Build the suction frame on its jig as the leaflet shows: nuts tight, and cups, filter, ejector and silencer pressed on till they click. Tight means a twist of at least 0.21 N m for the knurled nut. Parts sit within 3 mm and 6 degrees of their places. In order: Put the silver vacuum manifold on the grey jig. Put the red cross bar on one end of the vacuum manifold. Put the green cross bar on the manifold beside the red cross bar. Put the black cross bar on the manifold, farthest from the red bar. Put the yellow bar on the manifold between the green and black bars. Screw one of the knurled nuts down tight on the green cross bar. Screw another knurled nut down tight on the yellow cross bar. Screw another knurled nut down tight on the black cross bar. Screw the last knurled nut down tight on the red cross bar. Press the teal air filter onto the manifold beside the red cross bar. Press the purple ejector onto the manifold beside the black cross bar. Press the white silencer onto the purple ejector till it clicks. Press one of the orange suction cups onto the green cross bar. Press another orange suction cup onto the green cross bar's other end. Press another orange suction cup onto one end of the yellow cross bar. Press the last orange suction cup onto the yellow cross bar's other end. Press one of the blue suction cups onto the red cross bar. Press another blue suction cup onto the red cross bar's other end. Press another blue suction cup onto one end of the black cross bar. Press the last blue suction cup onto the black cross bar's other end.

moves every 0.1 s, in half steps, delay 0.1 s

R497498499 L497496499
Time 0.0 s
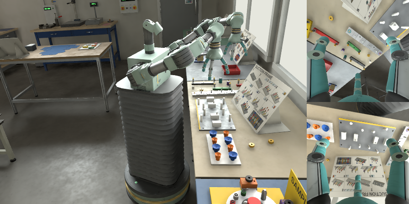C527 R572629584500600500546500589142t500418647i571541647m429541647e522586537 L624628661500600500454500411142t500582647i571459647m429459647e585588717

R488490489500502500500
R476478475500506500500
R455470446500514500500
R432470420500524500500
R417474397500534500500
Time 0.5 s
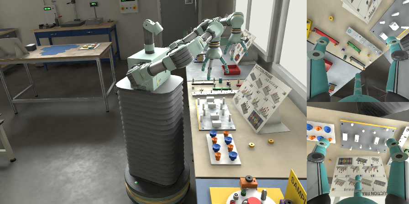C527 R568626580500600500549500587142t500418647i571541647m429541647e516585532 L624628661500600500454500411142t500582647i571459647m429459647e585587717

R408478383500540500500
R405482378500546500500
R404488377500548500500
R404498381500546500500
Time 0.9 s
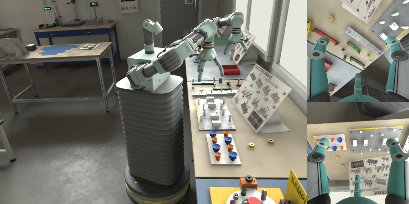C527 R555623562500600500567500574142t500418647i571541647m429541647e499585519 L624628661500600500454500411142t500582647i571459647m429459647e585587717

R405512386500542500500
R416526402500534500500
R431536426498524501500
R456534452
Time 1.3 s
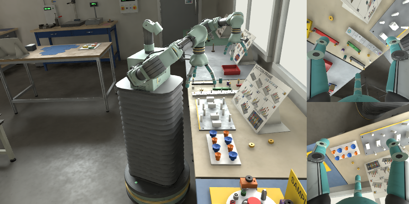C527 R541625544501600501582499558142t500418647i571541647m429541647e482590509 L624628661500600500454500411142t500582647i571459647m429459647e585587717

R476522478
L498500501
hold
R498498501
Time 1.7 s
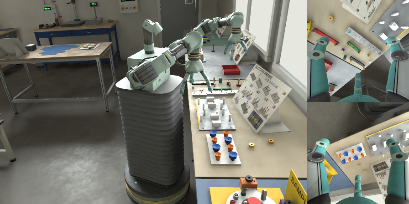C527 R537629540500600500584500555142t500418647i571541647m429541647e479592507 L624628661500600500454500411142t500582647i571459647m429459647e585588717

hold
L492494503t500495500i495503500m505503500
L477486506500496500500t500488500i489506500m511506500
L458484513500490500500t500488500i490506500m510506500
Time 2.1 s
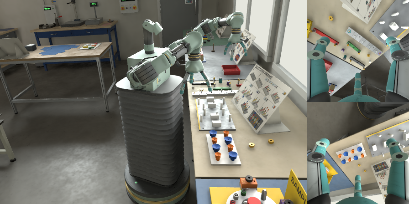C527 R537629540500600500584500555142t500418647i571541647m429541647e479592507 L623628661500600500454500411137t500577647i566462647m434462647e585587717

L437502525500482500500t500490500i491505500m509505500
L423532537500474500500t500494500i490506500m509506500
L423570544500468500500t500495500i490506500m510506500
L432598543500464500500t500495500i490506500m510506500
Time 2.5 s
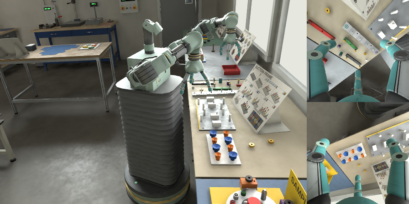C527 R537629540500600500584500555142t500418647i571541647m429541647e479592507 L613631665500600500465500406110t500566647i554469647m446469647e582591726

L445616537500462500500t500494500i491505500m509505500
L452626529500462500500t500493500i496502500m504502500
L457628522500464500500t500492500i497502500m504502500
L460630515500468500500i500500499m500500499
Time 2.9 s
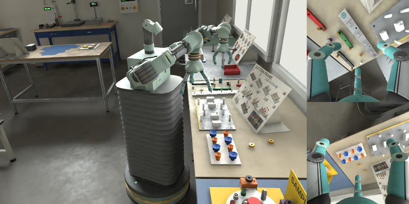C527 R537629540500600500584500555142t500418647i571541647m429541647e479592507 L605650670501600500485500401094t500558647i547473647m453473647e582604735

L462632508t500495500i487507499m513507499
L466632503t500499500i499501500m501500500
L472630502t500501500i499501500m501500500
L478620500t500498499i505497500m495497500
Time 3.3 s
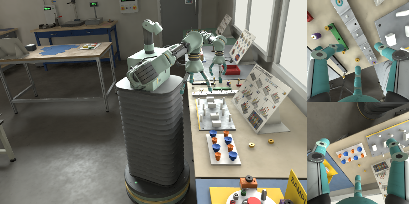C527 R537629540500600500584500555142t500418647i571541647m429541647e479592507 L600671671500600501494501400085t500554647i542476647m458475647e582615739

L486602500t500498500
L490580499
L496548501t500499500
hold
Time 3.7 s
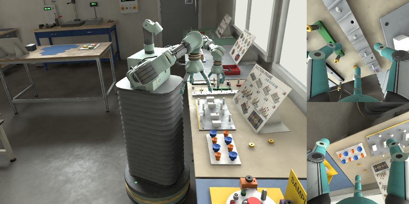C527 R537629540500600500584500555142t500418647i571541647m429541647e479592507 L598686671500600501494501400088t500552647i545474646m455474646e582622739

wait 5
L497496499
hold
hold
L496510501
L496528501500498500500
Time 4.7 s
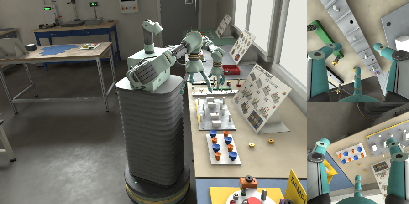C527 R537629540500600500584500555142t500418647i571541647m429541647e479592507 L598687671500600500494500400087t500552646i545474646m455474646e582622739

L497546502
L498554501
L498554501
L497550499
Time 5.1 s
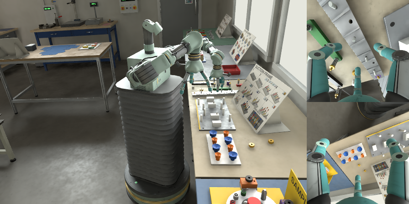C527 R537629540500600500584500555142t500418647i571541647m429541647e479592507 L598694671500600500494500400088t500552646i545474646m455474646e583625739

L497542499
L497534499
L498520501
hold
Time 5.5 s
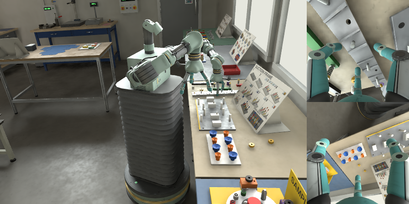C527 R537629540500600500584500555142t500418647i571541647m429541647e479592507 L598701671500600500495500400088t500552646i545474646m455474646e583628738

hold
hold
hold
Lt500495500i496503500m504503500
hold
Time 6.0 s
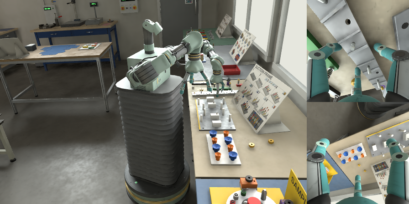C527 R537629540500600500584500555142t500418647i571541647m429541647e479592507 L598702671500600500495500400086t500551646i544474646m456474646e583628739

Lt500495500i496503500m504503500
Lt500495500i496502500m504502500
Lt500495500i496502500m504502500
Lt500495500i496502500m504502500
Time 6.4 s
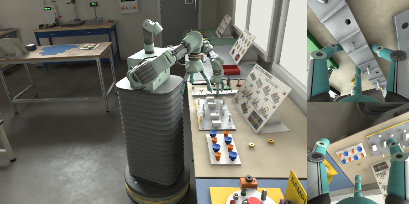C527 R537629540500600500584500555142t500418647i571541647m429541647e479592507 L598702671500600500495500400074t500544647i539477646m460477646e583628739

Lt500495500i496502500m504502500
Lt500499500i496502500m504502500
Lt500501500i496502500m504502500
Li501500500m504503500
Li501500500m504503500
Lm504503500
Lm504503500
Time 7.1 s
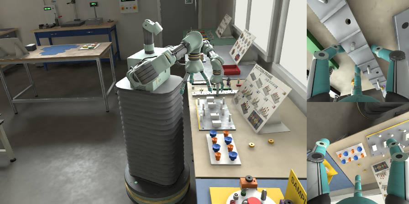C527 R537629540500600500584500555142t500418647i571541647m429541647e479592507 L598702671500600500494500400067t500544647i536479646m467480647e583628739

Lm504503500
Lm504504500
Lm504504500
Lm505504500
hold
Lm505505499
Lm506505499
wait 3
Lm505505499
hold
hold
Lm505506499
Lm502504499
Lt500490498i489507497m512510495
Lt500481495i477513492m523516489
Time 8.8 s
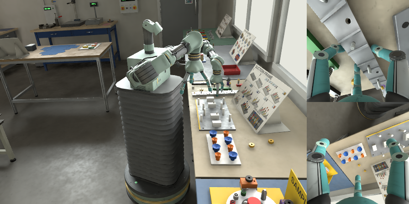C527 R537629540500600500584500555142t500418647i571541647m429541647e479592507 L598702672500600500494500400065t500544647i536479646m471481648e583628739

Lt500474492i470518487m531521482
Lt500474492i478516490m525520485
L498484497t500470491i486517494m518521489
L497464495500496500500t500472492i493517496m510521492
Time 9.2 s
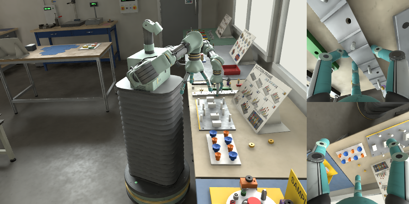C527 R537629540500600500584500555142t500418647i571541647m429541647e479592507 L598702671500600500494500400044t500542646i518482642m487482642e583628739

L493438478500486500500i493518495m509523492
L483412453500472500500e524462460
L474396428499458498500t500471491i492518493m507524491
L467398411499448498500i493517494m505524492
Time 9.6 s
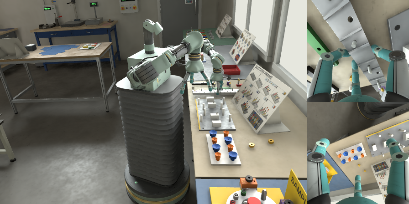C527 R537629540500600500584500555142t500418647i571541647m429541647e479592507 L597694668500600500503500400043t500544647i520485644m488484643e586624735

L466408405499444498500
L465422403500442500500i495517494m505524492
L464432406498440501500
L463440409498440501500i497518495m504524492
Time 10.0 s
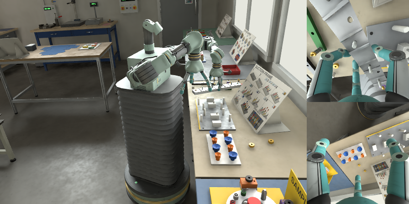C527 R537629540500600500584500555142t500418647i571541647m429541647e479592507 L593681653500600501532501405043t500545647i519485643m486485644e592619721

L465448411498440501500
L465452411499440498500t500469490i499518495m503525492
L463458409499440498500
L462462407499440498500i500518495m502524493
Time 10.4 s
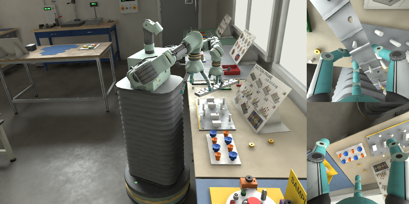C527 R537629540500600500584500555142t500418647i571541647m429541647e479592507 L588674639500600501561501421043t500545647i520486643m486486644e597617706

L461470406500440500500
L461478401500440500500
R497498502 L460488400499440498500
L459498395499440498500
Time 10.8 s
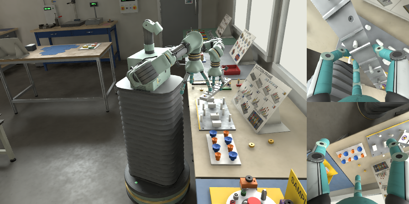C527 R537629540500600500584500555142t500418647i571541647m429541647e479592507 L582671624499600501583501445044t500546647i520487643m486486644e599617689

L459514395497440499500
L459532395497442499500
L465548408497448499500
L474558428499458498500
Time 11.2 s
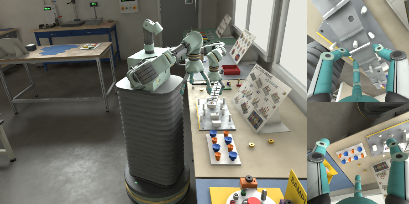C527 R537629539500600500584500555142t500418647i571541647m429541647e478592507 L576674607499600501597501474044t500546647i520487643m486486644e599623671

L483554456499470498500
L491542479
L495524496499492498500
L498510501
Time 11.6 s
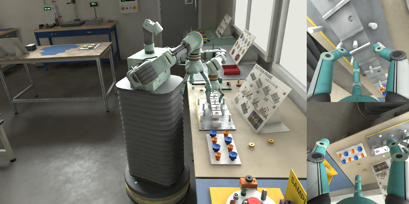C527 R537629539500600500584500555142t500418647i571541647m429541647e478592507 L574684599499600501599501490044t500546647i520487643m486486644e597630665

hold
Li500518496m501522493
hold
hold
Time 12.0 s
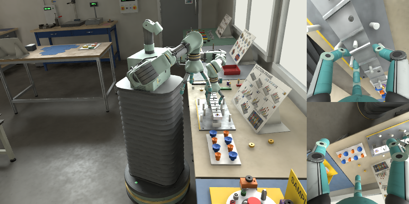C527 R537629539500600500584500555142t500418647i571541647m429541647e478592507 L574685599499600500600501491044t500546647i520487644m486486644e597631665

hold
hold
L499490506
L500490507
hold
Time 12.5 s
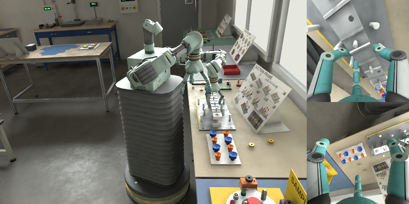C527 R537629539500600500584500555142t500418647i571541647m429541647e478592507 L574685599499600500600501491044t500546647i520487644m486486644e597631665

hold
hold
hold
L491494501499498496500
L486496500499496496500
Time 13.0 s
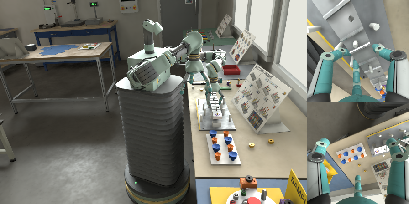C527 R537629539500600500584500555142t500418647i571541647m429541647e478592507 L574685599499600500600501491044t500546647i520487644m486486644e597631665

L486500500
L491502501
L497504502
L497504502
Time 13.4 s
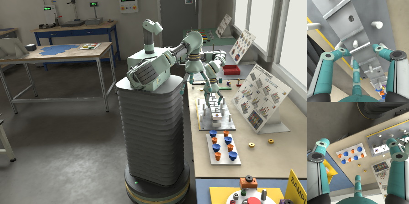C527 R537629539500600500584500555142t500418647i571541647m429541647e478592507 L572687599501600500600499492044t500546647i520487644m486486644e597632664

L499504503
L499502503
hold
hold
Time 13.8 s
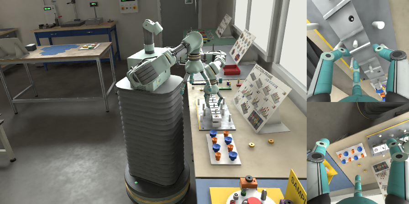C527 R537629539500600500584500555142t500418647i571541647m429541647e478592507 L572688599501600500600500492044t500546647i520487644m486486644e597633664

hold
L497492502
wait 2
L499498503
L499504503
L499508503
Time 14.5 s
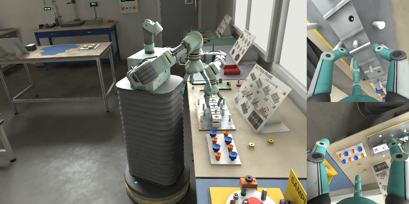C527 R537629539500600500584500555142t500418647i571541647m429541647e478592507 L572689599501600500600499492044t500546647i520487644m486486644e597633664

L499508503500498500500
hold
hold
hold
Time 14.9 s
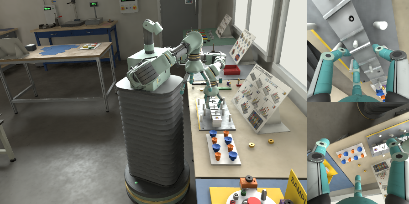C527 R537629539500600500584500555142t500418647i571541647m429541647e478592507 L572691599500600501600500493044t500546647i520487644m486486644e597635664

hold
L498498504t500475493i498510497m502515496
Lt500491499i500504499m501504499
Lt500501500i501500500m499500500
Lt500502500i502499500m498499500
Lt500503500i504499500m496499500
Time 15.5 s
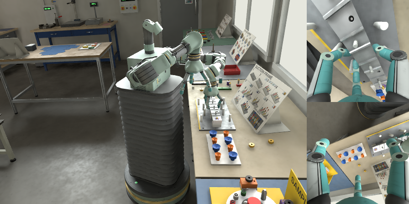C527 R537629539500600500584500555142t500418647i571541647m429541647e478592507 L572691599500600500600500493046t500548647i520486644m486485644e597635664

Lt500503500i505498500m495499500
Lt500511500i521490502m476491502
Lt500509500m472489502
Lt500504500i516492502m478491502
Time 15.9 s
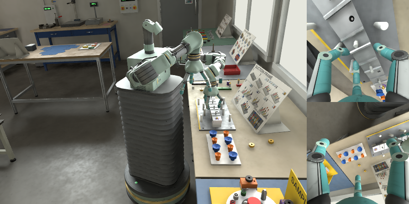C527 R537629539500600500584500555142t500418647i571541647m429541647e479592507 L572691599501600500600499493067t500555647i531481645m474481645e597635664

Lt500497500m489496501
Lt500494499
Lt500493499
Lt500495500
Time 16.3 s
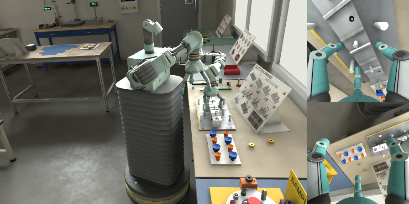C527 R537629539500600500584500555142t500418647i571541647m429541647e479592507 L572691599501600500600499493086t500554647i542475646m457475647e597635664

Li501500500
hold
hold
L501474504t500492500i492504500m507505500
L505452511500502500500t500488500i489506500m510506500
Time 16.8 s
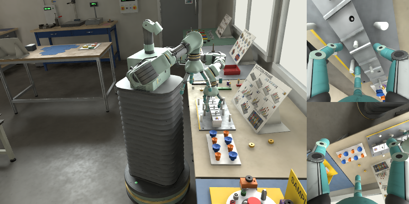C527 R537629539500600500584500555142t500418647i571541647m429541647e479592507 L572691599501600500600500493083t500550647i543476646m457475647e597635664

L521428532500506500500t500500499m510506500
L537422559500512500500t500498499i499501500m502501499
L558426587500520500500t500492499i492505499m508505498
L572438604500528500500t500488499i492505498m508505498
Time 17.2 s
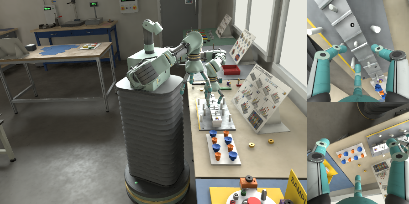C527 R537629539500600500584500555142t500418647i571541647m429541647e479592507 L576682604501600500599499489067t500546646i534480646m466480647e599626672

L581452614500536500500t500495500i497502500m503502500
L583464618500540500500t500499501i500500501
L585472617501544497500t500492499i491505498m510505498
L585478617501546497500t500498501i501499501m499499501
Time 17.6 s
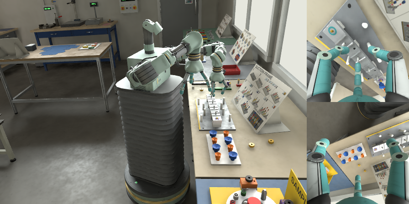C527 R537629540500600500584500555142t500418647i571541647m429541647e479592507 L588674621501600500596499471054t500537646i529483646m470483646e599620693

L585484617501548497500t500499500
L585488614502548499500
L586492611502550499500
L585494607502550499500
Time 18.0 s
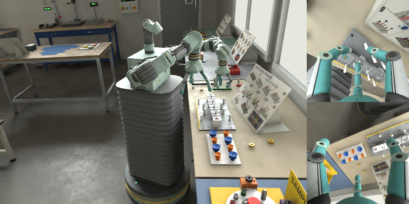C527 R537629540500600500584500555142t500418647i571541647m429541647e479592507 L602672639502600500585498448052t500535647i529483647m471483647e596616711

L586496604501550497500
L586498601501550497500
L586500601502550496500
L587502598502550496500
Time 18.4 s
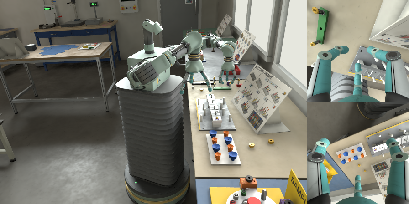C527 R537629540500600500584500555142t500418647i571541647m429541647e479592507 L616672655502600500568498427053t500535646i530483647m470482647e591615724

L589504597502550496500
L593506597501550497500
L596508594501550497500
L599510595503550498500
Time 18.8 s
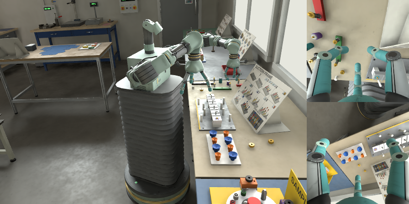C527 R537629540500600500584500555142t500418647i571541647m429541647e479592507 L630673671503600499546498411053t500535646i530483647m470482647e588615730

L604512594503548498500
L608514594502548496500
L610518590502546496500
L610520585502544496500
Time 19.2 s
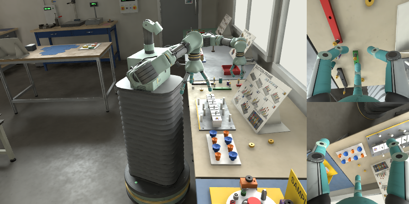C527 R537629540500600500584500555142t500418647i571541647m429541647e479592507 L647675686504600499522498402053t500535646i530483647m470482647e588616729

L603524575502538496500
L594524565502532496500
L580528552502526496500
L564532539502522496500
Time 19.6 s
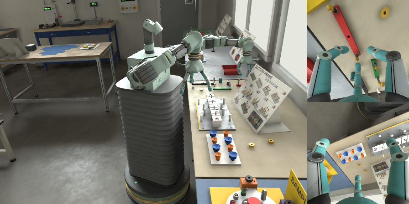C527 R537629540500600500584500555142t500418647i571541647m429541647e479592507 L663679698504600499502499400053t500535646i530483647m470482647e593618718

L545532528501516497500
L524522515502510499500
hold
hold
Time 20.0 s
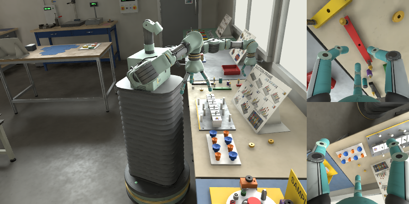C527 R537629540500600500584500555142t500418647i571541647m429541647e479592507 L671684702505600499493499400053t500535646i530483647m470482647e597623707

hold
hold
L491512497
L489530495
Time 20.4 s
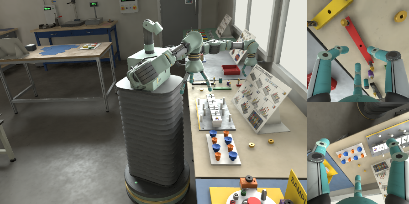C527 R537629540500600500584500555142t500418647i571541647m429541647e479592507 L671685702505600499493500400053t500535646i530483647m470482647e597623707

L491550497
L493560497
L494562499
L494558499
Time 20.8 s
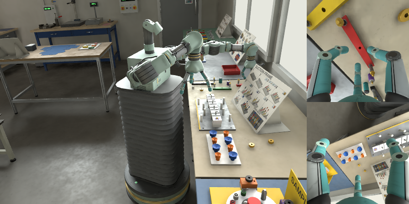C527 R537629540500600500584500555142t500418647i571541647m429541647e479592507 L671692702505600500493500400053t500535646i530483647m470482647e597628707

L494546499
L493536500
L493520500
L493510500
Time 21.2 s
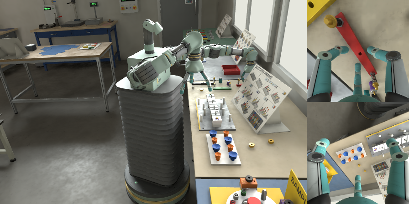C527 R537629540500600500584500555142t500418647i571541647m429541647e479592507 L671700702505600499493500400053t500535646i530483647m470482647e597632706

hold
hold
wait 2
Lm499500500
L493498497
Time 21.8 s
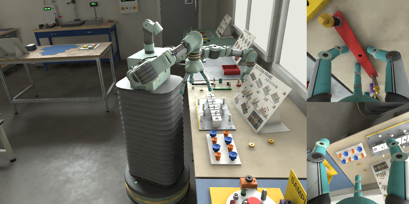C527 R537629540500600500584500555142t500418647i571541647m429541647e479592507 L671701702505600500493500400053t500535646i530483647m470482647e597632706

L491498497
hold
hold
hold
Lm498500500
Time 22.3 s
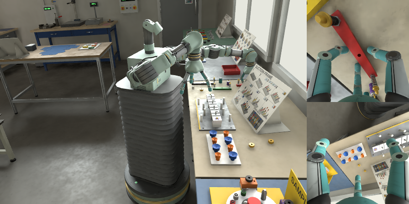C527 R537629540500600500584500555142t500418647i571541647m429541647e479592507 L670701702505600500493500400053t500535646i530483647m471482646e597632707

hold
Lt500495500i495503499m503503500
hold
Lt500495500
Lt500495500i496502500m504502500
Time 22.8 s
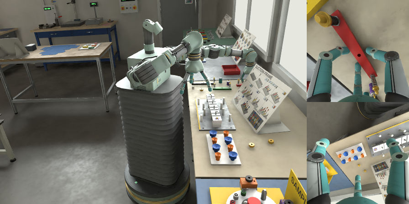C527 R537629540500600500584500555142t500418647i571541647m429541647e479592507 L670701702505600500493500400045t500530646i526485646m473485646e597632707

Lt500495500i496502500m504502500
Lt500495500i501500500
Lt500495500m504502500
Lt500501500m504502500
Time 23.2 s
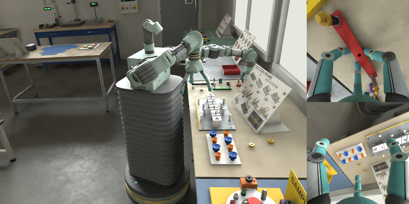C527 R537629540500600500584500555142t500418647i571541647m429541647e479592507 L670701702505600499493500400039t500525647i526485646m476485647e597632707

Lt500501500m504503500
Lm504503500
Lt500499500m501501500
Lt500493498i493504498m507505497
Lt500487495i486508494m513509493
Lt500485494i482510493m517511491
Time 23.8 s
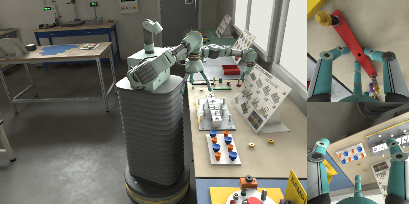C527 R537629540500600500584500555142t500418647i571541647m429541647e479592507 L670702702505600500493500400036t500525647i524486646m479486646e597632707

L494490499t500486494i487509494
L492468498t500484494i493509497m510511495
L485444496t500484493i497509497m505511496
L467416491t500485494i493508496m508510495
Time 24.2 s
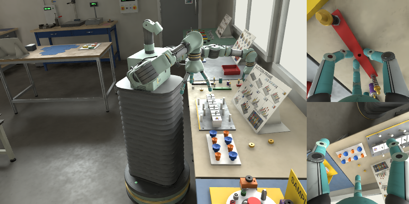C527 R537629540500600500584500555142t500418647i571541647m429541647e479592507 L670700701505600499493500400025t500524646i515487643m487488643e597630709

L444400484499500498500
L419394472
L402396462
L388410447
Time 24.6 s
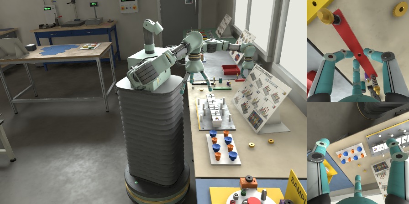C527 R537629540500600500584500555142t500418647i571541647m429541647e478592507 L663686699506600499493500400024t500524647i514488643m488488643e591620725

L380424436
L375442425
L372456417
L375470410
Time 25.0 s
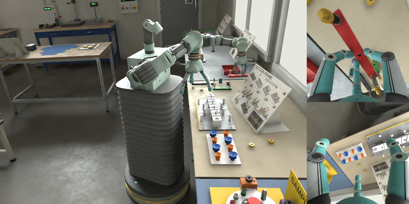C527 R537629540500600500584500555142t500418647i571541647m429541647e479592507 L645675689506600499493500400024t500524647i514488643m488488643e585615734

L376482405
L379490401501502502500
L379496398
L381498397
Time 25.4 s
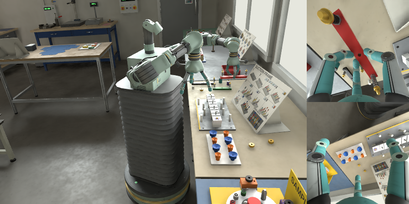C527 R537629540500600500584500555142t500418647i571541647m429541647e479592507 L626673674506600500492500400024t500524647i514488643m488488643e585614734

L382500396498502501500
L384500395498502501500
L384500395
L386500393i495508496m506511495
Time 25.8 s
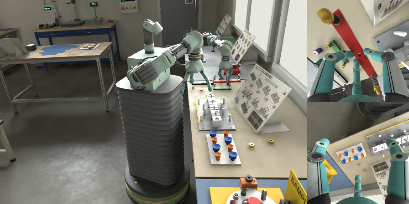C527 R537629540500600500584500555142t500418647i571541647m429541647e479592507 L608673658506600500491500400024t500524647i514488643m488488643e590613725

L387500395
L390500396
L391500397
L403506408
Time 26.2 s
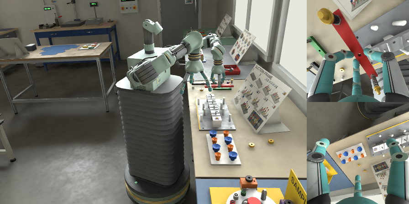C527 R537629540500600500584500555142t500418647i571541647m429541647e479592507 L591674641506600500491500400024t500525647i513488643m488488643e596613708

L418512425
L446518452
L469520475i496509497m506511495
L488514493
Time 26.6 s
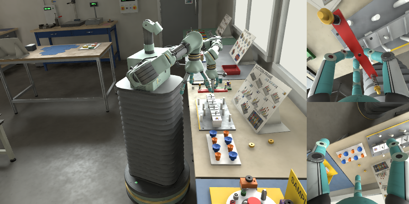C527 R537629539500600500584500555142t500418647i571541647m429541647e479592507 L579676629506600500491500400023t500525647i513488643m488488643e599615695

L496508501
hold
hold
hold
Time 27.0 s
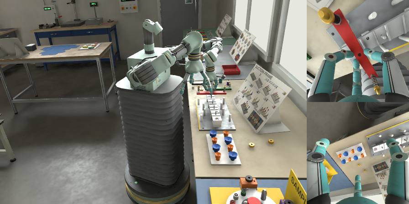C527 R537629540500600500584500555142t500418647i571541647m429541647e479592507 L578678628506600500491500400024t500525647i514488643m488488643e599616694

Lm505512495
hold
L499496503
L502496503
hold
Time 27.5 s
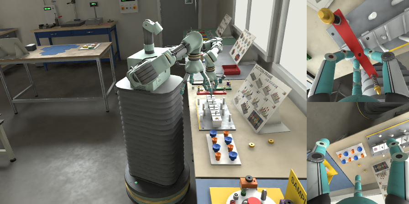C527 R537629540500600500584500555142t500418647i571541647m429541647e479592507 L579678628506600500491500400023t500525647i514488643m488488643e599616695

hold
L499494503
hold
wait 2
L497500502492500498500
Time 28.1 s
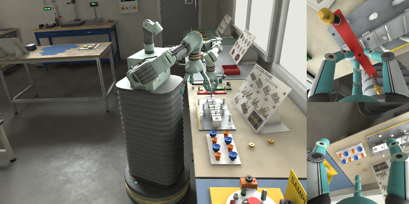C527 R537629540500600500584500555142t500418647i571541647m429541647e479592507 L579678629506600500491500400023t500525647i514488643m488488643e599616695

L496502505487500499500
L494506506487500499500
L496508505t500484493i497509497m504513495
L497508502
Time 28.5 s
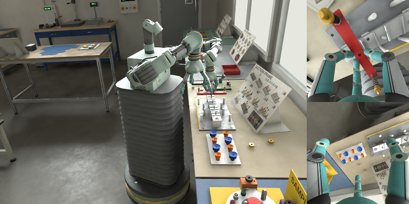C527 R537629540500600500584500555142t500418647i571541647m429541647e479592507 L579680629506600494491494401023t500525647i514488643m488488643e599618699

L498508501497500499500
L498508501i494507496m507509495
L498508501
L497504502
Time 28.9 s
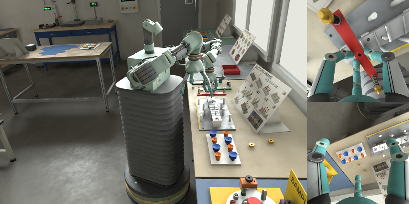C527 R537629540500600500584500555142t500418647i571541647m429541647e479592507 L579681629506600493491494401023t500525647i513488643m488488643e599620699

hold
hold
hold
L498502501
L498510501
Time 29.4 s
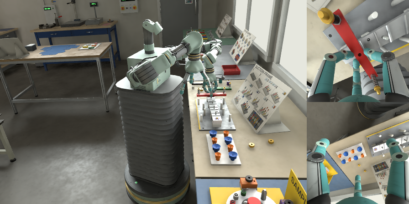C527 R537629540500600500584500555142t500418647i571541647m429541647e479592507 L579682629506600493491493401023t500525647i513488643m488488643e599620699

L498514501
L498512501
L498508501
L498506501
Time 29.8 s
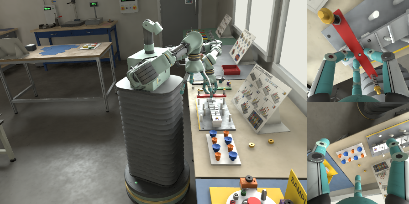C527 R537629540500600500584500555142t500418647i571541647m429541647e479592507 L579685629506600493491493401023t500525647i513488643m488488643e599622699

L498504501
L498502501
L498500501
hold
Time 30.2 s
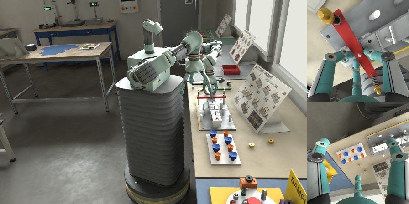C527 R537629540500600500584500555142t500418647i571541647m429541647e479592507 L579686629506600493491493401023t500525647i513488643m488488643e599623699

hold
hold
L497498502t500488495i496506497m506507496
Lt500496499i499502499m502503499
Lt500501500i501500500m499500500
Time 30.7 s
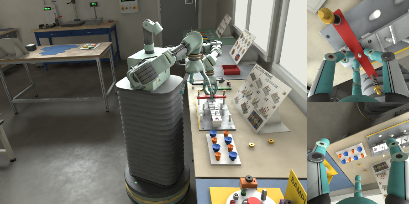C527 R537629540500600500584500555142t500418647i571541647m429541647e479592507 L579686629506600493491493401024t500525647i513488643m489488643e599623699

Lt500502500i502499500m498499500
Lt500503499i503498500m496498500
Lt500503499i504498500m495498500
Lt500506499i510497502m488496502
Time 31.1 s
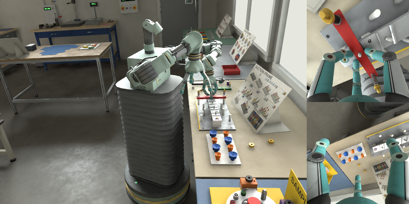C527 R537629540500600500584500555142t500418647i571541647m429541647e479592507 L579686629506600493491493401030t500529647i516486643m486486643e599623699

Li510497503m488497503
Lt500503500i509498503m488497503
Li506499502m488498504
Lm488498504
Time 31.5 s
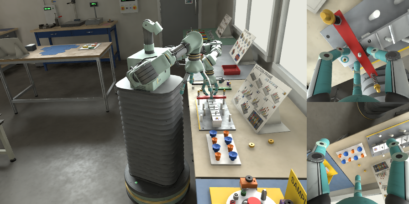C527 R537629540500600500584500555142t500418647i571541647m429541647e479592507 L579686629506600493491493401044t500533646i526484646m478485644e599623699

Lm488497504
Lm488497503
Li501500500m497499500
Lm503500499
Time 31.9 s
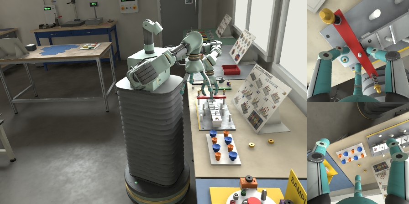C527 R537629540500600500584500555142t500418647i571541647m429541647e479592507 L579686629506600493491493401053t500533646i528484646m466483648e599623699

Lm505501499
hold
L501486504500498500500t500502500i502499500m501500500
L501466509500496500500m499499500
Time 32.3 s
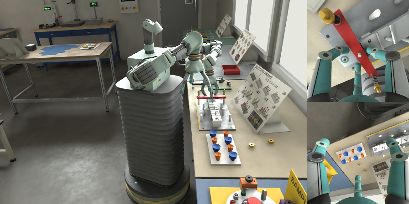C527 R537629540500600500584500555142t500418647i571541647m429541647e479592507 L579686629506600493491493401051t500534646i528484646m471483647e599623699

L504448531500490500500
L506440563499480503500
L512444598499470503500
L515452620498460504500
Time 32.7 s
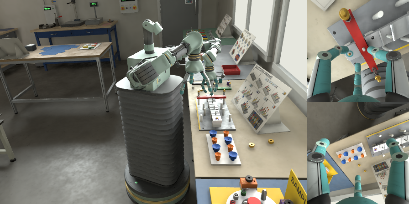C527 R537629539500600500584500555142t500418647i571541647m429541647e479592507 L580678636506600493500493400054t500535646i530483647m470482647e597618707

L517462630498456504500
L515470631498454504500
L513476628498452504500
L513482624498452504500
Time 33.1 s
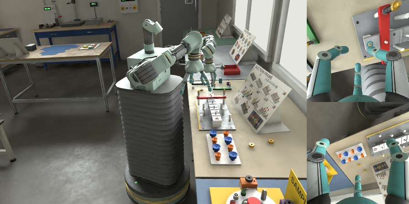C527 R537629540500600500584500555142t500418647i571541647m429541647e479592507 L582673656506600493524492403054t500535646i530483647m469482647e588618730

L512486622497452502500
L510492623499452503500
L509496629499452503500
L508502631499452503500
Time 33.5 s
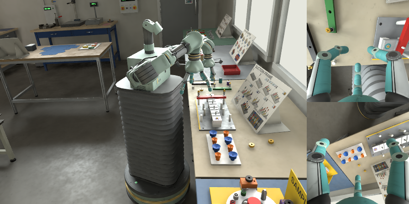C527 R537629540500600500584500555142t500418647i571541647m429541647e479592507 L584671676506600493548491413054t500535646i530483647m469482647e574621749

L508510631498454504500
L507518630498458504500
L504526615499464503500
L503534592500472500500
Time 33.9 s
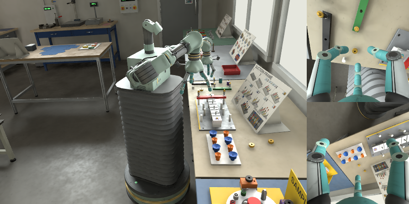C527 R537629540500600500584500555142t500418647i571541647m429541647e479592507 L586674696505600492568491427054t500535646i530483647m469482647e555626764

L501530559500482500500
L499520532
hold
hold
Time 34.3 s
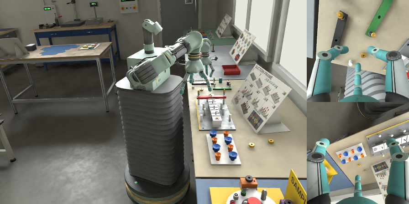C527 R537629540500600500584500555142t500418647i571541647m429541647e479592507 L586678704506600493573491433054t500535646i530483647m469482647e548627768

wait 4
L496496498
hold
hold
hold
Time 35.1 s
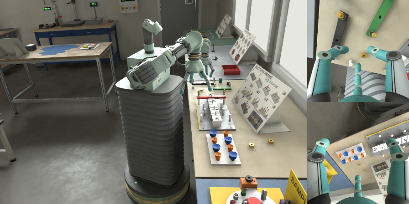C527 R537629540500600500584500555142t500418647i571541647m429541647e479592507 L586678704506600493573491433054t500535646i530483647m469482647e548627768

hold
B499500496
B496498486
B491496471
B487494455
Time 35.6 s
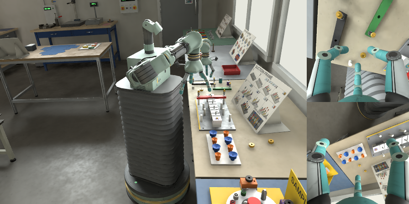C527 R534629539500600499585500553142t500418647i571541647m429541647e472592507 L587678701505600493572491431054t500535646i530483647m469482647e550627766

R491498497502502499500 B483493441
B480492431
B477492424
B477491421
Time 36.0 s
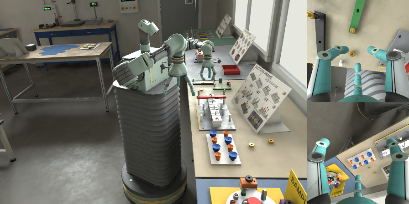C527 R508629531500600500593500537142t500418647i571541647m429541647e440592511 L587678683505600492559491420054t500535646i530483647m469482647e563627751

B477491422
B479492427
B481493436
B485494447
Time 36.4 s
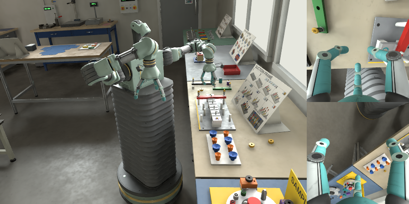C527 R475629528500600500599500517142t500418647i571541647m429541647e406592522 L583678660503600491541491409054t500535646i530483647m469482647e575627732

B489495462
R501498502 B494497478
hold
hold
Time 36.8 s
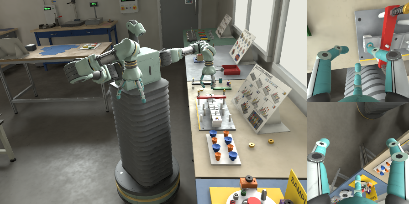C527 R460629529500600500600500508142t500418647i571541647m429541647e394592527 L580678650502600491533491406054t500535646i530483647m469482647e578627725

hold
hold
hold
hold
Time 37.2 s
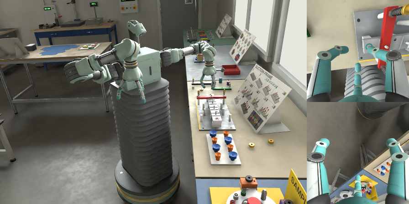C527 R461629529500600500600500508142t500418647i571541647m429541647e394592527 L581678650502600491533491406054t500535646i530483647m469482647e578627725

hold
hold
hold
L502478506500502500500
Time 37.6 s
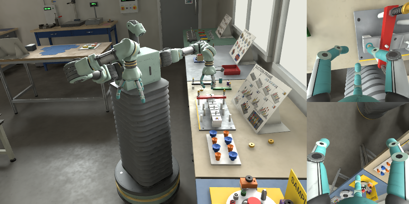C527 R460629529500600500600500508142t500418647i571541647m429541647e394592527 L580678650502600491533491406054t500535646i530483647m469482647e578627725

L510460515502506499500
L534452537502514499500
L559460559504524499500
L581476578506534498500
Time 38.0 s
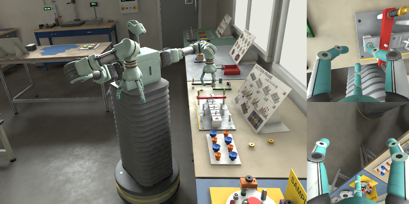C527 R460629529500600500600500508142t500418647i571541647m429541647e394592527 L583673653502600491529491405054t500535646i530483647m469482647e576627728

L592490588509542499500
L595500593509546499500e476494528
L595508593509548499500e478496524
L590518599509546499500e476498526
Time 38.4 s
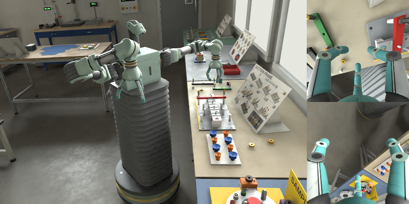C527 R460629529500600500600500508142t500418647i571541647m429541647e394592527 L598672666500600495508495400054t500535646i530483647m469482647e571627734

L582530602509542499500
L570544605506530498500
L558552601504520499500
L541554583
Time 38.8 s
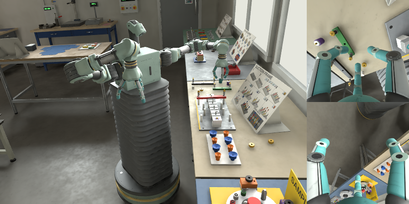C527 R461629529500600500600500508142t500418647i571541647m429541647e394592527 L611677682499600499487499401054t500535646i530483647m469482647e566626738

L528550560
L515534533501502497500
hold
hold
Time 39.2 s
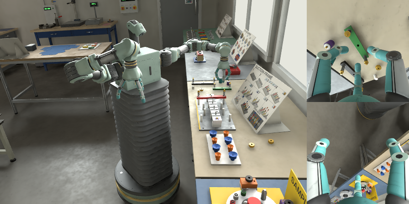C527 R461629529500600500600500508142t500418647i571541647m429541647e394592527 L615685692499600500484499401054t500535646i530483647m469482647e564626740

L497498502
hold
hold
L494514502
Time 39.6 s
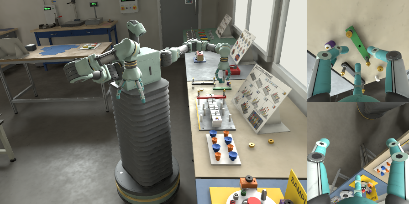C527 R461629529500600500600500508142t500418647i571541647m429541647e394592527 L616685692500600500484500401054t500535646i530483647m469482647e564626740

Re500500500 L491530504e500512500
L491550504e501516497
L492558503e500516500
L497560502e504516495
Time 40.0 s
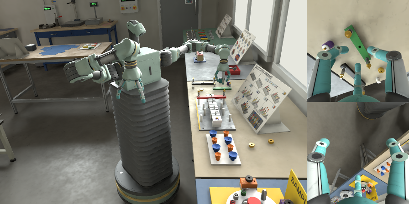C527 R461629529500600500600500508142t500418647i571541647m429541647e394592527 L615690692500600500484500401054t500535646i530483647m469482647e563628741

L498556501500500500500
L497546499
L497536499
L496522501
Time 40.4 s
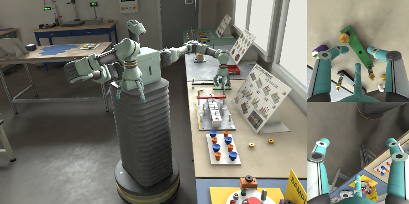C527 R461629529500600500600500508142t500418647i571541647m429541647e394592527 L615700692500600500484500401054t500535646i530483647m469482647e564630740

hold
hold
L498498501
L498498501
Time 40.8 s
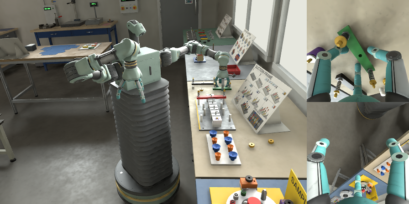C527 R460629529500600500600500508142t500418647i571541647m429541647e394592527 L615702692500600500484500401054t500535646i530483646m470482647e564630740

hold
Lt500496500i496502500m504503500
hold
Lt500496500i496502500
Lt500496500i496502500m505502500
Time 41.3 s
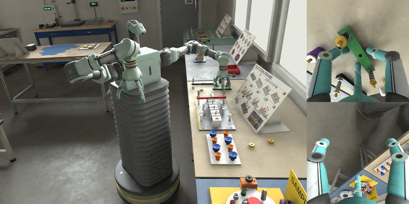C527 R461629529500600500600500508142t500418647i571541647m429541647e394592527 L615702693500600500484500401046t500531646i527485646m473485647e564630740

Lt500496500i496502500m504502500
Lt500496500i496502500m504502500
Lt500496500i496502500m504502500
Lt500496500i496502500m504502500
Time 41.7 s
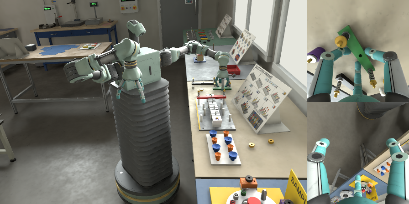C527 R461629529500600500600500508142t500418647i571541647m429541647e394592527 L615702692500600500484500401038t500527646i523487646m477487647e564630740

Lt500501500i496502500m504502500
Li496503500m504503500
Li496503500m499500500
Li496503500m499500500
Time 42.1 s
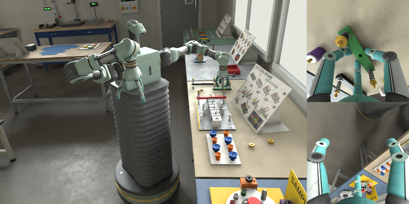C527 R461629529500600500600500508142t500418647i571541647m429541647e394592527 L615702693500600500484500401034t500529647i519488647m479488647e564630740

Li496503500
Li495503500
Li495504500
Lt500497499i496503498m504502498
Lt500491497i491507494m511506495
Lt500485495i485510490m517510492
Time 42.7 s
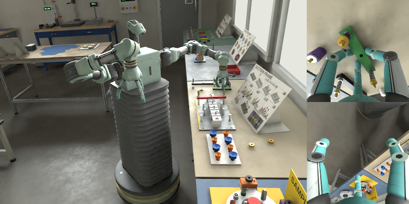C527 R461629529500600500600500508142t500418647i571541647m429541647e394592527 L615702693500600500484500401029t500528646i515490646m482489645e564630740

L496484498t500485495i486511491m515509493
L494462494t500485494i489511493m509509495
L482436476t500484494i493511495m504508497
L462420451i496511496m501508498
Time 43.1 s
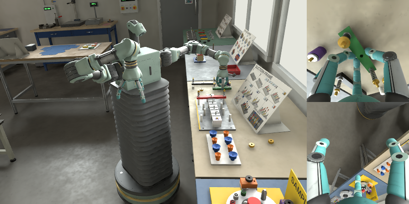C527 R461629529500600500600500508142t500418647i571541647m429541647e394592527 L614698692500600500484500401019t500528646i508491643m490491642e564629740

L442412421t500485494i496512496e518494483
L429416401
L424420390500498500500i497513496m501509498
L423426385500496500500
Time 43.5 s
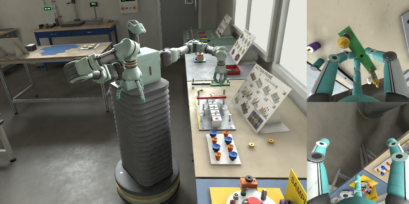C527 R460629529500600500600500508142t500418647i571541647m429541647e394592527 L605686678500600500484500401019t500528646i508491644m490492643e567628737

L424430382500494500500t500484494i498514496m500509498
L423432381500494500500
L423434378500494500500i499514496m499509498
L427434376500494500500
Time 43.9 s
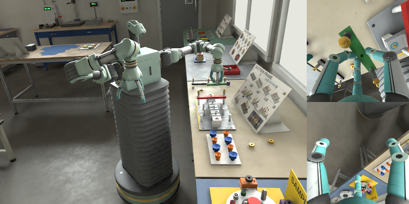C527 R461629529500600500600500508142t500418647i571541647m429541647e394592527 L594675659501600500487500401019t500529647i508492644m489492643e577626727

L430440374498494501500t500483493i500514496m498509498
L432444370498494501500e569480362
L437454366e563472352
L443466360500496500500
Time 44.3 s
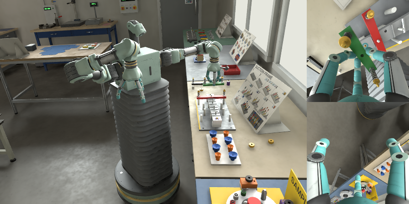C527 R461629529500600500600500508142t500418647i571541647m429541647e394592527 L584667639500600500490500401020t500529647i509493644m489493643e588624707

L455490360i501513497m497509499
L466520362
L479546382
L488564414498500501500
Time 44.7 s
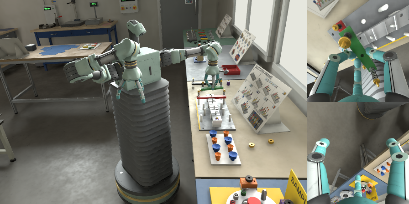C527 R460629528500600500600500508142t500418647i571541647m429541647e394592527 L578668617500600501491501400020t500529647i509493644m489493643e594622684

L496564450
L497550478
L500530493
Lt500481492
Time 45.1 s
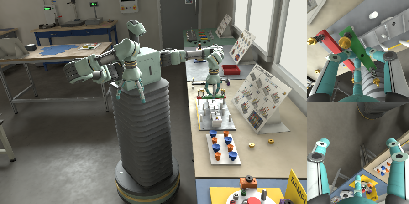C527 R460629529500600500600500508142t500418647i571541647m429541647e393592527 L578678610500600501491501400020t500529647i509493644m488493643e595626678

L498502501
hold
hold
hold
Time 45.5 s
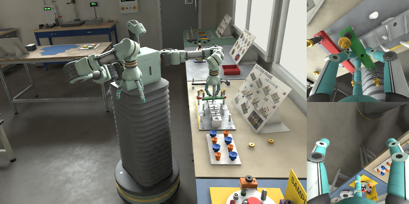C527 R460629528500600500600500508142t500418647i571541647m429541647e393592527 L578678610500600500491500400020t500529647i509493644m488493643e595627678

L502500506494502506500
L504504509489506509500
L504506509
L503508508
L499508503
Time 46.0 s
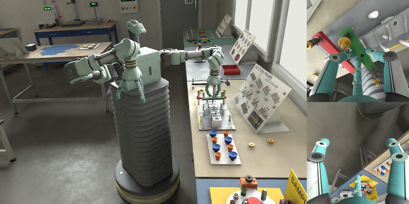C527 R460629529500600500600500508142t500418647i571541647m429541647e393592527 L578680611496600496489496401020t500529647i509493644m488493643e595628682

L498508501
L497508499
L497506502
L497504502
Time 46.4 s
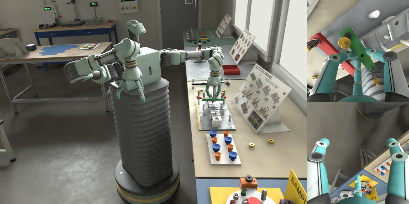C527 R460629528500600500600500508142t500418647i571541647m429541647e394592527 L579682611496600496488495401020t500529647i509493644m488493643e595629682

hold
hold
hold
L498502501
L498508501498500501500
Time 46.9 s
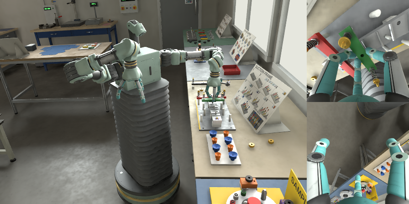C527 R460629529500600500600500508142t500418647i571541647m429541647e394592527 L578682611496600496488495401020t500529647i509493644m488493643e595629682

L498512501
L498510501
L498508501
L498506501
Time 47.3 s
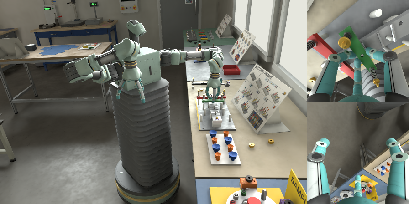C527 R460629529500600500600500508142t500418647i571541647m429541647e394592527 L578685611495600495488495401020t500529647i509493644m488493643e595631683

L498504501
L498502501
hold
hold
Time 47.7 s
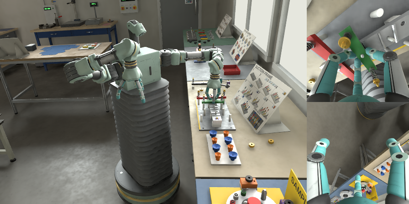C527 R460629529500600500600500508142t500418647i571541647m429541647e394592527 L579686611495600495488495401020t500529647i509493644m488493643e594631683

hold
L497498502t500490497i499504499m500503500
Lt500499500i499500500m500500501
Lt500502500i501499500m499499500
Lt500503499i503499500m497499499
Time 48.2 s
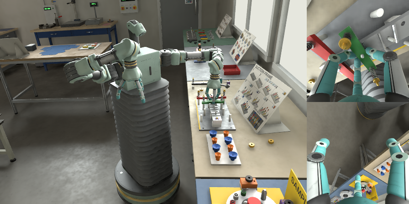C527 R460629528500600500600500508142t500418647i571541647m429541647e394592527 L578686611495600495488495401022t500531647i508492644m488492644e594631683

Lt500503499i505498500m496499499
L498498501t500507499i514494501m488494501
Lt500506500i521491502m487493503
Lt500502500i522490502m488494503
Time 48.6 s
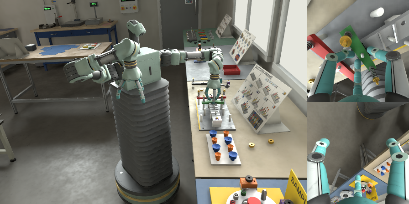C527 R460629529500600500600500508142t500418647i571541647m429541647e394592527 L578686611495600495488495401039t500537646i518488644m479488645e594631683

Lt500497500i520491502m493496502
Lt500495500i510495502m496498501
Li499501501
Li494503501
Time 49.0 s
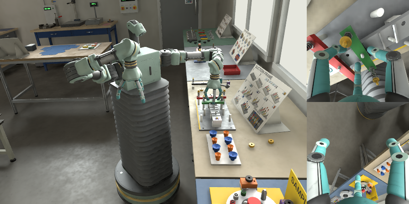C527 R460629528500600500600500508142t500418647i571541647m429541647e394592527 L578686611495600495488495401054t500534646i534480646m472484647e594631683

hold
hold
hold
hold
L499476506t500502500i501499500m498499500
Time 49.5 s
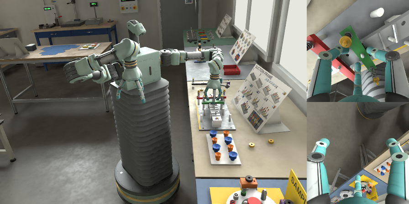C527 R460629529500600500600500508142t500418647i571541647m429541647e394592527 L578686611495600495488495401050t500533646i529483647m472484647e594631683

L498454516
L499432542
L499424575501502497500m499499500
L499430607
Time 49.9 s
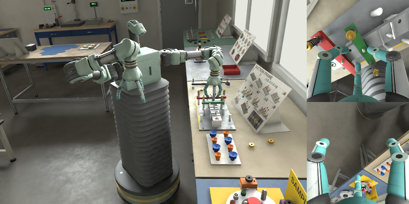C527 R460629528500600500600500508142t500418647i571541647m429541647e394592527 L579678616495600495488495401053t500535646i530483647m470483647e594628688

L502440626
L503454638502500499500
L505466641
L504478644504500499500
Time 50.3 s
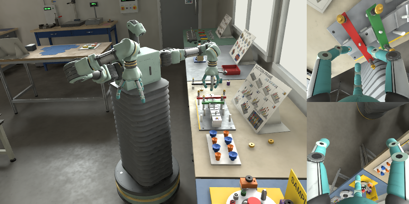C527 R460629529500600500600500508142t500418647i571541647m429541647e394592527 L579670636497600495488495401053t500535646i530483647m470482647e588625708

L505486645
L505494645503500498500
L507500647503500498500e405508628
L508506646e395508620
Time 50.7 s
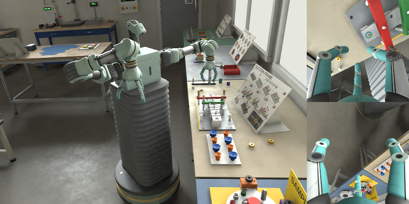C527 R460629529500600500600500508142t500418647i571541647m429541647e394592527 L580669659497600496488496401053t500535646i530483647m470482647e574625729

L508510646503500498500e388506610
L507516644e381502603
L507520644503500498500e380498590
L507524644503500498500
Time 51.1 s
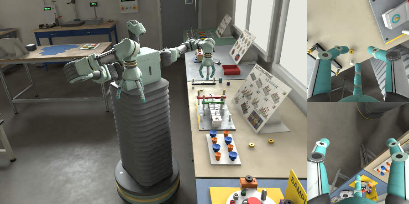C527 R460629529500600500600500508142t500418647i571541647m429541647e394592527 L582671681498600497488497401054t500535646i530483647m470482647e556626746

L509526643
L509530643503500498500
L508532641503500498500e394494547
L507536637
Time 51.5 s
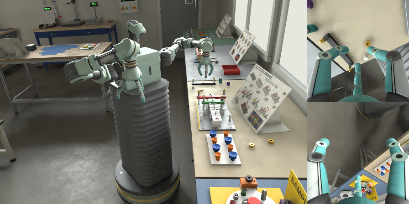C527 R460629529500600500600500508142t500418647i571541647m429541647e394592527 L583676704499600499487498401054t500535646i530483647m470482647e537624756

L505540626
L504544603
L501542577
L499528546503500498500
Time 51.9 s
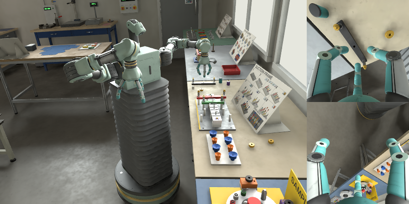C527 R460629529500600500600500508142t500418647i571541647m429541647e394592527 L584683722499600499487499401054t500535646i530483647m470482647e526625760

L498514523
hold
hold
L498498501
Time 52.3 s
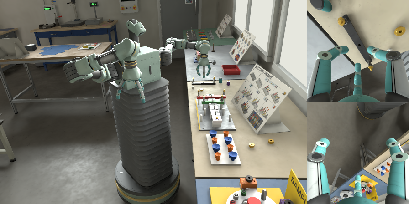C527 R461629529500600500600500508142t500418647i571541647m429541647e394592527 L584685724500600500487500401054t500535646i530483647m470482647e524625760

hold
L498506501
L500522500497502499500
L500540500
L500556500
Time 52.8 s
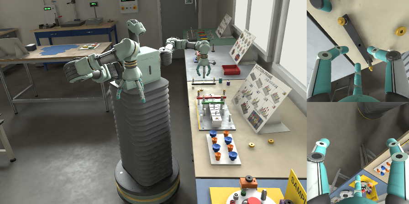C527 R460629529500600500600500508142t500418647i571541647m429541647e394592527 L585687724500600500487500401054t500535646i530483647m470482647e524627760

L498562501e505536497
L498560501e505534497
L497550499e505532497
L497540499e505524497
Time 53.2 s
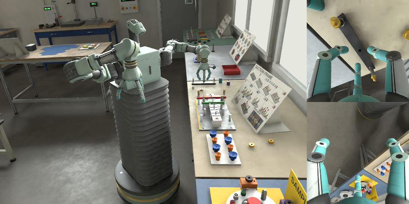C527 R461629529500600500600500508142t500418647i571541647m429541647e394592527 L585697724500600499487499401054t500535646i530483647m470482647e524632760

L496528501e499520498
hold
hold
hold
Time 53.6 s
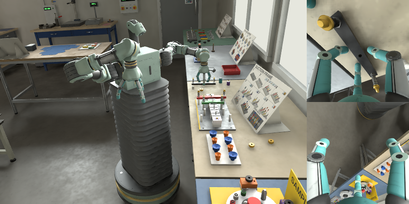C527 R461629529500600500600500508142t500418647i571541647m429541647e394592527 L585702724500600499487499401054t500535646i530483647m470482647e524634760

hold
Li501500500
Lt500496500i496502500m504502500
Lt500495500i495503500m504503500
Lm504503500
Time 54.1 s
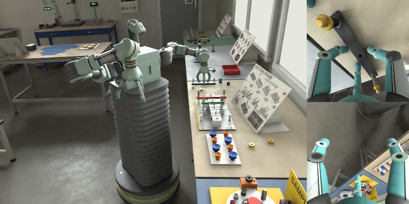C527 R460629529500600500600500508142t500418647i571541647m429541647e394592527 L585702724500600499487499401051t500533646i529483647m471483647e524634760

Lt500495500i495503500m504503500
Lt500495500i495503500m504502500
Lt500495500i495503500m504502500
Lt500495500i495503500m504502500
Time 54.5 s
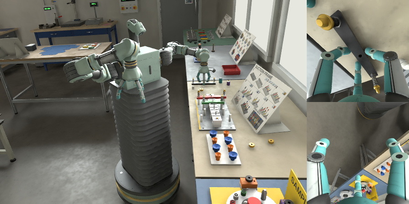C527 R460629529500600500600500508142t500418647i571541647m429541647e394592527 L585702724500600499487499401039t500527646i523486647m476486647e524634760

Lt500501500i495503500m504503500
Lt500501500i495503500m500501500
L497500499i494504499
Li494504499
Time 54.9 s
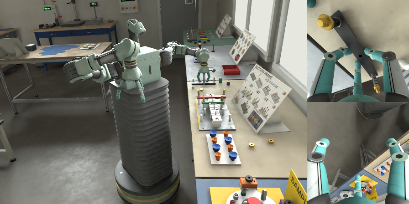C527 R460629529500600500600500508142t500418647i571541647m429541647e394592527 L585702724500600499487499401035t500528647i520488647m478487647e524634760

L497500499i494504499
Lt500498499i498502499m502501499
Lt500492497i493505496m508505496
Lt500487495i487509492m515508493
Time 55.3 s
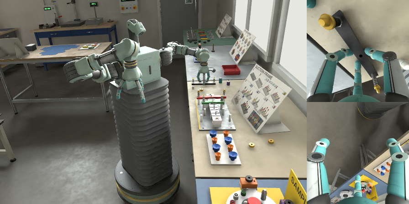C527 R460629529500600500600500508142t500418647i571541647m429541647e394592527 L585702724500600499487500401032t500527647i517489647m479488646e524634760

Lt500484494i483512490m517510492
L497494499i487512492m512509494
L497474495t500484494i492512494m506509497
L496450486t500485494i495512495m502509498
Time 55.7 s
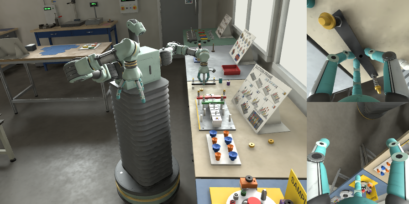C527 R461629529500600500600500508142t500418647i571541647m429541647e394592527 L585702724500600499487499401021t500527646i509490644m489490643e524634760

L494428456t500485494i491510493m507508495e526466495
L492414423e542468491
L490414394e564476481
L490416377e582482475
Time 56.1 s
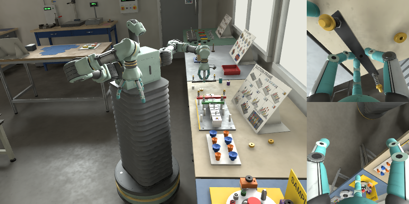C527 R460629529500600500600500508142t500418647i571541647m429541647e394592527 L584690715500600499487499401019t500527646i507490643m490490642e529629759

L490422370i494510495m506507496e598484463
L491430364500500500500e612490452
L492436361e623494440
L492438359e632492424
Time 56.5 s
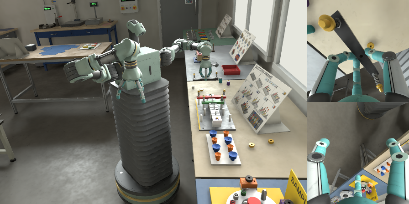C527 R461629529500600500600500508142t500418647i571541647m429541647e394592527 L583679694500600500486500401019t500527646i507490643m491490642e545627753

L494444357e635494410
L493446356i495511496m504508497e635492396
L493450356e632492384
L492454354
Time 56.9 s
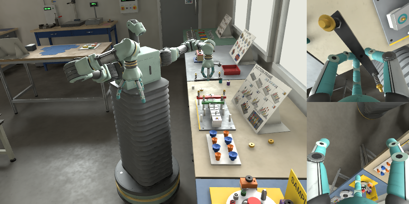C527 R461629529500600500600500508142t500418647i571541647m429541647e394592527 L583671671500600500487500401019t500527646i507490643m491490642e566626738

L492458354500498500500
L492462351
L492466351i496512495m504508496
L491472350498498501500
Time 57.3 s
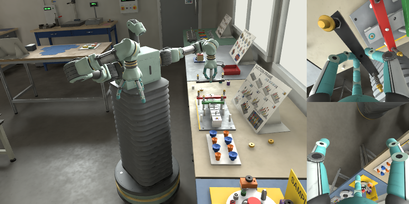C527 R461629529500600500600500508142t500418647i571541647m429541647e394592527 L583666648500600501487501401019t500527647i507490643m491490642e583624716

L488476349
L488482349
L486488349499498498500
L486492349
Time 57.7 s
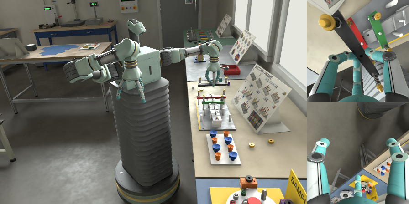C527 R461629529500600500600500508142t500418647i571541647m429541647e394592527 L582663624499600500488500401019t500527647i507490643m491491642e593621691

L484500350499496498500
L482506351i496513495m503509497
L479516353
L477522354
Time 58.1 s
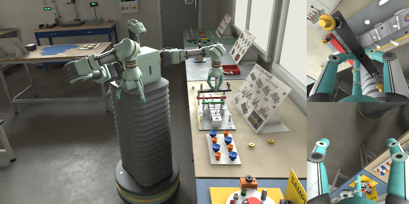C527 R460629528500600500600500508142t500418647i571541647m429541647e393592527 L580665600500600501490501401019t500527647i507491643m491491642e595621667

L473534359497498499500
L472542367
L473550391
L477552419i497513495
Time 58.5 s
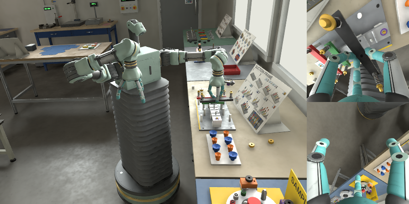C527 R460629528500600500600500508142t500418647i571541647m429541647e393592527 L576671579500600500491500400019t500528647i507491643m491491642e592624646

L485544452
L491534479
hold
hold
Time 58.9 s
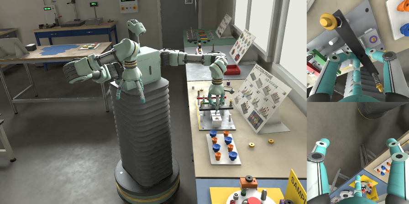C527 R460629528500600500600500508142t500418647i571541647m429541647e393592527 L574678572500600500491500400018t500528647i507491643m491491642e590628641

L499498503t500483493i497513495m502509497
hold
hold
hold
hold
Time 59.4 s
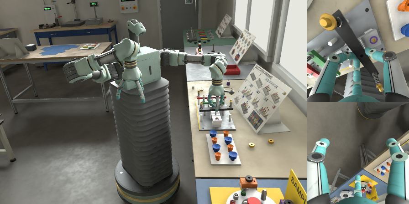C527 R460629528500600500600500508142t500418647i571541647m429541647e393592527 L574678572500600500491500400018t500528647i507491643m491491642e590629641

L499496503
Li498513495m501509497
L499496503
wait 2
L502500506493502504500
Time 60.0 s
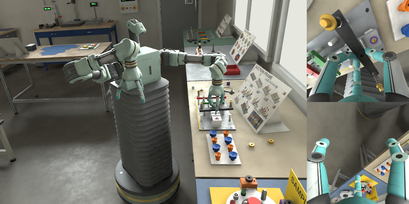C527 R460629528500600500600500508142t500418647i571541647m429541647e393592527 L574678573500600500491500400019t500528647i507491643m491491642e590629641

L504502509487504509500
L504506509i499513496
L501508509
L499508506497500502500
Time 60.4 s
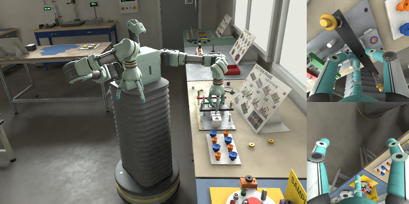C527 R460629529500600500600500508142t500418647i571541647m429541647e393592527 L575680573496600494489494401019t500528647i508491643m491491642e592631645

L498508501
L498506501
L498506501m500508498
L499504503
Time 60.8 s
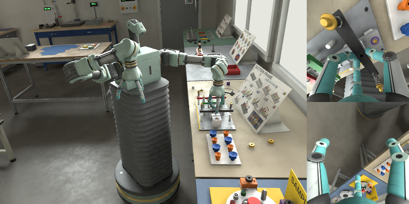C527 R460629528500600500600500508142t500418647i571541647m429541647e393592527 L575682573496600494489493401019t500528647i508491643m491491642e592633646

hold
hold
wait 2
L498502501
L498508501i500513497m500509498
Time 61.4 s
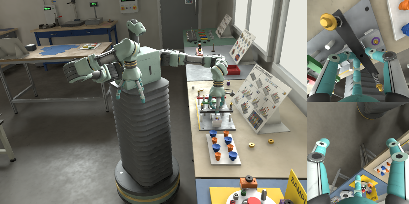C527 R460629528500600500600500508142t500418647i571541647m429541647e393592527 L575682573496600494489493401019t500528647i508491643m491491643e592633646

L498512501
L498512501
L498508501
L498506504
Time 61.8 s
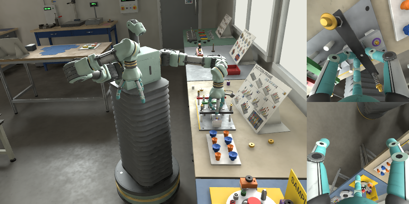C527 R460629528500600500600500508142t500418647i571541647m429541647e393592527 L575685573496600494489493401019t500528647i508491643m490491643e591635646

L498504504
L498502504
hold
hold
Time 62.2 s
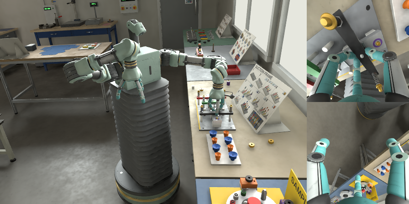C527 R460629528500600500600500508142t500418647i571541647m429541647e393592527 L575686573496600494489493401019t500528647i508491644m491491643e591635646

hold
L498498501t500491497i498505498m500504499
Lt500501500i499500500m500501500
Lt500502500i501499500m499499500
Lt500502499i503499500m497499500
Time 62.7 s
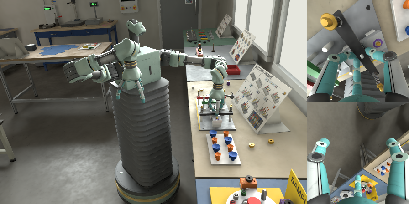C527 R460629528500600500600500508142t500418647i571541647m429541647e393592527 L575686573496600494490493401021t500530647i508491643m490491643e591635646

Lt500503499i505498500m496498500
Lt500507500i514494502m488494502
Li518493503m486494503
Lt500502500i518493503m487495503
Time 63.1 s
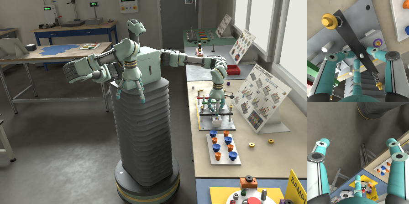C527 R460629528500600500600500508142t500418647i571541647m429541647e393592527 L575686573496600494489493401037t500536647i516487644m481486644e591635646

Lt500497500i517494503m491497502
Li515495503
Li506498501
Li499501500
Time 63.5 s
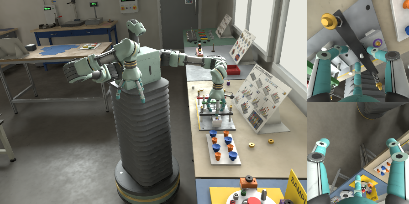C527 R460629528500600500600500508142t500418647i571541647m429541647e393592527 L575686573496600494489493401053t500533647i533482647m473484646e591636646

Li495502500
Lm499500500
hold
hold
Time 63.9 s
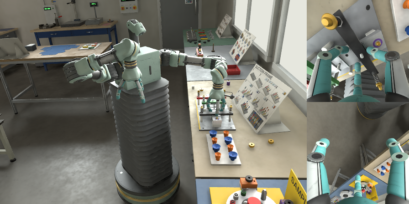C527 R460629528500600500600500508142t500418647i571541647m429541647e393592527 L575686573496600494489493401050t500533647i529484647m472484646e591636646

L501476509t500502500i501499500m498499500
L502454521
L504432553500498500500
L506428585501492502500
L510430613501482502500
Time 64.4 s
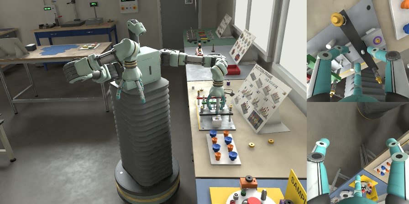C527 R460629528500600500600500508142t500418647i571541647m429541647e393592527 L575680577496600494490493401053t500535647i530483647m470483646e593631651

L514436630502468503500
L515442631502458503500
L515446627502452503500
L518452620502450503500
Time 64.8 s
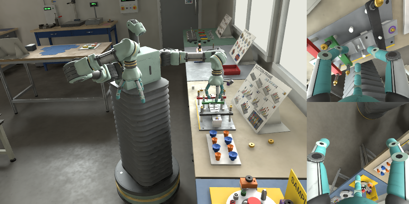C527 R460629529500600500600500508142t500418647i571541647m429541647e393592527 L577670597496600493507493400053t500535647i530483647m470483646e595627670

L520454616502450503500
L524458619503450505500
L530460621503450505500
L539468628503452505500
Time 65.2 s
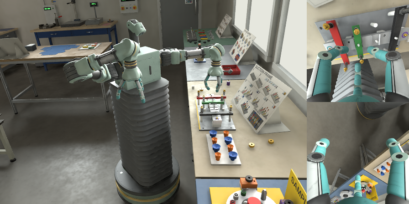C527 R460629528500600500600500508142t500418647i571541647m429541647e393592527 L581663615496600493533495406053t500535647i530483647m470483646e594625688

L547476632504456502500
L556494631504468502500
L556508624
L549526599
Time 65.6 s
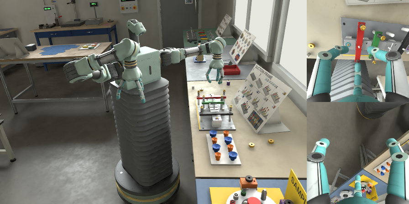C527 R460629529500600500600500508142t500418647i571541647m429541647e393592527 L588660635495600493554497416053t500535647i530483647m470483646e587624708

L534534573500498500500
L519528543
hold
L502504506
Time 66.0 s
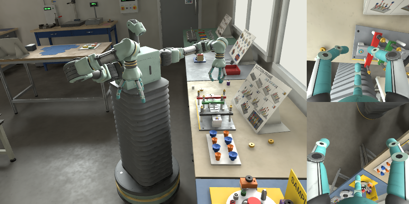C527 R461629529500600500600500508142t500418647i571541647m429541647e394592527 L594665647495600493555497417053t500535647i530483647m470483646e582624718

hold
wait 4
L496496501
hold
hold
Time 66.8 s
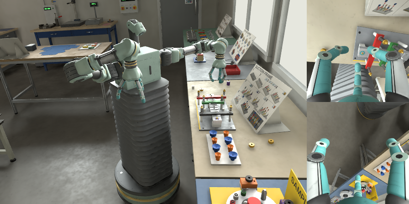C527 R461629529500600500600500508142t500418647i571541647m429541647e394592527 L594666647495600493555497417053t500535647i530483647m470483646e582624718

hold
L497498499 B500501499
B498505492
B495513479
B491523463
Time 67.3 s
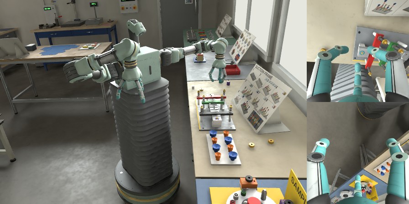C527 R459629529500600500600500507142t500418647i571541647m429541647e392592530 L595666646495600493554497416053t500535647i530483647m470483646e585624717

B488532449
B485540437
B484547428
B483551422
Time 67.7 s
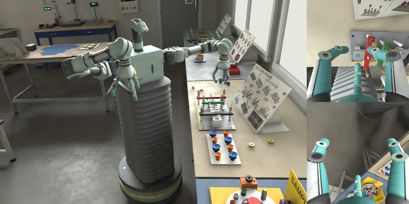C527 R450629541500600500600500492142t500418647i571541647m429541647e383592554 L601665637494600494541497409053t500535647i530483647m470483646e604624707

B483551420
B483550422
B484547427
B485541435
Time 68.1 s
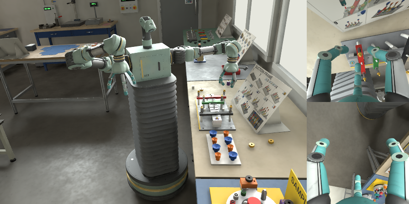C527 R441629561500600500596500471142t500418647i571541647m429541647e378592587 L609666622493600495521497402053t500535647i530483647m470483646e626624690

B487533446
B490525460
B494516476
hold
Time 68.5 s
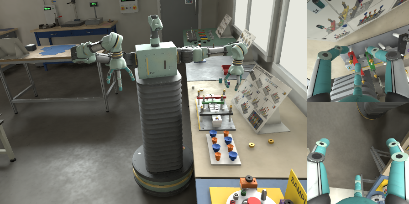C527 R437629575500600500591500458142t500418647i571541647m429541647e378592607 L612666612492600497507497400053t500535647i530483647m470483646e637624678

hold
hold
hold
hold
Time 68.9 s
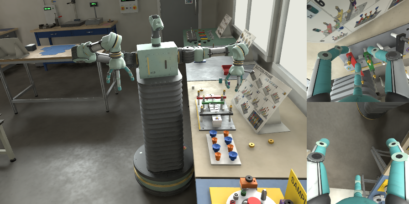C527 R436629574500600500590500457142t500418647i571541647m429541647e378592607 L611666610493600497506497400053t500535647i530483647m470483646e637624678

hold
hold
hold
hold
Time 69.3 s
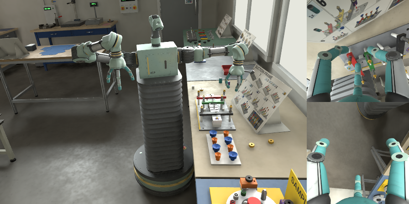C527 R437629575500600500590500457142t500418647i571541647m429541647e378592607 L612666611492600496506497400053t500535647i530483647m470483646e637624678

hold
hold
hold
L501484519500496500500
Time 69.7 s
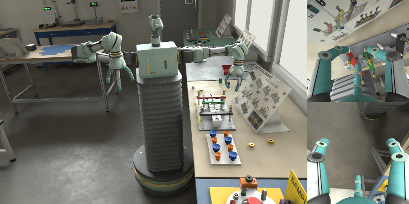C527 R437629575500600500590500457142t500418647i571541647m429541647e378592607 L612666611493600497506497400053t500535647i530483647m470483646e637624678

L504470538500490500500
L510462573502484499500
L514464601502476499500
L521474625503470498500
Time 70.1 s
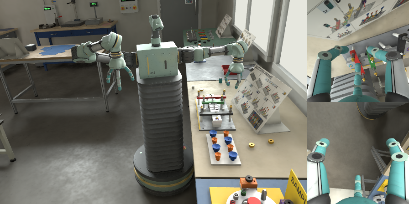C527 R437629575500600500590500457142t500418647i571541647m429541647e378592607 L613662619493600497513498401053t500535647i530483647m470483646e636623686

L527482638503466498500e474498635
L534492641503462498500
L538500640503460498500
L548508636503458498500
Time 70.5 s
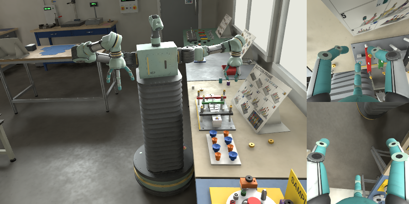C527 R437629575500600500590500457142t500418647i571541647m429541647e378592607 L618660641495600496532498405053t500535647i530483647m470483646e631623709

L555512634503456498500e434500633
L567516626503454498500e433502616
L577520619503452498500e435504601
L588524610502452496500e440500583
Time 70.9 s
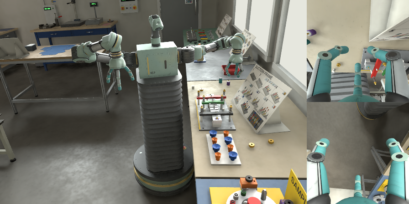C527 R437629575500600500590500457142t500418647i571541647m429541647e378592607 L628662661496600497555499416053t500535647i530483647m470483646e620623729

L596526602504452495500e451500564
L604528592504452495500e466502542
L611530584504452495500e477504527
L616532577502452496500e491506511
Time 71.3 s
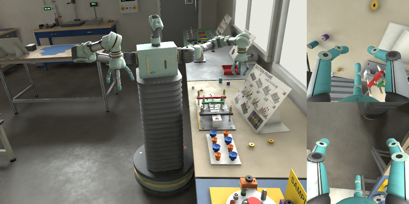C527 R437629575500600500590500457142t500418647i571541647m429541647e378592607 L644667676499600498574500433053t500535647i530483647m470483646e613623738

L623532572501452494500e502510499
L625530568501452494500e511512488
L627528564501452494500e521512477
L626530560501454494500e530512466
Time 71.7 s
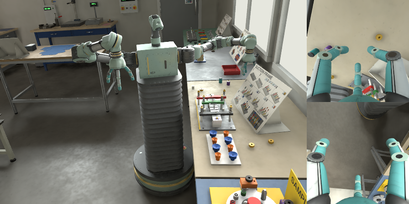C527 R437629575500600500590500457142t500418647i571541647m429541647e378592607 L663673687501600498589498455053t500535647i530483647m470483646e614625737

L625530558501456494500e535512455
L627530557501460494500e541510446
L627530557499462496500e547510433
L621532556499466496500e549512422
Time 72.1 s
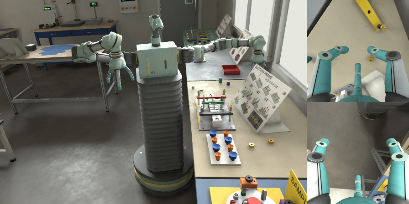C527 R437629575500600500590500457142t500418647i571541647m429541647e378592607 L684678696503600499597497476053t500535647i530483647m470483646e620626729

L614532552499470496500
L595532542499476496500
L573532533499482496500
L544522519501488497500
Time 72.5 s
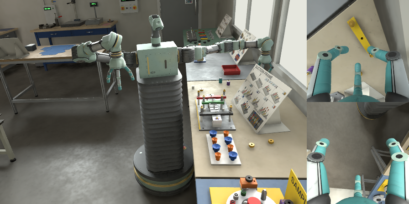C527 R437629575500600500590500457142t500418647i571541647m429541647e378592607 L700684704504600499600496491053t500535647i530483647m470483646e628628716

L521510510
hold
L501498502
hold
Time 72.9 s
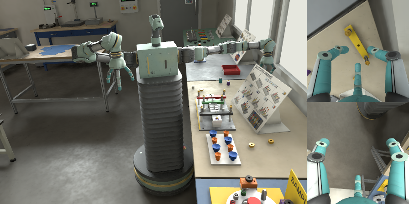C527 R437629575500600500590500457142t500418647i571541647m429541647e378592607 L703685705505600499600495494053t500535647i530483647m470483646e630628711

hold
hold
L497514499
L496530501
L496548501499500498500
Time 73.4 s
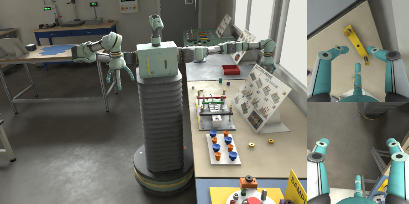C527 R437629575500600500590500457142t500418647i571541647m429541647e378592607 L703687705505600500600495494053t500535647i530483647m470483646e630629711

L497558502
L497560502
L497556502
L497544502
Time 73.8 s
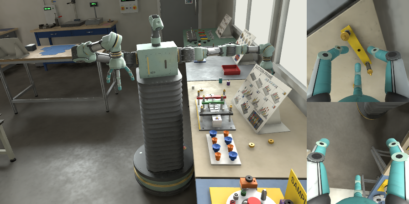C527 R437629575500600500590500457142t500418647i571541647m429541647e378592607 L703697705505600499600495494053t500535647i530483647m470483646e630634711

L498534501
L498520501
hold
hold
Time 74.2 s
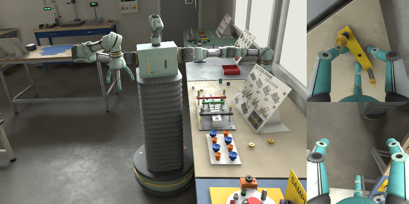C527 R437629575500600500590500457142t500418647i571541647m429541647e378592607 L703701705505600499600495494053t500535647i530483647m470483646e630637710

hold
Li501499500
hold
Lt500495500i496502500m504502500
hold
Lt500494500m504502500
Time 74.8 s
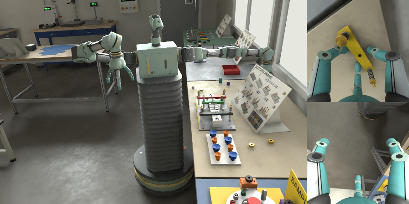C527 R437629575500600500590500457142t500418647i571541647m429541647e378592607 L703702705505600499600495494048t500532647i528484647m472484646e630637710

Lt500494500i496502500m504502500
Lt500495500i496502500m504502500
Lt500495500i496502500m504502500
Lt500495500i496502500m504503500
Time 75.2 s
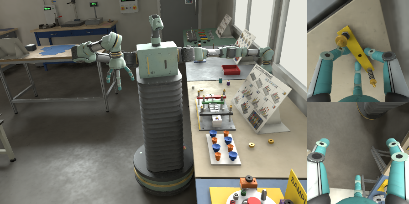C527 R437629575500600500590500457142t500418647i571541647m429541647e378592607 L703702705505600499600495494038t500526647i524486647m477486647e630637710

Lt500499500i496503500m500501500
Li496503500m499500500
Lt500500499i496503500
Li495503500
Li495504500
Li495504500
Li498502499m501501500
Lt500492497i492506496m508505497
Lt500487495i485509492m515509494
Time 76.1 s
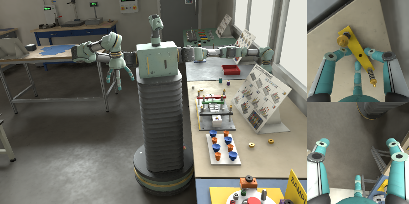C527 R437629575500600500590500457142t500418647i571541647m429541647e378592607 L703701705505600499600495494036t500527647i520487647m476486647e630637710

Lt500484493i482512490m517510491
Li487512492m512510494
L496484501t500484494i492512495m507510496
L490464499t500485494i495512495m503510497e495490518
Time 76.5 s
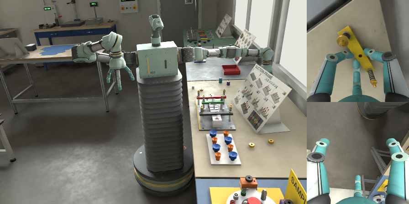C527 R437629575500600500590500457142t500418647i571541647m429541647e378592607 L703702705505600499600495494023t500525646i511488644m487488643e630637710

L474440491500502500500i495513495m502510497e483484543
L451420477500504500500i491510493m508508495
L426408465502510499500
L407404454502516499500
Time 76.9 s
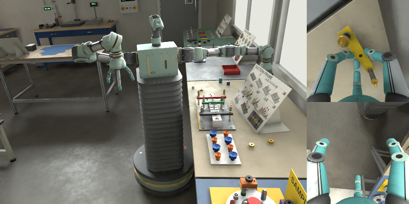C527 R437629575500600500590500457142t500418647i571541647m429541647e378592607 L699694703505600499600495493023t500525646i511489644m487489643e626634720

L398406448500522500500
L392408442499528503500i494511495m505508496
L390414439499530503500e471462546
L389416437499534503500e476464533
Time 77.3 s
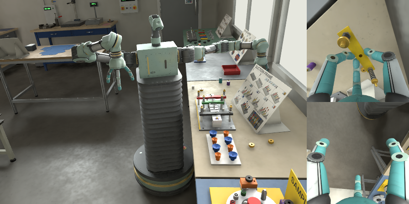C527 R437629575500600500590500457142t500418647i571541647m429541647e378592607 L684680694506600499598494481021t500525646i509489643m489489643e619627731

L387420436499536503500e482468524
L388422433499538503500t500484494i495511496m504509497
L387426431499538503500
L386430430499540503500
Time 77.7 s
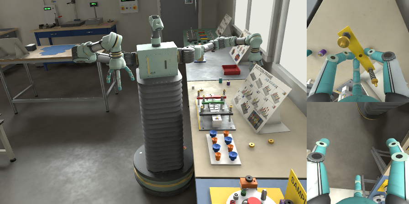C527 R437629575500600500590500457142t500418647i571541647m429541647e378592607 L667667684505600499593495463021t500525647i509489643m489489643e616622735

L386434427499540503500
L386438422499542503500e514476478
L385444418499542503500i496512495m504510496e524486467
L384448416499544503500
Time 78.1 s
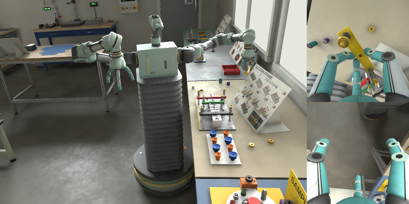C527 R437629575500600500590500457142t500418647i571541647m429541647e378592607 L649658672504600498583496444021t500526647i509489643m489489643e617617733

L386454415499544503500
L386460412499544503500
L386468408498544501500
L386474405498544501500t500483493i497512496m503510496e557506395
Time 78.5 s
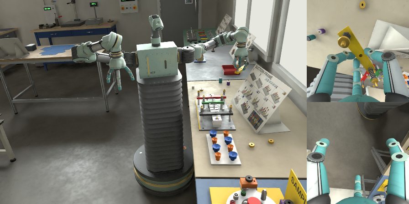C527 R437629575500600500590500457142t500418647i571541647m429541647e378592607 L632651658503600498567496426021t500526647i509489643m489489643e623615723

L389482401498544501500e560514374
L392490399499544503500
L394500398498544501500
L397510396498542501500
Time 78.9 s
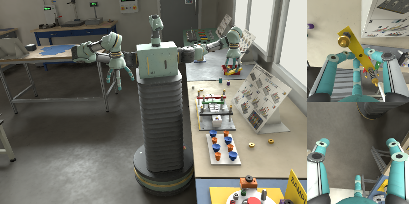C527 R437629575500600500590500457142t500418647i571541647m429541647e378592607 L615649642502600497548496412021t500526647i509489643m489489643e633617703

L399518395498540501500
L403526394498540501500i498513496m502510496
L405534393498538501500
L410542394498538501500e493542331
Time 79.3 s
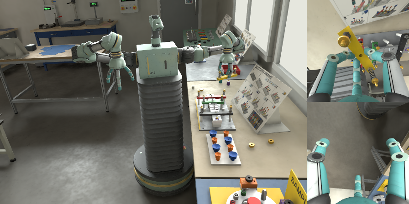C527 R437629575500600500590500457142t500418647i571541647m429541647e378592607 L600652625501600496527496404021t500526647i509489643m489489643e637623676

L413552395498536501500e478538341
L418558396497534499500
L422566398497532499500
L427572402497530499500
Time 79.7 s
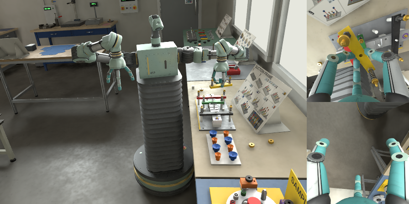C527 R437629575500600500590500457142t500418647i571541647m429541647e378592607 L587661608500600496508496400021t500526647i509489643m489489643e633629652

L437574412498526501500
L451572430498522501500t500482492i499513496m501510497
L466562453497516499500
L482546476
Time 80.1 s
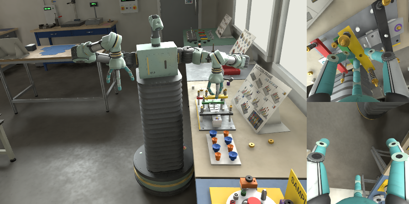C527 R437629575500600500590500457142t500418647i571541647m429541647e378592607 L577673594499600496493496400021t500526647i509489643m489490643e628636639

L492528491
L497514499
hold
L499498503
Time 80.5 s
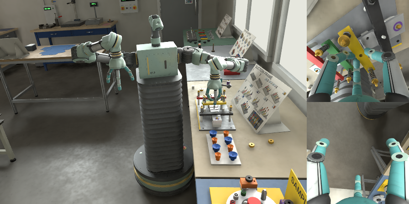C527 R437629575500600500590500457142t500418647i571541647m429541647e378592607 L576679591500600495491495401021t500526647i509489643m489490643e627639638

hold
Li500513497m500510498
hold
hold
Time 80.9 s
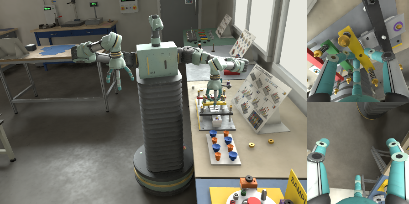C527 R437629575500600500590500457142t500418647i571541647m429541647e378592607 L576679591500600495491495401021t500526647i509489643m489490643e628639639

L501498504496500505500
L501500504493500507500
L502502503
L502504503
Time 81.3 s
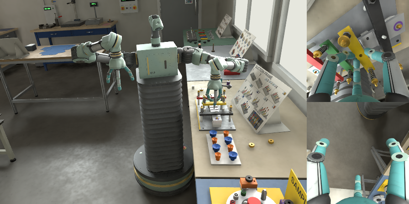C527 R437629575500600500590500457142t500418647i571541647m429541647e378592607 L576679592497600492491492401021t500526647i509490643m489490643e629640641

L499506503
L499508503
L498508501
L498508501
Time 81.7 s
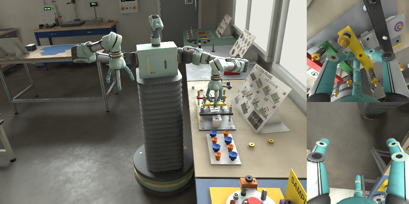C527 R437629575500600500590500457142t500418647i571541647m429541647e378592607 L576681592497600492491491401021t500526647i509490643m489490643e629640642

Lm499511498
hold
hold
hold
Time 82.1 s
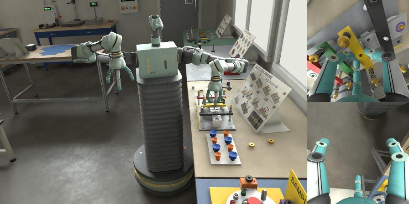C527 R437629575500600500590500457142t500418647i571541647m429541647e378592607 L576682592497600492491491401021t500526647i509490643m488490643e629641642

L499502503
L499508503
L499512503
L499512503
L499508503
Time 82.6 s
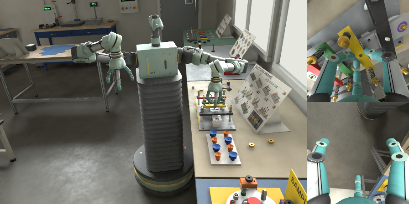C527 R437629575500600500590500457142t500418647i571541647m429541647e378592607 L576684592497600492491491401021t500526647i509490643m488490643e629642643

L499506503
L499504503
hold
L498500501t500481491i501513497
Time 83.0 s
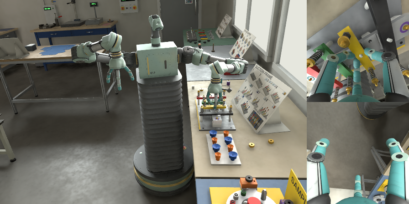C527 R437629575500600500590500457142t500418647i571541647m429541647e378592607 L576686592497600492491491401021t500526647i509490643m488490643e629643643

hold
hold
hold
L499498503t500486494i498506498m502505498
Lt500495498i500503499m500503499
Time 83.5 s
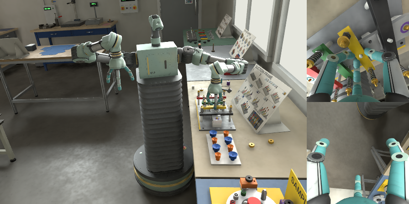C527 R437629575500600500590500457142t500418647i571541647m429541647e378592607 L576686592497600492491491401021t500526647i509490643m488490643e629643643

Lt500501500i501500500m499500500
Lt500502500i502500500m498499500
Lt500503500i504499500m496499500
Lt500504499i504498500m496498500
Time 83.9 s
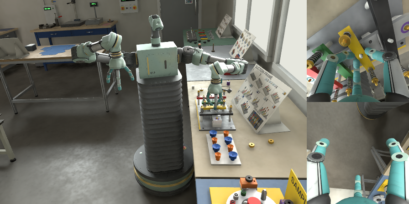C527 R437629575500600500590500457142t500418647i571541647m429541647e378592607 L576686592497600492491491401025t500529647i510488644m487488643e629643643

L498496501500502500500t500508500i516494502m488495502
L498498501t500504500i515495503m488496503
Lt500501500i513497502m489497502
Li509498502m494499502
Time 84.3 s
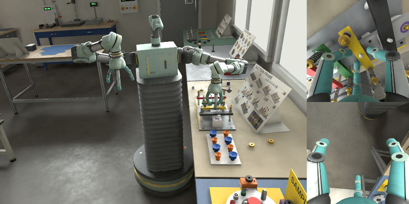C527 R437629575500600500590500457142t500418647i571541647m429541647e378592607 L576686591497600491490491401044t500535647i522485645m476484645e629643643

L499500503i508498502m497499501
Li504499501
Li501500500m499500500
hold
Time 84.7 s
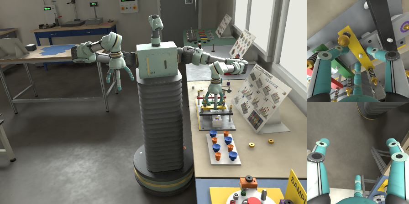C527 R437629575500600500590500457142t500418647i571541647m429541647e378592607 L576686592497600492490491401050t500533647i529483646m472484646e629643643

Li499500500
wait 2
L501474504500496500500
L503446508501492502500
L510414522501484502500
L519394543501474502500
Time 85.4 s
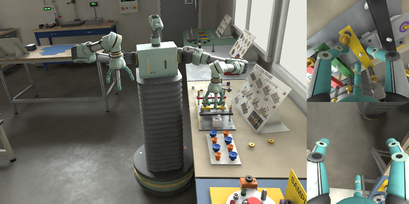C527 R437629575500600500590500457142t500418647i571541647m429541647e378592607 L577682592496600492492491401050t500533647i529483647m472484646e629640643

L534394569502464503500
L547402592504458502500
L558422608504454502500
L563436617504452502500
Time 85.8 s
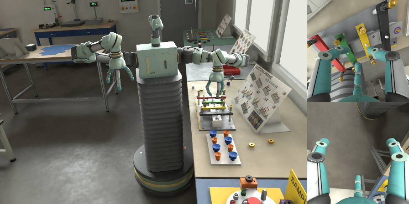C527 R437629575500600500590500457142t500418647i571541647m429541647e378592607 L582666602497600492511492401050t500533647i529483647m472484646e634631653

L566452617505450504500
L569464615507450503500
L569474610507450503500
L571480607506450501500
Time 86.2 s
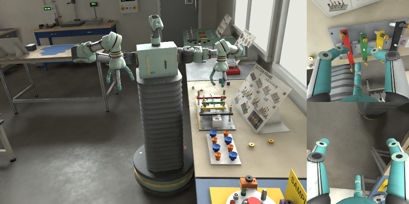C527 R437629575500600500590500457142t500418647i571541647m429541647e378592607 L592659620497600493537495407050t500533647i529483647m472484646e637622678

L570486602504448502500
L573490598503448501500
L577494593503448501500
L580498591503450501500
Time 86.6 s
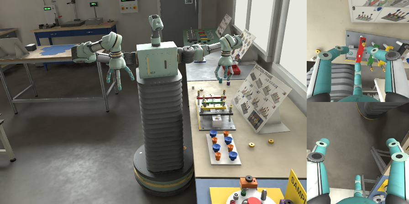C527 R437629575500600500590500457142t500418647i571541647m429541647e378592607 L604657636497600495561497421050t500533647i529483647m472484646e631612705

L584504586504450502500e447476615
L588508581503450501500e449486596
L591512576504450499500
L595516571504450499500
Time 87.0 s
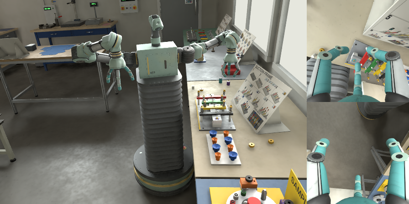C527 R437629575500600500590500457142t500418647i571541647m429541647e378592607 L617658649498600496580499441050t500533647i529483647m472484646e623609723

L598520564504448499500
L602526559504448499500
L608532551503448498500e487504521
L612536546503450498500e499514506
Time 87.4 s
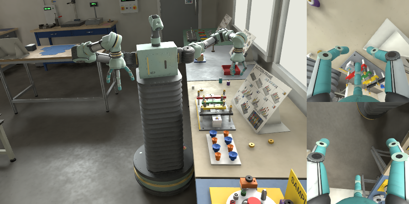C527 R437629575500600500590500457142t500418647i571541647m429541647e378592607 L633661659498600497594501465050t500533647i529483647m472484646e618608729

L618544537503450498500
L621552530503450498500
L623562519503450498500
L623570512503450498500
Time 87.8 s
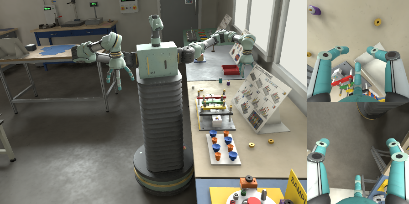C527 R437629575500600500590500457142t500418647i571541647m429541647e378592607 L651669665499600499600501492050t500533647i529483647m472484646e620611727

L615582503503454498500e540544445
L600588496501460497500
L572586493501468497500
L546574493501476497500
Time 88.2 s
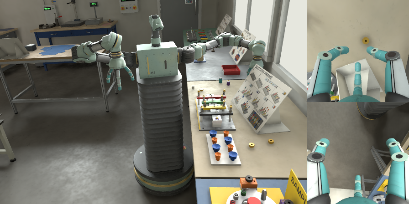C527 R437629575500600500590500457142t500418647i571541647m429541647e378592607 L669682665499600500599501517050t500533647i529483647m472484646e626618719

L522548497
L509524499501492497500
hold
hold
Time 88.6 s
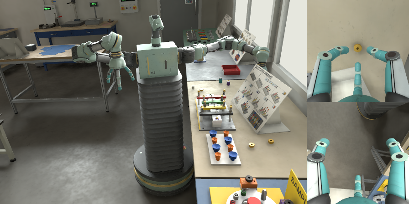C527 R437629575500600500590500457142t500418647i571541647m429541647e378592607 L674690665500600500597500525050t500533647i529483647m472484646e627621717

hold
hold
L496514501t500499500i498501500m502501500
L494530502t500494499i493505498m507504498
L492546503t500499500i498501500m502501500
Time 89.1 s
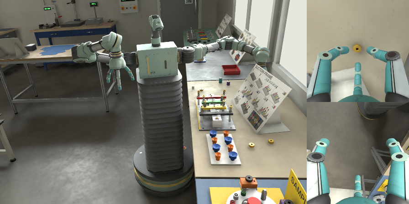C527 R437629575500600500590500457142t500418647i571541647m429541647e378592607 L674691665500600500597500525049t500533646i528484647m472484646e628621717

L495550503t500493498i492505497m508505497
L497544502t500501501i501499501m499499501e504524495
L498536501t500500501m498499501
L498522501t500502501
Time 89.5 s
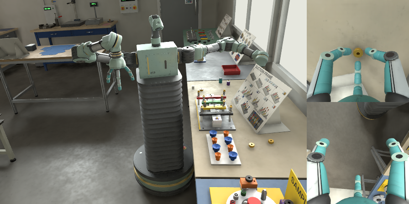C527 R437629575500600500590500457142t500418647i571541647m429541647e378592607 L673699665500600500597500525038t500529646i523487645m477487645e628625716

hold
hold
Li501500500
hold
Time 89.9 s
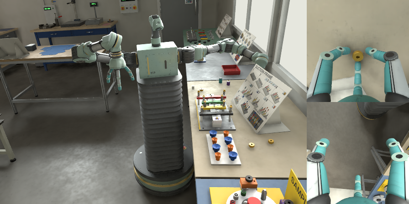C527 R437629575500600500590500457142t500418647i571541647m429541647e378592607 L673702665500600500597500525043t500530647i526485647m474485646e628625716

hold
Lt500495500i496502500m504502500
hold
Lt500495500i496502500m504502500
Lt500495500i496503500m504502500
Lt500495500i496503500m504502500
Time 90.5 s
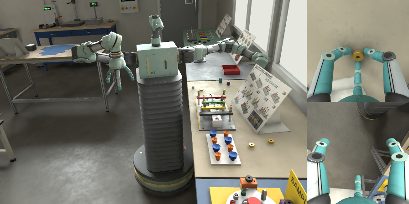C527 R437629575500600500590500457142t500418647i571541647m429541647e378592607 L673702665500600500597500525035t500525646i522487647m478487647e628625716

Lt500495500i496503500m504503500
Lt500495500i495502500m504503500
Lt500495500i495502500m504503500
Lt500499500i499500500m501500500
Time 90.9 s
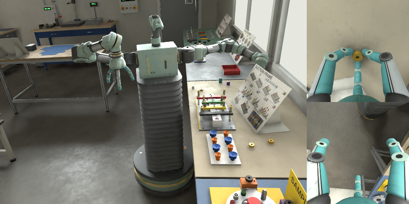C527 R437629575500600500590500457142t500418647i571541647m429541647e378592607 L673701665500600500597500525025t500519647i518489647m482490647e628625716

Lt500496498i495503497m505503497
Lt500492496i490506495m510506495
Lt500490495i487508493m513507493
L497484502t500493497i491505496m508505496
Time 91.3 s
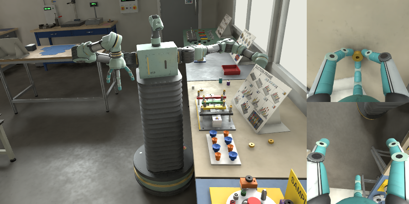C527 R437629575500600500590500457142t500418647i571541647m429541647e378592607 L673702665500600500597500525023t500518646i517490647m483490646e628625716

L497460502t500494497
L488430508500498500500
L473402518500494500500
L453390534500488500500e471458550
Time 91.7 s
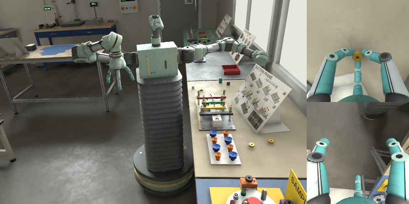C527 R437629575500600500590500457142t500418647i571541647m429541647e378592607 L672694665500600500597500526023t500519646i517490646m483490646e627622718

L431388548500484500500e457458569
L413402560500484500500t500492497i490506495m510506496
L402424565500486500500t500491496i488507494m511506495
L404456562500490500500
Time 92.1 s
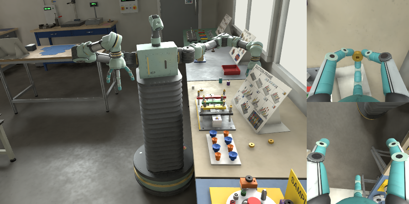C527 R437629575500600500590500457142t500418647i571541647m429541647e378592607 L661678673501600500594499534022t500519646i517490646m483490646e619616730

L420490549m511507494
L445512532
L468514517
L486508507499500503500t500494498i491505496m507505497
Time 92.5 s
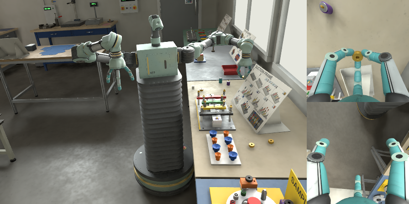C527 R437629575500600500590500457142t500418647i571541647m429541647e378592607 L650678679501600500593499536022t500519646i517491646m483490646e612615739

hold
hold
Lt500493497
hold
B503497502
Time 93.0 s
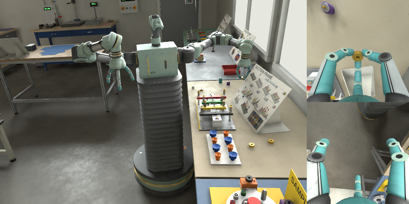C527 R437629575500600500590500457142t500418647i571541647m429541647e378592607 L650678680500600500593500536023t500519646i517491646m483490646e612615739

B509493506
B516487512
B523482517
B530476521
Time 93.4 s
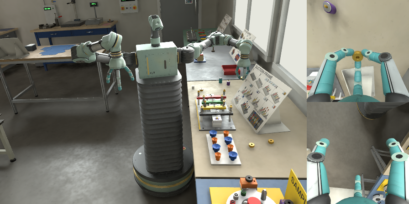C527 R437628570500600500591500459142t500418647i571541647m429541647e376592598 L647679679500600500592501538023t500519646i517490646m483490646e606615736

B537471525
B542467530
B547464534
B551460536
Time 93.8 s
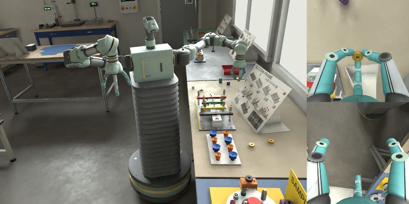C527 R434629550500600500594500466142t500418647i571541647m429541647e372592572 L636678674500600500589500545023t500519646i517490646m483490646e591615728

B556457539
B559455541
L497496499 B561454543
B561453543
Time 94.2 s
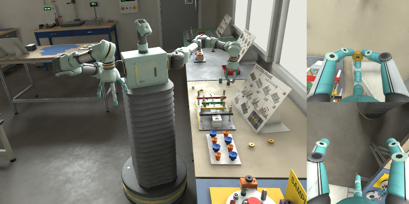C527 R434629521500600500597500476142t500418647i571541647m429541647e370592535 L622678666500600500584500554023t500519646i517490646m483490646e570615715

B562453544
B562453543
B561454542
B558456541
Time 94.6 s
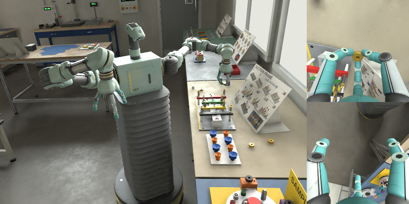C527 R438629489500600500599500488142t500418647i571541647m429541647e373592496 L607678656500600500577500564023t500519646i517490646m483490646e550615698

B555458539
B551461536
B546464532
B541468529
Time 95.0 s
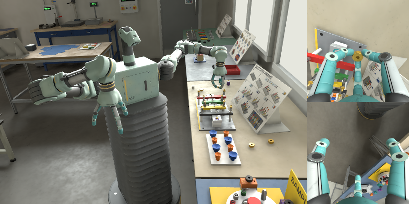C527 R444629461500600500600500499142t500418647i571541647m429541647e379592463 L594678645500600500570500572023t500519646i517490646m483490646e534615682

B535472525
B529477521
B522483516
B515488511
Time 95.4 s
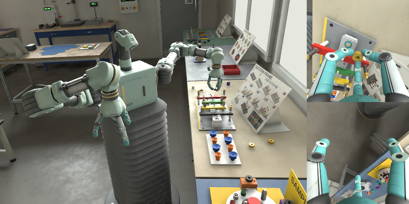C527 R450629444500600500600500505142t500418647i571541647m429541647e383592444 L587678637500600500565500576023t500519646i517490646m483490646e525615671

B508494506
hold
hold
hold
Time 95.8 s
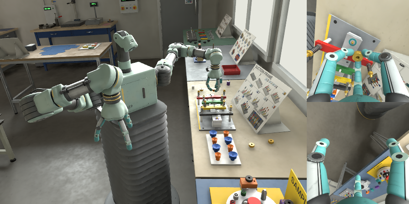C527 R451629441500600500600500507142t500418647i571541647m429541647e385592440 L586678636500600500564500577023t500519646i517490646m483490646e524615670

hold
hold
hold
hold
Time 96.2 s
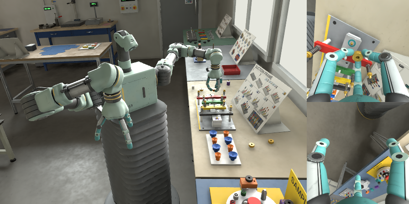C527 R452629441500600500600500507142t500418647i571541647m429541647e385592440 L586678636500600500564500577023t500519646i517490646m483490646e524615670

hold
L497494502
L497474499500494500500
L497452492500484500500
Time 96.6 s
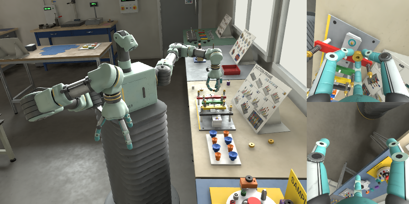C527 R452629441500600500600500507142t500418647i571541647m429541647e385592440 L586678636500600500564500577023t500519646i517490646m483490646e524615670

L494434477500460500500
L490430463500438500500
L483440449500420500500e516496494
L478454442500412500500e523514494
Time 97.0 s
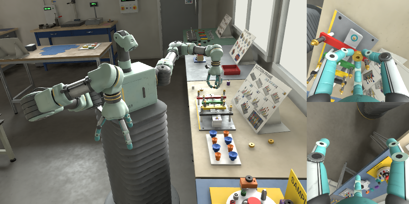C527 R452629441500600500600500507142t500418647i571541647m429541647e385592440 L586669633500600500546500589023t500519646i517490646m483490646e526612669

L473474438500408500500t500492496i490506495m509506495
L470490436500406500500t500491496i489507494m511507494
L471506435500406500500
L472520437500406500500i488507494
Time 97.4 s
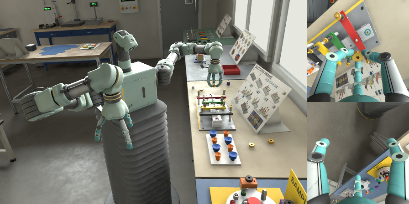C527 R452629441500600500600500507142t500418647i571541647m429541647e385592440 L582665623500600500498500600022t500519646i517491646m483491646e529616668

L475532437500408500500e537556490
L476540439500410500500e540560485
Re500502500 L482546447500420500500e536560486
L486546457498434501500
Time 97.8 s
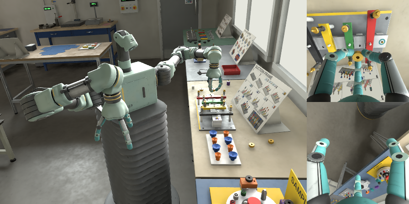C527 R452629441500600500600500507142t500418647i571541647m429541647e385592440 L579671613500600500451500587022t500519646i517491646m483491646e535625666

L489540473498456501500
L493532486
Lt500493498i492505497m507505497
L497508499
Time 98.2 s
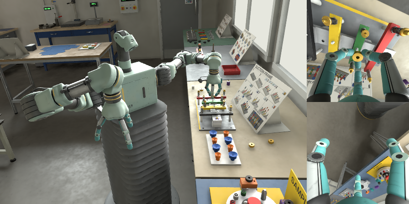C527 R452629441500600500600500507142t500418647i571541647m429541647e385592440 L577677609499600500431500572022t500519646i517491646m483491646e537630665

Lt500493497
Li492505496
hold
hold
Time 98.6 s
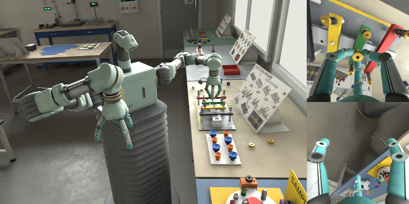C527 R452629441500600500600500507142t500418647i571541647m429541647e385592440 L577678609499600500431500572023t500519646i518491647m483491646e537630665

L497500499
L497504499
L499508498501500502500
L497510499
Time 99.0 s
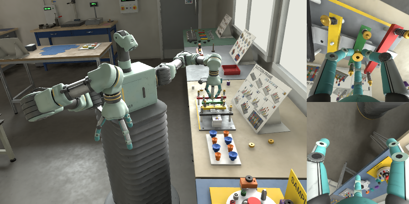C527 R452629441500600500600500507142t500418647i571541647m429541647e385592440 L577679608499600500431500572023t500519646i518491647m483491646e537630665

L498510501
L498510501
L498508501
L497508499
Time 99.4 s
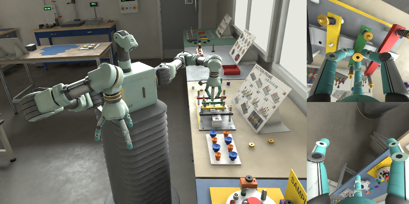C527 R452629441500600500600500507142t500418647i571541647m429541647e385592440 L577681608498600500431499572023t500519646i518491647m483491646e537631665

hold
hold
hold
L498498501499544498500
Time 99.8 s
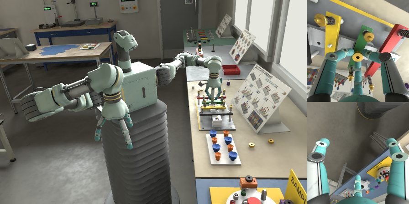C527 R452629441500600500600500507142t500418647i571541647m429541647e385592440 L577682608499600500431499572023t500519646i517491646m483491646e537631665

L498498501500588500500e501476502
L498498501500628500500
L498498501500642500500
L497498499500646500500e503460498
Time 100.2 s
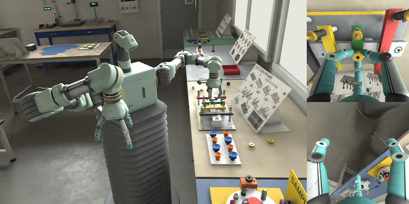C527 R452629441500600500600500507142t500418647i571541647m429541647e385592440 L577682608499600501478499597023t500519646i517490646m483491646e537626665

L497498499500648500500t500491496i490506495m509505495
L497498499500648500500i489507495m511506495
L497498499500648500500t500490495i489507494e501458497
L497498499500648500500m511506495
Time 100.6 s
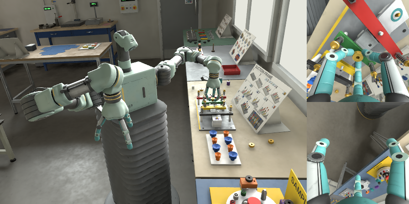C527 R452629441500600500600500507142t500418647i571541647m429541647e385592440 L578682608500600501554499584022t500519646i517491646m483491646e537619665

L497498499500648500500t500490496e499466498
L497498499500648500500
L497498499499648498500
L497498499500648500500e498464497
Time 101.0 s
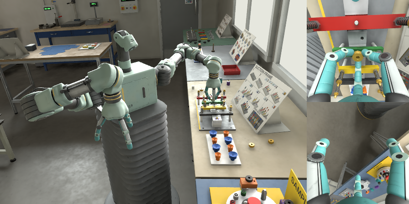C527 R452629441500600500600500507142t500418647i571541647m429541647e385592440 L578682608501600501598499520022t500519646i517491646m483491646e537614664

L497498499500648500500
L497498499500648500500
L496498501500648500500e498468494
L496498501500648500500
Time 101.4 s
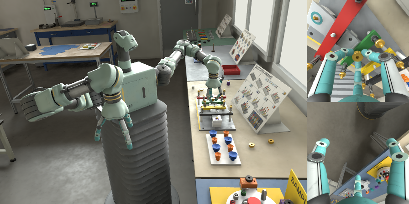C527 R452629441500600500600500507142t500418647i571541647m429541647e385592440 L578682608501600500583499444022t500519646i517491646m483491646e536608663

L496498501500648500500
L496498501500648500500e500472493
L496498501500648500500
L497498502500648500500
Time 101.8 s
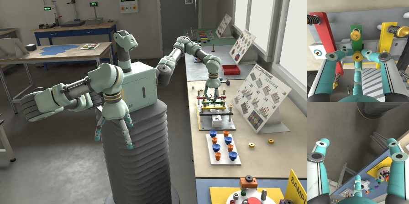C527 R452629441500600500600500507142t500418647i571541647m429541647e385592440 L577682608501600500517499401022t500518646i518490646m483491646e536603662

L497498502500648500500e502474492
L497498502500646500500
L497498502500646500500
L497498502500648500500e505476489
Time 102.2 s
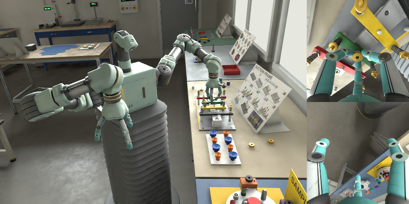C527 R452629441500600500600500507142t500418647i571541647m429541647e385592440 L577682608500600499442499419022t500518646i517490646m483491646e536598661

L498498501500648500500t500492496i490507495m508505496
L498498501500648500500t500491496i489508494m510506495
L498498501500640500500i488508494e508480487
L498496501500604500500m511507495
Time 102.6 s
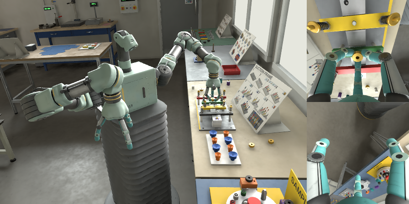C527 R452629441500600500600500507142t500418647i571541647m429541647e385592440 L577682608500600499401499484022t500518646i517490646m483490646e537594659

hold
L498498501500524500500t500494498i493506497m507504497
hold
Lt500493497
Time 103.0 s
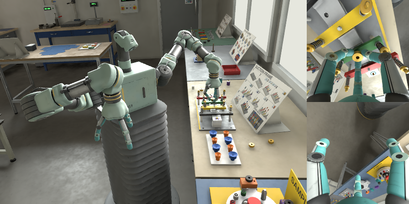C527 R452629441500600500600500507142t500418647i571541647m429541647e385592440 L577682608499600499401499511023t500519647i518491646m483491646e537594658

hold
Lt500496498i496503498m504502498
Lt500501500i499500500m500501500
L498496501t500502500i501499500m499499500
Lt500503500i503499500m498499500
Lt500504500i504498500m497498500
Lm497498500
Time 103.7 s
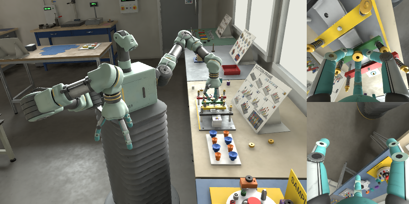C527 R452629441500600500600500507142t500418647i571541647m429541647e385592440 L577682608499600499401499511029t500522646i520489647m481489646e537593658

Lt500503500
hold
Li500499500
L496494501
L496490501500496500500
L497486499502486499500
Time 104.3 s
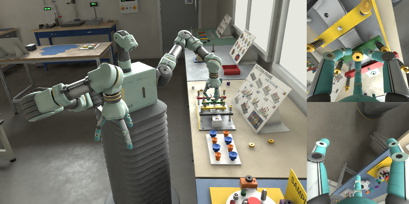C527 R452629441500600500600500507142t500418647i571541647m429541647e385592440 L577682608499600499401499510034t500525646i522487647m478488646e537593658

L497486499501456497500
L499490498501412497500e499512506
L497494499501374497500e498524511
L498496501500352500500
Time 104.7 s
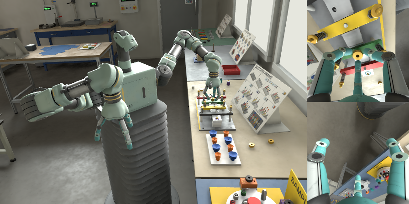C527 R452629441500600500600500507142t500418647i571541647m429541647e385592440 L577680608500600500403500474034t500525646i522487647m478488646e536594659

L498498501500342500500
L498498501500340500500e501528512
L498498501500338500500
L498498501500338500500
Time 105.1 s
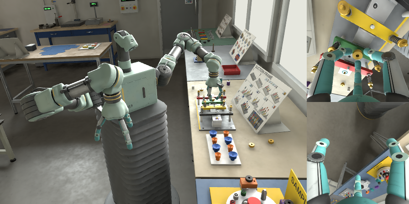C527 R452629441500600500600500507142t500418647i571541647m429541647e385592440 L577680608500600500456500410034t500525646i522488647m478488646e536599661

L498498501500338500500e501532512
L498498501500340500500
L497496499500340500500
L497496499500340500500e503534508
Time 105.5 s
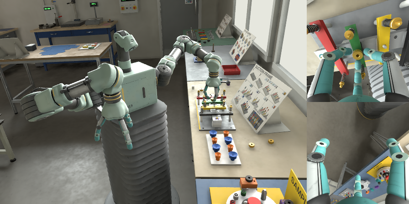C527 R452629441500600500600500507142t500418647i571541647m429541647e385592440 L578680608500600500540500408033t500525646i522487647m479488646e536603662

L496496501500338500500
L497498499500338500500m499499500e503538508
L498498501502338499500
L498498501500338500500e503542508
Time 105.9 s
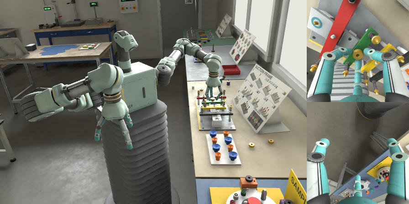C527 R452629441500600500600500507142t500418647i571541647m429541647e385592440 L577680608500600500596500472034t500525646i522487647m478487646e536609664

L498498501500338500500
L497498499500338500500e501546509
L497498499500340500500
L497498499500340500500e506542501
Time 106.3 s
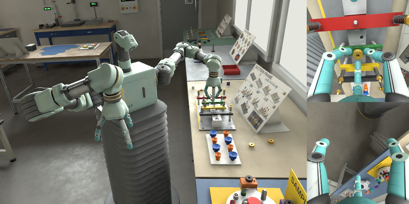C527 R452629441500600500600500507142t500418647i571541647m429541647e385592440 L577680608500600500583500555034t500525646i522487647m478487646e536615665

L498496501500340500500
L498496501500338500500e504544502
L497496502500338500500
L496498501500338500500e507550500
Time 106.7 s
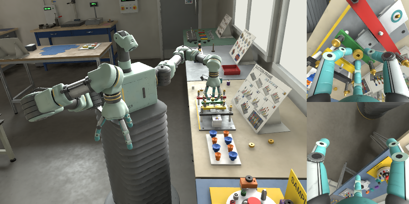C527 R452629441500600500600500507142t500418647i571541647m429541647e385592440 L577680608500600500512500599034t500525646i522488647m478487646e536622665

L498498501500338500500
L497498499500338500500e510552493
L498498501500364500500
L498504501500412500500
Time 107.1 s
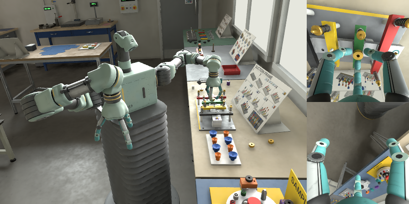C527 R451629441500600500600500507142t500418647i571541647m429541647e385592440 L577680608500600500432500574034t500525646i522487647m479487646e537629665

L498506501500458500500
hold
hold
hold
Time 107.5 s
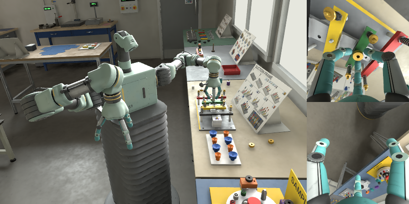C527 R452629441500600500600500507142t500418647i571541647m429541647e385592440 L577681608500600500420500560034t500525646i522487647m478487646e537631665

hold
L497498499500502500500t500495500i496503500m503502500
L496498501500504500500
L497498502500508500500t500495500i496503500m503503500
L497496502500512500500t500495500i495502500m503503500
L498496501500520500500t500499500i495502500m503502500
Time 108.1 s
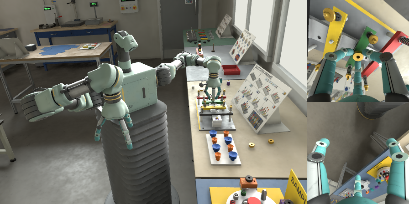C527 R452629441500600500600500507142t500418647i571541647m429541647e385592440 L577682608500600500421500562026t500520647i518490647m481489646e537631665

L498496501500532500500t500496498i494503497m505503498
L498498501500568500500t500485493i482511489m518510490
L498498501500604500500t500476486i472517478m529516480e502474499
L498498501500632500500t500473484i469519475m532518476
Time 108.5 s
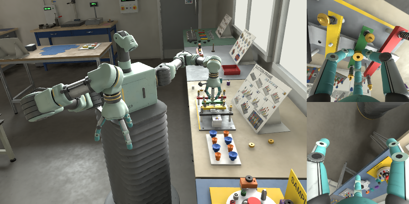C527 R452629441500600500600500507142t500418647i571541647m429541647e385592440 L577682608500600500437500577022t500519646i516491646m482490646e537628665

L498496501499644498500m531517477
L498496501499648498500t500475485i470518477m530517478
L497496499499650498500e499458498
L497496499500650500500
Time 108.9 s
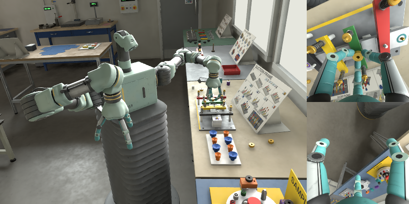C527 R452629441500600500600500507142t500418647i571541647m429541647e385592440 L577682608500600500508500600021t500518646i516491646m483490645e536621665

L497496499500652500500
L497496499500652500500e504462492
L497496499500652500500
L497496499500650500500
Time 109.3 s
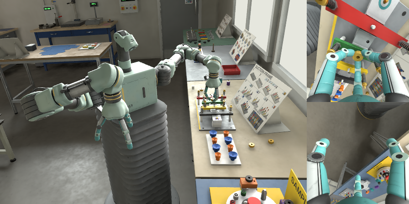C527 R452629441500600500600500507142t500418647i571541647m429541647e385592440 L577682608500600500578500562021t500518646i516491646m484490645e536615665

L497496499500650500500e503464493
L497496499500650500500
L496496498500650500500e504470492
L496496498500650500500
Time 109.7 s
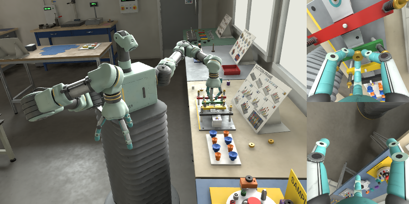C527 R452629441500600500600500507142t500418647i571541647m429541647e385592440 L578682608500600500599500486021t500518646i516491646m484490645e537609664

L494494499500650500500
L496496501500650500500e502468492
L496496501500652500500
L496496501500652500500
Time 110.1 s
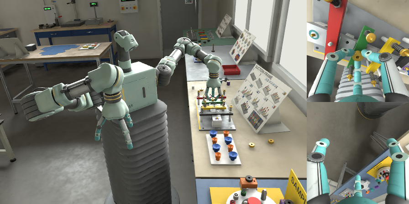C527 R452629441500600500600500507142t500418647i571541647m429541647e385592440 L578682608500600501558500419021t500518646i516491646m484490645e537604662

L496496501500652500500e500472493
L496496501500650500500
L496496501500650500500
L496496501500650500500e502474489
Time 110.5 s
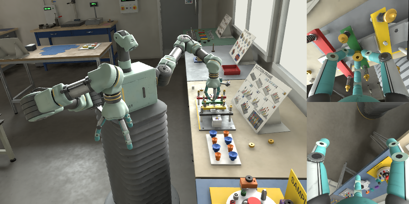C527 R452629441500600500600500507142t500418647i571541647m429541647e385592440 L578682608500600500481500402020t500518645i516491646m484490645e537599661

L496494501500650500500
L497494502500650500500e502480492
L497496502500650500500
L497496502500650500500
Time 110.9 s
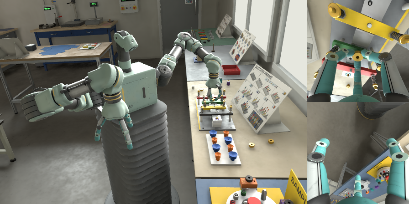C527 R452629441500600500600500507142t500418647i571541647m429541647e385592440 L577682608500600500416500446021t500518645i516491646m484490645e537595659

L497496502500644500500e506478487
L498496501500606500500
L498494501500562500500m529519478
hold
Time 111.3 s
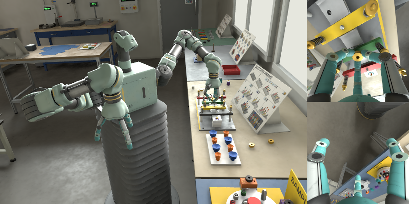C527 R452629441500600500600500507142t500418647i571541647m429541647e385592440 L577682608500600500401500514020t500518645i516491646m484490645e537592658

hold
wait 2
Lt500487494i483510490m516510491
Lt500499500i499500500m501500500
Lt500501500i501499500m499499500
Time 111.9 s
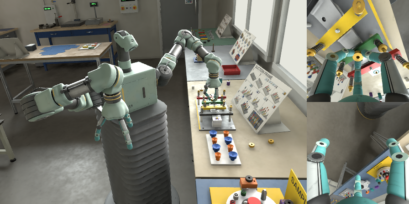C527 R452629441500600500600500507142t500418647i571541647m429541647e385592440 L577682608500600500402500520021t500518646i516491646m483490645e537592658

Lt500502500i502499500m498499500
Lt500503499i502498499m497499499
hold
hold
Lt500502500i502499500m499500500
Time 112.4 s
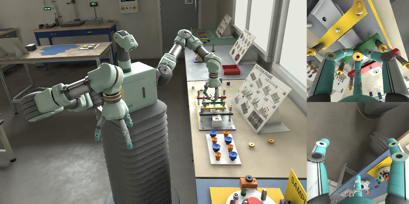C527 R452629441500600500600500507142t500418647i571541647m429541647e385592440 L577682608500600500402500520030t500523646i520488646m480488645e537592658

L496496501t500502501i502499501m499499501
L496494501t500502501i502499501
L497492499500496500500m499499501
L498490501500486500500t500501500
L498490501500458500500
L498492501500416500500e499512506
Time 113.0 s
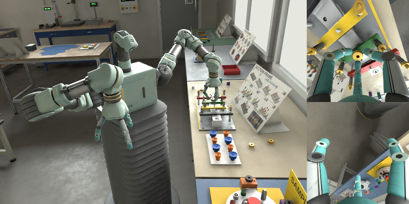C527 R452629441500600500600500507142t500418647i571541647m429541647e385592440 L577681608500600500401500517034t500525646i521488647m478487646e537592658

L498496501500380500500e501520509
L498498501500358500500
L497498502500352500500e503526508
L498498501500350500500
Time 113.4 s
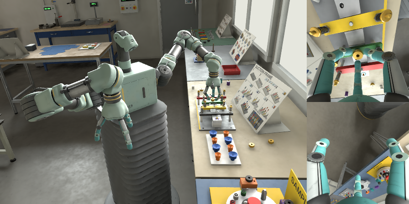C527 R452629441500600500600500507142t500418647i571541647m429541647e385592440 L577680608500600500410500457034t500525646i521488647m478487646e537595659

L497498499500348500500
L497496499500348500500e503528508
L498496501500348500500i501499500
L498498501500348500500e501534512
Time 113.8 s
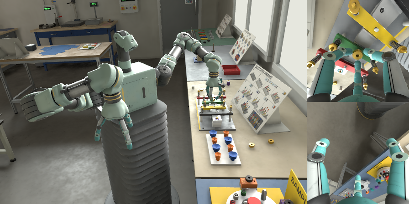C527 R452629441500600500600500507142t500418647i571541647m429541647e385592440 L577680608500600500469500405034t500525646i521488647m478487646e536599661

L497498502500348500500
L496498501500348500500
L497496499500348500500e501532509
L497498499500348500500
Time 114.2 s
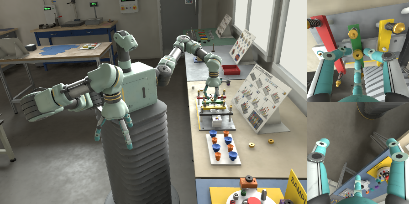C527 R452629441500600500600500507142t500418647i571541647m429541647e385592440 L577680608500600500549500413034t500525646i522487647m480487646e536603662

L497498499502348499500e502538511
L497498502502348499500
L498496501500348500500
L498496501500348500500e505536504
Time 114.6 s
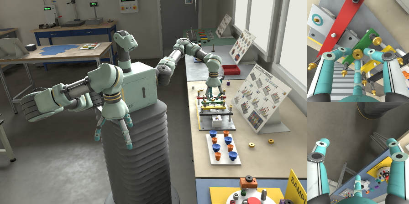C527 R452629441500600500600500507142t500418647i571541647m429541647e385592440 L577680608500600500597500476034t500525646i522487647m479487646e536609664

L498498501500348500500
L497498499500348500500
L497498499500348500500e503540505
L497498499500348500500
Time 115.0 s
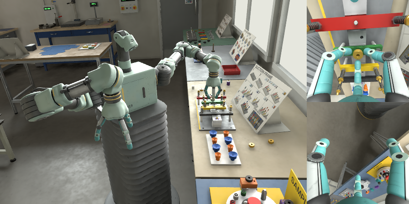C527 R452629441500600500600500507142t500418647i571541647m429541647e385592440 L577680608500600500584500555034t500525646i522487647m479487646e536614665

L498498501500348500500
L498496501500348500500e506544501
L497496502500348500500
L497496499500348500500
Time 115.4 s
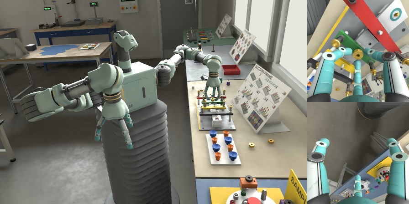C527 R452629441500600500600500507142t500418647i571541647m429541647e385592440 L577680608500600500517500599034t500525646i522487646m479487646e536621665

Re502500499 L497498499500348500500e506546498
L497498499500348500500
L498500501500372500500
L498506501500416500500
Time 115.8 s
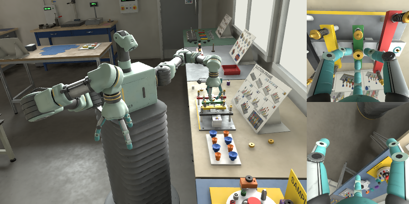C527 R452629441500600500600500507142t500418647i571541647m429541647e385592440 L577680608500600500439500580034t500525646i522487646m479487646e537628665

L498508501
hold
hold
hold
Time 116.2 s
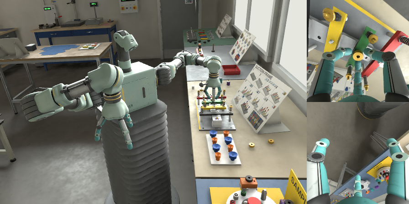C527 R452629441500600500600500507142t500418647i571541647m429541647e385592440 L577682608500600500421500561034t500525646i522487646m479487646e537629665

hold
Lt500496500i496502500m503502500
L497498502500504500500
L497498502500506500500t500496500i496502500m503502500
L497498502500512500500t500496500i496503500m503502500
L498498501500520500500t500496500i496503500m503502500
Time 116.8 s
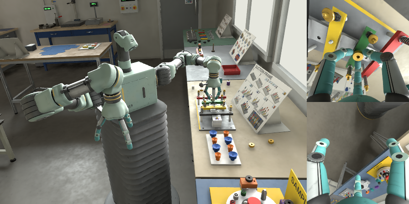C527 R452629441500600500600500507142t500418647i571541647m429541647e385592440 L577682608500600500422500562027t500521646i518489646m481489646e537629665

L497496499500534500500t500496500i496503500m501501500
L497498499500568500500t500495498i493504497m507504497e501484502
L498498501499604498500t500485492i481512488m520511488
L498498501499632498500t500476485i471518477m531517478
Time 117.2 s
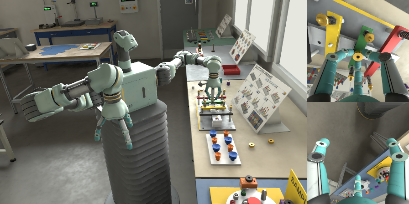C527 R452629441500600500600500507142t500418647i571541647m429541647e385592440 L577682608500600500438500578023t500519647i516490647m482490647e537627665

L498496501499644498500t500474484i470519475m532517476e501460497
L498496501502648499500t500475485i470518476m531517477
L497496499502650499500i470518477
L497496499500650500500e502460496
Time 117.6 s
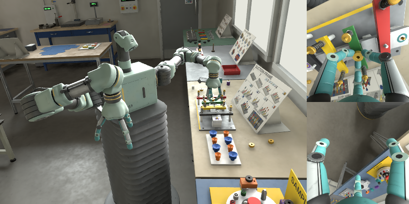C527 R452629441500600500600500507142t500418647i571541647m429541647e385592440 L577682608500600500509500600020t500518645i515491646m483491645e536620665

L497496499500652500500
L497496499500650500500
L497494499500650500500e503464493
L497494499500650500500
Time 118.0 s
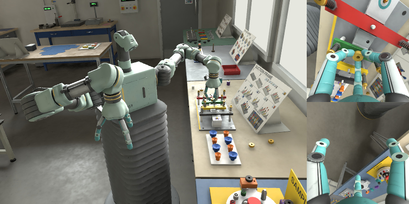C527 R452629441500600500600500507142t500418647i571541647m429541647e385592440 L577682608500600500579500562020t500518645i515491646m483491645e536613665

L497496499500650500500
L497496499500652500500e501466494
L496496498500652500500
L496494498500652500500
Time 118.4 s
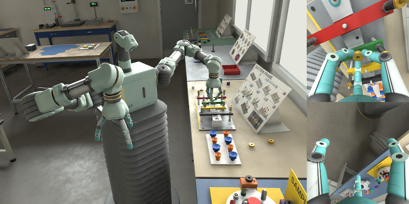C527 R452629441500600500600500507142t500418647i571541647m429541647e385592440 L578682608500600500599500486020t500518645i515491646m484491645e536608663

L496496498500650500500e503468491
L496496501500650500500
L496496501500650500500e502474492
L496494501500650500500
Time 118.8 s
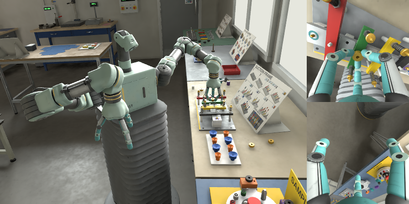C527 R452629441500600500600500507142t500418647i571541647m429541647e385592440 L578682608500600500557500418020t500518645i515491646m484490645e537603662

L496494501500650500500
L496496501500650500500e504474488
L496496501500650500500
L496496501500650500500
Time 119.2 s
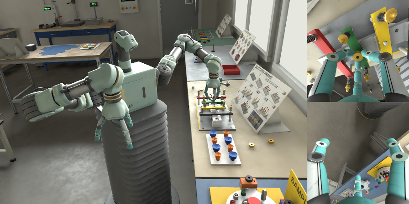C527 R452629441500600500600500507142t500418647i571541647m429541647e385592440 L578682608500600500480500402020t500518645i515491646m484490645e537598660

L496494501500652500500e504476488
L496496501500652500500
L497496502500652500500
L497496502500650500500e505480489
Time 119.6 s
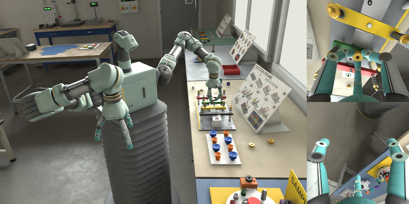C527 R452629441500600500600500507142t500418647i571541647m429541647e385592440 L577682608500600500415500447020t500518645i515491646m484490645e537594659

L497494502500642500500
L498494501500606500500
hold
hold
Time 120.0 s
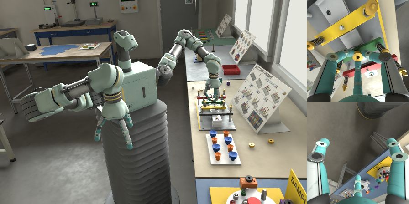C527 R452629441500600500600500507142t500418647i571541647m429541647e385592440 L577682608500600500401500515020t500518645i515491646m484490645e538591657

hold
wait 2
Lt500487494i483510490m517509491
Lt500499500i499500500m501500500
Lt500501500i501499500m499499500
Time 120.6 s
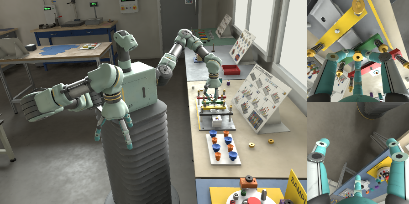C527 R452629441500600500600500507142t500418647i571541647m429541647e385592440 L577682608500600500402500521021t500518646i516491646m483490646e538591657

Lt500502500i502499500m498499500
Lt500503499i502498499m497499499
hold
hold
Lt500501500i503499500m499499500
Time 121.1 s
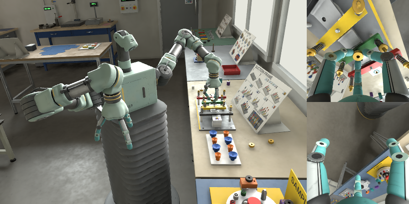C527 R452629441500600500600500507142t500418647i571541647m429541647e385592440 L578682608500600500402500521029t500523645i519488646m480489645e538591657

L496496501t500502501i503499501m499499501
L496494501t500502501m499499501
L496490501500496500500t500502501
L498488501500486500500
L498488501500458500500i501500500
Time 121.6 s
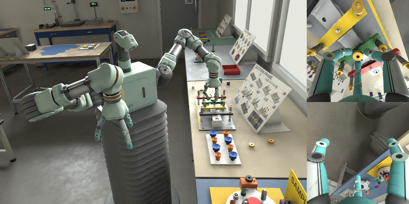C527 R452629441500600500600500507142t500418647i571541647m429541647e385592440 L577681608500600500402500520033t500525646i521487647m478488646e537591657

L498492501500416500500e499514506
L498494501500380500500e500520507
L498496501500360500500
L498498501500352500500e501524509
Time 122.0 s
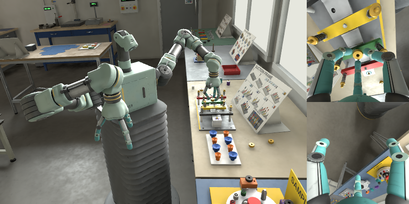C527 R452629441500600500600500507142t500418647i571541647m429541647e385592440 L577680608500600500403500477034t500525647i522487647m478488646e537593658

L496498501500350500500
L496498501500348500500e501528512
L496496501500348500500
L498496501500348500500
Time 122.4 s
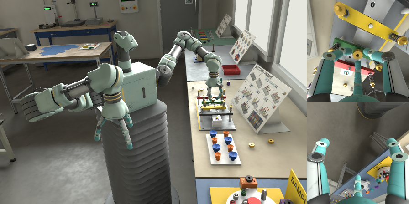C527 R452629441500600500600500507142t500418647i571541647m429541647e385592440 L577680608500600500450500414034t500525647i522488646m478488646e536597660

L498498501500348500500e501530512
L498498501500348500500
L497498499500348500500
L498498501500348500500e503532508
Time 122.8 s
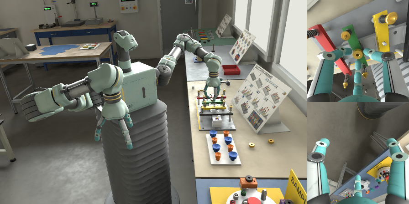C527 R452629441500600500600500507142t500418647i571541647m429541647e385592440 L577680608500600500529500404034t500525647i522488646m479487646e536601662

L497498499500348500500
L497498499502348499500m498500501e502538511
L498496501502348499500
L498498501500348500500
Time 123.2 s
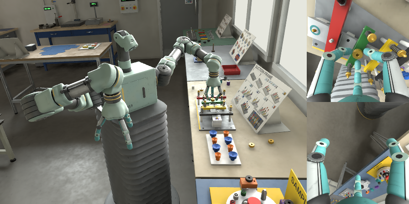C527 R452629441500600500600500507142t500418647i571541647m429541647e385592440 L577680608500600500590500456034t500525647i522488646m478487647e536606663

L498496501500348500500e503532505
L498498501500348500500
L497498499500348500500e505538504
L497498499500348500500
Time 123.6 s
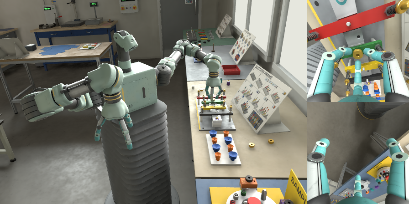C527 R452629441500600500600500507142t500418647i571541647m429541647e385592440 L577680608500600500593500536034t500525647i522488646m478487647e536611664

L497496499500348500500e503542505
L497496502500348500500
L497498502500348500500
L497498502500348500500e502542503
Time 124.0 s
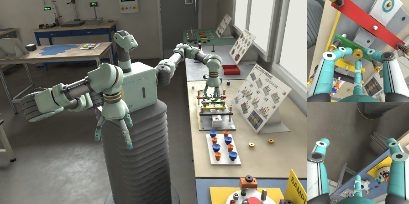C527 R452629441500600500600500507142t500418647i571541647m429541647e385592440 L577680608500600500538500593034t500525647i522488646m478487647e536617665

L497498499500348500500
L497498499500348500500e506548501
L497498499500348500500
L498500501500372500500
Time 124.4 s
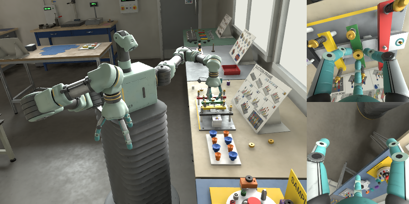C527 R452629441500600500600500507142t500418647i571541647m429541647e385592440 L577680608500600500458500591034t500525647i522488646m478487647e536624665

L498506501500416500500
L498510501
L497508499500486500500
hold
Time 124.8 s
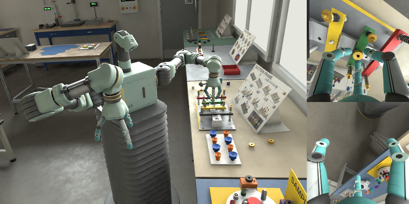C527 R452629441500600500600500507142t500418647i571541647m429541647e385592440 L577682608500600500422500562034t500525647i522488646m478487647e537627665

L498498501
hold
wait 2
L497498502500502500500t500496500i497502500m504502500
L497498502500504500500t500495500i496502500m505503500
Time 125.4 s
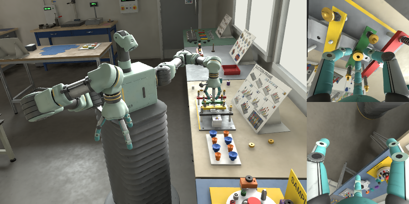C527 R452629441500600500600500507142t500418647i571541647m429541647e385592440 L577682608500600500421500561033t500524647i522488646m478488647e537627665

L497498502500508500500t500495500i496502500m505503500
L497496499500512500500t500495500i496502500m505503499
L497496499500520500500t500495500i496502500m501500499
L497496499500534500500t500499500i499500500m502501499e503496498
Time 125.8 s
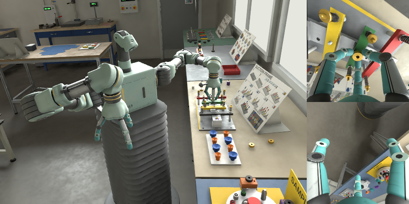C527 R452629441500600500600500507142t500418647i571541647m429541647e385592440 L577682608500600500425500566024t500519647i518490647m482490647e536627665

L497498499499568498500t500490495i488507494m515508493
L498498501499604498500t500482490i479513486m525514485
L498498501500632500500t500480489i477514485m527514484e500464500
L497496499502644499500
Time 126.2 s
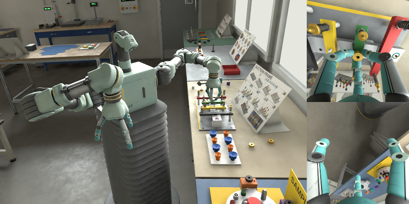C527 R452629441500600500600500507142t500418647i571541647m429541647e385592440 L577682608500600500461500592021t500518646i516490646m483491646e536623666

L497496499500648500500t500480489i477515485m526514483
L497496499500650500500t500478487i474516482m529516480e502460496
L497496499500650500500t500475485i471517479m532517477
L497496499500650500500t500474484i470518477m533518475
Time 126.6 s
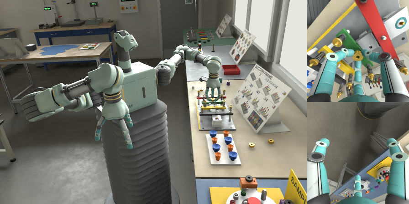C527 R452629441500600500600500507142t500418647i571541647m429541647e385592440 L577682608500600500539500592020t500518646i516491646m484491646e536617665

L497496499500650500500e503462493
L497496499500652500500
L496496501500652500500
L496496501500652500500e503464491
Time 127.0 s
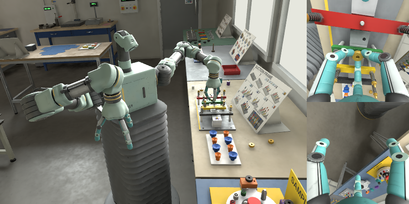C527 R452629441500600500600500507142t500418647i571541647m429541647e385592440 L578682608500600500594500534020t500517646i516491646m484491646e536611664

L496496501500650500500
L496496501500650500500e501472494
L496496501500650500500
L496496501500650500500
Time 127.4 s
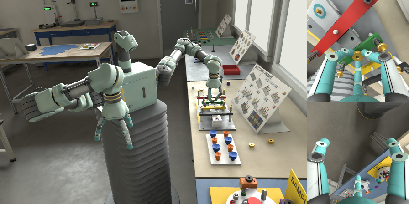C527 R452629441500600500600500507142t500418647i571541647m429541647e385592440 L578682608500600500590500455020t500518646i516491646m484491646e537605663

L496496501500650500500e503470491
L496496501500650500500
L496496501500650500500
L497496502500652500500e504470488
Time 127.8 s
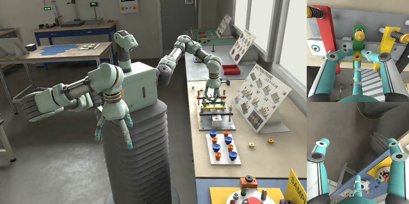C527 R452629441500600500600500507142t500418647i571541647m429541647e385592440 L577683608500600500529500404020t500517646i516491646m484490646e537600661

L497496502500652500500
L497496502500650500500t500475485m531519476e502478492
L497496502500650500500
L497496502500650500500
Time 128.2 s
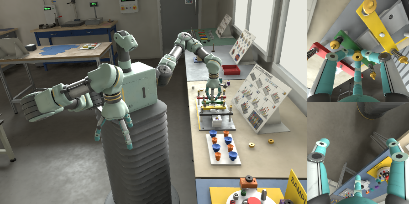C527 R452629441500600500600500507142t500418647i571541647m429541647e385592440 L577683608500600500451500413020t500517646i516491646m484491646e537596659

L498496501500650500500e506474487
L498496501500650500500
L498496501500650500500e503482491
L498496501500644500500
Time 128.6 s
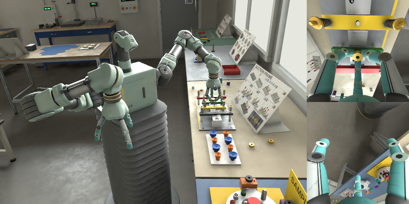C527 R452629441500600500600500507142t500418647i571541647m429541647e385592440 L577683608500600500403500476020t500517646i516491646m484491646e538592657

L498496501500606500500
L498496501500562500500
Lt500477487i472517480m529517479
Lt500482490i478514486m523514485
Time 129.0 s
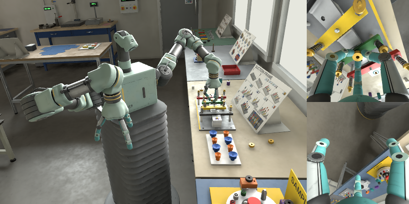C527 R452629441500600500600500507142t500418647i571541647m429541647e385592440 L577683608500600500402500522020t500517646i516491646m484491646e538590657

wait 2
Lt500490496i488507494m513507494
L497494499t500499500i499500500m501500500
Lt500501500i501499500m499499500
Lt500502500i502498500m498499500
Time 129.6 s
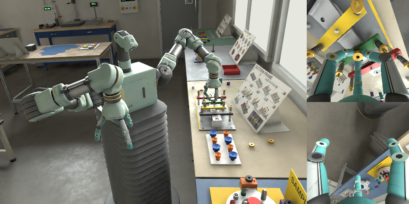C527 R452629441500600500600500507142t500418647i571541647m429541647e385592440 L577682608500600500402500522023t500520647i517490646m482491647e538590656

Lt500503499i503498499m498498499
Lt500503499m497498499
Li502499500
L497498502t500502500
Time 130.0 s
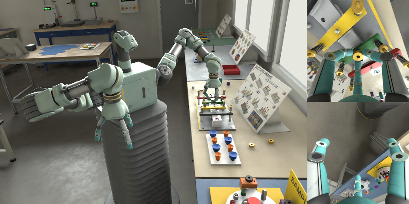C527 R452629441500600500600500507142t500418647i571541647m429541647e385592440 L577682608500600500402500522030t500523646i520488646m480489646e538590656

L497496502i502499501
L497494502t500501501
L498490501500496500500t500501501
L498486501500486500500m500499500
L498486501500456500500t500501500
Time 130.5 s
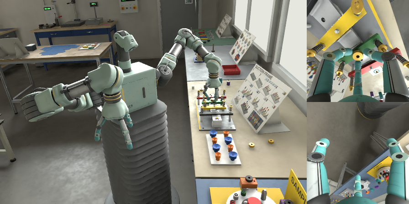C527 R452629441500600500600500507142t500418647i571541647m429541647e385592440 L577682608500600500402500521033t500525647i521487646m478488646e538590657

L498490501500414500500e498512508
L497494499499376498500e498520511
L497498499499354498500
L498498501499346498500
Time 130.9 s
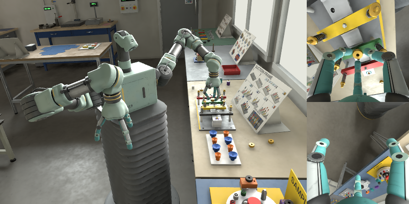C527 R452629441500600500600500507142t500418647i571541647m429541647e385592440 L577680608500600500403500477034t500526647i521487646m478487646e537592658

L497498502500344500500e501526512
L498496501500342500500
L498496501500342500500
L498498501499342498500e499528510
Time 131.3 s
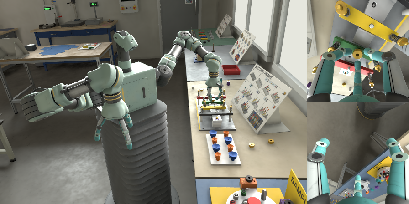C527 R452629441500600500600500507142t500418647i571541647m429541647e385592440 L577680608500600500453500412034t500526647i521488646m478487646e537596660

L497498499499342498500
L497498499499342498500
L497496499500342500500e502532511
L497498502500342500500
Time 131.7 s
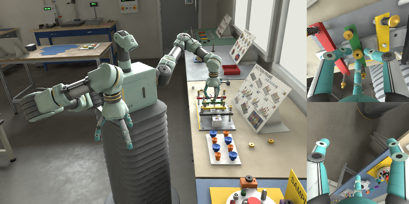C527 R452629441500600500600500507142t500418647i571541647m429541647e385592440 L577680608501600500535500406034t500526647i522488646m479487646e536600661

L496498501500342500500m498500501
L498498501500342500500e501534512
L498496501500342500500
L498496501500342500500
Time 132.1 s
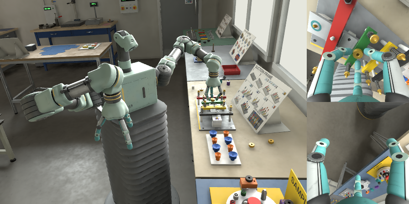C527 R452629441500600500600500507142t500418647i571541647m429541647e385592440 L577680608500600500594500465035t500526647i522488646m478487647e536605663

L498498501500342500500e503538508
L497498499500342500500
L497498499500342500500
L497498499500342500500e505542504
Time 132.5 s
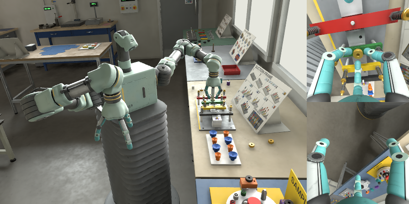C527 R452629441500600500600500507142t500418647i571541647m429541647e385592440 L577680608500600500588500548035t500526647i522488646m478487647e536611664

L498496501500342500500
L498502501500366500500
L497508502500412500500
L497512499
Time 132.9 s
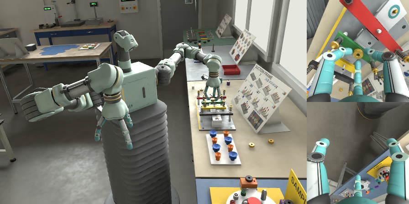C527 R452629441500600500600500507142t500418647i571541647m429541647e385592440 L577681608500600500527500596035t500526647i521488646m478487647e536616665

hold
L497504499
hold
hold
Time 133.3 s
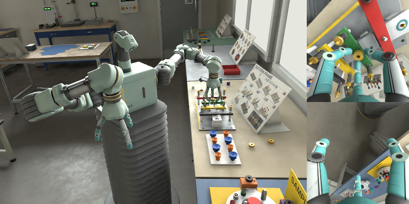C527 R452629441500600500600500507142t500418647i571541647m429541647e385592440 L577682608500600500515500599035t500526647i522488646m478487647e536617665

hold
L497496502500502500500t500496500i497502500m504503500
L497496502500504500500t500495500i496502500m505503500
L498496501500508500500t500495500i496502500
L498498501500510500500t500495500i496502500m505503500
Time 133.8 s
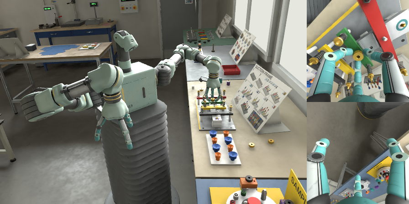C527 R452629441500600500600500507142t500418647i571541647m429541647e385592440 L577682608500600500517500598027t500521647i519489647m481489647e536617665

L498498501500520500500t500495500i496502500m505503500
L498498501499532498500t500500499i496503500m501500500
L498498501499566498500t500494497i493504497m508505496e502490496
L498498501502602499500t500483492i481512488m521512487
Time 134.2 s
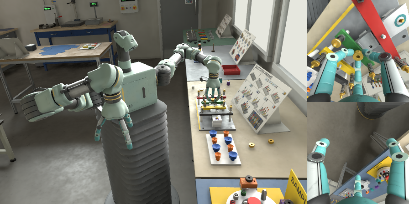C527 R452629441500600500600500507142t500418647i571541647m429541647e385592440 L577682608500600500532500595024t500520647i516490647m482490648e536615665

L498498501502628499500t500479490i477514484m526515483
L498498501502642499500m525514484e504466492
L497496499500644500500t500480489i476515483m527515482
L497496499500646500500t500477488i474517481m529516480
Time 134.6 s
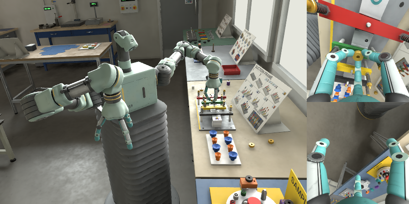C527 R452629441500600500600500507142t500418647i571541647m429541647e385592440 L577683608500600500586500550021t500518646i515490646m484491647e536611664

L497496499500646500500t500475485i471518477m532517476e503468491
L497496499500646500500t500474484i470519476m533518475
L497496499500646500500
L496496501500646500500t500474485e503470491
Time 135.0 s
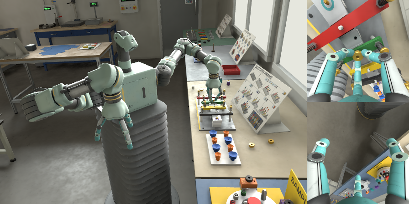C527 R452629441500600500600500507142t500418647i571541647m429541647e385592440 L578683608500600500597500474020t500518646i516491646m484490646e537605663

L496496501500646500500
L496496501500648500500
L496496501500648500500e503474491
L496496501500646500500t500480489i474515482m526516482
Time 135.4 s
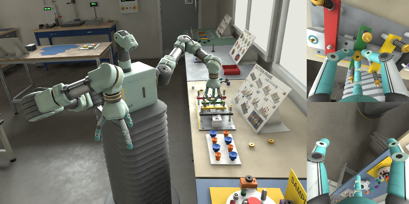C527 R452629441500600500600500507142t500418647i571541647m429541647e385592440 L578683608500600500549500413020t500518646i516491646m484490646e537600661

L496496501500646500500t500482491i477514485m523514485
L496496501500642500500t500481490i476515483m525515483e504476488
L496496501500622500500t500478488i474518480m529515480
L496496501500596500500t500475486i472520478m533516477
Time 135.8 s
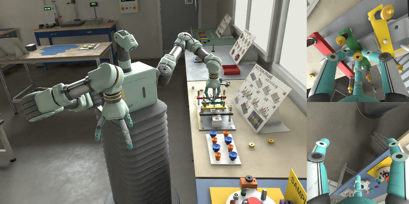C527 R452629441500600500600500507142t500418647i571541647m429541647e385592440 L578683608500600500476500403021t500518646i514489646m482493646e537596660

L496496501500560500500t500474485i472522476m535515475
Lm536514475
Li474526476m536512476
hold
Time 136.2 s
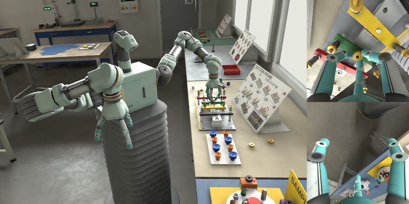C527 R452629441500600500600500507142t500418647i571541647m429541647e385592440 L577683608500600500452500412020t500518646i513486646m483496646e537595659

Li475528476m536509476
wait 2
L498496501500524500500i475529475m536508476
L498496501500548500500
L498496501500568500500i476530475m537507476e504492495
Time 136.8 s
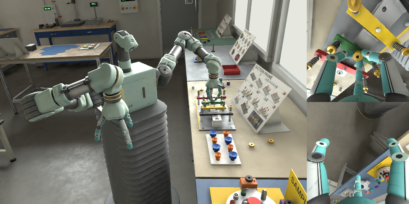C527 R452629441500600500600500507142t500418647i571541647m429541647e385592440 L577683608500600500445500417020t500518646i513486646m483496646e537594659

L497496499500576500500
L497496499500578500500t499474485i478533475m537504477
L497496499500580500500t499474485i479535475m537503477
L497494499500580500500
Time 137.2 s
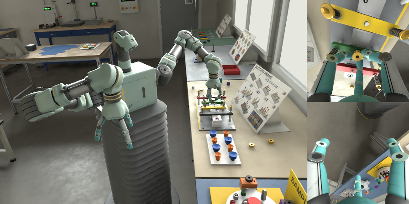C527 R452629441500600500600500507142t500418647i571541647m429541647e385592440 L577683608500600500417500445020t500518646i512485645m483496646e538593658

L497494499500576500500t499474485i479536474m537503477e503490493
L498496497500556500500t499474484m536501478
Lt499474484i479538473m535499479
Lt499474484i480539473m534498480
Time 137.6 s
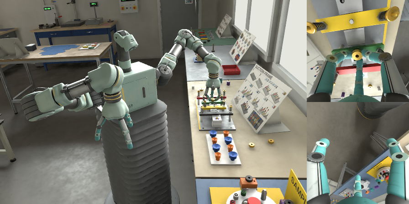C527 R452629442500600500600500507142t500418647i571541647m429541647e385592440 L577683609500600500403500475019t500518646i511483645m485497645e538591657

L499494496499506498500t499474484i481540473m535497480
L499494496499504498500t499474484m535496480
Lt498474485m535495480
Lt498474485
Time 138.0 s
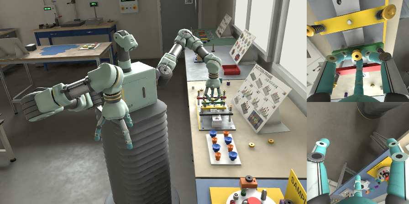C527 R452629441500600500600500507142t500418647i571541647m429541647e385592440 L577683609500600500403500476019t500517645i511483645m485497645e538591657

Lt499486494i487524488m520500491
Lt500500499i499500500m500501500
Lt500501500i501499500m499499500
Lt500502499i503499500m499497500
Lt500503499i505499500m499496499
Lt500505500i507500501m497494500
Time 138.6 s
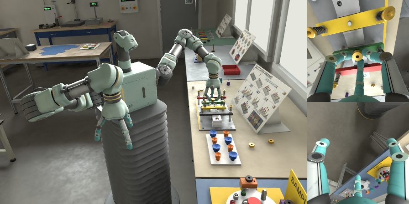C527 R451629441500600500600500507142t500418647i571541647m429541647e385592440 L577682608500600500403500478025t500520646i512481645m480498646e538591657

L498496501i507503501m496493500
Li506505501m496492501
Lt500501501i505505501m499493501
L497494502m501496501
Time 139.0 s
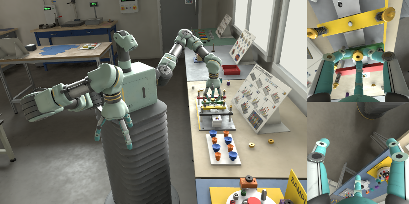C527 R452629441500600500600500507142t500418647i571541647m429541647e385592440 L578682608500600500403500478034t500525646i519485646m476490646e538591657

L497488502
L497482502
L497476499
L497472499
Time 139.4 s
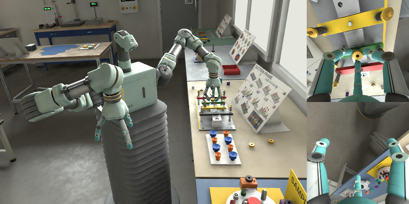C527 R452629441500600500600500507142t500418647i571541647m429541647e385592440 L577681608500600500403500478035t500525647i521487647m478487647e537590657

L497474499
hold
hold
hold
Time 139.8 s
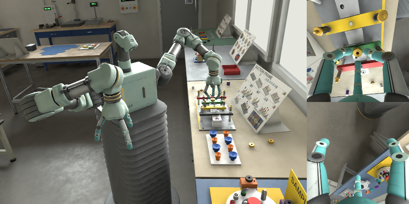C527 R452629441500600500600500507142t500418647i571541647m429541647e385592440 L577678608500600500403500477034t500525647i522487647m478487647e536589657

hold
Le502508503
Le501526512
Le500546522
Le501562526
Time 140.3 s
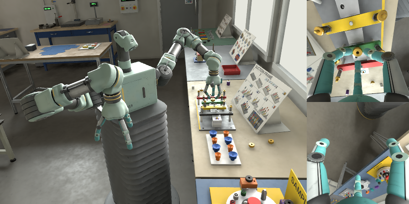C527 R452629441500600500600500507142t500418647i571541647m429541647e385592440 L577677608500600500403500477034t500525647i522487647m478487647e535592659

Le502568525
Le502574525
Le505572518
Le506570516
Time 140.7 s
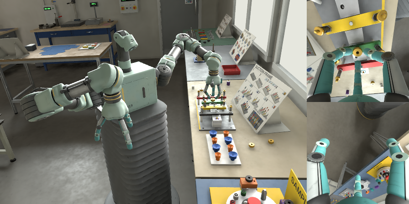C527 R452629441500600500600500507142t500418647i571541647m429541647e385592440 L577678608500600500403500477034t500525647i522487647m478487647e535603663

Le506568513
Le507556507
hold
hold
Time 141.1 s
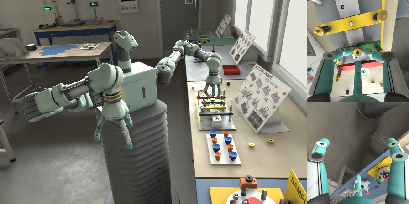C527 R452629441500600500600500507142t500418647i571541647m429541647e385592440 L577678608500600500403500477034t500525647i522487647m478487647e535612665

hold
hold
L497478492t500502500i501500500m499500500
L497462481t500505500i504498500m496498500
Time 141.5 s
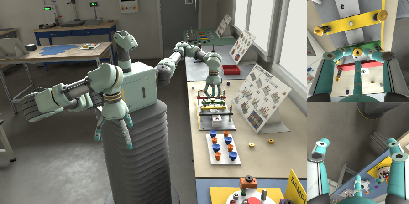C527 R452629441500600500600500507142t500418647i571541647m429541647e385592440 L577677608500600500403500477035t500525647i522487647m478487647e536612665

L497454445
L498460410e582506453
L501472379e612520433
L506480364500496500500e627530413
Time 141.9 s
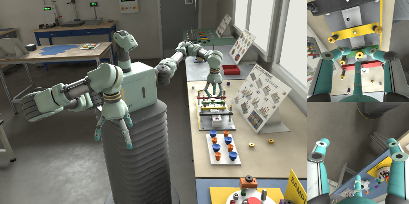C527 R451629441500600500600500507142t500418647i571541647m429541647e385592440 L577671597500600500403500478043t500530647i525485647m474485647e545612659

L511486358500482500500e632538398
L513490357500468500500
L518494358500454500500
L523496357499444498500
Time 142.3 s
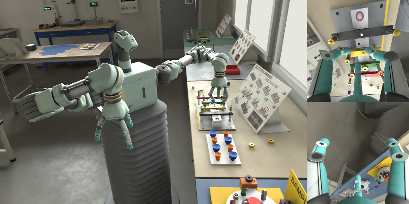C527 R452629441500600500600500507142t500418647i571541647m429541647e385592440 L580670575500600501406500465044t500530647i525485647m474485647e566618643

L528498359499436498500
L534500360499430498500
L541502362499426498500
L547504365497422499500
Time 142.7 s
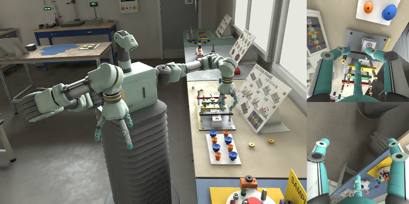C527 R452629441500600500600500507142t500418647i571541647m429541647e385592440 L586670552500600501425501434044t500530647i525485647m474485647e580627620

L554506368499420498500
L562510372499418498500
L572512377500418500500e525512368
L579516385499420498500e517496378
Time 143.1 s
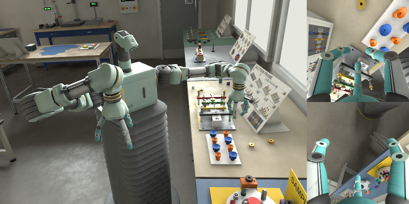C527 R452629441500600500600500507142t500418647i571541647m429541647e385592440 L596672532500600500460500408044t500530647i525485647m474485647e587632599

L592520396499422498500
L602526408501424497500
L613534425499426498500e499500390
L620542442499430498500
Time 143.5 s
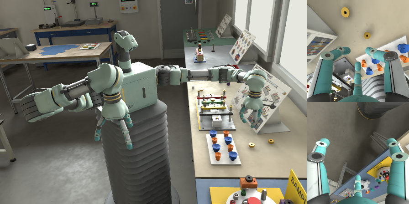C527 R451629441500600500600500507142t500418647i571541647m429541647e384592440 L611676516499600501501501400044t500530647i525485647m474485647e588632581

L620552468499436496500
L612558488499444496500e489508418
L587562504499456496500
L563558511498468497500
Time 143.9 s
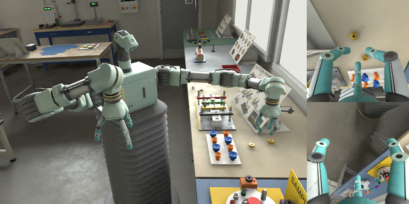C527 R452629441500600500600500507142t500418647i571541647m429541647e384592440 L629685512499600501534501406044t500530647i525485647m474485647e587632568

L534540511498480497500
hold
hold
hold
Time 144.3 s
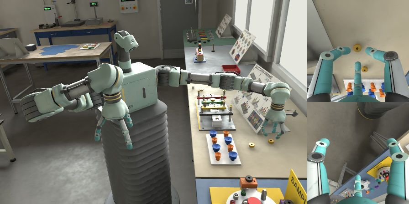C527 R452629441500600500600500507142t500418647i571541647m429541647e384592440 L633690513500600500542500409044t500530647i525485647m474485647e586635566

hold
L498514504
L499530506
L499546506
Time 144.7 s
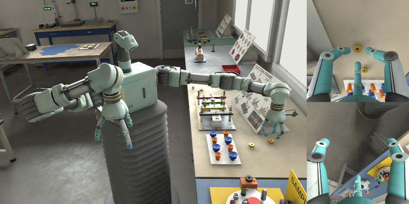C527 R451629441500600500600500507142t500418647i571541647m429541647e384592440 L634692513500600500542500409044t500530647i525485647m474485647e586636566

L501550504
L498546501
L497538502
hold
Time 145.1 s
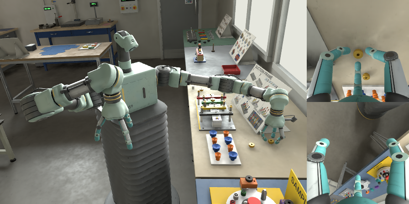C527 R452629441500600500600500507142t500418647i571541647m429541647e384592440 L634700513500600500542500409044t500530647i525485647m474485647e585640566

L497510502
hold
hold
hold
Lt500496500i496503500m504502500
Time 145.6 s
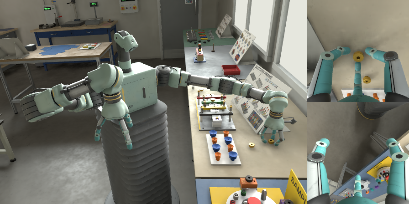C527 R452629441500600500600500507142t500418647i571541647m429541647e384592440 L634701513500600500542500409044t500530647i525485647m474485647e585641566

Lt500495500i495503500m505503500
Lt500495500
Lt500495500i495503500m505503500
Lt500495500i495503500m505503500
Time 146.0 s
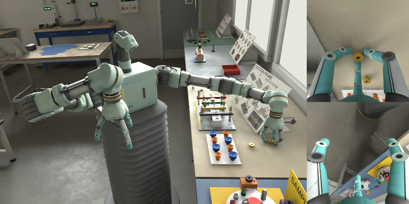C527 R452629441500600500600500507142t500418647i571541647m429541647e384592440 L634701513500600500542500409032t500524647i521488647m479488647e585641566

Lt500495500i495503500m505503500
Lt500495500i495503500m505503500
Lt500499500i495503499m501501499
Lt500497499i495503498m505503498
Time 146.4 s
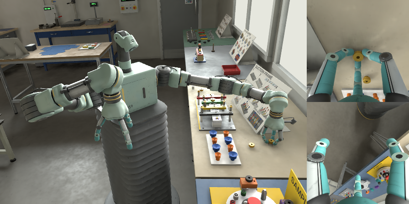C527 R451629441500600500600500507142t500418647i571541647m429541647e384592440 L634701513500600500542500409025t500521647i517490648m482489648e585641566

Lt500493497i491505495m510506495
Lt500491496i489506494m513507494
Lt500492496i492505495m510506495
L496492501t500493497
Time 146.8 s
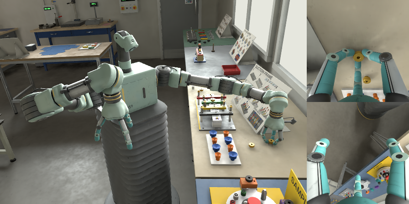C527 R452629441500600500600500507142t500418647i571541647m429541647e384592440 L634701513500600500542500409023t500520647i515491647m482490647e585641566

L496472501500496500500m510506495
L493446500500488500500
L481414496500470500500
L465390494500450500500
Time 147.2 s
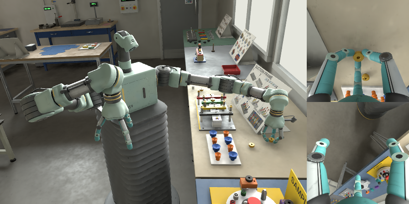C527 R452629441500600500600500507142t500418647i571541647m429541647e384592440 L633696513500600500546500411023t500520646i516491646m482490647e586638566

L441382501500430500500
L423388515500418500500
L411404533500412500500t500492497i491504496m511507495e511466570
L408418549500408500500t500491496i489505495m512508494e509466578
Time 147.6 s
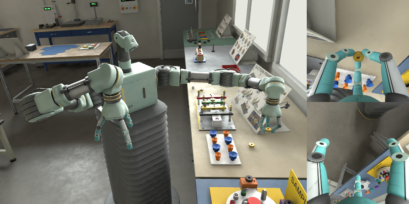C527 R451629441500600500600500507142t500418647i571541647m429541647e384592440 L623678514501600500577499436023t500520646i516491646m482490647e588631575

L411434562501408502500t500490495i488506494m513509493
R498498501 L414444569499408503500
L420454575499408503500t500490496e498486580
L422460578499408503500m513508493
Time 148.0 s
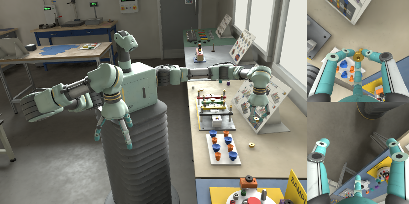C527 R452629441500600500600500507142t500418647i571541647m429541647e384592440 L610669524501600500598499481022t500520646i515491646m482490647e588628589

L427464582501406502500
L431470584501408502500
L433474588501408502500
L436478588499408503500
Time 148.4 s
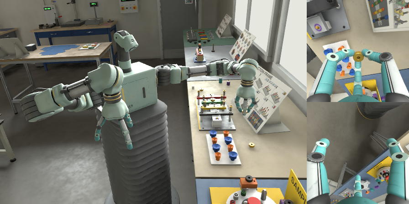C527 R452629441500600500600500507142t500418647i571541647m429541647e385592440 L599664536501600500595499530022t500520646i515491646m482490647e586627602

L438480592499408503500
L440484593500408500500
L442488596500408500500
L444492600500408500500
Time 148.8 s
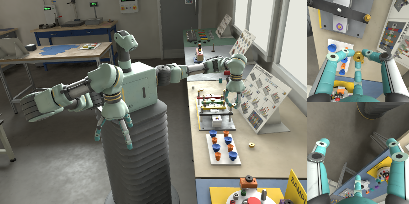C527 R452629441500600500600500507142t500418647i571541647m429541647e385592440 L590662551501600500569499572022t500520646i515491646m482490647e582626617

L446496603501406502500
L449502608501406502500
L451510614501406502500
L454520619500408500500i489506495e411464619
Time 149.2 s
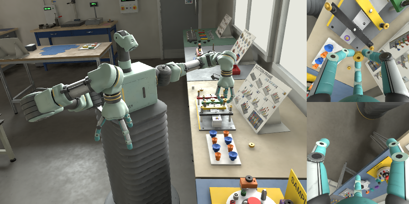C527 R452629441500600500600500507142t500418647i571541647m429541647e385592440 L582662567501600500525499597022t500520646i515491646m482490647e572621634

L458536621498412501500
L464552615498416501500
L476564593498428501500
L484566566500444500500
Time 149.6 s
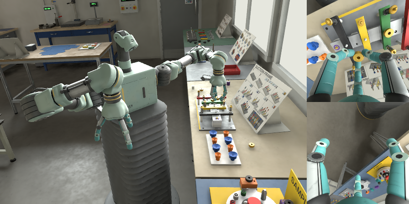C527 R451629441500600500600500507142t500418647i571541647m429541647e385592440 L577670585500600500480500598022t500520646i515491646m482490647e556617652

L492556534500466500500
L496540515
L498522504
hold
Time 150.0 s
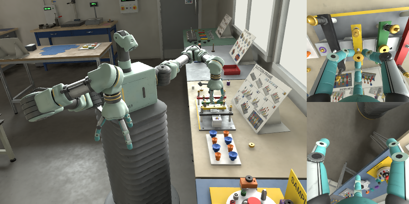C527 R452629441500600500600500507142t500418647i571541647m429541647e385592440 L576678589500600500465500594022t500520646i515491646m482490647e552618656

hold
hold
hold
L496500501501500497500
L493504500502500496500
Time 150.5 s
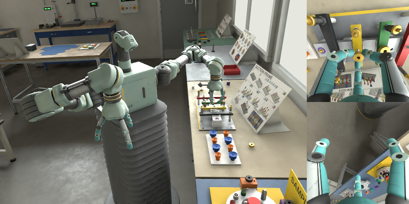C527 R452629441500600500600500507142t500418647i571541647m429541647e385592440 L576678589500600500465500594022t500520646i515491646m482490647e552618656

L493508500
L494510499
L496510501i490506495m513509493
L497510499
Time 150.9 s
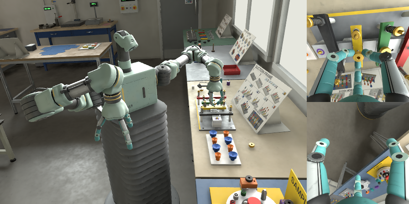C527 R452629441500600500600500507142t500418647i571541647m429541647e385592440 L575680589502600501465500594022t500520646i515491646m482490647e552618655

L498508501
L498508501
hold
hold
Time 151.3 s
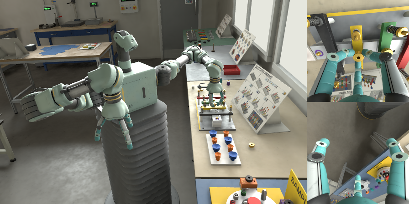C527 R452629441500600500600500507142t500418647i571541647m429541647e385592440 L575682589502600501465500594022t500520646i515491646m482490647e552618655

hold
L497498502500544500500
L497498502500588500500e499490498
L495498503500628500500
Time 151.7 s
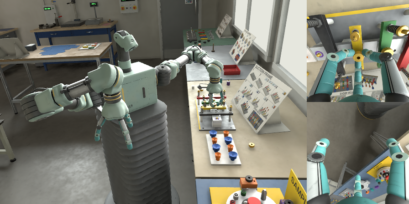C527 R452629441500600500600500507142t500418647i571541647m429541647e385592440 L575682589502600501481500598022t500520646i515491646m482491647e552617655

L497498502500642500500
L498498504500646500500
L498498504500648500500e496478501
L498498504500648500500
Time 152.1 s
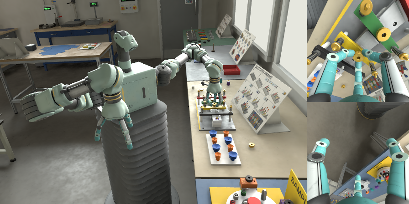C527 R452629441500600500600500507142t500418647i571541647m429541647e385592440 L575682590502600499555500584022t500520646i514490646m482491647e551613656

L499498503500648500500t499491496i494506497m512506494
L499498503500648500500t499492497i496505498m511505495
L499498503500648500500t499491496i494506497m512506494e501476494
L498498501500648500500t499490496i492507496m514507494
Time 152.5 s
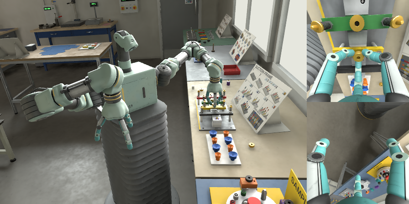C527 R452629441500600500600500507142t500418647i571541647m429541647e385592440 L576682590501600498598500519022t500520646i515491646m482491647e550609655

L500498500499648498500t499489495m514508493
L500498500500648500500t499489495m514507493e506480491
L500498500500648500500t499490495
L500498500500648500500t499490495i491507495
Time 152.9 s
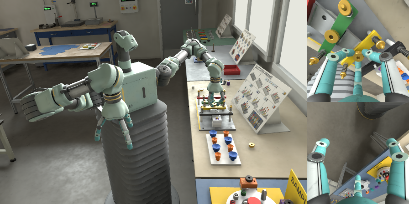C527 R452629441500600500600500507142t500418647i571541647m429541647e385592440 L576682590499600499582500443022t500520646i515491646m483491646e551606654

L500498500500648500500
L499498498500648500500e510482486
L499498498500648500500
L499498498500648500500
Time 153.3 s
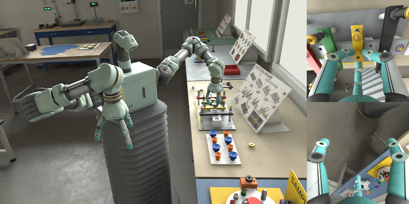C527 R452629441500600500600500507142t500418647i571541647m429541647e385592440 L576682590498600500517500401022t500520646i516491646m483490646e552603652

L497498499500648500500e508484487
L496498498500648500500
L496498498500648500500
L496498498500648500500
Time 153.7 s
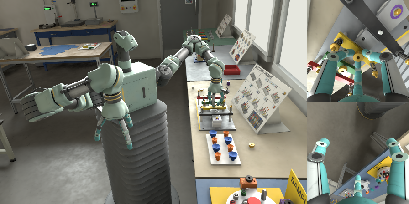C527 R452629441500600500600500507142t500418647i571541647m429541647e385592440 L576682589499600501441500419022t500520646i515491646m483490646e553599650

L496498498500648500500e506482487
L494498499501648502500
L494498499501648502500
L496498501501648502500e504482488
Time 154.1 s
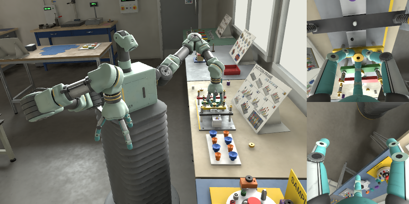C527 R452629441500600500600500507142t500418647i571541647m429541647e385592440 L576682589500600502401500486022t500519646i515491646m483490646e553596649

L496498501500640500500
L496498501500602500500
L496498501500560500500
hold
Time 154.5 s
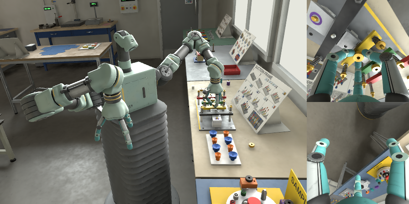C527 R452629441500600500600500507142t500418647i571541647m429541647e385592440 L576682589501600502411500547022t500520646i515491646m482490646e553593648

Lt499493498i496505498m510505496
Lt499492497i494506497m511506495
Lt499491496i493507496m512507494
Lt500495498i496503498m506504497
Lt500500499i499500500m501500500
L496496501t500502500i501499500m499499500
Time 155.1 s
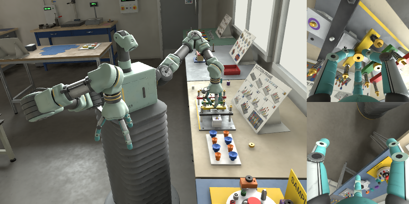C527 R452629441500600500600500507142t500418647i571541647m429541647e385592440 L576682589501600502413500549023t500520646i515491646m481490647e553593647

Lt500503500i503499500m498499500
Lt500504500i504499500m497498500
Lt500502500i503499500
hold
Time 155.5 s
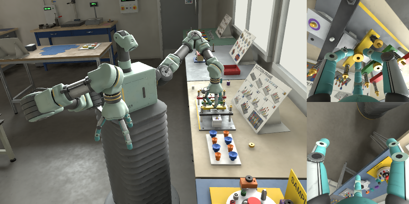C527 R452629441500600500600500507142t500418647i571541647m429541647e385592440 L575682589501600502413500549031t500524646i519489647m478488647e553593647

Li503498500
Lt500501500
L498494501
L499490503498494501500
L501488504496486501500
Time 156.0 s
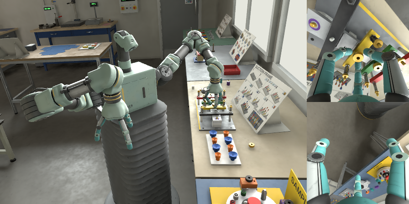C527 R452629441500600500600500507142t500418647i571541647m429541647e385592440 L575682589501600502413500549034t500525646i521488647m478488647e552593647

L501488504496458501500t500501501
L499490506497418499500
L497494502497382499500e499520510
L497496502499360498500
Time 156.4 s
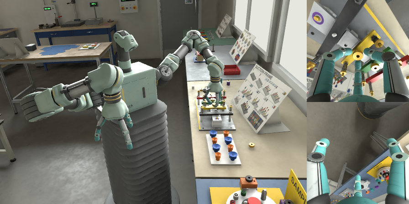C527 R452629441500600500600500507142t500418647i571541647m429541647e385592440 L576680590500600501403500526035t500526647i522488647m478488647e551593649

L497498499500352500500
L498498501500348500500e504528509
L498498501500348500500
L498498501499348498500
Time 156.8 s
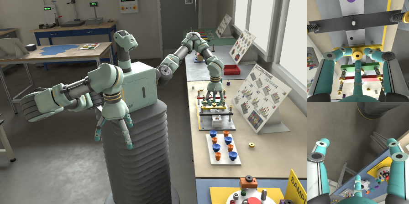C527 R452629441500600500600500507142t500418647i571541647m429541647e385592440 L576680589500600500414500449035t500526647i522488647m478488647e551597651

L498496501499348498500
L498496501499348498500e503526508
L498498501500348500500i501499500
L498498501500348500500
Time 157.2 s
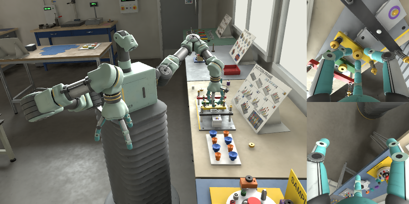C527 R452629441500600500600500507142t500418647i571541647m429541647e385592440 L576680590500600500479500402035t500526647i521488646m478488647e551601652

L498498501500348500500e504528507
L496498501500348500500
L496498501500348500500
L496498501500350500500m499500500
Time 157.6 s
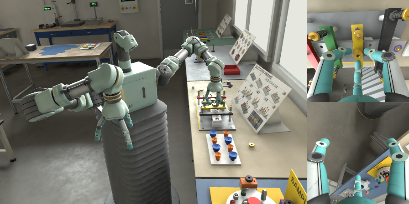C527 R452629441500600500600500507142t500418647i571541647m429541647e385592440 L576680590500600500557500418035t500526647i522487646m479488647e551604653

L497496499500350500500e505528504
L497496499499348498500
L498496501500348500500
L498498501502348499500e505526504
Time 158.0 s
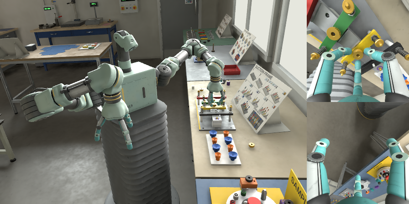C527 R452629441500600500600500507142t500418647i571541647m429541647e385592440 L576680589500600500599500485035t500526647i522487646m478487647e551608654

L498498501500348500500
L497498499500348500500
L498498501500348500500e506530501
L497498502500348500500
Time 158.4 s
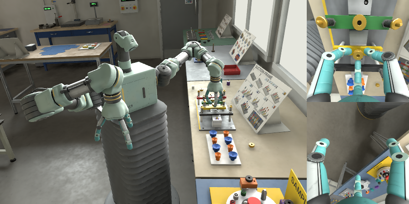C527 R452629441500600500600500507142t500418647i571541647m429541647e385592440 L576680589500600500578500562035t500526647i522487646m478487647e551612655

L498498501500348500500
L497498499500348500500
L497498499500374500500e506526498
L497502499500418500500
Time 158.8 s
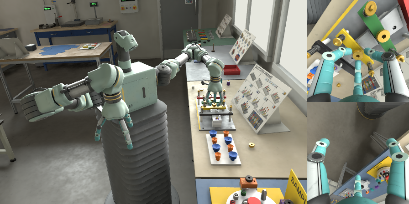C527 R452629441500600500600500507142t500418647i571541647m429541647e385592440 L576681589500600500508500600035t500526647i522487646m478487647e552616655

L498504501500460500500
L497504502
hold
hold
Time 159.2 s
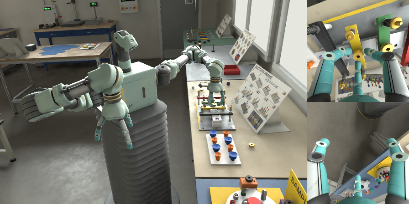C527 R452629441500600500600500507142t500418647i571541647m429541647e385592440 L576681589500600500482500598035t500526647i522487646m478487647e552618656

hold
L498498501500502500500t500495500i497502501m504502500
L498498501500504500500t500494500m505503500
L498498501500508500500t500494500i496502500m505503500
L497498499499512498500t500494500i494503500m505503500
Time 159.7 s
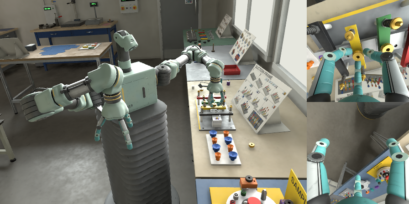C527 R452629441500600500600500507142t500418647i571541647m429541647e385592440 L576682590500600500483500599028t500521647i520488647m481489647e552618656

L497498499499520498500t500499499i494503499m501500499
L497498499500532500500i497502499
L497498499502564499500t500488494i488508493m515508492
L498496501502598499500t500479490i479513486m525514485
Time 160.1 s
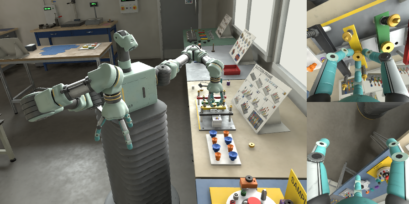C527 R452629441500600500600500507142t500418647i571541647m429541647e385592440 L576682589500600500495500600025t500521647i517490647m481490647e552617655

L498496501500624500500t500478489i477514485m526515484e503480493
L498496501500636500500t500479490m525514485
L497496499500640500500
L497496499500642500500t500478488i476517483m528515482
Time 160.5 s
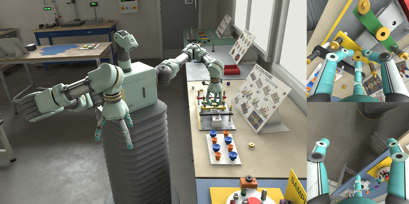C527 R452629441500600500600500507142t500418647i571541647m429541647e385592440 L576682590500600500555500584021t500518646i515490646m483491646e552613655

L497496499500642500500t500475486i473518479m531517478e503478493
L497496499500642500500t500473484i470520476m533519475
L496496501500642500500
L496496501500642500500m532519476e501480494
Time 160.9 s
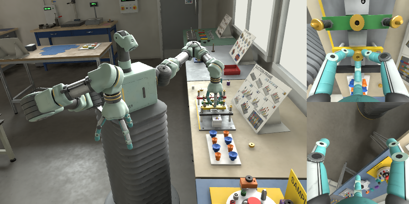C527 R452629441500600500600500507142t500418647i571541647m429541647e385592440 L576682590500600500598500522020t500518646i516490646m484491646e552609654

L496496501500642500500
L496496501500640500500
L496496501500640500500
L496496501500640500500e501480494
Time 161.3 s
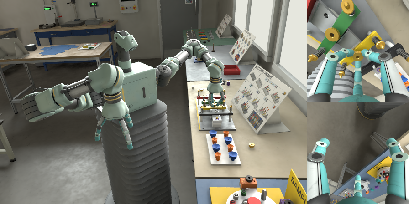C527 R452629441500600500600500507142t500418647i571541647m429541647e385592440 L576682590500600500586500449020t500518646i515490646m484491646e551605653

L496496501500642500500
L496496501500642500500
L496496501500642500500
L496496501500642500500e503482491
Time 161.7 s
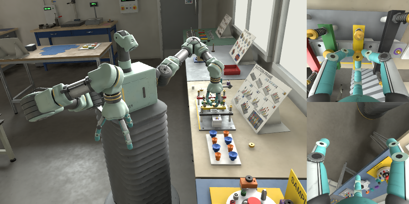C527 R452629441500600500600500507142t500418647i571541647m429541647e385592440 L576682589500600500526500404020t500518646i516490646m484491646e551602652

L496496501500642500500
L497496502500640500500
L497496502500640500500
L497496502502640499500e504482488
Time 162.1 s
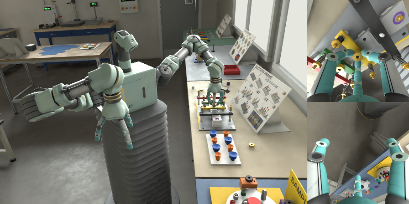C527 R452629441500600500600500507142t500418647i571541647m429541647e385592440 L576682589500600500452500412020t500518646i516490646m484491646e551598651

L496496501502642499500
L497496502500642500500
L497496502500642500500
L497496502500642500500e502482489
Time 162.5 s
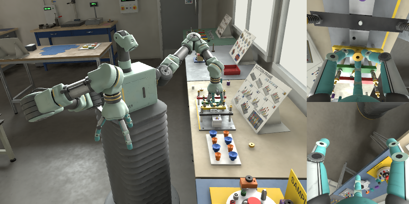C527 R452629441500600500600500507142t500418647i571541647m429541647e385592440 L576682589500600500405500469020t500518646i516490646m484491646e551595650

L497496502500642500500
L498496501500634500500i471521476
L498496501500598500500
L498496501500556500500
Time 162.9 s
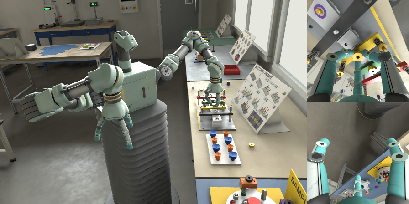C527 R452629441500600500600500507142t500418647i571541647m429541647e385592440 L576682590500600500409500542020t500518646i516491646m484491646e551592648

Lt500475486i473519479m529518479
Lt500480490i479515485m523515485
hold
hold
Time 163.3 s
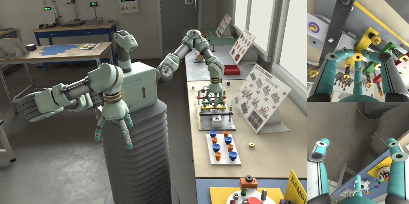C527 R452629441500600500600500507142t500418647i571541647m429541647e385592440 L576682589500600500417500556021t500518646i516491646m484491646e551591648

L496496501t500489496i488508494m512508494
L496494501t500499500i499500500m501500500
Lt500501500i501499500m499499500
Lt500502499i502499499m498499499
Lt500503499i503499499m498499499
Lt500505499i504499499m497498499
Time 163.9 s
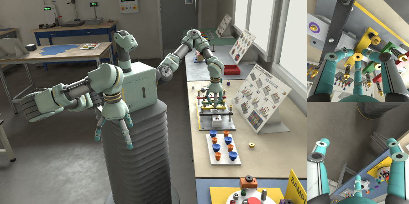C527 R452629441500600500600500507142t500418647i571541647m429541647e385592440 L576682589500600500417500556026t500521647i518489646m481489647e551591648

Lt500504500i504498500m497498500
hold
L498496501i501499501
L498494501
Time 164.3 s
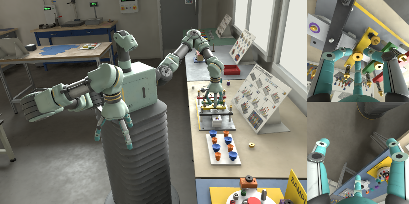C527 R452629441500600500600500507142t500418647i571541647m429541647e385592440 L576682589500600500417500556034t500525646i522487646m478487646e551591648

L498492501500496500500
L498490501500486500500
L498490501500458500500e501510504
L498492501499416498500e500516507
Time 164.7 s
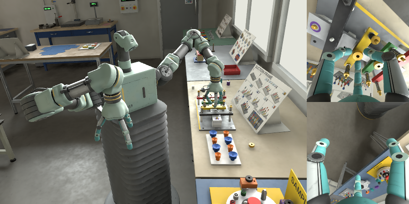C527 R452629441500600500600500507142t500418647i571541647m429541647e385592440 L576681589500600500414500551034t500525646i522487647m478487646e551591648

L498496501499380498500e501524512
L497498502500358500500
L497498502500350500500
L498498501500348500500
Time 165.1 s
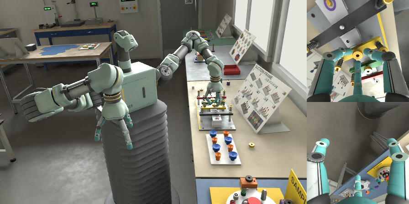C527 R452629441500600500600500507142t500418647i571541647m429541647e385592440 L576680590500600500401500485034t500525646i522487647m478487646e551594650

L498498501500346500500e504526507
L497498499500346500500
L497498499500346500500
L498496501500346500500e504528507
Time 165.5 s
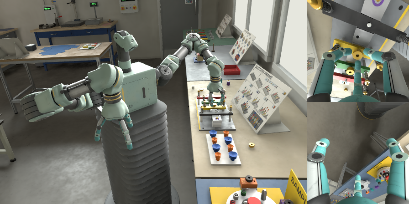C527 R452629441500600500600500507142t500418647i571541647m429541647e385592440 L576681589500600500444500417034t500525646i521488647m478487646e551598651

L498496501500346500500i501500500
L498498501500346500500i501500500
L497498502500346500500
L498498501502346499500e506526506
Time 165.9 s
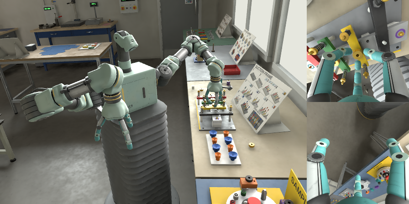C527 R452629441500600500600500507142t500418647i571541647m429541647e385592440 L576680589500600500524500403034t500525646i522488647m478487646e551602652

L497496502502346499500
L497498499500346500500
L497498499499346498500e503530505
L497498499499346498500
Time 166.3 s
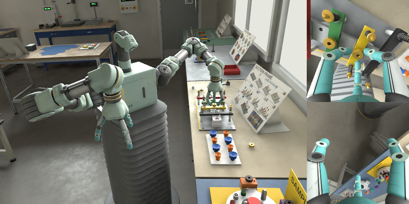C527 R452629441500600500600500507142t500418647i571541647m429541647e385592440 L576680590500600500588500452034t500525646i522487647m478487646e551605654

L497496499500346500500
L497496502500346500500e506528501
L498496501500346500500
L498498501500346500500
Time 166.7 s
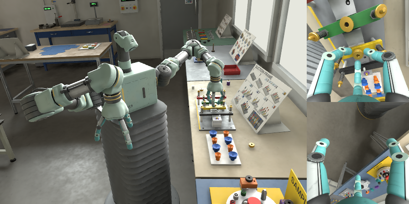C527 R452629441500600500600500507142t500418647i571541647m429541647e385592440 L576680590500600500594500533034t500525646i522487647m478487646e551610655

L497498499500346500500e505528504
L497498499500346500500
L497498499500346500500
L497498502500346500500e504526499
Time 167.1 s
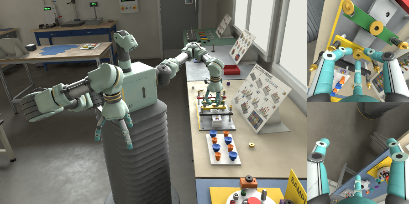C527 R452629441500600500600500507142t500418647i571541647m429541647e385592440 L576680589500600500539500592034t500525646i522488646m478487646e552614655

L497500502500370500500
L497504502500414500500
L498508501
hold
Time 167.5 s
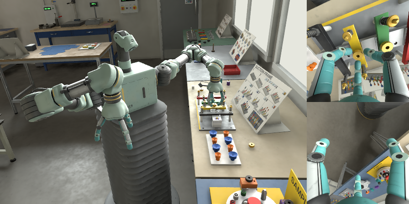C527 R452629441500600500600500507142t500418647i571541647m429541647e385592440 L576681590500600500484500599034t500525646i522488646m478487646e552616656

hold
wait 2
L496496501500502500500t500497500i497502500m503502500
L496496501500504500500t500496500i496502500
L497496499500508500500t500496500i496502500m504502500
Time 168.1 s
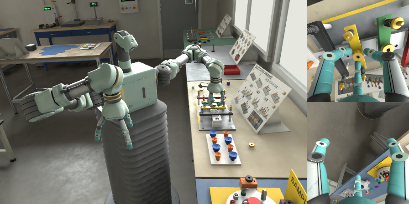C527 R452629441500600500600500507142t500418647i571541647m429541647e385592440 L576682589500600500482500598032t500524646i521488647m479488646e552616655

L498498501500512500500t500496500i496502500m504502500
L498498501500520500500t500496500i496502500m504502500
L498498501500534500500t500501500i496502500m499500500
L498498501499566498500t500495498i493504497m507504497e502496496
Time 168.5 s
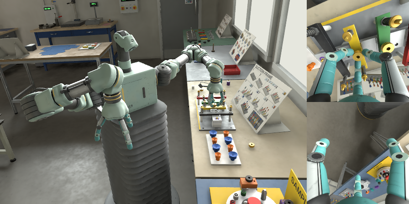C527 R452629441500600500600500507142t500418647i571541647m429541647e385592440 L576682590500600500490500599025t500520647i517490647m482489647e552616655

L498498501499598498500t500485492i481511488m520511488
L498498501499624498500t500476487i473517480m530516480
L498498501500636500500t500481490i479515485m523512486
L498496501502640499500m523512486
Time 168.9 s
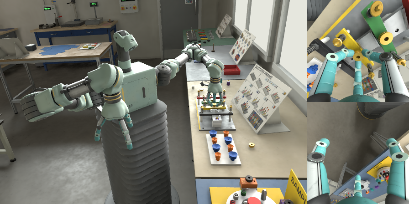C527 R452629441500600500600500507142t500418647i571541647m429541647e385592440 L576682590500600500539500592021t500519645i515490646m483491645e552613655

L498496501502640499500t500479489i476517483m526513483e503478493
L497496499500640500500t500477487i474518480m529515480
L497496499500642500500t500475486i471520477m531516478
L497496499500642500500e503480493
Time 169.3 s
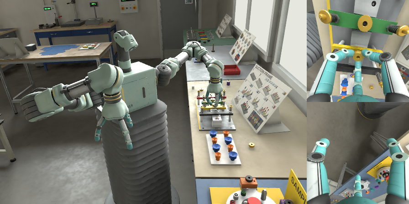C527 R452629441500600500600500507142t500418647i571541647m429541647e385592440 L576682590500600500592500540021t500519645i515490646m484491645e552610654

L497496499500642500500
L497496499500642500500
L497496499500642500500e501480494
L497496499500642500500
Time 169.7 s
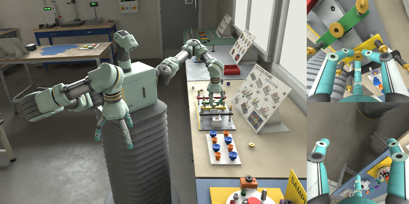C527 R452629441500600500600500507142t500418647i571541647m429541647e385592440 L576682590500600500594500465020t500519645i515491646m484491645e552606653

L497496499500640500500
L496496501500640500500
L496496501500640500500e502480492
L496496501500642500500
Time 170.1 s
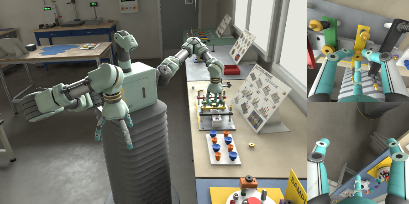C527 R452629441500600500600500507142t500418647i571541647m429541647e385592440 L576682590500600500544500410020t500518645i515491646m484491645e552602652

L496496501500642500500
L496496501500642500500
L496496501500642500500e502482492
L496496501500642500500
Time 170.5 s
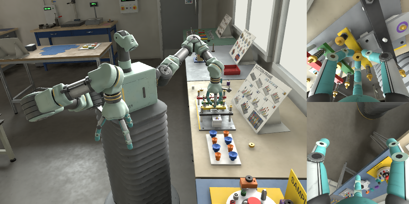C527 R452629441500600500600500507142t500418647i571541647m429541647e385592440 L576682590500600500470500405020t500518645i515491646m484491645e551598651

L496496501500642500500i471520476
L496496501500640500500
L496496501500640500500e502482489
L496496501500640500500
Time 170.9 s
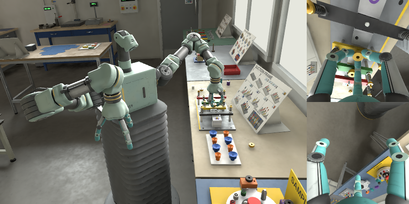C527 R452629441500600500600500507142t500418647i571541647m429541647e385592440 L576682589500600500412500452020t500518645i515491646m484490645e551595650

L496496501500642500500
L497496502500642500500e502482489
L497496502502634499500
L497496502502600499500
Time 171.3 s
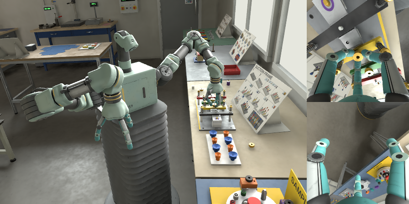C527 R452629441500600500600500507142t500418647i571541647m429541647e385592440 L576682589500600500404500526020t500518645i515491646m484490645e551592648

hold
Li472521476m530517478
hold
hold
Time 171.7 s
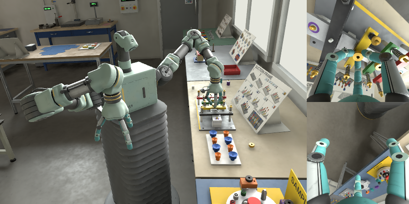C527 R452629441500600500600500507142t500418647i571541647m429541647e385592440 L576682589501600500418500557020t500518645i516491646m484491645e551591648

hold
L496494501500500500500t500487494i484512490m516509491
Lt500501500i499500500m500501500
Lt500502500i501499500m499499500
Lt500503500i502499500m498499500
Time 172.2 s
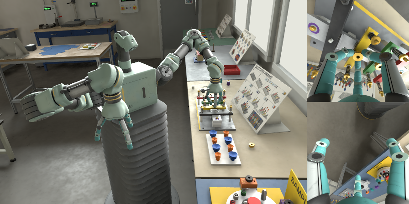C527 R452629441500600500600500507142t500418647i571541647m429541647e385592440 L576682589500600500418500557024t500520646i517490646m482490646e551591648

Lt500503499i503499499m498499499
L498496501t500502500
hold
Li501500500
L498496501i502499500
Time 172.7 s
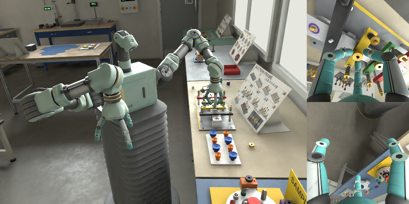C527 R452629441500600500600500507142t500418647i571541647m429541647e385592440 L576682589500600500418500557029t500523646i520489645m480489645e551591648

L498494501t500501501i502499501m498499501
L498492501500494500500t500502501
L498488501500486500500
L498488501500456500500
L498490501500416500500t500501500e500514507
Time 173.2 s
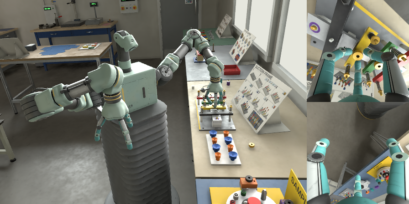C527 R452629441500600500600500507142t500418647i571541647m429541647e385592440 L576681589500600500416500554033t500525647i521488646m479488646e551591648

L498494501500380500500e502522511
L497498499499358498500
L497498502500350500500
L496498501500346500500
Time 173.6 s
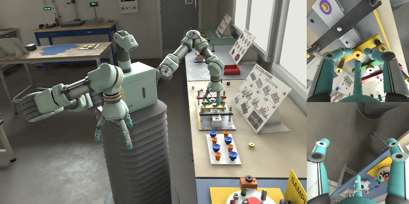C527 R452629441500600500600500507142t500418647i571541647m429541647e385592440 L576680589500600500400500496034t500525647i522488646m479488646e551594649

L497498502500346500500e504526509
L497498499499346498500
L498498501499346498500
L498498501500346500500
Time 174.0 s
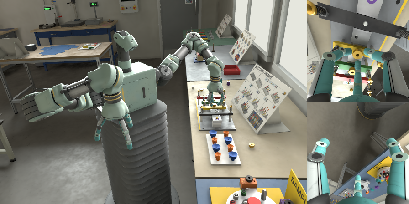C527 R452629441500600500600500507142t500418647i571541647m429541647e385592440 L576680589500600500436500423034t500525647i521488646m479488646e551597651

L498498501500346500500i501499500e504528509
L498496501500346500500
L497498499500346500500
L498496501500346500500
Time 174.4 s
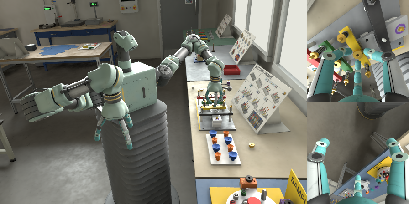C527 R452629441500600500600500507142t500418647i571541647m429541647e385592440 L576680590500600500514500401034t500525647i522487646m479488646e551601652

L497498502500346500500e503528508
L496498501500344500500m498500501
L496498501500344500500
L497498499502346499500
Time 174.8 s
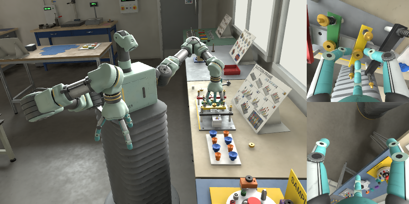C527 R452629441500600500600500507142t500418647i571541647m429541647e385592440 L576680590500600500583500444035t500525647i522487646m478488647e551605654

L498496501500346500500e506528501
L497496499500346500500
L498496501499346498500
L498498501500346500500
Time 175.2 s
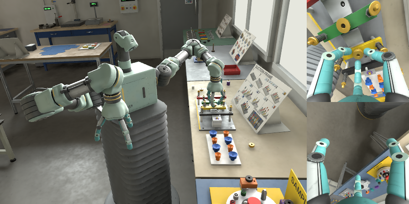C527 R452629441500600500600500507142t500418647i571541647m429541647e385592440 L576680589500600500597500523035t500525647i522487646m478487647e551609655

L498498501500346500500e506530501
L498498501500346500500
L497498499500346500500
L496498501500346500500
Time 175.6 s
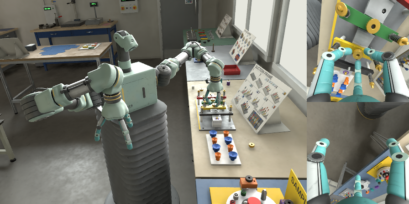C527 R452629441500600500600500507142t500418647i571541647m429541647e385592440 L576680590500600500548500588034t500525647i522488646m478487647e551613655

L496500501500370500500e506528498
L497506502500414500500
L498508501
L498508501
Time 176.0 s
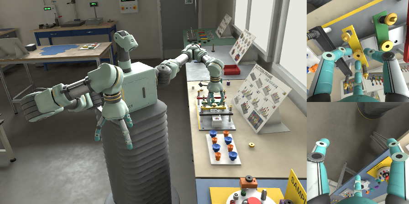C527 R452629441500600500600500507142t500418647i571541647m429541647e385592440 L576681589500600500485500599035t500525647i522487646m478487647e552616656

hold
hold
hold
L498496501500502500500t500496500i497502500m505502499
L498496501500504500500t500495500m505503499
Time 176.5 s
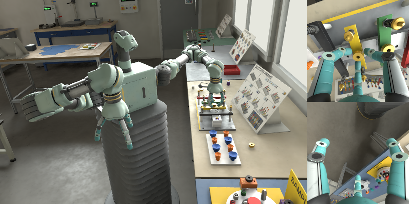C527 R452629441500600500600500507142t500418647i571541647m429541647e385592440 L576682589500600500482500598035t500525647i522487646m478487647e552617655

L498496501500508500500t500495500i496502500m505503500
L497498499500512500500t500495500i496502500m504502500
L497498499500520500500t500495500i496502500m499500500
L497498499500532500500t500500499
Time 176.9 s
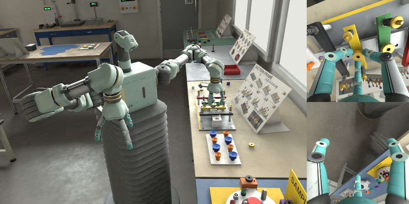C527 R452629441500600500600500507142t500418647i571541647m429541647e385592440 L576682590500600500486500599025t500520647i518489646m482490647e552616655

L497498499500566500500t500494497i494504497m508504496
L498498501499598498500t500484492i483511490m522512489
L498498501499624498500t500478489i478514485m527514484
L498496501499636498500i479513486e499478496
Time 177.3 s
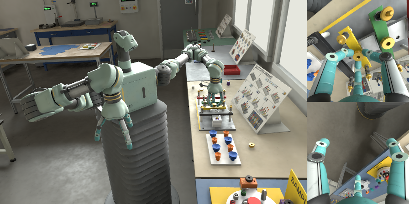C527 R452629441500600500600500507142t500418647i571541647m429541647e385592440 L576682589500600500521500598022t500519646i516490646m483491646e552614655

L497496502500640500500t500479489i477514485m525514484
L497496499502642499500t500478488i476515484m527515483
L497496499500642500500t500477487i475517482m528515481
L497496499500642500500t500474485i473519479m531517477e503478493
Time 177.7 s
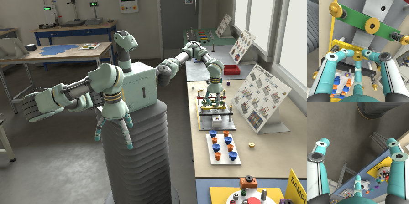C527 R452629441500600500600500507142t500418647i571541647m429541647e385592440 L576682590500600500582500557021t500519646i515490645m483491646e552610654

L497496499500640500500t500473484i471519478m532517476
L497496499500640500500
L496496501500640500500e503482493
L496496501500642500500
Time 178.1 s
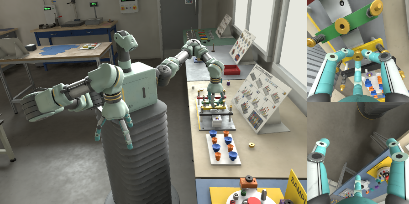C527 R452629441500600500600500507142t500418647i571541647m429541647e385592440 L576682590500600500599500484021t500518646i515490645m484491646e552606653

L496496501500642500500
L496496501500642500500
L496496501500642500500e502480492
L496496501500642500500
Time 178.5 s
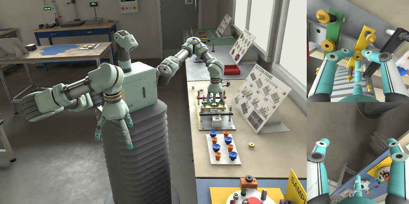C527 R452629441500600500600500507142t500418647i571541647m429541647e385592440 L576682589500600500560500420021t500518646i515490645m484491646e552602652

L496496501500642500500
L496496501500640500500i471520478m532518477
L496496501500640500500e503484491
L496496501500640500500
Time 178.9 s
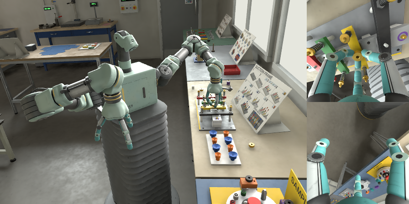C527 R452629441500600500600500507142t500418647i571541647m429541647e385592440 L576682589500600500489500401021t500518646i516490645m484491646e552599651

L496496501500642500500
L497496502500642500500
L497496502500642500500
L497496502500642500500e502482489
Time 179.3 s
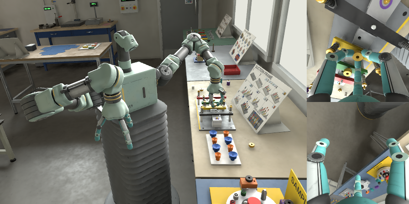C527 R452629441500600500600500507142t500418647i571541647m429541647e385592440 L576683589500600500423500436021t500518646i516490645m484491646e552595650

L496496501500642500500
L496496501500640500500
L498496501500640500500
L498496501500634500500e502484489
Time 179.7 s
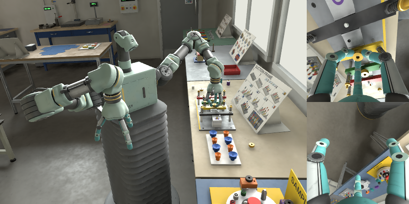C527 R452629441500600500600500507142t500418647i571541647m429541647e385592440 L576683589500600500400500507021t500518646i516490645m484491646e552592648

L498496501500600500500
hold
hold
hold
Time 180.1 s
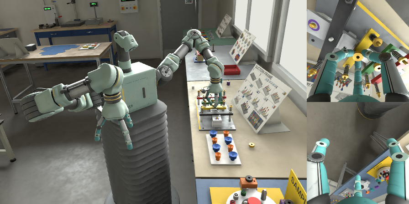C527 R452629441500600500600500507142t500418647i571541647m429541647e385592440 L576683589500600500417500555021t500518646i515490645m484491646e551591647

L497496499500502500500
hold
Li472520477
Lt500486494i485511491m518510491
L497494502t500499500i500500501m501500500
Lt500501500i501499500m499499500
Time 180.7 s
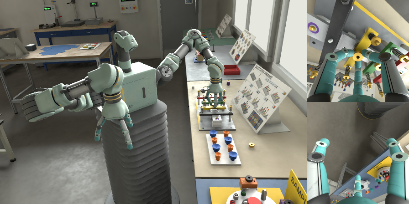C527 R452629441500600500600500507142t500418647i571541647m429541647e385592440 L576682589500600500418500557021t500519646i516490646m483491646e552591647

Lt500502500i502499500m498499500
Lt500503499i503499499m498499499
Lt500503499m498499499
hold
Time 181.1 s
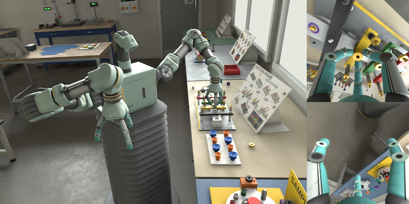C527 R452629441500600500600500507142t500418647i571541647m429541647e385592440 L576682590500600500418500557028t500522646i518488646m481489646e551591647

Lt500502500m498499500
L497496499i502500501
L497494499t500502501m499499501
L497490499500494500500i502499501
L498488501500486500500
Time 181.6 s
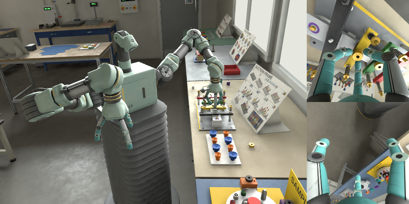C527 R452629441500600500600500507142t500418647i571541647m429541647e385592440 L576682589500600500418500557033t500525646i521488646m478488646e551591647

L498486501500456500500
L498490501500416500500
L498494501500380500500e502520511
L498496501499358498500
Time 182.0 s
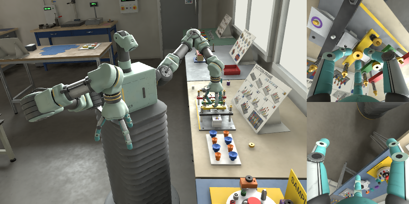C527 R452629441500600500600500507142t500418647i571541647m429541647e385592440 L576680589500600500406500533034t500525647i521487647m478488647e551591648

L498498501499350498500
L498498501500346500500
L496498501500346500500e506526508
L497496499500346500500
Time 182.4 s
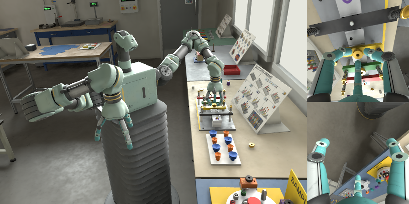C527 R452629441500600500600500507142t500418647i571541647m429541647e385592440 L576680589500600500411500455034t500525647i521487647m478488647e551594650

L498496501500346500500
L498498501500346500500
L498498501500346500500i501500500e504526507
L498498501500346500500
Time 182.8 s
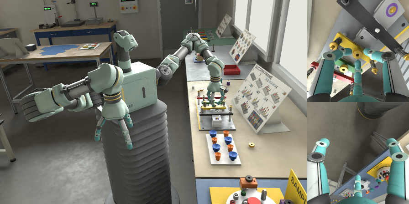C527 R452629441500600500600500507142t500418647i571541647m429541647e385592440 L576680589500600500473500404034t500525647i521487647m478488647e551598651

L498498501500346500500
L497498502500346500500e503528508
L496496501502346499500
L496496501502346499500m498500500
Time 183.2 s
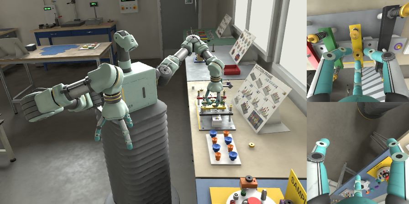C527 R452629441500600500600500507142t500418647i571541647m429541647e385592440 L576680590500600500553500415034t500525647i522487647m479488647e551602653

L497496499502346499500
L498498501499346498500e503532508
L498498501499346498500
L498498501499346498500
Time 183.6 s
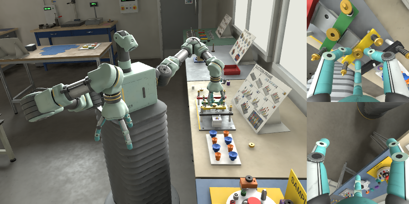C527 R452629441500600500600500507142t500418647i571541647m429541647e385592440 L576680589500600500598500482035t500525647i522487647m478488647e551606654

L498498501500346500500
L497498499500346500500
L497498499500346500500e507528500
L497498499500346500500
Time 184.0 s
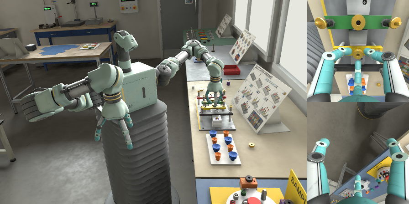C527 R452629441500600500600500507142t500418647i571541647m429541647e385592440 L576680589500600500580500560035t500525647i522487647m478488647e551610655

L498496501500346500500
L496496501500346500500
L497500502499370498500e503524501
L497508502499414498500
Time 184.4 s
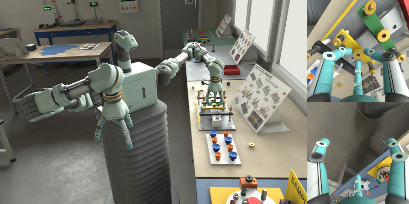C527 R452629441500600500600500507142t500418647i571541647m429541647e385592440 L576680589500600500509500600035t500525647i522488646m478488647e552614655

L498512501
L498510501500486500500
hold
hold
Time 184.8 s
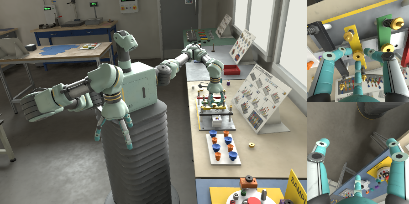C527 R452629441500600500600500507142t500418647i571541647m429541647e385592440 L576682589500600500482500598035t500525647i522488646m478488647e552615655

hold
hold
L497496499500502500500t500495500i496502500m505502500
L498496501500504500500
L498496501500508500500t500495500i496502500m505502500
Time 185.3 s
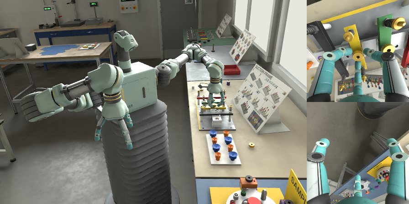C527 R452629441500600500600500507142t500418647i571541647m429541647e385592440 L576682589500600500482500598029t500522647i520489647m480489647e552615655

L498498501500512500500t500495500i496502500m505503500
L496498501500520500500t500499500i496502500m502502500
L497498499500532500500i498501500m500500499
L497498499500564500500t500489495i488507494m514508493
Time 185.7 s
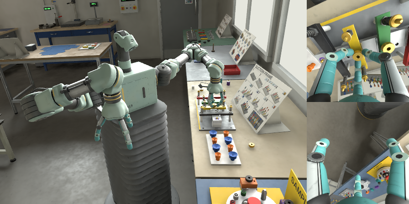C527 R452629441500600500600500507142t500418647i571541647m429541647e385592440 L576682589500600500492500600025t500521647i517490647m481490648e552615655

L498498501500598500500t500478489i477514485m527514483
L498498501500624500500t500471483i469519475m535519474e500484500
L497496502500636500500t500476487i474516481m529516480
L496496501500640500500
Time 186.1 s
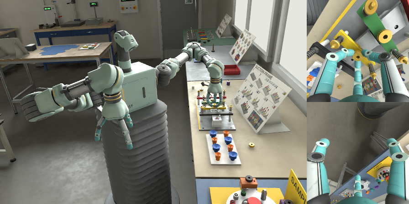C527 R452629441500600500600500507142t500418647i571541647m429541647e385592440 L576683590500600500547500588021t500518646i516491646m484490646e552612655

L496496501500642500500t500475485i471517478m530518477
L496496501500642500500t500474484i469518477m532519476e503478491
L497496499500642500500
L497496499500642500500
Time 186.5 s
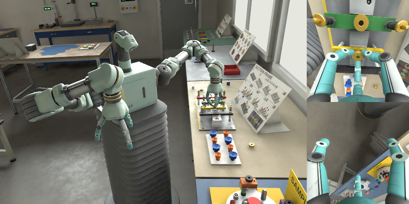C527 R452629441500600500600500507142t500418647i571541647m429541647e385592440 L576683590500600500595500531020t500518646i516491646m484490646e552608654

L496496501500642500500e501478494
L496496501500642500500
L496494501500642500500
L496496501500642500500e502480492
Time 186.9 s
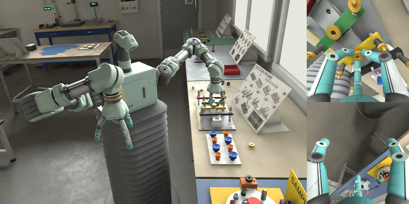C527 R452629441500600500600500507142t500418647i571541647m429541647e385592440 L576683589500600500590500457020t500518646i516491646m485490646e552604653

L496496501500642500500
L496496501500642500500
L496496501500642500500m530520477e503482491
L496494501500642500500
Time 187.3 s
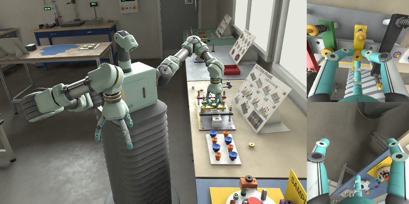C527 R452629441500600500600500507142t500418647i571541647m429541647e385592440 L576683589500600500535500406020t500518646i516491646m485490646e552601652

L496496501500642500500
L497496502500642500500
L496496501500642500500e502482492
L497494502500640500500
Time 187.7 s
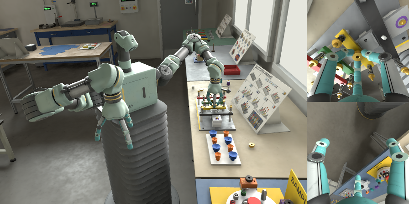C527 R452629441500600500600500507142t500418647i571541647m429541647e385592440 L576683589500600500460500408020t500518646i516491646m485490646e552597650

L496494501500638500500
L498496501500618500500
L498496501500594500500
L497494502500558500500t500477487i471517479m528518479
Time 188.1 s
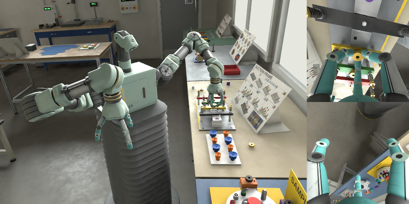C527 R452629441500600500600500507142t500418647i571541647m429541647e385592440 L576683589500600500412500453021t500518646i516490646m484491646e552594649

Li472517479
Lt500474485i470519476m532519476
Lm532518476
hold
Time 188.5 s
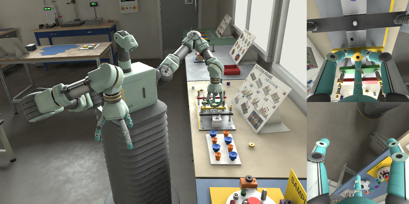C527 R452629441500600500600500507142t500418647i571541647m429541647e385592440 L576683589500600500406500465021t500518646i515490646m483491646e551594649

hold
L497496502500522500500
L497496502500544500500
L497494502500562500500e504498495
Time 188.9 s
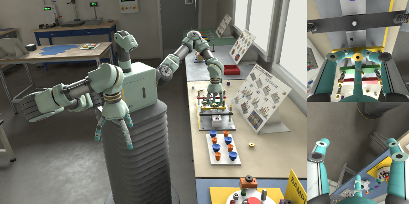C527 R452629441500600500600500507142t500418647i571541647m429541647e385592440 L576683589500600500404500472021t500518646i515490646m483491646e551593648

L497494502500566500500i471521476
L497494502500550500500
Li472523476m534515476
hold
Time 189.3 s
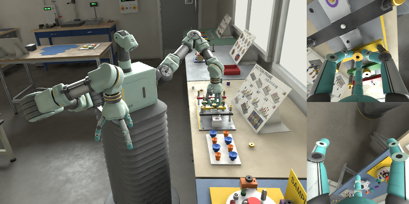C527 R452629441500600500600500507142t500418647i571541647m429541647e385592440 L576683590500600500400500501021t500518646i514487646m483494646e552593648

Li473526476m534512476
hold
hold
Li474527475m535511476
hold
L497492499i475528475m535510476
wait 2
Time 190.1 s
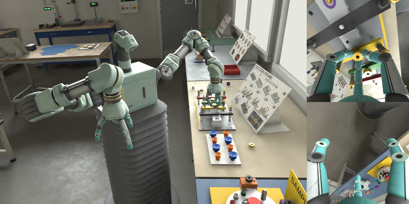C527 R452629441500600500600500507142t500418647i571541647m429541647e385592440 L576683590500600500400500502021t500518646i516489646m483492646e552592648

hold
L496494501500524500500i471521476
L496494501500544500500
L496494501500564500500
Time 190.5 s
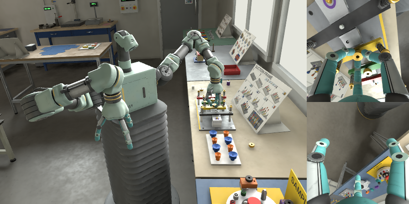C527 R452629441500600500600500507142t500418647i571541647m429541647e385592440 L576683590500600500400500506020t500518646i517493646m485490646e552592648

L497494499500566500500
L497494499500550500500
L496494501500530500500
hold
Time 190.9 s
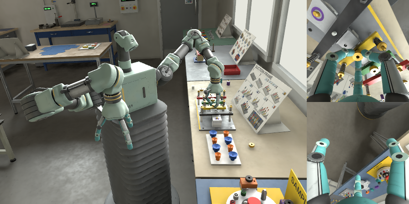C527 R452629441500600500600500507142t500418647i571541647m429541647e385592440 L576683589500600500407500537020t500518646i516491646m483493646e552591647

hold
Lm536511476
hold
Lt500487494i484513490m519507490
L497492499t500501500i499500500m500501500
Lt500502500i501500500m499499500
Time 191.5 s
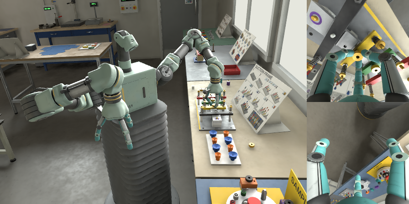C527 R452629441500600500600500507142t500418647i571541647m429541647e385592440 L576682589500600500408500539022t500518646i515489646m481493647e552590647

Lt500503500i503500500m499498500
Lt500503499i504499499m499498499
Lt500503499m498498499
Lt500502500
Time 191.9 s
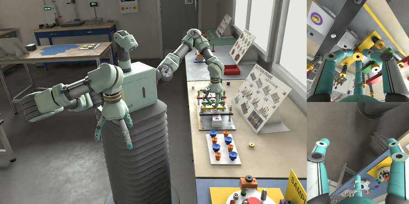C527 R452629441500600500600500507142t500418647i571541647m429541647e385592440 L576682589500600500408500540029t500522646i519488646m479491646e552590647

Lm498498500
Lt500502501i502500501
L497494502i502500501m500498501
L497488502
L497482502m500498500
L498476501t500501500
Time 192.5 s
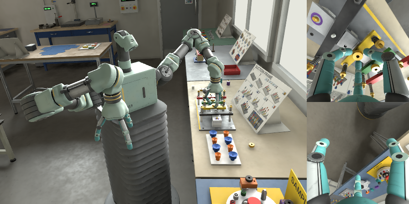C527 R452629441500600500600500507142t500418647i571541647m429541647e385592440 L575681589500600500408500540033t500525646i521488646m478488647e551590647

L498472501
L498474501
hold
hold
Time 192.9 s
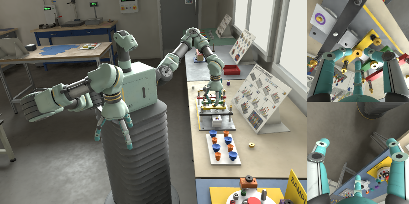C527 R452629441500600500600500507142t500418647i571541647m429541647e385592440 L576678589500600500408500540034t500525646i521488646m478487646e549588647

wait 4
L498498501
L498500501
hold
hold
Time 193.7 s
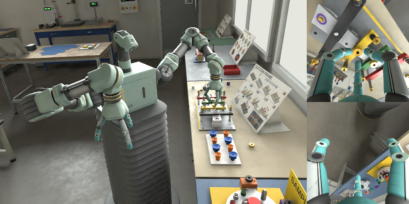C527 R452629441500600500600500507142t500418647i571541647m429541647e385592440 L576677589500600500408500540034t500525646i521488646m478487646e550588647

hold
hold
Le503518508
Le504538517
Le505556526
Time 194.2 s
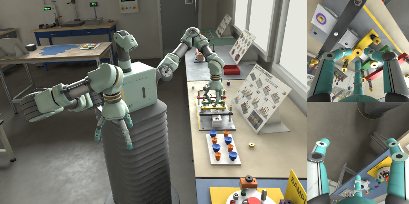C527 R452629441500600500600500507142t500418647i571541647m429541647e385592440 L576678589500600500408500540034t500525646i521488646m478487646e550590648

Le508566526
Le508564523
Le509564521
Le508562516
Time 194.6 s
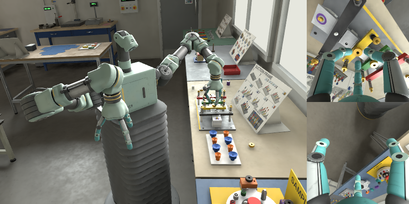C527 R452629441500600500600500507142t500418647i571541647m429541647e385592440 L576677590500600500408500540034t500525646i521488646m478487646e550600653

Le509562513
Le508558512
Le508556509
hold
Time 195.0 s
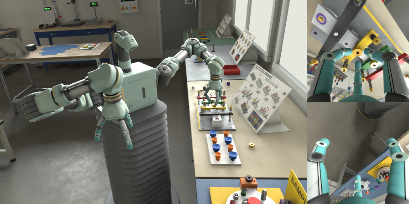C527 R452629441500600500600500507142t500418647i571541647m429541647e385592440 L576677589500600500408500540034t500525646i521488646m478487646e551609655

hold
hold
hold
hold
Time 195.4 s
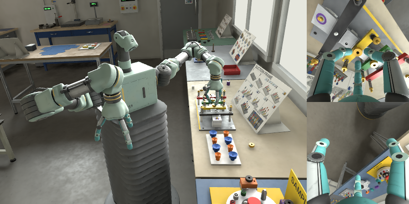C527 R452629441500600500600500507142t500418647i571541647m429541647e385592440 L576678589500600500408500540034t500525646i521488646m478487646e551611655

L498474497500496500500t500505500i505497500m496498500
L498456487500488500500
L499448452499466498500t500504500m497498500e544516466
L502458417500444500500e582534431
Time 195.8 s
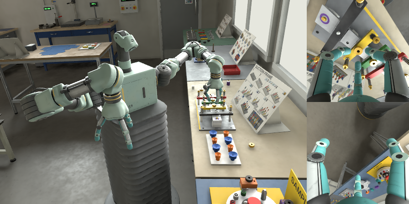C527 R452629441500600500600500507142t500418647i571541647m429541647e385592440 L576673588500600500406500535043t500530646i526485646m474486646e552611654

L505476389500426500500e605552406
L511490380500416500500
L513502383500410500500
L515506389499408498500
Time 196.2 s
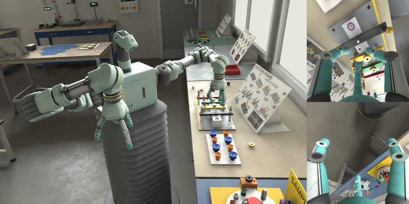C527 R452629441500600500600500507142t500418647i571541647m429541647e385592440 L578670570500600500400500494044t500530646i526485646m474485646e569619639

L517510395499406498500
L517512400499408498500
L519514403500408500500
L521514405500408500500
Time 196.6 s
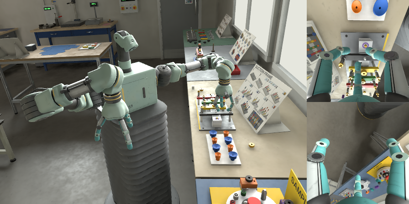C527 R452629441500600500600500507142t500418647i571541647m429541647e385592440 L581673554500600500416500446044t500530646i526485646m474485646e579627623

L524514407499408498500
L526516408499408498500
L528516409499408498500
L531518410499408498500
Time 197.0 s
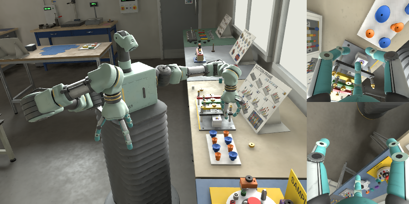C527 R452629441500600500600500507142t500418647i571541647m429541647e385592440 L586675539500600500452500412044t500530646i526485646m474485646e585633607

L536520409499408498500
L540522408499408498500e512520403
L544526408500408500500e509512405
L551528406499408498500e506504405
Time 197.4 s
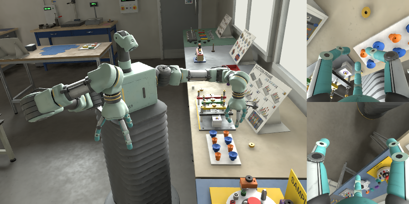C527 R452629441500600500600500507142t500418647i571541647m429541647e385592440 L592679524500600500500500400044t500530646i526485646m474485646e587637593

L560536410499410498500e502508402
L566540415501416497500e497512406
L562546435499432498500
L549546455499448498500
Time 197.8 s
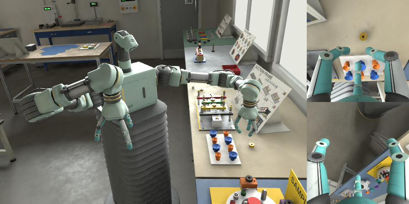C527 R452629441500600500600500507142t500418647i571541647m429541647e385592440 L602685511500600501545501411044t500530646i526485646m474485646e587639578

L532534479499468498500
hold
L504504499
hold
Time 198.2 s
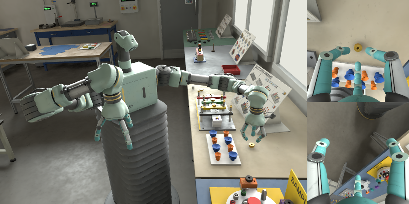C527 R452629441500600500600500507142t500418647i571541647m429541647e384592440 L606690508500600500557500418044t500530646i526485646m474485646e586641575

hold
hold
hold
L498514501
L499532503
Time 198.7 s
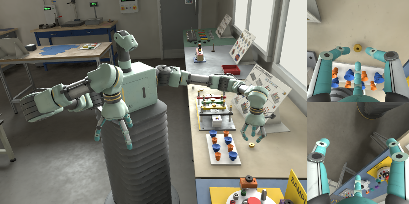C527 R452629441500600500600500507142t500418647i571541647m429541647e384592440 L606690508500600500557500418044t500530646i526485646m474485646e586641575

L498548504
L498552504
L498546501
L498536501
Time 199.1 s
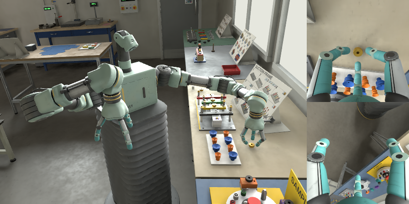C527 R452629441500600500600500507142t500418647i571541647m429541647e384592440 L606698508500600500557500418044t500530646i526485646m474485646e586645575

L498522501
hold
hold
hold
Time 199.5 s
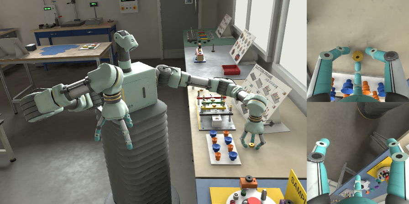C527 R452629441500600500600500507142t500418647i571541647m429541647e384592440 L606701508500600500557500418044t500530646i526485646m474485646e585647575

hold
Lt500496500i496502500m504502500
hold
Lt500496500i496502500m504502500
Lt500496500i496502500m504502500
Lt500496500i496502500m504502500
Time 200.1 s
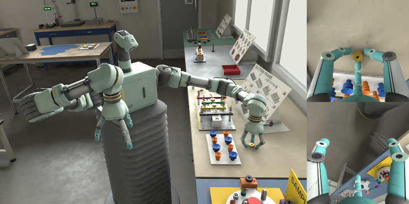C527 R452629441500600500600500507142t500418647i571541647m429541647e384592440 L606701508500600500557500418035t500526646i522487646m478487646e585647575

Lt500496500i496502500m504502500
Lt500496500i496503500m504502500
Lt500496500i496503500m504503500
Lt500496500i496503500m504503500
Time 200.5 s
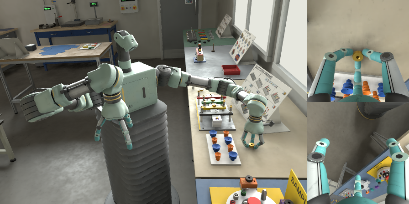C527 R452629441500600500600500507142t500418647i571541647m429541647e384592440 L606701508500600500557500418026t500521647i518489647m482489647e585647575

Lt500499499i498501499m502501499
Lt500496498i494504497m507504497
Lt500492496i489506494m511506494
L498486504500498500500t500490496i488507494m512507494
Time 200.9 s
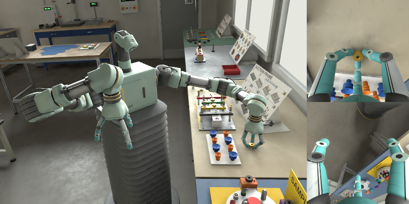C527 R452629441500600500600500507142t500418647i571541647m429541647e384592440 L606701508500600500557500418023t500520646i517491646m483490647e585647575

L500464507500492500500i488506494
L504438524500476500500
L511420545500452500500m511507494
L514414568500430500500
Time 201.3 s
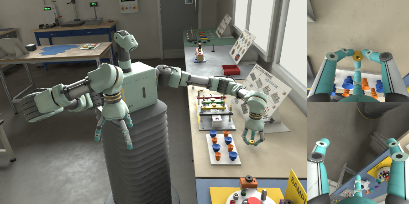C527 R452629441500600500600500507142t500418647i571541647m429541647e384592440 L607695510500600500565500424022t500519646i517491646m484490646e586644578

L514416582500416500500e508458567
L507424587500410500500
L500432587500408500500
L492438582500408500500e499466570
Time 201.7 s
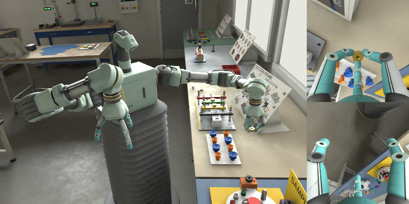C527 R452629441500600500600500507142t500418647i571541647m429541647e384592440 L609683523500600500592500461022t500520646i517491646m484490646e587638589

L484444580500408500500
L477448578500408500500
L469454576500406500500
L462458573501406502500
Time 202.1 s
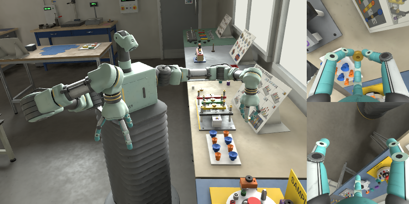C527 R452629441500600500600500507142t500418647i571541647m429541647e385592440 L606675535501600500599499510022t500520646i517491646m484490646e586633601

L456464570501406502500
L450468569501406502500
L445474568500408500500
L437480568500408500500
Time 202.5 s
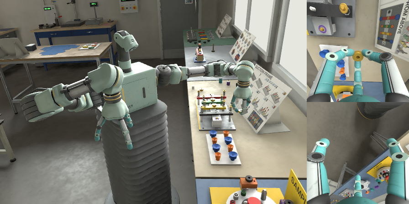C527 R452629441500600500600500507142t500418647i571541647m429541647e385592440 L599670546500600500582500558022t500520646i517491646m484490646e583632612

L433484569500408500500
L427492568500406500500
L426498569500406500500
L420506570501406502500
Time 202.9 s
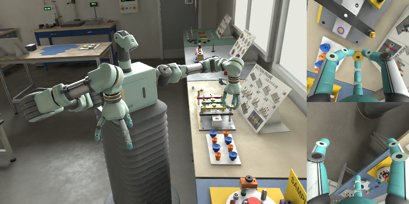C527 R452629441500600500600500507142t500418647i571541647m429541647e385592440 L589669557501600500544499590022t500520646i517491646m484490646e578627624

L417516574499408503500
L422526571499416503500
L436540562498428501500
L453542545498446501500i488505494m510508494
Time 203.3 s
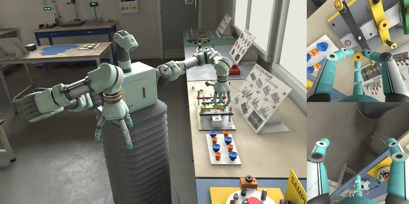C527 R452629441500600500600500507142t500418647i571541647m429541647e385592440 L577672568501600500499500600022t500520646i517491646m484490646e569615637

L474538527
L489526512
hold
L498504501500498500500
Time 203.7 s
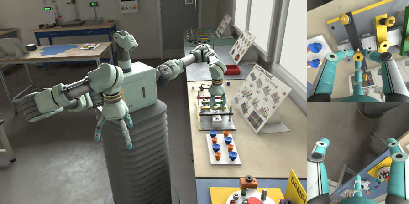C527 R452629441500600500600500507142t500418647i571541647m429541647e385592440 L574678571500600500485500599022t500520646i516490646m483491646e567613641

hold
hold
hold
L496502501502500499500
L497506499502500496500
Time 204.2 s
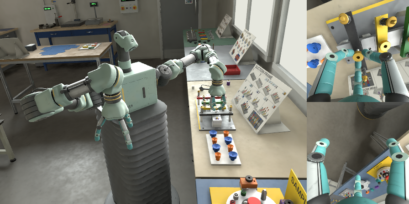C527 R452629441500600500600500507142t500418647i571541647m429541647e385592440 L574678571500600500485500599022t500520646i516490646m483491646e567613641

L497510499i490506495m511506494
L497510499
L497510502
L497510502
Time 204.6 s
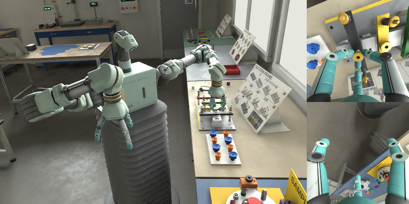C527 R452629441500600500600500507142t500418647i571541647m429541647e385592440 L574680571502600501485499599022t500520646i516491646m483491646e567614640

L497510502
L498508501
hold
L498502501
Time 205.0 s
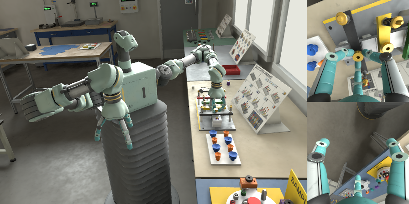C527 R452629441500600500600500507142t500418647i571541647m429541647e385592440 L574682571502600501485499599022t500520646i516491646m483490646e567614640

hold
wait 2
L497498502502544499500
L496498501502590499500
L497498502500628500500
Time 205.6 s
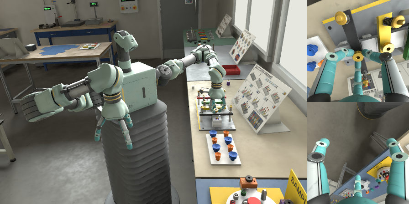C527 R452629441500600500600500507142t500418647i571541647m429541647e385592440 L574682571502600501493499600022t500519646i516490646m483491646e567614640

L497498502500642500500e497492499
L497498502500646500500
L497498502500648500500
L497498502500648500500
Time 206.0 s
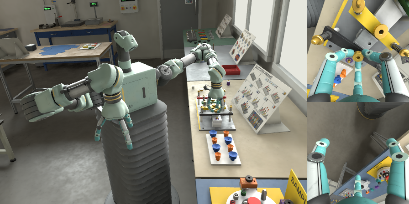C527 R452629441500600500600500507142t500418647i571541647m429541647e385592440 L574682571502600500563499577022t500520646i516490646m483491646e566611640

L497498502500648500500
L497498502500648500500
L497498502500648500500e501494497
L497498502500648500500
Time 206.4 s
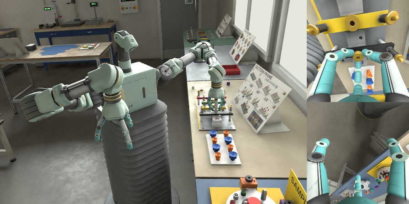C527 R452629441500600500600500507142t500418647i571541647m429541647e385592440 L574682571501600498600499509022t500520646i516490646m483491646e566608640

L497498502500648500500
L497498502500648500500i491506496m512505495
L496498501500648500500
L496498501500648500500
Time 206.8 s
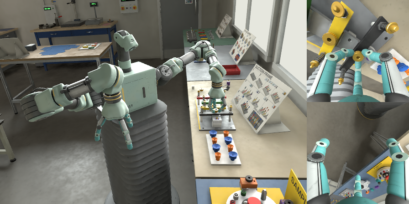C527 R452629441500600500600500507142t500418647i571541647m429541647e385592440 L574682571500600498576499435022t500520646i516491646m483491646e566607640

L497498502500648500500
L498498501500648500500
L498500501500648500500
L498500501500648500500e507494488
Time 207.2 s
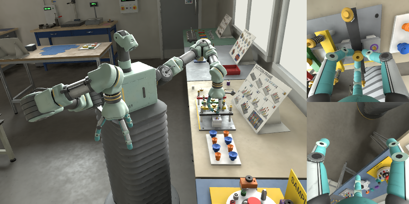C527 R452629441500600500600500507142t500418647i571541647m429541647e385592440 L574682571499600499506499400022t500520646i517491646m484490646e566604639

L498498501500648500500t500491496i489506495m510506495
L498498501500648500500
L498498501500648500500
L498498501500648500500
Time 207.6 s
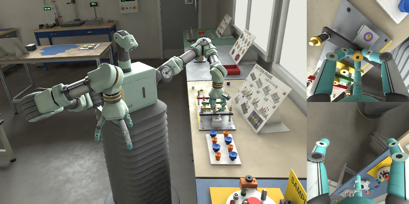C527 R452629441500600500600500507142t500418647i571541647m429541647e385592440 L574682571498600500433499426022t500519646i517491646m484490646e566602637

L497498499500648500500
L497498499500648500500e506490487
L496498501500648500500
L497500502500648500500
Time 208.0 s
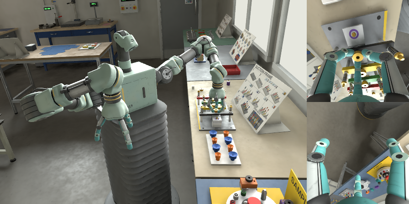C527 R452629441500600500600500507142t500418647i571541647m429541647e385592440 L574682571499600502400499496022t500519646i517490646m484490646e567599636

L497498502500640500500
L496498501502604499500
hold
L498498501500524500500
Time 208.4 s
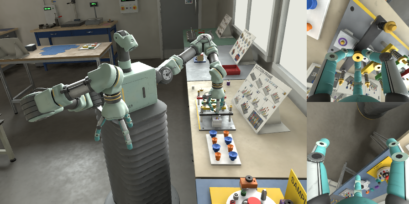C527 R452629441500600500600500507142t500418647i571541647m429541647e385592440 L574682571501600502421499562022t500519646i517490646m483490646e566595634

L498498501
hold
hold
hold
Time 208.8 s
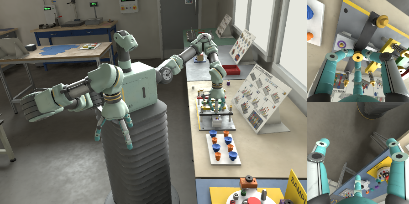C527 R452629441500600500600500507142t500418647i571541647m429541647e385592440 L574682571501600502425499566024t500520646i517490646m482490647e566595634

Lt500496498i495503498m506503498
Lt500499500i499500500m501500500
Lt500501500i501499500m499499500
Lt500503500i502499500m498499500
Lt500504500i503498500m497498500
Lt500504500i503498500m497498500
Lt500502500i503498500
Lt500502500i503499500m498499500
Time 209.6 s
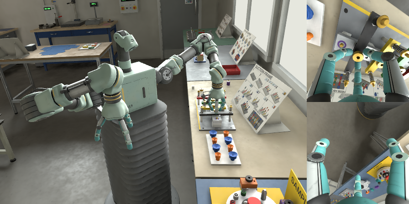C527 R452629441500600500600500507142t500418647i571541647m429541647e385592440 L574682571501600502425499566032t500525646i520488646m479488646e566595634

Lm498499500
hold
L497494502500496500500
L497490502497486499500
L497488502496456501500t500501500
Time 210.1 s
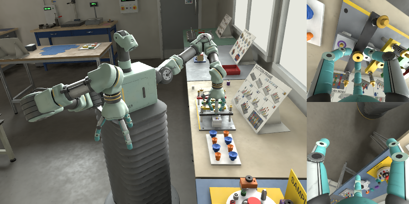C527 R452629441500600500600500507142t500418647i571541647m429541647e385592440 L574682571500600502424499565036t500526646i522487646m477487647e566595634

L497490502496416501500
L497494502497380499500e501524512
L498496501500358500500
L498498501500350500500
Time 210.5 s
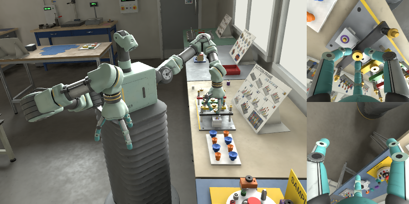C527 R452629441500600500600500507142t500418647i571541647m429541647e385592440 L574681571500600500402500517036t500527646i522487646m477487647e565597636

L498496501500348500500
L497498502500346500500
L497496502500346500500
L497498502500346500500e506530506
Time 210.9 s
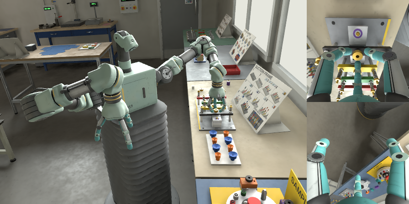C527 R452629441500600500600500507142t500418647i571541647m429541647e385592440 L574681571500600500421500439036t500527646i522487646m477487647e566601638

L498498501502346499500
L498498501501346497500
L498498501501346497500
L498496501499348498500
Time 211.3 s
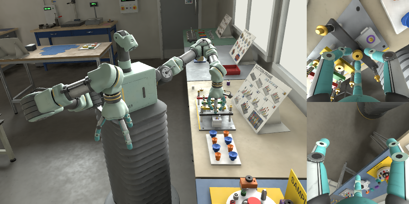C527 R452629441500600500600500507142t500418647i571541647m429541647e385592440 L574681571500600500491500400036t500527646i522487646m477487647e566604639

L497496502500348500500
L498496501500346500500
L498498501500346500500
L498498501500346500500e506526501
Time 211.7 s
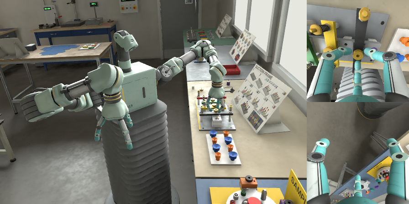C527 R452629441500600500600500507142t500418647i571541647m429541647e385592440 L574681571500600500568500426036t500527646i522487646m477487647e566607639

L498498501500346500500
L496498501500346500500
L497498502500346500500
L497498499500348500500
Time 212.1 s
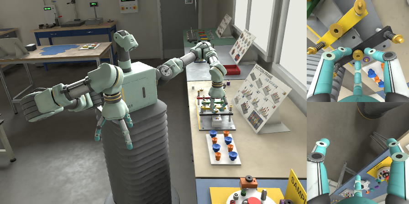C527 R452629441500600500600500507142t500418647i571541647m429541647e385592440 L574681571500600500600500500036t500527646i522487646m477487647e566610640

L498498501502348499500
L498498501502346499500
L498496501502346499500
L497498502499346498500e503522501
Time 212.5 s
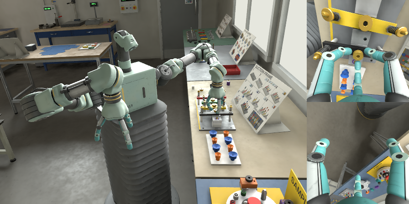C527 R452629441500600500600500507142t500418647i571541647m429541647e385592440 L574681571500600500568500574036t500527646i522487646m477487647e567611640

L497500502499346498500
L497502499499372498500
L497500499500416500500
L497500499500458500500
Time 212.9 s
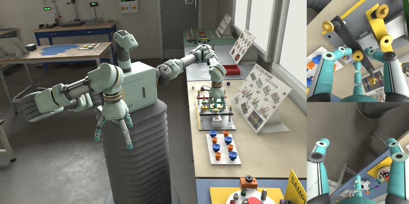C527 R452629441500600500600500507142t500418647i571541647m429541647e385592440 L574682571500600500502500600036t500527646i522487646m477487647e567614640

L498498501
hold
hold
L498496501500504500500t500497500i497502500m503502500
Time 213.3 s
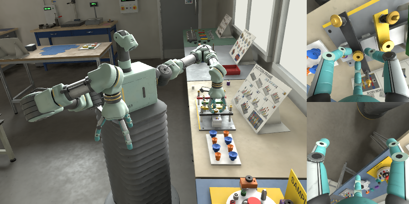C527 R452629441500600500600500507142t500418647i571541647m429541647e385592440 L574682571500600500495500600036t500527646i522487646m477487647e567614640

L498496501500506500500t500496500i496502500m504503500
L498496501500508500500
L498498501500512500500t500496500i496502500m504503500
L498498501500520500500t500496500i496502500m504502500
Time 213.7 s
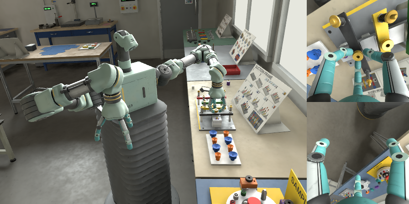C527 R452629441500600500600500507142t500418647i571541647m429541647e385592440 L574681571500600500499500600028t500522646i519489646m481489647e567614640

L497498502500532500500t500496500i496502500m504502500
L497498502500564500500t500496500i501500500m501500500
L497498502500598500500t500492496i488507493m513507493
L497498499500624500500t500482490i476515484m525514483
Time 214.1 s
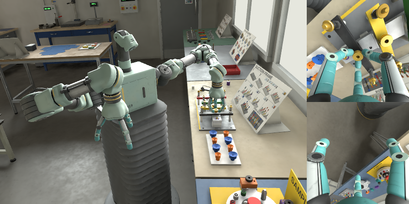C527 R452629441500600500600500507142t500418647i571541647m429541647e385592440 L574682571500600500526500596023t500519646i517489646m482491647e567613640

L497498499500636500500t500481490i474516483m528515482
L497496499500640500500t500483492i478514486m525512485
L498496501500642500500t500481490i475515484m527513483
L497496502500642500500t500478487i472517480m530515479
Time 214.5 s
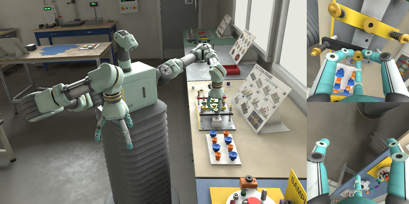C527 R452629441500600500600500507142t500418647i571541647m429541647e385592440 L574682571500600500585500553021t500519646i516491645m483492646e567611640

L497496502500642500500t500476485i470518477m532516476
L496496501500642500500t500476486
L496496501500642500500e501492497
L496496501500642500500
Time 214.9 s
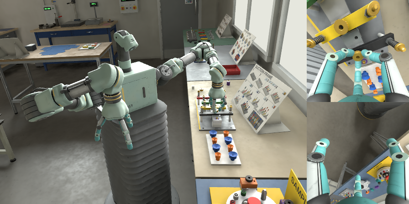C527 R452629441500600500600500507142t500418647i571541647m429541647e385592440 L574682571500600500598500480020t500518645i516491645m484491646e567609639

L496496501500640500500
L496496501500640500500
L496496501500640500500
L497496502500642500500e501490497
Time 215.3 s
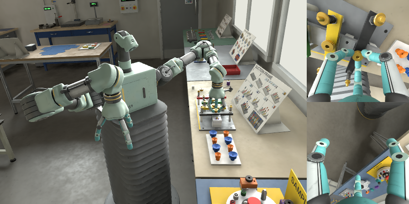C527 R452629441500600500600500507142t500418647i571541647m429541647e385592440 L574682571500600500557500418020t500518645i516491645m484491646e566607639

L497496502500642500500
L497496502500642500500
L497496502500642500500
L497496502500642500500
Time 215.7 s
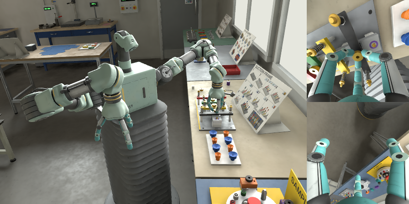C527 R452629441500600500600500507142t500418647i571541647m429541647e385592440 L574682571500600500485500401020t500518645i516491645m484491646e566604638

L497496502500642500500
L497496502500640500500
L497496502500640500500e502488492
L497496502500640500500
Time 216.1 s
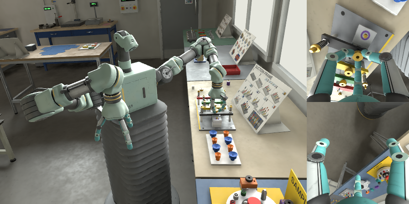C527 R452629441500600500600500507142t500418647i571541647m429541647e385592440 L574682571500600500421500439020t500518645i516491645m484491646e566601637

L497496502500642500500
L497496502500642500500
L497496502500642500500
L497496502500642500500
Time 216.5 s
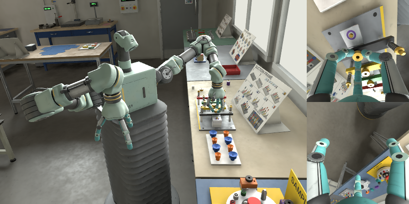C527 R452629441500600500600500507142t500418647i571541647m429541647e385592440 L574682571500600500401500511020t500518645i516491645m484491646e565598636

L497494502500634500500e499482488
L498494501500600500500
hold
hold
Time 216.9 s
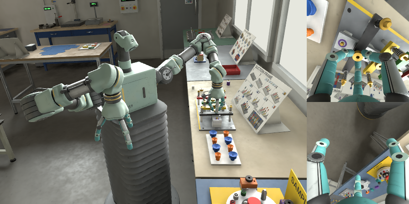C527 R452629441500600500600500507142t500418647i571541647m429541647e385592440 L574682571500600500424500565020t500518645i516491645m484491646e565595635

hold
hold
Li469518477m532516477
hold
hold
L497492502
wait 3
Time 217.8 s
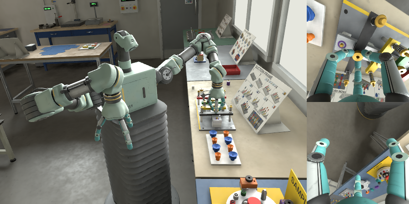C527 R452629441500600500600500507142t500418647i571541647m429541647e385592440 L574682571500600500426500567020t500518645i516491646m484491646e565595635

Lt500488494i483510490m518509490
Lt500500499i499500500m501500500
L497492499t500502500i501499500m499499500
Lt500502500i502499500m498499500
Lt500503500i502499499m498499499
Lt500503500i503499500m498499500
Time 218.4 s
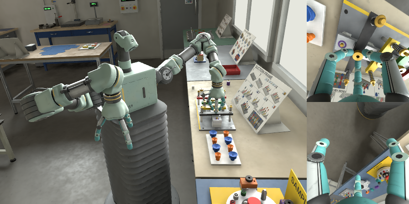C527 R452629441500600500600500507142t500418647i571541647m429541647e385592440 L574681571500600500426500567026t500521645i518489646m481490646e565595635

Li502499500m498499500
Li503499500m498499500
Lt500502500i502499500m498498500
Lt500502501i502499500m498498500
L497496502500496500500t500502501i502499501
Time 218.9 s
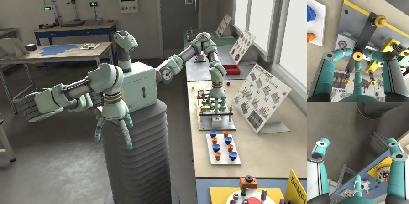C527 R452629441500600500600500507142t500418647i571541647m429541647e385592440 L574681571500600500426500567033t500525646i521488646m479487646e565595635

L497494502500486500500t500502501
L497494502500458500500
L498496501500416500500m499500500
L498496501500380500500
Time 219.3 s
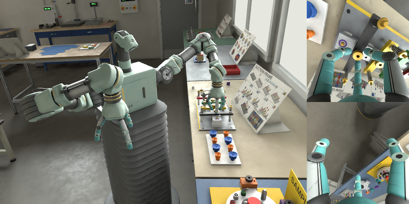C527 R452629441500600500600500507142t500418647i571541647m429541647e385592440 L574681571500600500415500553036t500526647i523487647m478487646e565595636

L498498501500358500500e507530507
L498498501500350500500
L497498502500348500500
L498498501500346500500
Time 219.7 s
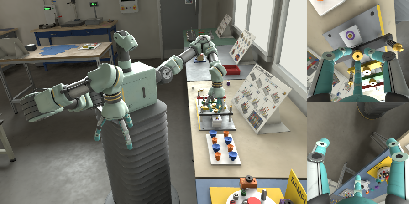C527 R452629441500600500600500507142t500418647i571541647m429541647e385592440 L574681571500600500402500478037t500526647i523487647m477487646e565599637

L497498502500346500500
L498498501500346500500
L498496501502346499500e506528506
L498496501502346499500
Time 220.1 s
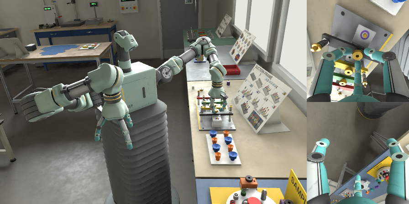C527 R452629441500600500600500507142t500418647i571541647m429541647e385592440 L574681571500600500450500413037t500526647i523487647m477487646e566602638

L497498502500346500500
L497498502500346500500
L498496501499346498500
L497496502500346500500
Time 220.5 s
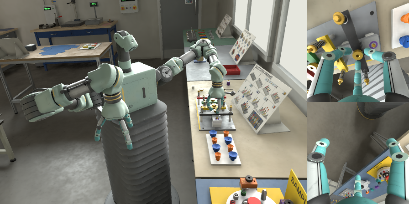C527 R452629441500600500600500507142t500418647i571541647m429541647e385592440 L574681571500600500531500405037t500526647i523487647m477487646e566605639

L497498502500346500500e506526501
L498498501500348500500
L498498501500348500500
L498498501502348499500
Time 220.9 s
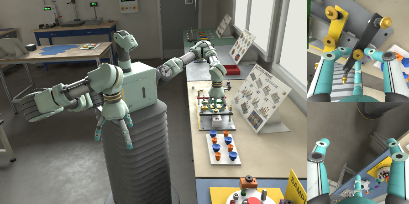C527 R452629441500600500600500507142t500418647i571541647m429541647e385592440 L574681571500600500591500458037t500526647i523487647m477487646e566608640

L497498502500346500500
L496498501500346500500
L497496499500346500500
L497498499500346500500
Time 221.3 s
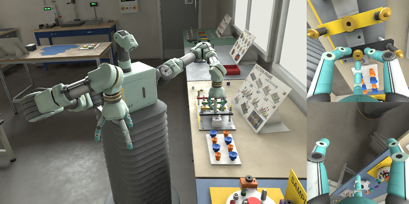C527 R452629441500600500600500507142t500418647i571541647m429541647e385592440 L574681571500600500592500539037t500526647i523487647m477487646e566610640

L498496501500346500500
L498498501500346500500e504522499
L497500502500346500500
L498502501500372500500
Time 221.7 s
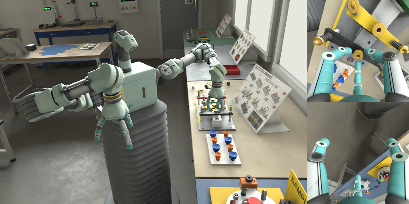C527 R452629441500600500600500507142t500418647i571541647m429541647e385592440 L574681571500600500534500594037t500526647i523487647m477487646e567613640

L498500501500416500500
hold
L498498501500486500500
hold
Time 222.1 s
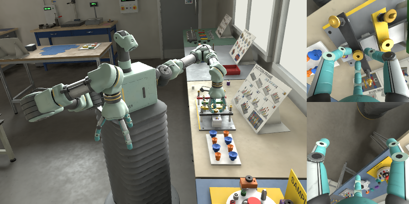C527 R452629441500600500600500507142t500418647i571541647m429541647e385592440 L574681571500600500498500600037t500526647i523487647m477487646e567614640

hold
L496498501500502500500t500496500i496502500m503502500
L496498501500504500500t500495500i495503500m504502500
L496498501500508500500t500495500
L498498501500512500500t500495500i495503500m504502500
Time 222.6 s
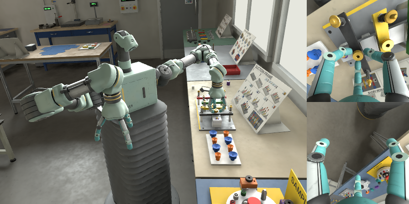C527 R452629441500600500600500507142t500418647i571541647m429541647e385592440 L574682571500600500498500600030t500523647i520489647m479488646e567614640

L498496501500520500500t500495500i495503500m504502500
L498496501500532500500t500500499i495503500m504502500
L498498501499564498500t500495498i493504497m506503498
L498498501499598498500t500484493i481511488m518510490
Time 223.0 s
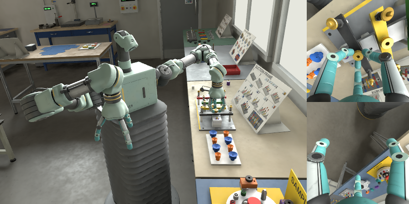C527 R452629441500600500600500507142t500418647i571541647m429541647e385592440 L574681571500600500510500600025t500521647i516490648m482490647e567613640

L498498501500624500500t500475486i471518477m529516479
L498498501500636500500t500473484i469520474m532517476
L498496501500640500500i470520475
L498496501500642500500
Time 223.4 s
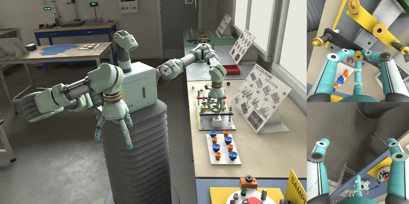C527 R452629441500600500600500507142t500418647i571541647m429541647e385592440 L574682571500600500567500574020t500518646i514490646m483491646e567611640

L497496499500642500500t500475485e504496495
L497496499500642500500
L497496499499642498500
L497496499499642498500
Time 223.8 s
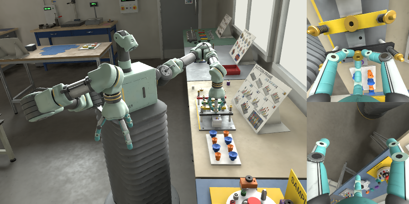C527 R452629441500600500600500507142t500418647i571541647m429541647e385592440 L574682571500600500600500507020t500518646i514490646m483491645e567610640

L497496499500642500500
L496496501500642500500
L496496501500642500500
L496496501500640500500e501494494
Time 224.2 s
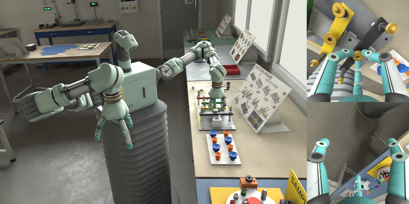C527 R452629441500600500600500507142t500418647i571541647m429541647e385592440 L574682571500600500577500436020t500518646i514490646m483491646e566607639

L496496501500640500500i470521475m531516477
L496496501500640500500
L496496501500642500500
L496496501500642500500
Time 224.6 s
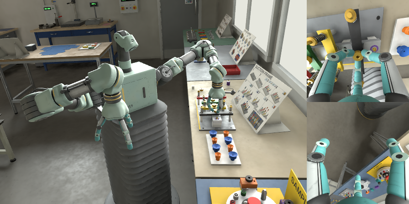C527 R452629441500600500600500507142t500418647i571541647m429541647e385592440 L574682571500600500512500401020t500518646i515491646m483491645e566605639

L496496501500642500500
L496496501500642500500
L496496501500642500500
L494496502500642500500e500484493
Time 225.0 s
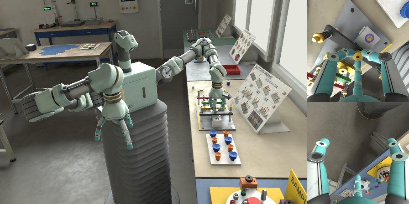C527 R452629441500600500600500507142t500418647i571541647m429541647e385592440 L574682571500600500439500420020t500518646i515491646m484490645e566601638

L495496503500640500500
L497496502500640500500
L497496502500640500500t500475486i470522475m530516478
L497496502502642499500e502484489
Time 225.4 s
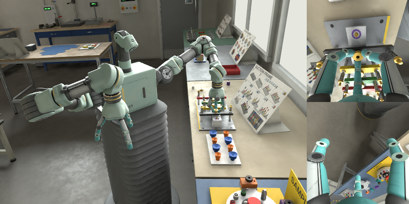C527 R452629441500600500600500507142t500418647i571541647m429541647e385592440 L574682571500600500401500484020t500518646i515491646m484490645e565598637

L497496502502642499500
L497496502502636499500
L497496502500600500500
hold
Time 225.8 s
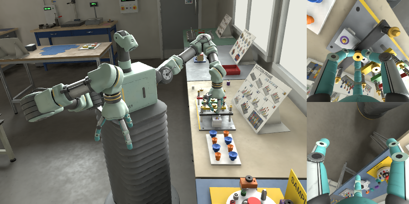C527 R452629441500600500600500507142t500418647i571541647m429541647e385592440 L574682571500600500417500556020t500518646i515491646m484490645e565595635

hold
hold
hold
hold
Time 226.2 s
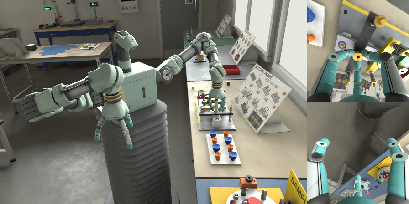C527 R452629441500600500600500507142t500418647i571541647m429541647e385592440 L574682571500600500427500568021t500518646i516491647m484490646e565595635

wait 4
Lt500487494i483512490m517509491
Lt500499500i499500500m501500500
Lt500501500i501499500m499499500
L497496502t500503500i502499500m498499500
Lt500504499i503499499m497499499
Lt500505500i506498500m496498500
Li506497499m495498500
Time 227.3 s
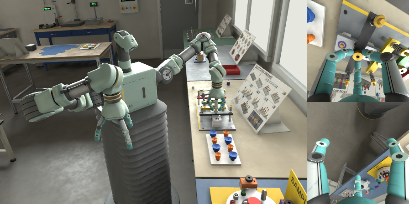C527 R452629441500600500600500507142t500418647i571541647m429541647e385592440 L574682571500600500427500568028t500522646i518489647m481488646e565594635

Lt500503501i504498500m497499501
L498496501500496500500
L498496501500486500500
L498496501500458500500t500501500
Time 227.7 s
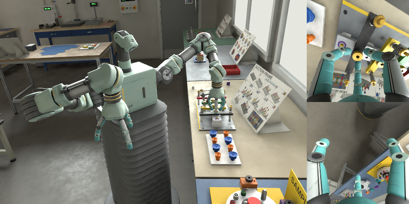C527 R452629441500600500600500507142t500418647i571541647m429541647e385592440 L574682571500600500427500568036t500526647i523487646m477487647e565594635

L498496501500416500500
L497496502500380500500e506526508
L498496501500358500500
L497498502500350500500
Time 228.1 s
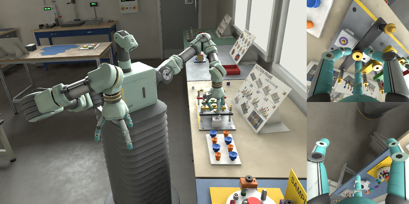C527 R452629441500600500600500507142t500418647i571541647m429541647e385592440 L574681571500600500405500530037t500526647i523487646m477487647e565597636

L498498501500348500500
L498498501500346500500
L498498501500346500500
L498498501500346500500e504528507
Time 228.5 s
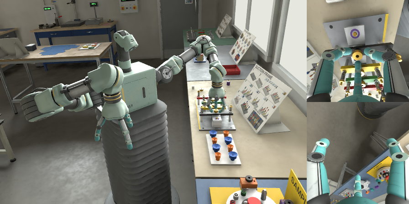C527 R452629441500600500600500507142t500418647i571541647m429541647e385592440 L574681571500600500413500451037t500526647i523487646m477487647e566600637

L497498502502346499500
L497496502500346500500
L497496502500346500500
L498496501499346498500
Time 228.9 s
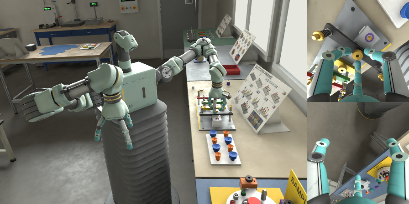C527 R452629441500600500600500507142t500418647i571541647m429541647e385592440 L574681571500600500478500403037t500526647i523487646m477487647e566604639

L498498501502346499500
L497498499502348499500e509528499
L496498501500348500500
L498498501500346500500
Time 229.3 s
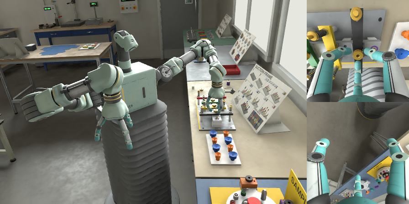C527 R452629441500600500600500507142t500418647i571541647m429541647e385592440 L574681571500600500557500418037t500526647i523487646m477487647e566607639

L497498502500346500500
L497498502500346500500
L498496501500346500500
L498496501500346500500
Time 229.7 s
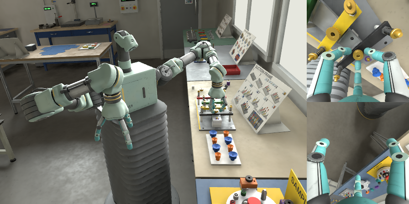C527 R452629441500600500600500507142t500418647i571541647m429541647e385592440 L574682571500600500599500486037t500526647i523487646m477487647e566609640

L498498501500346500500e504524499
L498498501500346500500
L498498501500346500500
L498498501500348500500
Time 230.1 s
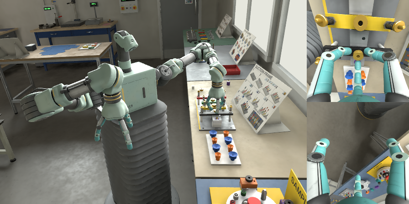C527 R452629441500600500600500507142t500418647i571541647m429541647e385592440 L574682571500600500577500564037t500526647i523487646m477487647e566612640

L498500501500348500500
L496502501500372500500
L496500501500414500500
hold
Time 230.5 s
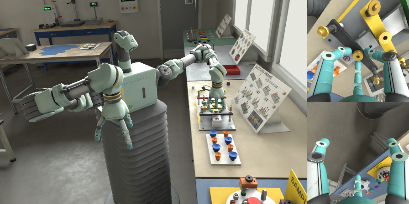C527 R452629441500600500600500507142t500418647i571541647m429541647e385592440 L574682571500600500510500599037t500526647i523487646m477487647e567613641

L498498501
hold
L498498501
Lt500496500i497502500m504502500
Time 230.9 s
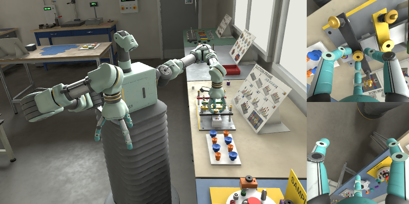C527 R452629441500600500600500507142t500418647i571541647m429541647e385592440 L574682571500600500499500600037t500526647i523487646m477487647e567613641

L498498501502502499500t500495500i496502500
L498498501502504499500i496502500m504502500
L498498501500508500500t500495500i496502500m505503500
L496496501500512500500t500495500i496502500
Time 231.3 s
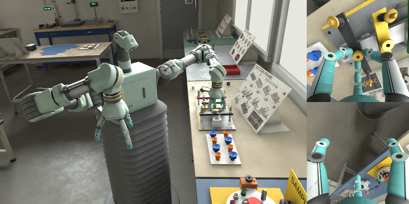C527 R452629441500600500600500507142t500418647i571541647m429541647e385592440 L574682571500600500500500600027t500521647i519489647m481489647e567613640

L497496502500520500500t500495500i496502500m502501500
L496496501500534500500t500499500i499500500
L498498501500566500500t500489495i488508493m515508492
L497498499500598500500t500480489i476515484m528515482
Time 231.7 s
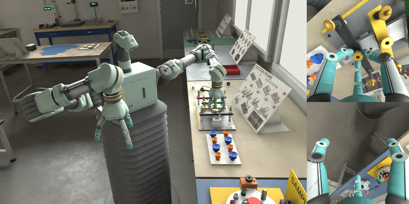C527 R452629441500600500600500507142t500418647i571541647m429541647e385592440 L574682571500600500516500599024t500519647i517490646m481490647e567613640

L497498499500624500500t500473483i469519476m536519473
L497496499500636500500t500476486i473517480m532517478e504496495
L497496499500640500500t500480489i478514485m527513483
L497496499500640500500t500478488i475515483m530515481
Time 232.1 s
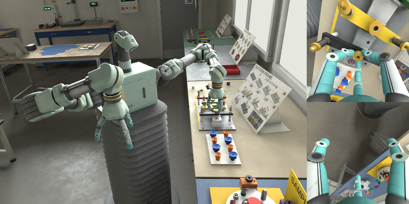C527 R452629441500600500600500507142t500418647i571541647m429541647e385592440 L574682571500600500575500566021t500518646i515491645m483491646e567612640

L496496501500642500500t500476486i472517480m532516477
L496496501500642500500t500474485i471518478m533517476
L496496501500642500500
L496496501500642500500e501492497
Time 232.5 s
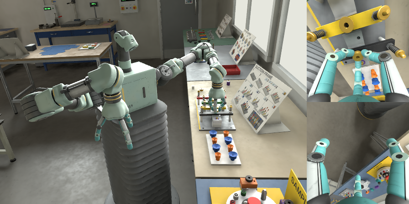C527 R452629441500600500600500507142t500418647i571541647m429541647e385592440 L574682571500600501600500496020t500518646i515491645m483491646e567609639

L496496501500642500500
L496496501500642500500
L494496502500640500500
L494496502500640500500
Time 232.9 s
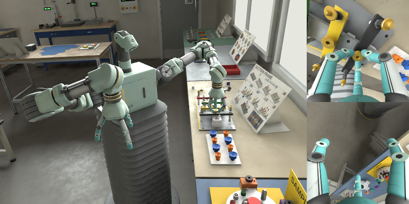C527 R452629441500600500600500507142t500418647i571541647m429541647e385592440 L574682571500600500569500428020t500518646i516491645m483491646e567607639

L494496502500640500500e501490494
L494496502500642500500
L495496503501642502500
L495496503501642502500
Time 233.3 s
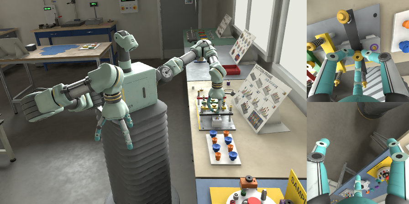C527 R452629441500600500600500507142t500418647i571541647m429541647e385592440 L574682571500600500500500400020t500518646i516491645m483491646e566605639

L495496503500642500500
L495496503500642500500
L495496503500642500500e500486493
L497496502500640500500
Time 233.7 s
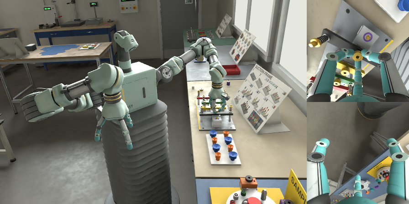C527 R452629441500600500600500507142t500418647i571541647m429541647e385592440 L574682571500600500431500428020t500518646i516491645m483491646e566602638

L497496502500640500500
L497496502500640500500
L497496502500642500500
L497496502502642499500
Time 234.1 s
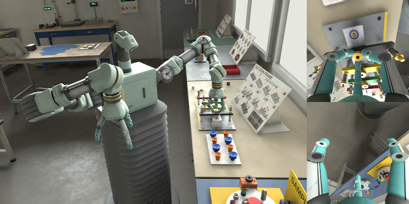C527 R452629441500600500600500507142t500418647i571541647m429541647e385592440 L574682571500600500400500495020t500518646i516491645m483491646e566599636

L497496502500642500500e501482490
L497496502500634500500
L497496502500600500500
hold
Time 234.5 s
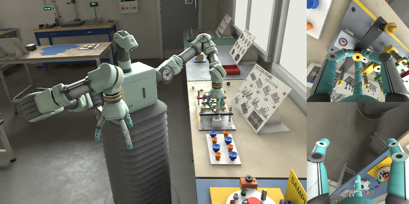C527 R452629441500600500600500507142t500418647i571541647m429541647e385592440 L574683571500600500422500562020t500517646i516491645m483491646e565595635

Lt500477487i473516481m531516479
Lt500482490i479512487m525512485
hold
Li479513487
L498496501t500491496i489507495m514507494
L498494501t500500501i499500500m500501500
Lt500502500i501500500m499499500
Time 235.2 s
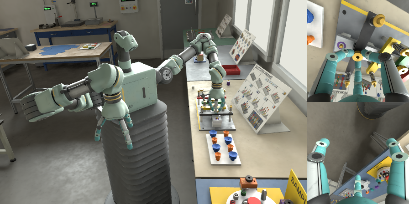C527 R452629441500600500600500507142t500418647i571541647m429541647e385592440 L574682571500600500428500570022t500518646i516490646m483490647e565595635

Lt500502499i502499499m498499499
Lt500503499i503499499m498498499
Lt500505500i505498500m496497500
Lt500505500
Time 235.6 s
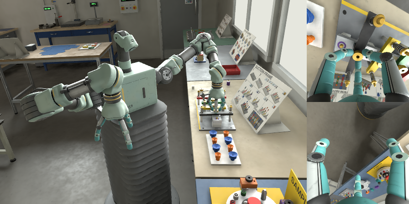C527 R452629441500600500600500507142t500418647i571541647m429541647e385592440 L574682571500600500428500570028t500521646i519489646m480489646e565595635

Li503498501
Lm499499500
Lt500501501
L497496502500496500500i501500500
L497496502500486500500
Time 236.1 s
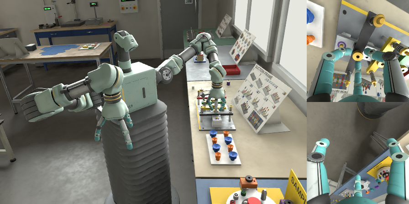C527 R452629441500600500600500507142t500418647i571541647m429541647e385592440 L574682571500600500428500570036t500526646i522487646m477487647e565595635

L497496502500458500500
L498496501500416500500
L498496501500380500500
L498496501499358498500
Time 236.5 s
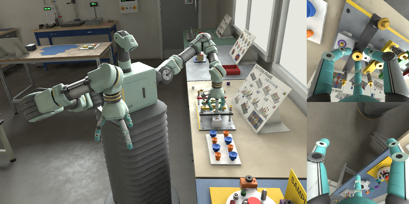C527 R452629441500600500600500507142t500418647i571541647m429541647e385592440 L574682571500600500413500549037t500526647i523487646m477487647e565596635

L498498501499350498500e507532510
L498498501499348498500
L498498501500346500500
L498498501500346500500
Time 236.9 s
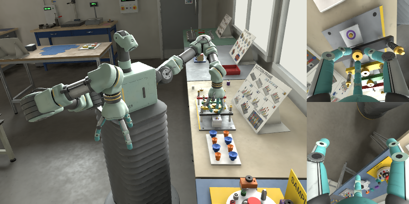C527 R452629441500600500600500507142t500418647i571541647m429541647e385592440 L574682571500600500404500472037t500526647i523487646m477487647e566600637

L498498501500346500500
L497498502500346500500
L497498502500346500500
L497498502500346500500e505530504
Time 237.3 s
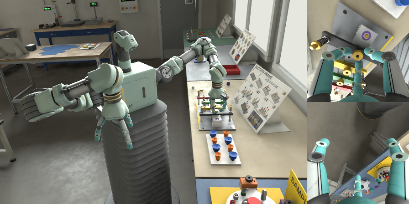C527 R452629441500600500600500507142t500418647i571541647m429541647e385592440 L574682571500600500456500410037t500526647i523487646m477487647e566603638

L498496501499346498500
L498496501499346498500
L497496499500346500500
L496498501500348500500
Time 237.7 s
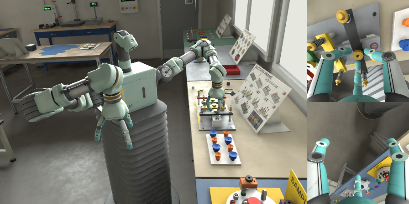C527 R452629441500600500600500507142t500418647i571541647m429541647e385592440 L574682571500600500537500407037t500526647i523487646m477487647e566606639

L496498501500348500500
L497498502500346500500
L498496501500346500500
L498498501500346500500
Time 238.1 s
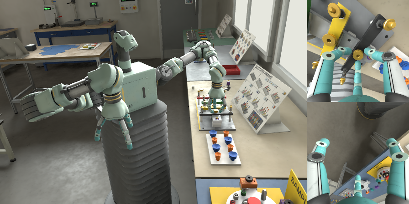C527 R452629441500600500600500507142t500418647i571541647m429541647e385592440 L574682571500600500593500464037t500526647i523487646m477487647e566608640

L498498501500346500500e504522499
L498498501500346500500
L498498501500346500500
L498496501500346500500
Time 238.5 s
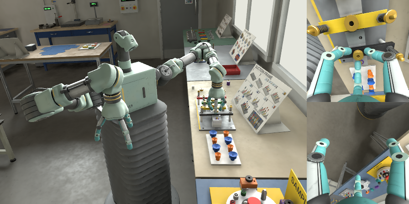C527 R452629441500600500600500507142t500418647i571541647m429541647e385592440 L574682571500600500589500545037t500526647i523487646m477487647e566611640

L497498502500346500500
L498500501500346500500
L497502502500372500500
L498500501500416500500
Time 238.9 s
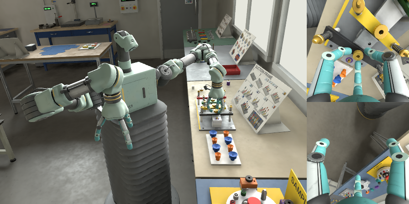C527 R452629441500600500600500507142t500418647i571541647m429541647e385592440 L574682571500600500527500596037t500526647i523487646m477487647e567613640

hold
hold
hold
hold
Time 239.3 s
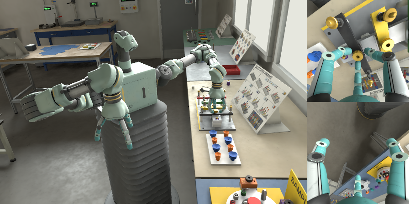C527 R452629441500600500600500507142t500418647i571541647m429541647e385592440 L574682571500600500501500600037t500526647i523487646m477487647e567613640

L497498499500502500500t500495500i497502500m504502500
L497498499500504500500t500494500i496502500m505503500
L497498499500508500500t500494500i496502500
L497498502500512500500t500494500i496502500m505503500
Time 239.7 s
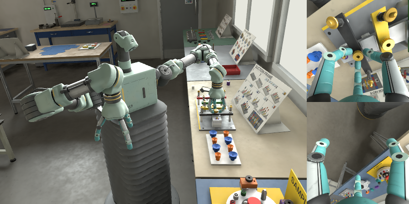C527 R452629441500600500600500507142t500418647i571541647m429541647e385592440 L574682571500600500502500600028t500521647i520489646m481489647e567613640

L497498502500520500500t500499500i496502500m505503500
L497498502500532500500i496502500m501500499
L497498499500564500500t500497499i499500500m502501499
L498498501500596500500t500486494i488507493m515508492e503502498
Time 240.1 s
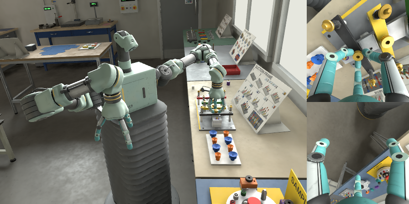C527 R452629441500600500600500507142t500418647i571541647m429541647e385592440 L574682571500600500518500598025t500521647i517490647m481490647e567613640

L498498501500622500500t500477489i478514485m527515484
L498496501499634498500t500477487i476515484m528515482
L497496499499638498500t500479489i479514486m525514484
L496496501500640500500t500478488i477515485m526515483
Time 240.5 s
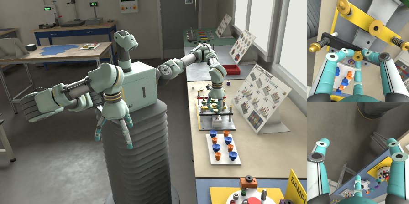C527 R452629441500600500600500507142t500418647i571541647m429541647e385592440 L574683571500600500576500565021t500518646i515490646m483490646e567612640

L496496501500640500500t500476487i475516482m529517480
L496496501500640500500t500474485i472518479m532518477
L496496501500640500500t500473483i471518477m533519475
L496496501500640500500
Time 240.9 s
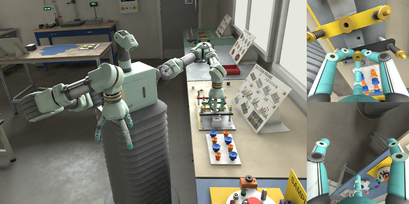C527 R452629441500600500600500507142t500418647i571541647m429541647e385592440 L574683571500600500600500496020t500518646i516491645m484490646e567609640

L496496501500640500500e503496493
L496494501500638500500
L494494502500638500500
L494494502500638500500
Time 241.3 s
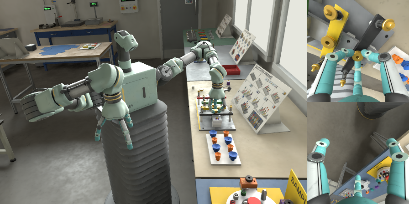C527 R452629441500600500600500507142t500418647i571541647m429541647e385592440 L574683571500600500570500429020t500518646i516491645m484490646e567608639

L494494502500640500500
L494494502500640500500
L495494503500640500500
L497496502500640500500e503492493
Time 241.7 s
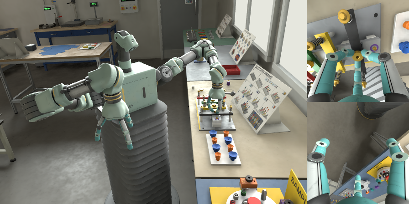C527 R452629441500600500600500507142t500418647i571541647m429541647e385592440 L574683571500600500502500400020t500517646i516491645m484490646e566605638

L497494502500638500500
L497494502500638500500
L497494502499638498500
L497494502499636498500
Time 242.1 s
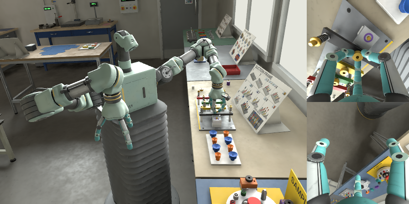C527 R452629441500600500600500507142t500418647i571541647m429541647e385592440 L574683571500600500434500425020t500517646i516491645m484490646e566603638

L497494502499618498500
L497494502500592500500
L498494504500558500500
hold
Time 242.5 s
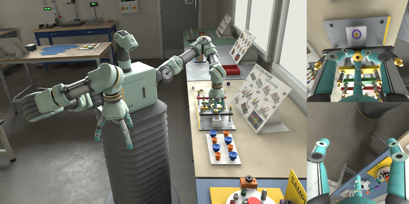C527 R452629441500600500600500507142t500418647i571541647m429541647e385592440 L574683571500600500404500472020t500517646i515490645m484491646e566600637

hold
hold
Lt500473484i471520477
hold
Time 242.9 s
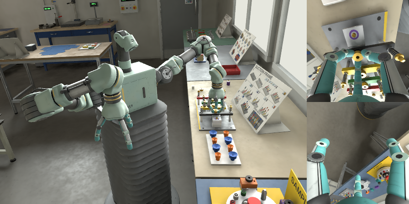C527 R452629441500600500600500507142t500418647i571541647m429541647e385592440 L574683571500600500403500477020t500517646i515490645m484491646e566599637

L498494501502516499500
L498494501502542499500
L498494501500570500500
L499494503500588500500
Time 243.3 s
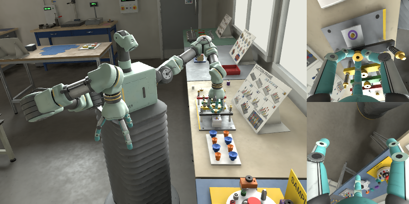C527 R452629441500600500600500507142t500418647i571541647m429541647e385592440 L574683571500600500400500493020t500517646i515490645m483491646e566599636

L499494503500580500500e501494497
L498494504499554498500
Li473522478m534516475
hold
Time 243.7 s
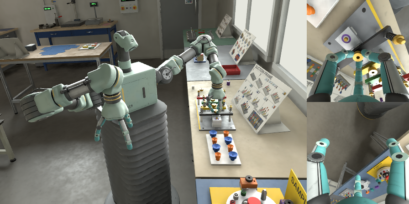C527 R452629441500600500600500507142t500418647i571541647m429541647e385592440 L574683571500600500404500527020t500517646i513488645m482493646e566598636

Li475524478m536514475
hold
L499494503500504500500
L499494503500524500500
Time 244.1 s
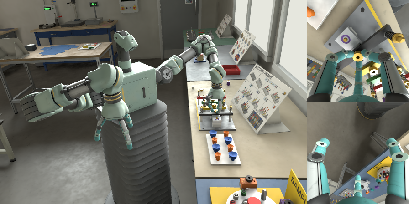C527 R452629441500600500600500507142t500418647i571541647m429541647e385592440 L574683571500600500404500528020t500517646i514489645m482493646e566598636

L499494503500542500500t499473484i475525478m536513475
L499494503500542500500
hold
Lt499473484i476526477
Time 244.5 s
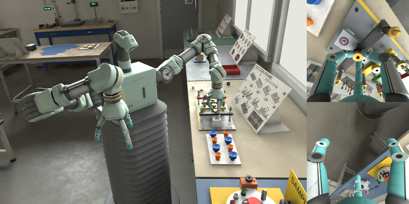C527 R452629441500600500600500507142t500418647i571541647m429541647e385592440 L574683571500600500411500546020t500517646i513489645m482493646e566597636

Lt499473484m537512474
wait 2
Lt500486494i485513491m520508490
Lt500501500i499500500m500501500
Lt500501500i501499500m499499500
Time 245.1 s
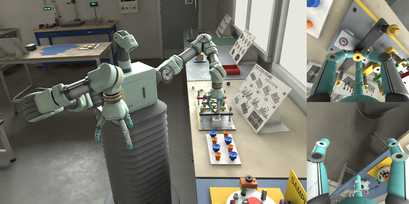C527 R452629441500600500600500507142t500418647i571541647m429541647e385592440 L574683571500600500412500547021t500518647i514488646m481493647e566597635

Lt500502500i503499500m498498500
Lt500503499i503499499m498498499
Lt500506500i506499500m496496500
Lt500506499i506499500m497496500
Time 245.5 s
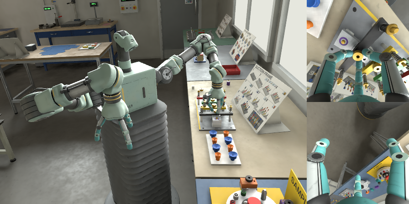C527 R452629441500600500600500507142t500418647i571541647m429541647e385592440 L574682571500600500412500547028t500522647i517486646m479492646e566596636

Lt500504500i505500501m498496500
Lt500501500
Lm500498500
Li501501500
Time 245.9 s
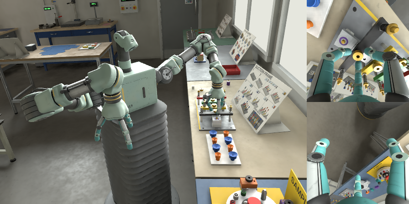C527 R452629441500600500600500507142t500418647i571541647m429541647e385592440 L574682571500600500412500547037t500526647i523487646m477487647e566596636

hold
hold
hold
hold
L498500501
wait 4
L497480502
L497462502
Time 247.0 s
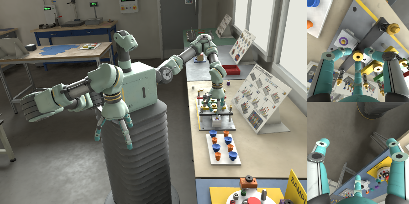C527 R452629441500600500600500507142t500418647i571541647m429541647e385592440 L574683571500600500412500547037t500526647i523487646m477487647e566597635

L498436501
L496418501
L498404501
L497400499
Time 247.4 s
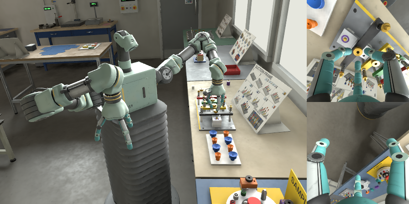C527 R452629441500600500600500507142t500418647i571541647m429541647e385592440 L574674571500600500412500547037t500526647i523487646m477487647e562591637

L498410501
L496426501
L497452502
hold
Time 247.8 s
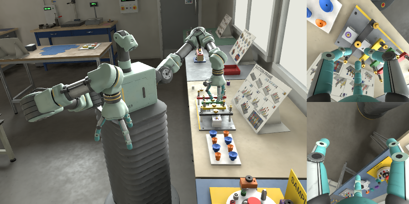C527 R451629441500600500600500507142t500418647i571541647m429541647e385592440 L574660571500600500412500547037t500526647i523487646m477487647e557584638

hold
hold
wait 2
L499496506501500497500e503506501
L503494512501498497500e499508506
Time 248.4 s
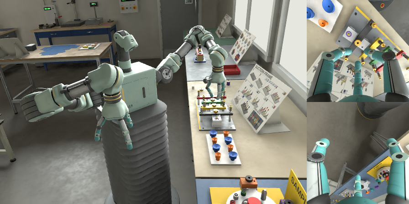C527 R452629441500600500600500507142t500418647i571541647m429541647e385592440 L574658571500600500412500547037t500526647i523487646m477487647e557584638

L508492523502494496500e493508514
L513490534501492494500e485510524
L517488547503488493500e479514531
L519488557503486493500e473520539
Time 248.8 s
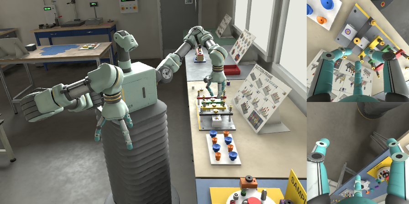C527 R452629441500600500600500507142t500418647i571541647m429541647e385592440 L576658574502600501411502545037t500526647i523487646m477487647e554585641

L517490565504482492500e469526544
L517492573503480493500e466532549
L515496577503480493500e463538553
L512500579502478496500e465546552
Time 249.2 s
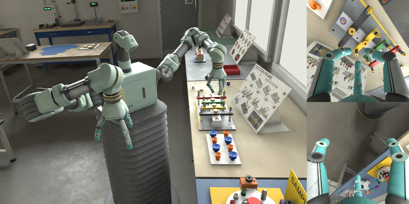C527 R452629441500600500600500507142t500418647i571541647m429541647e385592440 L579656584506600502407504536037t500526647i523487646m477487647e549590649

L506506578502478499500e466550549
L501512574500478500500e467560548
L498518569499478503500e469564544
L493522562498480504500e472568540
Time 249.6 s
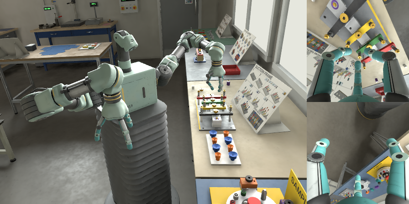C527 R452629441500600500600500507142t500418647i571541647m429541647e385592440 L580658596506600503403505525037t500526647i523487646m477487647e542599658

L492526556497480507500e474562534
L489526545497484507500e480560528
L488526537497486507500e484556523
L489524527498488504500e488552518
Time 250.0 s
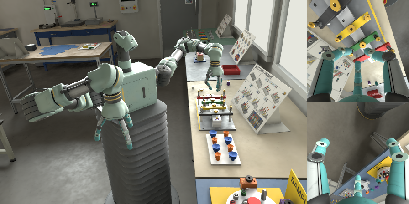C527 R452629441500600500600500507142t500418647i571541647m429541647e385592440 L579662605503600502401502515037t500526647i523487646m477487647e538608663

L490520521498490504500e490544514
L491514516e492532510
hold
hold
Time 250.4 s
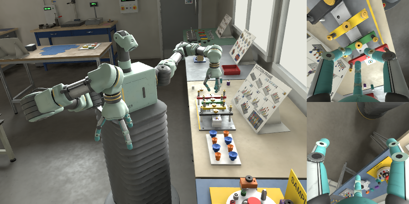C527 R452629441500600500600500507142t500418647i571541647m429541647e385592440 L578665608501600500400501510037t500526647i523487646m477487647e536614665

hold
L497498499498500501500
hold
hold
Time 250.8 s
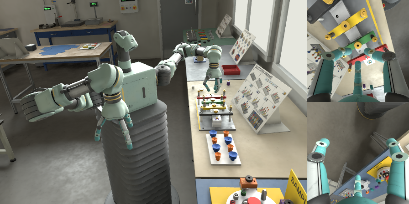C527 R452629441500600500600500507142t500418647i571541647m429541647e385592440 L578666608500600500400500510037t500526647i523487646m477487647e536615665

L498498501500500500500
B496502500
B488507500
B477514500
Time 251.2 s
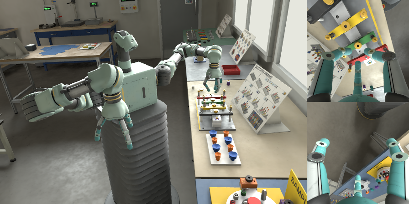C527 R452629441500600500600500507142t500418647i571541647m429541647e385592442 L578666608500600500400500510037t500526647i523487646m477487647e536615667

B466520501
B456525501
B448530501
B443533501
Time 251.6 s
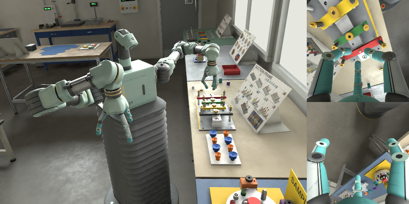C527 R450629458500600500600500507142t500418647i571541647m429541647e383592461 L576666625500600500400500509037t500526647i523487646m477487647e534615686

B439535501
B438536501
B439536501
B442534501
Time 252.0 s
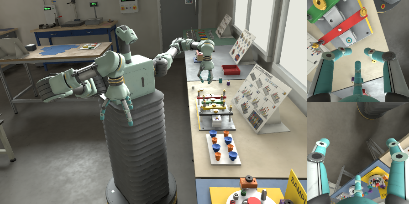C527 R449629486500600500600500507142t500418647i571541647m429541647e382592488 L574666654500600500400500509037t500526647i523487646m477487647e533615713

B446531501
B453527501
B462521501
B473516500
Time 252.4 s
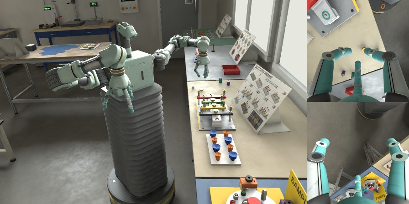C527 R448628511500600500600500508142t500418647i571541647m429541647e381592510 L573666678500600500400500509037t500526647i523487646m477487647e531615735

B484510500
hold
hold
hold
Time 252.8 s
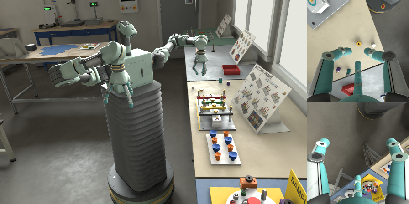C527 R447629517500600500600500508142t500418647i571541647m429541647e380592515 L572666685500600500400500509037t500526647i523487646m477487647e531615740

hold
hold
hold
hold
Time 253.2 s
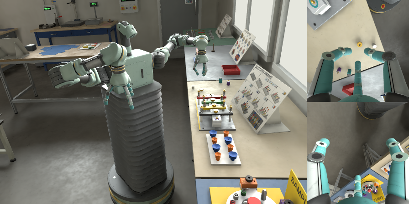C527 R447629516500600500600500507142t500418647i571541647m429541647e381592515 L572666684500600500400500509037t500526647i523487646m477487647e530615740

hold
hold
L502480506500486500500t500504500i503498500m497498500
L507466517500468500500
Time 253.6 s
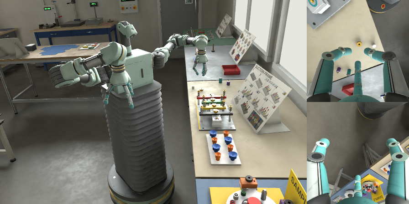C527 R447629516500600500600500508142t500418647i571541647m429541647e381592515 L572666684500600500400500509037t500526647i523487646m477487647e531615740

L516462535500446500500t500503500
L524470547500428500500e489498505
L526496550500418500500e490514507
L524522547500410500500e491532508
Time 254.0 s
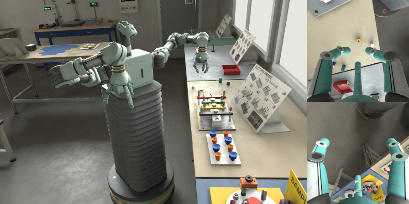C527 R447629516500600500600500508142t500418647i571541647m429541647e381592515 L575661689500600500402500481044t500530647i526485646m474485647e528614741

L516544535500408500500e493540507
L509556525502406499500e494552509
L501562512502408499500e497558507
L495562503502408499500e502560503
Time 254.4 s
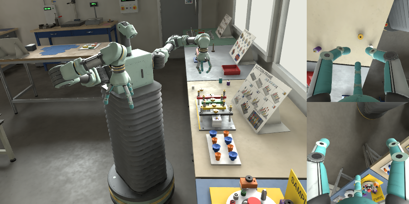C527 R447629516500600500600500508142t500418647i571541647m429541647e381592515 L578668695500600500423499436044t500530647i526485646m474485647e527621742

L488564493500408500500e500562500
L484564487500408500500e500564500
L482566481500408500500e502566496
L481568479502412499500e503568493
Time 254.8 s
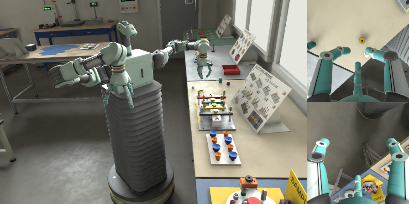C527 R447629516500600500600500508142t500418647i571541647m429541647e381592515 L577678694500600500463500407044t500530647i526485646m474485647e527631742

L482562481502424499500
L486556486500440500500
L492538491499462498500
hold
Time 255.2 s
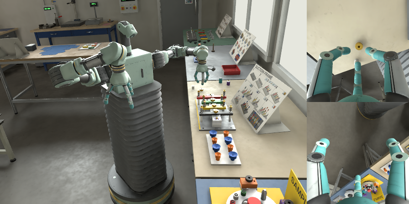C527 R447629516500600500600500507142t500418647i571541647m429541647e381592515 L575689691500600500503500400044t500530647i526485646m474485647e527639741

L497504499
hold
hold
L498514501
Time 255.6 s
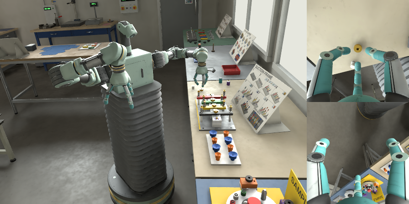C527 R447629516500600500600500508142t500418647i571541647m429541647e381592515 L574690690500600500508500400044t500530647i526485646m474485647e527640741

L497532502
L497546502
L497550502e497528495
L498544501
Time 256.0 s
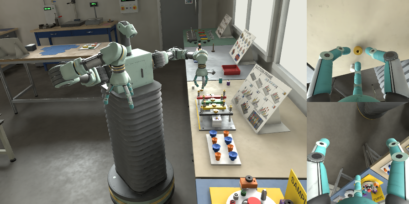C527 R447629516500600500600500508142t500418647i571541647m429541647e381592515 L574696691500600500508500400044t500530647i526485646m474485647e526642741

L497536499500500500500
L497522499
hold
hold
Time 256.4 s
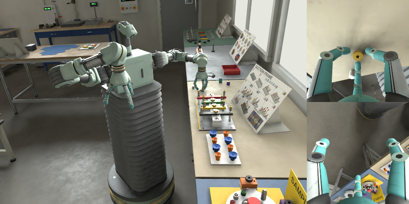C527 R447629516500600500600500508142t500418647i571541647m429541647e381592515 L574701690500600500508500400044t500530647i526485646m474485647e525645741

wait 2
Lt500495500i496502500m504503500
hold
L498498501t500495500i496502500m504502500
Lt500495500i496502500m504502500
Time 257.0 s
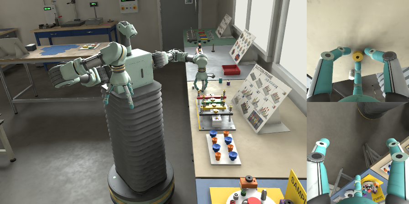C527 R447629516500600500600500508142t500418647i571541647m429541647e381592515 L574701690500600500508500400036t500526647i523487646m477487647e525645741

Lt500495500i496502500m504502500
Lt500495500i496502500m504502500
Lt500495500i496503500m504503500
Lt500495500i496503500m504502500
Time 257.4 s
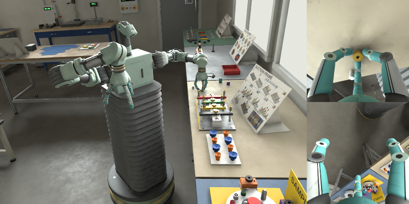C527 R447629516500600500600500508142t500418647i571541647m429541647e381592515 L574702690500600500508500400027t500520647i519489646m481489647e525645741

Lt500499500i496503500m505503500
Lt500496498i496502498m504502498
Lt500493496i492505495m509505495
Lt500489495i488507493m512507493
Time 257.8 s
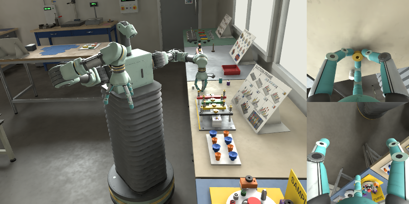C527 R447629516500600500600500508142t500418647i571541647m429541647e381592515 L574702690500600500508500400023t500519647i517490647m483490647e525645741

L497484499500496500500
L497462499500490500500
L499438491500474500500
L504424478500450500500e531488489
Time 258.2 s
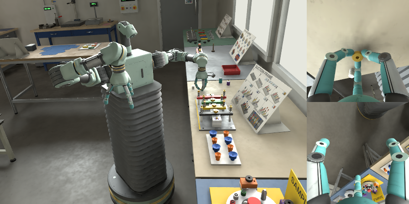C527 R447629516500600500600500508142t500418647i571541647m429541647e381592515 L574698690500600500513500401022t500518646i517490646m483490646e526644741

L508420461500428500500
L510426450500414500500e559488473
L510434443500408500500e565482468
L509444441500406500500e566476466
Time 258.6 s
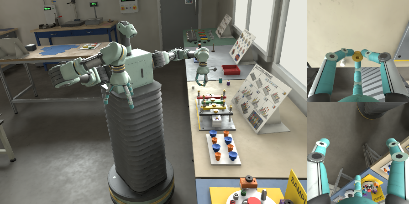C527 R447629516500600500600500507142t500418647i571541647m429541647e381592515 L576686684500600500551500414022t500518646i517490646m483490646e534642738

L508450440500406500500e563472468
L505454439500406500500e562476463
L505458439500404500500e561476462
L503460440500404500500e560478457
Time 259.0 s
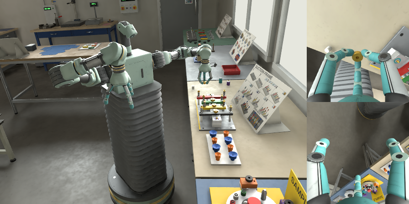C527 R447629516500600500600500508142t500418647i571541647m429541647e381592515 L578679674500600500587500450022t500518646i517490646m483490646e543638733

L503462440500404500500e557476460
L502464441500406500500e554478459
L502466441500406500500
L502468441500406500500
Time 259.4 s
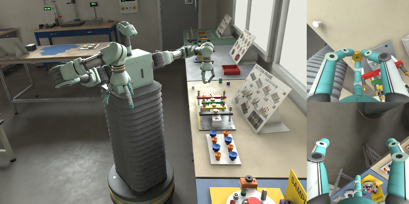C527 R447629516500600500600500508142t500418647i571541647m429541647e381592515 L578674665500600500600500499022t500518646i517490646m483490646e552635727

L501470440500404500500
L499472438500404500500
L498474436500404500500
L500476435499406498500
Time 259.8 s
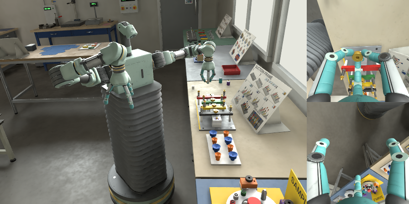C527 R447629516500600500600500508142t500418647i571541647m429541647e381592515 L579670655500600500587500549022t500518646i517490646m483490646e560632719

L499480433500406500500
L498484432500406500500
L496488428500404500500
L495496424500404500500
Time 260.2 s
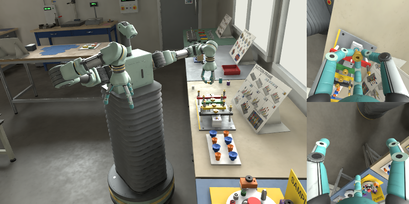C527 R447629516500600500600500508142t500418647i571541647m429541647e381592515 L579668644500600500552500585022t500518646i517490646m483490646e567628710

L496506421499404498500
L496520421499406498500
L497534430499414498500e528470441
L496546447498424501500e519480456
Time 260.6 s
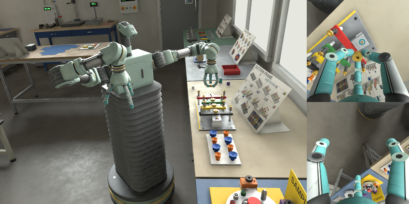C527 R447629516500600500600500508142t500418647i571541647m429541647e381592515 L579670632500600501504499600022t500518646i517490646m483490646e572623700

L497548466498444501500
R497498502 L498540482497466499500
L498526494
L497512499
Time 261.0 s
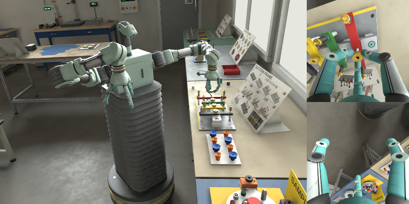C527 R447629516500600500600500508142t500418647i571541647m429541647e380592515 L579677627500600500480500598022t500518646i517490646m483490646e574622697

hold
L497498502500500500500
L498498501
Lt500491496i488506494m511508494
hold
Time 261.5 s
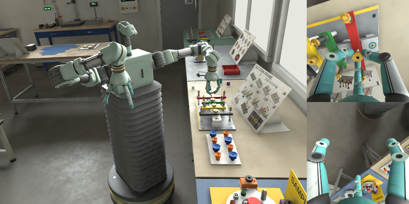C527 R447629516500600500600500508142t500418647i571541647m429541647e380592515 L579678627500600500479500598022t500518646i517490646m483490646e574622697

L498500501501500497500
L497506499499500496500
L497508499
L497510499
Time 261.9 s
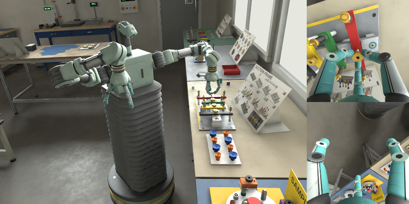C527 R447629516500600500600500508142t500418647i571541647m429541647e380592515 L579679627501600500479500598022t500518646i516490646m483491646e574622697

L497510502
L497510502
L498510501
L498508501
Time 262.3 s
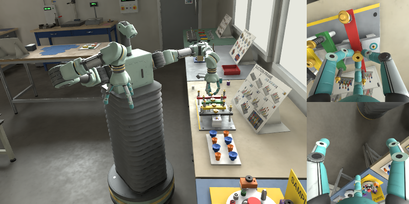C527 R447629516500600500600500508142t500418647i571541647m429541647e380592515 L579681627502600500480501598022t500518646i516490646m483491646e574623698

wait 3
Li489507495m512507494
hold
hold
L498498501500542500500
L500498500500586500500
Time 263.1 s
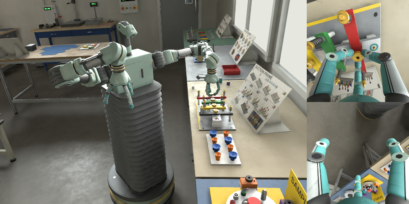C527 R447629516500600500600500508142t500418647i571541647m429541647e380592515 L579682627502600500480501598022t500518646i517490646m483491646e574623698

L500500500500624500500
L500500500499638498500
L500500500499642498500
L499498498499642498500
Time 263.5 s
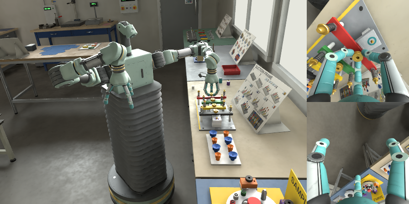C527 R447629516500600500600500508142t500418647i571541647m429541647e381592515 L579682627501600499540501592022t500518646i517490646m483491646e574623698

L499498498500644500500
L497498499500644500500
Re500500500 L497500499500644500500e503490493
L497500499500644500500
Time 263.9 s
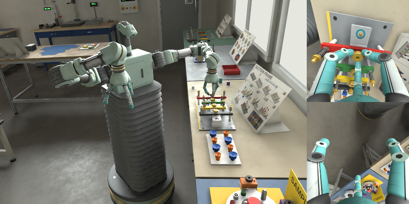C527 R447629516500600500600500508142t500418647i571541647m429541647e381592515 L579682627500600498593501538022t500518646i517490646m483491646e574623698

L497498499500644500500
L497498499500644500500i489507495m512506495
L496498498500642500500
L494500499500642500500
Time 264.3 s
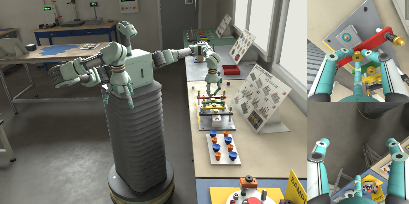C527 R447629516500600500600500508142t500418647i571541647m429541647e380592515 L579682627499600499593501462022t500518646i517490646m483491646e574622698

L496500501500642500500
L496498501500644500500
L496498501500644500500
L496498501500644500500
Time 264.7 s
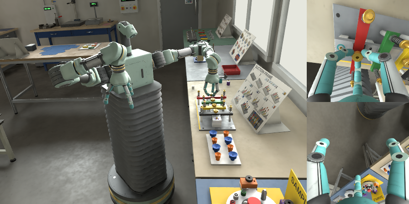C527 R447629516500600500600500508142t500418647i571541647m429541647e380592515 L579682627498600500540501409022t500518646i517490646m484490646e574622697

L494500502500644500500e501488490
L495500503500644500500
L495498503500644500500
L497500502500642500500
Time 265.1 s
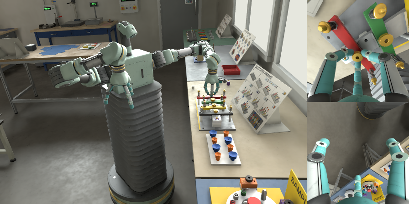C527 R447629516500600500600500508142t500418647i571541647m429541647e380592515 L579682627499600501465501406022t500518646i517490646m484490646e574621696

L497500502501642502500
L497500502501642502500
L498498504500644500500
L498498504500644500500
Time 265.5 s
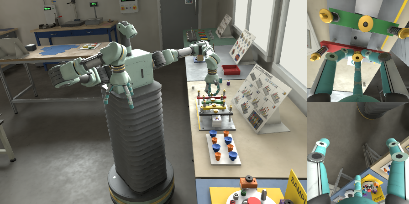C527 R447629516500600500600500508142t500418647i571541647m429541647e380592515 L579682627500600502410501457022t500518646i517490646m483490647e575620696

L498498504500644500500
L498500504500636500500
L498500501500600500500
L498500501500558500500
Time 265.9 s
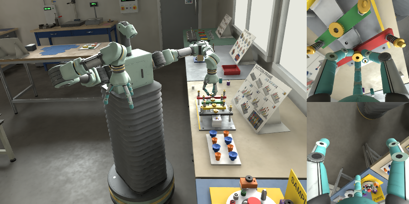C527 R447629516500600500600500507142t500418647i571541647m429541647e380592515 L579682627501600501405501532022t500518646i517490646m483490647e574621697

hold
hold
hold
hold
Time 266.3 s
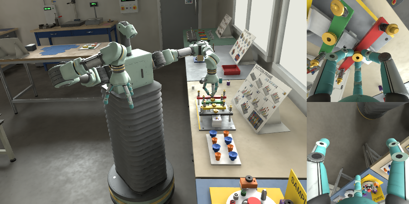C527 R447629516500600500600500508142t500418647i571541647m429541647e380592515 L579682627502600501412501547022t500518646i517490646m483490647e574621697

Lt500495498i494504497m506504497
L498498501t500499500i500500501m501500500
Lt500502500i501499500m499499500
Lt500503500i503499500m498499500
Lt500504500i503498500m497498500
Lt500506500i505497500m495497500
Li503498500
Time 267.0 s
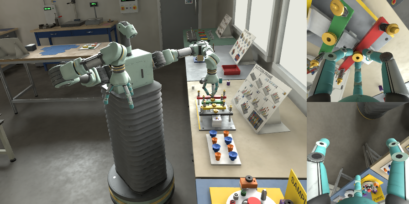C527 R447629516500600500600500508142t500418647i571541647m429541647e380592515 L579683627501600501412501547031t500523647i520488647m480488647e574621697

Li502499500
Li501500500
hold
L498494501500494500500
L498488501498486501500
L498486501497456502500
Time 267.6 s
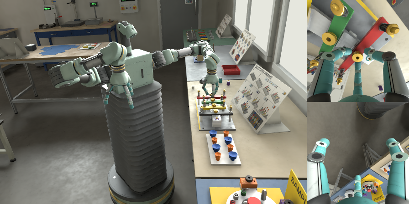C527 R447629516500600500600500508142t500418647i571541647m429541647e380592515 L579682627501600501411501546037t500526647i523487647m477487647e574621697

L498488501497414502500
L498492501498374501500
L497496499500352500500
L497496499500342500500
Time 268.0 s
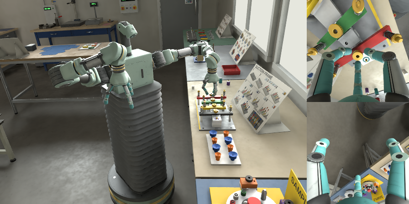C527 R447629516500600500600500508142t500418647i571541647m429541647e380592515 L579681627500600500400500502037t500526647i523487647m477486647e574622697

L497498499500340500500
L498496501500338500500
L498498501499338498500e499498498
L498496501499338498500
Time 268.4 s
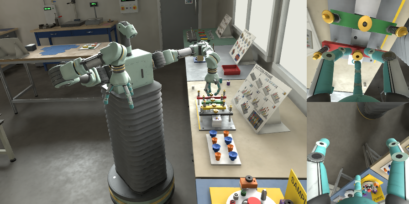C527 R447629516500600500600500508142t500418647i571541647m429541647e380592515 L579681627500600500433500426037t500526647i523487647m477486647e574622697

L498498501499340498500
L497496502500340500500
L497498502500340500500
L498496501500338500500
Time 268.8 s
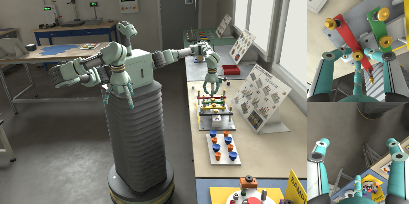C527 R447629516500600500600500508142t500418647i571541647m429541647e380592515 L579681627500600500513500401037t500526647i523487647m477486647e574622697

L498498501500338500500
L498496501500338500500e498494494
L498498501500338500500
L497496499500340500500
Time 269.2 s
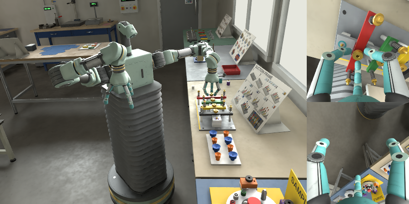C527 R447629516500600500600500508142t500418647i571541647m429541647e380592515 L579681627500600500585500447037t500526647i523487647m477486647e574622697

L497498499500340500500
L496498501500340500500
L497498502500338500500
L497496502500338500500
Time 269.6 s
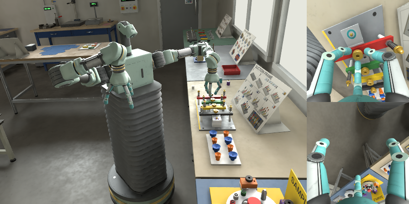C527 R447629516500600500600500508142t500418647i571541647m429541647e380592515 L579681627500600500595500530037t500526647i523487647m477486647e574623697

L498496501500338500500
L498498501500340500500
L498500501500340500500
L498502501500364500500
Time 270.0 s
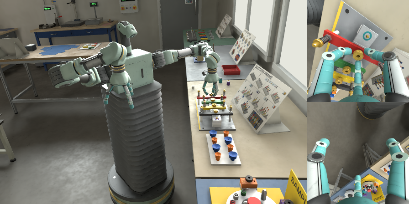C527 R447629516500600500600500508142t500418647i571541647m429541647e380592515 L579681627500600500539500592037t500526647i523487647m477486647e574623697

L498500501500410500500
hold
hold
hold
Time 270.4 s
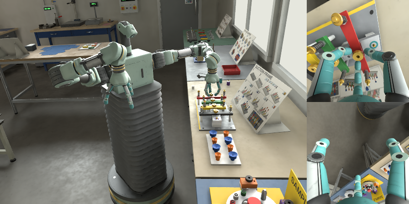C527 R447629516500600500600500508142t500418647i571541647m429541647e380592515 L579682627500600500490500600037t500526647i523487647m477486647e574624697

hold
L496496501500502500500t500496500i496502500m504502500
L496496501500504500500t500495500m505503500
L496496501500508500500t500495500i496502500
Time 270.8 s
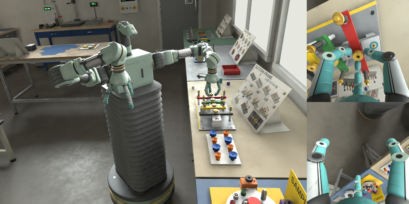C527 R447629516500600500600500508142t500418647i571541647m429541647e380592515 L579681627500600500490500600031t500523647i520488647m479488647e574624697

L498496501500512500500t500495500i496503500m505503500
L498498501500520500500t500495500i496503500m505503500
L498498501500532500500t500499500i496503500m505503500
L498498501500566500500t500499499i499501499m503501499
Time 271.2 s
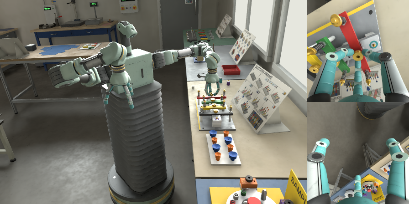C527 R447629516500600500600500508142t500418647i571541647m429541647e380592515 L579681627500600500499500600024t500520647i517490647m482490648e574624697

L498498501500602500500t500489495i486508493m515508492
L498498501500630500500t500478489i475514483m527515482
L498498501500642500500t500472484i468519475m534519474
L497496499500646500500
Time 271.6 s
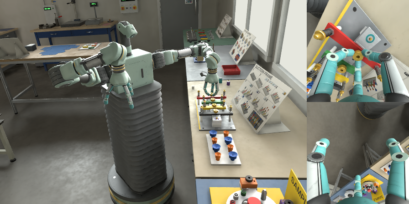C527 R447629516500600500600500508142t500418647i571541647m429541647e380592515 L579682627500600500556500583021t500518646i516491646m484491647e574624697

L497496499500646500500
L496496501500648500500
L496496501500648500500m532518475
L496496501500648500500
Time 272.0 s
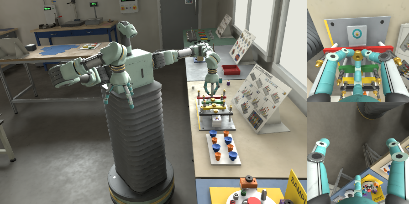C527 R448629516500600500600500508142t500418647i571541647m429541647e380592515 L579682627500600500598500519020t500518646i516491646m484491646e574624697

L496496501500648500500
L496496501500648500500
L496496501500648500500e501492497
L496496501500646500500
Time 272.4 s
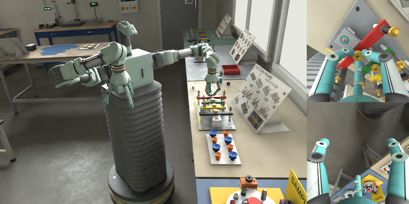C527 R448629516500600500600500508142t500418647i571541647m429541647e380592515 L579682627500600500582500443020t500518646i516491646m484491646e574624697

L496496501500646500500
L496496501498648501500
L497496502498648501500
L497496502500648500500
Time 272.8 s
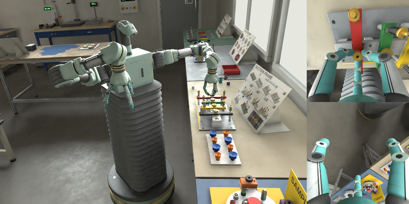C527 R447629516500600500600500508142t500418647i571541647m429541647e380591515 L579682627500600500517500401020t500518646i516491646m485491646e574623697

L497496502500646500500
L496496501500648500500
L497496499500648500500
L497496499500648500500
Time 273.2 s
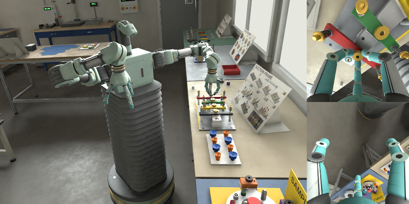C527 R447629516500600500600500507142t500418647i571541647m429541647e380591515 L579682627500600500441500419020t500518646i516491646m485490646e574623697

L498496501500648500500
Re504500499 L497496502500646500500e502492496
L498496501500646500500
L497496499500646500500
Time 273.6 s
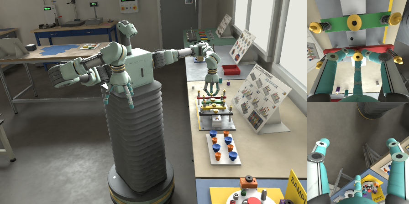C527 R447629516500600500600500507142t500418647i571541647m429541647e380591515 L579682627500600500401500485020t500518646i516491646m484491646e574623697

L497496499500640500500
L497496499500604500500
hold
L496496501500524500500
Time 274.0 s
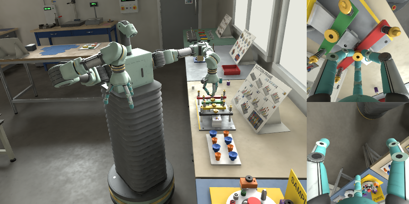C527 R447629516500600500600500508142t500418647i571541647m429541647e380591515 L579682627500600500411500546020t500518646i516491646m484491646e574622697

hold
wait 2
Lt500486493i483510490m518511490
L498494501t500501500i499500500m501500500
Lt500502500i501499500m499499500
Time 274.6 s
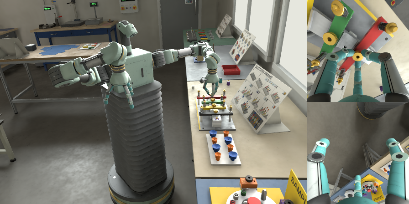C527 R448629516500600500600500508142t500418647i571541647m429541647e380591515 L579682627500600500412500548021t500518646i516491646m484490647e574622697

Lt500503500i502499500m498499500
Lt500503499i503499499m498499499
Lt500505500i505498500m495497500
Li505497500
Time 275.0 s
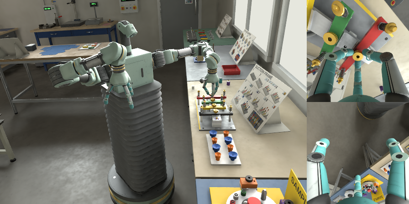C527 R447629516500600500600500508142t500418647i571541647m429541647e380591515 L579682627500600500412500548028t500522646i519489646m481489647e574622697

Lm496498500
hold
Lt500501500
L496496501500496500500
L496496501500486500500
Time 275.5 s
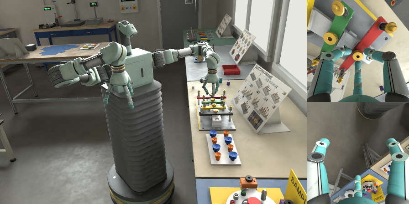C527 R447629516500600500600500508142t500418647i571541647m429541647e380591515 L579682627500600500412500548037t500526646i523487646m477487647e574622697

L496494501500456500500
L498496501500414500500
L498496501500374500500
L498498501500352500500
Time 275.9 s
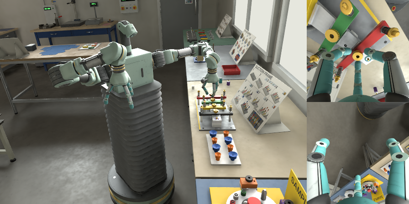C527 R447629516500600500600500508142t500418647i571541647m429541647e380591515 L579681627500600500403500524037t500526646i523487646m477487647e574622697

L498496501500342500500
L498496501500340500500
L498496501500338500500
L498498501502338499500
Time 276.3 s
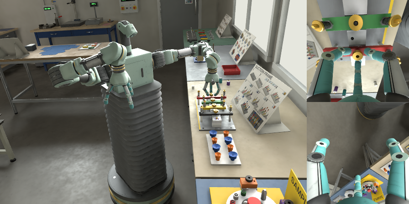C527 R447629516500600500600500508142t500418647i571541647m429541647e380591515 L579681627499600500418500443037t500526646i523486646m477487647e574623697

L497498502502338499500
L497498502502340499500
L497496499499340498500
L498496501499340498500
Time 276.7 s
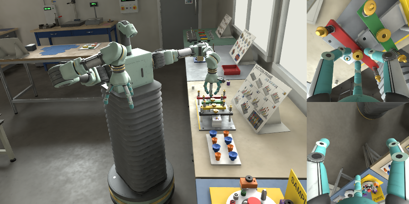C527 R447629516500600500600500508142t500418647i571541647m429541647e380591515 L579681627500600500490500400037t500526646i523486646m477487647e574624697

Re500500500 L497496499499338498500e502494496
L497498502500338500500
L497496499500338500500
L498498501500340500500
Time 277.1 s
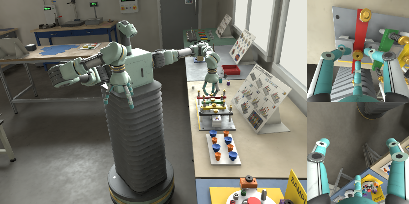C527 R447629516500600500600500508142t500418647i571541647m429541647e380591515 L579681627500600500570500428037t500526646i523486646m477487647e574623697

L498498501500340500500
L498498501500340500500
L497496502500338500500
L498496501500338500500
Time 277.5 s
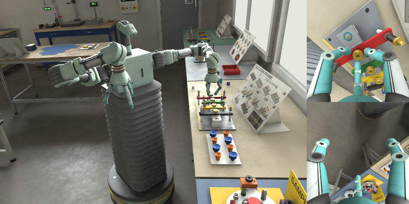C527 R447629516500600500600500508142t500418647i571541647m429541647e380591515 L579681627500600500600500507037t500526646i523486646m477487647e574624697

L498496501500338500500
L498498501500338500500
L497498499500338500500
L497500499500338500500
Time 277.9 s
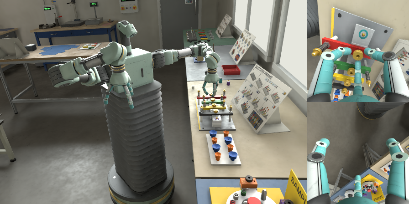C527 R447629516500600500600500508142t500418647i571541647m429541647e380591515 L579681627500600500559500581037t500526646i523486646m477487647e574624697

L496500501500366500500
L498500501500412500500
hold
L498498501
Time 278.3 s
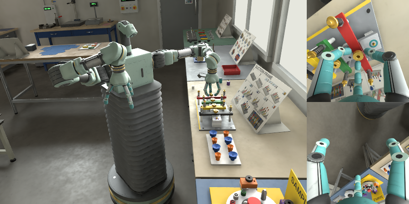C527 R447629516500600500600500508142t500418647i571541647m429541647e380591515 L579682627500600500495500600037t500526646i523486646m477487647e574624697

L498498501500496500500
hold
hold
L496496501500502500500t500497500i497502500m504502500
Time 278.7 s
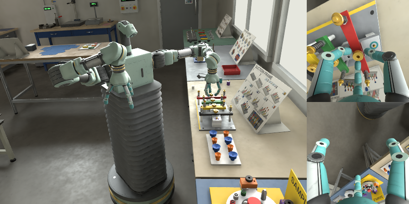C527 R447629516500600500600500508142t500418647i571541647m429541647e380591515 L579682627500600500491500600037t500526646i523486646m477487647e574624697

L496496501500504500500t500496500i496502500m504503500
L496496501500508500500t500496500m504503500
L498496501500512500500t500496500i496502500m505503500
L498496501500520500500t500496500i496502500m505502500
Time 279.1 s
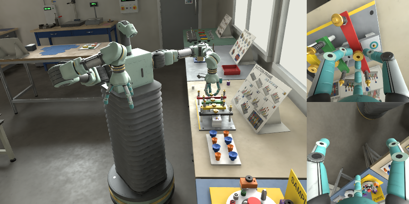C527 R447629516500600500600500508142t500418647i571541647m429541647e380591515 L579682627500600500494500600028t500522646i520489646m481489647e574624697

L498498501500534500500t500496500i496502500m505502500
L498498501500568500500t500501500i496502500m500500499
Re500500500 L497498499500602500500t500499500i499501500m503501499e502492496
L497498499500628500500t500489495i487508493m516508492
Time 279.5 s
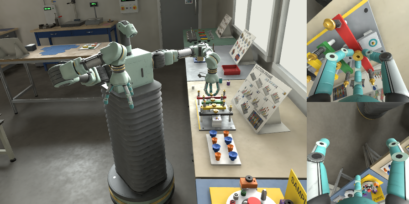C527 R447629516500600500600500508142t500418647i571541647m429541647e380591515 L579682627500600500524500597025t500521647i517489647m481490647e574624697

L498498501500640500500t500480491i478514486m526513485
L497498502500646500500t500478488i476515483m527514482
L497496502500648500500t500477487i474517481m529516480
L496496501500648500500t500475486i471518478m531518477
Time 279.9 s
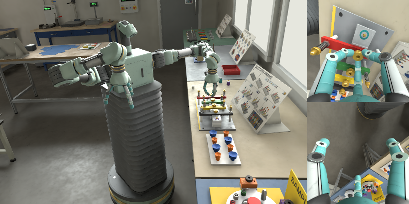C527 R447629516500600500600500508142t500418647i571541647m429541647e380591515 L579682627500600500584500554021t500519646i516490646m484491646e574624697

L496496501500648500500t500474485i470519477m532518476
L496496501500648500500
L497496502500648500500
L497496502500648500500
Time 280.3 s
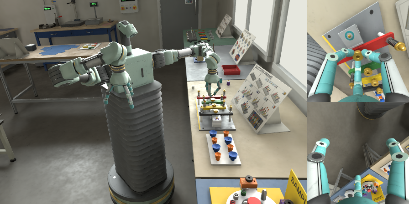C527 R448629516500600500600500508142t500418647i571541647m429541647e380591515 L579682627500600501597500477020t500518646i516491646m484491646e574624697

L497496502500646500500
L497496502500646500500
L498496501498646501500
L497496499498648501500
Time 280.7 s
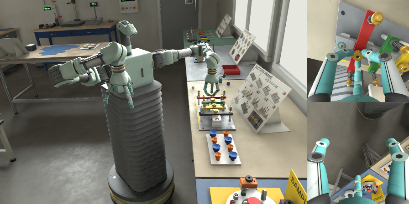C527 R447629516500600500600500508142t500418647i571541647m429541647e380591515 L579682627500600500552500415020t500518646i516491646m484491646e574624697

Re503502498 L497496499500648500500e502492496
L497496499500648500500
L497496499500648500500
L497496499500648500500
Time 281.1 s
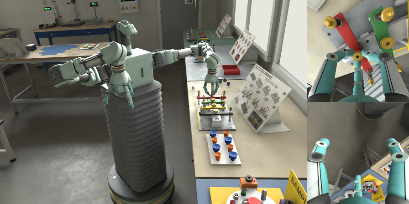C527 R447629516500600500600500508142t500418647i571541647m429541647e380591515 L579682627500600500476500403020t500518646i516491646m485491646e574623697

L496496501500648500500
L496496501500648500500
L497496502500646500500
L498496501500646500500
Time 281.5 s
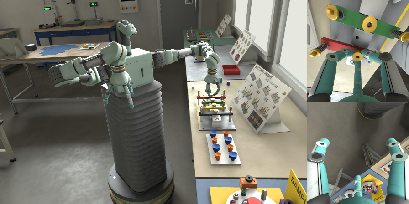C527 R448629516500600500600500508142t500418647i571541647m429541647e380591515 L579682627500600500414500450020t500518646i516490646m485491646e574623697

L497496499500646500500
L497496499500648500500
L496496501500640500500
L496496501500604500500
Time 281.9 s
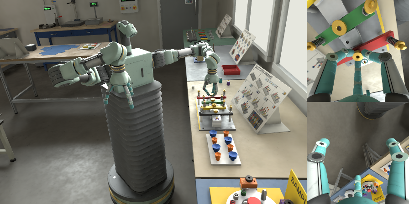C527 R447629516500600500600500508142t500418647i571541647m429541647e380591515 L579682627500600500403500526020t500518646i516490646m484491646e574623697

L496496501500560500500
hold
hold
hold
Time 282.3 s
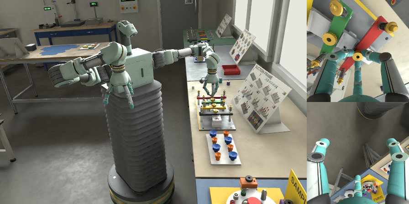C527 R448629516500600500600500508142t500418647i571541647m429541647e380591515 L579682627500600500413500550020t500518646i516490646m484491646e574623697

hold
Lt500487493i483511490m517511490
L496494501t500501500i499500500m501500500
Lt500501500i501499500m499499500
Lt500502500i502499500m498499500
Lt500503500i503499500m498499500
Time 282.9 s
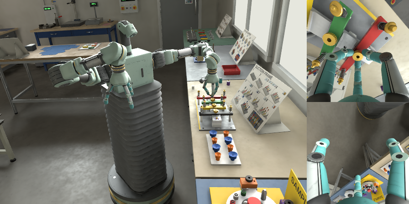C527 R447629516500600500600500508142t500418647i571541647m429541647e380591515 L579682627500600500413500550026t500520646i518489646m482489647e574623697

L498496501t500506500i505498500m495498499
Lt500505500m495498499
hold
Lm498499500
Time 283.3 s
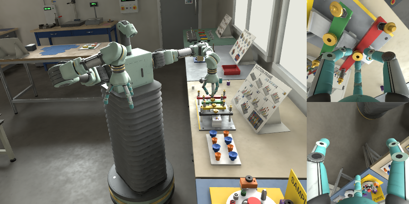C527 R447629516500600500600500508142t500418647i571541647m429541647e380591515 L579682627500600500413500550035t500526646i522487646m477487646e574623697

hold
L498496501500496500500
L498496501500486500500
L497494499500456500500
L497496499500412500500
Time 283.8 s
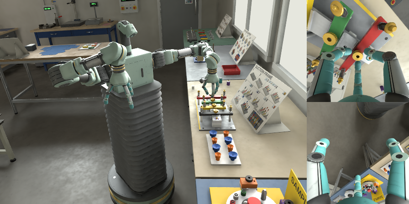C527 R447629516500600500600500508142t500418647i571541647m429541647e380591515 L579682627500600500412500547036t500526646i522487646m477487646e574623697

Re500500500 L497496499500374500500e502494496
L498498501500352500500
L498496501500344500500
L497496502500340500500
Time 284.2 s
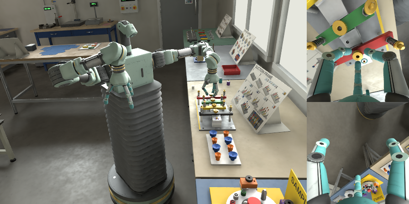C527 R447629516500600500600500508142t500418647i571541647m429541647e380591515 L579682627500600500401500485036t500526646i522487646m477487646e574623697

L497496502500338500500
L497498502499338498500
L498498501499338498500
L498498501500340500500
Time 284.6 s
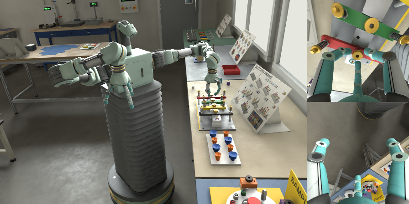C527 R447629516500600500600500508142t500418647i571541647m429541647e380591515 L579681627500600500448500415036t500526646i522487646m477487646e574623697

L498496501500340500500
L498496501500338500500
L497496499502338499500
L497498499502338499500
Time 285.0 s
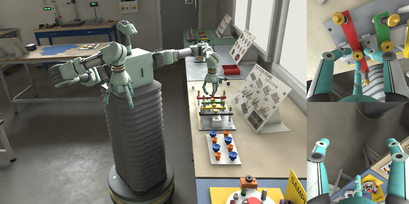C527 R447629516500600500600500508142t500418647i571541647m429541647e380591515 L579681627500600500531500405036t500526646i522487646m477487646e574624697

L496498501500340500500e503496493
L498498501500340500500
L498496501500340500500
L498498501500338500500
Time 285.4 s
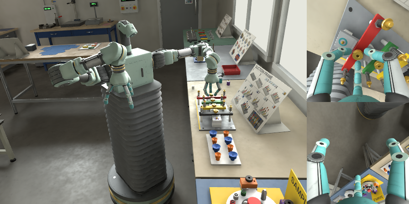C527 R447629516500600500600500508142t500418647i571541647m429541647e380591515 L579681627500600500593500462036t500526646i522487646m477487646e574623697

L498498501500338500500
L498498501500338500500
L497496502502338499500
L497496502502338499500
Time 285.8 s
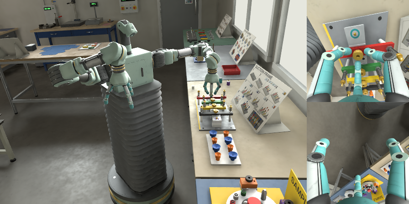C527 R447629516500600500600500508142t500418647i571541647m429541647e380591515 L579682627500600500588500547036t500526646i522487646m477487646e574624697

L496498501502340499500
L497500499500340500500
L497500499499366498500
L498500501500410500500
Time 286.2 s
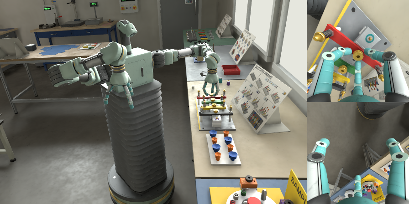C527 R447629516500600500600500508142t500418647i571541647m429541647e380591515 L579682627500600500522500598036t500526646i522487646m477487646e574624697

hold
hold
hold
hold
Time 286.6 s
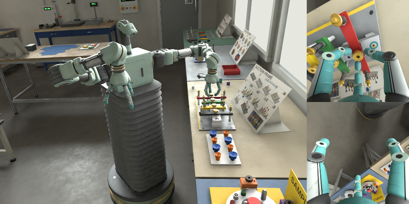C527 R447629516500600500600500508142t500418647i571541647m429541647e380591515 L579682627500600500493500600036t500526646i522487646m477487646e574624697

L497498499499502498500t500497500i497502500m503501500
L497496499499504498500i496503500m504502500
L498496501499508498500t500496500
L497496502500512500500t500496500i496502500m504502500
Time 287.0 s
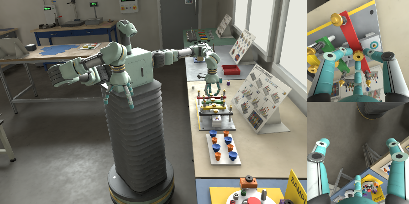C527 R447629516500600500600500508142t500418647i571541647m429541647e380591515 L579682627500600500495500600030t500523646i519489647m480488646e574624697

L497498502500520500500i496502500m504502500
L497498502500534500500t500496500i496502500
L498498501500566500500t500501500i496503500m501501500
L498498501500602500500t500492496i488507493m512507494
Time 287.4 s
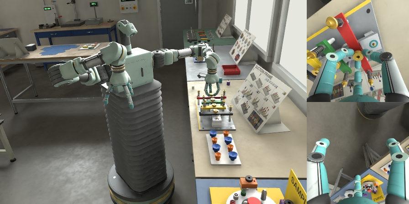C527 R447629516500600500600500508142t500418647i571541647m429541647e380591515 L579682627500600500511500599025t500520646i517490647m481490647e574624697

L498498501500628500500t500482491i477514484m524513485
L498498501500642500500t500480489i475515482m526514483
L498496501500646500500t500481490i477514484m525512484
L498496501500648500500t500479489i474516481m527514482
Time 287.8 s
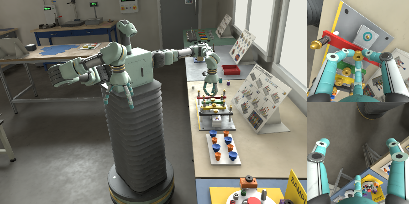C527 R447629516500600500600500508142t500418647i571541647m429541647e380591515 L579682627500600500573500568021t500519645i515491646m483491645e574624697

L497496499500648500500t500477487i472518478m530516479
L497496499500648500500t500476487i470518477m531517478
L497496499500648500500
L497496499500648500500t500476486m530516478
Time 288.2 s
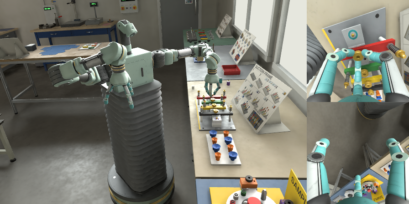C527 R447629516500600500600500508142t500418647i571541647m429541647e380591515 L579682627500600500600500495020t500519645i515491646m484491645e574625697

L497496499500646500500
L497496499500646500500
L497496499500646500500
L496496501498648501500
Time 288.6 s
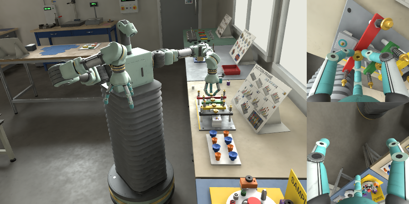C527 R448629516500600500600500508142t500418647i571541647m429541647e380591515 L579682627500600501567501426020t500518645i515491646m484491645e574625697

L496496501498648501500
L496496501498648501500
Re504500499 L496496501500648500500e502492496
L496496501500648500500
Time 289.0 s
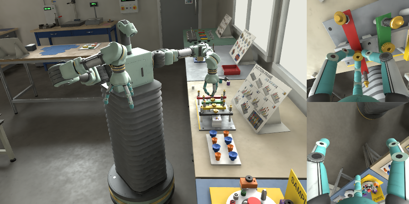C527 R448629516500600500600500508142t500418647i571541647m429541647e380591515 L579682627500600500494500400020t500518645i515491646m484491645e574624697

L496496501500648500500
L496496501500648500500
L496496501500648500500
L496496501500646500500
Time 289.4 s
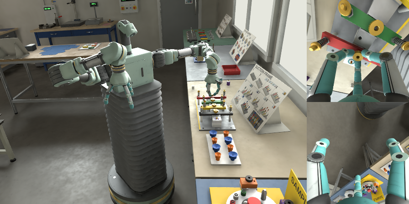C527 R447629516500600500600500507142t500418647i571541647m429541647e380591515 L579682627500600500424500435020t500518645i515491646m484490645e574624697

L496496501500646500500
L496496501500646500500
L497496502500648500500
L497496502500640500500t500477487i470519476m530517478
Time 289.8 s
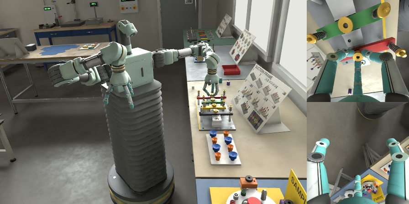C527 R447629516500600500600500507142t500418647i571541647m429541647e380591515 L579682627500600500400500508020t500518645i515491646m484490645e574624697

L497496502500604500500
L497496502500560500500
hold
hold
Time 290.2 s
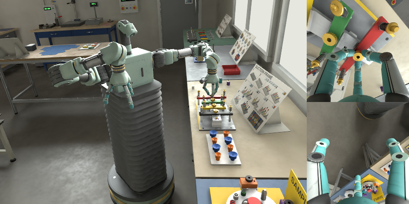C527 R447629516500600500600500508142t500418647i571541647m429541647e380591515 L579682627500600500414500551020t500518645i515491646m484490645e574624697

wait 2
L497494502t500488494i483510490m516510491
Lt500501500i499500500m501500500
Lt500502500i501499500m499499500
Lt500503500i502499500m498499500
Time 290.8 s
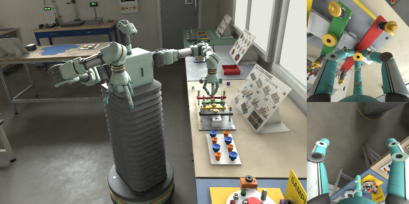C527 R447629516500600500600500508142t500418647i571541647m429541647e380591515 L579682627500600500414500552023t500520645i517490646m483490646e574624697

Lt500503500i502499500m497499500
Lt500503500i502499499
Lt500501500
hold
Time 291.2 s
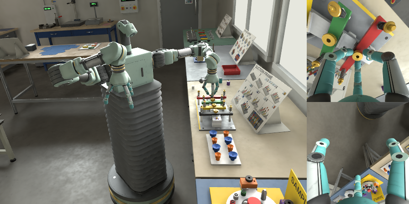C527 R447629516500600500600500508142t500418647i571541647m429541647e380591515 L579682627500600500414500551030t500523645i519489646m480488646e574624697

L497496499500496500500t500501500i503499500m499499500
L497494499500486500500t500502501i503498501m498499500
L497494499500456500500t500503501
L498496501500412500500m498499500
L498496501500374500500
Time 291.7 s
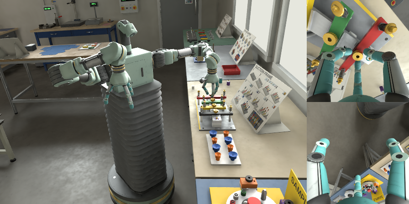C527 R447629516500600500600500508142t500418647i571541647m429541647e380591515 L579682627500600500409500541034t500525646i522487646m478487646e574624697

L498498501500352500500
L498496501500342500500
L498498501500340500500
L498496501500338500500
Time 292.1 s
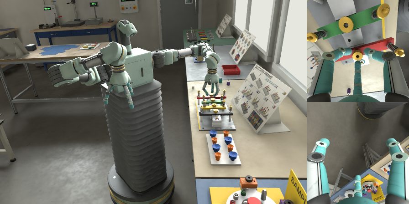C527 R447629516500600500600500508142t500418647i571541647m429541647e380591515 L579682627500600500406500466036t500526646i522487647m477487646e574624697

L497498502500340500500
L497498502500338500500e502496496
L497498502500340500500
L497496499500338500500
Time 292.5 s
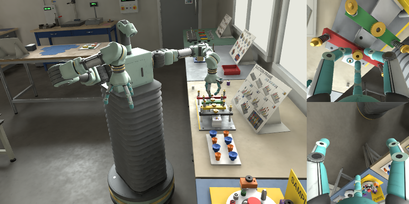C527 R447629516500600500600500508142t500418647i571541647m429541647e380590515 L579682627500600500466500406036t500526646i522487647m477487646e574624697

L497496499500340500500
L497496499500338500500
L498498501502338499500
L498498501502338499500
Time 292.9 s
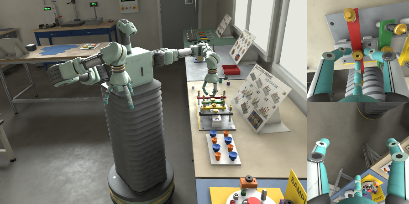C527 R447629516500600500600500507142t500418647i571541647m429541647e380590514 L579682627500600500549500413036t500526646i522487647m477487646e574624697

L498498501502340499500
L498496501499340498500
L498496501499340498500
L498496501499338498500
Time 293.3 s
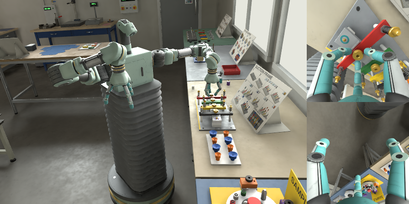C527 R447629516500600500600500507142t500418647i571541647m429541647e380590514 L579682627500600500598500482036t500526646i522487647m477487646e574624697

L497498502500338500500
L496498501500338500500
L496498501500340500500
Re504500499 L497498499500340500500e503496493
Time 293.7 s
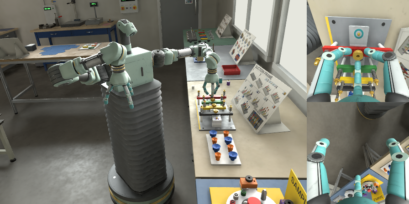C527 R447629516500600500600500508142t500418647i571541647m429541647e380590514 L579682627500600500577500564036t500526646i522487647m477487646e574625697

L498500501500338500500
L498500501500364500500
L498500501500410500500
hold
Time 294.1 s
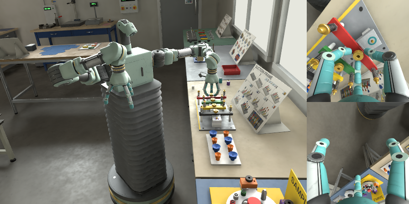C527 R447629516500600500600500508142t500418647i571541647m429541647e380590514 L579682627500600500506500600036t500526646i522487647m477487646e574624697

hold
hold
hold
L498496501500502500500t500497501i496502500m503502501
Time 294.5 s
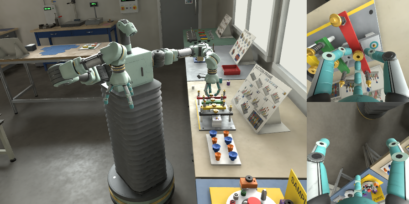C527 R447629516500600500600500508142t500418647i571541647m429541647e380590514 L579682627500600500495500600036t500526646i522487647m477487646e574624697

L498496501500504500500t500496501i496503500
L498496501500508500500t500496500i496503500m504502500
L498498501499512498500t500494500i496503500m505503500
L497498502499520498500t500494500i495503500m505503500
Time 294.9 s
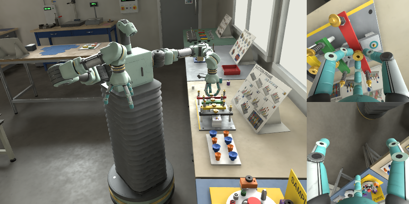C527 R447629516500600500600500508142t500418647i571541647m429541647e380590514 L579682627500600500498500600027t500521647i518490647m481489647e574624697

L497498502500532500500m505503500
L497498502500566500500t500495498i494503497m506504497
L497498499500600500500t500485492i482512488m520511488
L497498499500628500500t500476486i472518479m530517478
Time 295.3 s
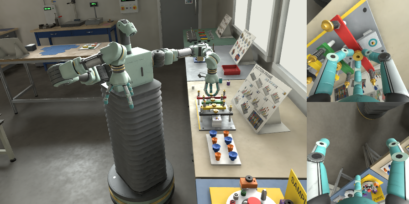C527 R447629516500600500600500508142t500418647i571541647m429541647e380590514 L579682627500600500526500596022t500519647i516490647m483490647e574624697

L497498499500640500500t500480489i477515484m525514483
L497496499500644500500m524513485
L497496499500644500500t500479488i475516482m527515482
L497496499500646500500t500476486i472517479m530516479
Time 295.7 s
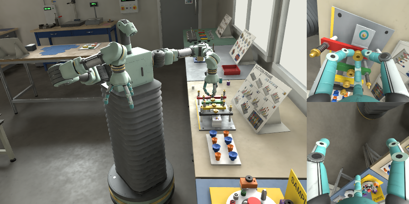C527 R447629516500600500600500508142t500418647i571541647m429541647e380590514 L579682627500600500585500552021t500518646i516491646m484491646e574624697

L497496499500646500500t500474484i469519476m532518476
L496496501500646500500
L496496501500646500500
L496496501500646500500
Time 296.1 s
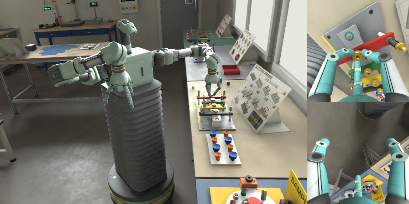C527 R448629516500600500600500508142t500418647i571541647m429541647e380590514 L579683627500600500597500476020t500518646i516491646m484490646e574624697

L496496501500646500500
L496496501500644500500
L496496501500644500500
L496496501500644500500
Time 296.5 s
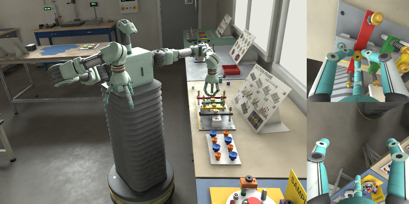C527 R447629516500600500600500508142t500418647i571541647m429541647e380590515 L579683627500600500552500415020t500518646i516491646m484490646e574624697

L496496501498646501500
L496496501498646501500
L497496502500646500500
L497496502500646500500
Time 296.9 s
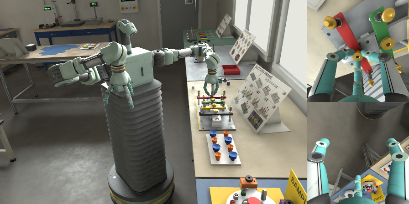C527 R448629516500600500600500508142t500418647i571541647m429541647e380590515 L579683627500600500477500403020t500518646i516491646m484490646e574624697

L497496502500646500500
Re504500499 L497496502500646500500e502492496
L497496502500638500500
L497496502500602500500
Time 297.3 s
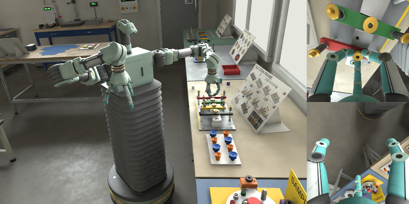C527 R447629516500600500600500507142t500418647i571541647m429541647e380590515 L579683627500600500415500448020t500518646i516491646m484490646e574624697

hold
hold
hold
hold
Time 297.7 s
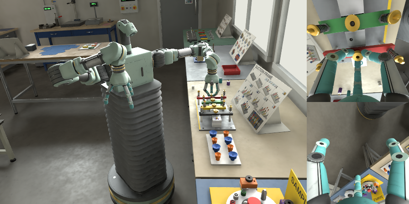C527 R447629516500600500600500508142t500418647i571541647m429541647e380590515 L579683627500600500404500471020t500518646i516491646m484490646e574623697

hold
Lt500487494i483511490m517510490
L497494502t500499500i499500500m501500500
Lt500501500i501499500m499499500
Lt500502500i502499500m498499500
Lt500503499i502499499m497499499
Lt500506500i504498500m495498500
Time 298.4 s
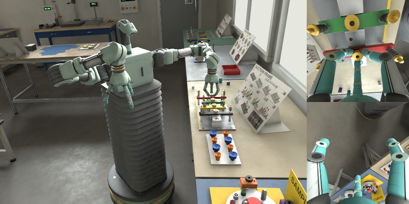C527 R447629516500600500600500508142t500418647i571541647m429541647e380590515 L579682627500600500404500471026t500520646i519489647m482489647e574623697

Li505497500
Li504498500
Li502499500
Lt500501500
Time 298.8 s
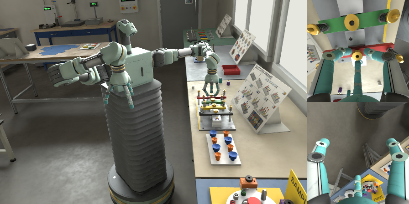C527 R447629516500600500600500508142t500418647i571541647m429541647e380590515 L579682627500600500404500471036t500526647i523486646m478487647e574623697

L497496499500496500500m499500500
L497496499500486500500
L497494499500460500500
L498496501499424498500
L498496501499394498500
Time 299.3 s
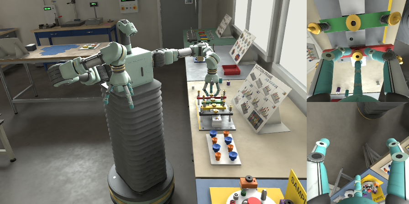C527 R447629516500600500600500508142t500418647i571541647m429541647e380590515 L579682627500600500408500461037t500526646i523486647m477487647e574623697

L498496501499374498500
L498496501500368500500
L498496501500364500500
L498498501500364500500
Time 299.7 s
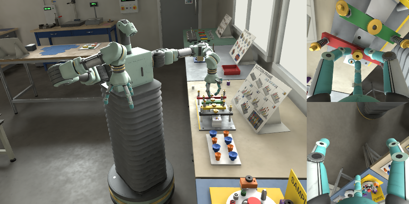C527 R447629516500600500600500508142t500418647i571541647m429541647e380590515 L579682627500600500451500413037t500526646i523486647m477487647e574624697

L498498501500364500500
L497498499500364500500
L497500502500364500500
L496500501500386500500
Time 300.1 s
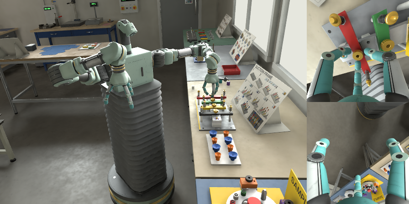C527 R447629516500600500600500508142t500418647i571541647m429541647e380590515 L579682627500600500522500403037t500526646i523486647m477487647e574624697

L497500502500426500500
hold
L498498501
hold
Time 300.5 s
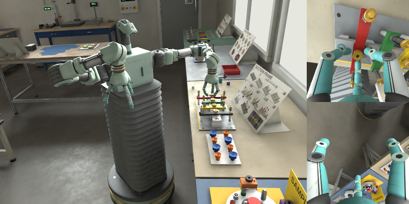C527 R447629516500600500600500508142t500418647i571541647m429541647e380590515 L579682627500600500560500420037t500526646i523486647m477487647e574624697

hold
Lt500496500i497502500m504502500
L497498499499504498500t500495500i496502500
L497498499499508498500i496502500m504502500
L498498501500512500500t500495500i496502500m504503500
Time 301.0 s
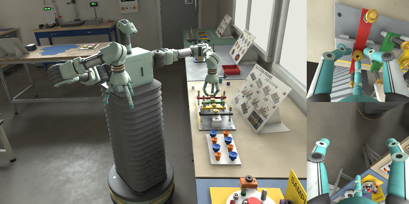C527 R447629516500600500600500508142t500418647i571541647m429541647e380590515 L579682627500600500559500419030t500523646i521488647m480488647e574624697

L498496501500520500500t500495500i496503500m504503500
L498496501500530500500t500495500i496503500m504503500
L498496501500552500500t500499499i499501499m502500499
L498498501500574500500t500489495i487508493m514507493
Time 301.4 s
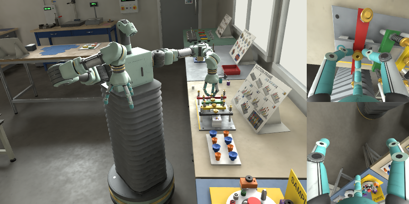C527 R447629516500600500600500508142t500418647i571541647m429541647e380590515 L579682627500600500550500413025t500520647i518489647m482490647e574624697

L498498501500590500500t500480489i475515484m526514483
L498498501500596500500t500473484i468519476m533518475
L497496502500588500500i470519477
L496496501500576500500i472520478m534515476
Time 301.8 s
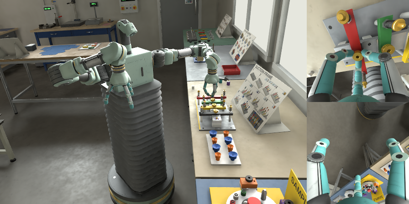C527 R447629516500600500600500508142t500418647i571541647m429541647e380590515 L579683627500600500506500400020t500518646i514489645m482493646e574624697

L496496501500552500500i474521478m535514475
Li475522478m535513475
hold
hold
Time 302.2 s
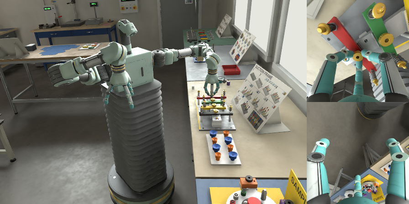C527 R448629516500600500600500508142t500418647i571541647m429541647e380590515 L579683627500600500478500402020t500518646i513488645m482494646e574624697

Li475523478m536512475
hold
L497494502499512498500
L497494502499532498500i476524478m536511475
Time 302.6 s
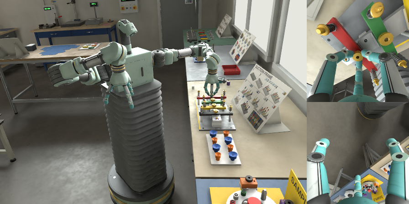C527 R447629516500600500600500508142t500418647i571541647m429541647e380590515 L579683627500600500478500403020t500518646i513488645m482494646e574624697

L497494502499552498500
L496496501500566500500
L496496501500558500500
L497496502500540500500t499475485i476525478m537510475
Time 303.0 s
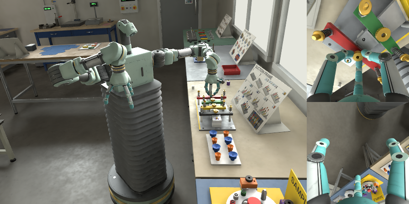C527 R447629516500600500600500507142t500418647i571541647m429541647e380590515 L579683627500600500454500411020t500518646i513488645m482494646e574624697

hold
Lt499475485i477527478m538509475
hold
hold
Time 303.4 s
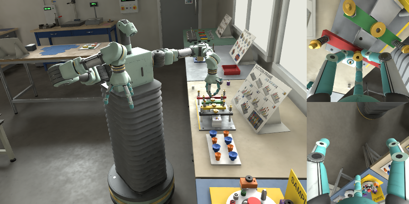C527 R447629516500600500600500508142t500418647i571541647m429541647e380590515 L579683627500600500443500418020t500518646i513488645m482494646e574624697

Lt499481490i479520484m530510482
Lt500493497i493508496m511503496
Lt500501500i501500500m500499500
Lt500502500i502499500m499498500
Lt500503500i503499500m498497500
Lt500503500i503499500m497497500
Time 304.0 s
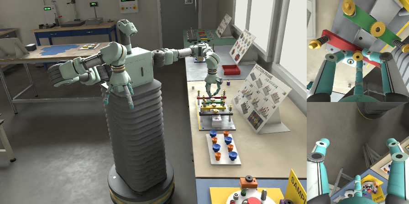C527 R447629516500600500600500508142t500418647i571541647m429541647e380590515 L579683627500600500443500418026t500521646i515486646m480493646e574624697

L497496499t500505500i506500500m496495500
Li506500500m498496500
Lm499496500
Li503501500
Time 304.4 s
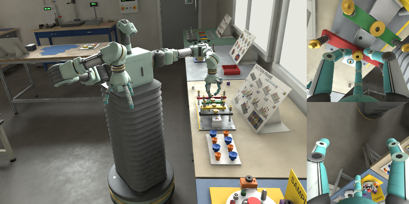C527 R447629516500600500600500508142t500418647i571541647m429541647e380590515 L579682627500600500443500418035t500526646i521486646m477489646e574624697

Li502501501
Lm500499500
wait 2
L500476507t500504500i503498500m497498500
L506454516
L520436544
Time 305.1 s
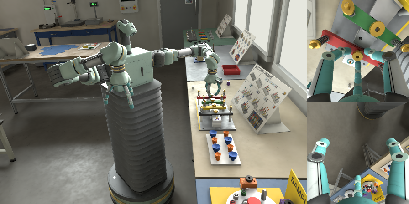C527 R447629516500600500600500508142t500418647i571541647m429541647e380590515 L579681627500600500443500418040t500528646i524486647m476486646e574624698

L535434575
L545444607
L548458626
L548474636e440494590
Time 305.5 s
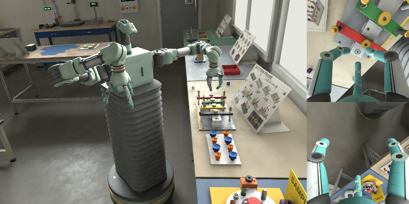C527 R447629516500600500600500508142t500418647i571541647m429541647e380590515 L585672638500600499443499418044t500530646i526485647m474485646e568621709

L545486640e434494585
L544496641e432500582
L541502641502502499500
L542510643
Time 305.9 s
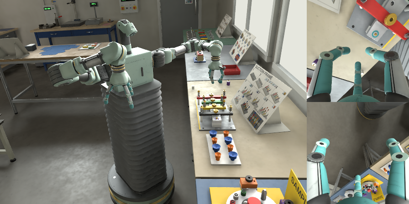C527 R447629516500600500600500508142t500418647i571541647m429541647e380590515 L592670660500600499443499418044t500530646i526485647m474485646e556621723

L542514643
L544520641e448490544
L544522639e453498538
L549526638
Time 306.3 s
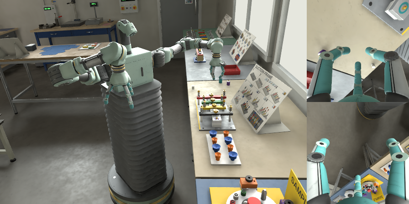C527 R447629516500600500600500508142t500418647i571541647m429541647e380590515 L599673682500600500442499419044t500530646i526485647m474485646e547619731

L552528636
L557532633
L559534629e503506498
L565538623e516510487
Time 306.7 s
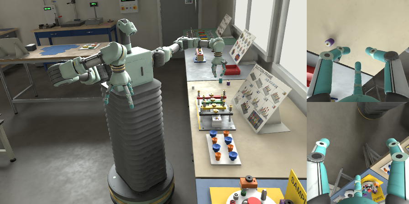C527 R447629516500600500600500507142t500418647i571541647m429541647e380590514 L608678703500600499442499419044t500530646i526485647m474485646e544619733

L564540611e529518478
L555542590
L543538565
L526528538
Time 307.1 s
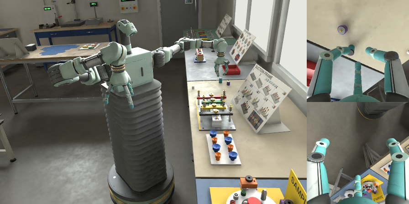C527 R448629516500600500600500508142t500418647i571541647m429541647e380590514 L617685720499600499442499419044t500530646i526485647m474485646e549621730

hold
hold
hold
hold
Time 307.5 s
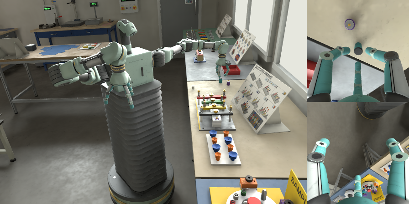C527 R447629516500600500600500508142t500418647i571541647m429541647e380590514 L620688724500600500442500419044t500530646i526485647m474485646e550622729

hold
L497514499
L496530498
L496546498
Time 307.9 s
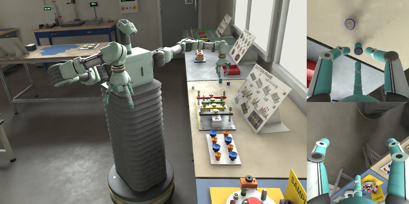C527 R447629516500600500600500508142t500418647i571541647m429541647e380590514 L620690724500600500442500419044t500530646i526485647m474485646e550623729

L496548498
L497544499
L497536499
hold
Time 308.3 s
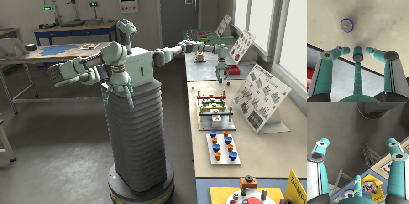C527 R447629516500600500600500508142t500418647i571541647m429541647e380590514 L620697724500600500442500419044t500530646i526485647m474485646e551625728

hold
hold
L497498502
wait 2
Lt500496500i495503500m504502500
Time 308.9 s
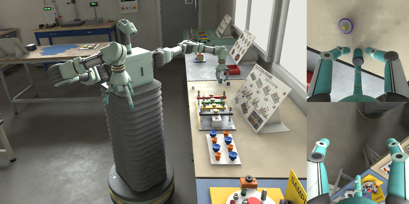C527 R447629516500600500600500508142t500418647i571541647m429541647e380590514 L620699724500600500442500419044t500530646i526485647m474485646e551626728

hold
L497496499t500496500m504502500
Lt500496500i495503500m504502500
Lt500496500i495503500m504502500
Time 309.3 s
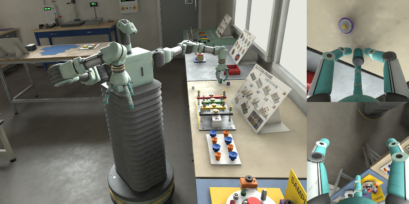C527 R447629516500600500600500508142t500418647i571541647m429541647e380590514 L620699724500600500442500419035t500526646i522487647m478487646e551626728

Lt500496500i495503500m504502500
Lt500496500i495503500m504502500
Lt500496500i495503500m504502500
Lt500496500i495503499m504503500
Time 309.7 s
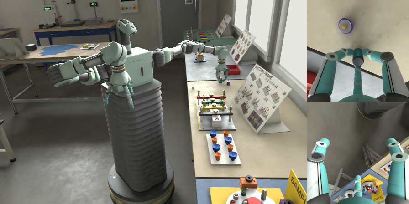C527 R447629516500600500600500508142t500418647i571541647m429541647e380590514 L620699724500600500442500419025t500521646i517491647m482489647e551626728

Lt500499500i497501499m502501499
Lt500497498i493504496m506503497
Lt500493497i489506494m510506495
Lt500492496i488507493m512507494
Li489506494
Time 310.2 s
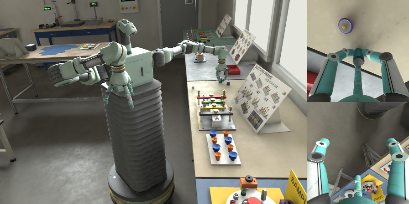C527 R447629516500600500600500508142t500418647i571541647m429541647e380590514 L620699724500600500442500419022t500520646i515492647m482490647e551626728

L496484498
L493464493m511506495e492494506
L481444474500502500500e486486514
L460434447500504500500e473484525
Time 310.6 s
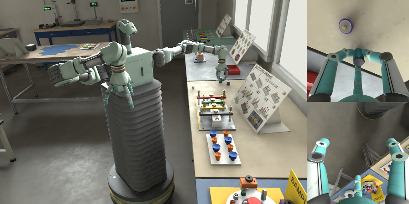C527 R448629516500600500600500508142t500418647i571541647m429541647e380590514 L620696723500600500442500419022t500520646i515492646m483490646e550625729

L444432420500508500500
L432434398500510500500
L429438386500512500500
L427444380500512500500e487484509
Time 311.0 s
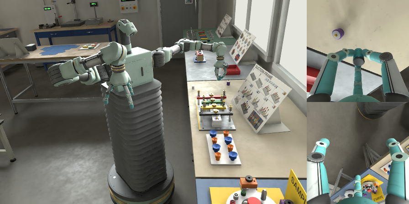C527 R447629516500600500600500507142t500418647i571541647m429541647e380590514 L612686711501600500439500421022t500520646i515492646m483490646e544621733

L431448378500512500500e498494501
L434450376498512501500e512500492
L437450374498512501500e527498479
L440454370498512501500e539498469
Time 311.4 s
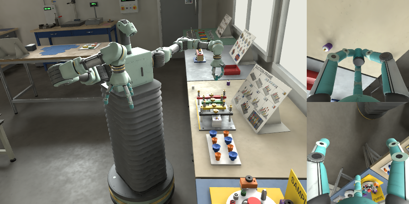C527 R447629516500600500600500508142t500418647i571541647m429541647e380590514 L602678692501600500434501425022t500520646i515492646m483490646e545620733

L441458369500512500500e548496461
L443464365e561504447
L447470362498506501500
L448478361
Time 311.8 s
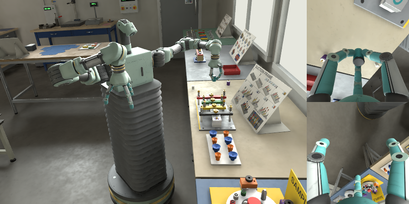C527 R447629516500600500600500508142t500418647i571541647m429541647e380590514 L593672670501600501429501429022t500520646i515492646m483490646e553620726

L448490364
L444504369i491505496
L447520384t500494498i495503498m507506496
L453536408
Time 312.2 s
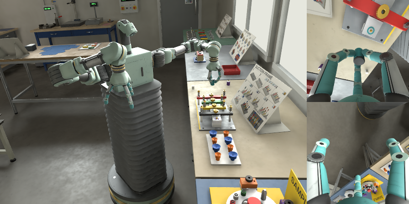C527 R448629516500600500600500508142t500418647i571541647m429541647e380590515 L586671649500600500429500430021t500520646i514492646m483489646e564621714

L466542441
L480538470
L491526489
hold
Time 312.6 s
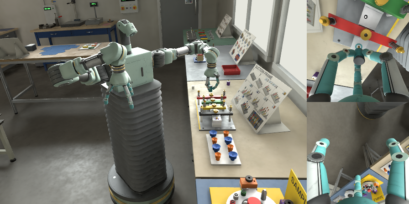C527 R447629516500600500600500508142t500418647i571541647m429541647e380590515 L581678639500600500429500430022t500521646i514492646m483490646e568622708

Lm506507496
hold
hold
L501498502
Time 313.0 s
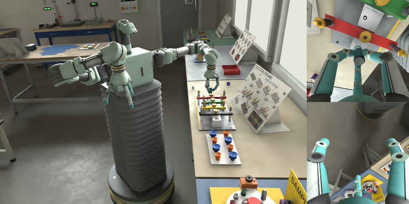C527 R447629516500600500600500507142t500418647i571541647m429541647e380590515 L581679639500600500429500430022t500521646i514492646m482490646e568622709

L502500503497500499500i496502498
L502504503
L501506502
L498508501
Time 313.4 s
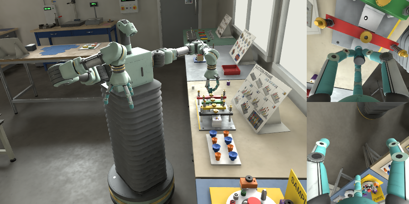C527 R447629516500600500600500508142t500418647i571541647m429541647e380590515 L581680639500600499429499430022t500521646i514492646m482490646e567622709

L497510499
L497510499
L497508499t500492497i497503499
L498504501
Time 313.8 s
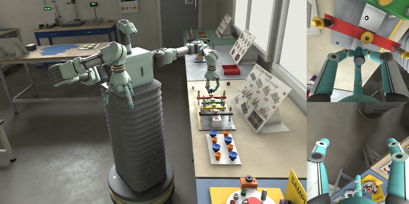C527 R447629516500600500600500508142t500418647i571541647m429541647e380590515 L581682639500600498429499430022t500521646i514492646m482490646e567622709

hold
hold
hold
L497506502t500490496i494504497m509509495
L497514502t499484492i485509491m517514489
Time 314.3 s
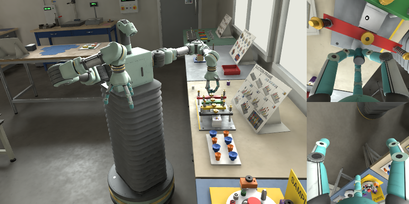C527 R447629516500600500600500508142t500418647i571541647m429541647e380590515 L581682639500600498429499430022t500521646i514492646m482490646e567622709

L496522501t499478488i477514485m524518483
L497528502t499477487i476515484m526519481
L498528501t499475485i474516481m529521478
Lt500474485i468518474m533519476
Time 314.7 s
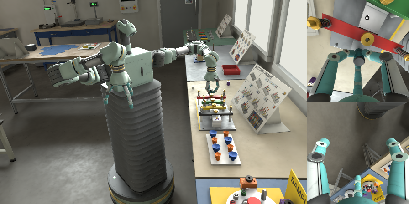C527 R447629516500600500600500508142t500418647i571541647m429541647e380590515 L581684639501600498429499430019t500519645i513492645m483490645e567622709

L499512503t500473484i467519472m534520474
L498502504
L499494503i468519473
L498488504
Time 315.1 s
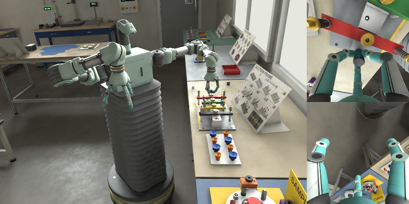C527 R447629516500600500600500508142t500418647i571541647m429541647e380590514 L581684639501600498429499430019t500519645i512492645m484490645e567622709

hold
L497488502
hold
hold
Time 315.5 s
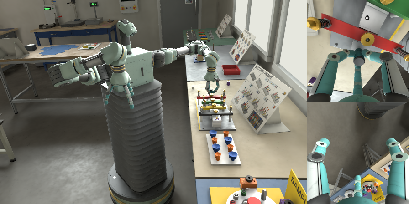C527 R448629516500600500600500507142t500418647i571541647m429541647e380590515 L581684639500600499429499430019t500519645i513493645m483490645e567622709

hold
L498492501t500485493i482511488m519511489
L498494501t500499500i499500500m501500500
Lt500501500i501499500m499499500
Lt500502500i502499500m498499500
Lt500503499i502498499m497499499
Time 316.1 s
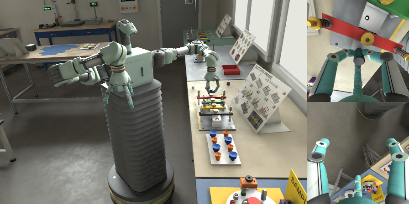C527 R447629516500600500600500508142t500418647i571541647m429541647e380590515 L581683639500600498429499430024t500522646i515491646m481489646e567622709

Lt500503499i503498499m497498499
Lm498499500
Li506497501m498499501
Lt500501501i506497501
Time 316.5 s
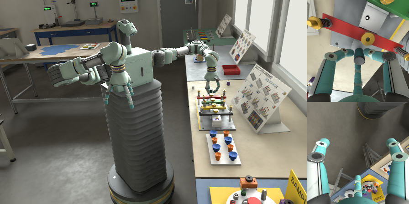C527 R447629516500600500600500508142t500418647i571541647m429541647e380590515 L581683639500600498429499430031t500525645i518489645m479488646e567622709

Lt500501501m498499501
L497486502t500505501i506497500m496498500
L498464504i504498501
L505440518m497498500
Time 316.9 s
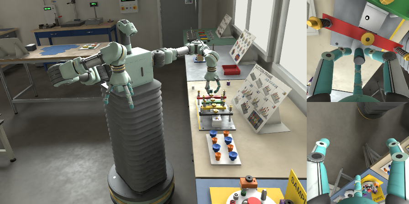C527 R447629516500600500600500508142t500418647i571541647m429541647e380590515 L581682639500600498429499430041t500529646i524486646m476486646e567622709

L517422544
L534424576502498499500e471496546
L548438600502496499500
L557458618500494500500
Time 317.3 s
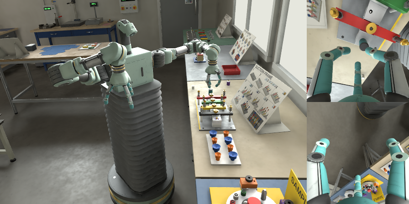C527 R447629516500600500600500508142t500418647i571541647m429541647e380590515 L586671648501600499429500429043t500530646i526485647m474485646e563621715

L564478625500494500500
L568492628501492502500
L572502625503492501500e458490542
L575508623503490501500e468496531
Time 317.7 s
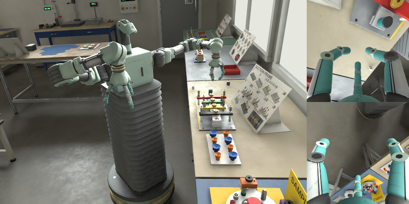C527 R447629516500600500600500508142t500418647i571541647m429541647e380590515 L596669668500600498432499427043t500530646i526485647m474485646e554619724

L580516620502490499500e481496518
L585522617502490499500e491500508
L589528612502490499500e505502497
L591534608502492499500
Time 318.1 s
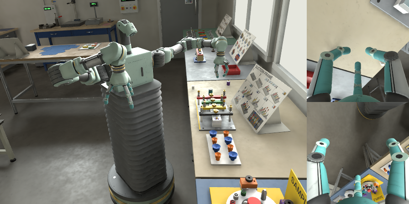C527 R447629516500600500600500508142t500418647i571541647m429541647e380590514 L609672686499600499436499423043t500530646i526485647m474485646e552619727

L594540601502492499500
L592548595503492498500
L589552587503492498500
L578554573e548518449
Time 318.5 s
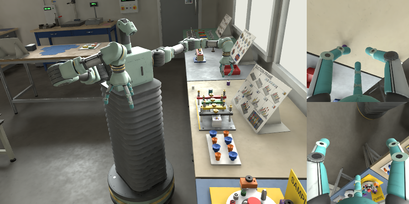C527 R447629516500600500600500507142t500418647i571541647m429541647e380590514 L624679702499600499440499420043t500530646i526485647m474485646e557620722

L559554557501494497500
L539542537
L518524519501498497500
hold
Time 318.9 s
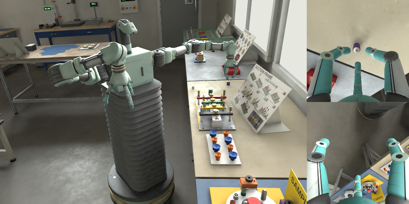C527 R448629516500600500600500508142t500418647i571541647m429541647e380590514 L632687709500600499442499419043t500530646i526485647m474485646e562622716

L498500501
hold
hold
hold
hold
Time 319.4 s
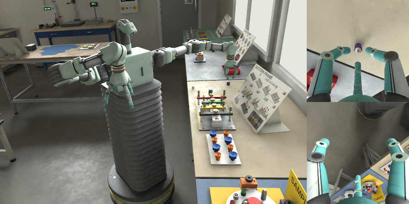C527 R447629516500600500600500508142t500418647i571541647m429541647e380590514 L633688709500600500441500419043t500530646i526485647m474485646e562622716

hold
L497496499
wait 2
L496510501
L495524503
L493538504
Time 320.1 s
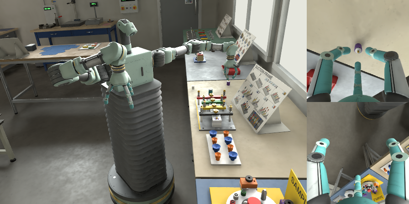C527 R447629516500600500600500508142t500418647i571541647m429541647e380590514 L632689709500600500441500419043t500530646i526485647m474485646e562622716

L493542504
L495542503
L497538502
L496532501
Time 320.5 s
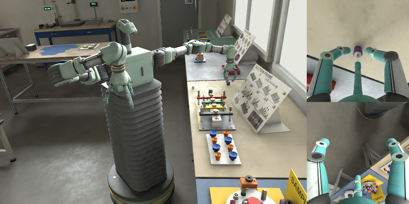C527 R447629516500600500600500508142t500418647i571541647m429541647e380590514 L632696710500600500441500419043t500530646i526485647m474485646e563623715

L496524501
L496514501
hold
hold
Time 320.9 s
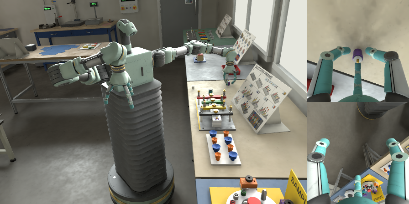C527 R447629516500600500600500508142t500418647i571541647m429541647e380590514 L632700710500600500441500419043t500530646i526485647m474485646e563624715

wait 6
Lt500496500i495503499m503502500
hold
Lt500496500m504502500
Lt500496500i496502500m504502500
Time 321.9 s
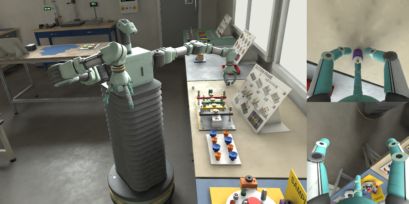C527 R447629516500600500600500508142t500418647i571541647m429541647e380590514 L632700710500600500441500419037t500527646i522487646m477486646e563624715

Lt500496500i497502500m504502500
Lt500496500i497502500m504502500
Lt500496500i496502500m504502500
Lt500496500m504502500
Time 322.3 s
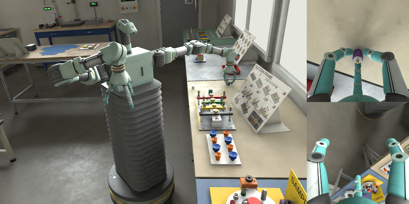C527 R447629516500600500600500508142t500418647i571541647m429541647e380590514 L632700710500600500441500419028t500522646i519490646m481488646e563624715

Lt500496500i496502500m504502500
Lt500496500i499501500m504503500
Lt500498499i497502498m503502498
Lt500495497i492504496m507505496
Lt500492496i488506494m510506494
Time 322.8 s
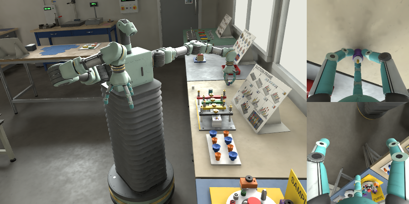C527 R447629516500600500600500508142t500418647i571541647m429541647e380590514 L632700710500600500441500419023t500519647i517491646m483490647e563624715

Li489506495
L497482499
L494460499i491505495
L484434484500498500500
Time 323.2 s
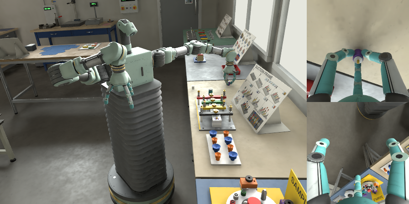C527 R448629516500600500600500508142t500418647i571541647m429541647e380590514 L632699710500600500441500419021t500519646i516491646m484491646e563624715

L468416459
L448412429500494500500e471488536
L432420406500494500500e472492533
L424432390500492500500
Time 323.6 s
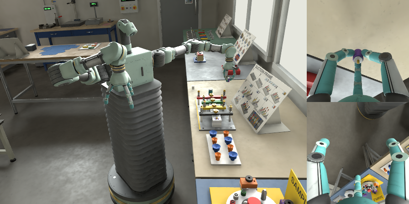C527 R447629516500600500600500508142t500418647i571541647m429541647e380590514 L627688703500600500443500418021t500519646i516491646m484491646e558621721

L420444380500492500500
L421452375500492500500
L420460373500490500500
L422464372499490503500e520504479
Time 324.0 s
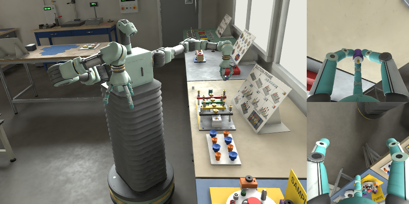C527 R447629516500600500600500508142t500418647i571541647m429541647e380590515 L616679684501600500446501416021t500519646i516491646m484491646e556620723

L424466371499490503500e529508468
L427466369498490501500e539510457
L427468366498490501500e546508446
L429470365500490500500
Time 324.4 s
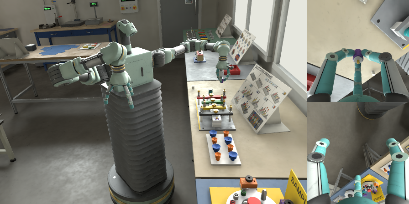C527 R447629516500600500600500508142t500418647i571541647m429541647e380590515 L605674664500600500451501413021t500519646i516491646m484491646e561621717

L429472365500490500500
L432474365500490500500
L435476363498488501500
L437478362498488501500
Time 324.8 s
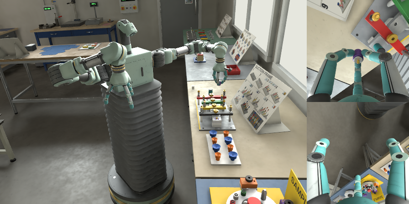C527 R447629516500600500600500508142t500418647i571541647m429541647e380590515 L594670642501600501456501410021t500519646i516491646m484491646e570622705

L440480360498488501500
L442482359500490500500
L443482357500490500500
L447484355500490500500
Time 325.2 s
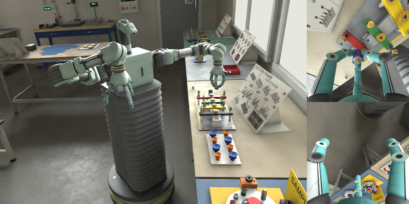C527 R447629516500600500600500508142t500418647i571541647m429541647e380590515 L585668620500600501462501408021t500519646i516491645m484491646e579623686

Re500500500 L450488356498490501500e528496351
L453492354498490501500
L456496354497492499500
L460502354499492498500
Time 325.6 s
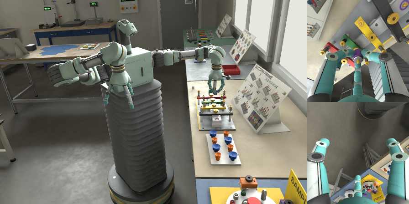C527 R447629516500600500600500508142t500418647i571541647m429541647e380590515 L578666597499600501467500406021t500519646i516491645m484491646e583622663

L466508352499492498500i491506496m510504495
L473520355500492500500
L478532359
L484546379499494498500
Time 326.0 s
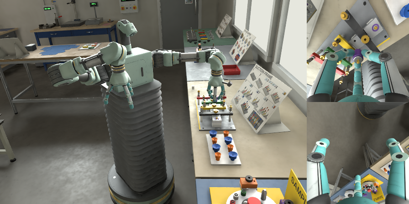C527 R447629516500600500600500508142t500418647i571541647m429541647e380590515 L574668574500600501471501404021t500519646i516491646m484490646e581623639

L489558408
L494558444
L498548472497500499500
L499530491
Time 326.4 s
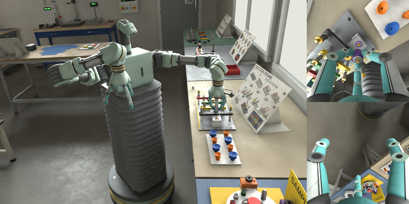C527 R447629516500600500600500508142t500418647i571541647m429541647e380590515 L572677559500600501473501404021t500519646i517492646m485490645e578628628

L500514500
Li490504495m508506496
hold
hold
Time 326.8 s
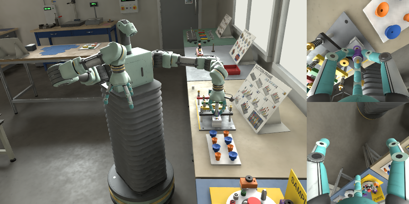C527 R447629516500600500600500508142t500418647i571541647m429541647e380590515 L572680558500600500473500404021t500519646i516491646m484490646e578629628

hold
hold
L499498503
L501498504
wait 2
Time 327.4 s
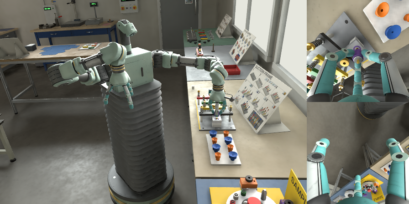C527 R447629516500600500600500508142t500418647i571541647m429541647e380590515 L572680558500600500473500404021t500519646i516491646m484491646e578629629

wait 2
L499502503497500499500
L502506503
L502510503
L501510504497500499500
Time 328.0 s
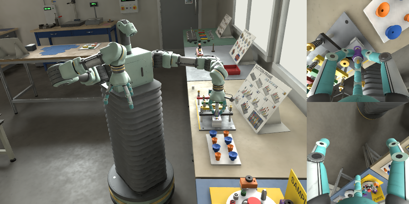C527 R447629516500600500600500508142t500418647i571541647m429541647e380590515 L573681558500600499473499404021t500519646i516491646m484491646e578630629

L499510503
L499510503
L498510501
L498508501
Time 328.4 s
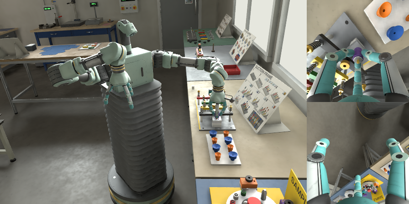C527 R447629516500600500600500508142t500418647i571541647m429541647e380590515 L573683559500600498473498404021t500519646i516491646m484491646e578632630

Lt500492496i491505496m510504496
hold
hold
L499498503
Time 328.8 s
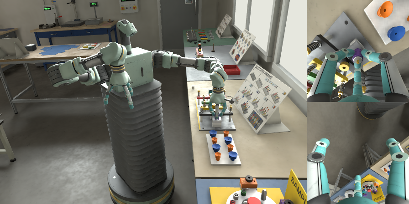C527 R447629516500600500600500508142t500418647i571541647m429541647e380590515 L573684558500600498473498404021t500518645i516491646m484490646e578632630

hold
hold
L499506503t500490495i487507493m513508493
L498514504t500481490i476514484m523515484
L498524504t500473484i466519474m533520474e496522493
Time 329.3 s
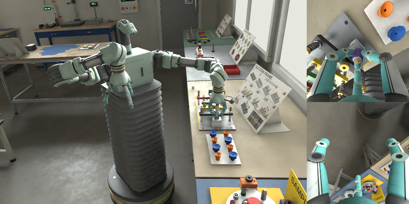C527 R447629516500600500600500508142t500418647i571541647m429541647e380590515 L573684559500600498473498404020t500518645i516491646m484490646e578633630

L498526504t500473483m533519474e495528496
L499528503e495526496
L499526503m532519475
L499514503t500475485i467519474
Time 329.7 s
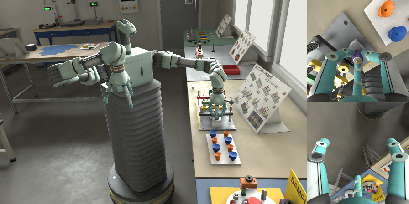C527 R447629516500600500600500508142t500418647i571541647m429541647e380590515 L573686558501600497473497404019t500516644i515492645m485490645e578634630

L501502504
L501494504
L499488503
hold
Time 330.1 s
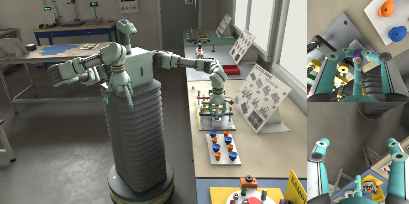C527 R447629516500600500600500508142t500418647i571541647m429541647e380590515 L573685558500600498473498404019t500517645i515492645m485490645e578634630

hold
hold
hold
L499490503
hold
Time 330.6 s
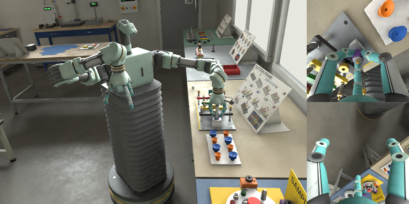C527 R447629516500600500600500507142t500418647i571541647m429541647e380590515 L573685558500600498473498404019t500517645i515492645m485491645e578633630

Lt500486493i481510489m518511489
L498494504t500499500i499500500m501500500
Lt500501500i501499500m499499500
Lt500502500i502499500m498499500
L499498503t500503499i502499499m498498499
Lt500505500i504497500m496498500
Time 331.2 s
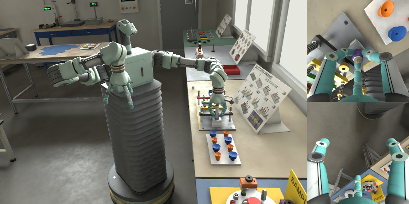C527 R447629516500600500600500508142t500418647i571541647m429541647e380590515 L573685559500600498473498404025t500520646i518490646m483489646e578633630

Lt500506500i505497500m495498500
L498500501t500504501i504497501m496498501
Lt500502501m497499501
Lt500501501
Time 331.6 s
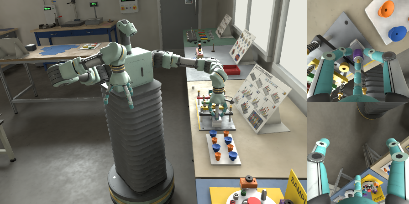C527 R447629516500600500600500508142t500418647i571541647m429541647e380590515 L573685559500600498473498404036t500526646i522487646m478487646e578633630

hold
Li501499500
L498484504500498500500
L499462506500496500500
L499434524500488500500
L501416552500478500500
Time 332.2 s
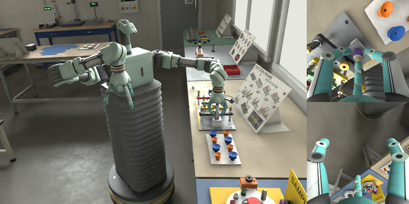C527 R447629516500600500600500508142t500418647i571541647m429541647e380590515 L573681559500600498475498403037t500527647i524486646m477487646e578631630

L503412587500466500500
L503420613500458500500
L502434629501452502500
L499448633501450502500
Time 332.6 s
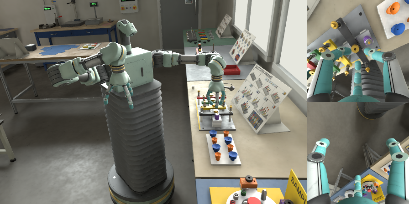C527 R447629516500600500600500508142t500418647i571541647m429541647e380590515 L573668574501600498494498400037t500527647i524486646m477487646e582625644

L498460631501448502500
L497468629501448502500
L497472629501448502500
L495476633501448502500
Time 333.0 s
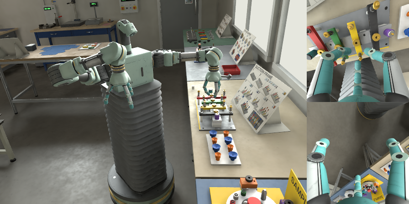C527 R447629516500600500600500508142t500418647i571541647m429541647e380590515 L573663594501600498522498403037t500527647i524486646m477487646e583623662

L494480639501450502500
L494482643501450502500
L493486649501454502500
L493488651501460502500
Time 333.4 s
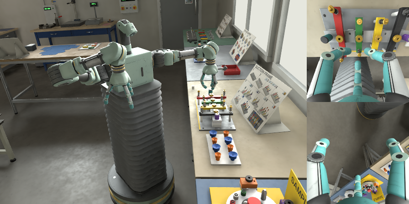C527 R447629516500600500600500508142t500418647i571541647m429541647e380590515 L573660616501600498548498412037t500527647i524486646m477487646e579623684

L491494653501470502500
L491496653
L490504651500492500500
L489512646
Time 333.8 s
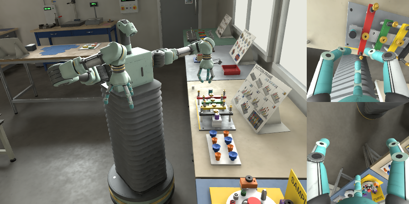C527 R447629516500600500600500508142t500418647i571541647m429541647e380590515 L571660640500600498559498419037t500527647i524486646m477487646e568620709

L492522628
L493530601
L494530567
hold
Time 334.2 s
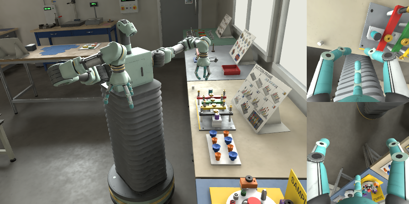C527 R447629516500600500600500508142t500418647i571541647m429541647e380590515 L570664658501600498559498419037t500527647i524486646m477487646e553617726

L497508514
hold
hold
L497498502
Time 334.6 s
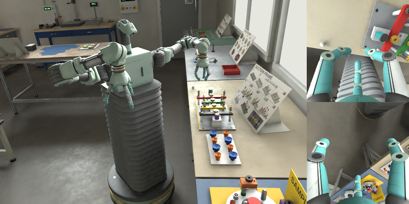C527 R447629516500600500600500508142t500418647i571541647m429541647e380590515 L570666659500600498559498419037t500527647i524486646m477487646e551617728

hold
B504495500
B511487500
B520477500
B527469500
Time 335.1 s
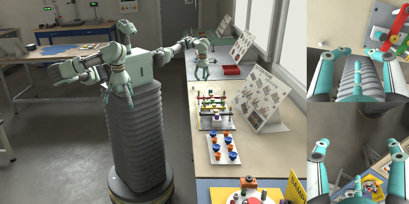C527 R446628512500600499600500508142t500418647i571541647m429541647e378590509 L569666655500600497559498419037t500527647i524486646m477487646e550617722

B534460500
B540454500
B544449500
B546447500
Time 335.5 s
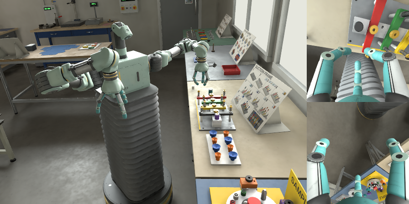C527 R440629488500600500600500507142t500418647i571541647m429541647e372590487 L563666632501600498559498419037t500527647i524486646m477487646e544617700

B547445501
B546447501
B543450500
B539455500
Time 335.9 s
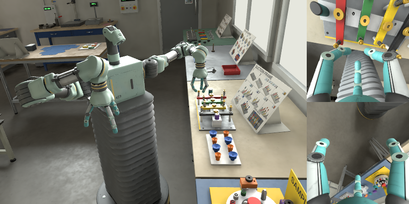C527 R433629461500600500600500508142t500418647i571541647m429541647e366590460 L556666605501600498559498420037t500527647i524486646m477487646e536617674

B534461500
B527469500
B518479500
B510489500
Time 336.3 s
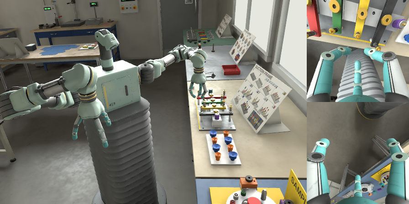C527 R428629444500600501600500508142t500418647i571541647m429541647e361590444 L551665588501600499559498419037t500527647i524486646m477487646e531617657

hold
hold
hold
hold
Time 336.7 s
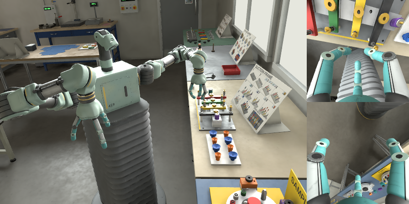C527 R429628445500600500600500508142t500418647i571541647m429541647e361590442 L551666588500600498559498420037t500527647i524486646m477487646e531617656

hold
hold
hold
hold
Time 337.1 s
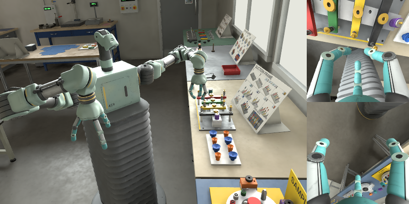C527 R429629444500600500600500508142t500418647i571541647m429541647e361590442 L551666587500600498559498419037t500527647i524486646m477487646e532617655

L499496506
L503488519
L508478538
L514478572
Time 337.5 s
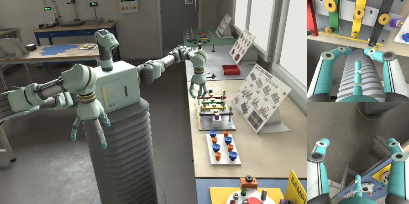C527 R429629444500600500600500508142t500418647i571541647m429541647e361590442 L552665589500600498559498419037t500527647i524486646m477487646e530616657

L520482599
L523494624e406480560
R497498502 L526502636e402486558
L524510640
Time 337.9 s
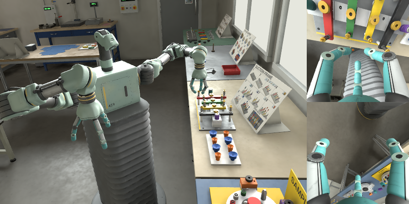C527 R429629444500600500600500508142t500418647i571541647m429541647e361590442 L555663606500600498559498419037t500527647i524486646m477487646e516613666

L524516640502502499500
L519522641
L517526640
L512528641e435496522
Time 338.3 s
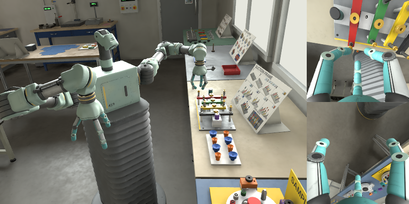C527 R429629444500600500600500508142t500418647i571541647m429541647e361590442 L559667628500600498559498419037t500527647i524486646m477487646e503611672

L511530639e445502518
L509532640502502499500e454504514
L507534640e462506511
L504534639503502501500e468508509
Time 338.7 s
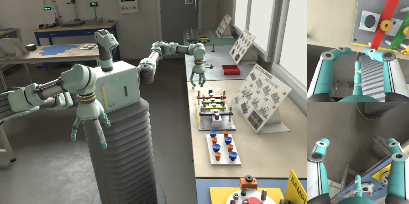C527 R429629444500600500600500508142t500418647i571541647m429541647e361590442 L561672650500600498558498419037t500527647i524486646m477487646e494611674

L501536639
L498536638
L497538639502502499500
L494538639e499518503
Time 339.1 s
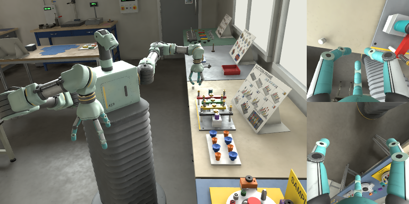C527 R429629444500600500600500508142t500418647i571541647m429541647e361590442 L561678672500600498558499418037t500527647i524486646m477487646e491613675

L494538639e506526501
L494538631
L494540624
L494540600504500499500
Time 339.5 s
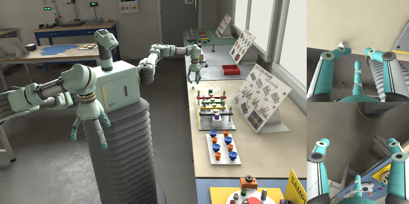C527 R429629444500600500600500508142t500418647i571541647m429541647e361590442 L561685693500600498557499418037t500527647i524486646m477487646e493617675

L495538575
L496526544
L496514522
hold
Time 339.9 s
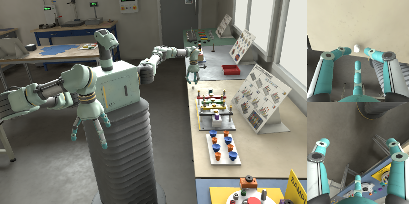C527 R429629444500600500600500508142t500418647i571541647m429541647e361590442 L560690702500600500557500418037t500527647i524486646m477487646e496620675

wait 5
L497498499
hold
hold
L497496499
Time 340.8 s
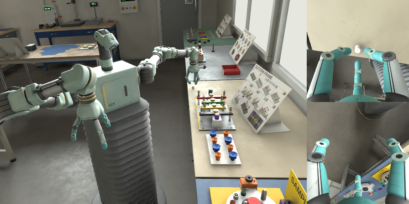C527 R429629444500600500600500508142t500418647i571541647m429541647e361590442 L560690702500600500557500418037t500527647i524486646m477487646e496620675

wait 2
L497512499
L496530501
L496544501498502501500
L496546501
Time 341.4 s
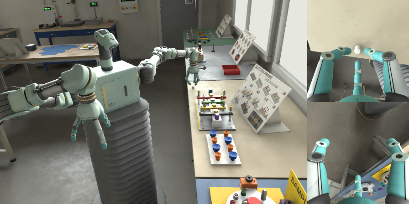C527 R429629444500600500600500508142t500418647i571541647m429541647e361590442 L560694702500600500557500418037t500527647i524486646m477487646e496622675

L498542501
L497534499
L497520499e499520498
Le497514499
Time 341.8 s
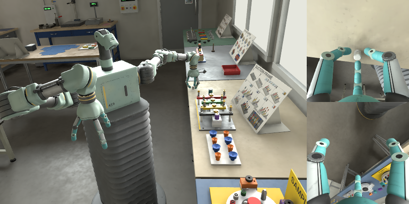C527 R429629444500600500600500508142t500418647i571541647m429541647e361590442 L560700702499600500556500417037t500527647i524486646m477487646e497626674

hold
hold
hold
Lt500495500i497502500m503502500
Li496502500m504502500
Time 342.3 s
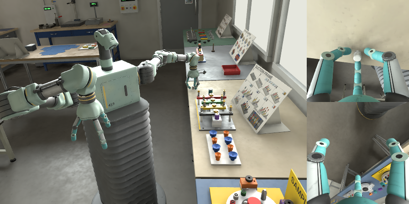C527 R429629444500600500600500508142t500418647i571541647m429541647e361590442 L560701702500600500556500417037t500527647i524486646m477487646e497627674

Lt500494500
Lt500494500i496502500m504502500
Lt500495500i496502500m504502500
Lt500494500i496502500m504502500
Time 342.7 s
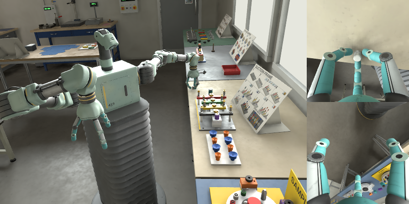C527 R429629444500600500600500508142t500418647i571541647m429541647e361590442 L560701702500600500556500417026t500519647i519489646m482489646e497627674

Lt500494500i496502500m504502500
Lt500494500i496502500m504502500
Lt500494500i496502500m504503500
Lt500498499i498501499m502502499
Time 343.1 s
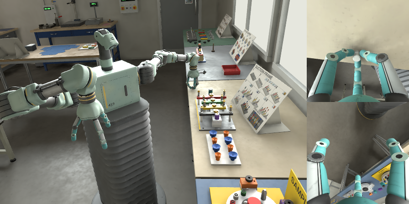C527 R429629444500600500600500508142t500418647i571541647m429541647e361590442 L560701702500600500556500417017t500513647i516490647m485491647e497627674

Lt500495497i494504497m506504497
Lt500492495i490507494m510506494
L498494501t500491495i489507494m511507494
L499474498
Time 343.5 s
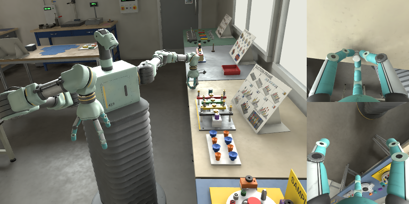C527 R429629444500600500600500508142t500418647i571541647m429541647e361590442 L560701702500600500556500417015t500512647i515491646m486491646e497627674

L503450493
L514426471
L527412446
L541410417e510446493
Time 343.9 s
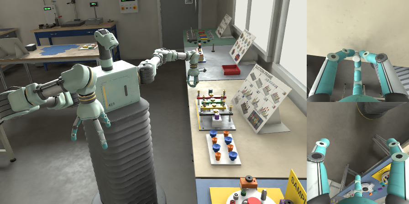C527 R429629444500600500600500508142t500418647i571541647m429541647e361590442 L561694700500600500556500417014t500512646i515491646m486492646e497621674

L548414399e518454491
L550422387
L546428381
L542434376
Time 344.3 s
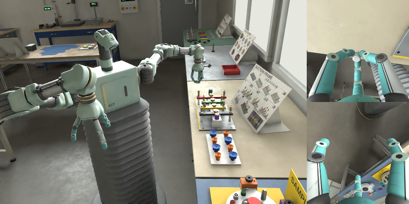C527 R429629444500600500600500508142t500418647i571541647m429541647e361590442 L569680685500600500556500417014t500512646i515491646m486492646e501614673

L536440370
L531444366e532478483
L524450364e537486483
L518454361e538490482
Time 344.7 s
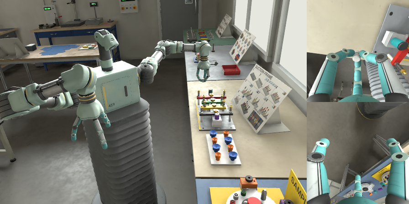C527 R429629444500600500600500508142t500418647i571541647m429541647e361590442 L575671665500600500556500417014t500512646i515491646m486492646e506609670

L512460360e542492479
L506464357e547494476
L500470356e550498474
L496474354e555502471
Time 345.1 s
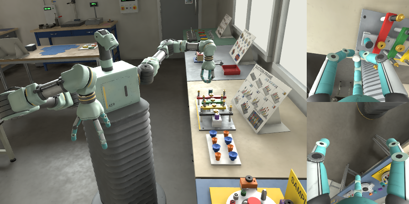C527 R429629444500600500600500508142t500418647i571541647m429541647e361590442 L578665643500600500556500417014t500512646i515491646m486492646e513608667

L492480354e563510465
L489484354e569512459
L487490355e576518452
L486494353i490506495m511506494e578524448
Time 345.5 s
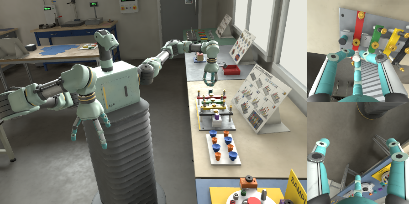C527 R429629444500600500600500508142t500418647i571541647m429541647e361590442 L577663620500600500556500417014t500512646i515491646m486492646e523609661

L483498352
L483500352
L482504354
L483508355
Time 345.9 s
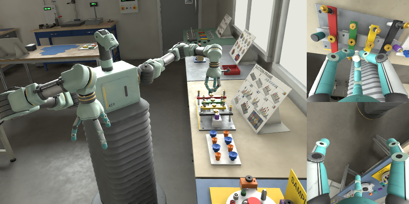C527 R429629444500600500600500508142t500418647i571541647m429541647e361590442 L576663596500600500556500417014t500512646i515491646m486491646e536613651

L483514355
L484518357
L486524363
L487528384
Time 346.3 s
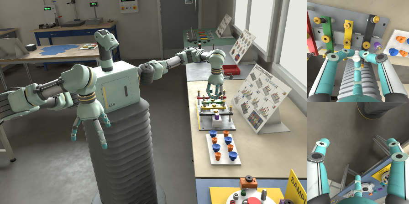C527 R429629444500600500600500508142t500418647i571541647m429541647e361590442 L574665574499600500556500417014t500512646i515491646m486491646e549620636

L491532407
L493530442
L494526470499500498500
L494516492
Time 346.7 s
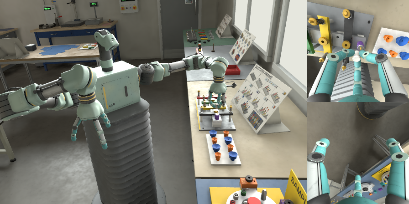C527 R429629444500600500600500508142t500418647i571541647m429541647e361590442 L573670559499600500556500417014t500512646i515491646m486491646e555625626

L496508501
hold
Lt500493496i489505494
hold
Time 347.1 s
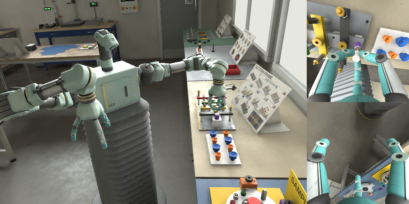C527 R429629444500600500600500508142t500418647i571541647m429541647e361590442 L573672559500600500556500417014t500512646i515492646m486492646e555625626

hold
L501498497501500502500
L504502495502500503500
L504504495t500494498i488504495m512504494
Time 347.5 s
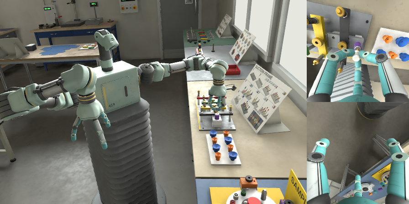C527 R429629444500600500600500508142t500418647i571541647m429541647e361590442 L573672558500600500556500417014t500512646i515492646m486492646e555625625

L502508496
L499508498
L497510499
L498510501
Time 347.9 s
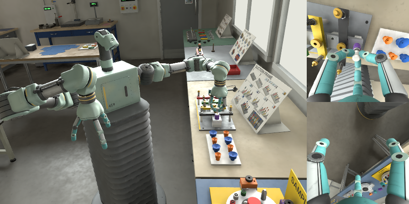C527 R429629444500600500600500508142t500418647i571541647m429541647e361590442 L574674558498600501556501417014t500511646i515491646m486492646e555626624

L497508502
L498506501
hold
hold
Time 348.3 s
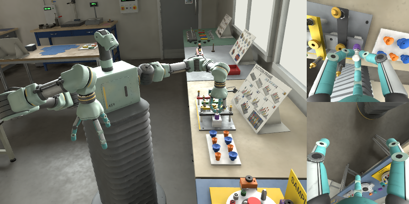C527 R429629444500600500600500508142t500418647i571541647m429541647e361590442 L573676558498600501556501417014t500511646i515491646m486492646e555626625

hold
hold
L497504502t500487493i479509487m522509487
L497512502t500478486i468515476m532515476
L497520502t500474482i464518470m536518470
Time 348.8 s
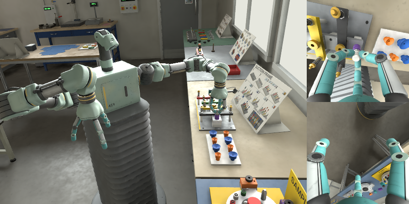C527 R429629444500600500600500508142t500418647i571541647m429541647e361590442 L573676558498600501556501417013t500510646i515491646m486492646e555626625

L498524501t500475483i465518471
L498524501t500476484
Li466518473m535517472
L497512502t500475482i467520473m533519472
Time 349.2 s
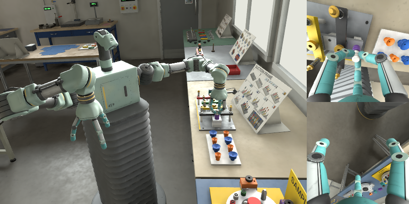C527 R428629444500600500600500508142t500418647i571541647m429541647e361590442 L573677557499600500557501418012t500509645i514491645m486492645e555626625

L498502504
L498494504
L499488503
L497488502
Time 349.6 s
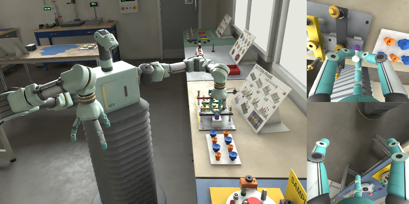C527 R429629444500600500600500508142t500418647i571541647m429541647e361590442 L573677558498600501556502417012t500510645i515492645m486493645e555626625

L497488502
hold
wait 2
L498492501t500486492i481510489m519510489
L498494501t500499500i499500500m501500500
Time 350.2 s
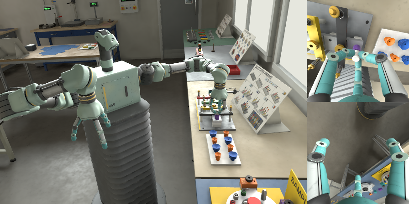C527 R429629444500600500600500508142t500418647i571541647m429541647e361590442 L573677558498600501556502417012t500510645i515492645m486493645e555626625

Lt500501500i501499500m499500500
Lt500502499i502499499m498499499
Lt500503499i503499499m498499499
Lt500509500i506497500m495497500
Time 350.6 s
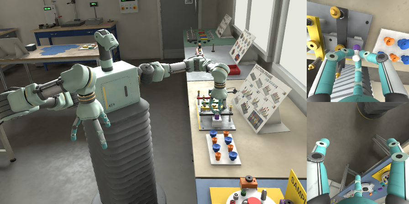C527 R429629444500600500600500508142t500418647i571541647m429541647e361590442 L574676558498600501556501417018t500513645i517491645m483491646e555626625

Lt500510501m494496500
Lt500508501i502498501m496497501
Lt500504501m500499501
hold
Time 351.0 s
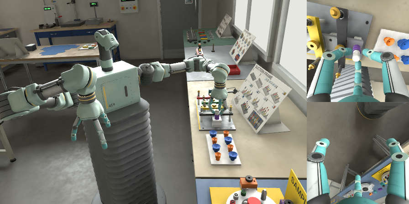C527 R429629444500600500600500508142t500418647i571541647m429541647e361590442 L574676558498600501556501417031t500523646i521488646m479488647e555626625

Lm501500500
L496494501t500505500i504498500m497498500
L498476497
L501456487500498500500
L514448460500492500500
L525458426499486498500m499499500
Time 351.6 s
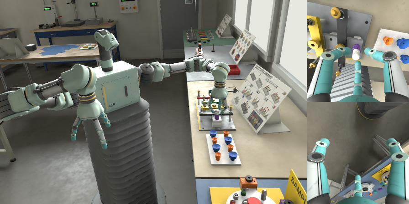C527 R429629444500600500600500508142t500418647i571541647m429541647e361590442 L574673557498600501557501418040t500528646i524486646m476487647e556626622

L527494400499474498500e535522390
L524532388501464497500
L513562390501458497500
L505576403501458497500
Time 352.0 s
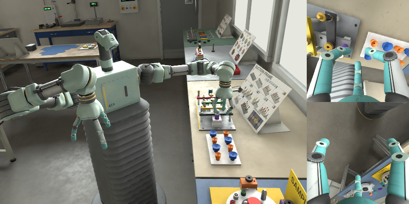C527 R429629444500600500600500508142t500418647i571541647m429541647e361590442 L578673542499600500568501426041t500528646i525486646m475486647e561631606

L499576426499464498500
L497568452499474498500
L498546475499484498500
hold
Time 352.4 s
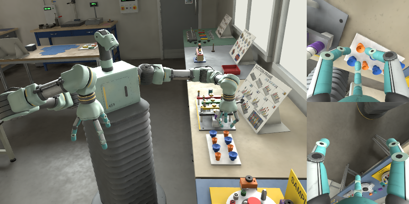C527 R429629444500600500600500508142t500418647i571541647m429541647e361590442 L579685530499600500580501440041t500528646i525486646m475486647e562638597

hold
hold
L497498499499500498500
hold
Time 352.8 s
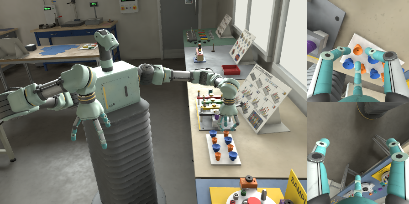C527 R429629444500600500600500508142t500418647i571541647m429541647e361590442 L579687529500600500581501442041t500528646i525486646m475486647e562639597

hold
L497496502
hold
hold
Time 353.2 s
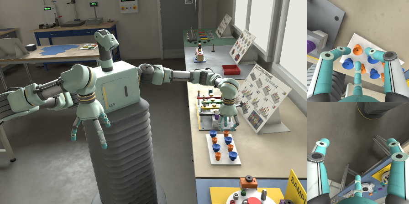C527 R429629444500600500600500508142t500418647i571541647m429541647e361590442 L579687529500600500581500442041t500528646i525486646m475486647e562639597

L497512502
L497526502
L497540502
L497542502
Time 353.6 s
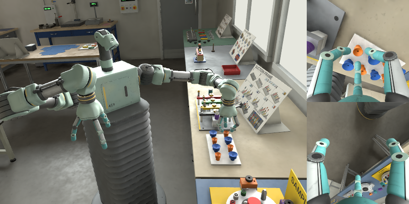C527 R429629444500600500600500508142t500418647i571541647m429541647e361590442 L579690529500600500582500442041t500528646i525486646m475486647e562640597

L498538501
L498530501
L498518501
hold
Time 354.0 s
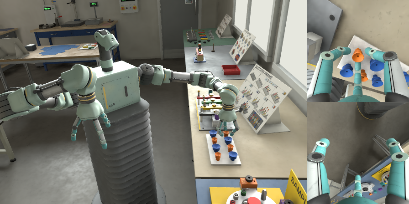C527 R429629444500600500600500508142t500418647i571541647m429541647e361590442 L579696529500600500581500442041t500528646i525486646m475486647e561643597

hold
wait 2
Lt500495500i496502500m505503499
Lm505503499
Lm505503500
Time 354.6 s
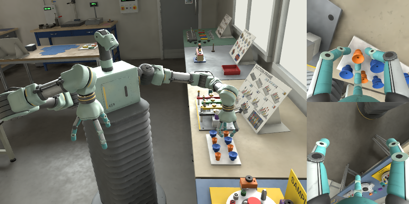C527 R429629444500600500600500508142t500418647i571541647m429541647e361590442 L579696529500600500581500442037t500526646i523487646m477487647e561643598

Lt500495500i496502500m504502500
Lt500495500m504502500
Li497502500m504502500
Lt500495500i496502500m504502500
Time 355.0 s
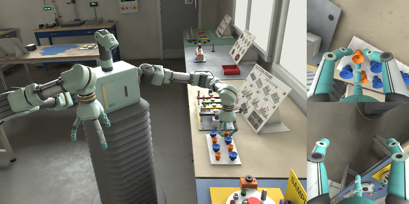C527 R429629444500600500600500508142t500418647i571541647m429541647e361590442 L579696529500600500581500442026t500520646i519489646m482490646e561643598

Lt500501500m501501500
Lt500501500i496502500m499500500
Lt500497499i498501499m503502499
Lt500493498i494503497m508505497
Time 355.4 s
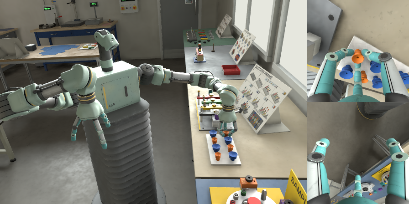C527 R429629444500600500600500508142t500418647i571541647m429541647e361590442 L579696529500600500581500442024t500520647i516490647m482490647e561643598

Li495503497m508504497
L497486502t500495498
L497466502
L499438513m506504497
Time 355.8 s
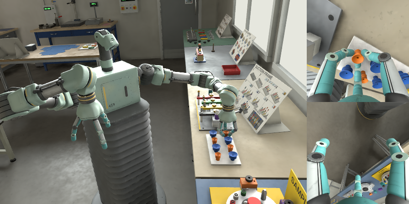C527 R429629444500600500600500508142t500418647i571541647m429541647e361590442 L579696529500600500581500442021t500518647i516491646m484490647e561642598

L502412532
L506400556
L510398580
L512404598
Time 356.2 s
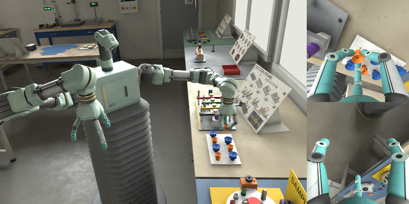C527 R429629444500600500600500508142t500418647i571541647m429541647e361590442 L580683534500600500582500442020t500518647i516491646m484490647e561635603

L514412608
L517422616
L519430622
L521438625
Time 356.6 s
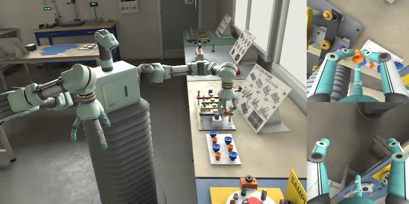C527 R429629444500600500600500508142t500418647i571541647m429541647e361590442 L582670551500600500581499442020t500518646i516491646m484490646e558627618

L522444630
L523452631
L524458633
L525466635
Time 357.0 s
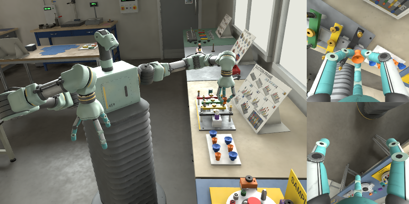C527 R429629444500600500600500508142t500418647i571541647m429541647e361590442 L586662571500600500581500442020t500518646i516491646m484491646e551621632

L525474635
L523486636
L521498633
L515516617
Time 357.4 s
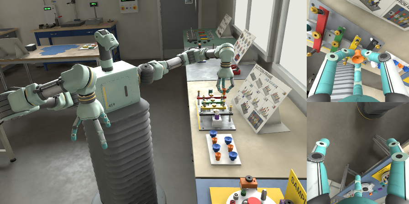C527 R429629444500600500600500508142t500418647i571541647m429541647e361590442 L590658592500600500581500442020t500518646i516491646m484491646e543617644

L511532592i496502498
L506540559
L501538531
L499526510
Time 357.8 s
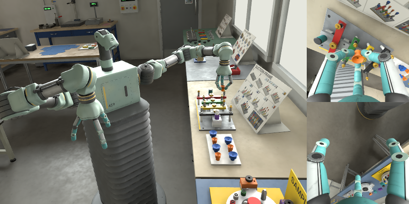C527 R429629444500600500600500508142t500418647i571541647m429541647e361590442 L592663606500600500581500442020t500518646i515491646m484491646e537615650

L497514502
hold
hold
hold
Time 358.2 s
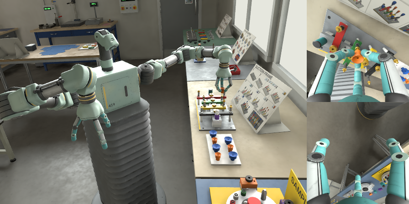C527 R429629444500600500600500508142t500418647i571541647m429541647e361590442 L592666607500600500581500442020t500518646i515491645m484491646e537616650

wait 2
L498498501498500501500
L497500502494500502500
L497504502
L497506502
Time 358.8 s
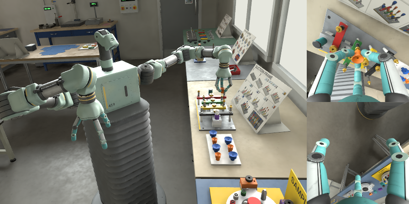C527 R429629444500600500600500508142t500418647i571541647m429541647e361590442 L592666607499600498581500442020t500518646i515491645m484491646e537616651

L496508501
L497508499
L497508499
L497508499
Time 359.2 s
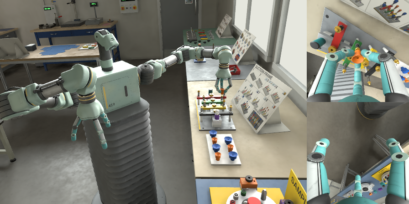C527 R429629444500600500600500508142t500418647i571541647m429541647e361590442 L592668607499600497581499442020t500518646i515491645m484491646e536616651

hold
hold
L497502502t500495498m507503497
Lt501494498i495502499m508504497
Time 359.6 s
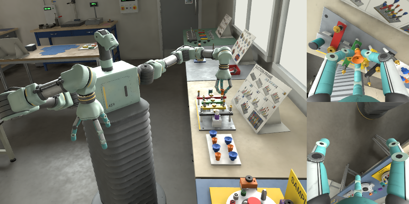C527 R429629444500600500600500508142t500418647i571541647m429541647e361590442 L592669607499600497582499442019t500517646i515491645m485491646e536616651

Lt501493497i494502498m508504496
hold
Lt501496498i496502498m506504497
hold
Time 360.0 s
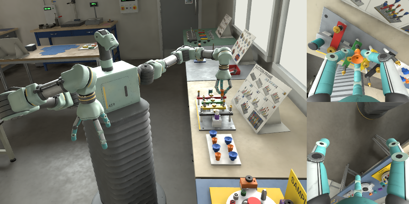C527 R429629444500600500600500508142t500418647i571541647m429541647e361590442 L592670607499600497581499442020t500517646i516490646m484490646e536616651

L496494501
Li495502498
hold
hold
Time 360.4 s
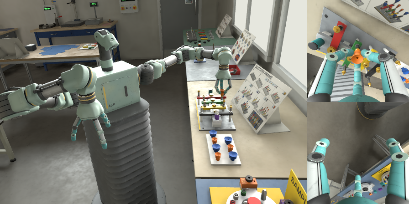C527 R429629444500600500600500508142t500418647i571541647m429541647e361590442 L592669607499600497581499442021t500517646i517490646m484490646e536616651

L496504501t501494498i493503497m508505496
L496512501t501490496i487506494m514508493e505510497
L496520501t501486493i482509490m519511489
L497524502t501486493
L497522502t501484492i480510490m522512487
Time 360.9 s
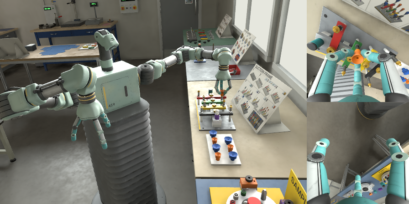C527 R429629444500600500600500508142t500418647i571541647m429541647e361590442 L592671607500600497582499442019t500517646i516490645m485490646e536617652

Lt501482491i478512488m524513485
L498510501t500480489i476514485m525515484
L498500501
L497492502
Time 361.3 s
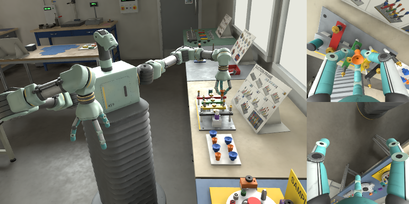C527 R428629444500600500600500508142t500418647i571541647m429541647e361590442 L592671607500600497582498442019t500517646i516491645m485491645e536618651

L497486502
L497486502
Lt500482491i479512488m523514486
Lt500481490i478513486m525515484
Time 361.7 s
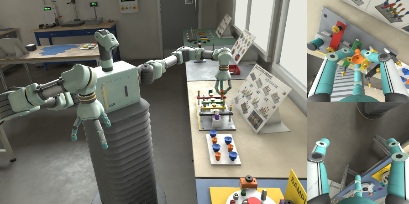C527 R429629444500600500600500508142t500418647i571541647m429541647e361590442 L592671607499600497581499442019t500517646i515491645m485491646e536617651

Lt500480489i476514484m526515482
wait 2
L498492501t500489495i487507493m514508492
L498494501t500501500i500500501m501500500
Lt500502500i501499500m499499500
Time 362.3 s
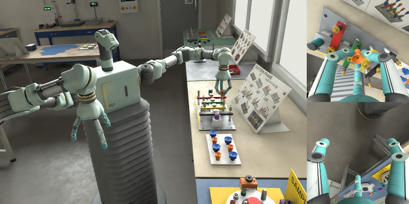C527 R429629444500600500600500508142t500418647i571541647m429541647e361590442 L592670607499600497581499442020t500518646i516491646m484491647e536617651

Lt500503500i502499500m498499500
Lt500503499i503498499m498499499
Lt500507500i507496500m494496500
Li506497500m494497500
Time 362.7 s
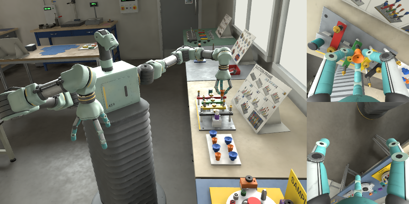C527 R429629444500600500600500508142t500418647i571541647m429541647e361590442 L592670607499600497582499442028t500522646i519489646m481489646e536617651

Li504498501
L496498501t500502500
hold
L494486499t500502500i501499500m499499500
L493464497
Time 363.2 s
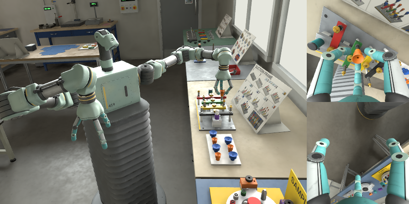C527 R429629444500600500600500508142t500418647i571541647m429541647e361590442 L592670607499600497582499442039t500527646i523487647m476486647e536617651

L484442479500502500500
L469426453500506500500
L457426421500512500500
L450438396502516499500e541508456
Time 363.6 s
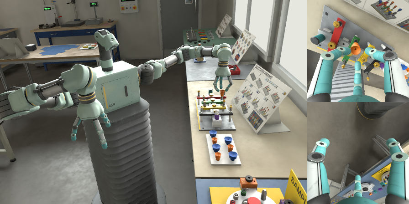C527 R429629444500600500600500508142t500418647i571541647m429541647e361590442 L589661602499600497580499440041t500529646i524486647m475486647e538615650

L451460379502520499500
L453482368502524499500
L458504365500526500500
L460520364500528500500
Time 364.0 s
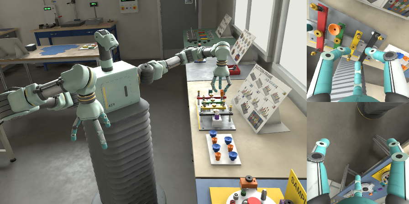C527 R429629444500600500600500508142t500418647i571541647m429541647e361590442 L582656582500600498572499431041t500529646i524486646m475486647e546618640

L462532364500528500500
L462540367502528499500
L463546369502528499500
L461552370502528499500
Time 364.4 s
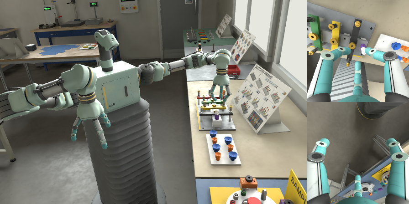C527 R429629444500600500600500508142t500418647i571541647m429541647e361590442 L577662561500600499561500421041t500529646i524486646m475486647e555624625

L458554372500528500500
L456556373500526500500
L453556375500524500500
L450556377500522500500
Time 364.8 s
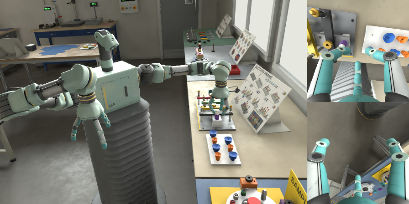C527 R429629444500600500600500508142t500418647i571541647m429541647e361590442 L571672540499600500549500413041t500529646i524486646m475486647e561631608

L447556381499518498500
L446556387
L452554402499506498500
L459552424
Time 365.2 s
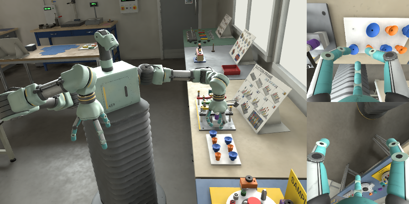C527 R429629444500600500600500508142t500418647i571541647m429541647e361590442 L563681522500600500542500409041t500529646i524486646m475486647e563638591

L471540450
L481524474
hold
hold
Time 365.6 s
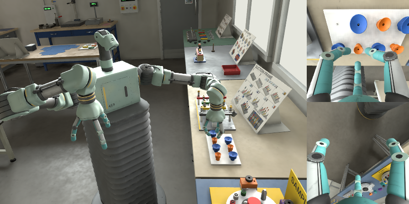C527 R429629444500600500600500508142t500418647i571541647m429541647e361590442 L560686515500600500542500409041t500529646i524486646m475486647e562642584

hold
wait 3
L501498502
hold
hold
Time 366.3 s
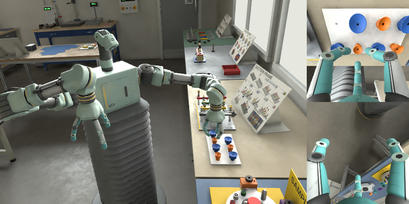C527 R429629444500600500600500508142t500418647i571541647m429541647e361590442 L560686515500600500541500409041t500529646i524486646m475486647e562642584

hold
hold
L499512503
L501528502
L501542502
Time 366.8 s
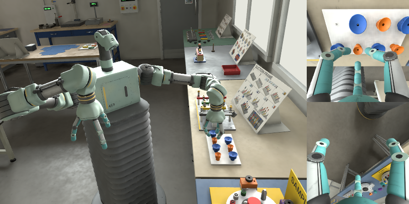C527 R429629444500600500600500508142t500418647i571541647m429541647e361590442 L560688516500600500541500409041t500529646i524486646m475486647e562642585

L500544500
L498540501
L498530501
L497518502
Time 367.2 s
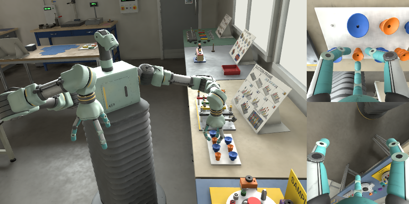C527 R429629444500600500600500508142t500418647i571541647m429541647e361590442 L560695516500600500542500409041t500529646i524486646m475486647e561646585

L498508501
hold
hold
hold
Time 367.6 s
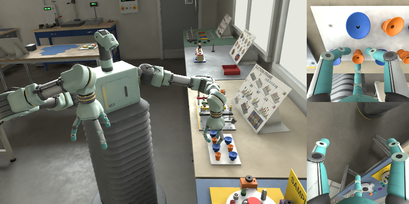C527 R429629444500600500600500508142t500418647i571541647m429541647e361590442 L560696515500600500542500409041t500529646i524486646m475486647e561647585

Lt500496500i497502500m504503500
Lt500495500i496503500m505503500
hold
Lt500495500i496502500m505503500
Lt500495500i496502500m505503500
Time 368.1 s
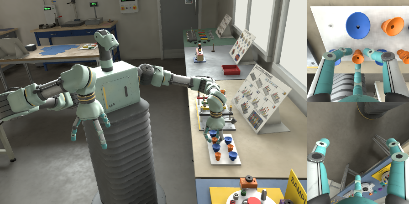C527 R429629444500600500600500508142t500418647i571541647m429541647e361590442 L560696515500600500541500409030t500523646i520488647m480489647e561647585

Li496502500m505503500
Lt500495500i496502500m505503500
Lt500495500i496502500m501501499
Lt500499500i499500500m502501499
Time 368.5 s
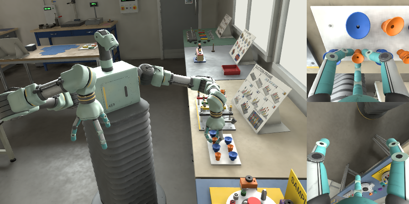C527 R429629444500600500600500508142t500418647i571541647m429541647e361590442 L560696515500600500541500409022t500519647i517490647m483490648e561647585

Lt500497498i495503497m507504496
L498494504t500496497i494504496m509505496
L498476504i494504497m508505497
L497450509i495503498m507504497
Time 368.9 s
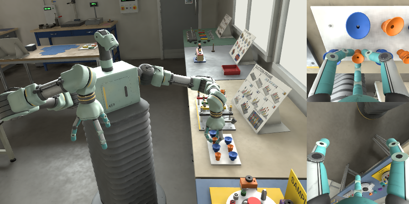C527 R429629444500600500600500508142t500418647i571541647m429541647e361590442 L560696516500600500541500409021t500519646i516491646m485491647e561647586

L496422527
L496404551
L499398578
L504400596
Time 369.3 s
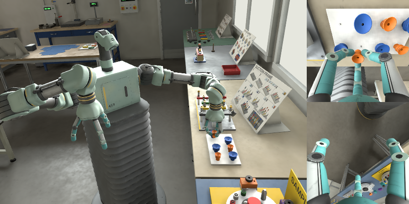C527 R429629444500600500600500508142t500418647i571541647m429541647e361590442 L560683521500600500541500409020t500518646i516491646m485491647e562639591

L509408611
L515416620t500495498i493503497m507504497
L518426625501498502500m508505496
L520434628m507504497
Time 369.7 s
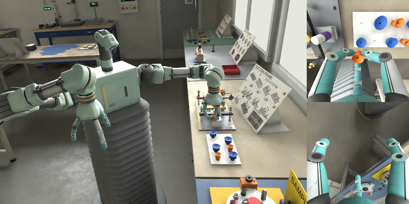C527 R429629444500600500600500508142t500418647i571541647m429541647e361590442 L562669539500600500542499409020t500518646i516491646m485491646e561630607

L521442633t500496499i495502498m505503498
L520448635
L520456638
L517462640m506504497
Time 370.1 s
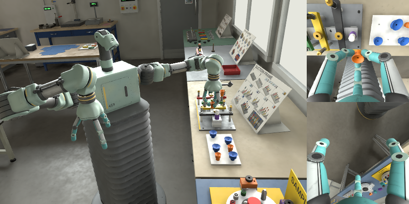C527 R429629444500600500600500508142t500418647i571541647m429541647e361590442 L565661560500600500542500409020t500518646i516491646m485491647e554623627

L513470643
L509476643
L503486645502498499500
L496494645
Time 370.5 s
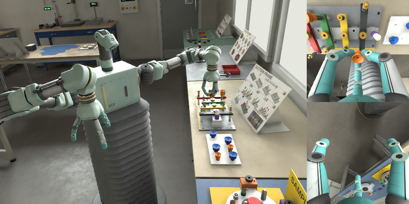C527 R429629444500600500600500508142t500418647i571541647m429541647e361590442 L568657582500600500542500409020t500518646i516491646m485492647e542616645

L486504641
L478516633e397484588
L474528609
L473538583
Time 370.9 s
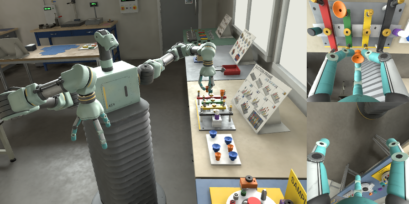C527 R429629444500600500600500508142t500418647i571541647m429541647e361590442 L565660603500600500543500410020t500518646i516491646m485492647e525613660

L482538548
L489532524
hold
L497508502
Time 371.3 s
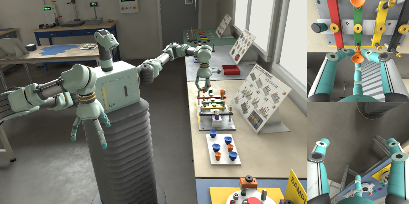C527 R429629444500600500600500508142t500418647i571541647m429541647e361590442 L563665609500600500543500410020t500518646i516491646m485492647e520614664

hold
hold
hold
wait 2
L497500499498500497500
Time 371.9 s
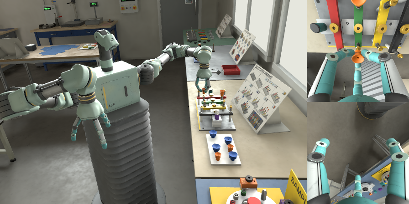C527 R429629444500600500600500508142t500418647i571541647m429541647e361590442 L563666610500600500543500410020t500518646i516491646m485492647e519614664

L496504498497500495500
L494506499
L496508501
L497508502i495503498m506503497
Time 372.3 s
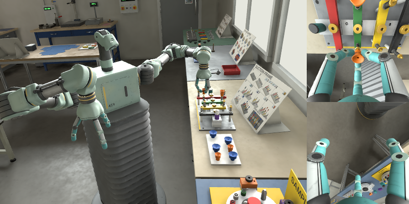C527 R429629444500600500600500508142t500418647i571541647m429541647e361590442 L563667609502600499543498410020t500518646i516491646m485492647e518615665

L498510501
L498510501
L497510499
hold
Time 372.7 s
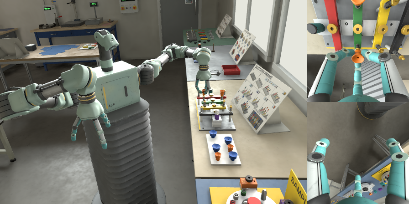C527 R429629444500600500600500508142t500418647i571541647m429541647e361590442 L563669609502600499543498410019t500518646i516491646m485492646e518616665

hold
Lt500495498m506503498
Li493503497
Lt500496498i495502498m505503498
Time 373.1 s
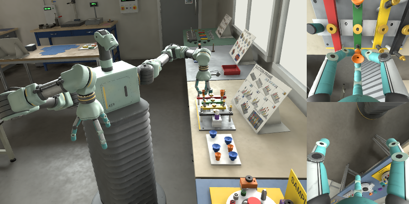C527 R429629444500600500600500508142t500418647i571541647m429541647e361590442 L563669609502600499543498410020t500518646i516491646m485491647e518616665

Lm506504497
Li495503498
hold
hold
hold
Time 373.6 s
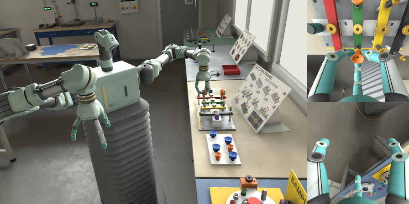C527 R429629444500600500600500508142t500418647i571541647m429541647e361590442 L563670609502600499543498410021t500519646i516491646m484491647e518616665

L496504501t500492497i490506495m511507495
L496512501t500487494i484509491m517510491
L496520501t500485493i482511489m519512489
L497524499e501514502
L498524501t500484492i480511488m521513487e501514502
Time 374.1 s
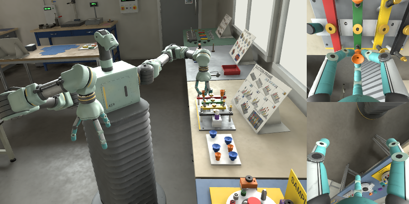C527 R428629444500600500600500508142t500418647i571541647m429541647e361590442 L563671609502600499543498410019t500518646i516491645m485491646e518616665

L498520501t500482491i477513486m524514484e501514502
L498510501t500481489i475514484m526516482
L498500501t500481490
L498492501
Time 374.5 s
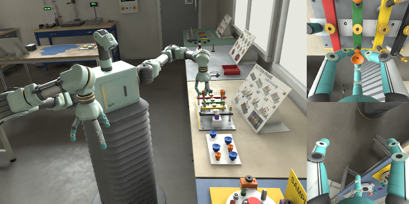C527 R428629444500600500600500508142t500418647i571541647m429541647e361590442 L563671609503600499543498410019t500517645i516491645m486491646e518617665

L498486501
hold
Lt500483491i478512487m523514485
L497488499499500498500t500481490i476513485m525515483
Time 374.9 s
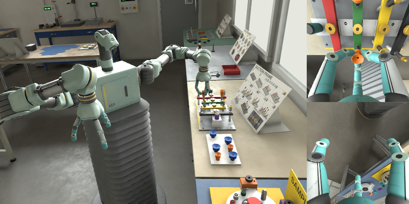C527 R429629444500600500600500508142t500418647i571541647m429541647e361590442 L563671609502600499543498410019t500518646i516491645m486491646e518617665

Lt500480490i475514484m526515482
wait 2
L497492499t500490495i487508493m514508492
L497494499t500500499i499500500m500501500
L496496501t500502500i501499500m499500500
Lt500503500i502499500m498499500
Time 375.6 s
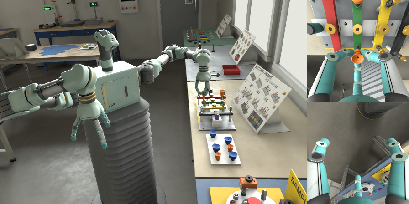C527 R429629444500600500600500508142t500418647i571541647m429541647e361590442 L563670609502600499543498410023t500519646i517490647m484490647e518617665

Lt500503500i503499499m498499499
L498498501t500507500i506497499m493496499
L498498501i506497500
hold
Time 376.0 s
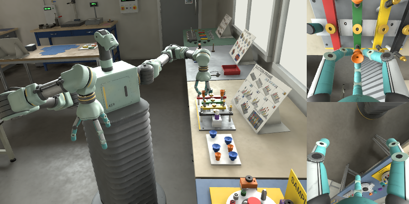C527 R429629444500600500600500508142t500418647i571541647m429541647e361590442 L563670609502600499543498410034t500525646i522488646m479487646e518617665

Li502499501
hold
L499486498500498500500t500502500i501499500m499500500
L501464494500496500500
L508446473500488500500
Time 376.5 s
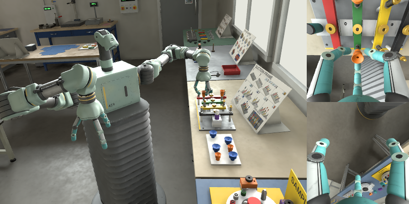C527 R429629444500600500600500508142t500418647i571541647m429541647e361590442 L563670609502600499543498410039t500528646i524486647m476486646e518616665

L518438440500476500500e563496458
L526448408501466502500
L530462386499458503500
L527478379499454503500
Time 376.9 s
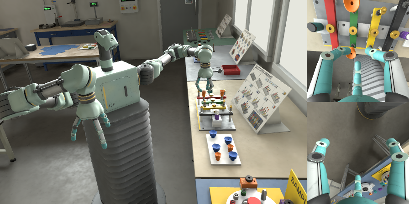C527 R429629444500600500600500508142t500418647i571541647m429541647e361590442 L566661600502600499554498416041t500529646i525486646m476486646e530616657

L521488380498450501500
L517494385500450500500
L513500390500450500500
L512504391500450500500
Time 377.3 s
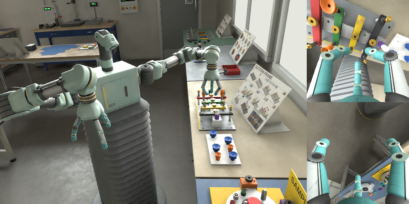C527 R429629444500600500600500508142t500418647i571541647m429541647e361590442 L570660581501600499574499433041t500529646i525486646m476486646e544618643

L511508390500450500500
L509510388498450501500
L508514386498450501500
L508518382498450501500e553524388
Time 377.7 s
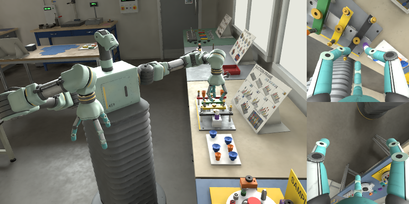C527 R429629444500600500600500508142t500418647i571541647m429541647e361590442 L573661564501600500590499456041t500529646i525486646m476486646e554623627

L507522377500450500500e546524378
L506526369500454500500e542522371
L506530364500460500500e534526364
L503536361500472500500e527530360
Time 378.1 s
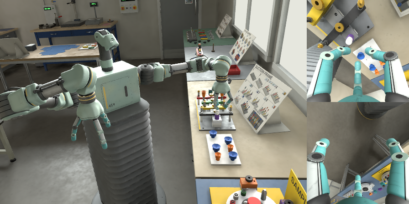C527 R429629444500600500600500508142t500418647i571541647m429541647e361590442 L574665545500600500598500481041t500529646i525486646m476486646e561626608

L503538361e518526358
L501544360e509522366
L500548363
L499554369
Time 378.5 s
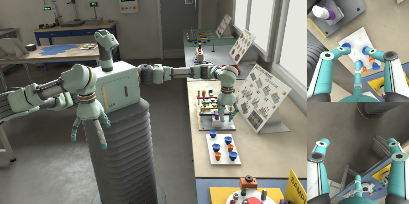C527 R429629444500600500600500508142t500418647i571541647m429541647e361590442 L576672522499600500600501490041t500529646i525486646m476486646e564630587

L498558374
L498560393
L496560418
L497548449
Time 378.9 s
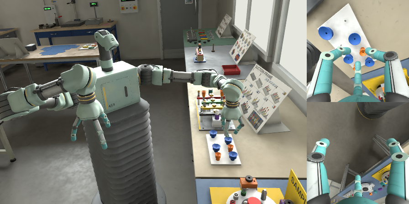C527 R429629444500600500600500508142t500418647i571541647m429541647e361590442 L576681503499600500600501490041t500529646i525486646m476486646e562634570

hold
hold
hold
L498498501
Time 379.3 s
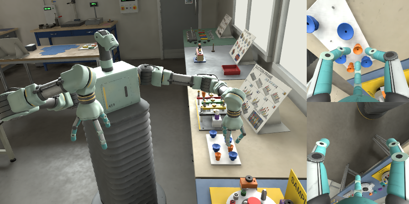C527 R429629444500600500600500508142t500418647i571541647m429541647e361590443 L576686498500600500600500490041t500529646i525486646m476486646e561637567

hold
L498500501500498500500
L498512501
L498526504
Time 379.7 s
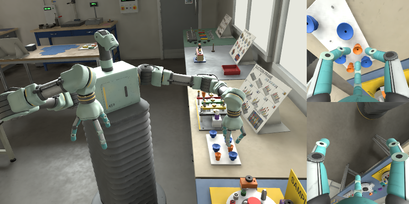C527 R428629444500600500600500508142t500418647i571541647m429541647e361590443 L576687498500600500600500491041t500529646i525486646m476486646e561637567

L498540504
L498544504
L499540503
L498532501
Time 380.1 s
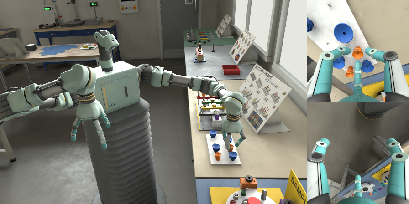C527 R429629444500600500600500508142t500418647i571541647m429541647e361590442 L576694498500600500600500491041t500529646i525486646m476486646e560641567

L498518501
hold
hold
hold
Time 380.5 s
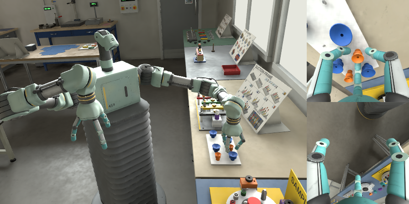C527 R429629444500600500600500508142t500418647i571541647m429541647e361590442 L576696498500600500600500491041t500529646i525486646m476486646e560642567

hold
hold
L499498503
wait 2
Lt500496500i496502500m503502500
hold
Li496502500m503502500
Lt500496500i496502500m504502500
Li496502500
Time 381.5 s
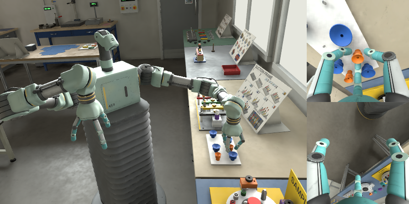C527 R429629444500600500600500508142t500418647i571541647m429541647e361590442 L576696498500600500600500491033t500525646i521488646m479488646e560642567

Lt500496500i496502500m503502500
Lt500496500i496502500m504502500
Li496503500
Lt500496500i496503500m504502500
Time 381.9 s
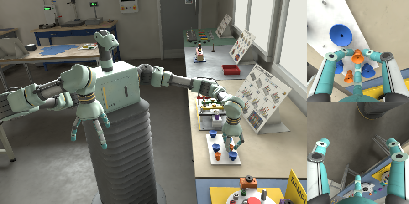C527 R429629444500600500600500508142t500418647i571541647m429541647e361590442 L576696498500600500600500491024t500520646i517490647m482490646e560642567

Lt500498500i501500500m499500500
Lt500498499i496502498m504502498
Lt500495497i491505495m508505495
L498484504m509505496
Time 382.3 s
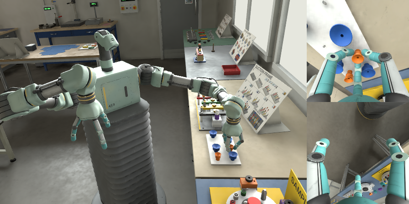C527 R429629444500600500600500508142t500418647i571541647m429541647e361590442 L576696498500600500600500491022t500519646i516490647m483490646e560642567

L499462506t500494498
L504434521
L513412544
L521402575
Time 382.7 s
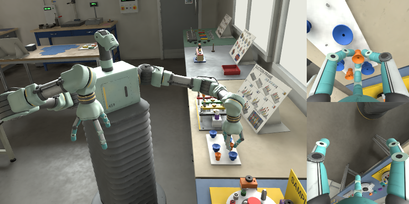C527 R429629444500600500600500508142t500418647i571541647m429541647e361590442 L576691500500600500600500491020t500518646i515491646m484491646e561638569

L528404599
L530414617
L532424628
L529432634
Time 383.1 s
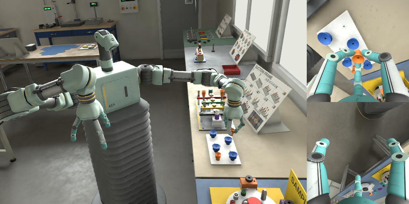C527 R428629444500600500600500508142t500418647i571541647m429541647e361590443 L581676514500600500600500491020t500518646i515491646m485491646e564629584

L529438637
L525444639
L522448641
L519456644
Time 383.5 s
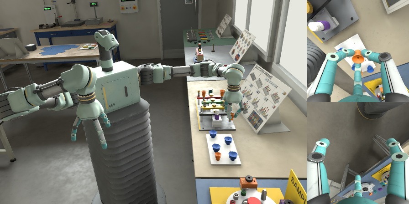C527 R429629444500600500600500508142t500418647i571541647m429541647e361590442 L585667536500600500600500491019t500518646i515491646m485491646e562624603

L515462646
L514468647
L510474649
L510484649
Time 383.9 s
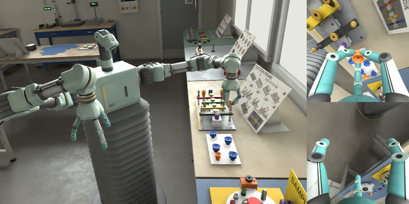C527 R429629444500600500600500508142t500418647i571541647m429541647e361590442 L588661558500600500600500491019t500518646i515491646m485491646e557622622

L508494649
L507506633
L506518609
L503526577
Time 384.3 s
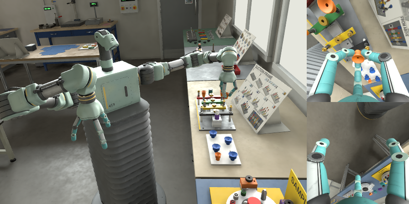C527 R429629444500600500600500508142t500418647i571541647m429541647e361590442 L590661581500600499600500491019t500518646i515491646m485491646e548621637

L502528542
L498522518
hold
L497504502
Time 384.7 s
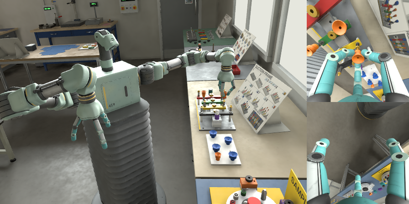C527 R429629444500600500600500508142t500418647i571541647m429541647e361590442 L590666588500600500600500491020t500518646i515491646m485491646e546621641

hold
hold
L496498501498500497500
L496500501496500493500
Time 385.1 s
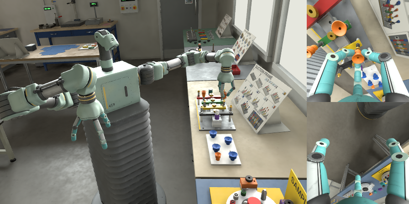C527 R429629444500600500600500508142t500418647i571541647m429541647e361590442 L590666588500600500600500491020t500518646i516491646m484491646e545621641

L496504501
L496506501
L496508501
L497508499
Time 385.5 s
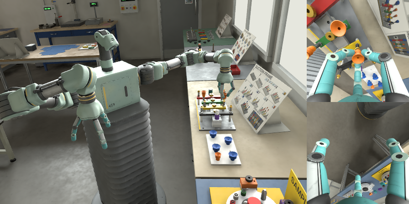C527 R429629444500600500600500508142t500418647i571541647m429541647e361590442 L590667588503600498600497491020t500518646i516491646m484490646e544622643

L497508499
L498508501t500494497i492503497m507504497
hold
hold
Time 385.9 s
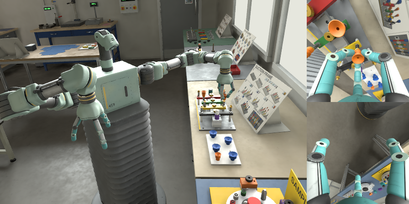C527 R429629444500600500600500508142t500418647i571541647m429541647e361590442 L590669588502600498600497491021t500518646i515491646m484490646e544622643

hold
hold
L497506499t500490495i486508493m513508493
L497514499t500486493i482510490m517511490
L496522501m518511490
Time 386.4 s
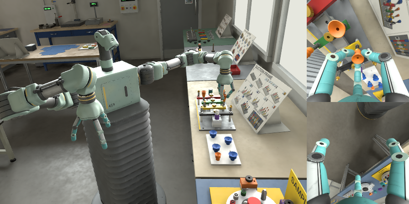C527 R429629444500600500600500508142t500418647i571541647m429541647e361590442 L590670588503600498600497491020t500518646i515491646m484490646e544622643

L497522502
L497522502t500484492i480511488m521512488
Lt500482491i478513486m523513486
L498510501t500481490i476514484m525514484
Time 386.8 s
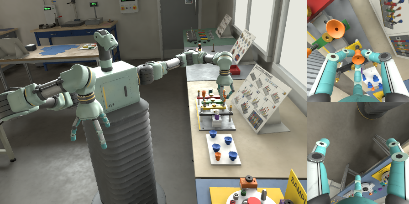C527 R428629444500600500600500508142t500418647i571541647m429541647e361590442 L590671588504600498600496491019t500518645i514491645m484491645e544622643

L498500501
L498492501
L498486501
L498486501500500500500
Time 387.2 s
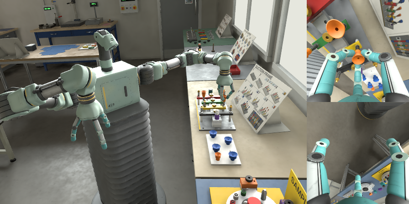C527 R429629444500600500600500508142t500418647i571541647m429541647e361590442 L590671588503600498600497491019t500518645i514491645m484491645e544622643

hold
hold
hold
L498492501t500490496i487508493m514508493
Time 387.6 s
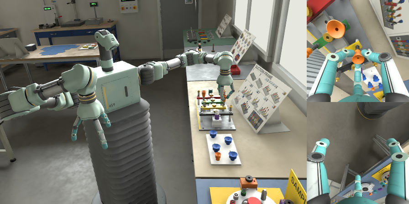C527 R429629444500600500600500508142t500418647i571541647m429541647e361590442 L590671588502600498600498491019t500517645i514491646m484490646e544622643

L498494501t500499500i499500500m501500500
Lt500501500i501499500m499499500
Lt500503500i502499500m498499500
Lt500504499i503499499m497499499
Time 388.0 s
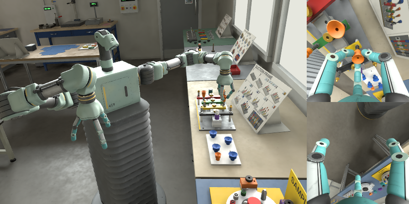C527 R429629444500600500600500508142t500418647i571541647m429541647e361590442 L590670588503600498600497491024t500519646i516489646m482489647e544622643

Lt500507500i507497500m495498500
Lm495497499
Lt500505501m496498501
Li503499500m498499500
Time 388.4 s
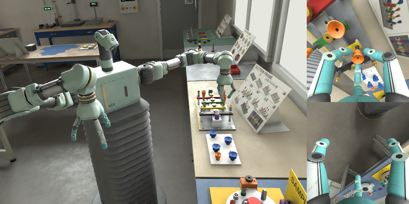C527 R429629444500600500600500508142t500418647i571541647m429541647e361590442 L590670588503600498600497491036t500526646i522487646m477487646e544622643

hold
hold
hold
L494496499
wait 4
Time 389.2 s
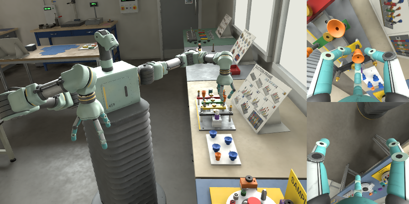C527 R429629444500600500600500508142t500418647i571541647m429541647e361590442 L590670588503600498600497491038t500527647i524486646m476486646e544622643

L493474497t500501500i501499500m499500500
L487454487
L467442457500496500500t500501500
L446450426500490500500
L433470393501482502500
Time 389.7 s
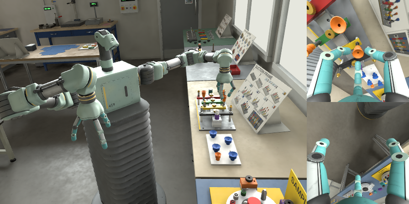C527 R429629444500600500600500508142t500418647i571541647m429541647e361590442 L588664585503600498600497492040t500528647i524486646m476486646e546621641

L433492374501476502500
L440510362499470503500
L447524360499466503500
L455532357499464503500
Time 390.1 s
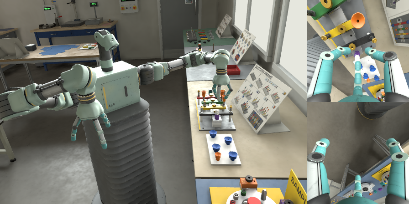C527 R429629444500600500600500508142t500418647i571541647m429541647e361590442 L578663566502600499600498505040t500528647i525486646m476486646e554622628

L460536356499462503500e551516375
L464538356501462502500e544518367
L465538357501464502500e536520363
L467536356501466502500e528526361
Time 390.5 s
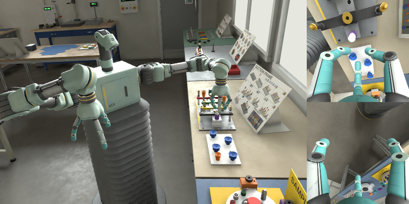C527 R429629444500600500600500508142t500418647i571541647m429541647e361590442 L573669543501600500597499525040t500528647i525486646m476486646e561624609

L467538356498470501500e519526360
L464536356498478501500e511528354
L462534357500486500500
L460532356
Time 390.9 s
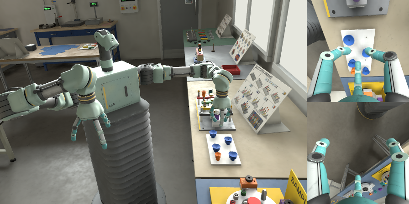C527 R429629444500600500600500508142t500418647i571541647m429541647e361590442 L568676520500600500592500540040t500528647i525486646m476486646e564629587

L458532357
L454532362
L455532371
L458532393
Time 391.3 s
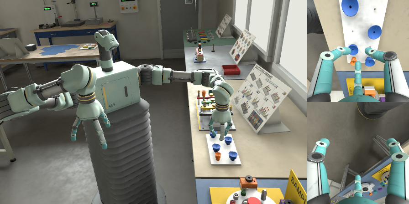C527 R429629444500600500600500508142t500418647i571541647m429541647e361590443 L562681498500600501591500541040t500528647i525486646m476486646e561632565

L466532420
L479524454
L488512479
hold
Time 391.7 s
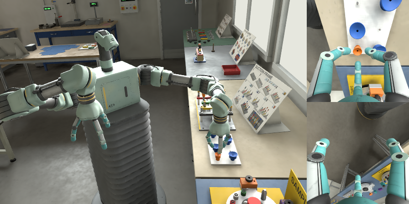C527 R428629444500600500600500508142t500418647i571541647m429541647e361590443 L557686485500600501591500541040t500528647i525486646m476486646e558634555

hold
hold
hold
hold
hold
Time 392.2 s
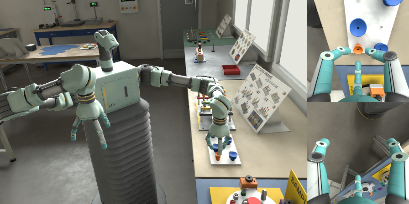C527 R428629444500600500600500508142t500418647i571541647m429541647e361590443 L557686484500600500591500541040t500528647i525486646m476486646e557635554

L501498504
hold
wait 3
L498512501
L498528501
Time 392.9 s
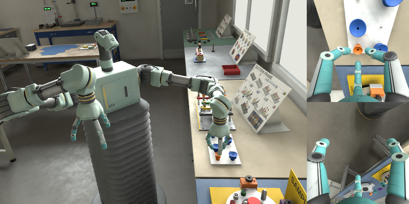C527 R428629444500600500600500508142t500418647i571541647m429541647e361590443 L557686485500600500591500541040t500528647i525486646m476486646e558635555

L498542501
L499546503498498501500
L501540502
L499532503
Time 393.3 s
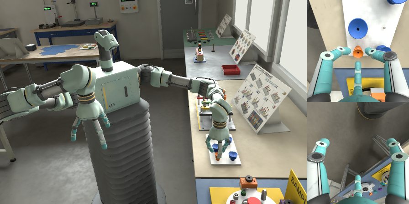C527 R428629444500600500600500508142t500418647i571541647m429541647e361590443 L557693484500600500591500542040t500528647i525486646m476486646e557639555

L499518503
hold
hold
hold
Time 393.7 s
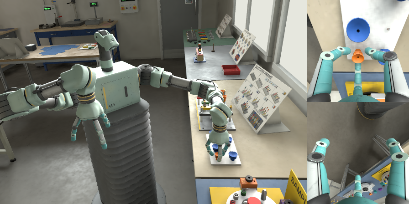C527 R428629444500600500600500508142t500418647i571541647m429541647e361590443 L557696485500600500591500542040t500528647i525486646m476486646e557641555

Lt500496500i497502500m503502500
Lt500495500m504502500
Lt500495500i496502500m504502500
Lt500495500i496502500m504502500
Lt500495500i496502500m504502500
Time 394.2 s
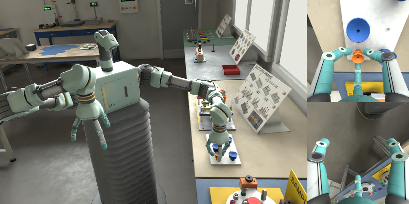C527 R428629444500600500600500508142t500418647i571541647m429541647e361590443 L557696485500600500591500542031t500523647i521488646m479488646e557641555

Lt500495500i496502500m504502500
Lt500495500i496502500m504502500
Lt500495500i496502500m504502500
Lt500501500i499501500m501500500
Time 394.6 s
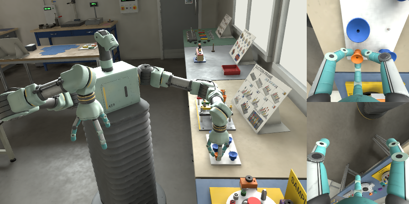C527 R428629444500600500600500508142t500418647i571541647m429541647e361590443 L557696485500600500591500542023t500518647i517489647m483490647e557641555

Lt500497498i496503498m504503498
Lt500494497i492505496m508505496
Lt500492497m508505496
L498494501t500493497
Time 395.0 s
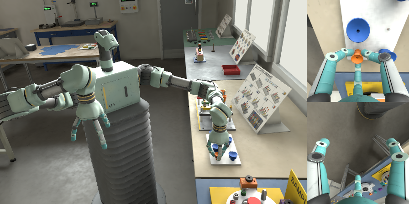C527 R428629444500600500600500508142t500418647i571541647m429541647e361590443 L557696485500600500591500542020t500517646i516490646m484491646e557641555

L499474503
L504446509
L511416531
L519398557
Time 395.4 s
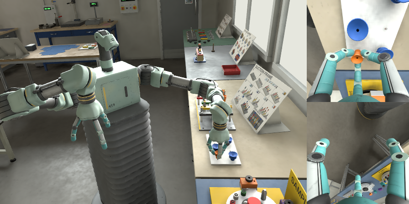C527 R428629444500600500600500508142t500418647i571541647m429541647e361590443 L558690485500600500591500542020t500517646i516490646m484491646e558637556

L524396587
L527404612
L526418629
L521430640
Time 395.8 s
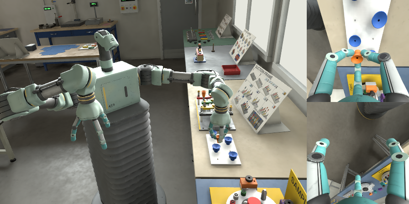C527 R428629444500600500600500508142t500418647i571541647m429541647e361590443 L562675500500600499591500542019t500517646i516490646m484491646e562628571

L517442645
L513452650
L510460652502502499500
L507464654
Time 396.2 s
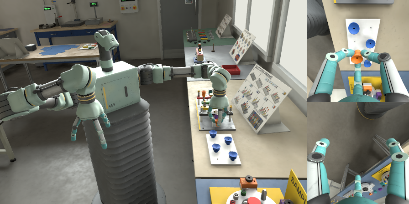C527 R429629444500600500600500508142t500418647i571541647m429541647e361590442 L564667523500600499591500542019t500516646i516490646m484491646e564624593

L502470655
L499472654
L495478655501500502500
L493480656
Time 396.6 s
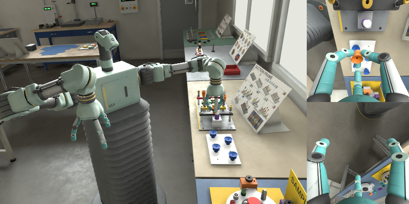C527 R429629444500600500600500508142t500418647i571541647m429541647e361590442 L565663547501600499591500541019t500516646i516490646m484491646e559622616

L492484657
L489486656
L488492655
L485498647
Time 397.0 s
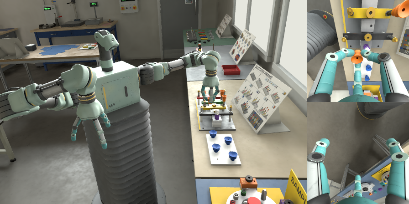C527 R429629444500600500600500508142t500418647i571541647m429541647e361590442 L563661572500600499591500541019t500516646i516490646m484491646e547621638

L484510628
L487518603t500495498i494504497m506506497
L490524564
L493522533
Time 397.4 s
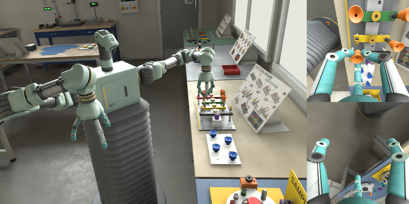C527 R429629444500600500600500508142t500418647i571541647m429541647e361590442 L561664590500600499591500541019t500517646i515490646m484491646e535621653

L498516511
hold
hold
hold
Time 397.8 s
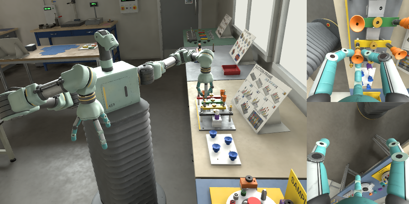C527 R429629444500600500600500508142t500418647i571541647m429541647e361590442 L562666591500600500591500541020t500517646i516491646m483492646e533621654

hold
L496496501
Li495505497m508504496
L497500499497502502500
L498504501494502506500
L498506501
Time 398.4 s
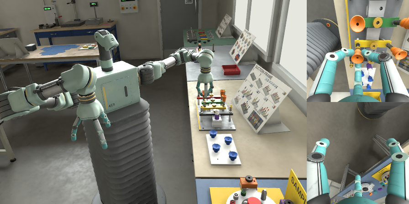C527 R429629444500600500600500508142t500418647i571541647m429541647e361590442 L561666591499600499591501541020t500517646i517491646m484491646e533621655

L498508501
L498508501i493503497m506505497
L497510499
L497508499
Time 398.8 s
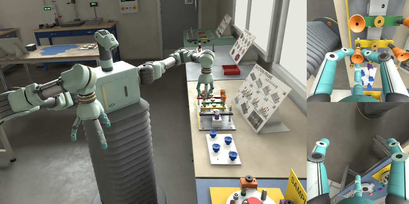C527 R429629444500600500600500508142t500418647i571541647m429541647e361590442 L561668591497600497591504541021t500517646i517491646m484491646e533622655

L497508499
L497504502
hold
hold
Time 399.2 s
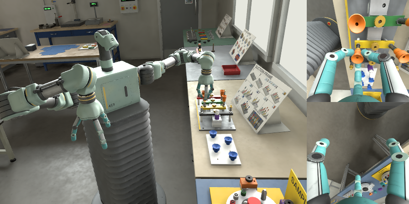C527 R429629444500600500600500508142t500418647i571541647m429541647e361590442 L561669591497600497591504541021t500517646i517491646m484491646e532622655

hold
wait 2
L496498501
hold
hold
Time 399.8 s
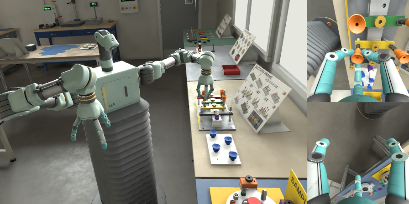C527 R429629444500600500600500508142t500418647i571541647m429541647e361590442 L561669591497600497591504541021t500517646i517491646m484491646e532622655

L496504501t500491496i491505496m510505495
L496512501t500485492i483510490m518510489
L496522501t500479488i476514484m525514483
L496524501
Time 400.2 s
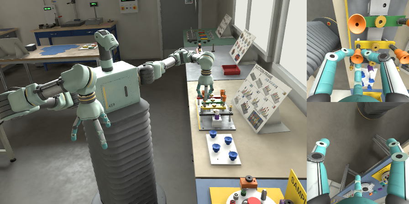C527 R429629444500600500600500508142t500418647i571541647m429541647e361590442 L561670591497600497591503540019t500517646i516491645m484492646e532622655

L496524501t500480489
Li476513485
L496510501
L496500501
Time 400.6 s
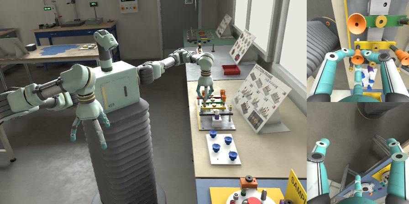C527 R428629444500600500600500508142t500418647i571541647m429541647e361590442 L561671591498600497591503541018t500517645i516492644m485492645e532622655

L496492501
L496488501
L496488501
hold
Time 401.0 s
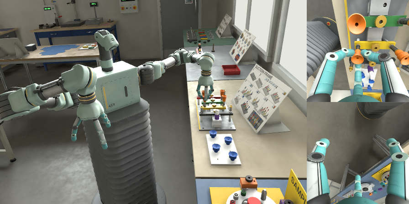C527 R429629444500600500600500508142t500418647i571541647m429541647e361590442 L561671591497600498591504541019t500517646i516492645m484492645e532622655

hold
hold
hold
L496492501t500484492i481510489m519510488
L496494501t500495498i493504497m507504497
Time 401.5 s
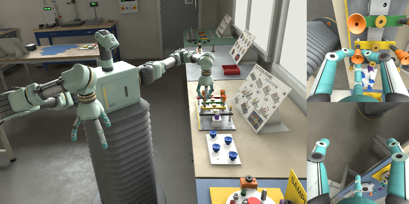C527 R429629444500600500600500508142t500418647i571541647m429541647e361590442 L561671591497600497591504541019t500517646i516492645m484492646e532622655

Lt500501500i501500500m499500500
L496496501t500502500i502499500m498499500
Lt500503500i503498500m498498500
Lt500503499i503498499m497498499
Lt500507499i505496500m495496500
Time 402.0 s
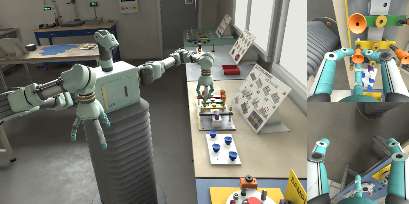C527 R429629444500600500600500508142t500418647i571541647m429541647e361590442 L561670591497600497591504541025t500521646i518491645m482491646e532622655

Lt500506500i504497501
Li503497502m496497501
Li502498501m498498501
L496484498t500508501i507495501m493495501
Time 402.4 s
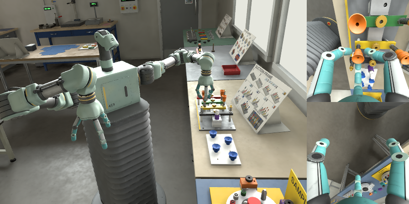C527 R429629444500600500600500508142t500418647i571541647m429541647e361590442 L561670591497600497591504541037t500527646i523487646m477488646e532622655

L497464495i507496500e512500489
L495446474t500506500
L496438443
L496448407
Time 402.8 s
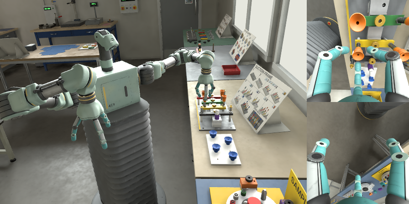C527 R429629444500600500600500508142t500418647i571541647m429541647e361590442 L561666589497600497591504541052t500534647i529483647m471483647e535621653

L498466379502500499500
L500490363
L501510360502500496500
L500528363
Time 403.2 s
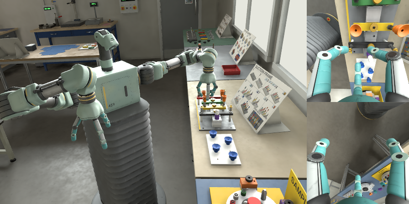C527 R429629444500600500600500508142t500418647i571541647m429541647e361590442 L562661571498600498591503541053t500534646i530483647m470483647e549621636

L498542367
L496554371501498497500
L493564375
L492574383e536526385
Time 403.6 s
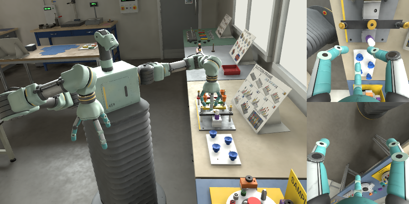C527 R429629444500600500600500508142t500418647i571541647m429541647e361590442 L562668550499600499591501541053t500534646i530483647m470483647e559624617

L490582394501500497500
L489582416
L490574442
L492558467
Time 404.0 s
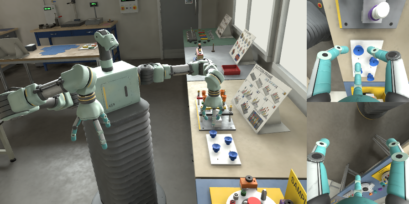C527 R429629444500600500600500508142t500418647i571541647m429541647e361590442 L561681534500600500591500541053t500534646i530483647m470483647e562628603

hold
hold
hold
L498498501
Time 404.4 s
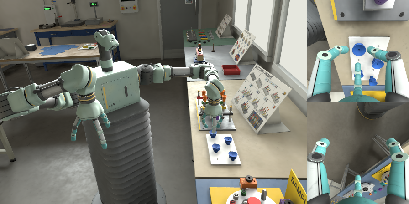C527 R429629444500600500600500508142t500418647i571541647m429541647e361590442 L561687531500600500591500541053t500534646i530483647m470483647e562630601

hold
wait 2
L501512502
L504526502
L504538502
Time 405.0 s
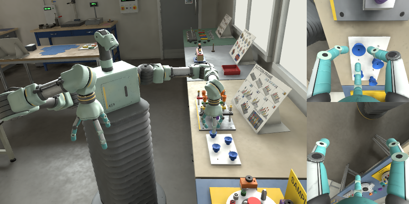C527 R429629444500600500600500508142t500418647i571541647m429541647e361590442 L561688531500600500591500541053t500534646i530483647m470483647e562631601

L502542503
L499538503
L499532503
L498518501
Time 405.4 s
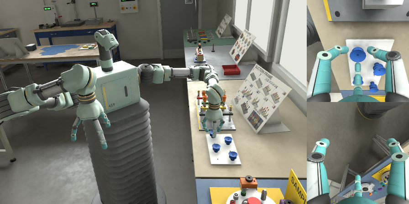C527 R429629444500600500600500508142t500418647i571541647m429541647e361590442 L561695531500600500591500541053t500534646i530483647m470483647e562634602

hold
hold
hold
Lt500496500i496502500m504503500
Lm505503500
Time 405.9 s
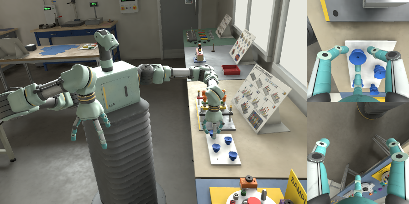C527 R429629444500600500600500508142t500418647i571541647m429541647e361590442 L561696531500600500591500541051t500534646i530483647m471483647e562634602

Lt500496500i496502500m505503500
Lt500496500i496502500m505503500
Lt500496500i496502500m505503500
Lt500496500i496503500m505503500
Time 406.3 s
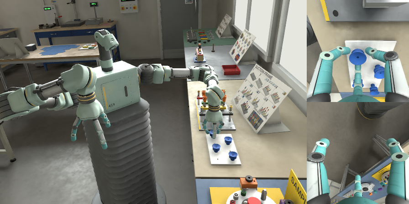C527 R429629444500600500600500508142t500418647i571541647m429541647e361590442 L561696531500600500591500541039t500528646i525486647m477487647e562634602

Lt500496500i496503500m505503499
Lt500496500i496503500m505503499
Lt500496500i495502500m501500500
Lt500498499i496502498m504502498
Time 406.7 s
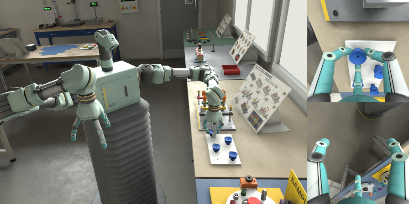C527 R429629444500600500600500508142t500418647i571541647m429541647e361590442 L561696531500600500591500541032t500525647i522488647m480489647e562634602

Lt500495498i492504496m508505496
Lm509505496
L498494501t500496499i495503498m506503498
L497476502m506503498
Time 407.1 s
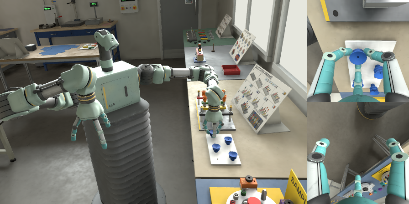C527 R429629444500600500600500508142t500418647i571541647m429541647e361590442 L561696531500600500591500541031t500525646i521488646m481490646e562634602

L498450504t500496498
L498416516
L501394531i495503498
L505382554m506503498
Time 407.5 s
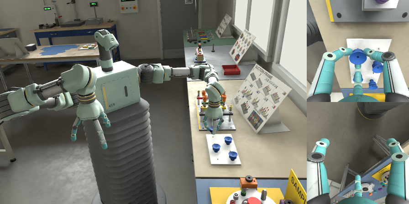C527 R429629444500600500600500508142t500418647i571541647m429541647e361590442 L562686532500600500591500541030t500524646i521488646m481489646e562630603

L509384575i494503498
L513392595t500495498m507504497
L516402607i493504497
L518414618501500502500
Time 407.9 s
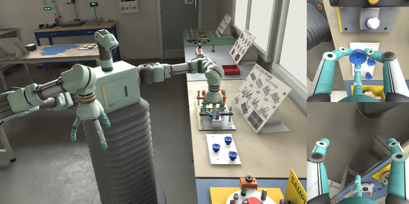C527 R429629444500600500600500508142t500418647i571541647m429541647e361590442 L564669545501600499591500541030t500524646i520488646m482490646e559623615

L519422622
L519432629
L517440633
L512450636
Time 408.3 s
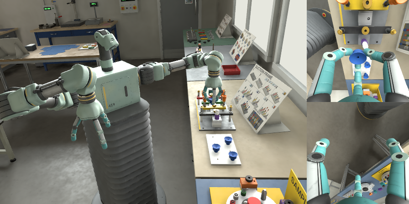C527 R429629444500600500600500508142t500418647i571541647m429541647e361590442 L567658565500600499591500541029t500524646i520489646m482490646e552621631

L508458639
L505468641
L500476644e415480600
L493486644e403470603
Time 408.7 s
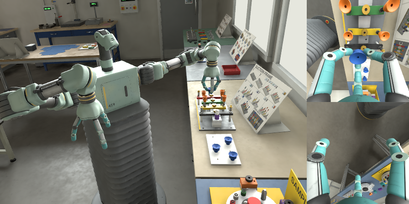C527 R429629444500600500600500508142t500418647i571541647m429541647e361590442 L568653587500600499591501541029t500524646i520489646m482490646e541621646

L484494645
L474506642
L468518639
L461534632e387510575
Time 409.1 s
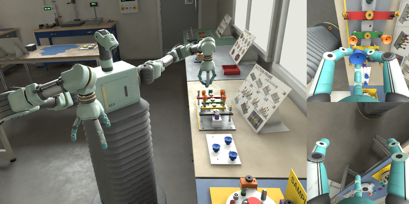C527 R429629444500600500600500508142t500418647i571541647m429541647e361590442 L565653609500600500591500541029t500524646i520489646m482490646e524616662

L458544621
L459552597
L466554571
L476546543
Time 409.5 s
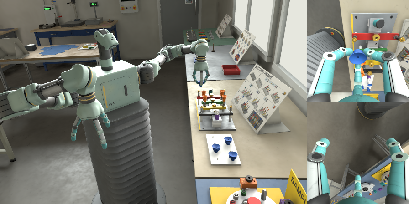C527 R429629444500600500600500508142t500418647i571541647m429541647e361590442 L559661626500600500591500541029t500524646i520489646m482490646e508620671

L487534521
L493520507m506505497
hold
hold
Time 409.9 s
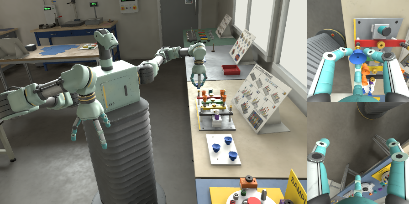C527 R429629444500600500600500508142t500418647i571541647m429541647e361590442 L558666629500600500591500541029t500524646i520489646m482490646e505622672

hold
hold
L497500499499498496500
L497502499499498491500
L497506499
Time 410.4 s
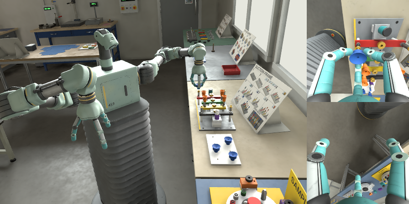C527 R429629444500600500600500508142t500418647i571541647m429541647e361590442 L558666629501600500591500542029t500524646i520489646m482490646e504623672

L498506501i495505497
L498508501
L498508501
L498510501
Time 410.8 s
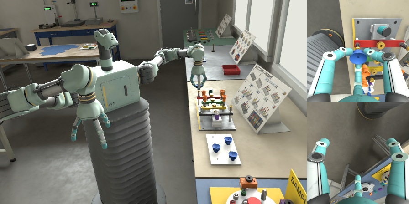C527 R429629444500600500600500508142t500418647i571541647m429541647e361590442 L558668629504600500591497542029t500524646i520490645m482491646e503624672

L497508499
L497506499
hold
Lt500494498i494503499m506503498
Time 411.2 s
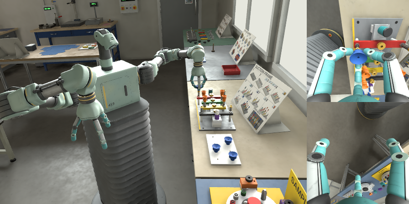C527 R429629444500600500600500508142t500418647i571541647m429541647e361590442 L558669629504600500591497542028t500524646i520490645m482491646e503625672

L498502501
hold
hold
hold
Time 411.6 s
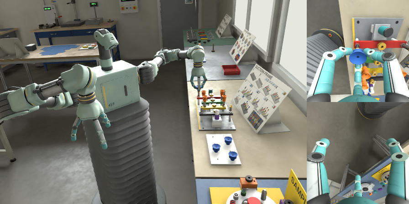C527 R429629444500600500600500508142t500418647i571541647m429541647e361590442 L558670628503600500591497542030t500524646i522489646m482490646e503625672

L497504502t500493497i489506495m509507495
L498512501t500486494i481510490m517512490e502514499
L498522501t500480490i474514484m524515484e498520501
L498526501m525515484e498522501
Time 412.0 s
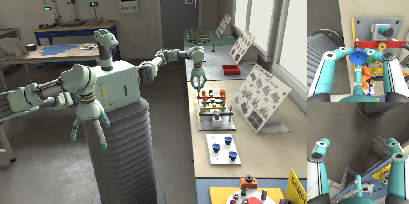C527 R429629444500600500600500508142t500418647i571541647m429541647e361590442 L558670628504600500591497542029t500524645i521489645m481490646e503626673

L498524501t500480491i475514486m525514485
Li475513486m526513484
L499510503m526513485
L499502503
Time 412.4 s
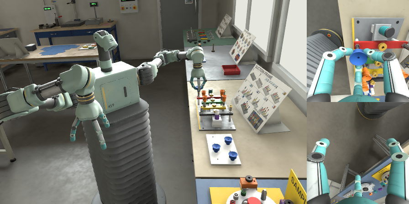C527 R428629444500600500600500508142t500418647i571541647m429541647e361591442 L558671628505600500591496542028t500524645i520490645m482491645e503627673

L499494503
L499488503
hold
hold
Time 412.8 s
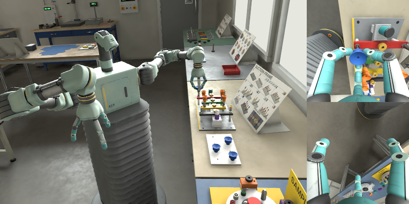C527 R429629444500600500600500508142t500418647i571541647m429541647e361591443 L558671628503600500591497542029t500523645i520489645m481490646e503626672

L497490502
Lt500481491i475515485m526515483
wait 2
L497494502t500490496i486508494m514508493
L497496502t500499500i499500500m501500500
Lt500501500i501499500m499499500
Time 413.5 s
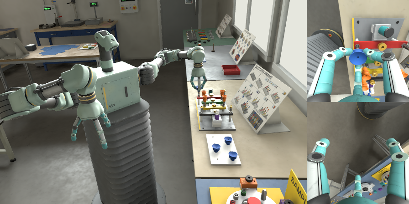C527 R429629444500600500600500508142t500418647i571541647m429541647e361591443 L558670628503600499591497542030t500524646i521489646m481490646e503626673

Lt500503500i502499500m498499500
L498498501t500503499i503499499m498499499
Lt500508500i506496500m492495499
Lt500506500m491494499
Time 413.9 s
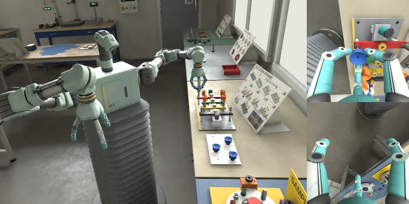C527 R429629444500600500600500508142t500418647i571541647m429541647e361591443 L558670629504600500591497542036t500527646i523487646m478488647e503626673

Lt500505501i505497501m493495500
Lm498498501
hold
L496486498t500501500i502499500m500499500
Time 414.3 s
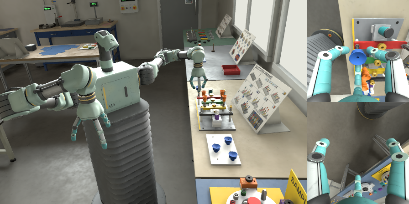C527 R429629444500600500600500508142t500418647i571541647m429541647e361591443 L558670629503600500591497542050t500533646i528484646m471483647e503626673

L497464492t500501500
L502444470m499500500
L509436434e564476474
L515444396e595482456
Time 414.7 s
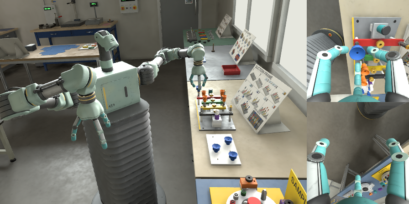C527 R429629444500600500600500508142t500418647i571541647m429541647e361590442 L559664625504600500591497542053t500534646i530483646m470483647e506623671

L519458370e618490438
L521476359e624498427
L522488353e627500413
L522498353e625504402
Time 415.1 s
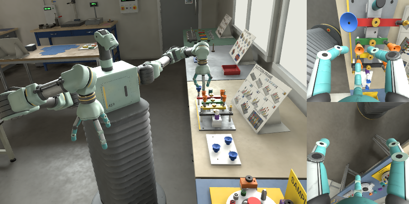C527 R429629444500600500600500508142t500418647i571541647m429541647e361590442 L563659604503600500591497542053t500534646i530483646m470483647e525622661

L522504353499500503500e619502394
L522510353e610502388
L522516353
L522520353
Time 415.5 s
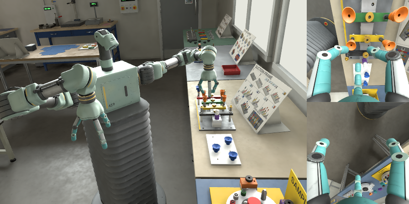C527 R429629444500600500600500508142t500418647i571541647m429541647e361590442 L567661581502600500591498542053t500534646i530483646m470483647e543622645

L521524354498502501500
L521528354
L520534357499500503500
L520536357
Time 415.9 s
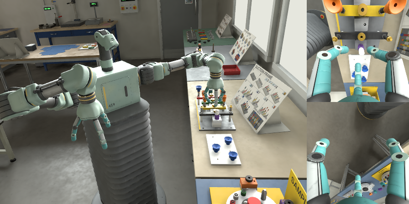C527 R429629444500600500600500508142t500418647i571541647m429541647e361590442 L571665558501600500591499542053t500534646i530483646m470483647e555622625

L518540358
L518544358498500501500
L517548359
L516554365
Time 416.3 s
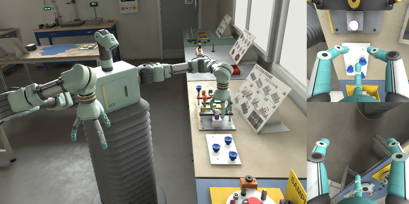C527 R429629444500600500600500508142t500418647i571541647m429541647e361590442 L574672536499600500591500542053t500534646i530483646m470483647e562624604

L513560371
L510562392
L508562418
L504550449e498522446
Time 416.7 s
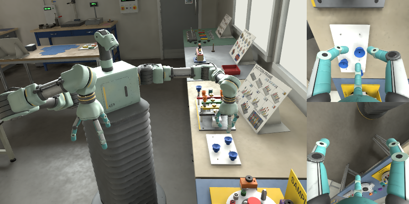C527 R429629444500600500600500508142t500418647i571541647m429541647e361590442 L577682517499600500591501542053t500534646i530483646m470483647e564629586

L501530476
hold
hold
L498498501
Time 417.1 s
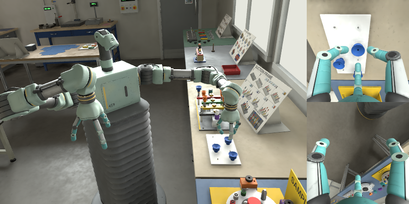C527 R429629444500600500600500508142t500418647i571541647m429541647e361590442 L577687514500600500591500542053t500534646i530483646m470483647e564630583

hold
L498500501
L498512501
L498526501
L500538500
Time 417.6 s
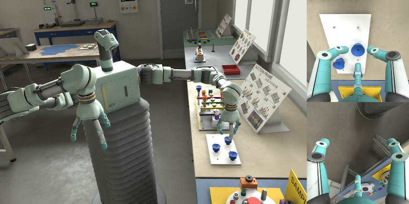C527 R429629444500600500600500508142t500418647i571541647m429541647e361590442 L577688514500600500591500542053t500534646i530483646m470483647e563631583

L500542500
L498538501
L498530501
L498518501
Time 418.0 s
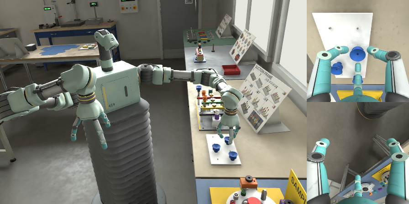C527 R429629444500600500600500508142t500418647i571541647m429541647e361590442 L578694514500600500591500542053t500534646i530483646m470483647e563634583

L498508501
hold
hold
hold
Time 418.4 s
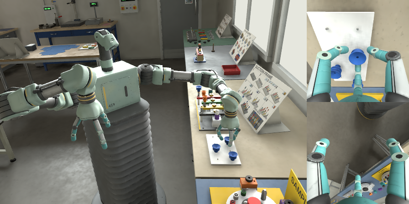C527 R429629444500600500600500508142t500418647i571541647m429541647e361590442 L578696514500600500591500542053t500534646i530483646m470483647e563635583

Lt500496500i497502500m504502500
Li496502500m505502500
Lt500495500m505502500
Lt500496500i496502500m505502500
Lt500496500i496502500m505503500
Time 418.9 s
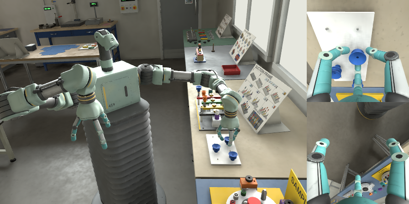C527 R429629444500600500600500508142t500418647i571541647m429541647e361590442 L578696514500600500591500542044t500529646i527485646m474485647e563635583

Lt500496500i496502500m505503500
Lt500496500i496502500m505503500
Lt500496500i496502500m505503500
Lt500496500i496502500m505503500
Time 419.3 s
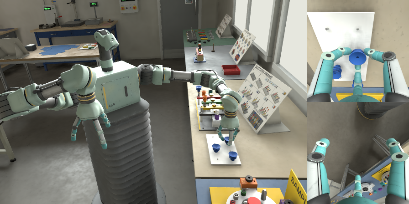C527 R429629444500600500600500508142t500418647i571541647m429541647e361590442 L578696514500600500591500542034t500525646i523487646m479488647e563635583

Lt500499499i498501499m503502498
Lt500496498i494503497m507504496
Lt500494497i492505496m509505495
L499494503
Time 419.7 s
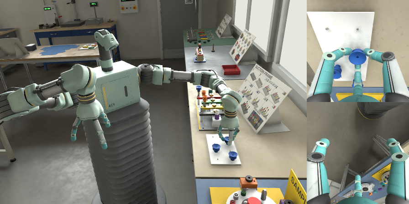C527 R429629444500600500600500508142t500418647i571541647m429541647e361590442 L578696514500600500591500542031t500524646i521488646m481489646e563635583

L502472503i493504497
L509448511t500495499i494503498m506504498
L530426531t500496499i496502499m504503498
L553416554
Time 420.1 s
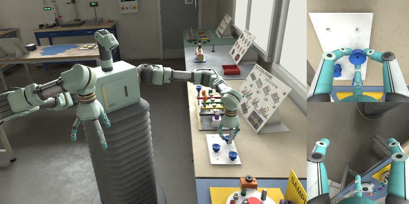C527 R429629444500600500600500508142t500418647i571541647m429541647e361590442 L578692514500600500591500542030t500523646i521488646m481489646e563632584

L570416580
L575420599
L574426614
L567430622
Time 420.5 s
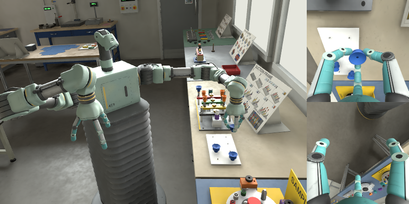C527 R429629444500600500600500508142t500418647i571541647m429541647e361590442 L589680526500600500591500542030t500523646i521488646m481489646e563625594

L561434628
L554436632
L548440636
L543444640
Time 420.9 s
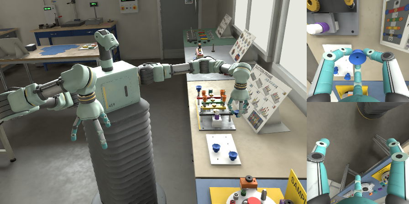C527 R429629444500600500600500508142t500418647i571541647m429541647e361590442 L599670546500600499591501542030t500523646i521488646m481489646e561621608

L535450643502502499500
L530454646
L522458649
L516464650
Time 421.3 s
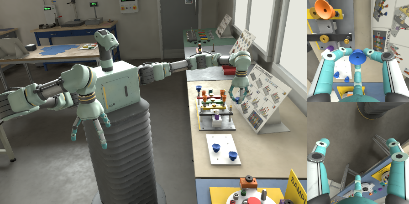C527 R429629444500600500600500508142t500418647i571541647m429541647e361590442 L605662568500600500591500541030t500523646i521488646m481489646e557619621

L510470652
L501476653
L494484653m503504499
L487492653
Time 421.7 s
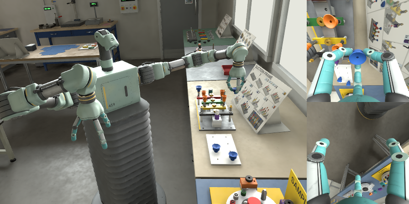C527 R429629444500600500600500508142t500418647i571541647m429541647e361590442 L607658592500600500591500541030t500523646i521488646m481489646e551621633

L477504650
Re504500499 L471516644e442506579
L469530619e441498570
L472538591e446492560
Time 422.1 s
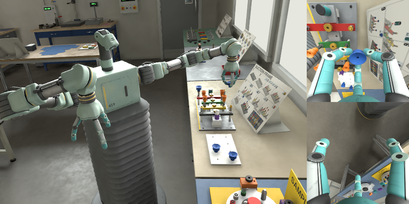C527 R429629444500600500600500508142t500418647i571541647m429541647e361590442 L604659616500600499591500541030t500523646i521488646m481490646e542623646

L481536554e465494538
L489530527e480498521
L494518509
hold
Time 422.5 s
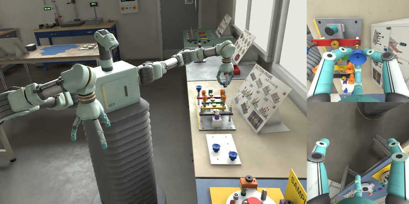C527 R429629444500600500600500508142t500418647i571541647m429541647e361590442 L601665625500600500591500541030t500523646i521488646m481490646e537622651

hold
Li496503498m505502498
hold
hold
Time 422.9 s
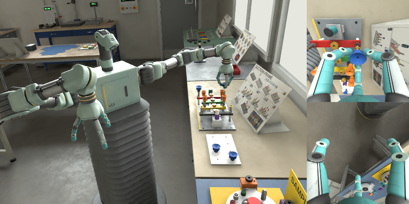C527 R429629444500600500600500508142t500418647i571541647m429541647e361590442 L601666625500600500591500541030t500523646i521488646m481490646e537622651

L496498501
L494500499
L494504499502500499500
L496506501
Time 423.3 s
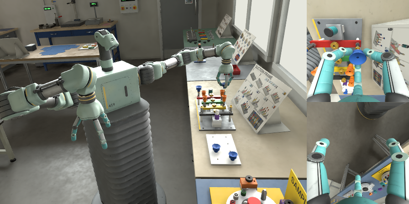C527 R429629444500600500600500508142t500418647i571541647m429541647e361590442 L600667625500600500591500541030t500523646i521488646m481489646e537623651

L496508501
L498508501
L497510499
L498508501
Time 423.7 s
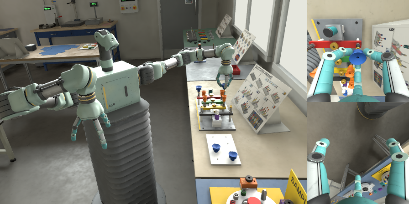C527 R429629444500600500600500508142t500418647i571541647m429541647e361590442 L600668625500600501591499541030t500523646i521489646m481489646e536623651

hold
Li497502499m503503499
Lt500495498i496503499m504504499
Li495503498m505504498
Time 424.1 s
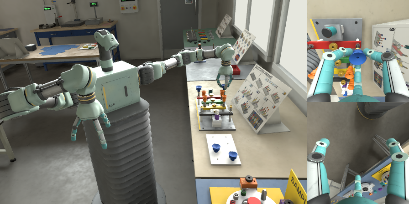C527 R429629444500600500600500508142t500418647i571541647m429541647e361590442 L600669625501600501591499541030t500524646i521489646m481489646e536623652

Lt500494498i494504498
Lm506505497
L496500501t500489495i488508494m513508493
L496508501t500482492i479512489m521513488
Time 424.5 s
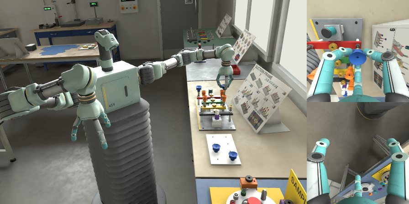C527 R429629444500600500600500508142t500418647i571541647m429541647e361590442 L600669625500600501591499541031t500523646i521488646m480489647e536623652

L496518501t500480490i476514486m524514486
L496524501
L497524502t500480490i476514486m525514485
hold
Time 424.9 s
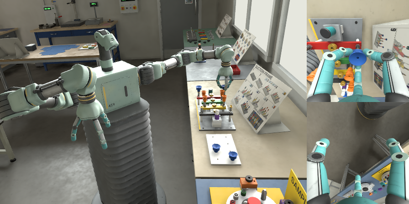C527 R428629444500600500600500508142t500418647i571541647m429541647e361590442 L600671625501600501591499541029t500523645i520489645m481490646e536624652

L497516502t500480491m526513485
L497504502
L498496504
L498490504
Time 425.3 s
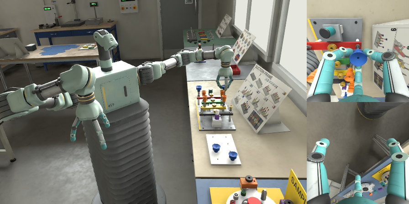C527 R428629444500600500600500508142t500418647i571541647m429541647e361590442 L600671624501600501591498541029t500523646i520490645m481491645e536624652

L497488502
L497488502m526514484
hold
L497490502499500498500
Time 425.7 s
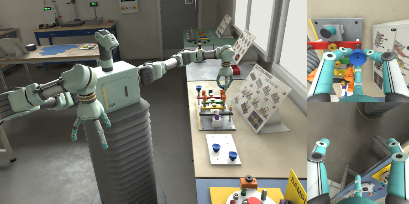C527 R429629444500600500600500508142t500418647i571541647m429541647e361590442 L600671625500600501591499541029t500522646i520489645m481490646e536623652

Lt500481491i475514485
hold
Lt500485494i481511490m521511489
L497492502t500495498i493504497m507504497
L497496502t500501500i501500500m499500500
Lt500502500i502499500m498499500
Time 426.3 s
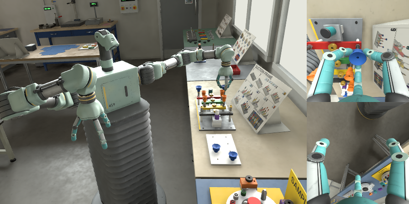C527 R429629444500600500600500508142t500418647i571541647m429541647e361590442 L600670625501600500591499541031t500524646i521488646m479489647e536623652

Lt500503500i503498500m498498500
Lt500504500i504498500m498498500
Lt500508500i506496500m493495499
Lm493495499
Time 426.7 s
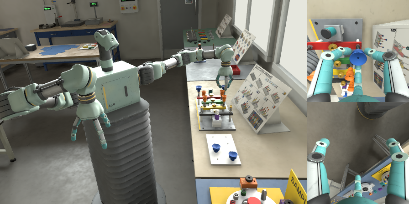C527 R429629444500600500600500508142t500418647i571541647m429541647e361590442 L600670625501600500591499541040t500529646i525486646m476487647e536623652

Li504497501m495496500
hold
L497496499
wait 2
L497496499
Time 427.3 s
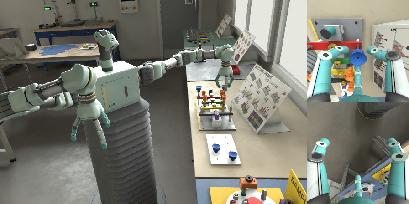C527 R429629444500600500600500508142t500418647i571541647m429541647e361590442 L600670625501600500591499541051t500533646i529483647m471483647e536623652

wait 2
L494472494t500501501i501500500
L487450484
L472428458t500501500
L455424429
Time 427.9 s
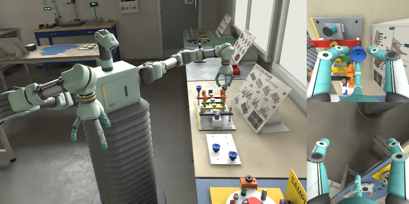C527 R429629444500600500600500508142t500418647i571541647m429541647e361590442 L599665623501600500591499541052t500534647i529483647m471483647e536622652

L442434399
L438450378
L443472365
L448490357
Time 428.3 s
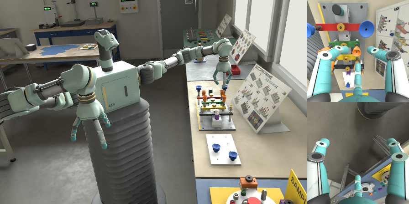C527 R429629444500600500600500508142t500418647i571541647m429541647e361590442 L591656605501600501591498541052t500534646i530483647m471483647e539620648

L453506354
L456518354
L458526355
L461532355
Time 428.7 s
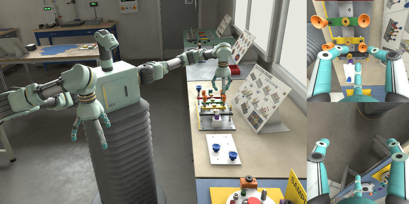C527 R429629444500600500600500508142t500418647i571541647m429541647e361590442 L585659582501600501591499541052t500534646i530483647m471483647e547621638

L461536355498500501500
L462540357
Re502500499 L461544358e548506396
L459544359
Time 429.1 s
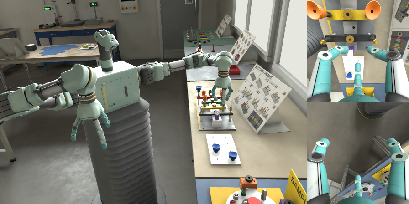C527 R429629444500600500600500508142t500418647i571541647m429541647e361590442 L579665560500600501591499541052t500535646i530483647m471483647e556622624

L456544359
L455542360
L453544361498498501500
L451542362
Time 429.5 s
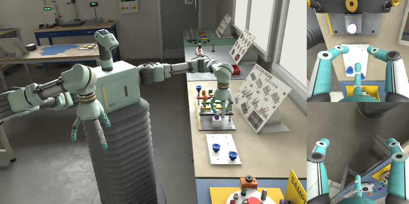C527 R429629444500600500600500508142t500418647i571541647m429541647e361590442 L573673537500600501591499541052t500535646i530483647m471483647e562624606

L448542361
L445540364
L443540367
L443540375
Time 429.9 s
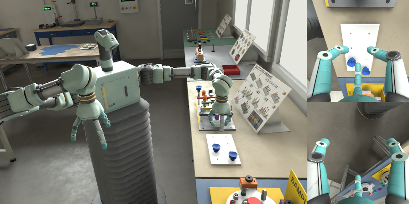C527 R429629444500600500600500508142t500418647i571541647m429541647e361590442 L565680515500600501591500542052t500534646i530483647m471483647e564629585

L450538396
L458536422
L475524455
L486514478
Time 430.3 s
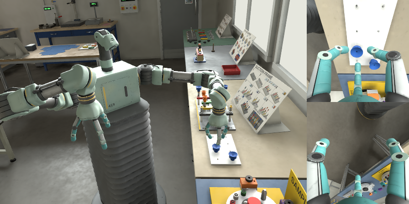C527 R428629444500600500600500508142t500418647i571541647m429541647e361590442 L559686501500600501591500542052t500534646i530483647m471483647e562633571

hold
hold
hold
hold
hold
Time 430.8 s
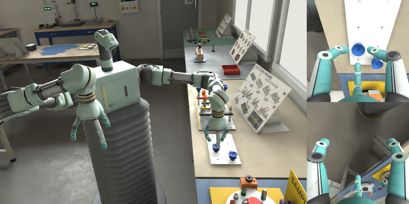C527 R428629444500600500600500508142t500418647i571541647m429541647e361590442 L558687500500600500591500542052t500535646i530483647m471483647e562634570

hold
L501496504
hold
hold
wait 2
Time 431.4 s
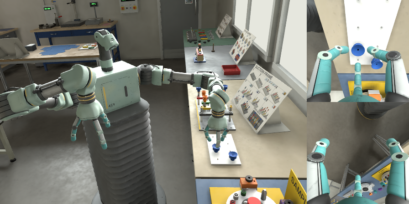C527 R428629444500600500600500508142t500418647i571541647m429541647e361590442 L558686500500600500591500542052t500535646i530483647m471483647e562634570

L498514501
L498528501
L499542503
L499544503
L499538503
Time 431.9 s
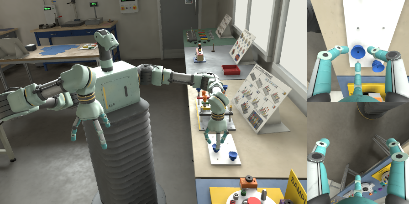C527 R428629444500600500600500508142t500418647i571541647m429541647e361590442 L558692500500600500591500542052t500535646i530483647m471483647e561637571

L498530501
L498518501
hold
L498502501
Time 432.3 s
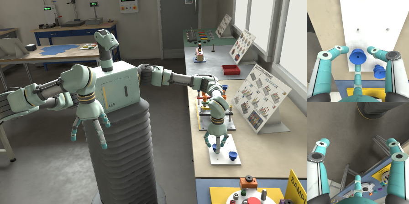C527 R429629444500600500600500508142t500418647i571541647m429541647e361590442 L559696500500600500591500542052t500535646i530483647m471483647e561639571

hold
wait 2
Lt500496500i495503500m504503500
hold
Lt500496500m504503500
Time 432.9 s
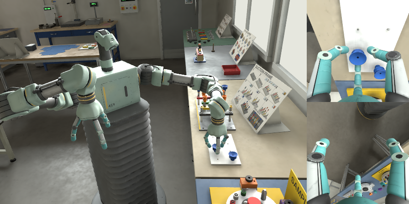C527 R429629444500600500600500508142t500418647i571541647m429541647e361590442 L559696500500600500591500542049t500533646i528484647m472484647e561639571

Lt500496500i495503500m505502500
Lt500496500i495503500m505502500
Lt500496500i495503500m505502500
Lt500496500i495503500m505503500
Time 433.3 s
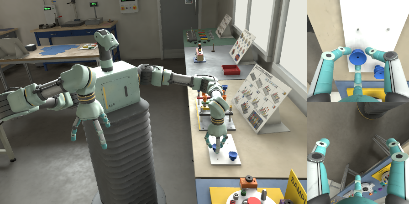C527 R428629444500600500600500508142t500418647i571541647m429541647e361590442 L558696500500600500591500542037t500528646i522488647m477487647e561639571

Lt500496500i495503500m505503500
Lt500496500i499500499m500500499
Lt500498499i495502498m504502498
Lt500495498i491504496m508505496
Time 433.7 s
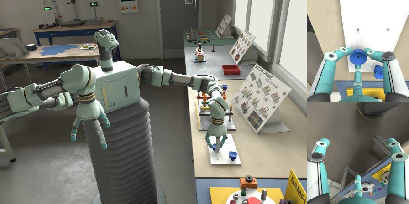C527 R428629444500600500600500508142t500418647i571541647m429541647e361590442 L558696500500600500591500542032t500525647i521489647m479488647e561639571

Lt500495498i490506496m511506496
L498486504m510505496
L497464507
L500436522t500494498
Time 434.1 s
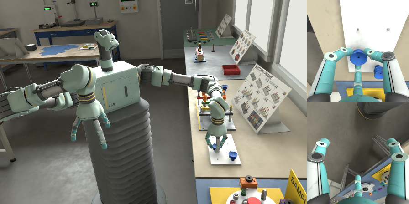C527 R429629444500600500600500508142t500418647i571541647m429541647e361590442 L558696500500600500591500542030t500525646i519490647m480489646e561638571

L503416548i491504496
L508406577
L512406600
L516410614
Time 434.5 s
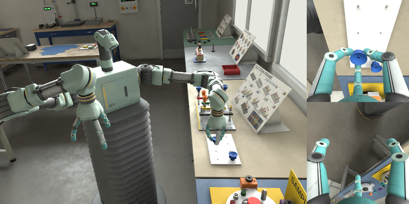C527 R428629444500600500600500508142t500418647i571541647m429541647e361590442 L559684507500600500591500542029t500524646i519490647m480489646e563631580

L519418622
L519424626
L519430629
L514436633
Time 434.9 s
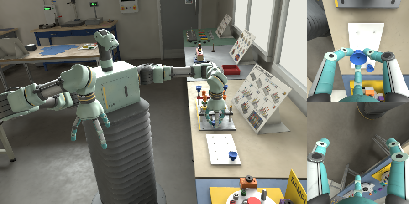C527 R429629444500600500600500508142t500418647i571541647m429541647e361590442 L562671526500600500591500542029t500524646i519490646m481489646e563624598

L506442635
L497450639i494503498m507505497
L483458641
L469472638i495503498m506507497
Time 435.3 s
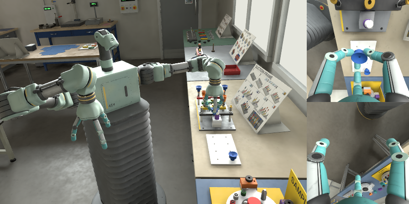C527 R429629444500600500600500508142t500418647i571541647m429541647e361590442 L563662547500600500591500542027t500524646i517491646m482488646e558621618

L454486634
L448504616
L447520590
L458530559
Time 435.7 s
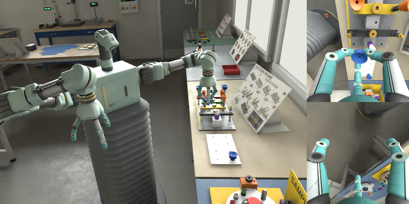C527 R429629444500600500600500508142t500418647i571541647m429541647e361590442 L557661568500600500591500542027t500524646i517491646m481489646e549621637

L473532532
L487524513
hold
hold
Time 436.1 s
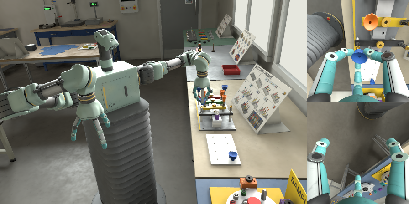C527 R429629444500600500600500508142t500418647i571541647m429541647e361590442 L553666573500600500591500542027t500524646i517491646m481489646e545621641

hold
hold
L496496501503500508500
L496496501507500514500
L496498501510500522500
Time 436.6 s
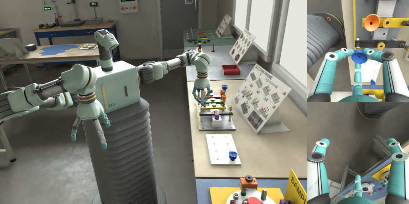C527 R429629444500600500600500508142t500418647i571541647m429541647e361590442 L553666573497600501591502542027t500524646i517491646m481489646e546621641

L496498501510500522500t500494497i496503498m506506497
L496494501507498517500
L496492501
hold
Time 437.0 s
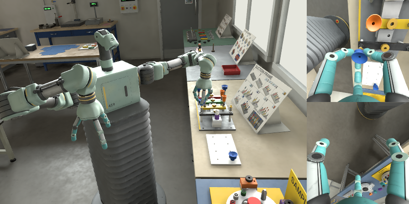C527 R429629444500600500600500508142t500418647i571541647m429541647e361590442 L552666573487599505590510543027t500524646i517491646m481489646e548621638

L497494502
hold
hold
Lt500493498i497502499m506506497
hold
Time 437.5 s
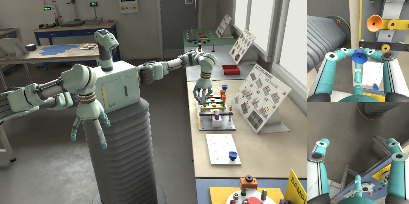C527 R429629444500600500600500508142t500418647i571541647m429541647e361590442 L552665573486599506590510543027t500524646i517491646m481489646e548621638

L496496501501500497500
L496496501496502491500
L496496501493502486500t500496498i499501499m504505498
L496498501491502482500
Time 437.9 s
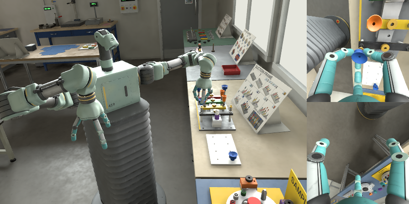C527 R429629444500600500600500508142t500418647i571541647m429541647e361590442 L552665573490599504590508542028t500524646i517491646m481489646e547621639

L496500501492500484500
L496504501
L497508502
L498510501
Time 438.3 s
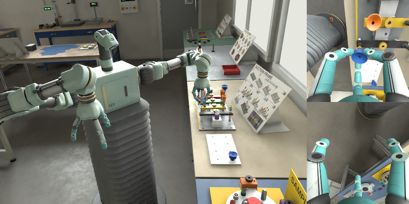C527 R429629444500600500600500508142t500418647i571541647m429541647e361590442 L552666573497600501591503542028t500524646i518491646m481489646e546621641

L498510501
L497508499
L496506501
hold
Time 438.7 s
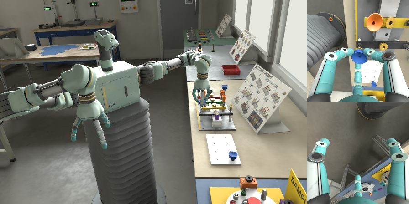C527 R429629444500600500600500508142t500418647i571541647m429541647e361590442 L552668573497600501591503542028t500524646i518491646m481489646e545621641

Lt500495498i498501500m505505498
Lt500494498i497502499m506506497
Lt500493498i496502499
Lt500494498
L498504501t500492497i494504497m508508496
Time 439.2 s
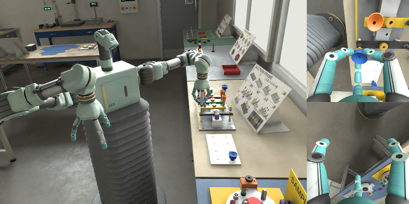C527 R429629444500600500600500508142t500418647i571541647m429541647e361590442 L552668573497600501591503542027t500524645i517491646m481489646e545621641

L498510501t500486494i485509492m516513491
L498518501t500480491i478513487m523517486
L498526504m523516485
L498532504i480512488
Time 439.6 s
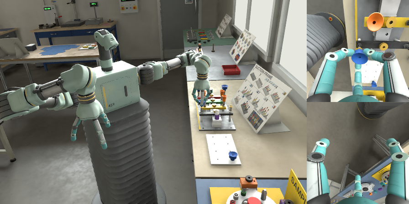C527 R428629444500600500600500508142t500418647i571541647m429541647e361590442 L552668573497600501591502542026t500524645i516492645m481490646e545621642

L499524503t500479490m524516485
Lt500480491i477513485m526514485
L499510503
L499500503
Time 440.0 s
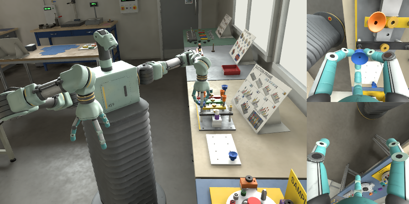C527 R428629444500600500600500508142t500418647i571541647m429541647e361590442 L552670573498600500591502542026t500524645i516491645m481489645e545621642

L499492503
L498488501
L498488501
hold
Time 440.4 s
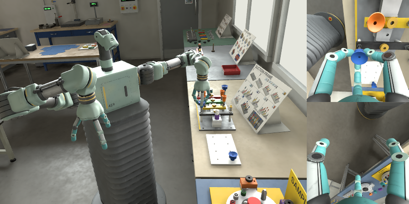C527 R429629444500600500600500508142t500418647i571541647m429541647e361590442 L552669573497600501591503542028t500524646i516491646m481488646e545621642

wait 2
L496494501t500484493i482511489m520513489
L496496501t500494498i493504497m507505497
Lt500501500i501500500m499500500
Lt500502500i502499500m498499500
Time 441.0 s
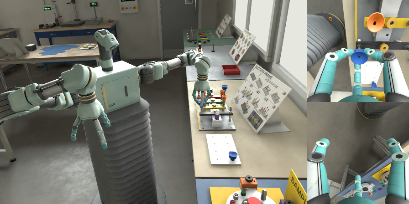C527 R429629444500600500600500508142t500418647i571541647m429541647e361590442 L552669573497600501591503542030t500526646i517490646m480487646e545621642

Lt500503500i503498500m498499500
Lt500503500i503498500m497498500
Lt500508500i510494500m493496500
Lt500506500m494497500
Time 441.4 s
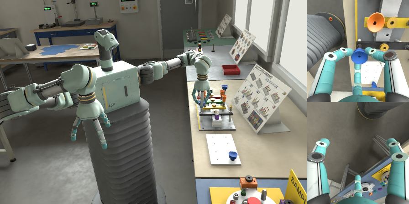C527 R429629444500600500600500508142t500418647i571541647m429541647e361590442 L552669573497600501591503542037t500529646i520488646m477486646e545621642

Lt500503500m495498500
Li504498500
hold
hold
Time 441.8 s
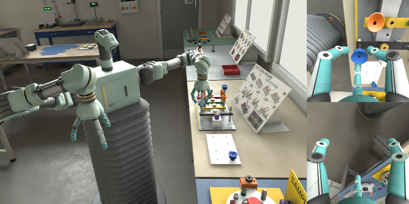C527 R429629444500600500600500508142t500418647i571541647m429541647e361590442 L552669573497600501591503542051t500534646i529483646m471483647e545621642

hold
L496498501
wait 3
L498476497t500501500i501499500m499500500
L499454484
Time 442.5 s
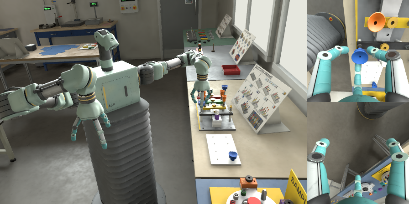C527 R429629444500600500600500508142t500418647i571541647m429541647e361590442 L552669573496600501591503542051t500534646i529483646m471483647e545621641

L504438452
L509440417
L516458384499500498500
Re502502499 L523480365e567494359
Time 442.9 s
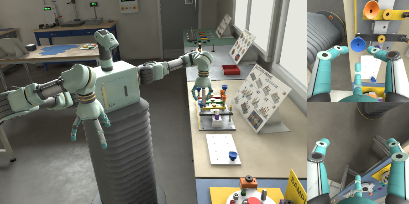C527 R429629444500600500600500508142t500418647i571541647m429541647e361590442 L553660563497600501591503542053t500535647i530482646m471483647e553621630

L528504359501500497500
L531520359499502496500
L533532362
L534542364
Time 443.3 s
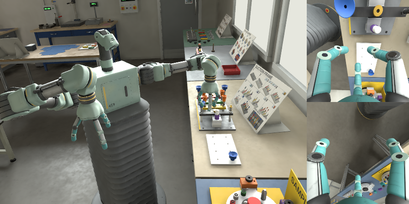C527 R429629444500600500600500508142t500418647i571541647m429541647e361590442 L559662541498600501591501542053t500535647i530482646m470483647e561621608

L534548364498500497500
L536550366
L534552364498500497500
L536552366
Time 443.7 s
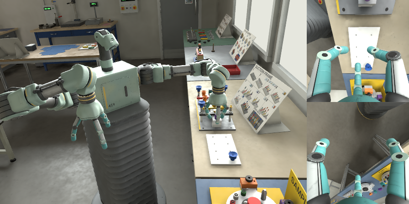C527 R429629444500600500600500508142t500418647i571541647m429541647e361590442 L565670519499600501591501541053t500535647i530482646m470483647e564624588

L533552365
L531552366
L528550369
L526550377
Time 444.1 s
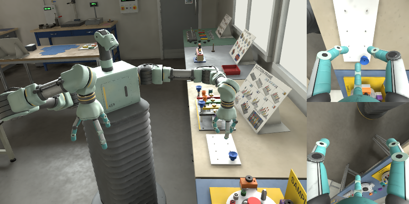C527 R429629444500600500600500508142t500418647i571541647m429541647e361590442 L570679498499600501591501541053t500535647i530482646m470483647e562627567

L521548397
L515544425
L507530457
hold
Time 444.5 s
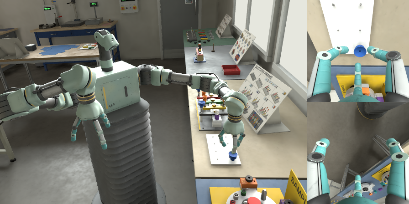C527 R428629444500600500600500508142t500418647i571541647m429541647e361590442 L573686483499600501591500541053t500535647i530482646m470483647e557630552

hold
L498500501
hold
hold
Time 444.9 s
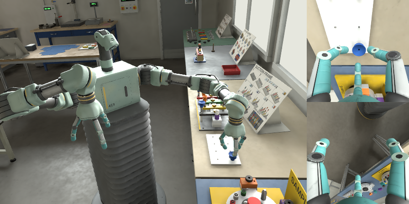C527 R428629444500600500600500508142t500418647i571541647m429541647e361590442 L574687483500600500591500541053t500535647i530482646m470483647e557631552

hold
L502512503
L505526504
L505538504
L504540502
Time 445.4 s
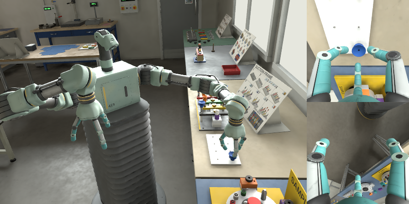C527 R428629444500600500600500508142t500418647i571541647m429541647e361590442 L574689483500600500591500541053t500535647i530482646m470483647e556633551

L501536502
L499530503
L499518503
hold
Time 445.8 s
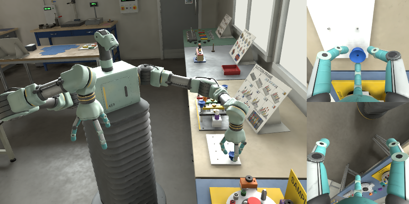C527 R428629444500600500600500508142t500418647i571541647m429541647e361590442 L575695483500600500591500541053t500535647i530482646m470483647e556636551

hold
hold
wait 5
Lt500495500i496503500m504502500
hold
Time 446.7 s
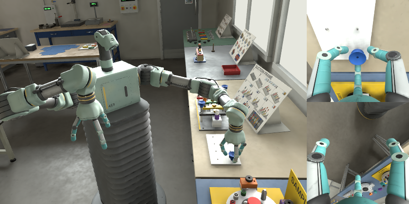C527 R428629444500600500600500508142t500418647i571541647m429541647e361590442 L575696483500600500591500541052t500534647i529483646m471483647e556636551

Lt500495500m504503500
Lt500495500i496502500m504503500
Lt500495500i496502500m504503500
Lt500495500i496502500m504502500
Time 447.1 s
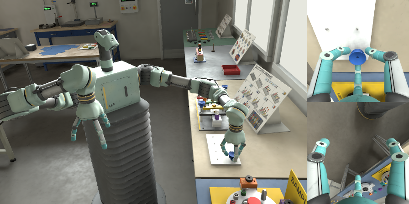C527 R428629444500600500600500508142t500418647i571541647m429541647e361590442 L575696483500600500591500541039t500527646i525486646m476487647e556636551

Lt500495500i496502500m505502500
Lt500495500i496502500m505502500
Lt500495500i496502500m505502500
Lt500498499i497502499m503502499
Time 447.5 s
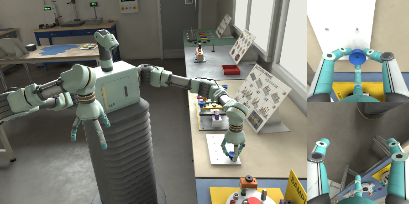C527 R428629444500600500600500508142t500418647i571541647m429541647e361590442 L575696483500600500591500541032t500523647i522487647m479488647e556636551

Lt500495497i493504496m507505496
Lt500494497i491505496m509506496
L499486506m508505496
L499466510i493504498
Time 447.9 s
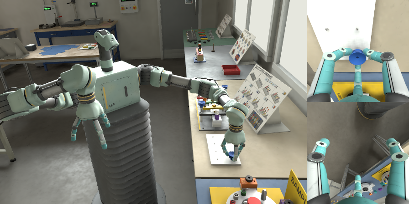C527 R428629444500600500600500508142t500418647i571541647m429541647e361590442 L575696483500600500591500541030t500523646i521488646m480489646e556636551

L506446530
L512438562i493504497
L520436592
L526438615
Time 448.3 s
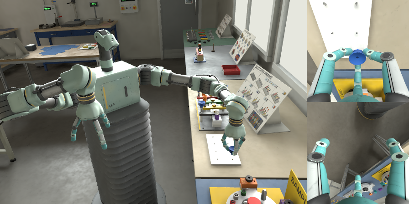C527 R428629444500600500600500508142t500418647i571541647m429541647e361590442 L576688490500600500591500541029t500522646i520488646m481489646e559632559

L530440624
L530440629
L530442629
L530438629
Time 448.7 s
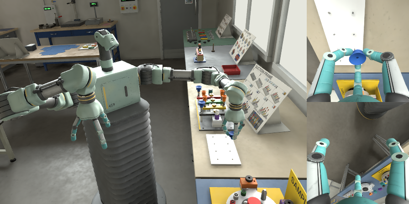C527 R429629444500600500600500508142t500418647i571541647m429541647e361590442 L581679509500600499591500541029t500522646i520489646m481489646e563626578

L529438627
L529436627
L529438627
L530442629
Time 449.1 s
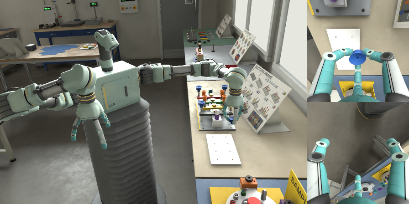C527 R429629444500600500600500508142t500418647i571541647m429541647e361590442 L586669529500600499591500541029t500522646i520489646m481489646e563621596

L530446629
L530454631i495503498m506505497
L528464633
L529478634
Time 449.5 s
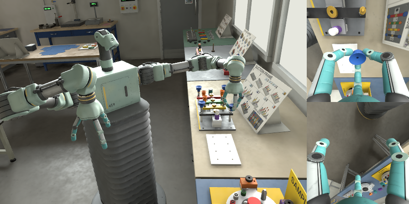C527 R429629444500600500600500508142t500418647i571541647m429541647e361590442 L591662550500600499591500541029t500522646i520489646m481489646e560619611

L523494621
L519510600
L511522570502500499500
L505526540
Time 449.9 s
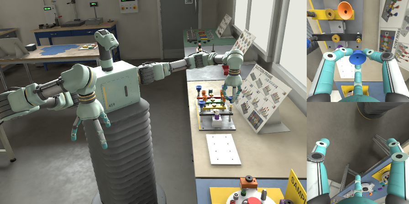C527 R429629444500600500600500508142t500418647i571541647m429541647e361590442 L595663567500600499591501541029t500522646i520489646m481489646e556620623

L501520516
hold
hold
hold
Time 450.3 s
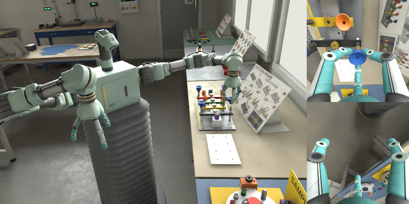C527 R429629444500600500600500508142t500418647i571541647m429541647e361590442 L595666569500600500591500541030t500523646i521488646m480489646e555621625

L497498502
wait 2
L497500499i493505497m506505497
L499504498501500497500
L499506498
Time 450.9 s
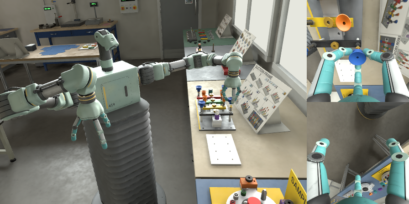C527 R429629444500600500600500508142t500418647i571541647m429541647e361590442 L595666569500600500591500541031t500523646i521488646m480489646e555621625

L497508499
L498508501
L497510502
L498510501
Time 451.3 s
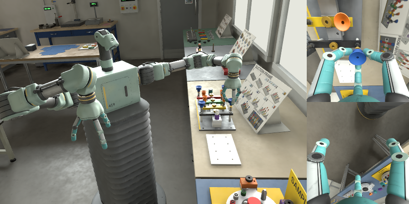C527 R429629444500600500600500508142t500418647i571541647m429541647e361590442 L595668569501600500591499541031t500523646i521488646m479489646e555621626

L497508502
hold
hold
L497498499
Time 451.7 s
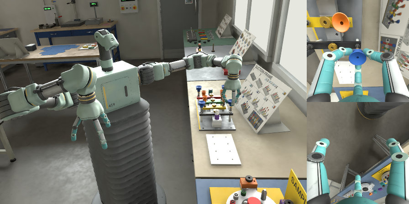C527 R429629444500600500600500508142t500418647i571541647m429541647e361590442 L595670569501600500591499541031t500523646i521488646m479489646e555621626

hold
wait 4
L496496501t500493497m507504497
hold
hold
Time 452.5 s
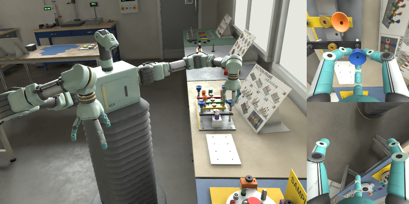C527 R429629444500600500600500508142t500418647i571541647m429541647e361590442 L595670569501600500591499541031t500523646i521488646m479489646e555622626

L497496499
hold
hold
L497504499t500488495i486508494m514508494
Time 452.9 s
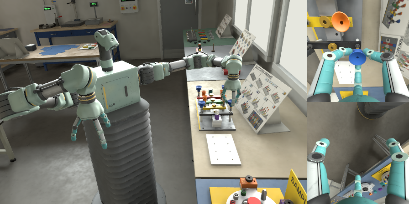C527 R429629444500600500600500508142t500418647i571541647m429541647e361590442 L595670569501600500591499541031t500523646i521488646m480489646e555622626

L496512501t500481491i478513488m522513488
L496520501t500479489i475514485m525514485
L496524501
L496526501m524514486
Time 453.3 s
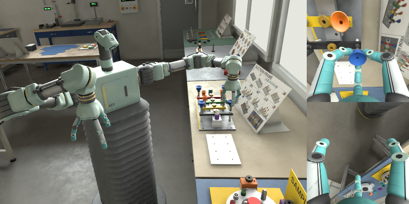C527 R428629444500600500600500508142t500418647i571541647m429541647e361590442 L595671568502600500591498541028t500522645i521489645m481490645e555622626

Lt500480490i475513486m525514485
L497512502
L498502501
L498494501
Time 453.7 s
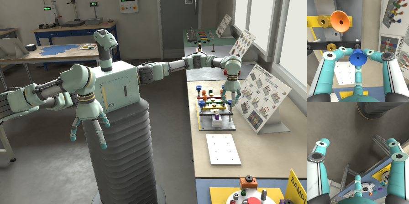C527 R428629444500600500600500508142t500418647i571541647m429541647e361590442 L595671568502600500591498541029t500523645i520490645m481490645e555622626

L498488501
hold
L496490501
L496490501
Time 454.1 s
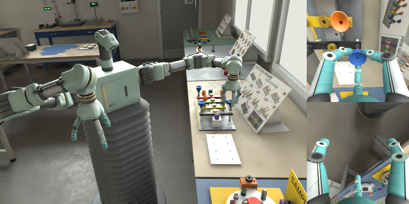C527 R429629444500600500600500508142t500418647i571541647m429541647e361590442 L595671569501600501591499541029t500522645i521489645m481490645e555622626

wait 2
L497494499t500485494i480511490m519511490
L497496499t500495498i493504497m507504497
Lt500501500i501500500m499500500
Lt500502500i502499500m498499500
Lt500503500i502498500m498498500
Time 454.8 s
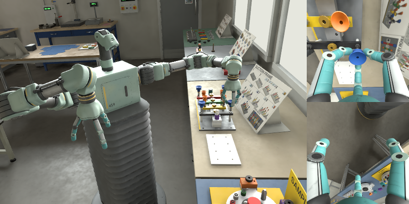C527 R429629444500600500600500508142t500418647i571541647m429541647e361590442 L595670568501600500591499541033t500524646i523488646m479489646e555622626

Lt500503500i503498500m497498500
Lt500507500i506496500m493496500
L497498502t500507500i505496500m493496500
hold
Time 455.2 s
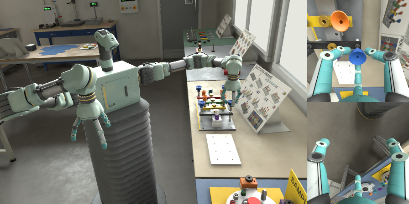C527 R429629444500600500600500508142t500418647i571541647m429541647e361590442 L595670568501600500591499541045t500531646i528485646m474485646e555622626

Lm497498501
Li501499501
L497494499t500501501
L497474499
L496448501
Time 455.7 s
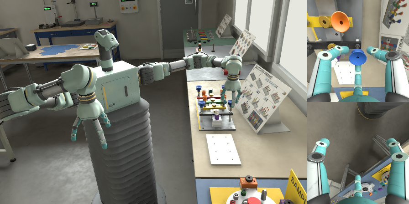C527 R429629444500600500600500508142t500418647i571541647m429541647e361590442 L595670568501600501591499541052t500534647i530483647m470484647e555622626

L488416503
L481392508
L477376508
L480374506
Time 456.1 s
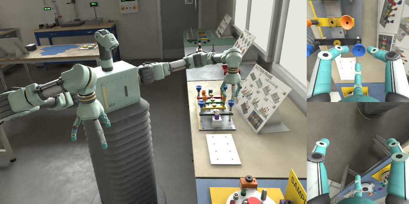C527 R429629444500600500600500508142t500418647i571541647m429541647e361590442 L594656569501600500591499541052t500534647i529483647m471484647e555619625

L496392498e509456467
L513418491e508450466
L516450492
L512472497
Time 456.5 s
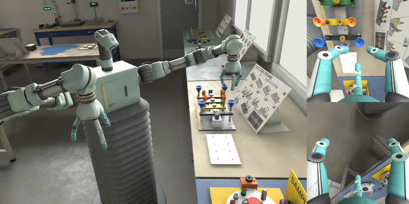C527 R429629444500600500600500508142t500418647i571541647m429541647e361590442 L595642569501600500591499541052t500534647i529483647m471484647e557612620

L503488501
hold
hold
hold
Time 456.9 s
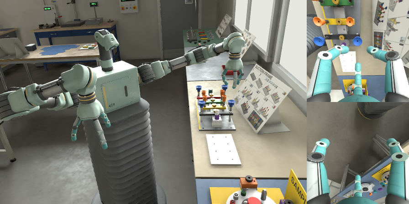C527 R429629444500600500600500508142t500418647i571541647m429541647e361590442 L595640569501600500591499541052t500534647i529483647m471484647e557611620

hold
hold
hold
hold
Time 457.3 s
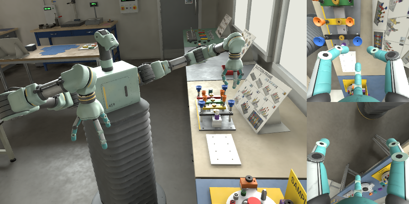C527 R429629444500600500600500508142t500418647i571541647m429541647e361590442 L595640568501600500591499541052t500534647i529483647m471484647e557611620

hold
hold
hold
hold
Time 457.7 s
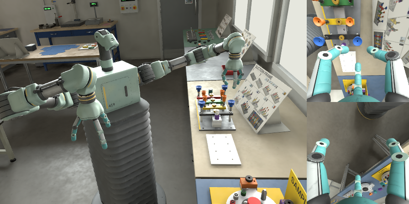C527 R429629444500600500600500508142t500418647i571541647m429541647e361590442 L595640568501600500591499541052t500534647i529483647m471484647e557611620

done
